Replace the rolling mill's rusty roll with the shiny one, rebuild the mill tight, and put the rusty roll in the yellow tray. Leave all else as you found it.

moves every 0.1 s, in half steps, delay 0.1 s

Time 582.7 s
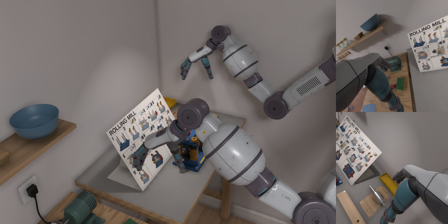C532 R530691648501600500400501510119t521486652i530630654m506630655e622705593 L485687472499600500600501491119t521513652i530370654m506370654e594690415

hold
B500501500
B501503498
B503506496
B504510495
B506513494
B507517492
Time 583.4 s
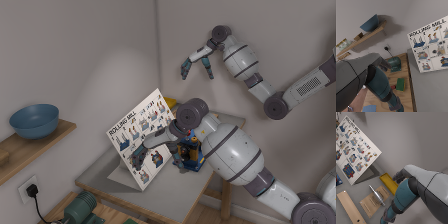C532 R530691648500600500401500510119t521486652i530630654m506630655e622705591 L483687472499600500600501490119t521513652i530370654m506370654e592690413

B508520489
B509522488
B511525487
B512527486
B513530484
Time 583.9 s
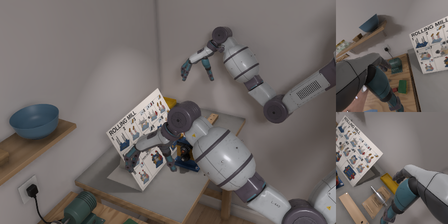C532 R530690642500600500401500515119t521486652i530630654m506630655e619705581 L476687469499600500599501486119t521513652i530370654m506370654e581690405

B514532483
B515535482
B516536481
B517537480
B517539479
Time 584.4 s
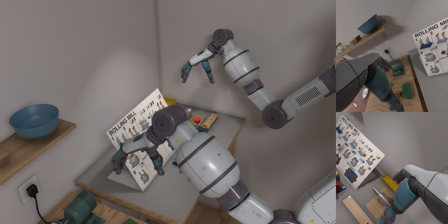C532 R530690635501600500402500521119t521486652i530630654m506630655e615705569 L465687465499600500598501480119t521513652i530370654m506370654e565690396

B517540479
B518541478
B518541478
B518542478
B518542478
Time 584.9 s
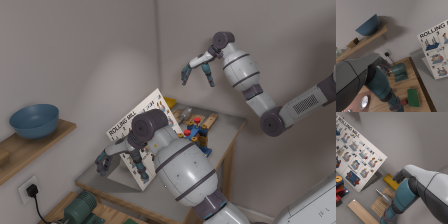C532 R530690628500600500404500528119t521486652i530630654m506630655e610705557 L453687463499600500596501473119t521513652i530370654m506370654e550690387

B519541478
B518541479
B518540479
B517539479
B517537480
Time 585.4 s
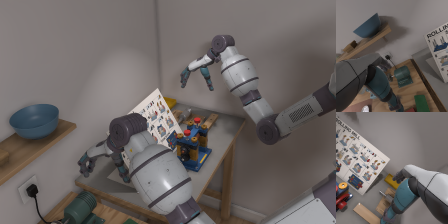C532 R528691620501600500406501535119t521486652i530630654m506630655e603705543 L439687461499600500594501466119t521513652i530370654m506370654e530690378

B516536481
B515534482
B514533483
B513530484
B512528485
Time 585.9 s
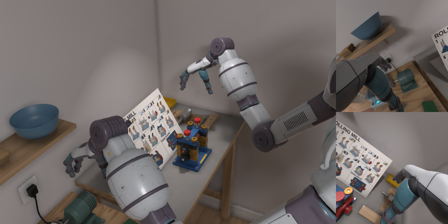C532 R526691613501600500409501541119t521486652i530630654m506630655e596705531 L426687460499600500591501459119t521513652i530370654m506370654e511690371

B510525487
B509522489
B508519490
B507517491
B506514493
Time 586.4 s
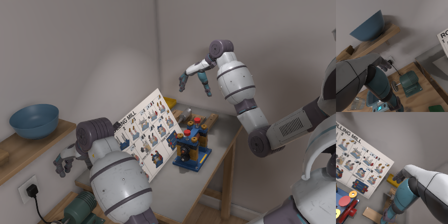C532 R525690608501600500411501545119t521486652i530630654m506630655e590705523 L418687460499600500589501455119t521513652i530370654m506370654e499690368

B504510495
B503506496
hold
hold
hold
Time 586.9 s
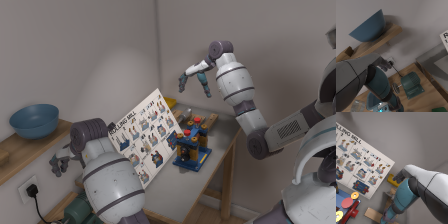C532 R524690606501600500412501547119t521486652i530630654m506630655e588705520 L415687460499600500589501454119t521513652i530370654m506370654e494690366

hold
hold
R497502494500496500500t500501500i500499500m500499500 L518504513500510500500t500499500i500501500m500501500
R497504490500490500500t500504501i500496501m500496500 L539506531500520502500t500496501i500504501m500504500
R498508486498484500500t500507501i500493501m500493500 L564510549498530502500t500493501i500507501m500508500
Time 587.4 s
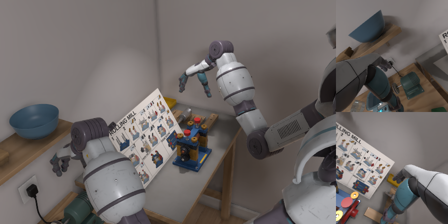C532 R524691606501600500411501545119t521487652i530628654m506630654e589705520 L417687462499600500587501450119t521513652i530372654m506370654e495691367

R497508482498478500500t500509501i500491501m500490500 L576510560499536504500t500491501i500509501m500510500
R495510479498476498500t500510500i500491500m500490500 L582512565498538502500t500490500i500510500m500510500
R493512477498474498500t500510500i500491500m500489500 L585514566498540502500t500490500i500509500m500510500
R493512477498474500500t500510500i500490500m500489500 L583514567498540502500t500490500i500509500m500510500
R493510477498474500500t500510500i500490500m500489500 L582514565498540502500t500490500i500510500m500511500
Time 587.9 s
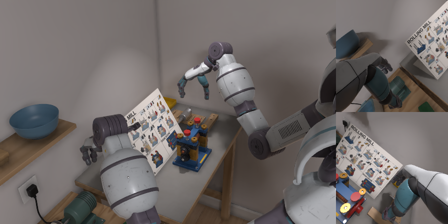C532 R523693600502600499404502526091t522502653i530614655m506614654e591706521 L437690478495600499566502425091t522498653i530387655m506386654e498694370

R494510477498474498500t500511500i500490500m500490500 L582512565500540502500t500489500i500510500m500511500
R494510477498474498500t500511500i500490500m500490500 L585510566500542502500t500489500i500510500m500511500
R493512477498472500500t500510500i500489500m500489500 L585512566500542502500t500490500i500510500m500511500
R492514475498472500500t500510500i500489500m500489500e514500510 L582512565498540502500t500490500i500511500m500511500
R493512477498474500500t500509500i500489500m500489500e530500522 L582512565498540502500t500491500i500511500m500510500
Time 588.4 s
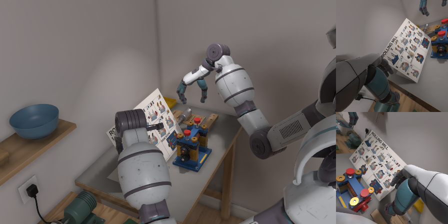C532 R521696595503600499400503505061t522517653i530598655m506598655e592706522 L456693493492600499539503408061t522483653i530401655m506402655e500695376

R494512477496474499500t500509500i500494500m500494500e541498528 L582514565498540502500t500491500i500506500m500505500
R495510479496474501500t500508500i500494500m500495500e543494532 L585514566500540500500t500492500i500506500m500505500
R494510477496474501500t500503499i500495499e543492532 L583512567500540502500t500497499i500505499m500502499
R494512477498474500500t501518496i500483496m500491498e543490532 L582512565500540502500t501482495i500517496m500509498e503490544
R492512475498474500500t500501500i500499500m500498500e539488533 L582514563498540502500t500499500i500501500m500502500e483472535
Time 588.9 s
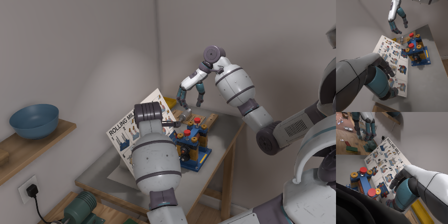C532 R520698589504600498402503481036t522530653i530585655m506587655e601705529 L476696510489599501504501400036t522470653i530414655m506413654e501695386

R493510477496474501500t500504500i500498500m500498500e535486533 L582512563498540502500t500496500i500502500m500501500e482468539
R493510477496474501500t499493502i500508502m500503501e535484533 L580512563500540502500t499507502i500493501m500498501
R494514477496474501500e533482533 L582514565500542500500i500496501
R495512479498474500500e531480534 L583510567500542502500
R495512482498474500500i500501500e529476534 L582510565498540502500
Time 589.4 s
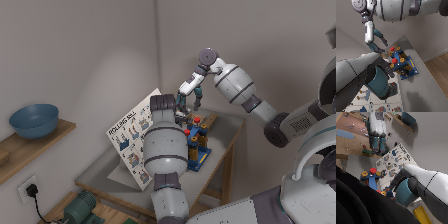C532 R518702582506600497410504457032t521532653i530584655m506585654e612700539 L499700528487599504465499406032t521468653i530416655m506416654e501689402

R496514484496478501500e527476532 L582514563498538502500
R496516486496484501500e522482525 L576516560498538502500
R496520488498490500500e518490515 L566520553500536502500
R497526490e524492515 L546532536500524502500
R497526494e531488516 L525540519500510500500
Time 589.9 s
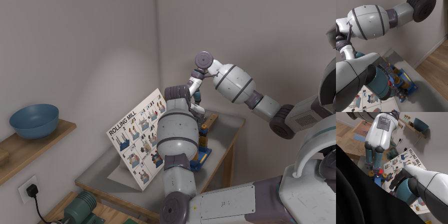C532 R517706578507600497418504443034t521531653i530585655m506585654e618696545 L518705544486599507436496423033t521469653i530415655m506415654e506686418

R500518498e524492513 L509530505
hold
hold
hold
hold
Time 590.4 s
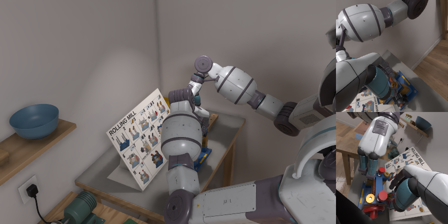C532 R517709578506600497418504443034t521531653i530585655m506585654e621695546 L520709545486599507435496424033t521469653i530415655m506415654e507687418

R500500500500498500500
hold
hold
hold
Re521484517
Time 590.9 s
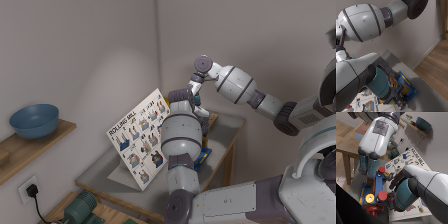C532 R517709578506600497418503443034t521531653i530585655m506585654e621695547 L520709545486599507435496424033t521469653i530415655m506415654e507687418

Re538464537
Re547452546
Re545450544
Re543448544
Re539444543
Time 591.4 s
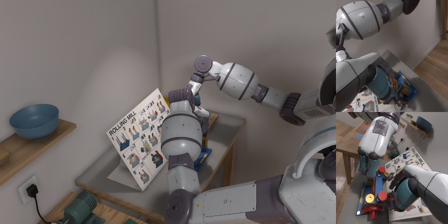C532 R517709578507600498418504442034t521531653i530585655m506585655e630683557 L520709545486599507435496424033t521469653i530415655m506415654e507687418

Re536444539
Re532442536
Re529442534
Re525442533
Re521444529
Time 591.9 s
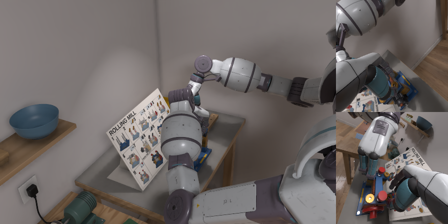C532 R517709578507600498418504442034t521531653i530585655m506585655e637669566 L520709545486599507435496424033t521469653i530415655m506415654e507687418

hold
hold
hold
hold
hold
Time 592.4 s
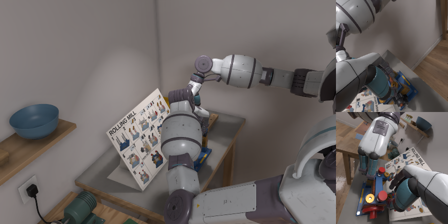C532 R517709578506600497418504443034t521531653i530585655m506585655e639665568 L520709545486599507435496424033t521469653i530415655m506415654e507687418

R504514501 L496510501500502500500
R506526501498502500500 L492522501
R506534501 L492530501
R502526502 L496528501
R500516500 L500516500
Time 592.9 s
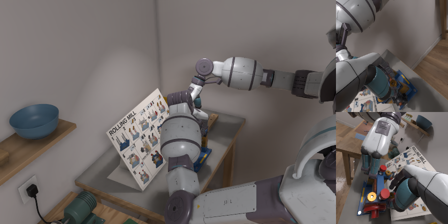C532 R518714578506600496418503443034t521531653i530585655m506585655e640667567 L519714545486599507434496425033t521469653i530415655m506415654e508688417

hold
hold
Rt500503500i500498500m500498500 Lt500498500i500503499m500501500
R500502500t500506500i500494500m500495500 Lt500495500i500506499m500505500
Rm500495500 Li500505500
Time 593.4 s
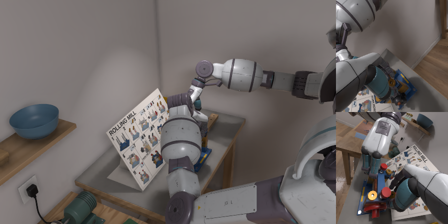C532 R518715578506600496418503443031t521533653i530584655m506584655e640667567 L519715545486599507434496425031t521468653i530417654m506416654e508689417

Rt500505500i500494500m500495500 Lt500496500i500503500m500505500
Rt500499500i500494500m500495500 Lt500500501i500504500m500505500
Ri500494500m500499500 Lt500502500i500504500m500505500
Rt501507498i500497499m500499499 Li500504500m500499500
Rt502518496i500492497m500497498 Lt501493498i500502499m500502499
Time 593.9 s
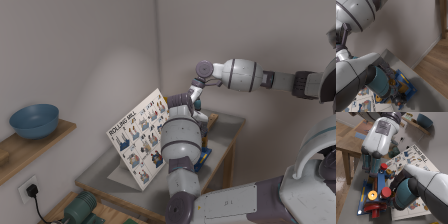C532 R518715578506600496418503443023t521534654i530576655m506578655e640667567 L519715545486599507434496425023t521466653i530423655m506422655e508689417

Rt502522494i500490496m500495498 Lt502483496i500507497m500505498
Rt501517496i499491497m500496499 Lt502480495i500510496m500507497
R498500498500496500500t502518494i499489496m500495498 L500500500502498500500
R498500500500484502500t502521494i499488496e486496504 L500500502504484499500t501483495
R498500500498470502500t502524493i500486495m501494498 L500500502504468497500
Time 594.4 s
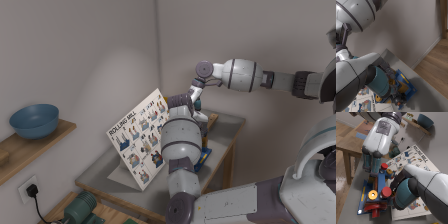C532 R518716578506600496419503442018t521537653i530575654m505577654e640667567 L519715545486599508435497424018t522462653i530425654m505423654e508689416

R498498500498460500500t502526491i500485494m501493497 L500500502506460497500t501482495i499509497
R498498500498458500500 L500500502506460497500t502480494i499511497m501508497
R498500500498458500500 L500500502506460497500t501482495i499509497m501507497
R498498500496462501500t501519494i499489496m500495498 L500500502506462499500t501486496i499508498m500506498
Rt500506499i499496499m500498500 Lt500495499i500503499m500502499
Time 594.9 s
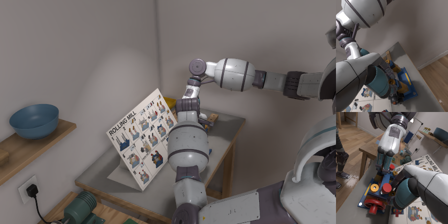C532 R518716578506600497443501418017t522538653i531575654m506577654e631667567 L520715545487599507465502407018t521462653i530425654m506422654e512696412

R498498498498496498500t500499500i500499500m501500500 L498500502502498502500t500501500i500500499m499500500
R498500498500504498500i500501500m500501500 Li500499500m500499500
Rt500500499 L498502500500506502500t500501500i500499500
R500502500500502498500t500500499i500501500m500501500 L502504498501518506500i500499500m500498500
R501502496500502498500t500498500i500503500m500503500 L503504491499528510500t500502500i500497500m500497500
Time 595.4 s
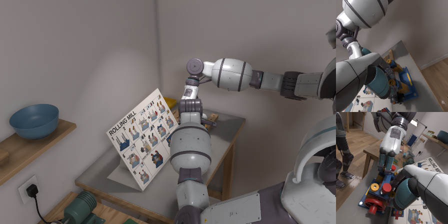C532 R518716578507600496446500416022t522535653i531577654m506578654e628667567 L520715546484598509464502407022t522465653i530423654m505421655e513697411

R512500472t500495500i500507500m500506500 L512502470499526508500t500504500i500495500m500496500
R515498453t500495500 L516498455499516504500t500503500i500497500
R479498481t500497500i499504500 L481502481
R441500527t499500500i499502500 L439504523m501507498
R453500562 L450502560m501511496
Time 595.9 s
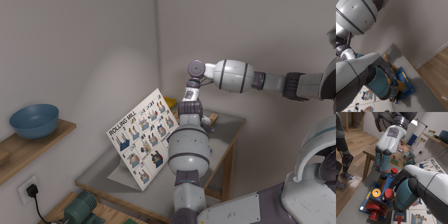C532 R516715575508600496445501416039t527525654i530584654m506584654e625668566 L518715543481598511451500413033t521468653i531417654m505411656e509694409

R498500569t494507499m500501500 L492504566m501510497
R555504528t497506499e556484512 L551504527i499506499m500502500
R583502475t500502500 L583502473i499500500m500497501
R557496435 L557496433i500499500
R507492424i500491499m502499500 L506492430t507491499i500498500
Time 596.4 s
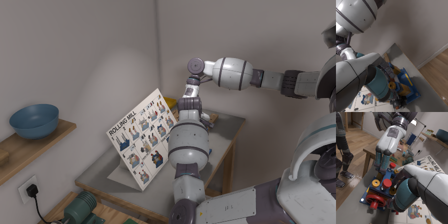C532 R520716581506600497444501417037t521532653i530591655m500587655e630666568 L523716547482598510453500412035t518473654i530419654m506417654e511694414

R458498452i500494499m506497499 L443494470t502497499
R420500520i500499500 L419500524t500499500i500498501
R445504563i500501500 L441504567t499501501
R498502571 L494504572m500510498
R557502528t497506499 L554502526i499504499m500502499
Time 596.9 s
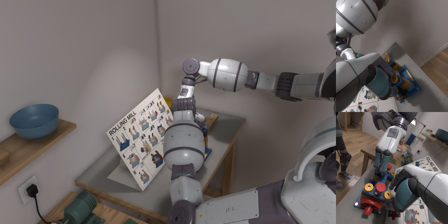C532 R513716582508600495445500416034t522530653i530584654m506585654e622667567 L515716550482598510452500412032t521469653i530416655m506416654e509691415

R585498473t499501499e597490510 L585500471
R557496433t500501500 L557498433m500498501
R507494424t500499500i501491499m502499500 L504492431t508491499
R458502452i500494499m506496499 L441494470t503497499i500499500
R422500520i500499500m501499500 L419500524t501499500
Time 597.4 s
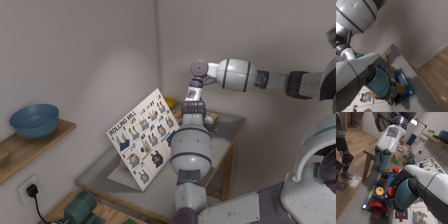C532 R520715573507600496445501417035t521529653i530583654m506585654e631668567 L522715540481598511452500412035t522468653i530416654m506408656e509696407

R447502563i500501500 L443504567t499501500m499508498
R498502571t494507499 L494504572m500510497
R556504526 L556502526i500504500m500502499
R585500471t500502500 L585500471m500499500
R557496433e573498503 L557496433
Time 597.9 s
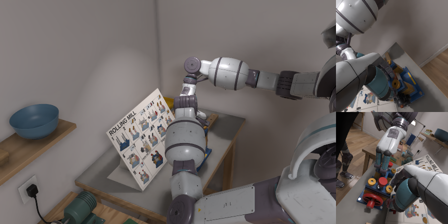C532 R518716582508600495445500416037t521532653i530592655m506585654e625666567 L519716550482598509453499412038t515474653i530416655m506417654e510692416

R507494424t500499500i500491499m502499500 L504492431t507491500
R458500452 L443494472t502497500
R422500520i500499500m501499499 L419502524i500499500
R445502563i500501500m501500500 L443504565m500507499
R496502571t494506499 L494504572m500509498
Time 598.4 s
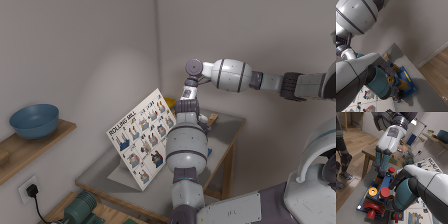C532 R515715577507600496445501417039t526524654i530583654m506585654e626668566 L516714544481598511452500413037t522468653i531410656m506412655e508694409

R556504526t497506499 L557504528i499505499m500502500
R587500473t499502500 L585500473t499501500i499501500
R557496433 L557496433m500499500
R507492424t500499500i500491499m502499499e518504499 L506492430t507492499
R457500454m505496498 L443494470t502497500
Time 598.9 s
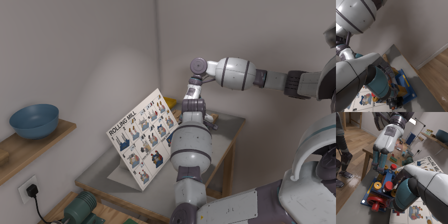C532 R522716576507600496444501417034t521532653i530586655m504587655e633666568 L524715543481598510453500412034t520470654i530416655m506416654e511695411

R420500522i500499500m501499500 L419502524
R445504563t501502500i500501500 L441504567
R498502569t494507499 L494504572m499510498
R556502526 L556504526m500502500
R585500475t500501500 L584500477
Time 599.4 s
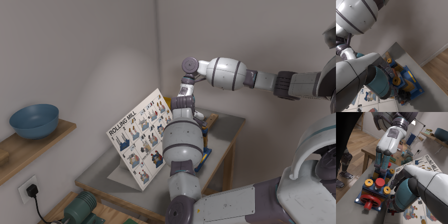C532 R514716584508600495445500416034t521531653i530586655m506585655e622666567 L516716551482598509452500412032t522469654i530416655m506416654e509691415

R552498456 L552496458t503498499m500499500
R505496463i500490499m502499499 L503492469t506491499i500499500m500499500
R491498467i500491499m507496499 L476494485t502496499
Ri500498500m503496499 L485498494t500499500
Ri500501500m500499500 Lt500501500
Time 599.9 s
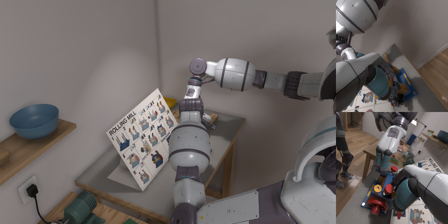C532 R520714577507600496445501417032t521531653i530582654m507584654e631667567 L522714544481598510452500412032t522468653i530415655m506415654e510694411

Ri500502500 L500502502
Rm499501500
hold
hold
L502500500
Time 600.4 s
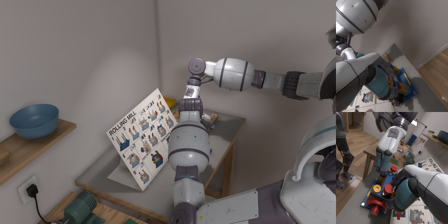C532 R520715577508600496445500416033t521531653i530584654m506585654e630667567 L521714544481598510453500412033t522469653i530415655m506415654e509694411

hold
hold
hold
hold
R504500475 L504498475
R502500459 L502498459
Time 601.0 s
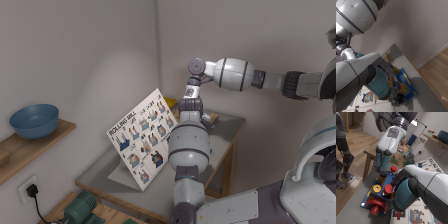C532 R520715577508600496445500416033t521531653i530584654m506585654e630667567 L522715544481598510453500412033t522469653i530415655m506415654e510694411

R467502485e471502498 L465504485
R434502530 L431506528
R453500564 L449504562m500509498
R498500569t493508499 L496502567m500509497
R554502526t496507499 L554504526i500504499m500502499
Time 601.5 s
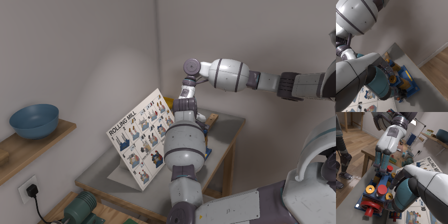C532 R513715579508600495445500416038t524527654i530584654m506585654e622667567 L515714546481598510452500412035t522469653i530412655m506414655e508692412

R585502473t499502500 L583502473m500499500
R557496435t500499500 L557496435t503497500m500498501
R507492426i500492499m502499500 L504490431t506491500
R455498456t501499500m505495499 L441494470t502497500
R418498522i500499500m501499500 L417502525t500499500i500499500
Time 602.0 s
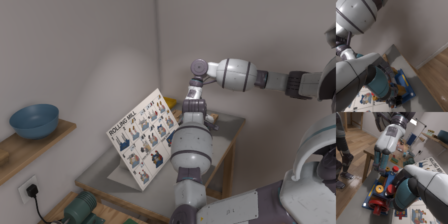C532 R522716574507600496444501417034t521531653i530585655m505586655e634667568 L524715541481598510452500412033t521469653i530416654m506415654e509696408

R445504563i500501500e427488499 L441506567
R498502571t494507499 L494504572m499509498
R559502528t497507499 L556502526i499504500m500502500
R587500471t499502500 L587500471
R557498433 L556496431t504498500
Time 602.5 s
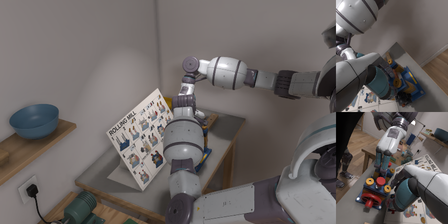C532 R518716582508600495445500416037t521532653i529593656m506585655e630666568 L519715550482598509453499412038t514474653i530416655m506416655e510693414

R507492424t500499500i500491499m502499499 L504490431t509491499i500499500
R455500456m505495498 L441494470t502497500i500499500
R420498522i500499500m501499500 L417502525
R445504563i500501500 L443506565t499500500m499506498
R498502569t494507499 L496504571m499509497
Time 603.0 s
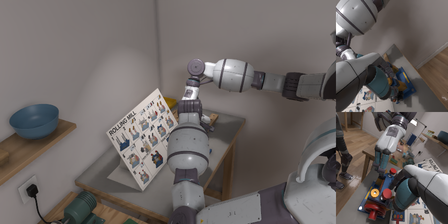C532 R516714575507600496445501417038t527526654i530583655m506585654e626668566 L518714542481598511452500412037t522468653i530414655m506408657e508693409

R556504526e554486512 L556502526i500504499m500502499
R587498471t500501500e597490512 L585498473i500501500m500499500
R557496433e573500503 L557494433
R502492429i500492499m501497499 L504490431t508491499
R440498477i500498500 L436496475t502497500
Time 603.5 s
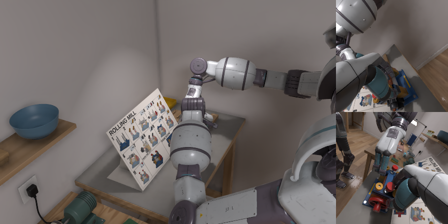C532 R523715577507600496445501416035t521532653i530586655m505589656e634666568 L526715544481598510452500412035t520471653i530415655m506415654e510695411

R411510527i500501500 L409510530
R445508563t500505499i500501500 L441510565t499500500m500505500
R502500566t494508498 L498504567m500507499
R560498523 L560498523m500502500
R587496471t500501500 L585496473
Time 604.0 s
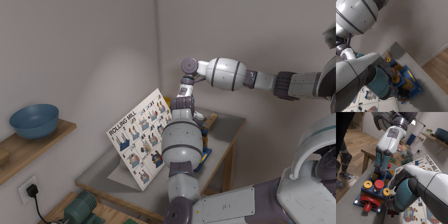C532 R514715584508600495445500416034t521531653i530586655m506585654e625666568 L516715551482598509452500412033t521469653i530416655m506416655e509691416

R555498435 L555496433t504497500m500499500
R500494431i500493499e516504498 L502492431t508490500
R440498475i500499500m501495499e447506494 L436500475t502497500
R413508527m500499500 L411510529
R445508563 L441510565m499505499
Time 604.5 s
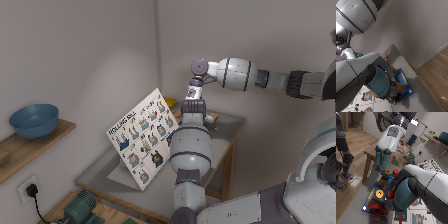C532 R518714574507600496445501416037t523527654i530584655m506584654e626667567 L520713541481598511452501412036t522468654i530416655m507408656e507692409

R500502567t494508499 L498502567m499507499
R560500523t497505499 L558498524m500502500
R587498471t499501500 L585498471e526534484
R557498433 L557498433m500499500
R502494431i500493499 L502494431t505491499
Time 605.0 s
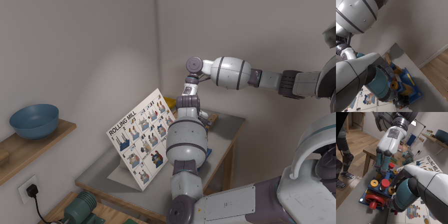C532 R520715581507600495445500416037t521532653i530590655m505588655e630666568 L522715548481598509453500412041t517477654i530416655m506416655e510692414

R440498477i500499500 L434498475
R411510527 L409510528t500499500
R445508563t501505499 L443510565t499500500m500505499
R502500566t495509498e485480508 L500504567m500506498
R562498525t498505499 L562498523m500502499
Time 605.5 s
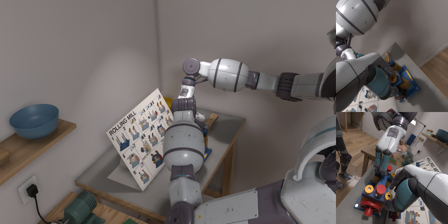C532 R513715579508600495445500416037t523527654i530585655m506585655e622668566 L514715547482598510452500412034t522468653i530413655m506414655e508691412

R587496471t499501500 L587498471t500501500
R555500433i501493499 L554498431m500500501
R500494431t500499500i500493499 L500494431t506490499
R440500477i500499500 L434498475t502497500
R414510523500502500500 L411510525497500496500t500499500
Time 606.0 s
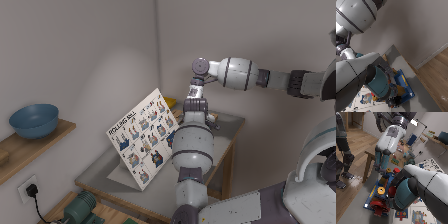C532 R523714573507600496445501416033t521531653i530584655m506585655e634666568 L525713541480597511453500412033t521469653i530416655m506416655e510695408

R457510535503514506500t500505500 L447510540490504485500m500505498
R517504520508524513500t494509499 L506504525484506474500m500507498
R541498502508522513500t497510499 L529496508484506474500i500506499m500501499
Rt499506499 L520492499489504481500
R506496497501504504500t500501500 L502494498495502491500i500501500m500499500
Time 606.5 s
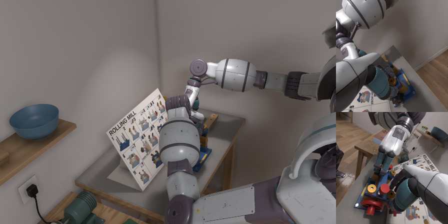C532 R518715578500600500435500424032t520533653i530584655m506585655e636667567 L519714546497600502449500414032t521468653i530416655m506416654e509689417

Rt501498500 Li500499500
R494506503 Li500499500
Rt501502500i500497500m500498500 Lt500498500i500502500m500501500
Rt500505500i500494500m500495500 Lt500495500i500505500m500504500
Ri500493500m500495500 Lt500495500i500505500
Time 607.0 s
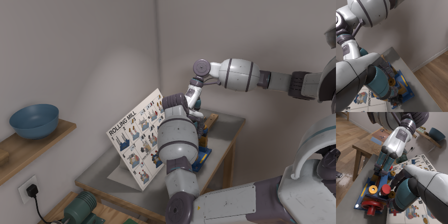C532 R518715578500600500434500425030t521533653i530583655m506583655e637667567 L519714546500600500448500414030t522467653i530417655m506416654e509689417

Rt500501500i500493500m500495500 Lt500495500i500505500m500504500
Rt500499500i500493500m500495500 Lt499500500i500505500m500504500
Ri500498500m500495500 Lt500501500i500505500m500504501
Ri500499499m500494500 Li500506500m500499500
Rt501505499i500495498m500499499 Lt500495499i500502499m500500499
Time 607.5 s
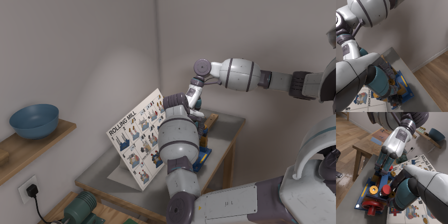C532 R518715578500600500434500425022t521533654i530575656m506576655e637667567 L519714546499600500448500414022t522465654i530424655m506421655e509689417

Rt501512497i500490497m500497498 Lt501487497i500505498m500502499
Rt502518495i500486496m501495497 Lt501484496i499507497m500504499
Lt501489497i499506498
R500496502t501513497i499490497 L500496502t501488497i499508498
R500492502 L500494502
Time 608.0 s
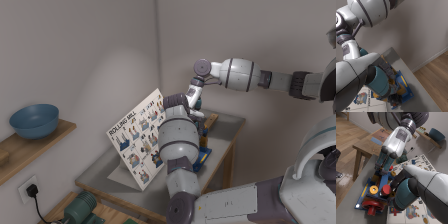C532 R518715578500600500434500425018t521536653i531573655m506576654e637667567 L519714545499600500448500414018t522462653i530425655m505421654e509689417

Rt501514497i499489497m500495498 L498494502i500508497
Rt501516496i499488496m500494498 Lt501486496i500509497m501504498
Rt502518495i499486495m500494497 L500498500t501484495i500510496m501505498
Rt502518495m500493497 Lt501482495i500511496
R500500500
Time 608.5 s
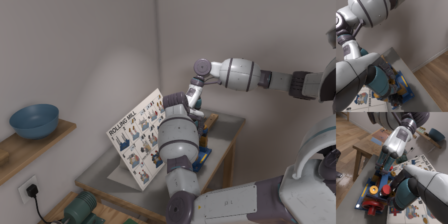C532 R518715578500600499434500425018t521536653i531573655m506576655e637667567 L519713546499600500448500414018t522462653i530425654m506422654e508689418

Lt501483495m500506498
hold
hold
R500500500 L500496500
hold
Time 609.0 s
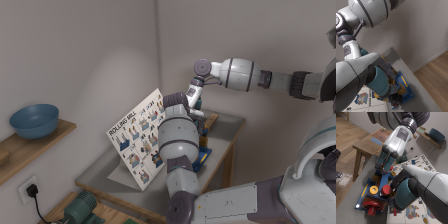C532 R518715578500600500434500425018t521536653i531573655m505575654e637667567 L519713546499600500448500414017t522461653i531426654m506422654e508688418

hold
hold
Ri499487496 L500496500
R498494502500496498500t501509498i499494498m500497499 L500474502t501489497i499506498m501504498
R498490502497492496500t500499500i500501500m500501500 L500452500
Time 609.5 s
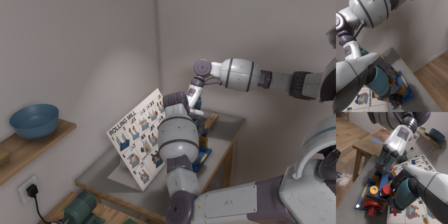C532 R518715578500600499435500424019t521536653i530573655m505576655e637667567 L519711546499600500448500414017t522461653i531426654m506422654e508688418

R498490502 L494442489t501488497i499507498
R498492502500496498500 L484450472t501489497i499507498
R500502500497488492500t500499500i500499500m500501500 L472468448
R500508500494480489500t500498500i500500499m500501500 L464484435
R498508500495484491500t500495500i500504499m500506500 L465496439t501487496i499508497m500505498
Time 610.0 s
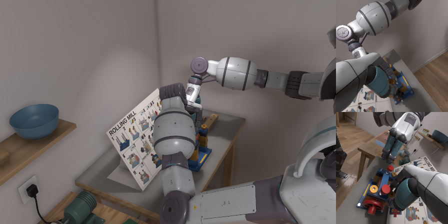C532 R518714578505600497443500418023t522534653i531576655m505578655e630667567 L515700537499600501448500414018t522461653i530425654m506421654e503686412

R499502496t500495500i499511499m500509500 L471498454t501485496i499510497m500506498
R512498472t500497500i499509500m501506500 L486496476t501483495i499511497
R518496457t500501500i499504500
R479500483
R440504529i500499500 Lt501489497i500507497m501505498
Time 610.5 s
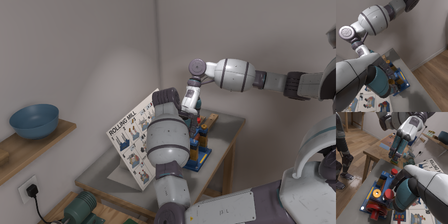C532 R519714573507600496445501417037t521528654i530585655m506585655e630668567 L511700530499600501448500414017t521461653i530425655m505421654e500687406

R454502559 L496502501
R500498565t494508499m500499500
R556500526t498505499
R583500475t499501500
R554500439e571498504
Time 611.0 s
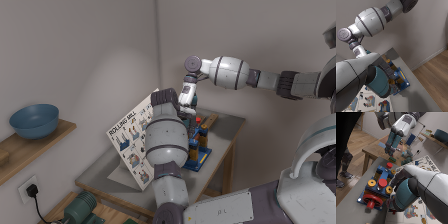C532 R520714580507600496445500417037t521532653i530588655m505589656e631667567 L510700530500600500448500414018t521462653i530425654m506421654e500687406

R499496437t500499500i500495499
R438500475i500499500
R413508525
R448502560t501504499
R505496564t496510499
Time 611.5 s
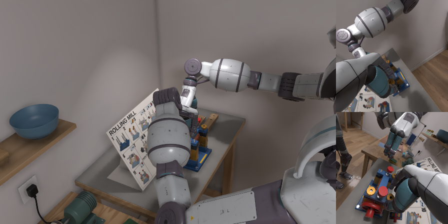C532 R513715577507600496445501417040t523525654i530585655m506585655e625668566 L511700531499600500448500414018t521462653i530425654m506421654e501687406

R564496525
R585500473t500501500
R551502438t500499500
R497500438i500495499e514504498 Lt502489497i499506498
R438502477i500499499m500495498
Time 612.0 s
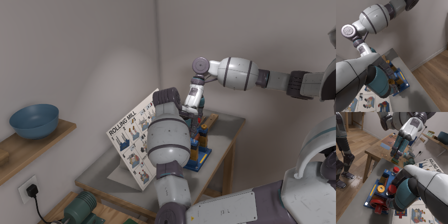C532 R524714575507600496445501417034t521532653i530585655m506586655e634667567 L512700530499600501448500414018t521462653i530425654m506421654e501687406

R416506523498502500500m500499499
R462506532503514506500i500501500
R521500517508524513500t496510499
R543496504508520513500t500509499
R526494498503512510500t501506499
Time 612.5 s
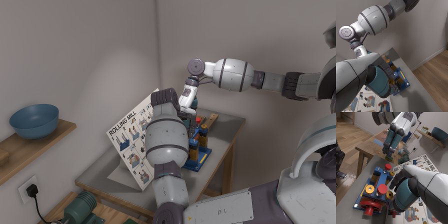C532 R517714578501600499435500424033t521532653i530585654m506584654e635667567 L511700530500600500448500414018t522462653i530425654m506421654e500687406

Rt501501499
R496504501t500498500
hold
Rt500500501i500499500m500499500
Rt500504500i500496500m500496500
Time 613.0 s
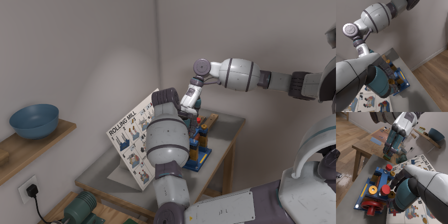C532 R517714578500600499434499425032t521532653i530585654m506584654e637667567 L510700530500600500448500414018t522462653i530425654m506421654e500687406

Rt500505500
Rt500505500i500496500m500496500
R498502500t500504500i500496500m500496500
Rt500499500i500496500m500496500
Ri500496500m500496500
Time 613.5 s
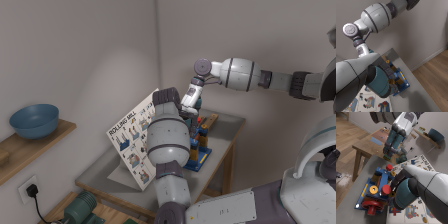C532 R518714578500600499434499425023t521535654i530578654m506578654e637667567 L511700530499600500448500414018t522462653i530425654m506421654e501687406

Ri500495500m500499500
Rt501509498i500497499
Rt501517496i500494498m500498499
Rt502522494i500491496m500495498
R500496500t501518495i500491497
R500492500t501518495i499490497
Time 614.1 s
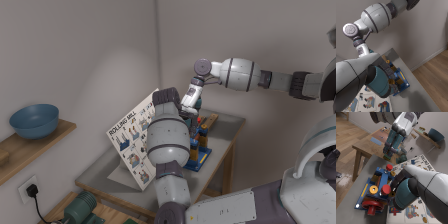C532 R518714578500600499434499425019t522537653i530576654m506577654e637667567 L511700530499600500448500414018t522462653i530425654m506421654e501687406

hold
hold
R498494498
Rt501515496i500491497
Rt501512497i500493498m500496498
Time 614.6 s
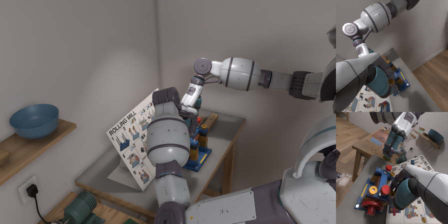C532 R518713578500600499434499425019t521538653i530576654m506577654e637667567 L511700530499600501448500414018t522462653i530425654m506421654e501687406

Rt501514496i500492497
R500500500t501512497i500493498 L498502500
Rt501514496i500492497 L498504500
Rt501512497i499493498
L500502500
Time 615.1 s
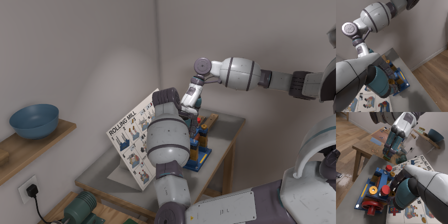C532 R518713578500600499434499425019t521538653i530576654m505577654e637667567 L511700530499600500448500414018t522462653i530425654m506421654e501687406

hold
hold
R500476500 L500486500
R500452502 L498476498
R506446511502502500500t501513496 L487488494500496500500
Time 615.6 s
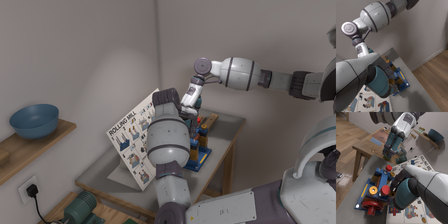C532 R518712578500600499434499425019t521538653i530577654m505577654e637667567 L511700530499600500448500414018t522462653i530425654m506421654e501687406

R513470520500504500500 L474520488500492500500
R522504539500508500500 L461556482500486500500
R528530554500510500500t501512497 L450574479500482500500
R531554560500512500500 L446586476500480500500
R531568556500512500500 L446586476500480500500t501487496i500507498m500506497
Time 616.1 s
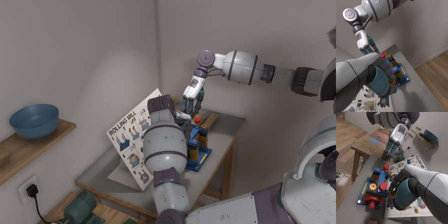C532 R522708585500600500430500428019t521538653i530577654m505577654e640663569 L503707527500600500456500410018t522462653i530425654m506421654e501690400

R528574550500510500500e515510494 L446586474500480500500t501485496i500509498m500507497
R525578545500508500500t501514496i500491497m501495498e509512493 L448586473502480500500t502483495i499510497
R520582541502508500500t501516496i500490497m501494498 L446590474500478502500m501507497
R519584536502508500500t501517495i500489496 L448588475500480502500t501484495
R517582534502506500500 L448586477500480502500
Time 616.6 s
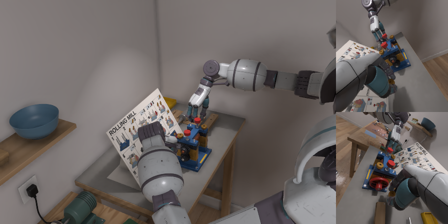C532 R529729599500600499424499435019t521538653i530576654m506577654e643668566 L488732520500600500475500403017t522461653i530425654m505422653e505698388

R516574528502506500500 L454582478500480502500
R508560515 L470568486
R503540506 L485550492
R500524500 L496530499
R500518500t502513497i499493498m500495498 L500522498t501488497i500507498m500505498
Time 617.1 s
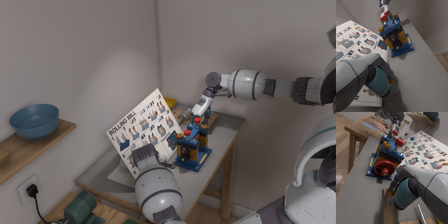C532 R532744604500600500422499438018t520538653i530576654m506577654e641673564 L480748516500600500485500401017t522461653i530426654m506422653e508702385

R500512500t501504499i500497499m500498499 L502514500t500496499i500502499m500502499
Rt500499500i500501500m500501500 Lt500501500i500499500m500499500
R500502500 L502504500
Ri500501500m500501500 Lt500501500i500499500m500499500
Rt500499500m500501500 Lt500501500
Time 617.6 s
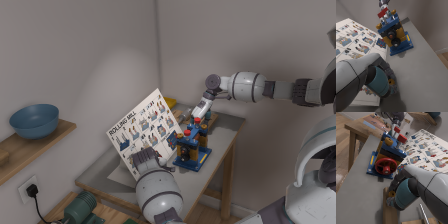C532 R532746604500600500422500438022t520536653i530578654m506579654e640674563 L480751516499600500485500401020t522463653i530424654m505420654e509702385

R500500500t500497500i500503500m500503500 L500504500t500503500i500497500m500497500
Rt500494500i500506500m500506500 Lt500507500i500491500m501494500
Rt501494500 Lt500508500i499489500m501494500
R500502502t501495500 Lt500508501i499490501m500497501
Lt500506501i499493501m500501501
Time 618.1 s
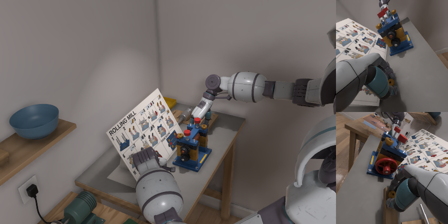C532 R532746604500600500422500438033t521531653i530584654m506585654e640674563 L480751516499600500485500401033t522468652i530416654m506414654e509702385

Rt501498500 Lt500501500m500499500
R500502500 Lt500491499i500504499m500501499
Rt501498501 Lt501484497i501509498m500503498
L500504500500498500500t501481496i500512498m500505499
R500492500t501499501 L500492500t501492498i500506499m500503500
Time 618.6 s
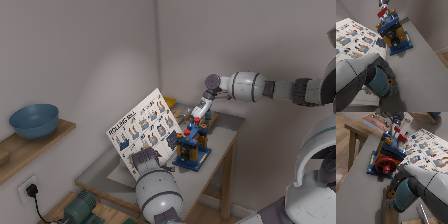C532 R532746604500600500422500438034t521530653i530584654m506585654e640674563 L480751516499600500485500401021t522460651i530420653m506416653e509702385

R500474500 L500470500t499514503i500492502m500497502
R500450498t500501500 L503448508500502500500t499517503i500491502
R499456496500498502500t500502500 L503458510t499515502
L505486505t500503500i500499500m500499500
R502502498 Lt500498500
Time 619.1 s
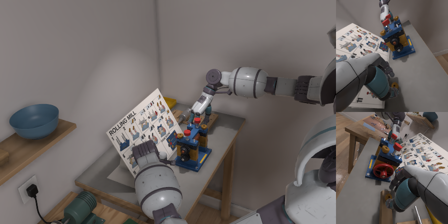C532 R532739603499600501422500437034t522530654i530584654m506585654e643671565 L480744517499600500485500401040t521474654i530412655m506413655e508701385

hold
Lt500498500
hold
R500498500 L500498500t500498500i500501500m500502500
R499478496 L503482510500502500500t500497499
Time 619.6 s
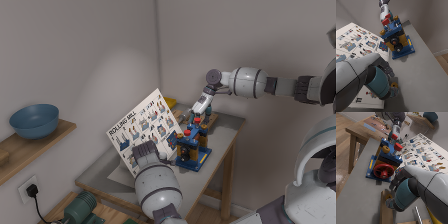C532 R532739603499600500422500437034t522531654i530584654m506585654e643671565 L481744517499600500485500401037t521470654i530413655m506413655e508701385

R499456490502498502500 L509462523500504500500t500499500i500501500
R501432480503496504500 L522442537500508498500i500501500
R504416471501494504500 L531430546500510498500
R505404467501494504500 L534420554498512498500
R503400463503494504500 L537416555497514496500
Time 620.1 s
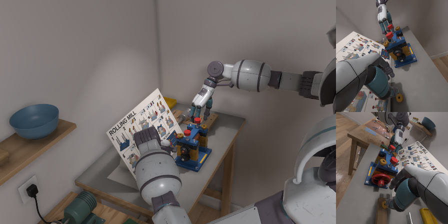C532 R532724599497600502424499435034t522531654i530584654m506585654e648667567 L485732525500600500479500402034t521469654i530415655m506415655e505697392

R504406457503492504500 L535416556497514496500
R504412447501490504500e532462511 L535418556499512496500
R506432428503488508500 L537420561499512496500
R507458412505486509500 L542426565499514496500
R509490408503484510500 L547444570497516496500
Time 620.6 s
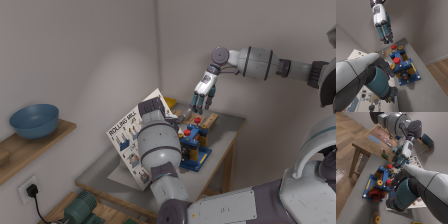C532 R533702582491599507431499428034t522531654i530584654m506585654e659656569 L495709542504600498467500406034t521469654i530415655m506415655e503685414

R508508416503484510500 L547464572497518496500e497442573
R504528443503488506500 L535494559499514496500e487444548
R500542470 L517518536e483458521
R498536488 L506524513502502498500e488482504
R499516494498500502500 L500512502
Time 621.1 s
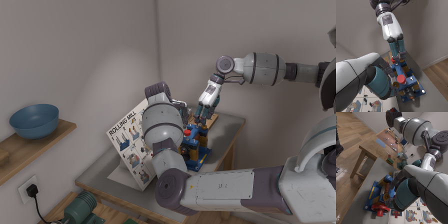C532 R534707570487599508437498422034t522531654i530584654m506585654e663657568 L503707554506600496458499409033t521469654i530415655m506415655e501674425

R500502498
hold
hold
hold
hold
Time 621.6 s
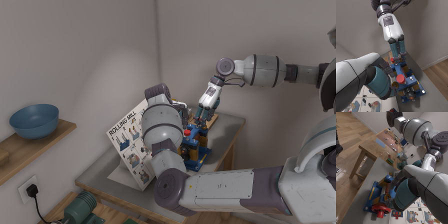C532 R534708569485599508437497422034t522531654i530584654m506585654e664658567 L503707554506600497457500410033t521469654i530415655m506415655e500674424

hold
L500500500
hold
hold
R500502500 L502504500
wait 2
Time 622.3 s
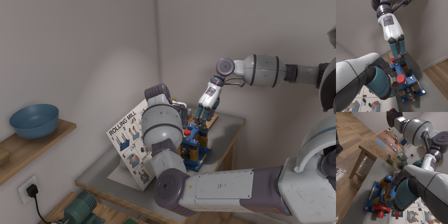C532 R534708569486599508437497422034t522531654i530584654m506585654e664658567 L503708554506600497457500409033t521469654i530415655m506415655e500674424

hold
hold
R498518502500500498500 L502514500498500500500
R497534505 L504528499
R496540503 L502536500
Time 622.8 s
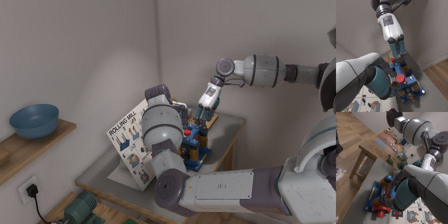C532 R533710569486599508437497422034t522531654i530584654m506585654e663660567 L504709554506600497457499410033t521469654i530415655m506415655e501675424

R498530502 L500530500
R500516500 L500516500
hold
L500500500
Rt499503499m500498500 Lt500497500i500502500m500503500
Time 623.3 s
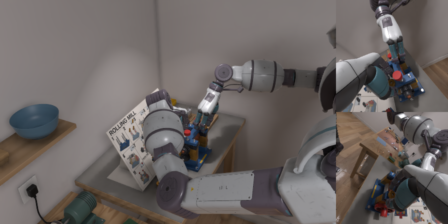C532 R533716570486599507437497422034t522531654i530584654m506585654e662662566 L504714554506600496457499409033t521469654i530415655m506415655e502676424

R500502500t499506500i500497501m500495500 Lt500494500i500505500m500506500
Li500505500
Rt500504500i500495500m500495500 Lt500495500i500505500m500506500
Rt500499500i500493500m500495500 Lt500500499i500505500m500506500
Ri500494500m500495500 Li500505500m500501500
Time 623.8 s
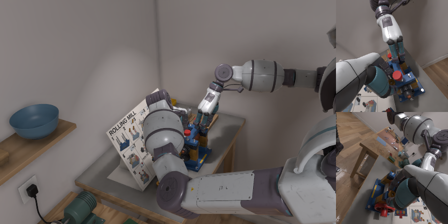C532 R533716570486599508437497422024t521536654i530580655m506579654e663662566 L504715554506600496457499409022t522464654i529421655m506422655e502676424

Ri500494500m500499500 Lt500498500i500501500m500502499
Rt501510498i499494498m500498499 Lt501488498i500505498m500505498
Rt502520494i499489495m501495497 Lt501481495i500510496m500508497
Rt502524493i499487495m501493497 Lt501481494i500511496
R500500500500498500500t502518495i500489496m500495498 L500500500500498500500m501508497
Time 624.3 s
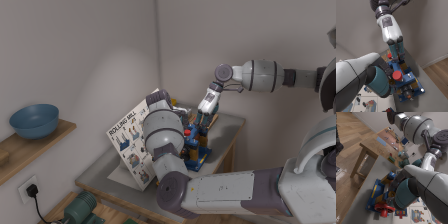C532 R533716570486599508437497422019t521537653i530576654m506577654e662662566 L504715554506600496457499410018t522462653i530424654m505423655e502676424

R500498500502484500500m500494498 L500500500500484500500t501482495
R500500500504470497500 L500500502498468502500
R500500500506460497500 L500500502496460503500
R498500500508458497500t501519494i499488496m501494497 L500500500496458503500
R500500500507458495500t501522493i499487495m501493497 L498500500498458502500t503479494i499510497m500511496
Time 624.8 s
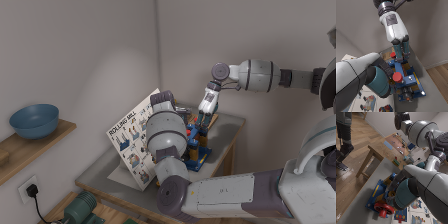C532 R533716570486599507452499412018t522537653i531575654m506576654e658663567 L504715554506600496474498403019t520462653i530425654m506422656e502678421

R500500500505464495500t500517495i499489496m500495498 L498500500498462502500t503483495i499508497m500509496
R500500500504480497500t500506499i500496499m500498500 L498500500498480500500t501494499i500503500m500504499
R500498500502498500500t500499500i500501500m500501500 L498500500500498500500t500501500i501500500m501500500
Ri500501500 Li500499500
R500500500500506500500i500501500m500501500 L500500500500506500500t499501500m500499500
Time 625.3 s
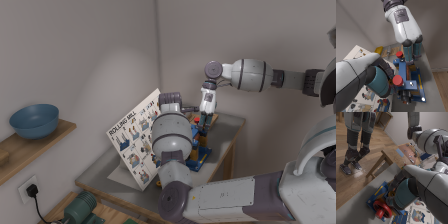C532 R533716570486599508473504404020t523536653i531576654m505577654e651665567 L504714554506600497497497400021t521463654i530424654m506421656e503681419

R502502500499516504500t500500499i500501500m500501500 L500502498500518498500i500499500m500498500
R505502493497530509500t500498500i500503500m500503500 L501502492502532498500t499503500i500497500m500496500
R516500469497530509500t499495500i500508500m500507500 L512500470502540498500t500506500i500493500m500494499
R515498453499522506500t499495500i499507500 L515496453502540498500t501504500i500492500
R477500481t499497500 L477500481501532496500m500500498
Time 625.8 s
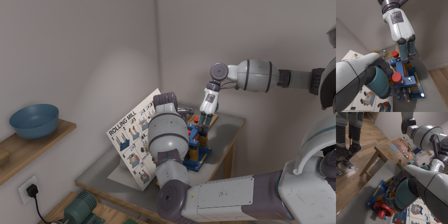C532 R534716568484598509457501410028t523533653i531580654m506581654e659663566 L505715552506600497478498403030t520467654i530419654m506414657e502680419

R439502525501504504500t499500500 L439506523499524496500i500499500m500509497e493454546
R455502563 L453504562m499514496e494432570
R500502571t491508499 L498500569i498505500m500510497e493432560
R555504528e553462506 L552502527i499504500m500502500e485468510
R583502472t500501500 L582500470i500501500m500498501e480510461
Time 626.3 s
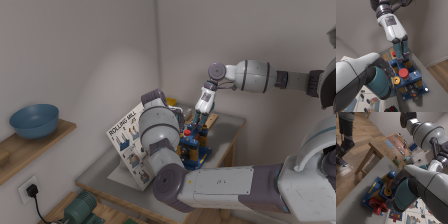C532 R530716575482598510453500412036t521531653i530589655m505585654e658663567 L501715560508600495461499408033t520470654i530415655m506418653e499668428

R557498433i501491499 L556498431t505496500e474530431
R504494429i500491499 L504492431502500500500t508492499
R442496474i500498500m501496499 L459498472t502497499
R419502526i500501500 L428502521t501500500i503508499
R451500564 L448502560t499501500m500511497
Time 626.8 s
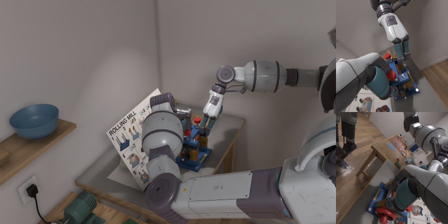C532 R535716565481598511452501412033t522531653i530583654m506585654e662662566 L506714549506600497461499408037t522468653i530414655m506406657e494672417

R500500569t491506499 L500500567m500508498e518460564
R558502526m500501500 L556502526m500502500e496476517
R585504473t500501500 L581500472m500499501e481506464
R557502435i501492499m500499500 L555498433t505496500i500499500e472524433
R502494431i500492499 L504494431t507492500m500499500e470518434
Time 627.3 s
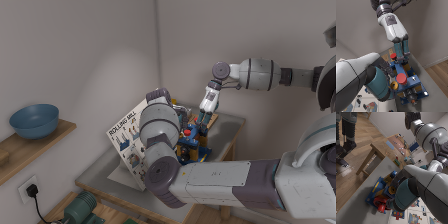C532 R535716572481598510453500412039t521531653i530590655m505590655e663660567 L506715556507600495461498408039t515475653i530416655m506416654e495666424

R442496476i500498500 L436496477t502498500
R413508529 L413510529
R447508566i500501500 L437508566t499500500i499502500
R500500569t491506499 L498502567i499504499m500508498e520464564
R562500523t497504499 L560496523i499504499m500502499e496474517
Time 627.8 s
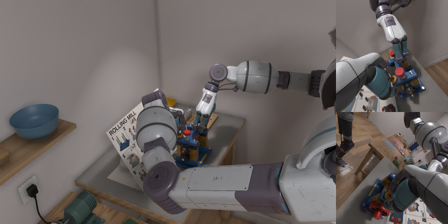C532 R528716573482598510453500412035t522529654i530585654m506585654e655665567 L499715557508600496460499408034t522469653i530414655m506415655e495663427

R585498473i499499500 L584498469i500501500m500499500e479500465
R557500435t501500500i500491499 L554498431t505497500m500499500e470518432
R502496431i500492499 L502496431t508492499e470514434
R442498476i500499500 L436498477t502498500e482494476
R413508529 L414508531
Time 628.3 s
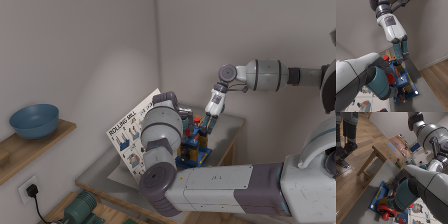C532 R538715565481598511452501412033t521531653i530584654m506585655e666660566 L509714549506600496460499408033t521469653i530415655m506415654e490663417

R449508566 L437508566m499508498
R500498571t491506499 L498500567m499508498
R560498523t496504499 L558498524m500502500
R585498473t499501500e587448503 L585498471m500500501e489518467
R557500435i500491499e563462501 L555498433m500499501e470520434
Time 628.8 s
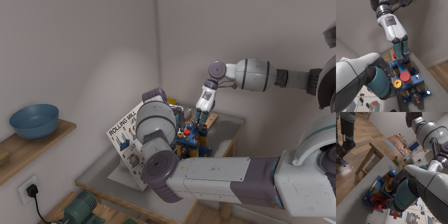C532 R531716575482598509453500412038t521531653i529592656m506585655e658663567 L502715559508600495460499408036t517472654i530415655m505416654e494661427

R502496431t501500500i500493499 L502494431t507492499
R440498477i500499500 L436498477t501498500
R413508529 L414508531
R449508566 L437508566m499508498
R502500568t490507499 L498502567m500508498
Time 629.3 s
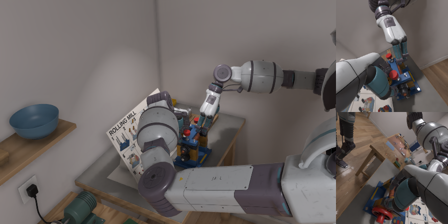C532 R531715567482598511452501412039t530525654i530584655m506585654e658664566 L503714551507600496460500409037t522469653i531412655m506409656e490662419

R560500525 L558500524m500501499e513498520
R584498477t500501500 L583498473
R552500458i501492498 L550496456m500499500
R500496470i500491498 L502496469t508492499
R474496492i500499499m501494498 L470496490t502498499
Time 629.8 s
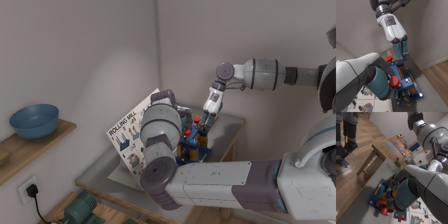C532 R538715569481598511453500412034t521531653i530584654m506587655e664660566 L509714553507600496460499408034t521470654i530415655m506416654e491662421

Ri500501500 L478504501
Rm499500500 Lt499501500
Rm500501501
hold
hold
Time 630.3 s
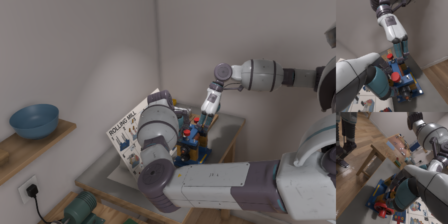C532 R535715569482598510453500412033t521531653i530585654m506585655e662661566 L506714553507600496461499408033t522469653i530415655m506415654e491662420

R500502498 L500504500
R500502498 L498504500
L500500498
R502500500 L502498498
hold
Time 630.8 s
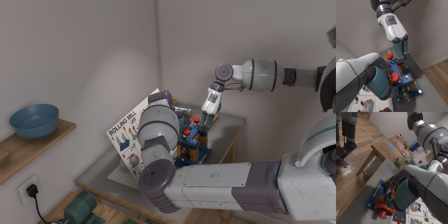C532 R536715568482598510453500412033t521531653i530585654m506585655e663661566 L506714552507600496461499408033t522469653i530415655m506415654e491662420

hold
R504500475 L505500477
R502500459 L502500461
R467502485 L465502483
R436502530 L431506524m501507499
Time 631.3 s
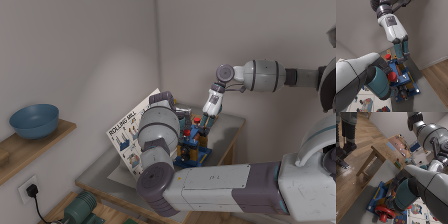C532 R536716565482598510453500412033t521531653i530585654m506585655e664661566 L507714549507600496460499408036t522469653i530415655m505409656e489663416

R455502563 L448504560m500512497e522474565
R499502573t490504499 L498504569m500512497e526476565
R553504529t494505499 L553502529i499505499m500502500
R581502474500500500500t499502500e585448503 L581502472i500501500m500498501
R557498435t501501500i501492499 L556494431t504495500
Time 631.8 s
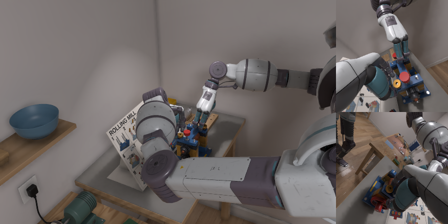C532 R534716574482598509453500412038t520531653i529593655m506586655e663660567 L504715558508600495461498408037t516475653i530416655m506418654e492661423

R502492431t501500500i500493499m500495498 L504490431t506492500
R440496477i500499500 L438496477t501498500
R411508529 L412510531
R448508568 L435510566e524472565
R500498571t490504499 L496502567i499503499m499509497
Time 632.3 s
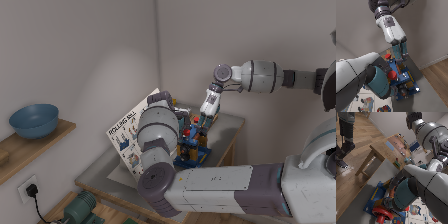C532 R530715568482598510452500412040t529525654i530584654m505585654e655665566 L501714553508600496460499409037t522468653i531410656m506412655e491661423

R560500523t495505499 L558498522m500502499
R586502469t499501500 L586498469
R557498435t501500500 L556496431m500499501
R502494431i500494499 L500492433t506493499i500499500
R440498477i500499500 L434500477t501498500e482490474
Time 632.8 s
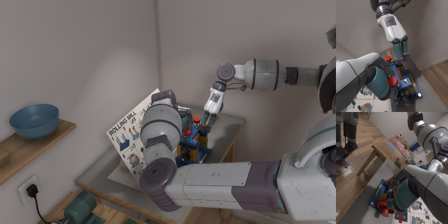C532 R539716568482598510452500412035t521531653i530585654m505587655e666659566 L510714552507600496460499408034t520470653i529416654m506416654e491663420

R413510529 L412510531e507478531
R448506568 L437506566t499501500i500504500m499507498e524474565
R502498570t490505499 L498502567m500509497e530482564
R560500523 L560500521m500502499
R587500471t499502500e589446503 L584498469
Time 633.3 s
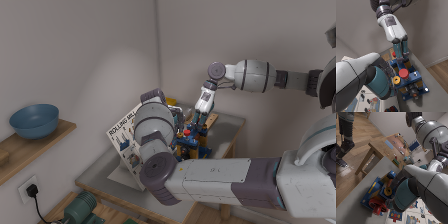C532 R530716575482598509453500412036t521530653i530589655m505585654e658663567 L501715559508600495460499408033t520470653i530416655m506416654e493660426

R557498435t501501500 L555494433t505496500m500499501
R502494431i500494499 L500492433t506493500i500499500
R440498477i500499500 L436498477t502498500
R413508529 L411512529
R447506566 L437508566t499500500i500504499m499506498
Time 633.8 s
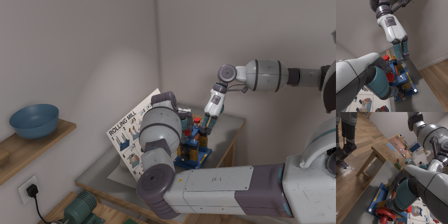C532 R536715564481598511452501412033t521532653i530584654m505585654e663661566 L508713548507600497460500408037t522468653i530412655m507410656e489663416

R500498571t490504499 L498502567m499509497e528476565
R560500523t495504499 L558498524i499504499m500502499
R587498471t499501500 L582496470i500501500
R559498433 L554496431t505496500m500499501
R502494431i500494499m502495499 L502492431t507493499
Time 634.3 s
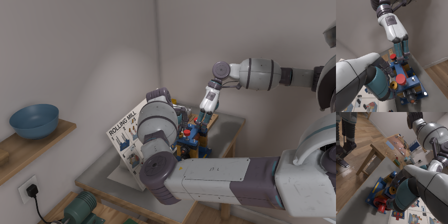C532 R536716572482598510452500412038t520531653i530589655m504590655e663660567 L506714556508600495461498408038t516475654i530416654m506416654e492661423

R440498477i500499500m501497500 L436500477t502498500
R413510529 L412512531e507480531
R447508566 L435508566t499501500i499504499m499506498
R500498571 L496498567m500509497
R560500523 L558498522m500502499
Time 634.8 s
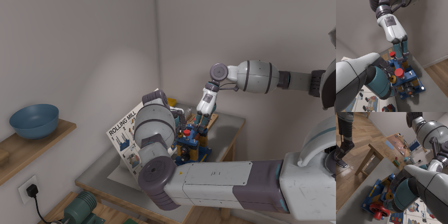C532 R529715572482598510452500412035t522529653i530584655m506585655e655665566 L499714557508600496460499408034t522469653i530414655m506415654e492659426

R587500471e589446503 L584498469
R557498435 L554496431t505496500m500499501
R500492433i500495499 L500492431t506493499
R440498477i500499500m500497499 L434500477t501498500e482490474
R413510527 L412512531e507480531
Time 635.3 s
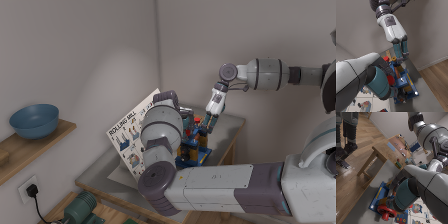C532 R538714563481598511453500412033t521531653i530584655m506585655e663661566 L509712547506600497460499408035t522469653i530412655m506413655e489662416

R449506566 L435508566m499506498e524476565
R502500568 L498502565m499509497e530484564
R562498523t498504500 L558498522i500503500m500502500e513502520
R587498471t500501500 L584496469e489516469
R555498435i500492498 L555496433m500499500
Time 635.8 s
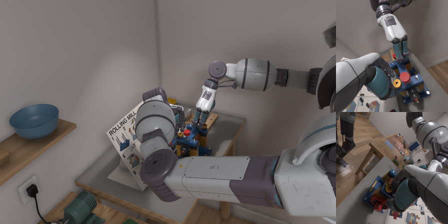C532 R532715575482598509453499412037t521531653i530592656m506585655e658662567 L502714559508600495460499408037t517473654i530415655m506416654e492659426

R498496434i500495499 L496494434t504493499m500499500
R438500477i500499500 L432500478t501498500
R415508525497498496500i500501500 L413512525500498498500i500499500
R458506541492496485500 L449512536501484508500i499504499m499506499
R508500527486492476500t493507499 L513506520504474514500i499504499m500509498
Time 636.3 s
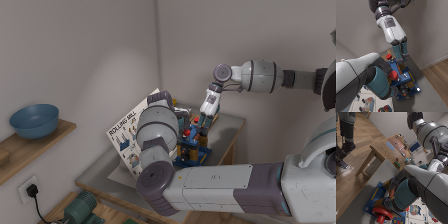C532 R530715568483598509453500412040t525524654i530584654m506584655e654665566 L501714552507600497461500408037t522469653i531410656m506412655e489661419

R529496508486492474500t497507499 L536498501506478513500i499506499m500502499e489496483
R518492499491494479500t499502500 L524490496505488507500i500502500
R504496499496496486500t501500500 Li501500500m500499500
R498504502t501499500 Li500499500
L496506503500500500500i500499500
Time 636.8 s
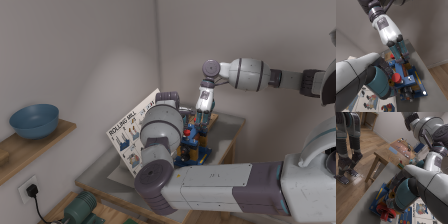C532 R534714569499600500458500409033t521532653i530585654m506584655e647665567 L505713553500600500474500404032t521469654i530416655m506416654e488660417

R500500502t500502500i500499500m500498500 Lt500497500i500502500m500501500
Rt500505500i500496500m500495500 Lt500494500i500505500m500504500
Rm500495500 L502498498
Rt500504500i500496500m500495500 Lt500495500i500505500m500504500
Rt500499500i500496500m500495500 Lt500495500i500505500m500499500
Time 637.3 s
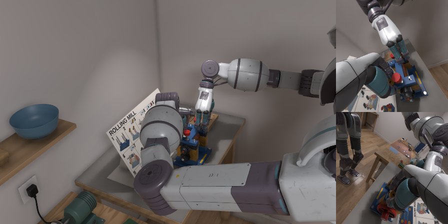C532 R534715570500600500458501409026t521535653i530582654m506580655e647665567 L505714553500600500474500404024t522464654i530420655m506418654e488660416

Ri500496500m500498500 Lt500495500i500505500m500499500
Ri500496500m500500499 Lt500497499i500502500m500501500
Ri500496500 Lt500490497i500505498m500504499
Ri500496500m500501500 Lt501484494i500510496m500506498
Ri500495500 Lt501487496i500508497
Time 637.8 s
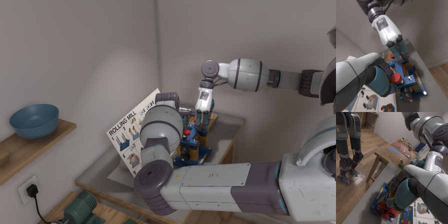C532 R534715570500600500458501409023t521534653i530576654m506578654e647665567 L505714553500600500474500404019t522460653i530423655m506419654e488660416

Rt500504499i500499499
Rt501508498i500497498m500498499 Lt500486496i499508497m501506498
Rt501510498i500496498m500497499 Lt500488497i499507498
R500496500t501508499i500495499 L498496500t500487496i499508498
R500492500t500509498i500494498m500497499 L498494500t501485495
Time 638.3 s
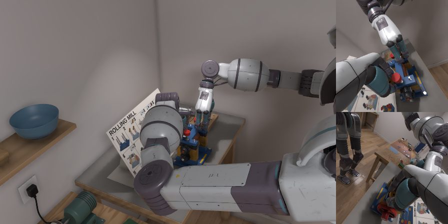C532 R534715570500600500458501409019t522537653i530574654m506578654e647665567 L505714553500600500474500404017t522460653i530425654m506420654e488660416

Rt500510498i500493498m500496499 L498494500t501483495i499510497m500507498
Rt501511497i499492497 Lt501482495
Rt501511497i499493498m501494498
Li500511496
hold
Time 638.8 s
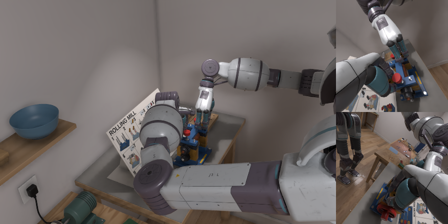C532 R534714570500600500458501409017t522538653i530572654m505578655e647665568 L505713553500600500474500404016t522459653i530424654m505419655e488660416

hold
R496500501
R494500503
Rt500512497
Rt500514496i500492497m500494497
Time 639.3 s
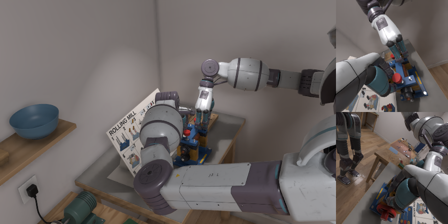C532 R533714570501600500458501409017t522537653i530572654m506578655e646665568 L505713553500600500474500404016t522459653i530425654m505419655e488660416

Rt500516495i500491497m500493497
Rt500517495i500490497
R496494503 L500492500
R498472502 L500470500
R499448506 L498452498
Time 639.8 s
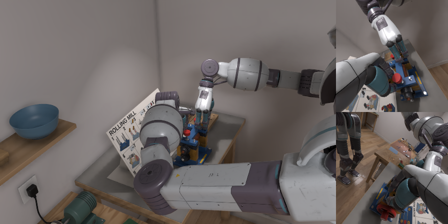C532 R533713570501600500458500409016t522538653i531571654m506577654e646664568 L505712553500600500474500404016t522459653i530425654m505419655e487659416

R502440516500504500500t500513496i499495498 L492454489500498500500
R505452532500510500500t500511497i499496498m501494497 L486476474500496500500
R509480557500518500500t500512497i499495498 L473512457500494500500
R510508579498524500500t500511498i499495499m501494498 L464542449500492500500
R511540587498526500500 L461566445498492498500e487528439
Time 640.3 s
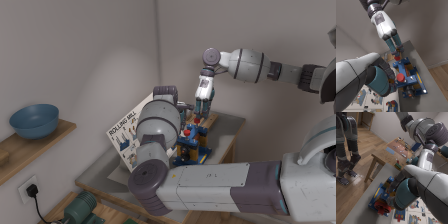C532 R534702576500600500452501412016t521538653i530571653m506578654e647660570 L502705549499600500476500403016t522459653i530425654m505419655e484657412

R510564583500522500500t501513496i500494498 L462574447498492500500t501483494i499509497m501508497
R510582577502522500500t502515496i500493497m500492497e499512494 L466582450500494500500
R509588575502522500500t502517495i500492497e495516493 L471588454500494500500
R509590575502522502500i499492497m500491496 L474590461
R509594575502522502500 L479594467500496500500
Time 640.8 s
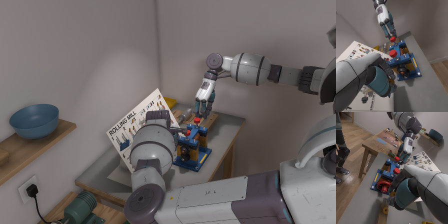C532 R537721599501600499433499426016t521538653i530570654m505578655e646664568 L492727534500600500483500401016t522459653i530425654m506419655e484668396

R509592575504522499500 L481592470500496500500
R508586568504520499500 L482584474500496500500
R505576546502514500500 L489566483e513522490
R503560522 L497546492e508514499
R501538508 L500528500e506508501
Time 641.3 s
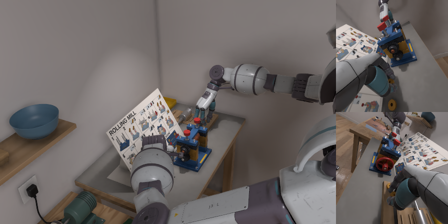C532 R539741614500600498423499437016t521538653i530570654m505578654e640670565 L488747528500600500485500401016t522459653i530425654m506419655e487676392

R500526502t501511497i500495498m501494498 L500520500t501489497i500506498m500506498
R500512500t500503500i500499500m500499500 L500510500t500497500i500501500m500501500
R500504500t500499500i500501500m500501500 Lt500501500i500499500m500499500
R502504500502500500500
R500504500t500499500i500501500 Li500499500m500499500
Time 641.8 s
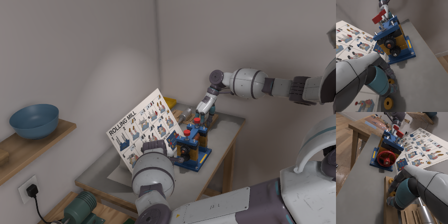C532 R538746615500600499422500437018t521537653i530572654m505580655e638672564 L488751528500600500485500401019t522461653i530424654m506418655e488677392

Rt500499500m500501500 Lt500501500m500499500
Rt500495500i500504500m500503500 Lt500504500i500496500m500496500
Rt501492500i500511500m500507499 Lt500509500i499492500m500493500
Rt501490500i499512500m501507499 Lt500510500m501493500
Rt501491501m501504500 Lt500509500
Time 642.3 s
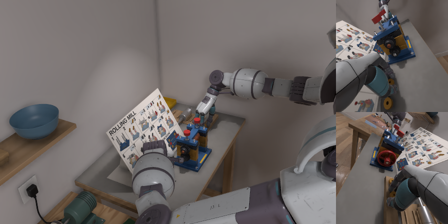C532 R539746615501600500422501437029t521534652i530580654m505585654e638672564 L488751528500600500485500401030t522466653i530418654m506413654e488677392

R500492500t500493501i500507501 L498492500m500497500
R500472500t500491501i500510501m500503501 L498470502t500502500m500499500
R497454496500502502500t500494500i500509500m500504500 L495454497500498500500t500498500m500504500
R494448489500506502500t500499500i500503500 L491452481500494500500t500492499i500503499m500502499
R492450473498514500500t500502500 L484464458500488500500t500499500i501500500m500501500
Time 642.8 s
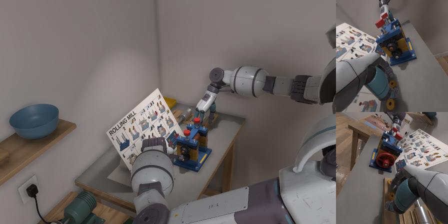C532 R538740615500600501422500438050t521522653i530593654m506590654e642670566 L487745528500600500486500401037t521471653i529415654m506412654e486674390

R486440458498526500500t500503500i500498500e558476508 L472466437500482500500t500499500m500502500
R480428446498536500500 L462460423500476500500t500498500i500501500m500501500
R479424440500538500500 L461460415500474500500t500501500i500499500
R478424436498538500500 L461462413500476498500t500501500e484482409
R476424437498540502500 L461462415500476498500t500494499i500503500m500502500e487478413
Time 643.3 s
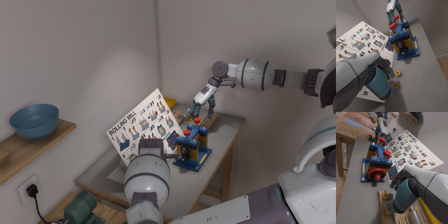C532 R534726605501600500410501457047t521525653i530591654m506591654e654664567 L481736512499600500503500400032t522468653i530416654m506414654e482673373

R477424439498540502500 L457460417498476500500t501486497i499509498m500505499
R477426439498538502500 L461462417498474500500t500502501i500499501m500500501
R477434441498536502500 L464466424498478500500t500507502m500499501
R479448442498534500500 L473474439500482500500
R480466448498532500500 L482484462500488498500
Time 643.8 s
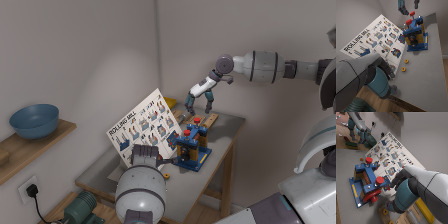C532 R529707589500600500400500491046t521525653i530591654m506591654e664654569 L471726491499600500524500403030t522466653i530417655m506415655e481668351

R480484450498530500500 L491494483
R481494452500530500500 L496496499498500500500
R481500454500528500500
R481500454500530500500
R483500452500532500500
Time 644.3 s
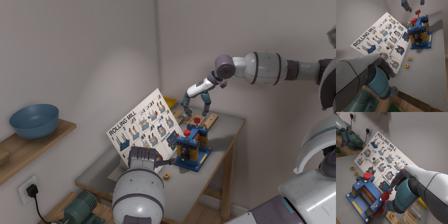C532 R523702575500600499402500521046t521525653i530591654m506591654e662656569 L469724486500600500529500404033t522469654i530415655m506415655e481667346

R483500452500532500500
R484504458500526500500
R485512464500522500500
R488524472500516500500
R491526477500512500500
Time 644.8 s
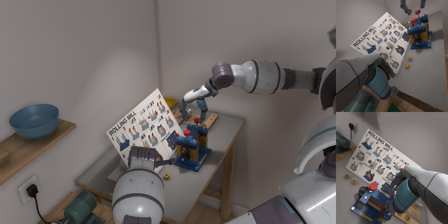C532 R519703564499600499410500544046t521525653i530591654m506591654e656666566 L469724486500600500529500404033t522469654i530415655m506415655e481667347

hold
hold
R500500502
hold
hold
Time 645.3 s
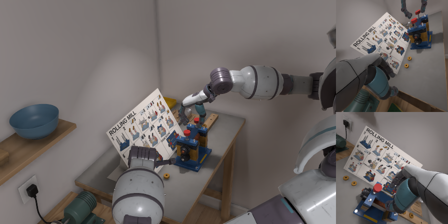C532 R518706562499600499412500547046t521525653i530591654m506591654e655668565 L469724486500600500529500404033t522469654i530415655m506415655e481667347

hold
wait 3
L498500502
hold
hold
hold
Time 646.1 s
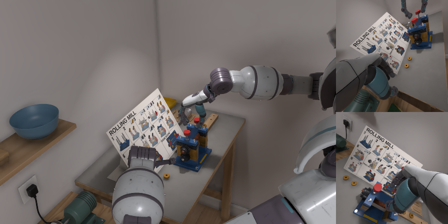C532 R518706562499600499412500547046t521525653i530591654m506591654e655668565 L468724486500600500529500404033t522469654i530415655m506415655e481667347

R500518498502500500500
R498538498502502500500
R498550498 L500502500
R498546500t500502500i500499500m500499500
R500542500502500500500t500505500i500496500m500496500
R500538500i500496500
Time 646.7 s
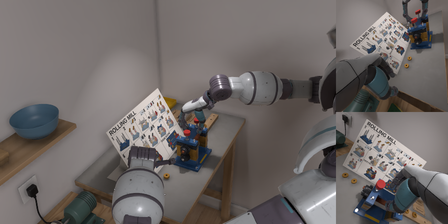C532 R518715562500600500412500548046t521525653i530591654m506591654e656671563 L468724486500600500529500404033t522469654i530415655m506415655e481667347

R500524500t500505500i500495500m500496500
R500508500500500500500t500504500i500496500m500496500
R500500500t500504500i500496500m500496500
Rt500504500i500496500m500496500
Rt500505500i500496500m500496500
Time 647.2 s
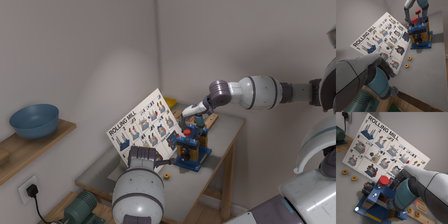C532 R518720562500600501412500548031t522533653i530583654m506584654e656673562 L468724486500600500529500404033t522469654i530415655m506415655e481667347

Rt500505500i500495500m500496500
Rt500505498i500497499m500499499
Rt501518495i500489497m500495498
Rt503530489i500481493m501491496
Rt503533487i500479492m501489496
Rt503533487i500478492m500488496
Rt503532488
hold
R500496500m501489496
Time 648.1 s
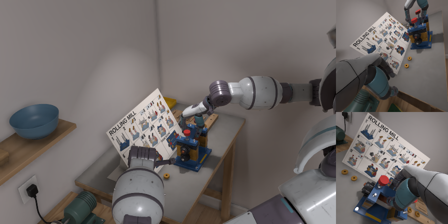C532 R518720562500600501412500548024t522537653i531580654m506581654e656673562 L468724486500600500529500404033t522469654i530415655m506415655e481667347

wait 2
Lt500501500i500498500m500501499
Lt499511502i498487502m500511493
Lt499525502i495473502m501526473
Lt500537499i494463498m502527454
Lt501529497i494474496m501514454
Lt501520496i497487497m501504473
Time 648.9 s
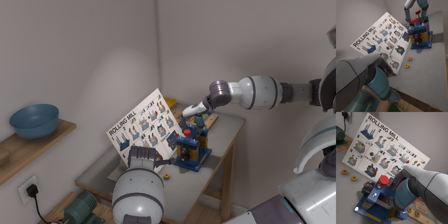C532 R518720562500600501412500548024t522537653i531580654m506581654e656673562 L468724486500600500529500404059t521493656i526387657m507442624e481667347

Li498493498m501502490
Lt500505499m500501494
Lm500500495
R500496498 Lt500493502i500507502
R500482498 Lt500490503i500511503m500500498
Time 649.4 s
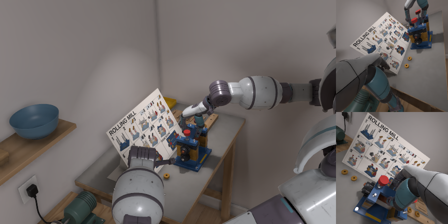C532 R518720562500600501412500548024t522537653i531580654m506581654e656673562 L468724486500600500529500404086t521514652i522370653m508446594e481667347

R500466498 Lt500496501i500505501m501500500
R500448498 Lt500498500i500503500
R499438496 Lt500493501i500507501m500500498
R493446477 Lt500500499i500498500m499500500
R485462456 Lt500502499
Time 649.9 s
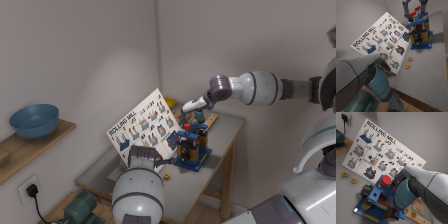C532 R518712563500600501412500548024t522537653i531580654m506581654e655670563 L468724486500600500529500404071t522505654i522382655m509445592e481667347

R477484427t504533488i498478493 Lm500500501
R470494407
R464500394
R464502392e433548474
R464512396e435548469
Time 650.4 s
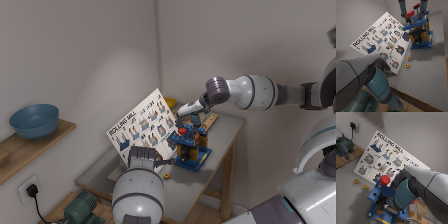C532 R512709544500600500412500548024t522537653i529581655m506581654e645679560 L468724486500600500529500404074t522506653i522377655m508446593e481667347

R467528402e442552464
R473554415e457554458
R477572429e473552457
R482584450e492544461
R491600467e507538465
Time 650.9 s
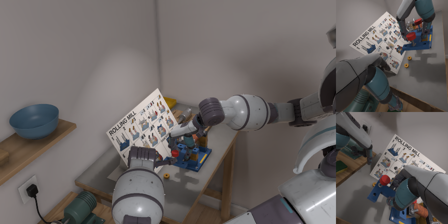C532 R504719521500600501412500548024t522537653i529581655m506581654e632692550 L468724486500600500529500404074t522506653i522377655m508446593e481667347

R495604482e516532469
R496600488e516528471
R499584492e515522476
R501562496e511516482
R500536498e509508491
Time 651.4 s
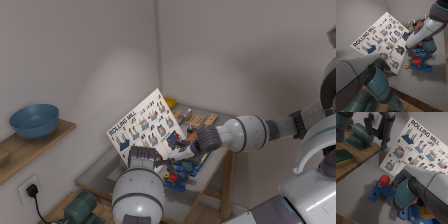C532 R502747515501600501412500548024t522537653i529581655m506581654e635701541 L468724486500600500529500404074t522506653i522377655m508446593e481667347

R502526500t503526491i500482494m500491497
R500512500t501510497i500493498m500496499
R502504500t500499500i500501500m500501500
hold
Rm500501500
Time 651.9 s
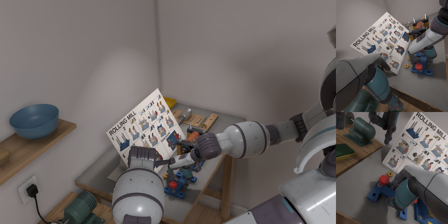C532 R502752515500600501412500548026t522535653i529582655m506582654e635702540 L468724486500600500529500404074t522506653i522377655m508446593e481667347

Rt500500499i500501500m500501500
Rt500498500i500502500m500503500
R500500502t500493500i500506500m500507500
Rt500490500i500508499m500509500
R500500502t499492500m500506500
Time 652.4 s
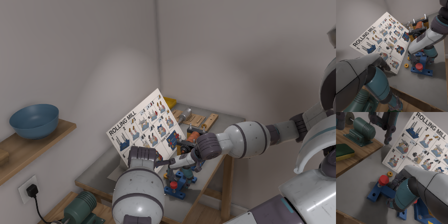C532 R503752515500600501412500548037t522530653i529587655m506588654e635702540 L468724486500600500529500404074t522506653i522377655m508446593e481667347

Ri501502500m500502500 L498496500
R500500502t500499500
hold
hold
hold
R500480500t500497500i500504500m500503500 L500500500
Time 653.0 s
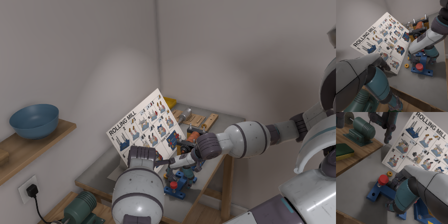C532 R503752516500600501412500548047t522524653i530591655m506592654e636701540 L468724486500600500529500404074t522506653i522377655m508446593e481667347

R500458502t500495500i500505500m500505500
R502434514m500504500
R506422527 L503498504500498500500
R511412545 L513498518502492498500
R513408559e508448551 L528496540502486498500
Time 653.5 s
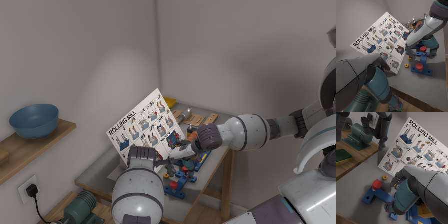C532 R503738519500600501412499548056t521520653i530596655m506596654e636696546 L468724487500600500530500405074t522506653i522377655m508446593e481667348

R514410567 L544494562502478498500
R513410573 L554490579503474495500e509532575
R513416577 L557488587505470495500e515534587
R514424583 L560488588505468495500e520536594
R518446592 L562490588504468497500e527538599
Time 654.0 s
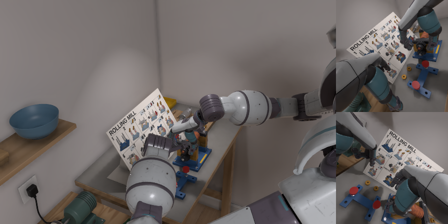C532 R507715537500600501412499548056t521520653i530596655m506596654e639682558 L480722504504600504550501413074t522506653i522377655m508446593e484676367

R522464604 L562490588504468497500e531536601
R522480610 L560488590504468497500e536532604
R523490612 L562488590505468495500e540530605
R521494612 L562490588505470495500e544526605
R521494612 L561490586504470497500e548520606
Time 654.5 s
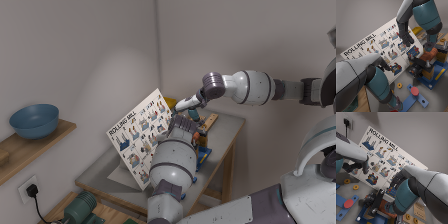C532 R511709561500600500412500548056t521520653i530596655m506596654e647672564 L494719525507599509570501429074t522506653i522377655m508446593e491682388

R521492612 L559488586504468497500e552514607
R523494612 L559490584504470497500e554510603
R521494612 L549492570504476497500e549506584
R521494612 L536494551502482500500e537502561
R520492610 L518496526502490500500
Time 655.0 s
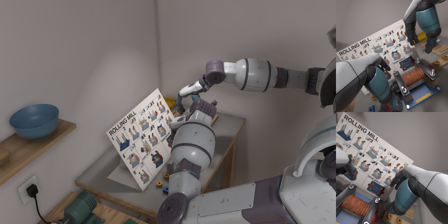C532 R517707590501600500412500548056t521520653i530596655m506596654e653663568 L509717546509599514586500448074t522506653i522377655m508446593e504686413

R520494610 L507500509
R520494610
R520492610
R522494610
R520494606
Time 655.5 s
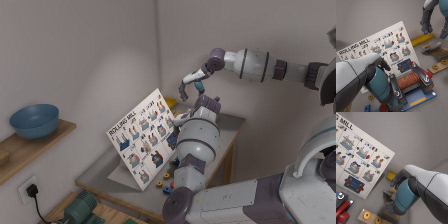C532 R522705621500600500412500547056t521520653i530596655m506596654e651658570 L511716550508598515588500452074t522506653i522377655m508446593e506686417

R515496589
R512496565
R507496533
R504498512
hold
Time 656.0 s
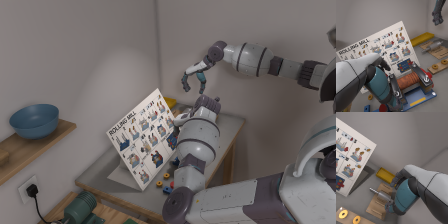C532 R525705638500600500412500548056t521520653i530596655m506596654e647657571 L511717550508598515588500452074t522506653i522377655m508446593e506686417

hold
hold
hold
R498502500
R498502498 L500502500
R498502498
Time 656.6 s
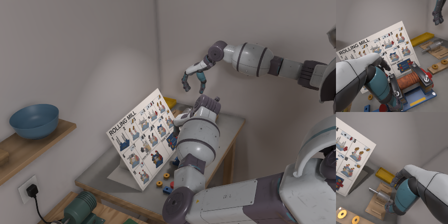C532 R525705638500600500412500548056t521520653i530596655m506596654e647657571 L511716550508598515588500452074t522506653i522377655m508446593e506686417

hold
hold
L500514502500498500500
L499530504t500497500i500501500
L500538502t500494500i500505500
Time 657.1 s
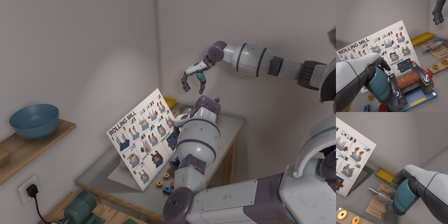C532 R525705638500600500412500548056t521520653i530596655m506596654e647658571 L511720550508598515588500453073t522506653i522378655m508446593e507687417

L500532502500500502500t500494500
L500520500t499495500i499504499
Lt499494500i499504500
Lt500499500i500505500
Li500505500
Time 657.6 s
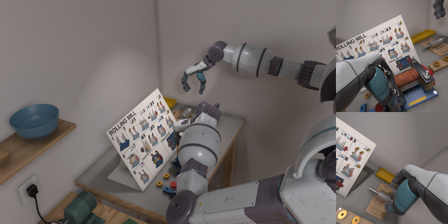C532 R525705638500600500412500548056t521520653i530596655m506596654e647658571 L511724550508599515588501453063t521499653i521385655m508446593e509689417

Lt500492501i500507501
Lt501475500i501520501m500500497
Lt502461498i503534499m500501496
Lt502459496i504539497m500500496
L500496500t502459496i504540497m500500496
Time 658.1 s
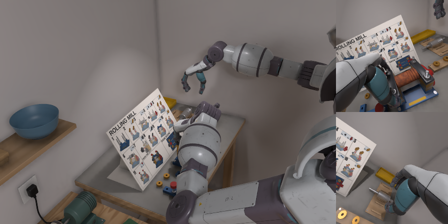C532 R525705638500600500412500548056t521520653i530596655m506596654e647658571 L511724550508599515588501453059t521496653i521387655m508446589e509689417

L500478500m500500496
L500454500m500500496e485480508
R500498500 L500432502m500500496
L497424496
L491446479m500500496
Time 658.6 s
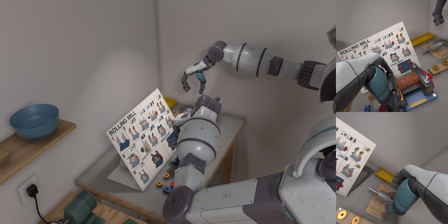C532 R525705638500600500412500548056t521520653i530596655m506596654e647658571 L511714550507598516588501453059t521496654i522386655m509446583e506686418

L478474459
L464512433e470510434
L455532414m500499498e468518410
L451546404e472522395
L451548404e478522392
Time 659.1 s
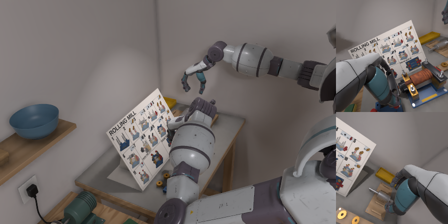C532 R525705638500600500412500548056t521520653i530596655m506596654e647658571 L503714535507599516588501453060t521496654i522386655m509445579e500686406

L451548404e482518391
L453550404e486516391
L454550406e490512392
L452550406e492506394
L452554406e497502395
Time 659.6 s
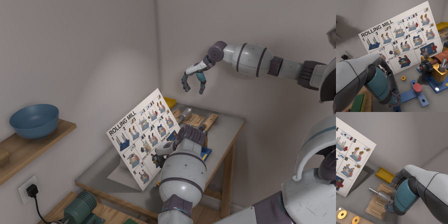C532 R525705638500600500412500548056t521520653i530596655m506596654e647658571 L491726511507599516588501453060t521496654i522386655m509445578e496691379

L454560408500500498500e501502399
L457568417e507504408
L463574429e513504421
L475568451e514506447
L486558474e514508472
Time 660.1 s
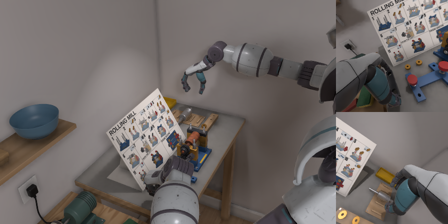C532 R525704638500600501412500548056t521520653i530596655m506596654e647657571 L480745489508598515588500453060t521496654i522386655m509445578e498692352

L499542490e511510490
L500528498t502470498i502530499
L498512500t501490501i501510501
L500504500t500501500i500499500
hold
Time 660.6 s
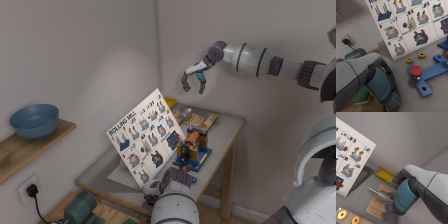C532 R525705638500600500412500548056t521520653i530596655m506596654e647657571 L480751488508598516588500453062t521497654i522385655m509445578e500694350

hold
Lt500501500i500500501
Lt500503500i500498500
Lt500509500i500494500m500501504
Lt500511499i500492499m500501507
L500492500t500509499i500493499m500499509
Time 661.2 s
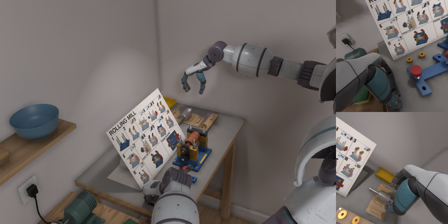C532 R525705638500600500412500548056t521520653i530596655m506596654e647658571 L480751488508598515588500453072t521504653i521378655m509445581e500694350

L500472500t500502500i500496499m500500508
L503456510t500498500i500501500m500500507
L512448527i500504501
L525446549e487494550
L537444569m500500501e489496574
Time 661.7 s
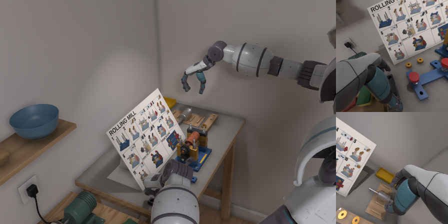C532 R525705638500600500412500548056t521520653i530596655m506596654e647658571 L481743491508598516588500453073t521507653i522380656m509445592e499693352

L542448581e493500590
L545454588e501504599
L548460590e505502602
L548460594e509498604
L548462592e513494603
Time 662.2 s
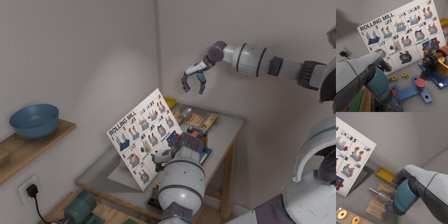C532 R525705638500600500412500548056t521520653i530596655m506596654e647658571 L492731512508598515588500453073t521507653i522381656m508445593e498693374

L548462592e517492603
L548462592e519488602
L548462592e521486602
L548466592e527484601
L548468594e531480601
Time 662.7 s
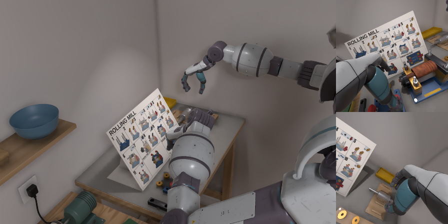C532 R525705638500600500412500548056t521520653i530596655m506596654e647658571 L504721536508598515588500453073t521507653i522381656m508445593e502691401

L551474596e533474598
L553488595e516452597
L553498597e500426597
L547498598e494404598
L543498587e501408589
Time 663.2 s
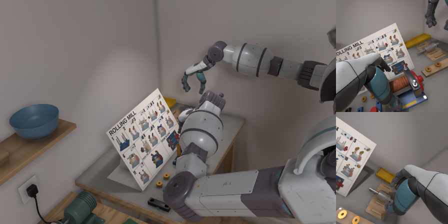C532 R525705638500600500412500548056t521520653i530596655m506596654e647658571 L519717564508599515588500453073t521507653i522381656m508445593e507675432

L534500568e508426570
L523502543e509452545
L509500519e503478522
L501500504
hold
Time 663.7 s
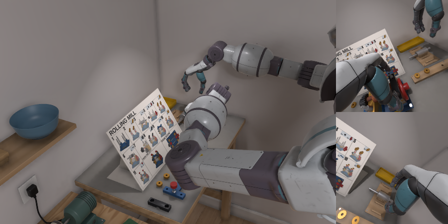C532 R525705638500600500412500548056t521520653i530596655m506596654e647658571 L524718574508599515588500453073t521507653i522381656m508445593e508664442

hold
hold
hold
hold
hold
L500514500
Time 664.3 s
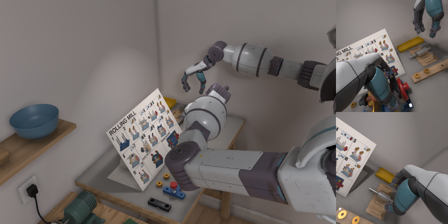C532 R525705638500600500412500548056t521520653i530596655m506596654e647658571 L524717574508598516588500453073t521507653i522381656m508445593e508664442

L500526502498502502500t500496501i500497499
L500534502t500493501i500500499
L500530502t500494500i500500499
L500520500t500496500i500498499
Lt500497500i500492498
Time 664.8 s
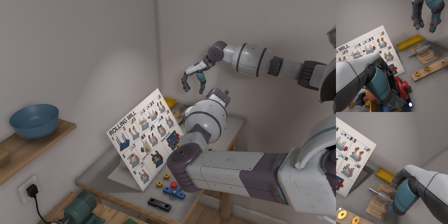C532 R525705638500600500412500548056t521520653i530596655m506596654e647658571 L524723574507599515588500452065t522501654i522384657m508445593e510666442

L502502498t500494501i500499500
Lt500479501i500515502m500500497
Lt501465499i501532502m500501496
Lt501462497i502536501m500500496
Lt502462497m500500496
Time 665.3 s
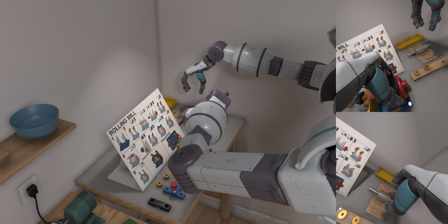C532 R525705638500600500412500548056t521520653i530596655m506596654e647658571 L524724574507599515588500452060t522496654i521385657m509446590e510667442

Lm500500496
L500496500m500500496
L500478500m500500496
L500454500e484474502
L500432500m500500496e471442508
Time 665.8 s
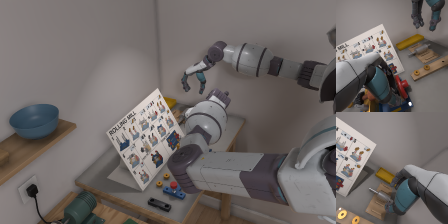C532 R525705638500600500412500548056t521520653i530596655m506596654e647658571 L524722574508599515588500452060t522496654i521386657m509446583e509665442

L497426496e467434507
L489442479e464456489
L477468455500500498500m500499498e458486464
L461490427e446504435
L450496408e439508416
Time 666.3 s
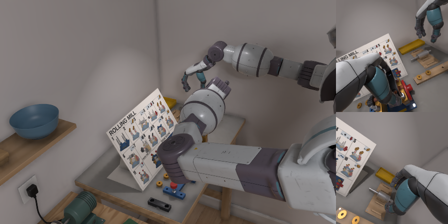C532 R525705638500600500412500548056t521520653i530596655m506596654e647658571 L521709568507599515588501452060t522496654i521386657m509445579e498657436

L445502399e439508404
L446506397e443508401
L448514398e454524398
L449528400
L449540404
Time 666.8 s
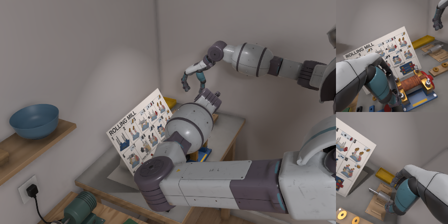C532 R525705638500600500412500548056t521520653i530596655m506596654e647658571 L508710543507598516588501452060t522496654i521386657m509445578e485662410

L450542406
L452548406e477514400
L452550406e479510400
L452546408e483508399
L452550408e489510401
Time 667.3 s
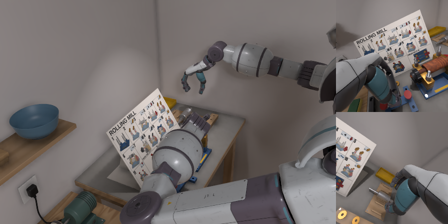C532 R525705638500600500412500548056t521520653i530596655m506596654e647658571 L497721521507598516588501452060t522496654i521386657m509445578e480665389

L452552408e493508402
L455554414e498506407
L466572432e508518430
L477588457e516528457
L491586479e517532481
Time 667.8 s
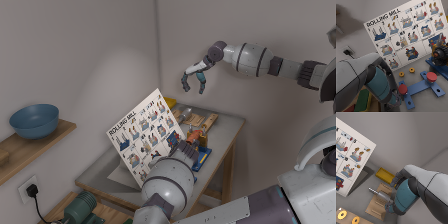C532 R525704638500600501412500548056t521520653i530596655m506596654e647658571 L485737498508599515588501452060t522496654i521386657m509445578e481670364

L495564493e513524494
L498540498
L500526498t501471498i502525501
L500512500t500490500i501508501
Lt500501500i499500500
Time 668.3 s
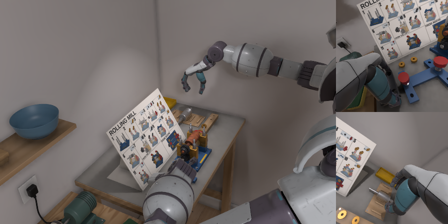C532 R525705638500600500412500548056t521520653i530596655m506596654e647658571 L484750496508599515588500452060t522496654i521386657m509445578e483674363

L502502500i499500500
Lt500501500i500501500
Li500501500
Lt500501500i501500500
L500498500
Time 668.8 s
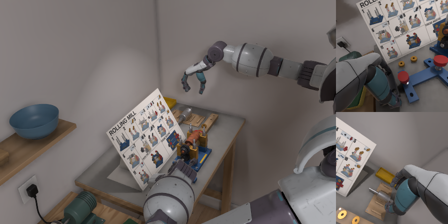C532 R525705638500600500412500548056t521520653i530596655m506596654e647658571 L484751496508599515588500452064t521498654i521383656m509445578e483674363

L500480500t500501501
L500456502
L503428506e482468503
L506418511t500503499i499496499m500501515e479462511
L510428525498500500500t500500499i499500499e484470529
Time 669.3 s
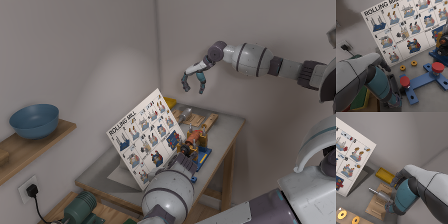C532 R525705638500600500412500548056t521520653i530596655m506596654e647658571 L485741497508599515588501452065t521500655i522383656m509445579e482671363

L520452539t500496499i500504499e493486546
L531468562496500501500t500491499i500508499e499496573
L541470583496500503500t500490499i500509499e504498596
L544468594494500503500t500490500i500509500e511496612
L547466596494500503500t500490500i500510500e517494613
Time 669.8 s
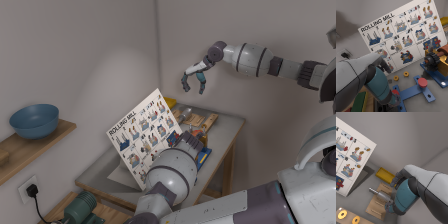C532 R525705638500600500412500548056t521520653i530596655m506596654e647658571 L491730511507599513588500452052t521491653i521391654m509446593e480667377

L549468596496500503500t500490500i500510500e523492612
L548468594497500505500t500499500i500502500e526488609
L546468592497500505500t501487499i502514499m500500497e530486609
L546470590496500503500t500500501i500503500m500500499e533486602
L537476575496500503500t500501500m500500501e531488584
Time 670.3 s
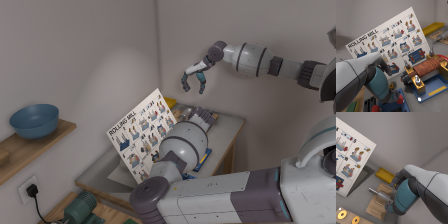C532 R525705638500600500412500548056t521520653i530596655m506596654e647658571 L504721538505600508588500452029t522477653i522408654m509446591e487664411

L528480554t500503500i499497500e523488561
L514488528m500500501
Lt500499500
hold
hold
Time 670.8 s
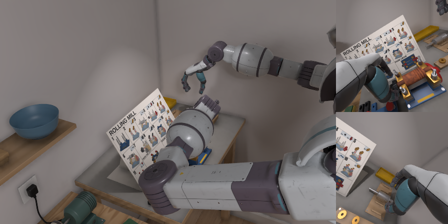C532 R525705638500600500412500548056t521520653i530596655m506596654e647658571 L508718545504600507588500452034t522480653i521405654m509446593e490663419

hold
hold
hold
L502518500
L502536500t500498500i500501500
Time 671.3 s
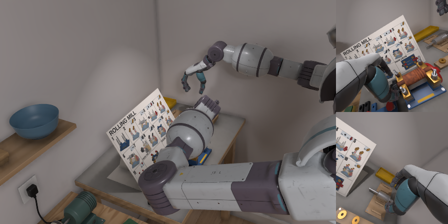C532 R525705638500600500412500548056t521520653i530596655m506596654e647658571 L508719545504600508588501452034t522479653i521405654m509446593e490663419

L502548500t499495500i500504500
L500542500
L500526500t500496500i501504500
Lt500496500i500504500
Lt500496500i500504500
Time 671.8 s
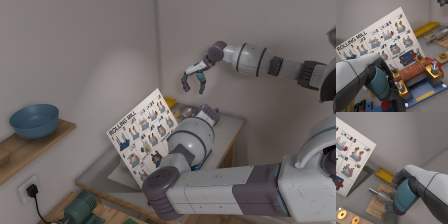C532 R525705638500600500412500548056t521520653i530596655m506596654e647658571 L508728545504600507588500452026t521474653i522409654m509446593e492667418

Lt500496500i500504500
Lt500496500i500504500
Lt500500499i500499500
Lt501494499i501505499m500500499
Lt501487497i502512497m500501496
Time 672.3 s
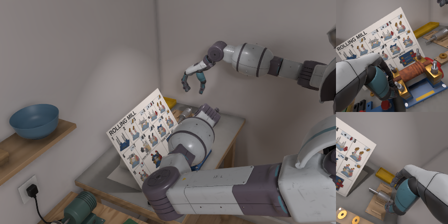C532 R525705638500600500412500548056t521520653i530596655m506596654e647658571 L508728545504600508588500452022t521471653i522412654m509446593e493668418

Lt501483496i502517496
Lm500500496
Lt501484497m500500496
Lm500500496
L500498500m500500496
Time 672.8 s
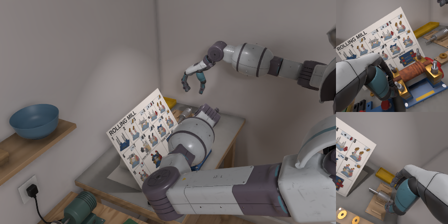C532 R525705638500600500412500548056t521520653i530596655m506596654e647658571 L508728545504600508588500452019t521470653i522414654m509446587e493668418

hold
Lt502484496m500500496
hold
Lm500499497
hold
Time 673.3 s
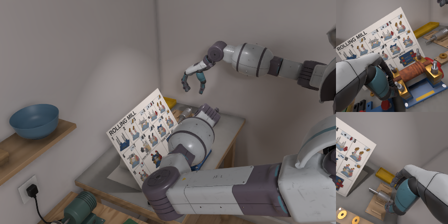C532 R525705638500600500412500548056t521520653i530596655m506596654e647658571 L508727545504600508588500452019t522469653i522414654m509446581e493667418

R498502488 L497498492
R497504464 L489498477m500499498e485494478
R494506434 L481498464e479494467
R493508410 L478498459e478496461
R491508396 L480498450e479500453
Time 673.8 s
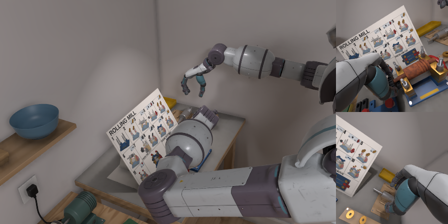C532 R524706629500600501412500548056t521520653i530596655m506596654e650658571 L506727540503600508588501452020t522470653i522414654m509444578e490667414

R490512390 L486500435e475502439
R490512390 L490500417e470502424
R490512390 L491502400e470502409
R490510390 L488498393e471500401
R488510391 L487498389e475496397
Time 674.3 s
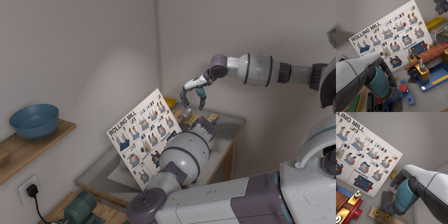C532 R522708602500600501412499548056t521520653i530596655m506596654e657659569 L503727520503600508588501452020t522469653i522414654m509444578e484667397

R490514390 L489502388498500498500e478494396
R488510393 L490500390e482492393
R490516394 L488500391e486488393
R491526396 L487502389e490488390
R491534412 L487500389e494484390
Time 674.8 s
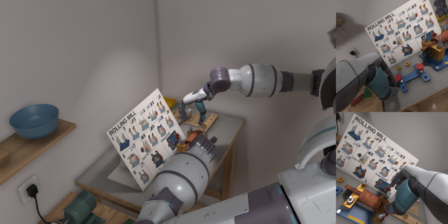C532 R519712574500600501412499548056t521520653i530596655m506596654e658664566 L500728492504600508588501452020t522469653i522414654m509444578e479666370

R493538436 L490498390e500480389
R495530464 L490498402e503478400
R498516486 L493500424e504482420
R502508498 L497502452e503488451
L499500480
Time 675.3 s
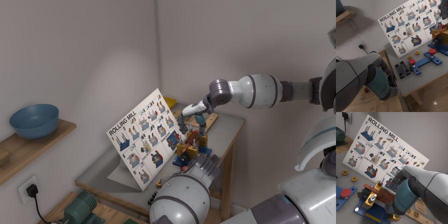C532 R518719562500600501412500548056t522520653i530596655m506596654e656671563 L498728468504600508588501452020t522469653i522414654m509444578e479662344

L497498496
hold
hold
hold
hold
hold
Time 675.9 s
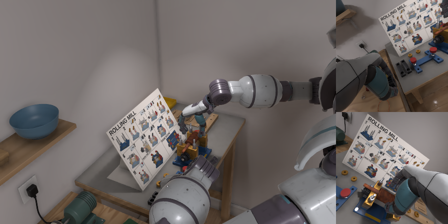C532 R518719562500600501412500548056t522520653i530596655m506596654e656671563 L497727467504600507588500452020t522469653i522414654m509444578e479661341

hold
R502498500
hold
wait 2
R500514500
R498528500
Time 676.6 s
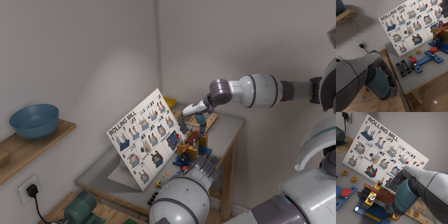C532 R518719562500600501412500548056t522520653i530596655m506596654e656671563 L497727467504600507588500452020t522469653i522414654m509444578e479661341

R500536500
R500532500t500503500i500498500m500498500
R500530500t500506500i500495500m500495500
R500528500i500495500
R500516500t500504500i500495500m500495500
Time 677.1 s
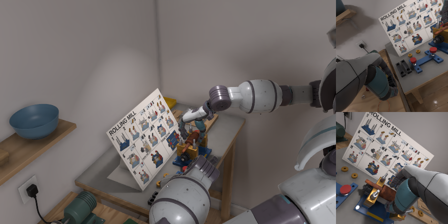C532 R518727562500600501412500548047t522525653i530592655m506592654e656675561 L498727467504600507588500452020t522469653i522414654m509444578e479661341

R500506500t500503500i500495500m500495500
Rt500503500i500495500m500495500
Rt500503500i500495500m500495500
Rt500503500i500499500m500500501
Rt501513498i500491498m500496499
Rt502528492i499481494m500491496
Rt504539486i499473491m501486494
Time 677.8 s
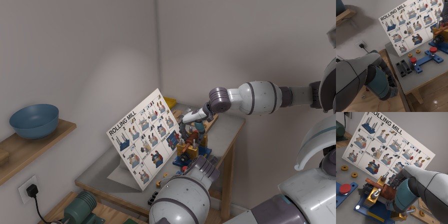C532 R518728562500600501412500548037t522529653i530586655m506587655e656675560 L497728467504600507588500452020t522469653i522414654m509444578e479661341

hold
Rt504539486i500472491m501485495
Rm500485495
hold
R500496500
R500478500
R500452500
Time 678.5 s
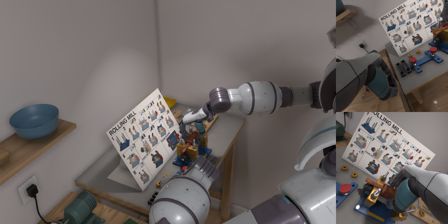C532 R518728562500600500412500548035t522530653i530585654m506586654e656675560 L497728467504600507588500452020t522469653i522414654m509444578e479661341

R500418498
R502400498
R502406498e493462523
R502428500
R500460500
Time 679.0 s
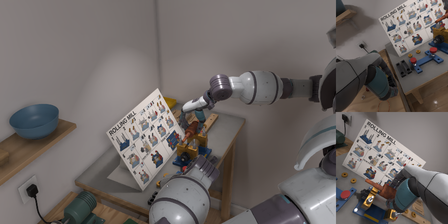C532 R518711562500600501412499548035t522530653i531585655m506586654e656669564 L497727467504600507588500452020t522469653i522414654m509444578e479661341

hold
hold
R500494498498500500500
hold
hold
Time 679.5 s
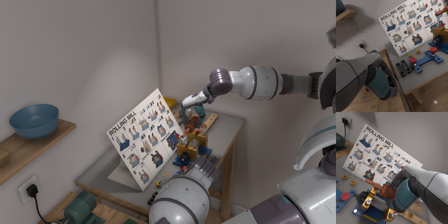C532 R518707563500600500412500548035t522530653i531585655m506586654e655667565 L497727467504600507588500452020t522469653i522414654m509444578e479661341

hold
Re498522488
Re494548473
Re490564463
Re488566461
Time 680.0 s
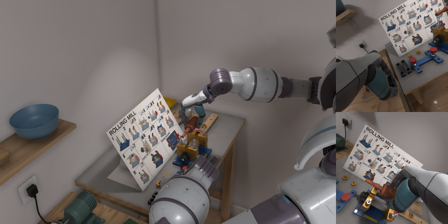C532 R518707562500600500412500548035t522530653i531585655m506586654e655672563 L497727467504600507588500452020t522469653i522414654m509444578e479661341

Re484568458
Re481568454
R500492500e477566451
Re471572444
Re467572440
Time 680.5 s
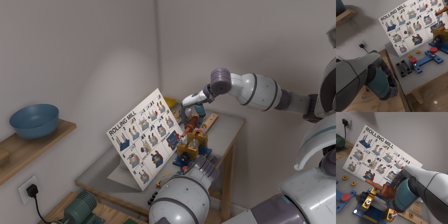C532 R518707563500600499412500548035t522530653i531585655m506586654e649692549 L497727467504600507588500452020t522469653i522414654m509444578e479661341

Re465562444
Re463558443
Re459556441
Re454558432
Re449556431
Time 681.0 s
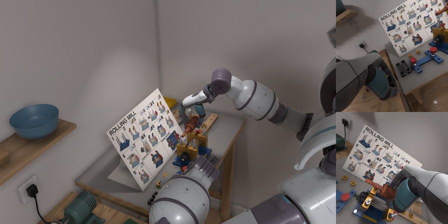C532 R518707563499600499412500548035t522530653i531585655m506586654e643704537 L497727467504600507588500452020t522469653i522414654m509444578e479661341

Re447550431
Re443548430
Re441542430
Re429546420
Re399562382
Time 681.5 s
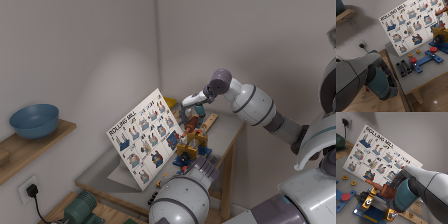C532 R518707563500600500412500548035t522530653i531585655m506586654e635712527 L497728467504600507588500452020t522469653i522414654m509444578e479661341

Re405552389
Re447520445
Re474508478
Re486506488
Re493504493
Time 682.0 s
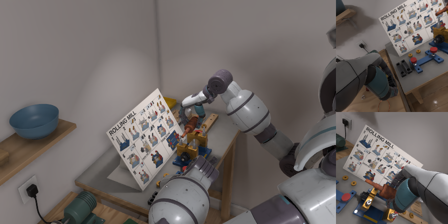C532 R518707562500600500412500548035t522530653i531585655m506586654e620721508 L497728467504600507588500452020t522469653i522414654m509444578e479661341

Re493504493
Re493504493
Re493504493
Re493504493
Re493504493
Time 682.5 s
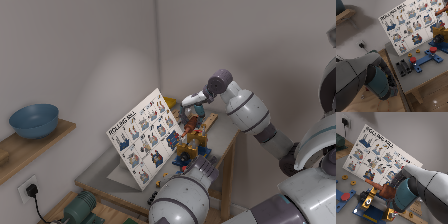C532 R518707562500600500412500548035t522530653i531585655m506586654e620721508 L497728467504600507588500452020t522469653i522414654m509444578e479661341

Re493504493
Re493504493
Re493504493 B502498500
Re493504493 B506493500
Re493504493 B512486499
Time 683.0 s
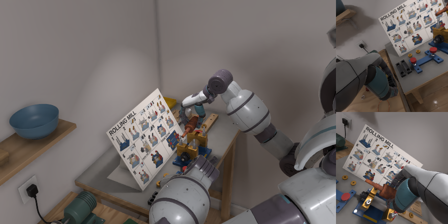C532 R518707563500600500412500548035t522530653i531585655m506586654e620721509 L497727467504600508588500452020t522469653i522414654m509444578e479661341

Re493504493 L501500504 B518478499
Rt505540485e493504493 B523472499
Re493504493 B527467499
Re493504493 B530465498
Re493504493 B530464498
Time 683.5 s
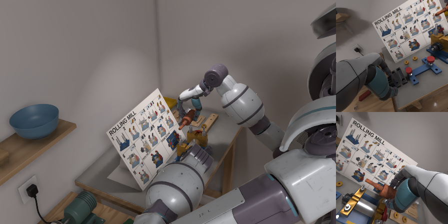C532 R515707580500600500412500548035t522530653i531585655m506586654e617721523 L494728484504600507588500452020t522469653i522414654m509444578e476661356

Re493504493 B529465499
Re493504493 B527468499
Re493504493 B524472499
Re493504493 B520477499
Re493504493 B514484499
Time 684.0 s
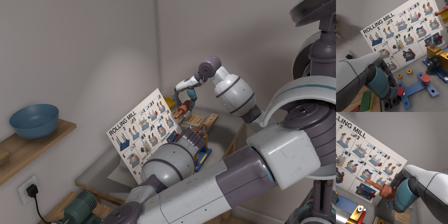C532 R511707603500600499413500549035t522530653i531585655m506586654e612721548 L489728508504600507587500451020t522469653i522414654m509444578e470661382

Re493504493 B508491500
Re493504493
Re493504493
Re493504493
Re493504493
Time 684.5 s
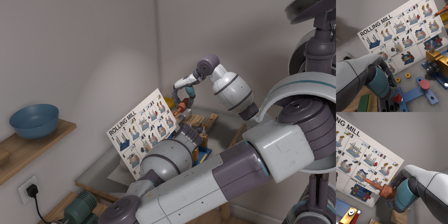C532 R510707605500600500413500549035t522530653i531585655m506586654e612721551 L489728510504600507587500452020t522469653i522414654m509444578e470661385

Re493504493
Re493504493
Re493504493
Re493504493
Re493504493
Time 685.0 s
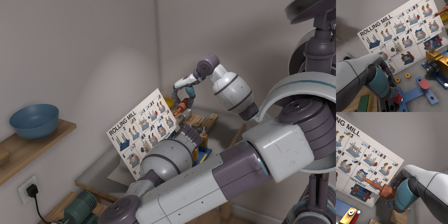C532 R510707606500600500413500549035t522530653i531585655m506586654e612721551 L489728510504600507587500451020t522469653i522414654m509444578e470661385

Re493504493
Re493504493
Re493504493
Re493504493
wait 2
R492472517500500502500
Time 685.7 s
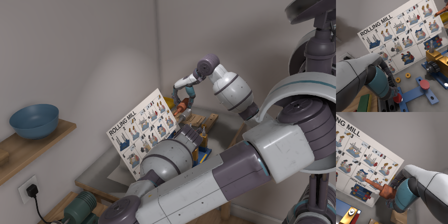C532 R510707606500600500413500549035t522530653i531585655m506586654e612721551 L489728510504600507587500451020t522469653i522414654m509444578e470661385

R484456539503500504500
R473440563 L500498500
R466438574503500504500
R464432582503500506500
R466432584503500506500
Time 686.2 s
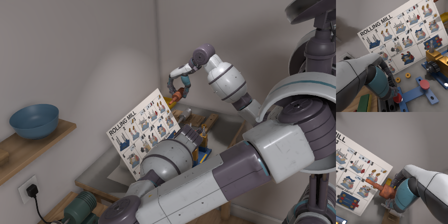C532 R503695621497600501413497548035t522530653i531585655m506586654e602712563 L489728510504600507587500451020t522469653i522414654m509444578e470661385

R466434584503500506500
R466440584503500506500
R466466582505500505500
R467500576503500506500
R471542565503500506500e490494503
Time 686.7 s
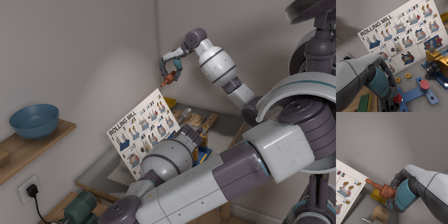C532 R494686642494600503413493548035t522530653i531585655m506586654e592701576 L489728510504600507587500452020t522469653i522414654m509444578e470661385

R474568558505500505500e499508492
R477586552505500505500e504512487
R479588552
R479586550503500506500
R479588550
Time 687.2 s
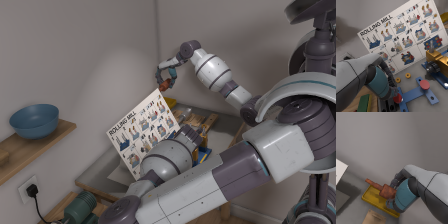C532 R487707657491599504413490548035t522530653i531585655m506586654e591701575 L489727510504600507587500451020t522469653i522414654m509444578e470661385

R479592550505500503500
R477588550505500503500
R477586548505500505500
R478584546
R484568539
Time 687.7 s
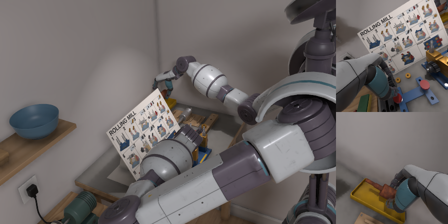C532 R482729669489599506413487547035t522530653i531585655m506585654e589699576 L489728510504600507587500452020t522469653i522414654m509444578e470661385

R488548528503500504500
R494520515
R500504502
hold
hold
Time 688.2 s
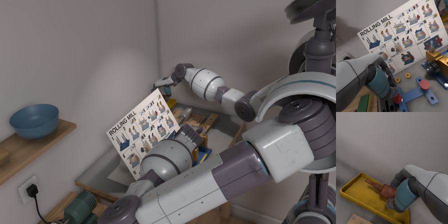C532 R479739674487599507413486547035t522530653i531585655m506585654e585696578 L489728510504600507587500451020t522469653i522414654m509444578e470661385

hold
hold
R500494498
R502496498
hold
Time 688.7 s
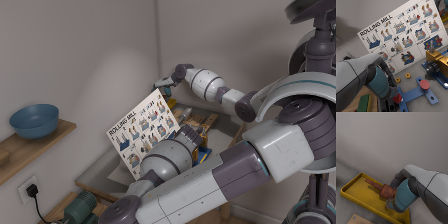C532 R479740674487599507413485547035t522530653i531585655m506585654e586697577 L489728510504600507587500451020t522469653i522414654m509444578e470661385

R502494498
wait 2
R502508498498502500500
R504522497498504500500
R504530497
R502522498
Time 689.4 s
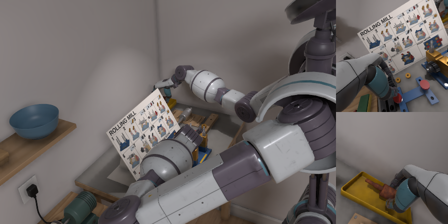C532 R479743674487599506413486548035t522530653i531585655m506585654e586697577 L489728510504600507587500451020t522469653i522414654m509444578e470661385

R500512500
R502514498t503531490i499479494m501490497
R502510498t501511498i499493499m500496499
Rt500499500i500501500m499500500
Rm500501500
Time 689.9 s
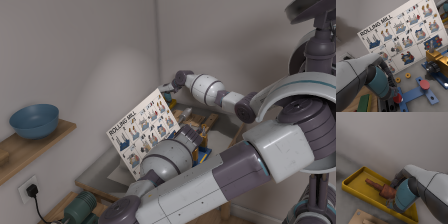C532 R480749674487599506414486548036t522529653i530585655m506586655e585697576 L489728510504600507587500451020t522469653i522414654m509444578e470661385

hold
R502502498t500500499i500500499m500501500
Rt500497500i500502500m500502500
Rt500493500i500505500m500506499 L500498500
R502494500i500505500m500506499
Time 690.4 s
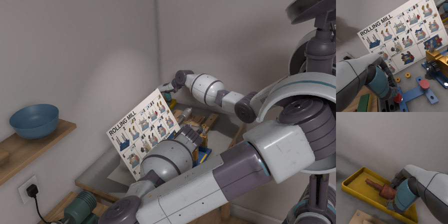C532 R479748674487599506414486548040t522528653i531589655m506589655e585697576 L489728510504600507587500451020t522469653i522414654m509444578e470661385

R502472500i499503500m500503500
R507450495t499493501i499499500m500499500
R518440487500500498500t499496501m500497500e513512494
R535452475497500496500t500497500i500503500m500502500
R557474459497498492500i500505500m500504500
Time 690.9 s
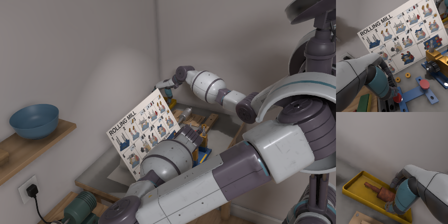C532 R482739672488599506414487549051t521520654i530591655m506592654e588700575 L489728510504600507587500451020t522469653i522414654m509444578e470661385

R575494444495498491500t500499500i500504500
R584500439495498491500
R586500439495498491500
R586502439494496489500
R578506442492496489500e563528472
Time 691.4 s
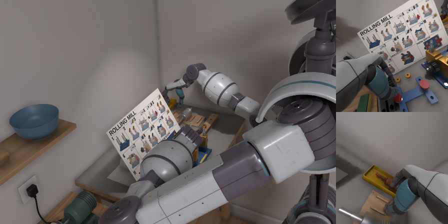C532 R502737658495600504412494548057t521519653i530596655m506596654e608711568 L489728510504600507587500451020t522469653i522414654m509444578e470661385

R560512457
R540514472495500495500
R520512487
hold
hold
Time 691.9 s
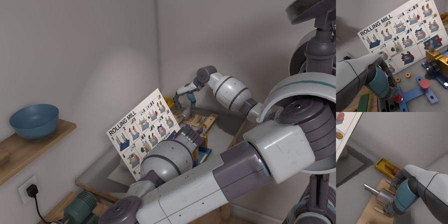C532 R514740650500600501412499547057t521519653i530596655m506596654e615714564 L489728510504600507587500451020t522469653i522414654m509444578e470661385

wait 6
R500498500
hold
hold
hold
R502518500500498500500
R504534499t500503500i500498500m500499500
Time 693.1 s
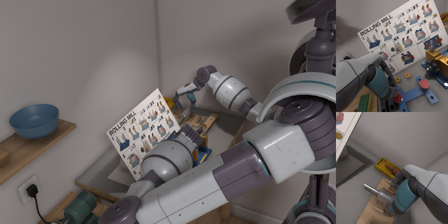C532 R513740650500600500412500547057t521519653i530596655m506596654e615714564 L489728510504600507587500451020t522469653i522414654m509444578e470661385

R504546499t500506500i500495500m500495500
R500540500t500506500i500495500
R500526500t500505500i500495500m500495500
R500510500t500504500i500495500m500495500
Rt500504500i500495500m500495500
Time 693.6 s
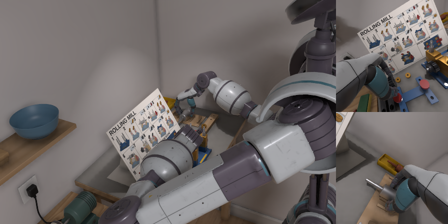C532 R514748650500600500411500546046t522525654i530591655m506591654e616715562 L489728510504600507587500451020t522469653i522414654m509444578e470661385

Rt500505500i500495500m500495500
Rt500500499i500499500m500495500
Rt500508498i500495498m500498499
Rt502524494i500485496m500494498
Rt504538488i500476493m501489496
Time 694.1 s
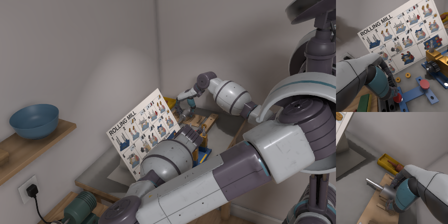C532 R514748650500600500411500546039t521527653i530586655m506586655e616715562 L489728510504600507587500451020t522469653i522414654m509444578e470661385

Rt504541486i500474492m501487496
Ri499473491m500486495
hold
Rt504540485
R500494500
R500476500
R500452500
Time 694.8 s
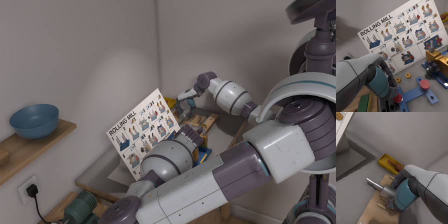C532 R514748650500600500411500546035t521530653i529585654m505586654e616715562 L489728510504600507587500451020t522469653i522414654m509444578e470661385

R500418502
R502394500e489484524
R502386498
R502388498
R502392500
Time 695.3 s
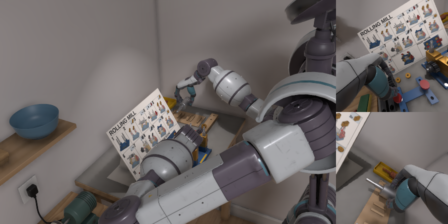C532 R514727650500600501411500546035t521530653i529585654m505586654e615713567 L489728510504600507587500451020t522469653i522414654m509444578e470661385

R502396500
R500412498
R502434498
R502462498
hold
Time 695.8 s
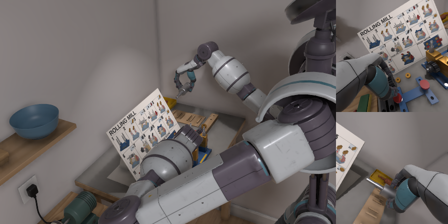C532 R514707650500600501411500546035t521530653i529585654m505586654e612707574 L489728510504600507587500451020t522469653i522414654m509444578e470661385

hold
hold
hold
B497504500
B492510500
R501492496 B485518500
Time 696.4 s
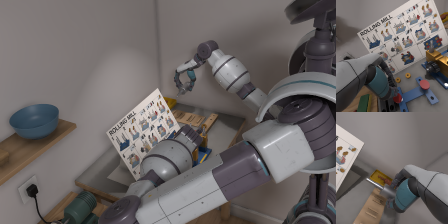C532 R514707649500600500411500546035t521530653i529585654m505586654e612707573 L489728510504600507587500451020t522469653i522414654m509444578e470661383

B479524500
B475530500
B472533500
B471535500
B471535500
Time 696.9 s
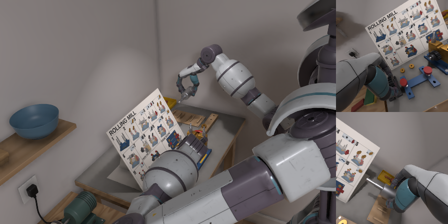C532 R518707633500600500411500546035t521530653i529585654m505586654e615706558 L492728494504600507587500451020t522469653i522414654m509444578e473661368

B473534500
B475530500
B479525500
B485518500
B491511500
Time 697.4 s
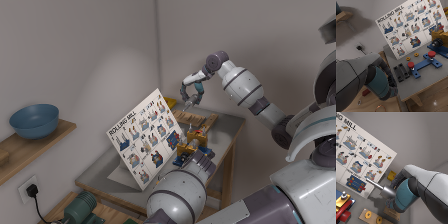C532 R522706611500600501411500546035t521530653i529585654m505586654e620707535 L497728471504600508587500452020t522469653i522414654m509444578e478661345

hold
hold
hold
hold
hold
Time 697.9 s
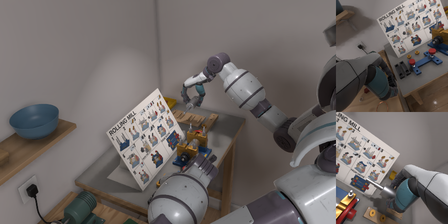C532 R522707610500600500411500546035t521530653i529585654m505586654e620707534 L497728470504600507587500451020t522469653i522414654m509444578e478661344

hold
hold
hold
hold
hold
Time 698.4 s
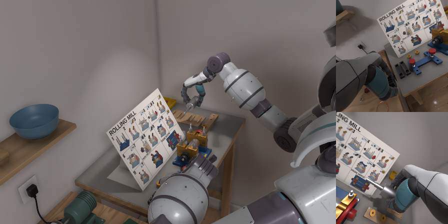C532 R522707609500600500411500546035t521530653i529585654m505586654e620707534 L497728469504600507587500451020t522469653i522414654m509444578e478661344

R498484472
R495484440t503540486m501486495
R492490408
R492498390500502500500
R490498380 L502500498
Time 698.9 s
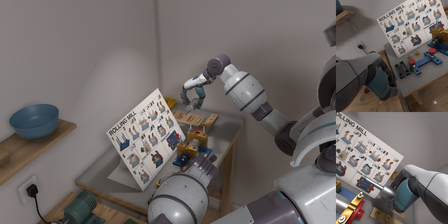C532 R521706599500600500411500546035t521530653i529585654m505586654e621710530 L497728470504600507587500451020t522469653i522414654m509444578e478661344

R490496380e503536439
R491498386e501534439
R491500396
R494516420
R496530446498502500500
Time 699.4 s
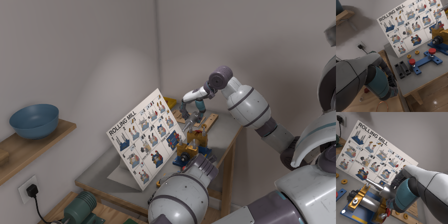C532 R519707570499600501412499547035t521530653i529585654m505586654e623719515 L497728469504600507587500451020t522469653i522414654m509444578e478661344

R498544470
R499548482
R499530494
hold
R500492500
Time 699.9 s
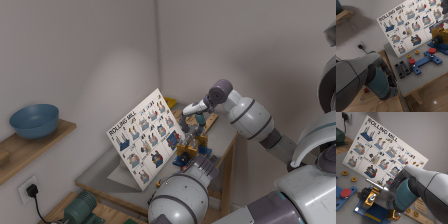C532 R519718562500600500412500548035t521530653i529585654m505586654e627723506 L497728469504600507587500451020t522469653i522414654m509444578e478661344

hold
R502494498
hold
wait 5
R500490498
hold
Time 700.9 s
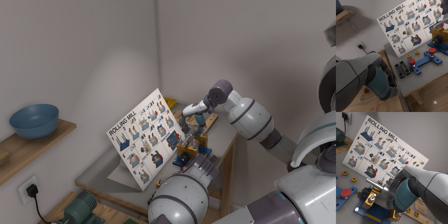C532 R518718562499600500412499548035t521530653i529585654m505586654e627723506 L497728469504600507587500451020t522469653i522414654m509444578e478661344

hold
R502492500
hold
R502494500
R500500500496500503500
R500504500494500503500
R502506502492500503500
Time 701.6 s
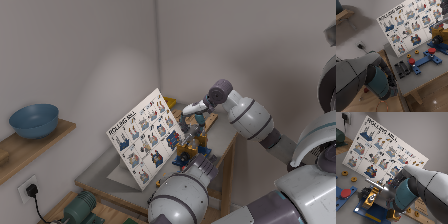C532 R518719562498600499412499548035t521530653i529585654m505586654e627723506 L497728469504600507587500451020t522469653i522414654m509444578e478661344

R502506502492500503500
R502504502494500503500
R500504500496500503500
R500504500
R502504500
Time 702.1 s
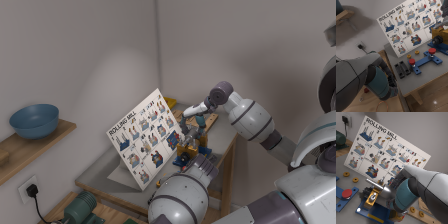C532 R518722563496600494412500548035t521530653i529585654m505586654e628723505 L497728469504600507587500451020t522469653i522414654m509444578e478661344

R502500502
R502500502
R502500502
R502502498502500498500
R499504496508500497500
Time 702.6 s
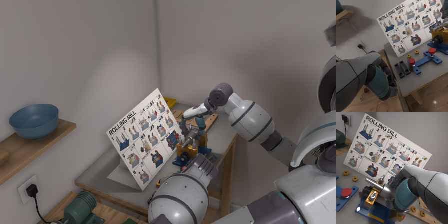C532 R518724563497600494412500548035t521530653i529585654m505586654e629724504 L497728469504600507587500452020t522469653i522414654m509444578e478661344

R499504496510500497500
R499504496508500497500
R499502496504500497500
R500506498
R500506498t504538487i500474492
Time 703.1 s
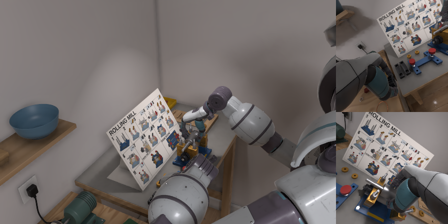C532 R518727562500600499412500548035t521530653i529585654m505586654e630724504 L497728469504600507587500451020t522469653i522414654m509444578e478661344

R500508500t502519496i500487497m501493498
Rt501500500i500499500m500499500
Rt500499500i500501500m500501500
Ri500501500
Ri500501500m500501500
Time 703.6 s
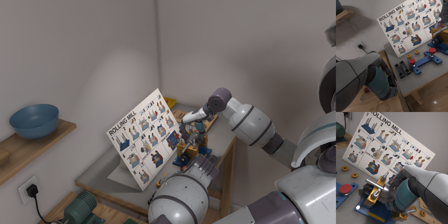C532 R518728562500600499412500548040t521527653i529587655m505587655e630724503 L497728469504600507587500451020t522469653i522414654m509444578e478661344

Rt500499500i500501500m500501500
Rt500495500i500505500m500505500
Rt501491499i500509499m500509499
Rt501492500i500509500m500509500
Rt501496500i501504500m500504500
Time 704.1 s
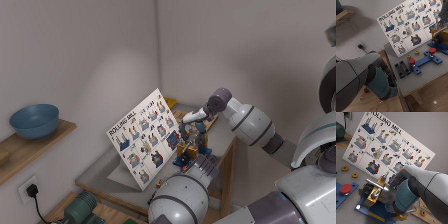C532 R518728562500600499412500548054t521521653i529595654m505595654e630724503 L497728469504600507587500451020t522469653i522414654m509444578e478661344

Ri501500500
Rt500501500m500499500
Ri500499500
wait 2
R500474500 L500490524
R500446502t500502500i500499500m500498500 L501490550
R500420512502500500500t500505500i500495500m500495500e469486533 L506492582e492514584
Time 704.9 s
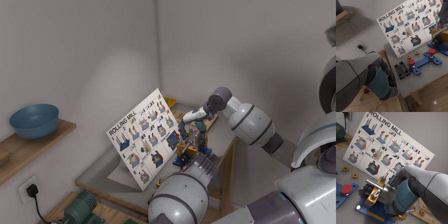C532 R518723562499600499412500548056t522520653i530596654m505596654e629723505 L497727474504600508587500451020t522469653i522414654m509444578e478662349

R504418526 L510498598e495516602
R504436544t500509499i500494499 L510496608500500502500e498516611
R507462564t500499500i500499500 L510494610e504514609
R511484585t500502500i500498500m500498500 L512498607e510514608
R512486605t500498500i500501500m500499500 L512498607e514510605
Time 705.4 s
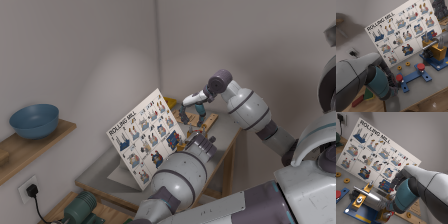C532 R520710575500600500412500548045t522525653i530590654m505591654e623718516 L500727500504600507587500451020t522469653i522414654m509444578e478666376

R511488616t500499500i500501500 L510498608502498502500e517506603
R511490618 L512498607e521504602
R511490618 L512496607e525502599
R513490617 L511496603e526500593
R513488617 L509496586e523498575
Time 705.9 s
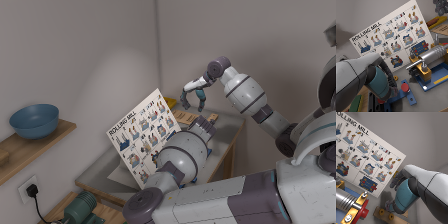C532 R522707602500600499412501548046t522525653i530591654m505591654e621710529 L502727525504600507588500452020t522469653i522414654m509444578e482667397

R511490616 L505498562e518498554
R511488616 L502498530
R511490612504500501500 L501498508
R510490594 L500498498502500500500
R506492568
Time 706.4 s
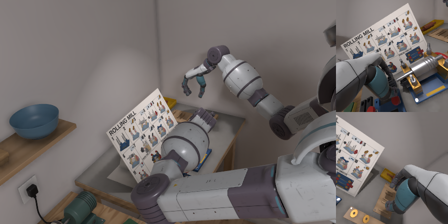C532 R525705631500600499412500547046t522525653i530591654m505591654e617698544 L503727536503600508588501452020t522469653i522414654m509444578e486666410

R504496538502500500500
L500498500
R500500500
hold
hold
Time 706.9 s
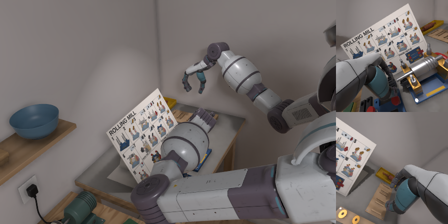C532 R526704638500600500412500547046t522525653i530591654m505591654e615693549 L503727536504600508588501452020t522469653i522414654m509444578e486667409

hold
R498502500 L500500500
L500502500
R498502500
hold
hold
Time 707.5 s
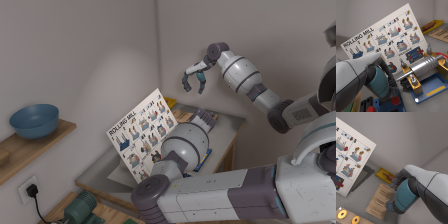C532 R525705638500600500412500547046t522525653i530591654m505591654e615693548 L503727536504600508588501452020t522469653i522414654m509444578e486667409

hold
L502500502
L505500505
L505502509
L505500509
L507502509498500500500
L507500509
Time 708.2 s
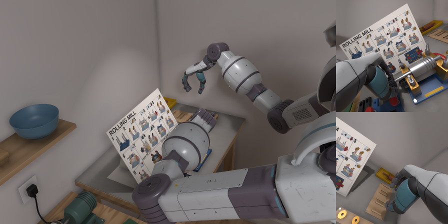C532 R525705638500600500412500547046t522525653i530591654m505591654e615693548 L504727537504600508588501452020t522469653i522414654m509444578e487667411

L506500511
L506498511
L506498511
L505498509
L505498509
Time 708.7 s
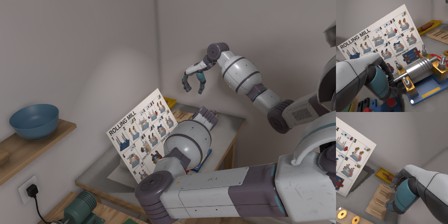C532 R525705638500600500412500547046t522525653i530591654m505591654e615693548 L506727540504600507588500452020t522469653i522414654m509444578e488667414

L505500509
L506500511
L506500511
L508498511e504494512
L507498509e501494510
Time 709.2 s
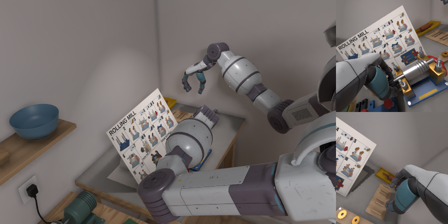C532 R525705638500600500412500547046t522525653i530591654m505591654e615693548 L507728543504600507588500452020t522469653i522414654m509444578e490667417

L506498511e503496510
L505502509t502486497i502513498e505500509
L503498508t501494499i501505499
Lt500501500i500500499
Li500500499
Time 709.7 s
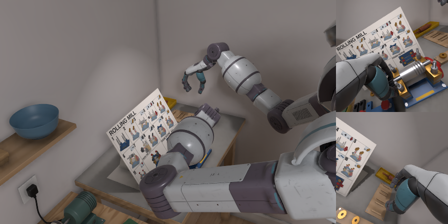C532 R525705638500600500412500547046t522525653i530591654m505591654e615693548 L508728545504600507588500452021t522470653i522413654m509444578e491667419

Lt500501500i500499500
hold
Lt501502500i500498500
Lt500508500i499494500m500501503
Lt500510500i499491501m500502508
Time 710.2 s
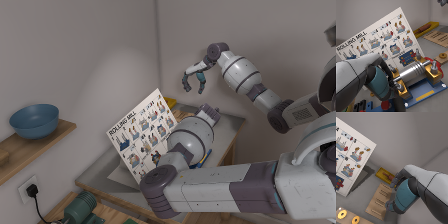C532 R525705638500600500412500547046t522525653i530591654m505591654e615693548 L508727545504600507588500452025t521473653i522411654m509444578e491667419

Lt500509500i499491501m500502509
Li500497500m500501509
Lt501500500i500501500m500499506
Lt500498500i500503500m500499505
Lt501493500i501504500m500499502
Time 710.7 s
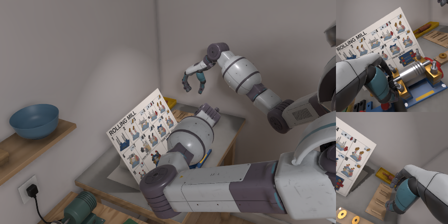C532 R525705638500600500412500547046t522525653i530591654m505591654e615693548 L508727545504600507588500452037t521482653i521403655m509446591e491667419

Lt501487499i501510499m500500497
Lt502484498i502514498
L500486500t501495500i501504500
L500466500t500518503i499482503m500500502
L492464485502500500500t500533502i499471502
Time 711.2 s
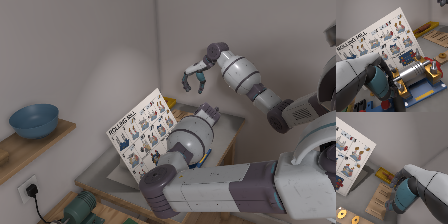C532 R525705638500600500412500547046t522525653i530591654m505591654e615693548 L508724545504600507588500452028t522475654i522407656m509446589e490666419

L480482462t499532499i499471499m500500504e476492459
L466508432502500498500t500519498e467502428
L455518414504500497500e464508404
L449528400505500495500e465512388
L451530400i500499500e468510383
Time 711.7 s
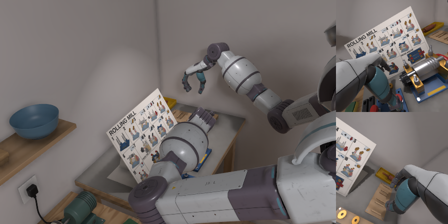C532 R525705638500600500412500547046t522525653i530591654m505591654e615693548 L500725528505599510588501452074t522507653i521378655m509446593e483667400

L451528400503500495500e475506384
L451528402504500497500e481502384
L451528404504500497500e485500385
L454528410504500497500e492498392
L465534428503500495500e498502415
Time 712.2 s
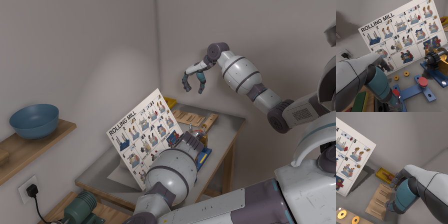C532 R525705638500600500412500547046t522525653i530591654m505591654e615693548 L488732504507599514588501452075t522507653i521377655m509446593e478667371

L475540453e504508445
L488552473e510516472
L492554487e510520486
L495536497e507514495
L499520496e504508497
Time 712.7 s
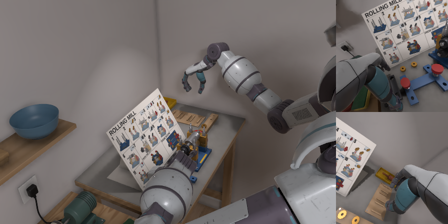C532 R525705638500600500412500547046t522525653i530591654m505591654e615693548 L484743497508599515588500452075t522507653i521377655m509446593e480670363

Le502500500
hold
hold
hold
hold
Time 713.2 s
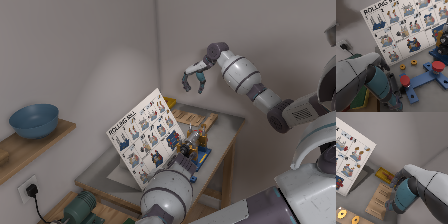C532 R525705638500600500412500547046t522525653i530591654m505591654e615693548 L484744496508599515588500452075t522507653i521377655m509446593e480671363

hold
L498514500502498500500
L496528503t500499500i500502500
L498536500t500496500i500505500
L498530500t500496500
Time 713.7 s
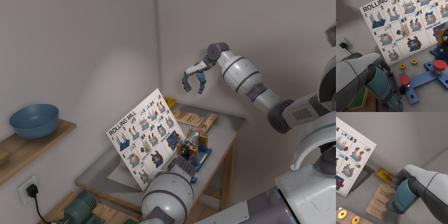C532 R525705638500600500412500547046t522525653i530591654m505591654e615693548 L484748497508598516588500453073t522506654i521379655m509446593e481672363

L500520500500500502500t499496500i500504500
Lt499496500i500504500e498500502
Lt500496500i500504500
L500500500t500497500i500504500
Lt500496501i500505501m500500499
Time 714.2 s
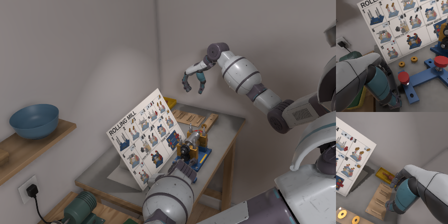C532 R525705638500600500412500547046t522525653i530591654m505591654e615693548 L484751497508598516588501453063t521500653i521386655m509446593e482674364

Lt501481501i502520501m500500497
Lt502466499i503534499m500501496
Lt502461498i504538497m500500496
Lm500500496
Lt501462497i503539496m500500496
L500494500t502462497m500500496
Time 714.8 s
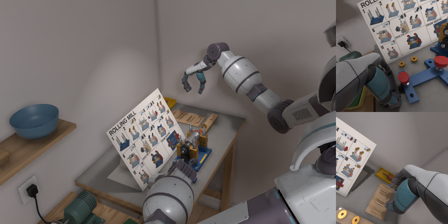C532 R525705638500600500412500547046t522525653i530591654m505591654e615693548 L484751497508598516588501453060t521497654i522388655m509446587e482674364

L500482500m500500496
L500458502
L503428506i504538497m500500496e482468503
L511410521e481464519
L522408541e482468543
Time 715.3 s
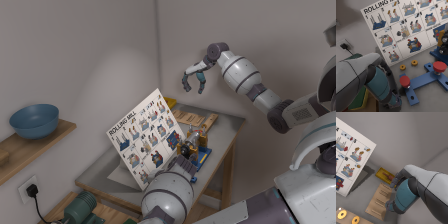C532 R525704638500600500412500547046t522525653i530591654m505591654e615693548 L484741497507598516588501453060t521498654i521388655m509446581e479669364

L536424563m500498498e490482568
L544440580e497490587
L547450588e505492598
L546450590e509490600
L545452588e513490599
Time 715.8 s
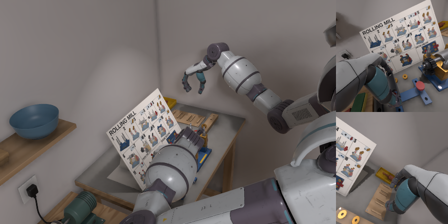C532 R525705638500600500412500547046t522525653i530591654m505591654e615693548 L494724515508598516588501453061t521498654i522388655m509444579e479666386

L547454588e517490599
L547454588e521486598
L547452588e525482597
L548456590e529482597
L550464592e535486598
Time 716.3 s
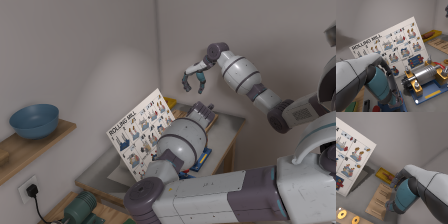C532 R525705638500600500412500547046t522525653i530591654m505591654e615693548 L505712538508598516588500453061t521498654i522388655m509444579e484662411

L552478593e541490597
L551486596e548490594
L551494596e554490591
L551498596e560490588
L547504582e556494575
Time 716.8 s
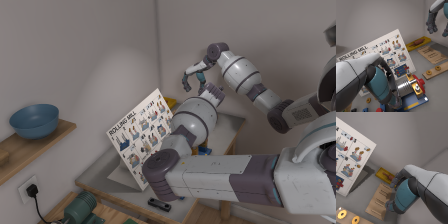C532 R525704638500600500412500547046t522525653i530591654m505591654e615693548 L518708563508599515588500453061t521498654i522388655m509444579e497659436

L533512562e544500552
L517512536e526502528
L506508513
hold
hold
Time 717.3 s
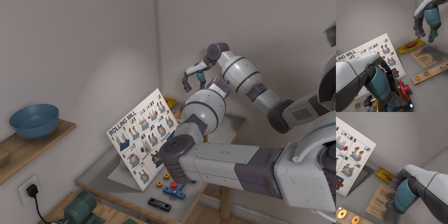C532 R525705638500600500412500547046t522525653i530591654m505591654e615693548 L524710574508599515588500453061t521498654i522388655m509444579e504659444

hold
hold
L500500500
L500504500
L498508500500502500500
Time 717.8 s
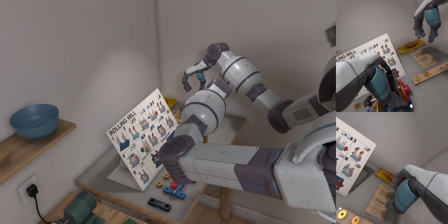C532 R525705638500600500412500547046t522525653i530591654m505591654e615693548 L524711574508598516588501453061t521498654i522388655m509444579e504659444

L498510500
L496510501
L498512498504500497500
L498512498505500495500
L499512496507500495500
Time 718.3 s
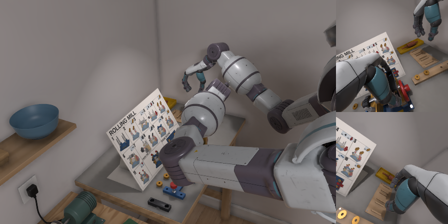C532 R525705638500600500412500547046t522525653i530591654m505591654e615693548 L524714574509598517588500452061t521498654i522388655m509444579e503662442

L499510496508500497500
L497512496508500497500
L497510496508500497500
L497510496507500495500
L500512498
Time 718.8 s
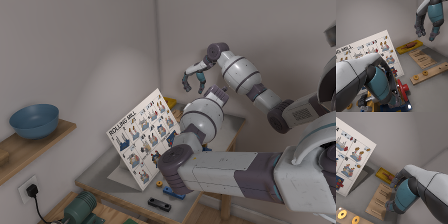C532 R525705638500600500412500547046t522525653i530591654m505591654e615693548 L523716574512597522588501452061t521498654i522388655m509444579e503665439

L500512498
L502508500502500500500
L501504504
L503502506498500500500
L503502506494500503500e504488516
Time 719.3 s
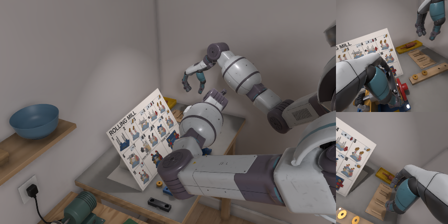C532 R525705638500600500412500547046t522525653i530591654m505591654e615693548 L523719574513596525588500452061t521498654i522388655m509444579e503667438

L503502504493500505500e507484519
L503504504489500506500
L505506503487500506500
L505510503487500508500
L502512502491500507500
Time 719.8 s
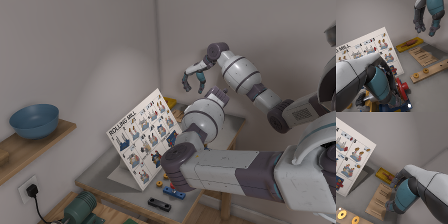C532 R525705638500600500412500547046t522525653i530591654m505591654e615693548 L524721574509598516588500452061t521498654i521388655m509444579e506664443

L500510502494500503500
L500510500
L500510500
L500510500t501473499i502527499
L500508500t500492501i500508501
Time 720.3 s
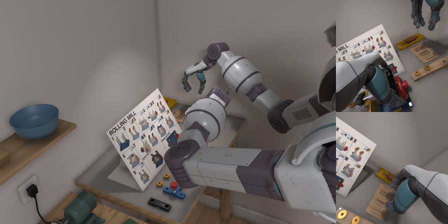C532 R525705638500600500412500547046t522525653i530591654m505591654e615693548 L524723574507599513588500452061t521498654i522388655m509444579e508664445

Lt500501500i500499500
hold
hold
Lt500501500i500500501
Lt500503500i500498500
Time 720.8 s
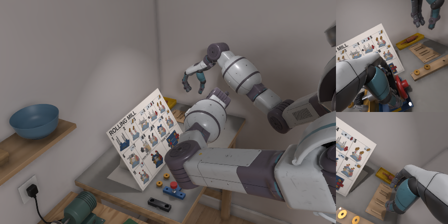C532 R525705638500600500412500547046t522525653i530591654m505591654e615693548 L524724575507599513588500452065t521500654i521386655m509444579e508665444

Lt500507500i500493500m500501505
Li500493500m500500507
Lt500503500m500500507
Lm500500507
Lm500501506
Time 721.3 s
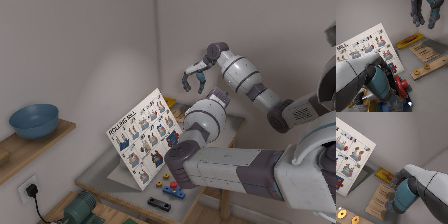C532 R525705638500600500412500547046t522525653i530591654m505591654e615693548 L524724574507599513588500452075t521507654i521379655m509445586e508665444

Li500498499m500501505
hold
Lm500500502
L500494500
L500478500i500494498
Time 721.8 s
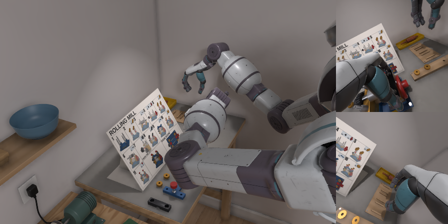C532 R525705638500600500412500547046t522525653i530591654m505591654e615693548 L524724574507599513588500452073t521507654i521382656m509446593e508665444

L499464494e484480498
L489466477i500494498
L475480455i500495499
L461496429i500496499
L453504412e441510418
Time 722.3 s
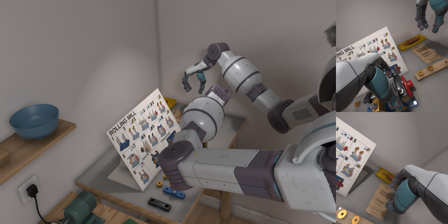C532 R525705638500600500412500547046t522525653i530591654m505591654e615693548 L521718568507599513588500452074t521507654i522380656m509446593e503662441

L449510402e438508406
L449512402e443508403
L451522404500500498500e451512400
L452528406e457512401
L450534406e463512400
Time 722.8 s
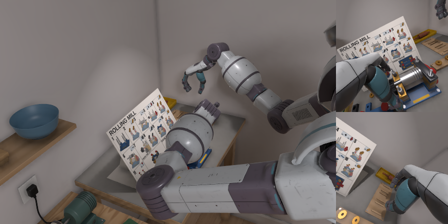C532 R525705638500600500412500547046t522525653i530591654m505591654e615693548 L509721544507599514588501452074t521507654i522380656m509446593e489665417

L450538408500500498500e469512399
L452540408e473510399
L452540408e477508398
L452538408500500500500e481506400
L452538408e485504399
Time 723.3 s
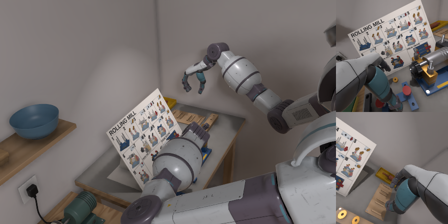C532 R525705638500600500412500547046t522525653i530591654m505591654e615693548 L495732518507599515588501452074t521507654i522380656m509446593e480668387

L454538408e489500399
L454540408502500498500e493498400
L452538410e495494402
L455538414e498494407
L463530429
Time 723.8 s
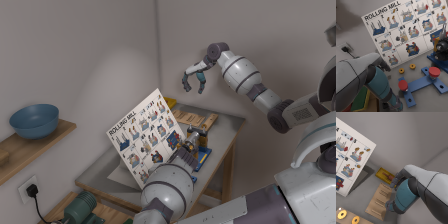C532 R525705638500600500412500547046t522525653i530591654m505591654e615693548 L483742495508598515588500452074t521507654i522380656m509446593e479668362

L472520450
L486510476
hold
L500500500
hold
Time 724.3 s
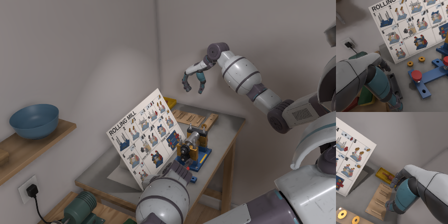C532 R525705638500600500412500547046t522525653i530591654m505591654e615693548 L480744488508598515588500452074t521507654i522380656m509446593e479668354

hold
L500502500
L498514502
L498528502500502500500
L498534502t500496500i500501499
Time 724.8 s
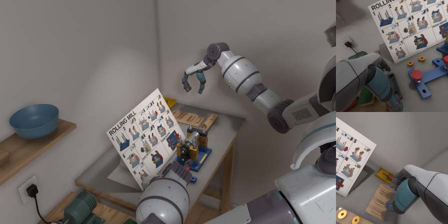C532 R525705638500600500412500547046t522525653i530591654m505591654e615693548 L480746488508598515588500452074t521507654i522380656m509446593e480668355

L498530500i500501499e503508504
L500518500i500500499
L500508500t500497499i500492498
Lt500497500
Lt500501500i500493498
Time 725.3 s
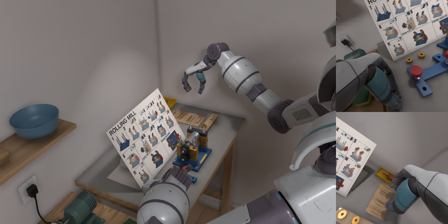C532 R525705638500600500412500547046t522525653i530591654m505591654e615693548 L480751488508598515587500452068t521501653i522380656m509446593e480670355

Lt500488502i500511502m500500498
Lt501471501i501528503m500501496
Lt502460498i502536500
Li502533500m500500496
Lt502460498m500500496
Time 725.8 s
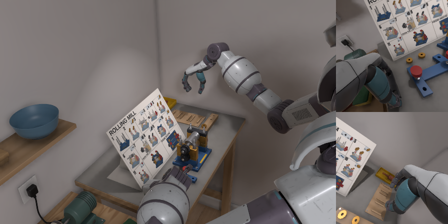C532 R525705638500600500412500547046t522525653i530591654m505591654e615693548 L479751488508598515587501452061t521498654i522388657m509446589e480670355

Lt502463498m500500496
L500496500m500500496
L500484500
L503464508m500500496
L511442523
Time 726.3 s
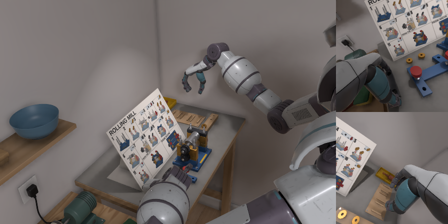C532 R525705638500600500412500547046t522525653i530591654m505591654e615693548 L480749488508598515587500452060t521497654i522387657m509446583e480670355

L523426543m500499497e486476541
L531422562e485476561
L540426577e487482579
L545438584m500499499e495492592
L545446588e501494599
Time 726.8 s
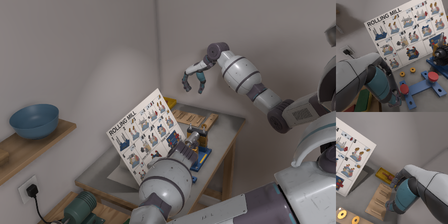C532 R525705638500600500412500547046t522525653i530591654m505591654e615693548 L487732502508598516587500452061t521497654i522387657m509445580e477665366

L546446592e505490602
L548450592e509490604
L548450592e513490603
L548450592e517488601
L548448592e521484602
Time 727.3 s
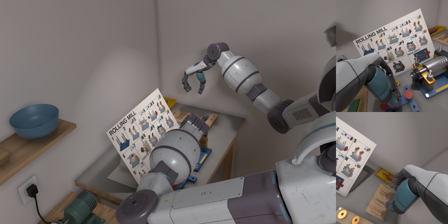C532 R525705638500600500412500547046t522525653i530591654m505591654e615693548 L500718528509598515587500452061t521497654i522387657m509444579e479663397

L548450590e525482599
L548456590e531482599
L542472579e531488584
L531492560e527496561
L517510534
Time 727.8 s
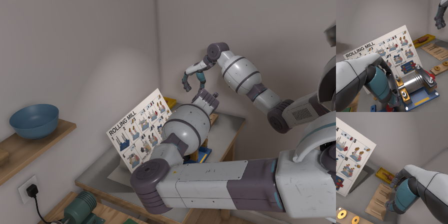C532 R525705638500600500412500547046t522525653i530591654m505591654e615693548 L510709549508599515588500452061t521497654i522387657m509444579e486659420

L506506513
hold
hold
hold
hold
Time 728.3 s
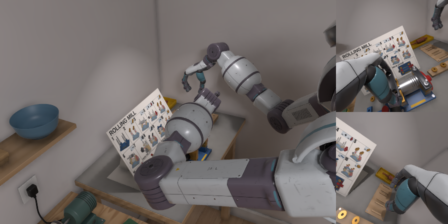C532 R525705638500600500412500547046t522525653i530591654m505591654e615693548 L511710550508598515588500452061t521497654i522387657m509444579e488660421

hold
L500502500498500500500
L500506500496500501500
L502508500494498501500
L502510502494498503500
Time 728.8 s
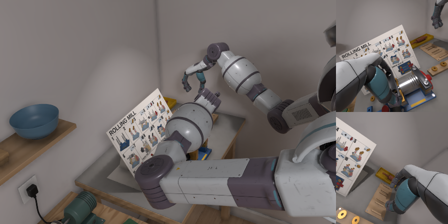C532 R525705638500600500412500547046t522525653i530591654m505591654e615693548 L511711550508599514588500452061t521497654i522387657m509444579e488660422

L502510502494500503500
L501512504494500503500
L500510502494500503500
L500510502492500503500
L500510502493500505500
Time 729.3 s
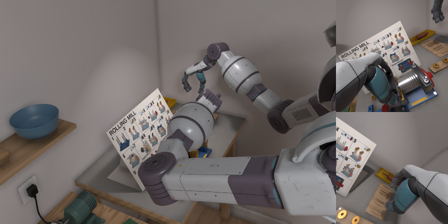C532 R525705638500600500412500547046t522525653i530591654m505591654e615693548 L511715551505600508588499452061t521497654i522387657m509444579e490660425

L503510504493500505500
L503510504494500503500
L503510504494500503500
L502510502496500503500
L502508500
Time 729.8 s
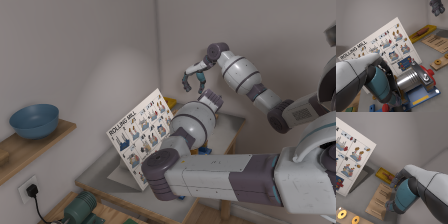C532 R525705638500600500412500547046t522525653i530591654m505591654e615693548 L512718551502600502588499452061t521497654i522387657m509444579e492660429

L498506498
L497504494e496494499
L497502494502500500500
L497502496506500497500
L497506496509500495500
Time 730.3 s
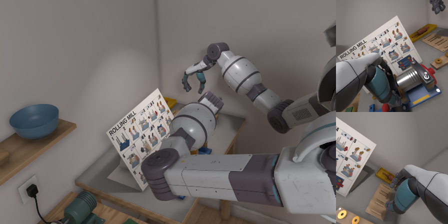C532 R525705638500600500412500547046t522525653i530591654m505591654e615693548 L511719551502600503588500452061t521497654i522387657m509444579e492659428

L497508494511500492500
L497508494511500492500
L497510496511500492500
L500512498509500495500
L500512498
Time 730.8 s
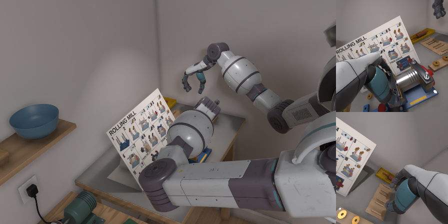C532 R525705638500600500412500547046t522525653i530591654m505591654e615693548 L511721550508599512588499452061t522497654i522387657m509444579e490663422

L500510500502500500500
L500510500
L502510500t501479500i501518501
L502506500t500498500i500502500
Lt500501500i500500501
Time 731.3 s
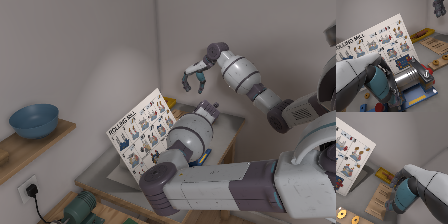C532 R525705638500600500412500547046t522525653i530591654m505591654e615693548 L511724550509599514588499452061t521497654i522386657m509444579e491666421

Li500500501
Lt500501500
Li500501500
hold
Lt500499501i500502501
L502502500
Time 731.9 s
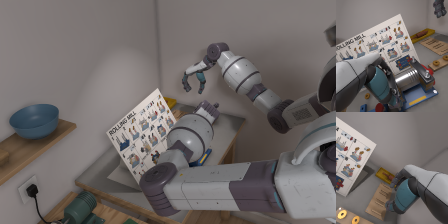C532 R525705638500600500412500547046t522525653i530591654m505591654e615693548 L511724550509599514588499452066t521501654i522384657m509444579e491666421

hold
Lt500498500
R499498490 L500490500i500502501
R495500468 L500472500
R489504439 L495462495500502500500t501498500e485478496
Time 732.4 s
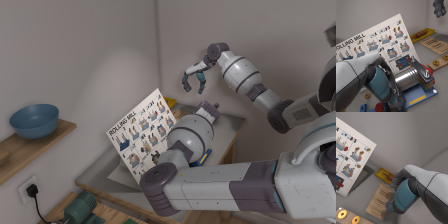C532 R525705637500600500412500547046t522525653i530591654m505591654e616694547 L511723550509599514588499452065t521500654i522384657m509444579e490665421

R483506412 L487468482500506502500e477476481
R480506396 L472484460498514502500t501500500e467480454
R478504390 L456498434496522503500t500506500i500494499m500501506e456484424
R478504390e500542447 L441506418497528505500t499507499i499491498m500502509e449480402
R478506390e498540448 L436510410497532505500t499506499m500502509e450476392
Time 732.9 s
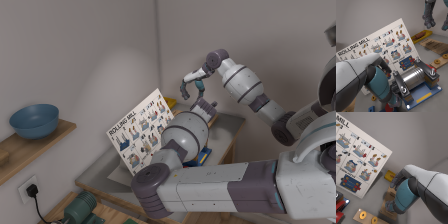C532 R521706614500600501412499548046t522525653i530591654m505591654e618706535 L505718541508599511582500442066t522502654i522385657m509445582e481660407

R478506392e501538449 L436510410497532505500i500495498m500500507e455474389
R480506392e501534451 L436510410495532505500i500497499m500499505e461470390
R480508392e499532450 L438510410495532505500t500501500e466468392
R480506394e497530450 L436508410496532503500e472464393
R478506392e495528450 L436510410496532503500e476462396
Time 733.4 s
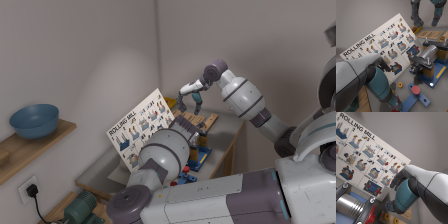C532 R516707586500600501412499548046t522525653i530591654m505591654e619715521 L489721518504600506562502422072t521506653i522382656m509445592e472652380

R478504390e492526449 L434510409495532505500e481458402
R478506390 L438510410495532505500e486456405
R480506392 L438510410496532503500e491456410
R480510394 L444508419496528503500e494458422
R480512394 L454508434496522503500
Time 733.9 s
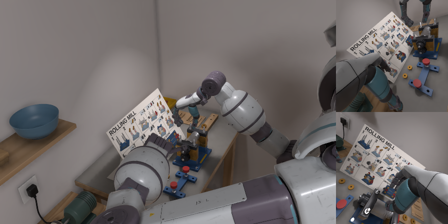C532 R511709560500600501412499548046t522525653i530591654m505591654e618720511 L475723497501600502540501408072t521506654i522382656m509445592e469644360

R479524398 L469504458498516502500
R482544406e528514474 L485504480
R483564414e542512482
R487574423
R485578425
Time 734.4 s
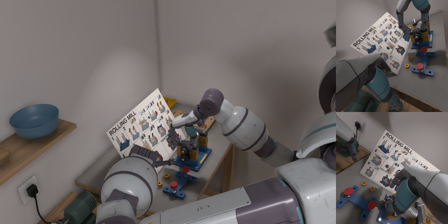C532 R506717535500600501412500548046t522525653i530591654m505591654e622725501 L468724487499600500529501404073t521506654i522382656m509445592e469639351

R485578425e539510478
R485572429e538504494
R490560449
R493540467
hold
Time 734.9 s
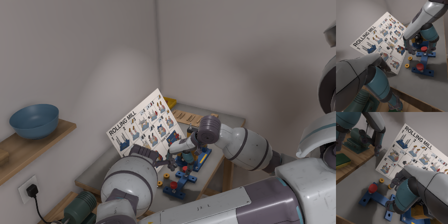C532 R503737517500600501412500547046t522525653i530591654m505591654e630728492 L468724487499600500529500404073t521506654i522382656m509445592e469639351

hold
R500500500
hold
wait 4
R502500500
hold
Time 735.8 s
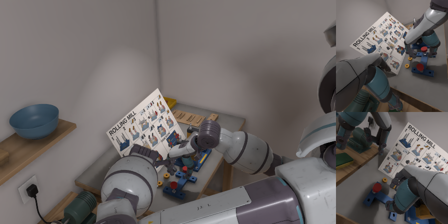C532 R503738516500600500412500547046t522525653i530591654m505591654e630728492 L468724487499600500529500404073t521506654i522381656m509445592e469639351

hold
R500498500
hold
R500502500
R500518498500504500500
R500536498500506500500
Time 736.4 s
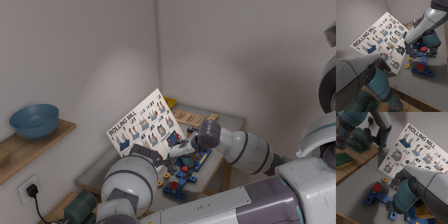C532 R503738516500600501412500548046t522525653i530591654m505591654e631728491 L468724487499600500529500404073t521506654i522381656m509445592e469639351

R500546498498506500500
R500546500t500501500m500499500
R500544500t500504500i500496500m500495500
R500542500
R500526500t500504500i500496500m500495500
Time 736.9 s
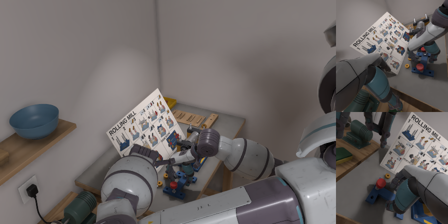C532 R503749515500600500414500550041t522527653i530589654m505588654e634729488 L468724487499600500529500404073t521506654i521381656m509445592e469639351

Rt500503500i500496500m500495500
Rt500503500m500495500
Rt500503500i500496500m500495500
Rt500503500i500496500m500501500
Rt500503501
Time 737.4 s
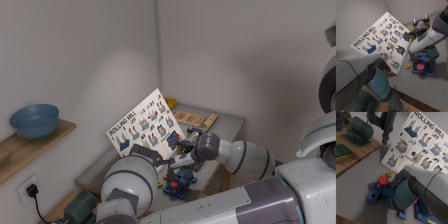C532 R503752515500600500414500550032t522531653i530584654m505582655e634729487 L468724487499600500529500404073t521506654i521381656m509445592e469639351

Rt499503500i500499500
Rt499504500i500501500
Rt500505500
Rt501511498i500493499m501496499
Rt502522493i500483495m501491497
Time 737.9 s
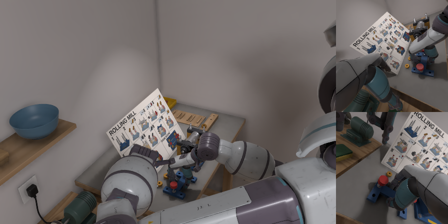C532 R503752515500600500414500550027t522536654i530583655m506584655e634729487 L468724487499600500529500404073t521506654i521381656m509445592e469639351

Rt504533487i499476492m501488495
hold
Rt503533487i499477492m500488496
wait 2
Lt500501500i501496499m500500504
Lt500503499i503493498m499497521
Lt500505499i506491498m497473548
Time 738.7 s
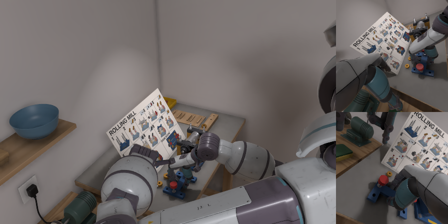C532 R503752515500600500414500550024t521538653i529581654m506582654e634729487 L468724487499600500529500404073t521507654i522381656m509445593e469639351

Lt500506499i507490498m497447553
Lm499432535
Lm500457511
Lm500476501
Lt500501500
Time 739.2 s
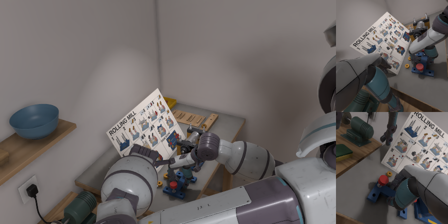C532 R503752515500600500414500550024t521538653i529581654m506582654e634729487 L468724487499600500529500404118t521513652i530371654m506379655e469639351

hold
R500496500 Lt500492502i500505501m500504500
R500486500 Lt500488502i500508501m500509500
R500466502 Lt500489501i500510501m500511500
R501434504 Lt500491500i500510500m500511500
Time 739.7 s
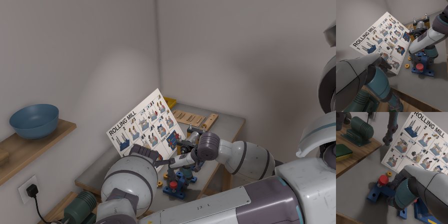C532 R503751515500600500414500550024t521538653i529581654m506582654e634729488 L468724487499600500529500404106t521504654i530378655m506377655e469639351

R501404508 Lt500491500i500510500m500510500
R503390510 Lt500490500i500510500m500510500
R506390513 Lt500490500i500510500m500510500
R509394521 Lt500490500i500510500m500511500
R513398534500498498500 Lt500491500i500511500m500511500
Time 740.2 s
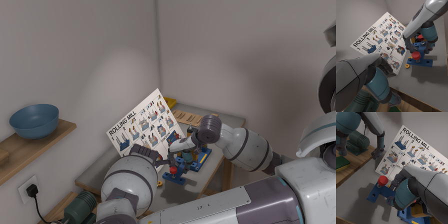C532 R503730517499600500414500550024t521538653i529581654m506582654e627727492 L468724487499600500529500404078t521491654i530393655m506393655e469639351

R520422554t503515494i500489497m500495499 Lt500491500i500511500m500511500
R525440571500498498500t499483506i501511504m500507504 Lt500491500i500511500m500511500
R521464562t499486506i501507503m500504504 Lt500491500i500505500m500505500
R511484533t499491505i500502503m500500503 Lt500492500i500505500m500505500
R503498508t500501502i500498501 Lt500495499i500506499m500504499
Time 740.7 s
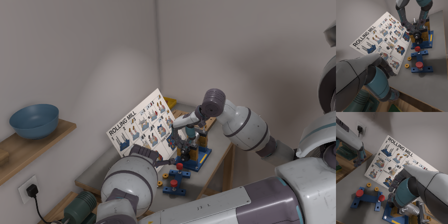C532 R508711530500600500413500549009t521546651i530576654m506575654e621723504 L468725487499600500529500404047t521477654i530409655m506409655e469639351

Rt500505500i500495500m500495500 Lt500500499i500502500m500501500
R500500498t500506500i500494500m500495500 L500500498t500499500i500501500m500501500
R498504498500498500500t500496500i500500499m500502500 Lt501490498i500506499m500503499
R493516493500494500500t500491500i500505500m500507500 Lt500499500i500501500m500501500
R485534482500486502500t500488500i500510500m500511500 Lt500501500i500499500
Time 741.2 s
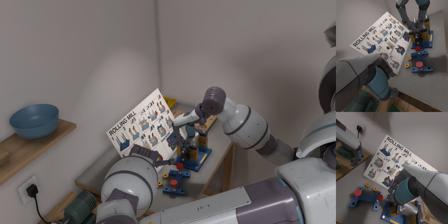C532 R508711531500600500413500548004t521546653i530571654m506571654e622723504 L468725487499600500529500404032t522468652i529416654m506414654e469639351

R477560469500480502500t500488500i500511500m500511500
R472578462500474500500t500488500i500511500m500511500
R470586460500472500500t500489500i500511500m500511500 Li500499500
R470584464500472502500t500492500i500508500m500508500
R480570475500482502500
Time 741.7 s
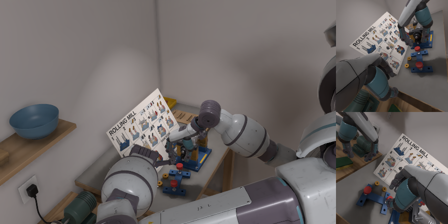C532 R502728523500600500405500530040t521528653i530588655m506589654e627725502 L468725487499600500529500404037t521471653i530413654m506413654e469639351

R490552485500492502500
R497528494
hold
hold
hold
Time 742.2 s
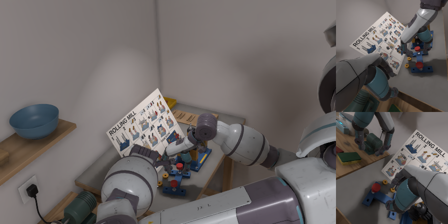C532 R500737520499600500403499524046t521525653i530591654m506591654e629725501 L468724487499600500529500404037t521471653i530413654m506413654e469639351

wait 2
R500502500
R497520496
R497540492500498498500
R499550494
R500548498500500500500t501503500i500499500m500498500
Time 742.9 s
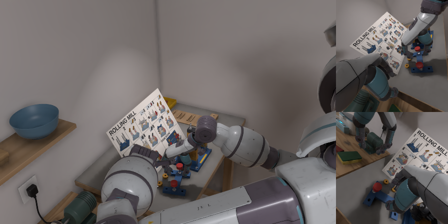C532 R499742519500600500403500523046t521525653i530591654m506591654e631726499 L468725487499600500529500404037t521471653i530413654m506413654e469639351

R500546500t501506500i500495500m500495500
R500540500m500495500
R500524500t500505500i500495500m500495500
Rt500504500i500495500m500495500
R500502500t500504500i500495500m500495500
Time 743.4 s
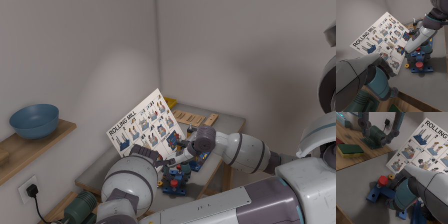C532 R499751519500600500403500524033t522532653i530585654m506585654e633726497 L468724487499600500529500404037t521471653i530413654m506413654e469639351

Rt500504500i500495500m500495500
Rt500499500i500495500m500499500
Rt501511497i500493498m500497498
Rt502524492i500486495m500492497
Rt503534487i499480492m500489495
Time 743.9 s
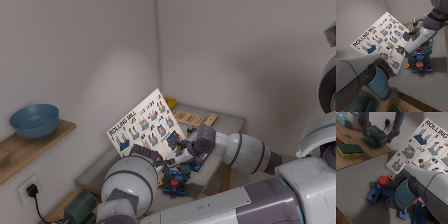C532 R499752519500600500403500524026t522535653i530580655m506581654e633726497 L468725487499600500529500404037t521471653i530413654m506413654e469639351

Rt503532488m500489496
Rt503532489i500479493m501488496
hold
hold
R500498500
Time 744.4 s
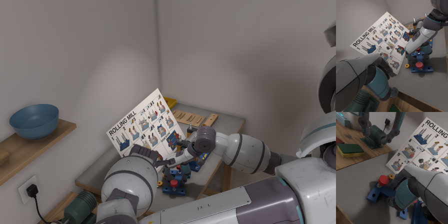C532 R499752519500600500403500524024t522536653i531580654m506581654e633726497 L468725487499600500529500404037t521471653i530413654m506413654e469639351

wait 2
R500486500
R500470500
R500436502
R501408504
R503384504
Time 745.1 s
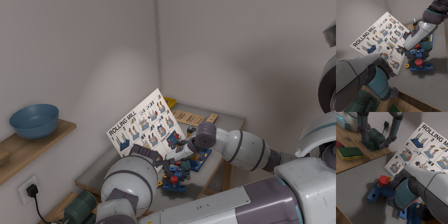C532 R499742520500600500403500524024t522537653i531580654m507581655e631725500 L468724487499600500529500404037t521471653i530413654m506413654e469639351

R503380506
R508382515500502500500e456486529
R515390530500506498500
R521404545500508498500
R525424557500510498500
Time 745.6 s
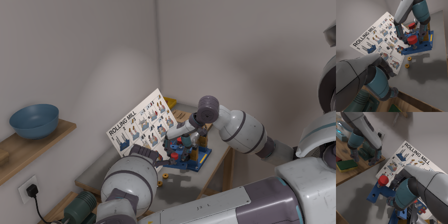C532 R501717524500600500404500526024t522537653i531580654m507581655e623723506 L468724487499600500529500404037t521471653i530413654m506413654e469639351

R530452566500512500500
R533474572500512500500
R538490581500514500500
R544494594500516500500
R545494600500518500500
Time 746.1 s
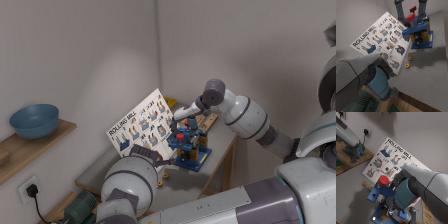C532 R511709545500600500408500538024t522537653i531580654m507581655e626719515 L468725487499600500529500404037t521471653i530413654m506413654e469639351

R545496598500516500500
R535504574500512500500
R525514549502510498500
R511510521
R503500508502502500500
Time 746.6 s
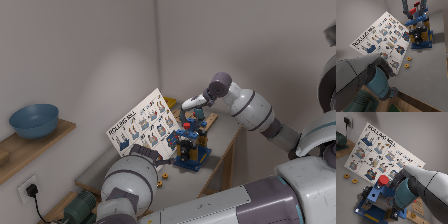C532 R518711562500600500412500548024t522537653i531580654m507581655e632717519 L468725487499600500529500404037t521471653i530413654m506413654e469639351

hold
L500500500
hold
hold
Rt504532488i498478492
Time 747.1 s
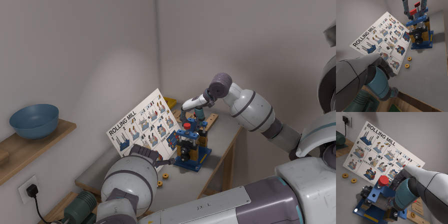C532 R518711562500600500412500547024t522537653i531580654m507581655e632717519 L468725487499600500529500404037t521471653i530413654m506413654e469639351

hold
hold
hold
R500496498
R500502500
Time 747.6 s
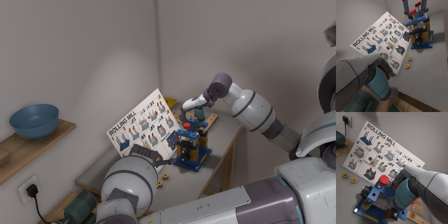C532 R518711562500600500412500547024t522536653i529581654m506581654e632717519 L468725487499600500529500404037t521471653i530413654m506413654e469639351

R502506500
R502508500500502502500
R502506498e502508486
R502506498
R502508498
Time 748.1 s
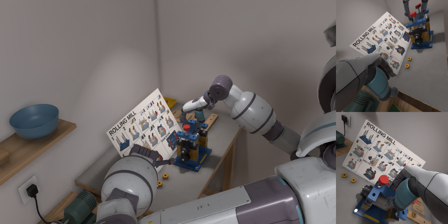C532 R518713562499600500412499548024t522537653i529581654m506581654e633718517 L468724487499600500529500404037t521471653i530413654m506413654e469639351

R500512500
R500518500
R500492500
R500488500
hold
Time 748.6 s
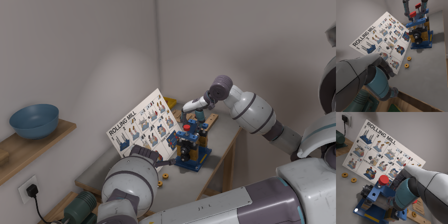C532 R519713562500600500412499548024t522537653i529581654m506581654e633718517 L468725487500600500529500404037t521471653i530413654m506413654e469639351

hold
hold
R502494498
R500490498
R500482498t502531488
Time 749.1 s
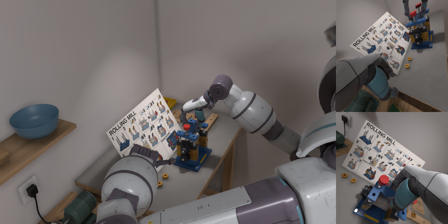C532 R518713562499600500412499548024t523537653i529581654m506581654e632718518 L468724487499600500529500404037t521471653i530413654m506413654e469639351

R502476498500502500500
hold
hold
hold
R500494500
hold
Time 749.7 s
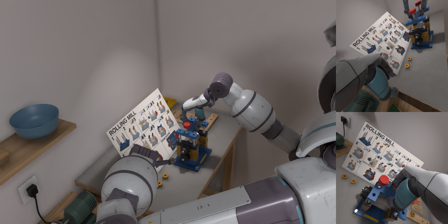C532 R519710562499600500413499549024t522537653i529581654m506581654e631718518 L468725487499600500529500404037t521471653i530413654m506413654e469639351

hold
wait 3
R500496498
R502498498
R502498498
hold
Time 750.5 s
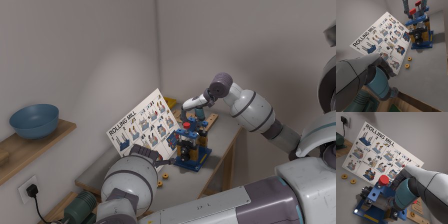C532 R518711562499600500413499549024t522537653i529581654m506581654e631718518 L468725487499600500529500404037t521471653i530413654m506413654e469639351

hold
R500496498500498500500
R500502500502496500500
R500506502502494502500
R500508502502494502500
R500506500
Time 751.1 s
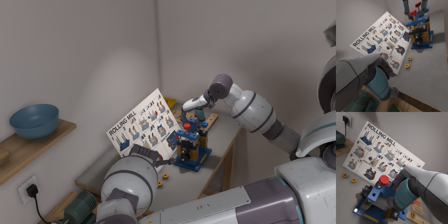C532 R518712562499600501412499547024t522537653i529581654m506581654e633718518 L468725487499600500529500404037t521471653i530413654m506413654e469639351

R500506498
R500506498
R500508498
R500506500
R500506500t501531489m500488495
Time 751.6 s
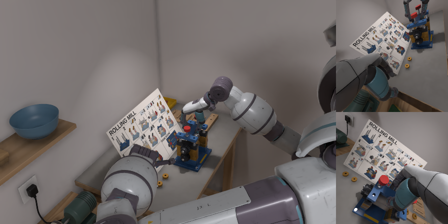C532 R518715562499600502411498545024t522537653i529581654m506581654e634718517 L468725487499600500529500404037t521471653i530413654m506413654e469639351

R500506500
R500508498
R500506498
R502506500
R502506500
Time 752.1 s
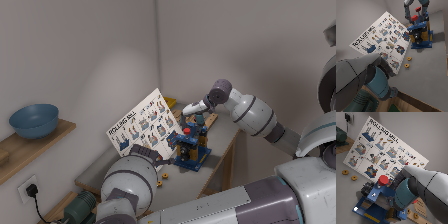C532 R518718562499600501411498545024t521536653i528580654m506580654e635719516 L468725487499600500529500404037t521471653i530413654m506413654e469639351

R502512500t501520494i501487496m500493497
Rt500503499i500498499m500499499
Rt500499500i500501500m500501500
hold
Rt500499500i499500500
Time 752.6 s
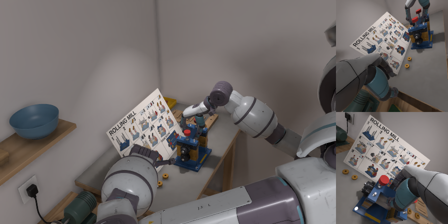C532 R518720562499600502411498545027t521535653i529582654m506582654e636719515 L468725487499600500529500404037t521471653i530413654m506413654e469639351

Rt500499500m500501500
R500500500t500496500i500504500m500504500
Rt500491500i501509500m500508500
Rt500491500i501510500m500508500
Ri501505500m500505500
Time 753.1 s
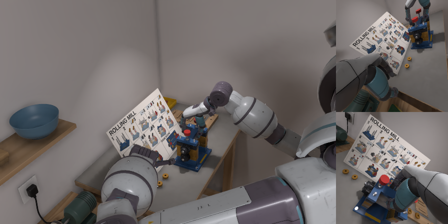C532 R518720562499600502411498545041t521528653i529589654m506588654e636719515 L468725487499600500529500404037t521471653i530413654m506413654e469639351

Rt500498500i501500500
hold
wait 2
Re503494508
Re519482532
Re534468554
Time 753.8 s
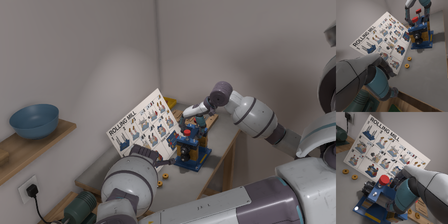C532 R518720562499600502411498545047t521524653i530591654m505592654e637719516 L468725487499600500529500404037t521471653i530413654m506413654e469639351

Re542460565
Re540456565
Re538454563
R500500500498500500500e535452561
Re531448562
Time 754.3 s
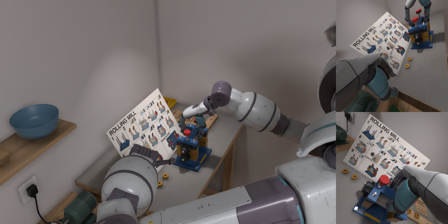C532 R518720562499600502411498546047t521524653i530591654m505592654e646709531 L468725487499600500529500404037t521471653i530413654m506413654e469639351

Re529446560
Re529444556
Re524442555
R500496500e522440553
Re520442550
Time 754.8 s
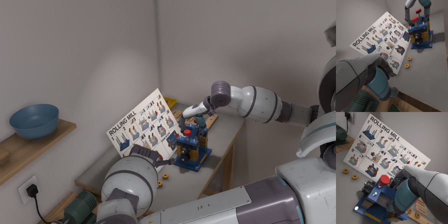C532 R518720562499600502411498546047t521524653i530591654m505592654e653695546 L468724487499600500529500404037t521471653i530413654m506413654e469639351

Re515442546
Re509458533
hold
hold
hold
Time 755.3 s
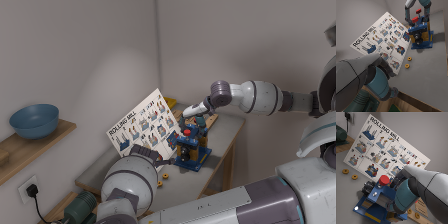C532 R518720562499600501411499546047t521524653i530591654m505592654e656684555 L468725487499600500529500404037t521471653i530413654m506413654e469639351

hold
hold
R500482500 L501498506500502500500
R500460502 L502496514500504502500
R503438510500494500500 L507498521500506502500
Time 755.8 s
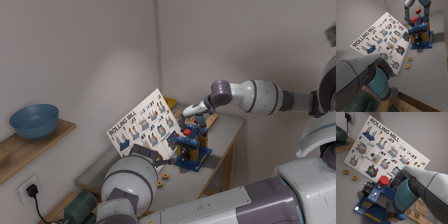C532 R518718562499600501411498546047t521524653i530591654m505592654e656684555 L468724488499600500528500404037t521471653i530413654m506413654e469639352

R509432519500488500500t500502500i500499500m500498500 L512508527500508500500
R513438530500484500500t501500500m500499500 L515516532500510500500
R514454536500480500500t501509499i500495499m500497499 L516518538500510500500
R517472544500474498500t500501500i500499500m500499500 L518518540500512500500
R520484550500468498500 L516518540500512500500e499502545
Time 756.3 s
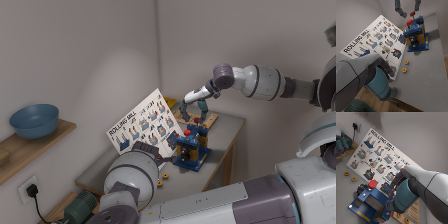C532 R521704569499600502406498534040t522529653i530588654m506589654e658675562 L471727496499600500520500402037t521471653i530413654m506413654e468641359

R518492550498466500500t501511498i500493499m500496499 L518520542500512500500e501502544
R517496544498468500500t500500501i500499500m500499500 L519518544502512500500e501506546
R516506542500476500500t500503500i500498500m500498500 L520520541502512500500e503508544
R514516540500484500500t499495501i500503501m500500501 L518520540500512500500
R514526540500482502500 L518518540500512500500
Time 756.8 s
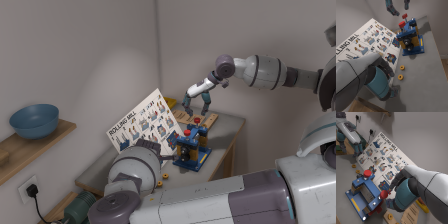C532 R525703581499600502400499507035t522531653i530586654m506587654e663664566 L477733507499600500508500400037t521471653i530413654m506413654e469642373

R514536542500474500500 L518518542500512500500
R520552550500466500500 L520520541500512500500
R521562560500462500500 L517518544500512500500
R522568565500462500500 L516518542500512500500
R522566565500462498500 L518518542502514500500e509506547
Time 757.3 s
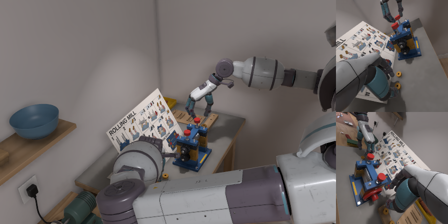C532 R530717595499600501402499478038t521529653i530587655m506587655e661666566 L481737518499600500497500400037t521471653i530413654m506413654e470645385

R522566565500460498500 L518518540502512500500e509506545
R524568563502460500500 L515518536500510500500
R524568563502460500500 L515516532500510500500
R521564562502462498500 L512512528500508502500
R516552552502468498500 L509508521500506500500
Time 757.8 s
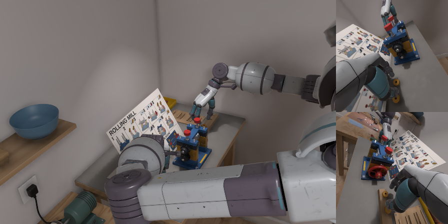C532 R536732609498600500414499449038t521529653i530587655m506587655e651671565 L485741527499600500488500401037t521471653i530413654m506413654e472646394

R512540539502478498500 L508508513500504500500
R507522521504488497500 L503504506
L502500502502502500500
hold
R502498500 L500500500500500500500
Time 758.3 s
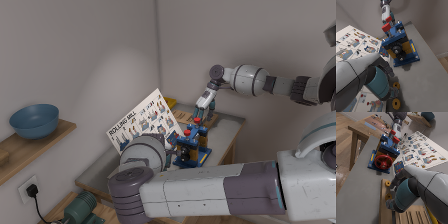C532 R538739616499600501422500437038t521529653i530587655m506587655e640673565 L486742529499600501485501401037t521471653i530413654m506413654e474648398

L500502500
hold
hold
hold
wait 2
L500502500
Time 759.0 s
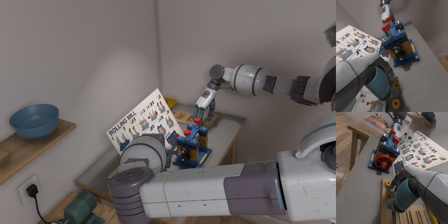C532 R538739616500600501422501437038t521529653i530587655m506587655e640673565 L486743529499600500486500401037t521471653i530413654m506413654e474648398

L502504500
hold
hold
hold
R498514500498500500500 L502514498
R496528501496500501500t500502500i500498500m500498500 L505530495i500501500m500502500
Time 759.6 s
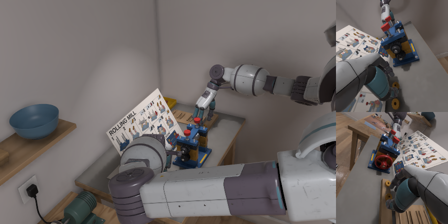C532 R538739616500600501422501437038t521529653i530587655m506587655e640673565 L486743529499600500486500401037t521471653i530413654m506413654e474648398

R496536499t500505500i500495500m500495500 L505540495500500498500t500496500i500504500m500505500
R498532500t500505500i500495500m500495500 L500532500i500504500e507512505
R500518500t500505500i500495500m500495500 L498518500i500504500m500505500
Rt500504500i500495500m500495500 L502506500t500497500i500504500m500505500
Rt500504500i500495500m500495500 Li500504500m500505500
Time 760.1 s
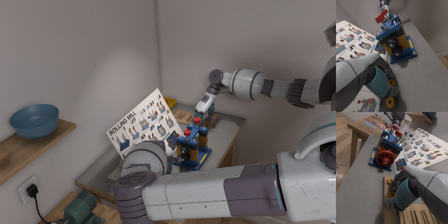C532 R537746616499600500422499437025t522535653i530580655m506580655e637675564 L487750528500600500486500401027t522467653i529418654m506420654e475652399

Rt500504500i500494500m500495500 Lt500497500i500505500m499500500
Rt500501500i500499500m500499500 Lt500497500i500505500m500498500
Rt501507498i500496498m500498499 Lt500497500i500505500
Rt501515496i500492497m501496498 Lt499502500i500505500
Rt502519494i500489496m501494497 Lt500498499i500502499m500502499
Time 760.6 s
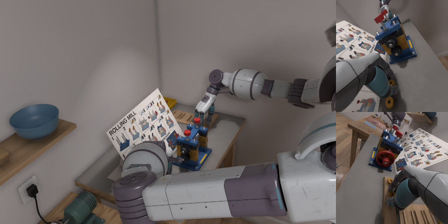C532 R538746616499600500422499437021t522537653i530577654m505577655e637675564 L487750528500600500486500401022t522464653i530424655m506419655e476652399

Lt500492498i500504498m500504499
Rt501518495i499488497m500493498
R500498500t500511497i499492498m500495498 L500498500t500492498i500503499m500503499
R500486500 L500488500t500491498i500504499m500504499
R500470498 L500474502i500505499
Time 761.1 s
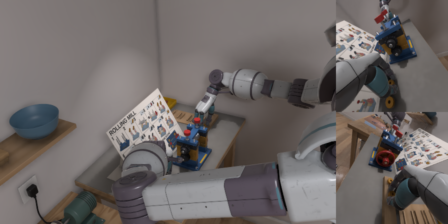C532 R537746616499600500422499437019t522538653i530577655m506577655e637675564 L487750528500600500486500401017t522462652i530427654m506421654e475652399

R500450484500494500500 L505452507t501490498i500506498m501506498
R499436464500488500500 L512436514
R496424444500482500500 L518420524e490456514
R496416432500478498500t501514496i500490497m500494498 L523414529m500506498e491450520
R495412426498476500500t501516496i500489497 L525412533e493452523
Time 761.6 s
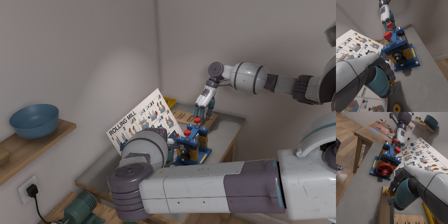C532 R537728606500600501430500429019t522538653i530577655m505577654e644670566 L490733533500600501486501401016t522461653i530428653m506421654e473642400

R495414424498476500500t501518495i499488496m501493497 L525416533e496456525
R493414426498476500500 L526416539e498456529
R493414426498476498500 L531418542e503458536
R493422426496476499500 L535424547500498500500e506462542
R493434428496476501500 L536428551e511464547
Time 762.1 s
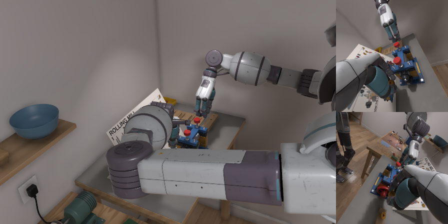C532 R536709589500600501445501417018t522538653i530576654m506577654e647666568 L497714542500600500486500401016t522462653i530428653m506421654e473634406

R494458434498478500500 L538440553e513470549
R495482438498480500500 L536450551e515476548
R493510442498482498500 L530486538e516494540
R494526448498482498500t500512497i500493498m500495499 L518514528
R495538466 L506532515
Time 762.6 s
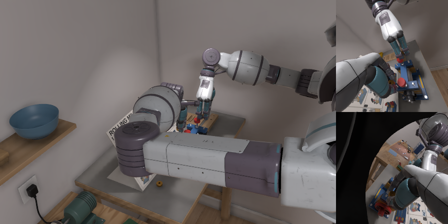C532 R534703573500600500461500408018t522538653i530576654m506577654e645666569 L505704553500600500487500401016t522462653i530428653m506421654e476627418

R498546486 L503538506
R499532496m501495498 L502528500t500489497i500504499
R500510500 L502510500
R500498500t500513496i499492497
Rt500512497i499493498
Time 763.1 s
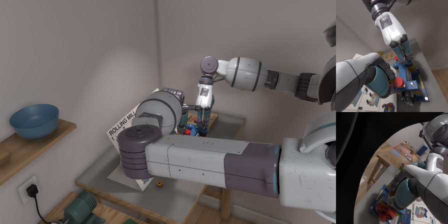C532 R534710570500600500463500407019t522538653i530576654m506577655e644669567 L506709555500600500487500401016t521461653i530428653m506421654e478631420

hold
hold
hold
hold
R496506503500502502500 L501504496500504500500m501507497
R495512505500508502500 L501510492500508500500
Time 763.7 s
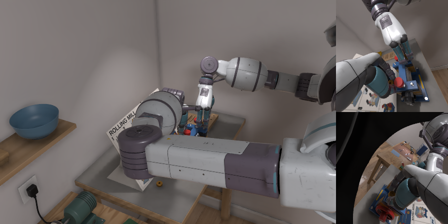C532 R534710570500600499463500407019t522538653i530576655m506577655e644669567 L506710555500600500487500401016t521461653i530429653m506421655e478631420

R497514505498514500500 L499514494500514500500
R498510502500520500500 L500512498500518500500
R500508500500520502500 L500508500500518500500
R502508500500516502500t500513496i500492497m500494497e522494501 L500508498500516498500t501487497i499504499e502508502
Rt500512497i500492498 L500504498t501485496i499506498m500508497
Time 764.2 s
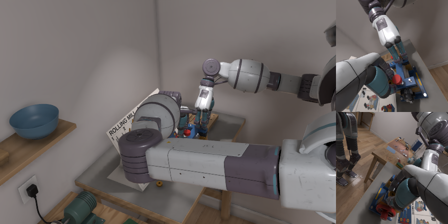C532 R533713570499600499451499413019t522538653i530576655m506577655e649670566 L506712554500600501473500404016t522461653i530429653m506421654e478635420

R498500500500504500500m500495498 L500500498500504500500t502484495m500509496
Rt501514496i499491497m501494497 L500500500t501488496i500506498m500509497
Rt501513496i499492497m501495498 Lt501490497i500504499m501508497
Rt501515496i499491497m501494498 Lt500488497i500506498m501509497
Rt501517495i499490497 Lt500491498i499504499m501508498
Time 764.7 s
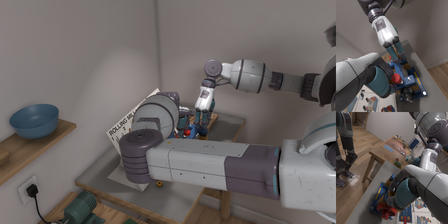C532 R533714570499600499448499414019t522538653i530576654m506577654e649670566 L506713554500600501470501405015t522460652i530428654m506421654e478635420

Rt501514496i499492498m500495498 Lt500493498i500503499m500506498
R500500500503498504500t500505499i500497499m500498499 L498500500497504496500t500497499i500501500m500502499
R500500500505498507500t500499500i500500499m500501500 L498500500497506494500t500500499i500499500m500500499
R500500500i500501500 Lm500499500
Rt500499500m500501500 L500500498t500501500i500499500m500499500
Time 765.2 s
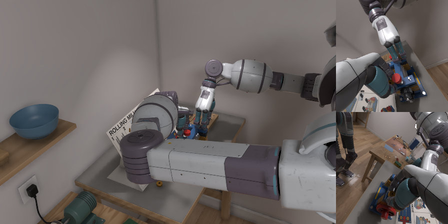C532 R533714570496600501449499414021t522536653i530577654m506578655e651669566 L506713554503600499468500405018t522462652i530428654m505420654e479636420

Ri500501500m500501500 Li500499500m500499500
Rt500497500i500502500m500503500 Lt500503501i500497500m500497500
Rt499494500i500506500m500506500 Lt500505500i500491500m501494499
Ri499507500 Lt499505500i500488500m501495500
Rt500498500i500504500 Li500492500m500498500
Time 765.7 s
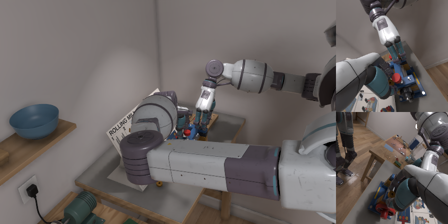C532 R533714570496600501449499414031t522532653i530582655m506583655e651669566 L506713553503600499468500405028t522466653i530421654m506415654e479636420

R502500498503498504500i500501500 L500500500498502498500m500501500
R503504495508496515500t500501500 L494504503495508495500m500502500
R512508496516494524500 L495506507495514491500
R537506503513494522500 L524504509497512490500
R550498511508496513500 L544498514
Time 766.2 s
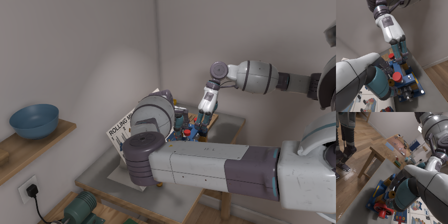C532 R534715570485599508452500412034t522531653i530585655m506585655e656669565 L505714554507600496462499408033t521468653i530415654m506415654e480639422

R504498528 L504498530e517498530
R447506536m501493498 L443504537e521502533
R422504508m500488497 L424504505t501497500
R442500466 L438502463t493492499
R507502440i499496499m500499500 L503502439t496493499
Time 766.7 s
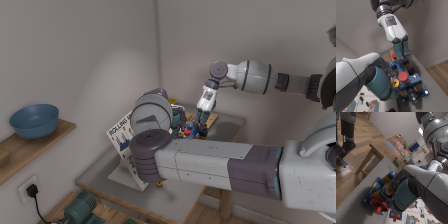C532 R527715571482598509453500412033t522531653i530585655m506583654e653671565 L499714555508600496461499408034t522470653i530415654m506415654e482641424

R566502444m500502500 L566502444t499499500i500500501e473488453
R586496491500500502500 L587496487i500508500
R562494535t509510499m500501500 L564494535t501501500i500510499
R492498566t503504499i500501500 L495500561i500502499m501507498
R430508557t500501500 L430508557m500501500
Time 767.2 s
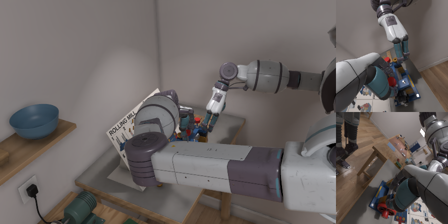C532 R541714570481598510453500412034t522531653i530584654m506587655e666665565 L511713554507600496461499408037t521473654i530417655m506415654e481639422

R411508513 L415508513t500492499i500499500e503504504
R438500467i499496500m500492499 L438500463t495491499
R511498438m500498500 L509496436t497493499
R572498443i500499500m500501500 L572498441t499499500
R588498491m500501500 L591498488t500501500e501492504
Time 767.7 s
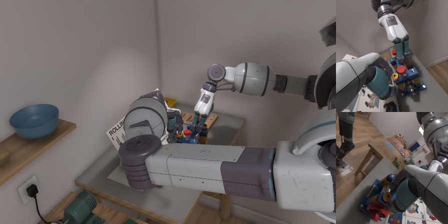C532 R532715566482598510453501412042t514522654i530584655m506584654e660669564 L503714550508600497462500408038t521467653i529407655m505410656e479640418

R560496536t509510499 L564498535i501510499e523494547
R488498567t502503500 L491498564i500502500m501507498e533502562
R430508557 L430510557m500502499e529514548
R413510513m499492498 L415508511t500492499i500499500e503510504
R440502466m499492499 L440502462i500499500m500499500e475498455
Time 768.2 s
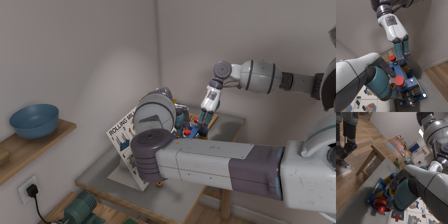C532 R530716573481598509454499411035t522531653i530588655m506586655e654670565 L501714558508600495461499408037t523473654i530416655m506416654e483641427

R511498438m500499500 L509496438t497494499e467490438
R572500441 L572500443t499499500e475492453
R587498489 L591500486i501508499
R560496536t509510499 L564498535498502500500t501501500i500510498
R488496567t502504499 L491500564i500502500m501506499
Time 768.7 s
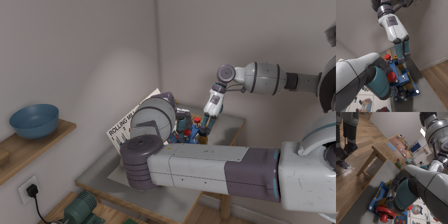C532 R540714568481598510453500412034t522531653i530585654m506585655e666666565 L511713552507600497461500408033t521469653i530416654m506414654e481639422

R430508559t500501500 L428510557
R413510513m499492498 L417508510t500492499i500499500e503506504
R442502466t499499500m499493498 L442502462t494491499e473492455
R511498436m500499500 L511496438m500499500e465488439
R572500441 L570498441t499499500e475492453
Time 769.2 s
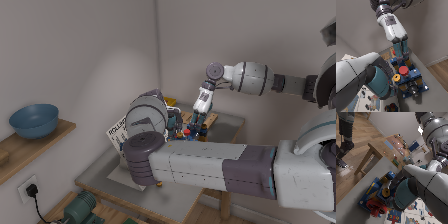C532 R528716568482598510453500412035t518529653i530585654m506584654e655671565 L498714553508600496461500408035t521468653i529408655m506416654e480640420

R588498491 L589500487t500501500e500496502
R560496538t508510499 L562500535i500510499m501506499e523500545
R488498567t502504500 L491502564i500502500m500507499
R428510557t500501500 L430508557m500502500
R411510513 L417508510t500493499i500499500
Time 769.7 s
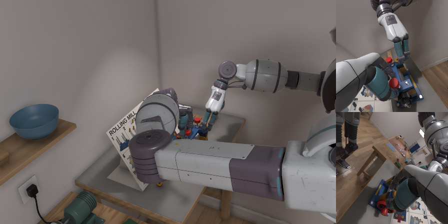C532 R537714572480598509454499411037t522532653i530585654m507593656e664666565 L508713557507600496461499408037t523474654i530417654m506416654e483640425

R440502466m499493498 L440502462t494491499m500499500e473496455
R511498438m500498499 L509498438i500499500e465488439
R572500441m501500500 L572498443t500499500e475488453
R588498491m500501500 L591498488i501508499e500494502
R560496536t508509499 L564498535i501510499m501505499
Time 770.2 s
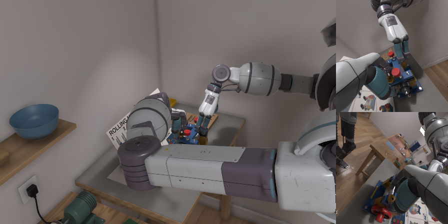C532 R535716565482598510453500412039t518525654i530584654m506584654e660669564 L505714550508600497461500408038t521468653i530412655m504407656e479639419

R490500566t503504500 L491502562t500501500i500502500m501506499
R432508559t501501500 L432510559
R435510522t499500500m499492499 L438508519t500493499i500499500e508504511
R476504485m500492499 L475502481t494491499m500499500
R506496473i499494499m500498500 L504492473t497491499m500499500
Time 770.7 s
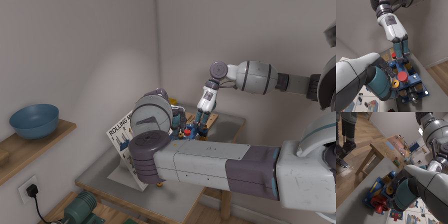C532 R530716573482598509453499412033t521532653i530586655m505584654e656670565 L501715557508600496461499408034t522470653i530416654m506416655e483641425

Ri500498500m500501500 L511492482t499498500
Lt500501500
Ri500501500
R490506501 L490506501
R473502494 L473502494
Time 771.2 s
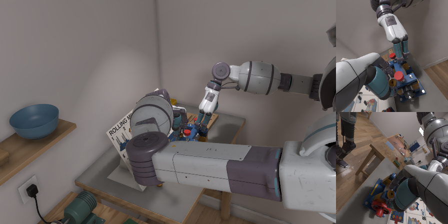C532 R532715571481598510453500412033t521531653i530585654m505585654e657670565 L503714555508600496461499408033t521469653i530416654m506415655e482640424

R467496481 L467496481
R511500462 L509500462
R563504458e575468501 L562506456e481492466
R580502494t505506500 L580504492i500511499e499490504
R558496536t508511499 L562498535i500509499m501506499
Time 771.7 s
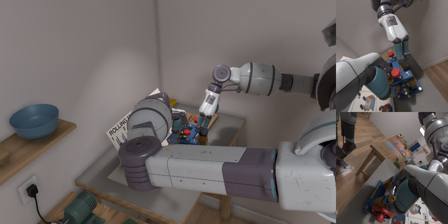C532 R535716565482598510453500412039t518526653i530585654m505585654e660669564 L505714550508600497461500408038t521469653i530413655m505407656e479640418

R491496564t503504500 L495498561i500501500m501507498
R434508556t501500500 L434506556m500502500
R415508513t499499500m500492499 L417508510t501494499i500498500e502506502
R440502464t499499500m500493499 L440502460t494491499m500499500e473494455
R509498438i500496500m500498500 L509498436e464490437
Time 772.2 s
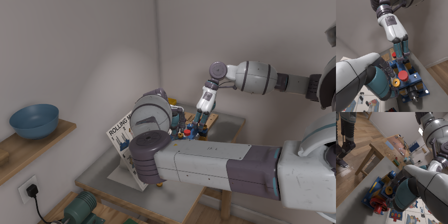C532 R527716571482598509453499412033t522532653i530585654m506584654e653671565 L498715555508600495461499408033t522469653i530416655m506416655e482641424

R570502443m500501500 L572498443t499499500e475492453
R587500489m500501500 L591500488t500501500i501508499e500494502
R562496535t509510500 L564498535i500510498
R490496566t503504500 L493500562i500502500m501506499
R430508557t500501500 L430508557m500502500
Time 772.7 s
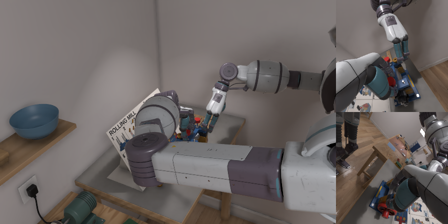C532 R541714570481598510453500412035t522531653i530584655m506588655e666665565 L511713554507600496461499408037t521473654i530416654m506414654e481640422

R411510511m499492499 L415508511t500493499e503506504
R440504466i499496499m500493499 L440502462t495491499
R511500438m500499500 L509498438t498494499
R568498443 L572498443t500499500
R585498489 L589500487m500499500e498492502
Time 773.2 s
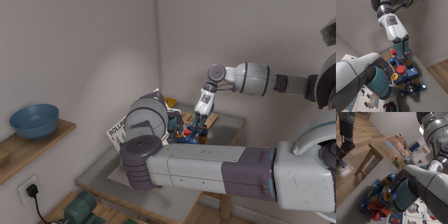C532 R532716566482598510453501412042t514522654i530584655m506584655e660669565 L503714551508600497462500408038t521468653i530408656m505411655e479641418

R560496536t509510499 L564498533t500501500i500509498m501504499
R489498564t503504500 L491500564i500502499m501506498
R430508557t500501500 L430508557i500499500m500502500
R413508513m499492498 L417508510t500494499e503506504
R440504466t499499500m500493498 L440502462t494491498e473494455
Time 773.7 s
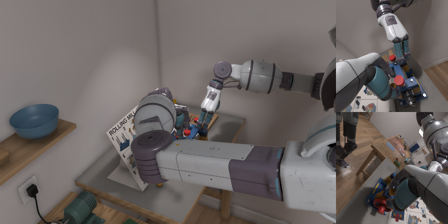C532 R530716573481598509454499411035t522532653i530588655m506586655e655670565 L501715558508600495461499408037t524473654i530415654m506416655e484642426

R509500436m500499500 L509498438t497494499e465490439
R568500443 L572500443t499499500m500499500e475492453
R585498489 L589500489i501508499
R560496536t508510499 L564500535i500510499
R489498564 L493502562i500502499m501506498
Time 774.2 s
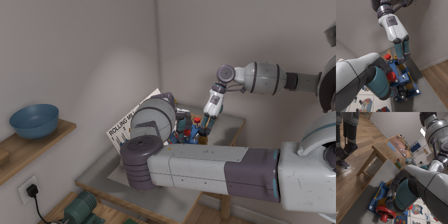C532 R539715567481598510453500412035t520529654i530584654m506585655e664667565 L510714551507600497461500408034t521468653i530415655m505413655e479640419

R430508557t500501500 L428508557t501500500i499500500e531510548
R411508513 L415506511i500499500m500501500e503504504
R438504467m500492498 L440502462t494491499e473496455
R509502438m500498499 L509500438e464494437
R568500443m501500500 L570498443t499499500e475492453
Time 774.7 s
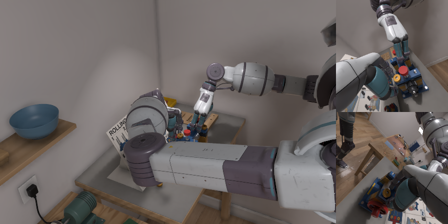C532 R527716570482598509454499411033t521531653i530584654m506584654e653671565 L498715554508600496461499408034t521469653i530413655m506416654e482641424

R585498489t504502500m500501500 L589498487t500501500e500494502
R562496533t511510499 L566498535i500511499e523500545
R491498564t503504499 L501504561i500503500m502507498e535510561
R432506557t500501500 L430506557i499500500m500501500e531512548
R411506513m499492499 L415506511t500494499i500499500e504508501
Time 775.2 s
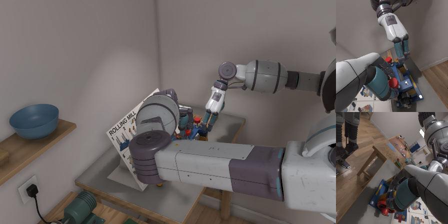C532 R535715573480598509454499411038t522532653i531588655m506591656e659668565 L506714558508600496461499408038t529474654i530417655m506416654e484641427

R438502467m500491498 L436504461t492493499i500499500e473500455
R509500438i499496499m500498500 L507498438t495493499e465494439
R566500442m500501500 L568500441t499498500e475494451
R564500480 L568500480t500501500e497496492
R528496514t511510499 L533500515i501511498
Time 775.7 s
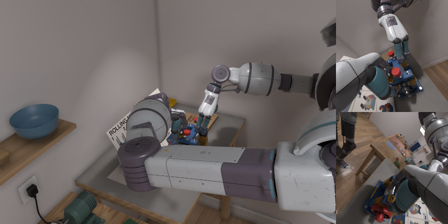C532 R534716566482598510453500412040t517524654i530584654m506584654e660669565 L504714550507600497462500408038t521468653i530411655m503407656e479640418

R498496529t503505499 L504502524i500503499m502510497
R488500516t500501500
L493504505i500499501m500501500
L500500500m500499501
hold
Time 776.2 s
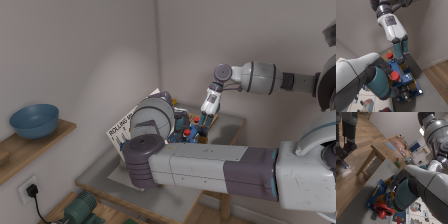C532 R535716569481598510453500412033t522532653i530584654m506585654e661668565 L506715553508600496461499408033t521469653i530416655m506416654e481641422

Lm500499500
R502502502 L502502502
R502502502 L500502502
hold
R502500500
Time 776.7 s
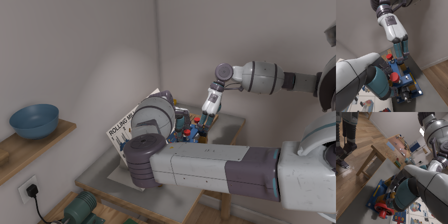C532 R536716569481598510453500412033t522532653i530584654m506585654e662667565 L506715553508600496461499408033t521469653i530416655m506415654e481641422

hold
hold
R522500509 L522500509
R533500519 L533500521
R495502537 L497502537
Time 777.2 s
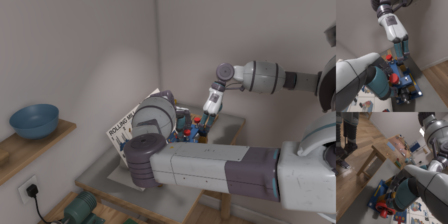C532 R538716570481598510453500412034t522532653i530584654m506588655e663666565 L509714554508600496461499408033t521469653i530416655m506415654e481641422

R444506543m500494499 L441504539t501499500e521508535
R423504510m500488498 L424504505t501496500e500502500
R441500468i499497500m500489497 L436500463t492493499e473494453
R503502441i499494500m500498499 L497502440t490491499e464494437
R558504443502498500500i500499500m500502500 L560506443500498500500t498498500e472492450
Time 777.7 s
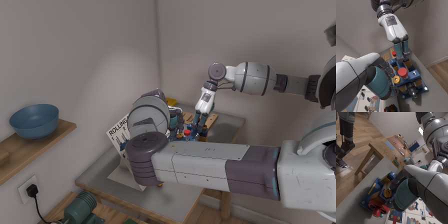C532 R528716570482598509453500412032t521531653i530585655m506582654e654671565 L498715554508600496461499408034t522469653i530413655m506415654e482641424

R555498486501486496500t504503500 L556502484498486502500t500501500
R514494526501472494500t510510500 L528496524496472503500i500512498m502502500
R487492536501468492500t504506499 L517498530496466499500t501501500i499513497m505503499
R489496520501474492500t500501499 L509498517498466498500i499508498
R497498505501486494500t499499500 L498500502500478500500i500499500
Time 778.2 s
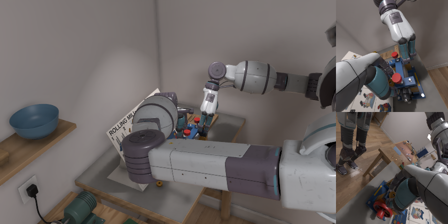C532 R534716570485599508471503404032t523533653i530584654m506585654e652669566 L505715555507600496485497401031t521469653i530419654m506415654e479635421

hold
R500498498500498498500 L502498498i500497501m499500500
Rt499502500i500499500m500499500 L500500500500500500500t500498500i500500501m499501501
Rt499505500i500496500m500496500 Lt500494500i500504500m499504500
Rt500505500i500496500 Li500505500m500505500
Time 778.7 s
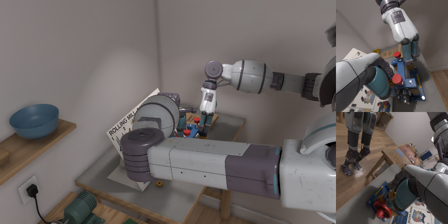C532 R534716570486599507474503403030t521533653i530583654m506583654e650669566 L505715554507600497489498401029t521466653i530418655m506417655e479635421

Rt500505500i500495500m500496500 Lt500495500i500506500m500505500
Rt500504500i500495500m500496500 Lt500500499i500505500m500505500
Rt500504500i500495500m500496500 Li500506500m500501500
Rt500501500i500499500m500501500 Li500506500m500500499
Rt501510497i500495498m500498499 Lt500495499i500503499m500503499
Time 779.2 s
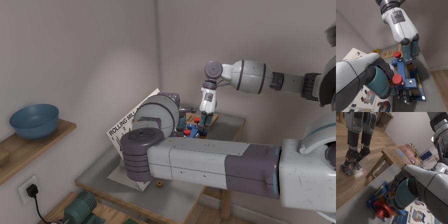C532 R534716570486599507474503403022t521537654i530578655m506580654e650669566 L505715555507600497489498401022t521466653i530425655m505420655e479635421

Rt502519494i500489496m500495498 Lt501485497i500507497m501506498
Rt503526491i500484494m500492497 Lt502480495i500510495m501508497
R500500498500504500500t502518494i500489496m501494498 Lt502482495
R500500498498516502500 L500498500500506502500i499509497m500509497
R500498498496530503500t502520494i499488497 L500498498500514502500
R500498498494538503500m500494498 L500498498502524500500t501481495i499510497
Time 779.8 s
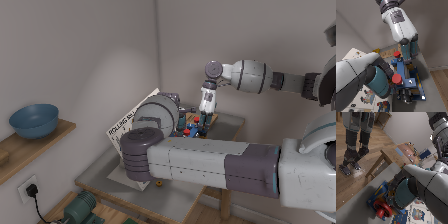C532 R534716570486599507470503405018t521539653i531576654m506578654e651669566 L505715554506600497487498401019t522463653i530426654m506420655e479635421

R500498498492542503500t504522493i499488496m500493497 L500500498502534498500t501479494i500512496m501510496e509520507
R498500498493542505500t506525492i499487495m500492497e548488495 L498500498502540498500t501477493i500514495m501511496
R498498498495538505500i499488496 L498498500502540498500t501477492i499514495m501511495
R496498501497524505500t504524492i499490496m500490496 L498500502502526498500
R496498503498510502500t504523492
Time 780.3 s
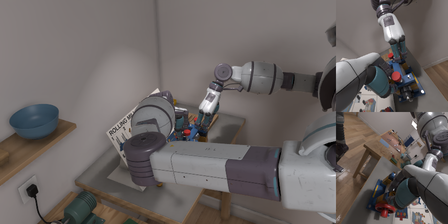C532 R534716570486599507439497421016t521540653i531573653m506580654e662667565 L505715554506600497460500408015t524461653i530428654m506422655e481640422

R494498503
hold
R498500500500500500500t499521492i499492497 Lt497478492
hold
hold
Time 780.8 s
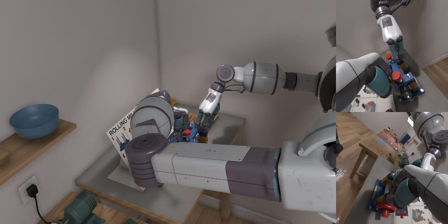C532 R534716569486599507436497423013t525543652i530571653m505580654e664667565 L505715554506600497456500410015t525461653i530428654m506423654e482641423

Rt498519493m501488495
R498500500 L494484503500500502500
hold
hold
Lt496479492i500512495
R498500500 L492490503500500502500t500483494i500510496m500507498
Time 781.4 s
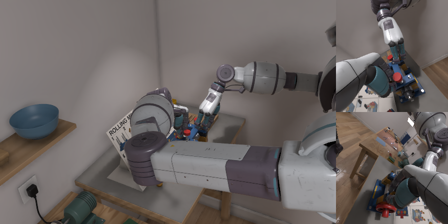C532 R535716569486599507436496423012t524542652i530570652m505580654e664667565 L505712554505600497456500410006t524455651i530432653m506425653e481640423

R498500500t497519493i499495498
L492490503
hold
hold
R495498505t498511496i500497499m501493497 L494504503500494498500t500485494i499508496m501506497
R493492507500500502500t500501500i500499500m500499500 L496514501497490496500t499495498i499499499m501500499
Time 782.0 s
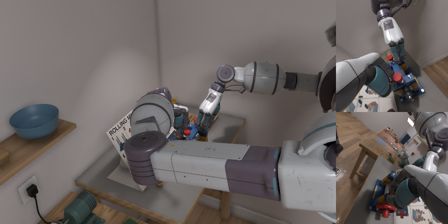C532 R535716569486599507436496423013t524542652i529570652m505580654e664666565 L505712554505600497455499410005t524455651i530432653m505425654e481640423

R493472507t500499500i500501500m500501500 L498518500t498508501i500488501m500493500
R493448507 Lt498514502i500484502m500491501
R500438516i500501500m500502500 Lt498517503i500486502m500490501
R512446527t499494500i500507501m500504500 Lt497518503m500495500
R525462549t498490501i500512502m500507500 Lt498512501m500499500
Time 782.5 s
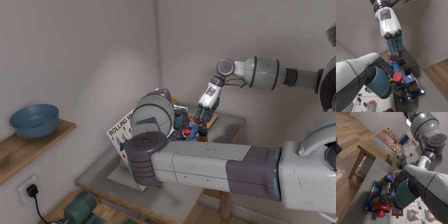C532 R534708570486599507436496423015t524541652i530572652m505581654e663664566 L505714554507600496459499409027t523464652i530417654m506416654e482640423

R536480565t498490501i500512502m500506500 Lt499501500
R538498563t498493501i500508501m500503500 Lt500496500
R527504548i500504500
R514502528m500499500 L500500500500498498500
L498498500500494498500
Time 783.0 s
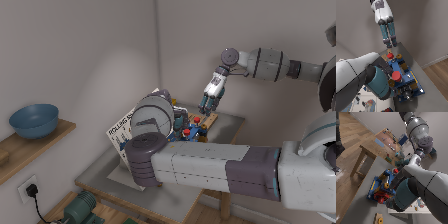C532 R541703584485599506436495423037t522530653i530586655m505588654e667658568 L505714554507600496459499409035t521470653i530415654m506415654e482641423

L498498500498480500500
R500498498502502500500 L498498502498468502500
L500498502499460504500e487458494
L502500500499462504500
L502498502500476502500
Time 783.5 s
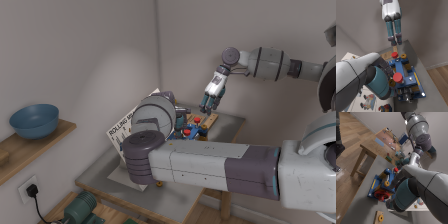C532 R542703585486599507435496424038t521529654i530587654m505587654e668658568 L504714554507600496482497402034t521469653i530415654m506415654e479634422

hold
hold
Lt500498500i500501500m500501500
Lt500495500i500504500m500505500
Lt500495500
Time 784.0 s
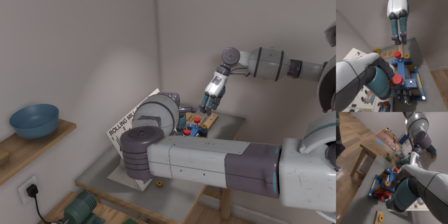C532 R542703585486599507435496424038t521529654i530587654m505587654e668658568 L505714555507600497489498401032t521468653i530415654m506416654e479633421

Lt500495500i500504500m500505500
Lt500500499i500504500m500505500
Lt500500499i500504500m500505500
Li500504500m500501500
Lt500501500i500504500m500499500
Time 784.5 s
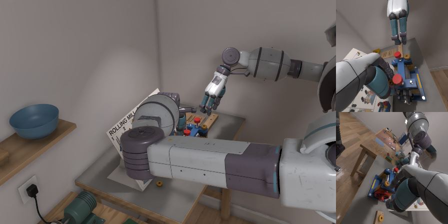C532 R542703585486599507435496424038t521529654i530587654m505587654e668658568 L505714555507600497489498401023t521466653i530422654m506423655e479633421

Li500504500
Li500505500
Lt501495499i500502499m500502499
Lt501489498i500506498m500505499
Lt501488497i500506497m500505498
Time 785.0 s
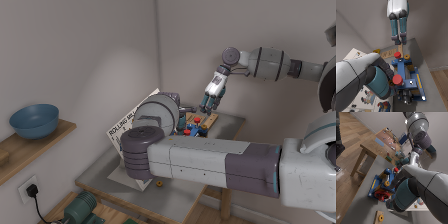C532 R542703585486599507435496424038t521529654i530587654m505587654e668658568 L505714555507600497489498401020t521465653i530426654m506423654e479633421

L500498498500506502500t501488497i500507497
L500498498500512502500t501486497i499508497m500505498
L498498498502524500500t501485496i499510497
L498498498502536498500m501506498
L498500498502540498500t501483495i500512496m501507497e512528510
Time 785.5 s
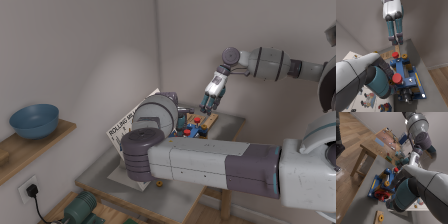C532 R542703585485599507435496424038t521529654i530587654m505587654e668658568 L505714554506600497477498403018t523463653i530426654m505424654e479635421

L500500500502538498500t499481494i500515495m501508497
L500498500502526500500t497484496i500513496m501507498
Lt497481494i499513495m501507497
Lt497479493i499513495m501508497
Lt497477492m500509496
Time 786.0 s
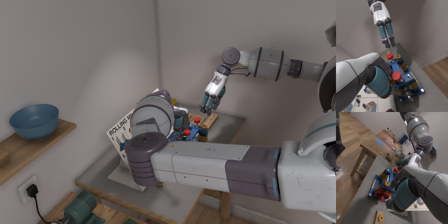C532 R542703585485599507435496424038t521529654i530587654m505587654e668658568 L505714554506600497456500410015t525462653i530428654m505424654e482640423

hold
Lt496478493
R498502500
R494504501
R494504501
hold
Lt495478492
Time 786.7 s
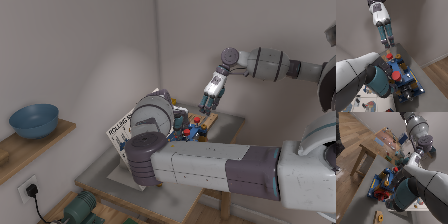C532 R541703585486599507435496424038t521529654i530587654m505587654e667658568 L505714554506600497456500410015t524462653i530428654m505424654e482640423

hold
R500502500 L500500500
hold
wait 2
Lt494479493m502510496
R498486502500500502500 L500500500
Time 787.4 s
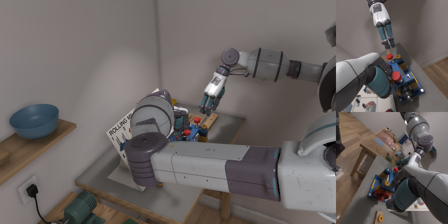C532 R541704585486599507435496424038t521529654i530587654m505587654e667658568 L505714554506600497456500410015t524462653i530428654m505424654e481640423

hold
hold
hold
L496500503498496498500t496485495i499507497m500507497
L494500503497492496500t499497499i500502499m500502499
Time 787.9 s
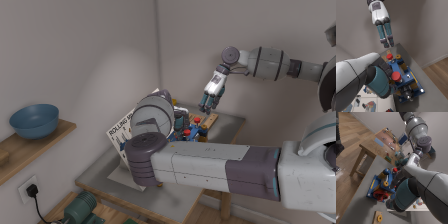C532 R541702585485599508435496424038t521529654i530587654m505587654e667658568 L505714554506600497456500410015t523462653i530429653m506423654e481640423

Lt500501500i500499500m500499500
hold
Li500499500m500499500
Lt499500500i500499500m500499500
Lt499503500i500497500m500496500
Lt498507500i500490500m500493500
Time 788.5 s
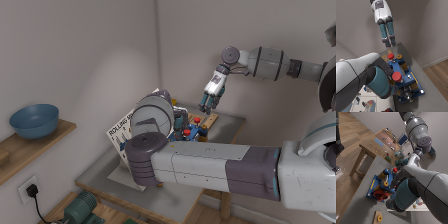C532 R541702585485599508435496424038t521529654i530587654m505587654e667658568 L505714554507600496459500409021t523465653i531426654m506421655e481640423

Lt498507500i499488500m500495500
Lt499503500i499491501
L502500500500498500500t500499500i499498501
R500500500 L508500501t500498500
L531498503500498500500
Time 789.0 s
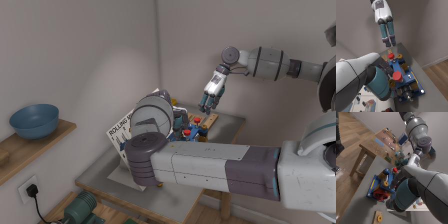C532 R541702585485599508435496424038t521529654i530587654m505587654e667658568 L505714554508600496460500408035t522470653i530414655m506416655e481640423

L544496512
L502500530
L445504537t500499500e521506533
L428502503t500495500
L440496460t490491499
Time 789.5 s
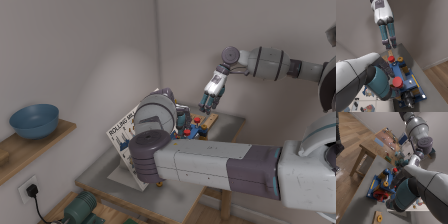C532 R541702585485599508435496424038t521529654i530587654m505587654e667658568 L504715558508600496461499408042t531478654i529415655m506416655e484641427

L503502439t493491499
L563506446t499498500e473490455
L582502492t501501500i501508499e499488504
L560498536i501508499e523494547
L497500561i500502499m501507498e535508561
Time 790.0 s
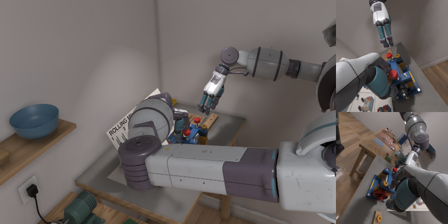C532 R541702585485599508435496424038t521529654i530587654m505587654e667658568 L509714551507600497461500408034t521468653i530415655m505413655e481639422

L435504554i500500499m501501500e529512548
L422502508t500494499i500498500
L439496458t490490498m500499500
L503496439t493490498
L565504446t499498500e475490455
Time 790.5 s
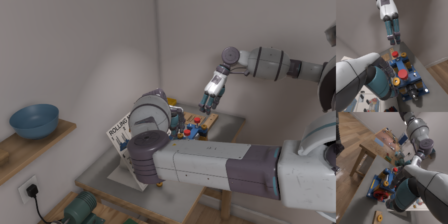C532 R541702586485599508435496424038t521529654i530587654m505587654e667658568 L498714554508600496461500408034t521468653i530412655m506415654e480640420

L584506492t501501500i501509499e499490504
L560498538i500507499m502507499
L493500564i500502500m501506499
L440504556498498500500
L449504514498484500500t500494500i500499500m499500500e501488504
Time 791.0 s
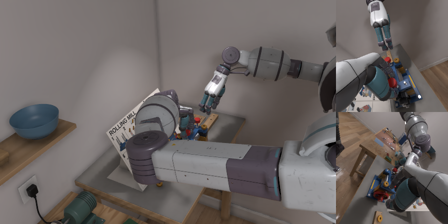C532 R541702585485598508435496424038t521529654i530587654m505587654e667658568 L510714556507600496461499408038t521474653i530416654m506415654e483640425

L484498474499468504500t490490499m500499500
L504494471501460504500t489487498
L510498484501462504500t495491498
L506500497500476502500t500499500
Lt502502501
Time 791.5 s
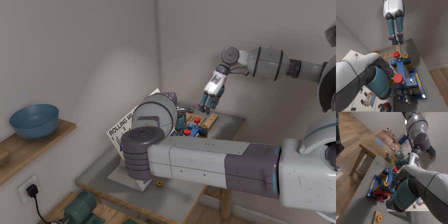C532 R541702585485599508435496424038t521529654i530587654m505587654e667658568 L504715554507600497485498401030t519466653i530415654m506415654e479633422

L498502500t503503501
Lt502499500i500501500m500502500
Lt501495500i500504500m500505500
Li500504500
Lt500499500i500505500m500505500
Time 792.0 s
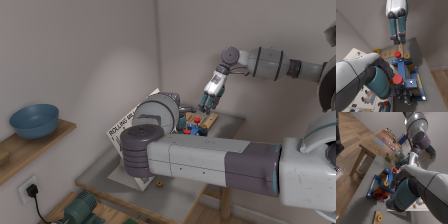C532 R541702585485599508435496424038t521529654i530587654m505587654e667658568 L504714555507600497489498401029t522466653i530417654m506417654e479632422

Lt500501500i500505500m500505500
Li500505500m500505500
Li500505500m500505500
Li500505500m500499500
Li500503500
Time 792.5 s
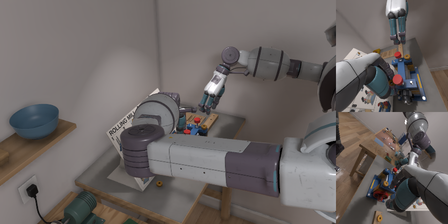C532 R541702586485599508435496424038t521529654i530587654m505587654e667658568 L505714555507600497489498401022t521467654i530424655m506424655e479632422

Lt501489497i500505498m500504498
Lt501481495i499510496m500508497
Lt501483496i499509497m500507498
Lt501482495i499510496m500507497
L500500500500506500500
L500500500500514500500
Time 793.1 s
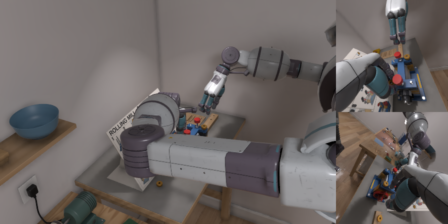C532 R541702585485599508435496424038t521529654i530587654m505587654e667658568 L505714555507600497488498401018t522464653i530426654m505424654e479632422

L500500498502526500500t502480494i500512496m501508497
L498500498502534500500t501483495i500510497m501507498
L500500498502540498500
L500500500502538498500t498483495i499512496e514526512
L502500500502526498500
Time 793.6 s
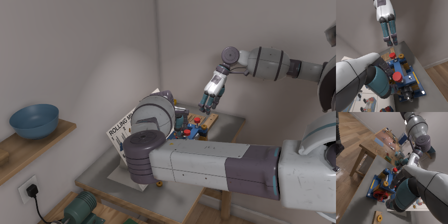C532 R541702585485599508435496424038t521529654i530587654m505587654e667658568 L504714554506600497460500408017t525463653i530426654m505425654e481639423

Lt496480494i499514495m501507497
Lt496478493i500515494m501508497
Lt496476492i500515494
Lm501509496
Li499513495
L498498500500498500500t498488497i499506498m500505498
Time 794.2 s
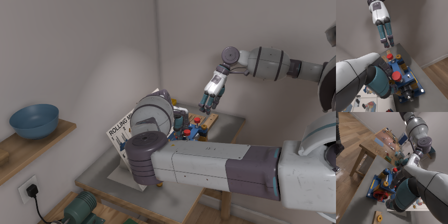C532 R541702585485599508435496424038t521529654i530587654m505587654e667658568 L505714554506600497456500410015t524462653i530429653m506424655e482640424

L496500501498494498500t501500500i500499500m500501500
L496500501498492498500t500501500m500499500
hold
Lt499500500i500500499m500499500
Lt499501500i500499500m500499500
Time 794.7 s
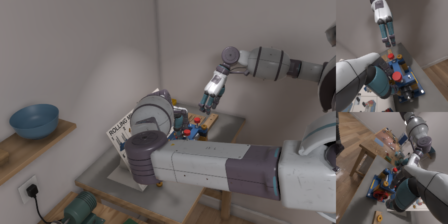C532 R541702585485599508435496424038t521529654i530587654m505587654e667658568 L505714554507600496459499409020t525465653i531426654m505422655e481639423

Lt499505500i500495500m500495500
Lt498507500i499490501m500491500
L500500500t498505500i499489501m500494500
Lt498501500i499494501
Lt498498500i500499500
L502500500500498500500t499498500
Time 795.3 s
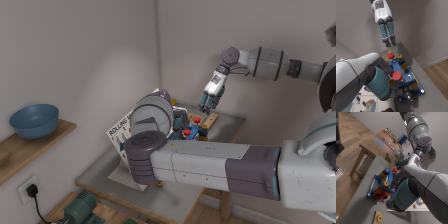C532 R541702585485599508435496424038t521529654i530587654m505587654e667658568 L504714554507600496459499409036t522471653i530414655m505415655e481639423

L502500500498488500500
L500500502498474502500
L498500502498464502500
L500498502498460502500
L502500500500468502500e492462499
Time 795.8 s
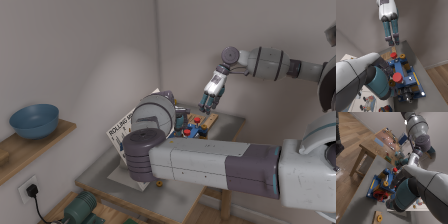C532 R541702585485599508435496424038t521529654i530587654m505587654e667658568 L504714554507600496474498403033t522469653i530415654m505415655e480635422

L500500500500482502500
L500500500
hold
Lt500497500i500503500m500505499
Lt500495500i500504500m500506499
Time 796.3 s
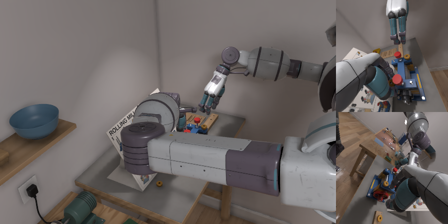C532 R541702585485599508435496424038t521529654i530587654m505587654e667658568 L505714555507600497489497401033t522469653i530415654m505415655e479630422

L500500500i500504500m500506500
Lt500496500i500504500m500505500
Lt500501500i500504500m500505500
Li500504500m500505500
Li500505500m501500500
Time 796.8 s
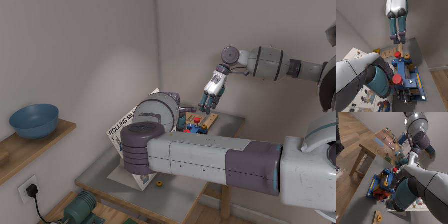C532 R541702585485599508435496424038t521529654i530587654m505587654e667658568 L505714555507600497489498401023t522466653i530422654m505423655e479630422

Li500505500
Li500505500
Lt500494499i500502499m500504499
Lt501486497i500507497m500506498
Lt502478494i499512495m500509497
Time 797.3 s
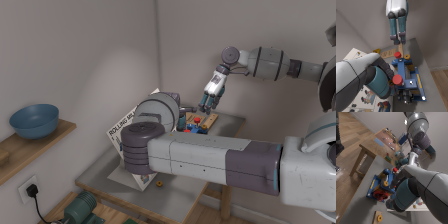C532 R541702585485599508435496424038t521529654i530587654m505587654e667658568 L505714555507600497489497401019t522465653i530426654m506424655e479630422

L500500498500504500500t501482495i499510496m500507497
L498500498502510502500i499510496m500508497
L498498498502518500500t501482495i500511496
L498498498502530500500t501479494i500513496m501509497
L498500500502538498500t501477493i500515495m501510496
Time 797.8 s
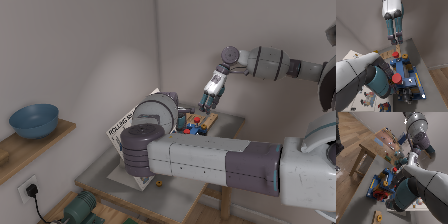C532 R541702585485599508435496424038t521529654i530587654m505587654e667658568 L505714554506600497477499403017t523463653i530426654m505424655e479634422

L500498500502542498500t500476492i499516494m501510496
L500500500502534498500t497483495i499512496m501507497
Lt496482494i499513495m501507497
Lt495479494i499515495m501508497
Lt495477492i499516494m501509496
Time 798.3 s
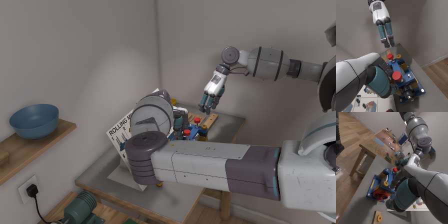C532 R541702585485599508435496424038t521529654i530587654m505587654e667658568 L505714554506600497456500410016t526463653i530427654m506425654e482640424

Li499515494
Lt497467487i499520491m501513494
L498500500500502500500t497464486i499522491m501514494
L498498500500506500500t497464485i499522491
L498498500500512500500
L496500501500516500500e505504509
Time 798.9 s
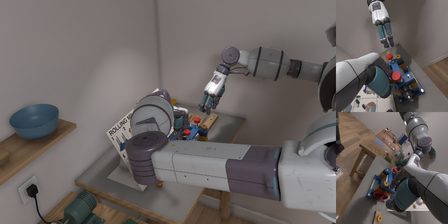C532 R541702585485599508435496424038t521529654i530587654m505587654e667658568 L505714554506600497453500412015t525462653i528429654m506425655e482641424

L494500501502520500500
L494500501502518500500
L496498501500510500500t495465485i502522490
hold
Li500521491m501515493
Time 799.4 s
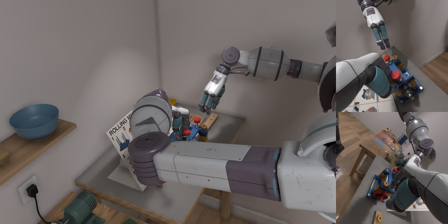C532 R541702585485599508435496424038t521529654i530587654m505587654e667658568 L505714554506600497443501418012t526461653i531431653m506424655e483642426

L496498503t494466485i497515493m501516492
R498490500 L500500500
hold
R498494502502500502500
hold
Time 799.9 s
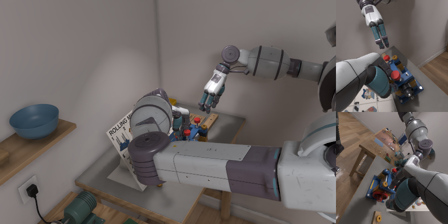C532 R541700585484598508435496424038t521529654i530587654m505587654e667657568 L505714554506600497443501418012t525460652i531432653m506424655e483642426

R500506498500496500500t500502500i500498500m500498500 L498500502500498500500t495479493i499509496m500510496
R497520490499490496500t500506499m500499500 L496500503500496500500t499496499i500502499m500502499
R491528481501482494500t500502500i500501500 L494500503500494500500t500501500i500499500m500499500
R486522476503474495500i500499500m500499500 L494500503500494500500
R481512470504468497500i500499500 L496500503500492500500i500499500m501499500
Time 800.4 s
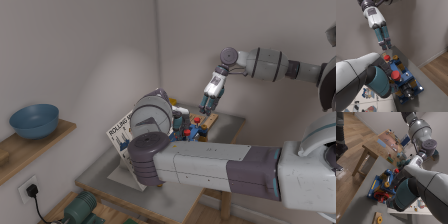C532 R540704583486599507443498418034t521532653i530586654m505586654e663661568 L505714554506600497446501416016t526463653i532430653m506422655e483642425

R481508468506466497500 L496500503500488500500t499500500
R481508468506466497500 L496500501500484500500t499503500i500497500m500496500
R481508468505466495500 L496500501500484500500t497507500i499489501m500492500
R481510468505466495500 L498492500500486500500t496510500i499483501m500491500
R484510472506468497500 L500468500t497506500i498485501m500495500
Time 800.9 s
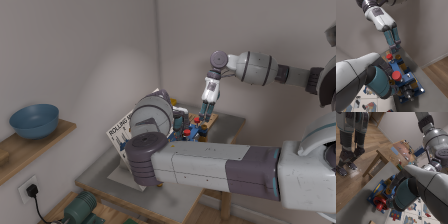C532 R536706575486599507470503405033t521531654i530585654m505585654e651665568 L504714554507600497456501410029t524468653i531421654m506416655e481640423

R487514478504474497500 L497448494t498502500i499494500e484462488
R491524483502484498500 L489442483500496502500t499499500i499500500
R496534488t500504500i500498500m500497500 L481462466500492502500i500502500
R499540496500498500500t500506500i500496500m500495500 L465496444500488502500
R500534500i500496500m500495500 L455530432500484502500
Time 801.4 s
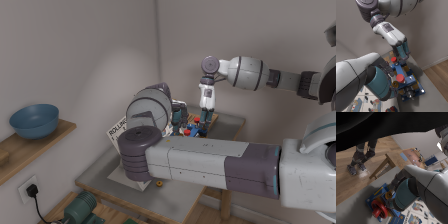C532 R533713570486599507485505401030t521533654i530583654m505583654e646669567 L502704550505600498461500408038t522471653i530412654m506413655e476632415

R498520500t500505500i500496500m500495500 L453558430500484502500e475512429
Rt500500499i500496500m500495500 L456572436500486502500e483518438
Ri500501500m500495500 L461580441501488504500e488524445
Rm500495500 L461582443501488504500e492530449
R500500500t501511498i500493499m500498499 L463582443500488502500e495532450
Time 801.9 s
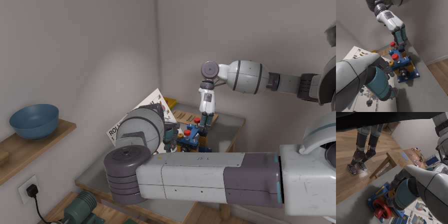C532 R533716570486599507486505401023t522535653i530580655m505576655e646670566 L491718534503600499472500404038t522471653i530413654m506413655e472636401

R500500500t502523494i500485496m501495497 L461580443500486502500e495530450
Rt502523493m501494496 L463582443501486504500e497532454
R500500500500506500500t502526491i499484494m501492496 L466576448501488504500e500530458
R500500498498520500500t503529490i499482494m500491496 L472556460500492502500
R500500498494534503500t503531489i499481493 L482540472500494502500
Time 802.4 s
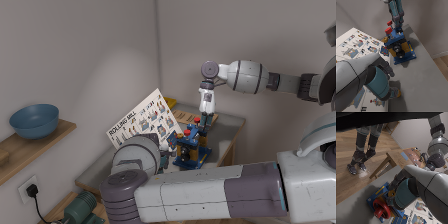C532 R533716570486599507484505401018t522538653i530578654m506575654e646670566 L482739520501600500483500401038t522471653i530413654m506413655e471644389

R500500498495540505500t504532488m501490496 L492520487
R500500500495542505500t505536485i499480492m501489495
R498500498495542505500t507536486
R496500501494536503500m501487494
R496498501496520503500t511535486
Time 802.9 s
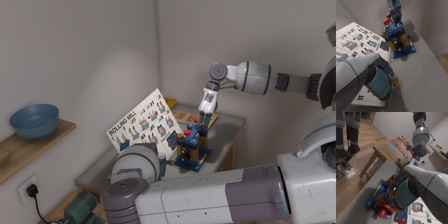C532 R534716570486599508453500412017t517539652i530576653m505577654e656669565 L480744516500600500486500401038t522471653i530413654m506413655e471646386

hold
hold
hold
Rt513535486i499481493
hold
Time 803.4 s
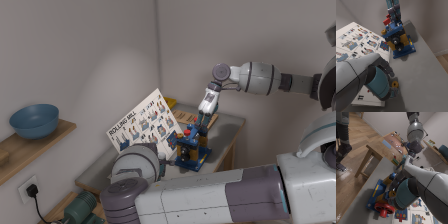C532 R534716570486599507446499416017t516539652i530576653m506577654e659669565 L480744516500600500486500401038t522471653i530413654m506413655e471646386

L496504499
hold
hold
hold
R500500500500500500500 L498500500
Rt511535486
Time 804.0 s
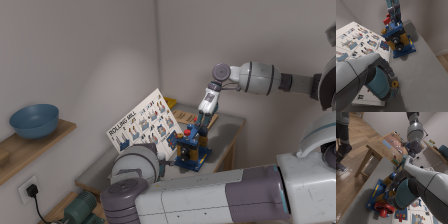C532 R533716570486599507446499416017t519539653i530576654m506577654e659669565 L479744516500600500486500401038t522471653i530413654m506413655e471646386

hold
hold
R500500500500500500500 L496484501500500502500
Rt512535486m501486494
hold
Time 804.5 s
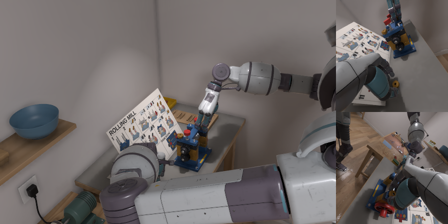C532 R534716570486599507447499415017t520539653i530576654m506577654e658669565 L478742516499600501486500401038t522471653i530413654m506413655e471645386

hold
R498498500500498500500t510530489i499483494m501488495 L500500502
R496496501500496502500t504513497i499493498m500495498
R496496499500494502500t499500500i499500500m500501500
Rt499500500i500501500
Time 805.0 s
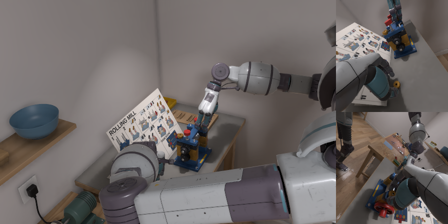C532 R533716570486599507450499414020t520537653i530577654m505577655e658669565 L479742517499600500486500401038t522471653i530413654m506413655e471645386

R496498501t500500499m500501500
R498496500500500500500t500501499i500500499m500501500
R500474500t499500499i500502500m500503500
R500450502t500496500i500506500m500506500
R501438508t500492500i500510501m500508500
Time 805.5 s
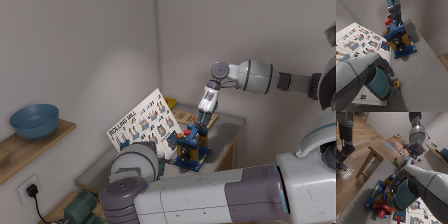C532 R533713570485599507450499413024t520535653i530579654m506580655e657669565 L479742517499600500486500401038t522471653i530413654m506413655e471645386

R500444516498504498500t501494501i499507501
R498460543495512495500i499503500
R496480565493522493500
R494494572493526491500t501500500
R496500565495524493500
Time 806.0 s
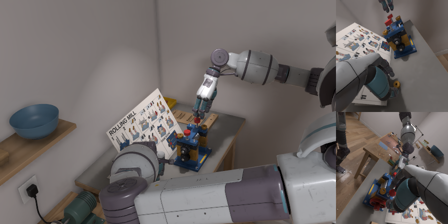C532 R533703581491599504440498420039t521529654i530587654m505587655e654664568 L479742517499600500486500401038t522471653i530413654m506413655e471645386

R496508555497518494500
R497524549497512496500
R497550547499512496500
R497576547499514494500
R496594543497514494500
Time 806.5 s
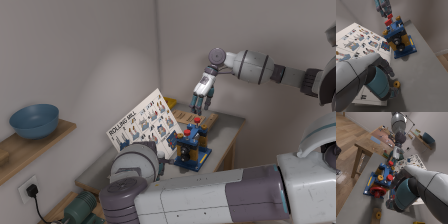C532 R532712594496600502429498429038t521529653i530587654m505587655e649667568 L479742516499600500486500401038t522471653i530413654m506413655e471645386

R495598537497512496500
R497598533500510498500
R498594531500510498500
R500580524502508498500
R499560518502506498500
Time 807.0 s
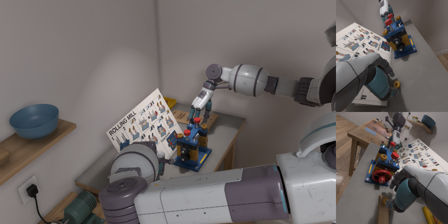C532 R531733602498600499423498436038t521529653i530587654m505587655e643674564 L479742517499600500486500401038t522471653i530413654m506413655e471645386

R499530510
hold
R500500500
hold
L500500500
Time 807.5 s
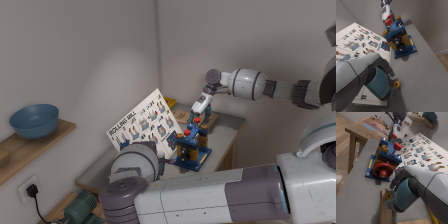C532 R531739604499600500422499437038t521529653i530587654m505587655e641676563 L479742517499600500486500401038t522471653i530413654m506413655e471645386

hold
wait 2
L500498500
L498492500
R502500498 L494484503
L494480503500500498500
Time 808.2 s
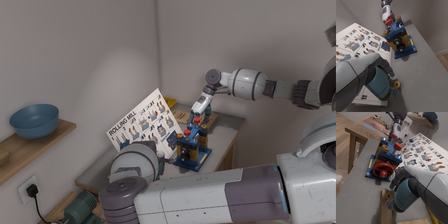C532 R531739604499600500422499437038t521529653i530587654m505587655e641676563 L478741517499600500486500401038t522471653i530413654m506413655e470644386

L495482505
L496490503
hold
hold
R500506500 L506520497
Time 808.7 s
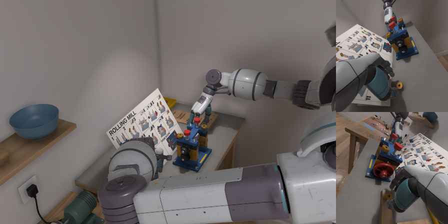C532 R532739604499600500422499437038t521529653i530587654m505587655e641676563 L477738517500600500486500401038t522471653i530413654m506413655e470644386

R500510500 L509536495
L509534495
hold
hold
hold
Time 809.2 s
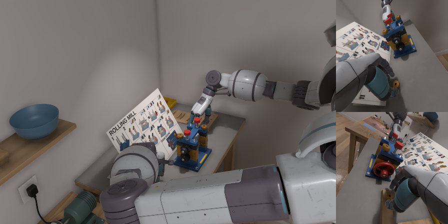C532 R531740604499600500422499437038t521529653i530587654m505587655e641676563 L479743517500600500486500401038t522471653i530413654m506413655e471646386

hold
hold
hold
hold
R498510498500500498500 L504516501e501502508
R495520497t500502500i500499500m500498500 L509530505t500499500i500501500m500502499
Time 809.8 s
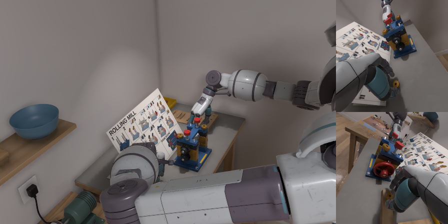C532 R531741604499600500422500437038t521529653i530587654m505587655e641677563 L479744517500600500486500401038t522471653i530413654m506413655e471647387

R495528497t500506500i500496500m500495500 L509538505t500496500i500504500m500506499
R498524500m500495500 L505534503m499505500
R498514500t500505500i500496500m500494500 L500518500t499496500i500504500m499504500
R500506498t500504500i500496500m500494500 Lt499497500i500504500m500504500
Rt500504500i500496500m500494500 L500500500t500497500i500504500m500505500
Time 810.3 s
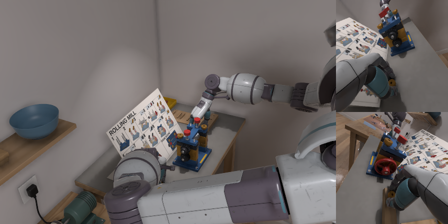C532 R531746604500600500422500437026t522535653i529582654m506580655e639678562 L480751517500600500486500401028t521467653i530418654m505419654e473650388

Rt500499500i500496501m500494500 Lt500496500i500504500m500504500
Ri500496500m500499499 Lt500496500i500504500m500504500
Ri500495500 Lt500501500i500504500m501500500
Ri500494500 Li500504500m500499500
Rt500506499i500498499m500498500 Lt500495499i500501499m500502499
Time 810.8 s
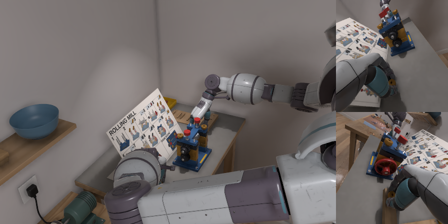C532 R531746603500600500422500437023t522534654i530576655m505577654e639679562 L480751517500600500486500401023t521466653i530424655m506422655e473650388

Rt501511497i500496498m500496499 Lt501486497i500505498m500505499
Rt501514497i500495498m501495499 Lt502484497i500506498
R500498500t501514496i500492497 L500498500m500505498
R500488500t501513497m501495498 L500488500t501488497i499507498
R500476500m500494498e507486509 L502474502i499508498
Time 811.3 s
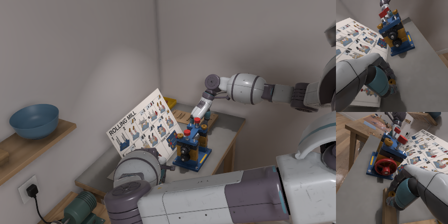C532 R531745603500600500422500437019t522537653i530576654m506576655e640678562 L480750517500600500486500401019t522462653i530423654m505423655e473650388

R497460496 L513452508500504500500
R497450490500498500500 L527436516500508500500e491462509
R493442483500496500500 L543422528500512500500e491456522
R489436479500494500500 L550414535500514500500t501487496i500508497e494454527
R488436473498492500500 L556414536498514498500t501485496i500509497m501506498e497458531
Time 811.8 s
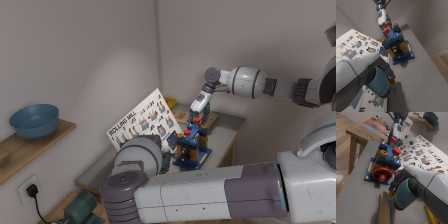C532 R530734601500600501423500436019t522537653i530575654m506576655e642675564 L486735522499600501480501402019t522463653i530423654m505423654e471643390

R486434474498492500500 L552412537498514500500t500488497i500507498m501505498e497458533
R486436472500494498500t501515496m500494497 L552410537500516500500t501486496i499508497m501506498e499458536
R483440468500494498500t501513497 L556412536500516498500t501488497i499507498m500505498e502460538
R481440464498492500500 L554412538500516498500t501487497m500506498e504460540
R480444459498488500500i500494498m501495498 L559418542500518500500t501485496i500509498e507464547
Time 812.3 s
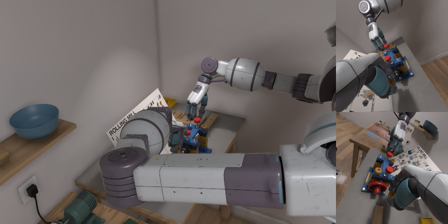C532 R525716593500600501428500430018t522537653i530575654m505575654e641669567 L501711532500600500466500406019t521463653i530424654m506423654e470630400

R477456453498486500500 L570440546500520500500t501488497i500507498e512478557
R472466448500486500500 L577458553500522500500e520490566
R472482448500488500500 L572492550500520498500e526508567
R475490455500488500500 L559516542500516500500
R483502468498492500500 L534536525500510500500t501487497i499508498
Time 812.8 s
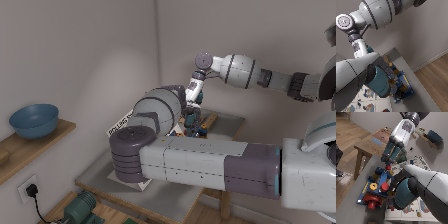C532 R520709581500600501436501423019t522537653i530575654m506576654e637670567 L517703543500600500451500413019t521463653i530424654m506423655e474628413

R489510479498496500500 L514544510t501488497i499507498
R495510491 L502532502t501487496
R497502496500498500500 Lt501488497
Lt501487496i500508497
Lt501488497i500507498
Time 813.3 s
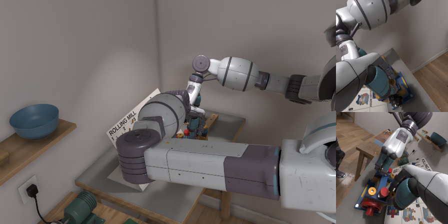C532 R517710577500600500439500421019t522537653i530575654m506576654e634671566 L520710545500600500448500414019t521463653i530424654m506423655e477633418

L500502498
hold
hold
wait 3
L500502500
R500500502 L500506500
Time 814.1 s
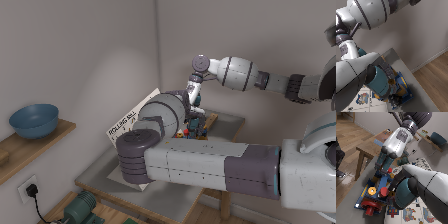C532 R518710577500600500439500421019t522537653i530575654m506576654e634671566 L520710545500600500449500414019t521463653i530424654m506423655e477633417

L502508500
R498500500 L502508500
R498500500 L502506500
hold
hold
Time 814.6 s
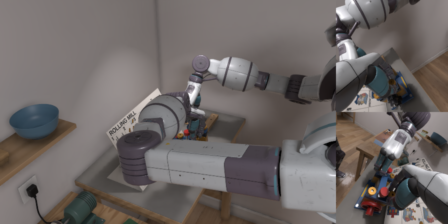C532 R517711578500600500439500421019t522537653i530575654m506576654e634671566 L521712545500600500449500414019t521463653i530424654m506423655e477634418

R502508500500506500500 L496500501500506500500
R502514502500510502500 L490500503500510498500
R502516502500516502500 L492504503500516498500
R500512500500520500500 L496508503500520500500t501487496i500508497
R498508498500520500500 L500510500500520500500e510514511
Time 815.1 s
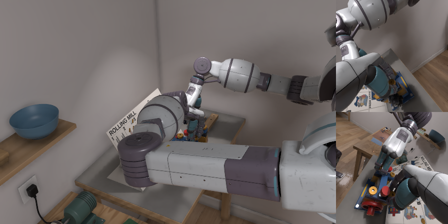C532 R518713578500600500434500425019t522537653i530575654m506576654e636672566 L519712546500600500443500418019t521463653i530424654m506423655e478637418

R500508498498516500500i499494499m500493498 L500508500500516500500t502485496i500509497m501507497e507508509
R500502500500510502500 L502504500500510500500t502483495i499509497
Rt501515496i499493498m500493497 Lt502485496i499508497
Rt501517495i499492497m501493497 Lt502483495i499509497
R498502500t501519495i500491497 Lt502482495m500507497
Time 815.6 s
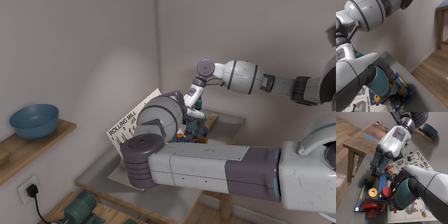C532 R518714578499600500425500434018t523536653i530575654m505575654e640673565 L519713546500600500434500425018t521463653i530424654m506424654e480639420

Rt501519494m501493497
hold
R500500500 L500500500
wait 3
L498484500500500502500
hold
hold
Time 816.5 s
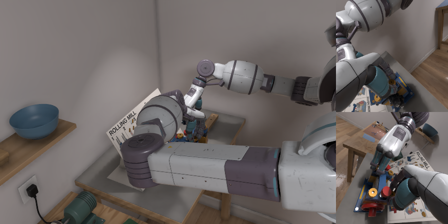C532 R518714578499600500425500434018t523537653i530575654m506575654e640673565 L519712546499600500434500425016t523461653i530425654m505424654e479638420

hold
Rt500517495 L498506500t500492498i500505499m500504499
R498500500500496498500t500508498i499496499m500496499 L500512498502496502500t500495498i500503499m500503499
R498500500497492496500t501500500i500501500m500500501 L502518498503494504500t499503501i500496501m500497500
R498502500498492498500t500499500m500501500 L502520498502494502500t499512502i500488502m500491501
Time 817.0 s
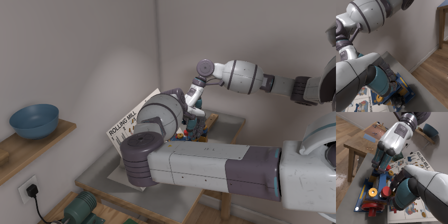C532 R518714578500600500427500432020t523536653i530576654m506575655e638673565 L519711546498600502436500424007t522454651i530429653m505425654e479637419

R498502500498494498500 L502520498502496502500t499515503i500487502m500490501
R498502502497484494500t500500499i500501500m500501499 L502524498505488509500t500517503i500490501
R503500506495472491500t500499500i500502500m500502500 L508526497511478519500t500519503i500496500
R526498510495468491500t500495500i500506500m500506500 L530526498513474522500t501520504
R541498516497474492500t499495500i500507500m500508499 L545522503513476518500t502521504
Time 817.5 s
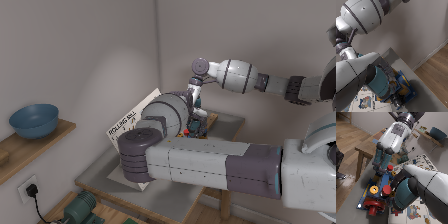C532 R520715578505600497440500420027t523533653i530579654m505583655e632672566 L522711546487599507447499415026t517461650i530415655m505415655e477630419

R501500532t499498500i500506500m501505499 L506524523510484511500t506520504e506496515
R448502542500496498500m501498498 L449508538t502503501e503498510
R426496507t499501500m501492498 L422494504t500493499e488486475
R444496462i498493499m500495499 L445498456t498488499e476490445
R506500434m500497500 L508502432t499492499e476498445
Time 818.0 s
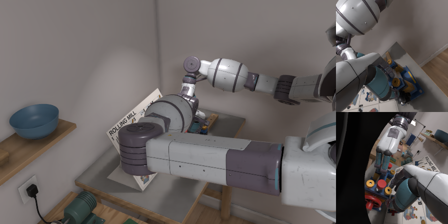C532 R513715581507600495445500416035t522531653i530586655m506587654e621671565 L515714548481598510453500412038t522474654i530415655m505415655e477629420

R566500444 L566502444i500501500e490506473
R588500493t506505500 L587504489i501512499m501503499e511512519
R562496537t512512500 L564498535i501512498e524506553
R489496564t503505499i500501500 L493496562i500502499m501507498
R427510555t500501500 L429506555i500499500m500501500
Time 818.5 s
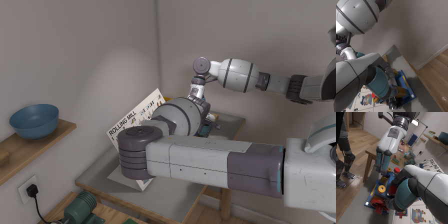C532 R525714578507600497445501416037t522531653i530587655m506590655e634671566 L527713546481598511453500412032t521469653i530417654m506415655e476630417

R413508515i500497499m499491498 L414510507
R442502464i499495499m499493499 L434502463t491495499e474490447
R513500437m500499500 L511502438e476494449
R573500445 L572500443e490504473
R590498493 L593502484i501510499e511512519
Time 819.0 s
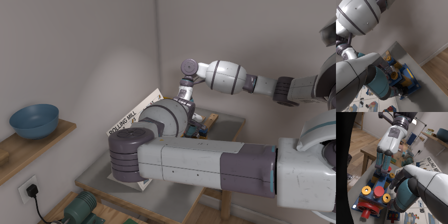C532 R516715575508600497445502416042t511522653i530585654m506584654e628673565 L518715542482598511453501412040t521469653i530407656m505409656e474629413

R560496536t512510499 L564498533t501500500i500511498e524508551
R487496565t503504499 L489498562i500502499m501505498e524498551
R428510557t500501500 L430508557i500499500e512496527
R413508515i500497500m499491498 L412510507e489494481
R442502464t499499501m499494499 L436502461t491495499m500500501e474492447
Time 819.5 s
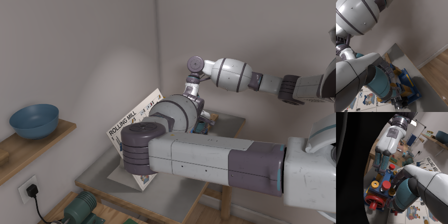C532 R516715582507600496446500416036t522532653i530590655m506587655e625671566 L519714550481598509453499412039t528475654i530416654m506416654e478629421

R513500437m500499500 L511502436t496496499e476498447
R575500444 L572502443t499499500
R590500493t506503500m500501500 L593502486i501510498m500504498
R560496536t512510499 L564498533i501511498
R485494565t503504499 L489496562i500502500m500505498
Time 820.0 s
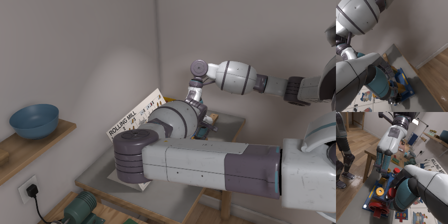C532 R524715575507600497445502416034t520530654i530584655m506584654e632673565 L526715543481598511453500412034t521469653i530415654m506414655e475630414

R428508557t500501500 L427508555m500501500e512490528
R413508515t499499500m499491498 L414510507i500499501e489488483
R442502464m500494499 L436502461t492494499i500499500e474490447
R513500437m500499500 L513502435e478500447
R573498445 L570502443e490508473
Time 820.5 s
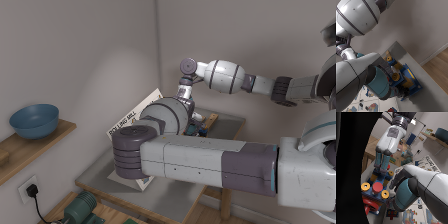C532 R510715577508600496445501416034t521530653i530585655m506584654e620672565 L513715545482598510453500412037t521469653i530410655m506414655e475628416

R588498493t506503500 L591502486i501511499e511512519
R560498536t511511500 L564500533i500511498e524508551
R487496565t503504500 L489496562i500502500e524496551
R428508557t500501500 L429508555i500499500e512494527
R413508515m499491498 L414510505e489496479
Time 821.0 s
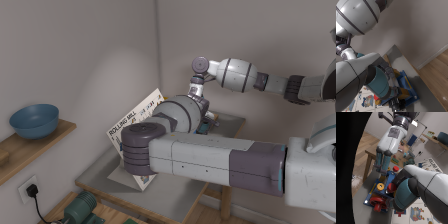C532 R521714580506600496446500416037t522532653i530586655m506593656e631671566 L524714548481598510453500412034t526470653i530417654m506415654e478629420

R442502464m500494498 L434502461t490495499e474494445
R513500437m500499499 L509500438e476498447
R575500444 L572504443t500499500e490508473
R590498493m500501501 L593504484i501510499e509512519
R560496536t513510500 L564498533i501511498e524508551
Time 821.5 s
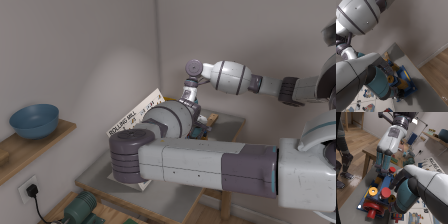C532 R519716574508600497445502416039t516525653i530585655m506584654e628673565 L521715542482598511453501412039t521469653i530412655m505407656e474629413

R487496565t504503500 L489496562i500502500e524498551
R427510555t500501500 L429506555i500499500e514494526
R413508515t499500500m499490497 L414510507e489496481
R442502464 L436504461t491495499e474494447
R513500437m500499500 L511504436t496496499e476500447
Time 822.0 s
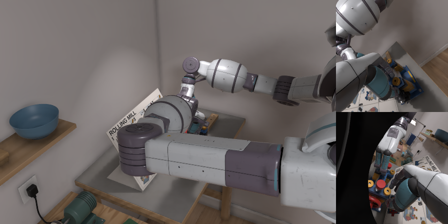C532 R511716579508600495445501416033t522532653i530585655m506584654e620672564 L513715547482598510453500412034t522470653i530415654m506416654e476628416

R573498445 L570502441t499499500e490508473
R590498491 L591504486i501511499e511512519
R560496536t511510500 L564498533t501500500i500511499e524506553
R487496565t503503500 L489498562i500502500
R432510559t500501500 L432508557i500499500
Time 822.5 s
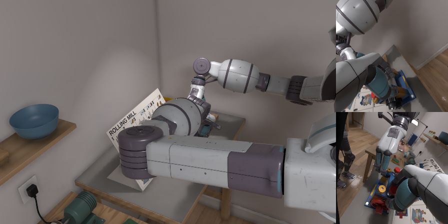C532 R524714579506600496446500416038t522532653i530587655m506593657e631672566 L526714547481598510453500412032t521469653i530417655m506415654e478629420

R437510524t499500500m499490498 L436510516
R475502483m500494498 L469502480t491494499
R506498473i499496499m500499499 L506498473t495495499
Ri500499500m500501500 Lt499499500
L507496495
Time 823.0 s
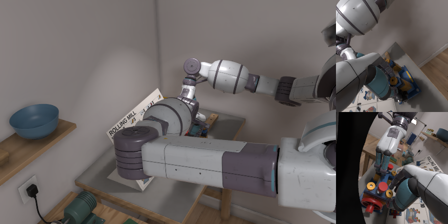C532 R516715579508600496445501416032t522531653i530584654m506584654e624672565 L518715547482598510452500412033t520469653i530416655m506416654e476630417

Lt501500500
R490506499 L490506499e498494498
R473502492 L473502492e492490489
R467496481 L467496481
R511500464 L509502462
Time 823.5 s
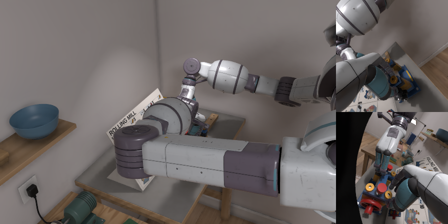C532 R512715578508600496445501417036t521528654i530584655m506585654e621673564 L515715545481598510452500412036t521469653i530409655m506416654e475628415

R562506456e580502504 L558506457i500507499
R580504492t506508499 L577504490i500513498
R556496536t507511499 L562498535i500510498
R489496564t502503500i500501500 L493496562i500501500m501506498e522494553
R432508557t500499500 L434506556i500498501m500501500e512490528
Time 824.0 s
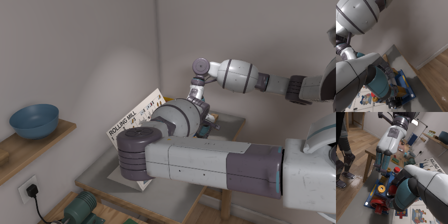C532 R524714578507600497445501416035t522533653i530584655m506590656e633672566 L527714546481598510453500412032t521469653i530418654m506415654e476630417

R417508512m500490498 L414508507e489492481
R442502462i499494499 L434500461t491494499e474492447
R511500436m500499499 L509500436e476498447
R571498445m500501500 L568500443t499499500e490506473
R588498493t506504500 L589502487t501500500i501511498e511512519
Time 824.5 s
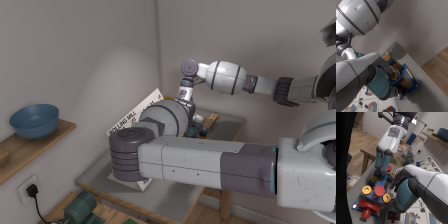C532 R514716575508600497445502416040t512524653i530585655m506584654e622673565 L516715543482598510453501412039t520469653i529404656m506414655e474628414

R560494536t511511500 L564498533i500511498e524508551
R487496565t503504500 L491498562i500502499m501506498e524498551
R427508555t500501500 L429508555i500499500m500501499e512496527
R415508513m499490498 L414508507e489494481
R444502464t499499500 L436500461t490495499m500499500e474492445
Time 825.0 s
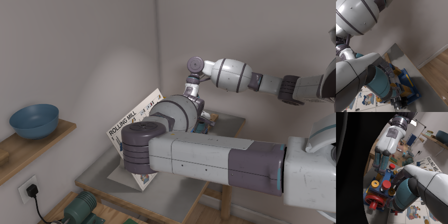C532 R516715582507600496445500416036t522532653i531589655m506587655e625671565 L519715549481598509453499412039t528475654i530416654m506416654e478629421

R513500437m500499500 L511500438e476498447
R573498445 L568500443t499499500e490508473
R588500491 L589502487i500511499m500503500e509512517
R558496536t512511500 L562498533i500510499m501507499e524506551
R487496565t503504500 L489498562t501500500i500502500
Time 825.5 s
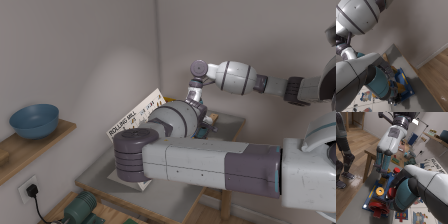C532 R524715575507600497445502416035t521530653i530584655m506585655e632673565 L526715543481598510453500412034t521469653i530415655m506413655e475630415

R430508557t500501500 L429508555i500499500
R413508515m499490497 L414508507
R442500464m499493498 L436502461t491493499e474490447
R511500436m500499500 L511502436
R573500445 L568502443t499499500
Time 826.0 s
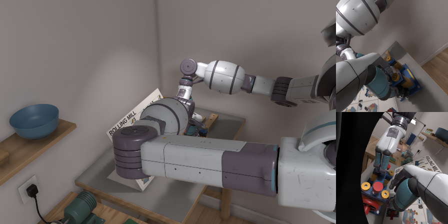C532 R511716578508600496445501416033t521531653i530585655m506584654e620672564 L513715545482598510453500412037t521469653i530410656m506414655e476628416

R588500491 L589504487t501500500i501511498
R562496533t513510500 L566498533i501512498
R489498564 L493496560i500503499m501505498e522492551
R430508557t500501500 L429504555i500499500m500501499e512486528
R413506513m499490497 L414510507i500498501e489490481
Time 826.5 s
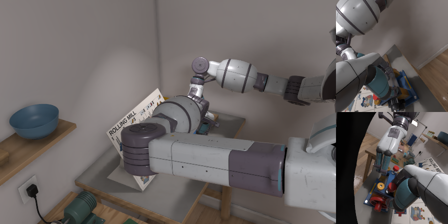C532 R521715580506600496446500416038t523532653i530586655m507594657e631672565 L524714548481598510453500412033t527470653i530417654m506416654e478630420

R442500464t499499500m499493498 L433504459t489497500e474494445
R511502436m500499500 L509502436t493495499e476500447
R573500445 L568502443t498499500m500499501e490508473
R590498491m500501500 L589504487i501511498e509512519
R560496536t513511500 L566498533t501500500i500512498m502505499e524508551
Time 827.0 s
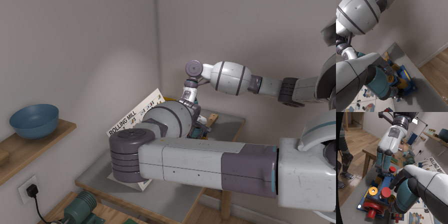C532 R522716574508600497445502416036t519528654i530584655m506584655e632673565 L523716542482598510453501412036t520469653i530414655m505411656e475629415

R489496564t503504500 L493498560i500503499m501506498e524498551
R427508555t500501500 L429504555i500499500m500501499e514494526
R413508513m499490498 L414510507e489494481
R442500464m500493498 L434502461e474492447
R511500438m500499500 L509502438t494496499e476498447
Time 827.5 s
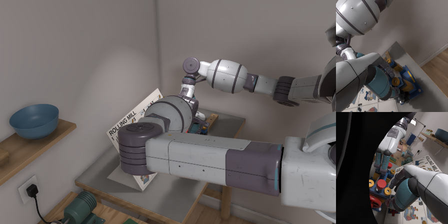C532 R511716579508600496445501416033t522532653i530585655m506584654e620673564 L514716547482598510453500412034t522470653i530414655m506415654e476628416

R567500446 L564502442500498500500t499499500m500500501e489510469
R559500487500496502500 L558504483499486496500i501511499e502522500
R515496522499494504500t513510500 L518498524499474490500i500512498e511526517
R485496533t504505499 L486498530501474490500i500503500m502509498e510520515
R483502519500498500500t500501500 L481500519501480492500i500499500m501505498
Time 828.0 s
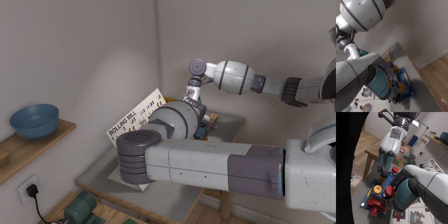C532 R519715577506600497447500415033t522531653i530584654m506584654e628673565 L521715545484598508464502407033t521469653i530417654m505414655e476632415

R492506503 Lm500501499
L504500499m500499500
Lm500498501
Rt500502500i500499500m500498500 Lt500498500i500501500m500501500
R500504500t500506500i500495500m500495500 Lt500495500i500504500m500505500
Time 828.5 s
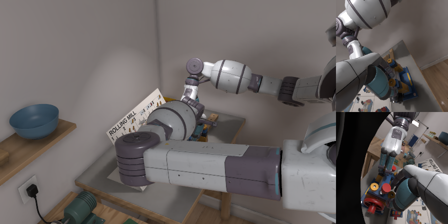C532 R518715578506600497448501415032t522532653i530584654m506584655e626673565 L520715546486599508470503405032t521468653i530416654m506416654e476633415

Rm500495500 Lt500495500
Rt500505500i500495500m500495500 Lt500495500i500504500m500505500
Rt499500500i500495500m500495500 Lt500496500i500504500m500505500
Ri500495500m500495500 Lt500501500i500504500m500505500
Ri499500500m500495500 Lt500499500i500499500m500501500
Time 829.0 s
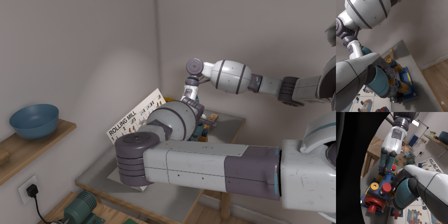C532 R518715578506600497448501415022t522535654i530578655m506577655e626673565 L520715546486599508470503405022t521463654i530421655m506422655e476633415

Rt500510498i500496499m500499499 Lt501487497i500506498m500504498
Rt502523493i500489496m500496497 Lt503474492i499514495m500508496
Rt503534488i500481493m501492496 Lt504466487i499521493m501512495
R500500500500502500500t503535487i499479492m501490496 L500500500500502500500t503470489i499518494m501511495
R498500498500516500500m501489496 L500500500498516502500t504469488i500518493m501512495
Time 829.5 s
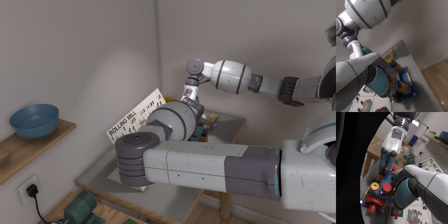C532 R518716578506600497447501415018t522538653i531576654m506575654e626673565 L520715546486599508469503405017t521461653i530423654m506422655e476633415

R498498498502530500500 L500500500496530503500t504468487i500519493m500513495
R498498498502540500500 L500500500494538503500t503471489i499518494m500512495
R498500498502542500500t505534487m500489495 L502498500492540503500t501477492i498513496m501509496
R498500500502542500500 L502500500492542503500t500474491i499516495m502510496
R496500501502540500500e541496502 L502500500494540501500t499470488i499519493m502511495
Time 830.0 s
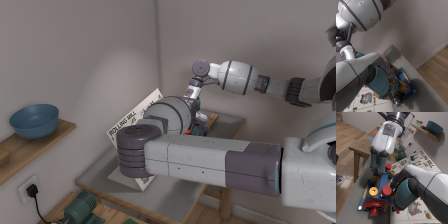C532 R518716578506600497424503435017t517537653i530573654m506576654e636674564 L519715546485599508441498419016t526460653i530423654m505424654e477629419

R496500501500526500500t510534487i499483493 L502500498496526501500t498469487i500520492
R496500503500512502500 Lt497469488i499518493
Lm501512495
Rt513534487 Lt496469488
R500500500500500500500
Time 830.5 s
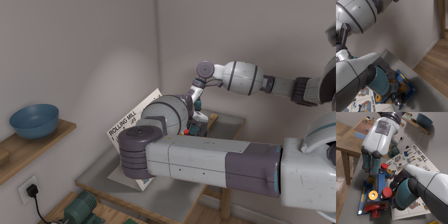C532 R518716578506600497417503444017t516538653i531573654m505576654e640673565 L520715545486599508433497426015t526460653i530424654m505423654e478631419

hold
Rt514534487i498483493m501487495
Lt495469487
R500500500500500500500 L496484503500500502500
hold
Rt515534487 L496486503t494470488m501513494
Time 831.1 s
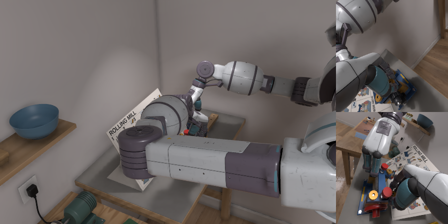C532 R518716578505600497418502443017t517538653i531573654m505577654e640673565 L520715545486599508433496426015t526459653i530424654m505423655e477631419

hold
Rt515533488 Lt496472489i500517494
R498500500500500498500t507516496i499492497m501494498 L498492502500498500500t496486495i500508497m501507497
R494498501500498498500t492499500i500501500m500499500 L500500502502494498500t500501500i499500500m500501500
R494498501500496500500t492498500m500501500 L500502502502492498500i499499500m500499500
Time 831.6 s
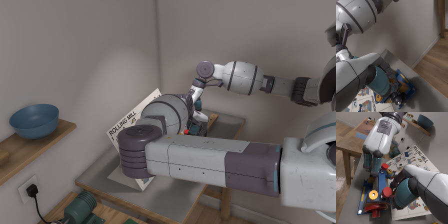C532 R518716578506600497418503442016t525539653i531573654m505577654e639673565 L520715545486599507433496426015t526459653i531424654m505422655e477631419

R494500503502496500500t493499499i500501500 L498502500500492500500
Rt496501499i500501500m500501500 L498502500500490500500t499500500i500499500m500499500
R498502502500498500500t498501499i500501500m500502500 L500502502502486500500t499501500i500499500m500499500
R500486500t499497499i500505500m500505500 L498500502504478499500t499505500i500494500m500495499
R500462500t501493499i499510500m500508500 L498498500504470497500t496505500m501497499e493482493
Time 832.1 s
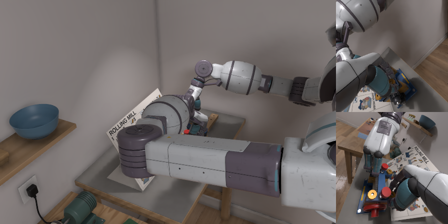C532 R517715578506600497420503440023t518534653i531576654m505578655e637673565 L520715545486599507440497420021t526462653i530422654m505420656e477630419

R510436501t503493500i499510500m501507500 L500498500506466497500t496501500i500498500m501507499
R530422500t503500501i499503501m501501500 L502500500506466497500t497500500i500498501m500506500
R557422502t502500501i500502501m500502500 L502500500506474499500m500505500
R581430502t501497500i500504500m500505500 L502498500502486500500t500492498i500504499m500502498
R594440504t501492500i500508500m500509500 Lt502479494i500514496m500507497
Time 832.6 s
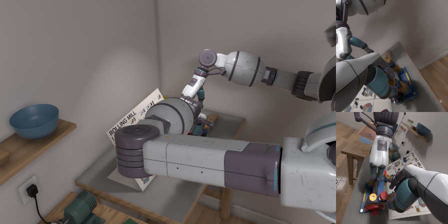C532 R523700578506600498420503440036t520530653i530586655m506585655e643667568 L520715546486599508463502407026t522465653i530416655m506422655e476629417

R598444506t501490500i500510500m500510500 Lt503468488i499521493m501511495
R585452503t501489500i500511500m500510500 Lt504467487i499518493m501513494
R567462502t500490500i500510500m500509500 Lt504467487m501514494
R541478502t500494500 Li500518494
R518490501 Li500517494
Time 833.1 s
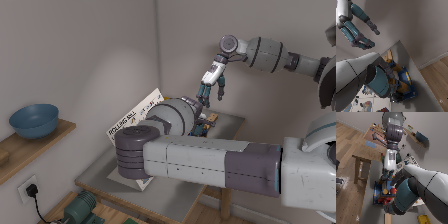C532 R544687579505600498420503440065t521516653i530601655m506600655e665653570 L520715545486599507465502406017t522460652i529423653m506422654e476629417

L500498500500510500500e501484504
L500498500498526502500
L500498500494536503500
L500498500494540503500t501475491i499513496m501511496
L502498500494542503500t499479493i499511497m501509497
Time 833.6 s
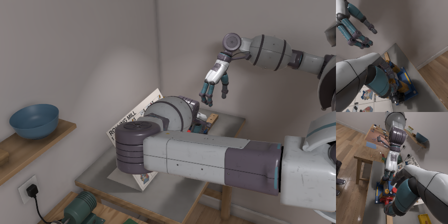C532 R547686579506600497420503440070t521513653i530603655m506603655e667652570 L519715545486599508452500412016t524459652i530423653m505423654e476626418

L502498500494542503500t498477492i499513496m501509496
L504498499494532503500t497473490i499516495m501510496
L504498499496516501500t497470488i499518493m501511495
Lt496469487i500519493m501512495
hold
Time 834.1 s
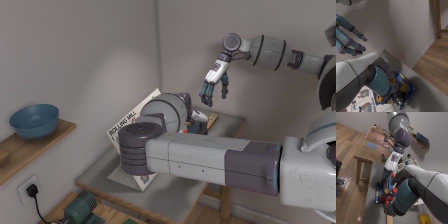C532 R546686579506600497420503440070t521513653i530603655m506603655e667652570 L519715545486599508429496430015t527459652i529422654m505424654e478629421

hold
hold
L500500500500500500500
Lt495469487i498516494m502512494
hold
hold
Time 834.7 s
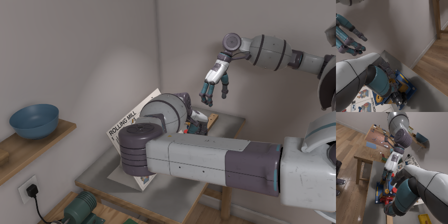C532 R547686579506600497420503440070t521513653i530603655m506603655e667652570 L519715545487599508429496429014t526459652i531424653m504424654e478630420

R498482502502500502500 L500500500500500500500
Lt494469487
hold
hold
L500498502500496502500t496473489i500515495m502513495
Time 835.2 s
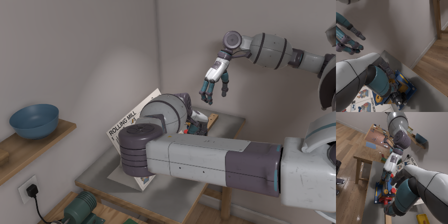C532 R546683579505600498420503440070t521513653i530603655m506603655e667651571 L519715545487599508430496429015t525459652i530424653m505423654e478630420

L500496502498492502500t497487496i500507498m501506498
Lt501500500i499500500m500501500
L500498502500496500500t500501500i499499500m500500499
Lm500499500
L500494500500498500500t499499500i500499500
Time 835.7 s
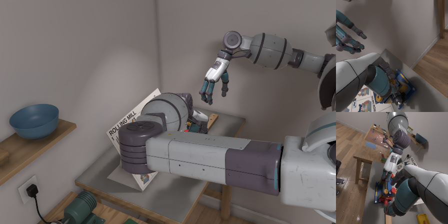C532 R547683579505600498420503440070t521513653i530603655m506603655e667651571 L520715545486599507433496426020t526462653i530422653m505422655e478628421

L500474500t499500500i500498500m500498500
L499450496t499505499i500494500m500493499
L499430480t498509500i500490501m500491500e485450480
L502424457t497503500i500497501m501499500
L500432429t498503501i500497501m501499500
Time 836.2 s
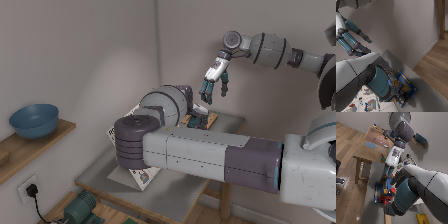C532 R546684579505600498420503440070t521513653i530603655m506603655e667651571 L520704543486599507433495426034t524468653i530414654m505414655e476623418

L500446407t498505500i500495500m501497500
R500500498 L499454397t499509500i500490500m500492500e469456412
L499454399t499511500i500489500m500490500
L500460417t500511500i500489500m500489500
L501472439t500511500i500490500m500489500
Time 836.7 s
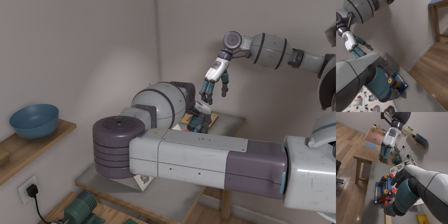C532 R546683579505600498420503440070t521513653i530603655m506603655e667651571 L520689518485599508433496425057t521480653i530401655m506404655e467609394

L501486467i500494500m500493500
Li500498500
Li500501500
hold
L500500500
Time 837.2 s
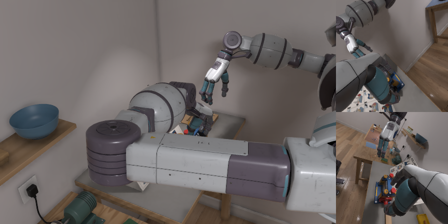C532 R547684579505600498420503440070t521513653i530603655m506603655e667651571 L520687514486599507433496426070t521487653i530396655m506397655e467608391

hold
hold
hold
hold
hold
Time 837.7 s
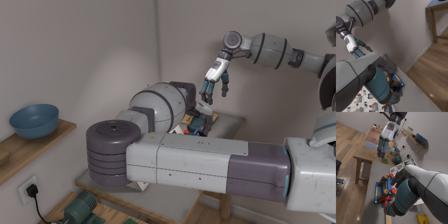C532 R547684579505600498420503440070t521513653i530603655m506603655e667651571 L520687514486599507433495426070t521487653i530396655m506397655e467608391

hold
hold
hold
hold
hold
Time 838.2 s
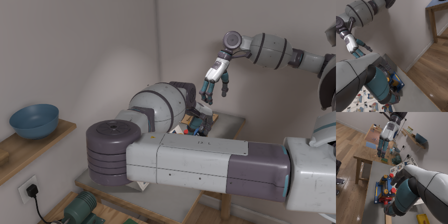C532 R547684579505600498420503440070t521513653i530603655m506603655e667651571 L520687514486599507433495426070t521487653i530396655m506397655e467608391

done
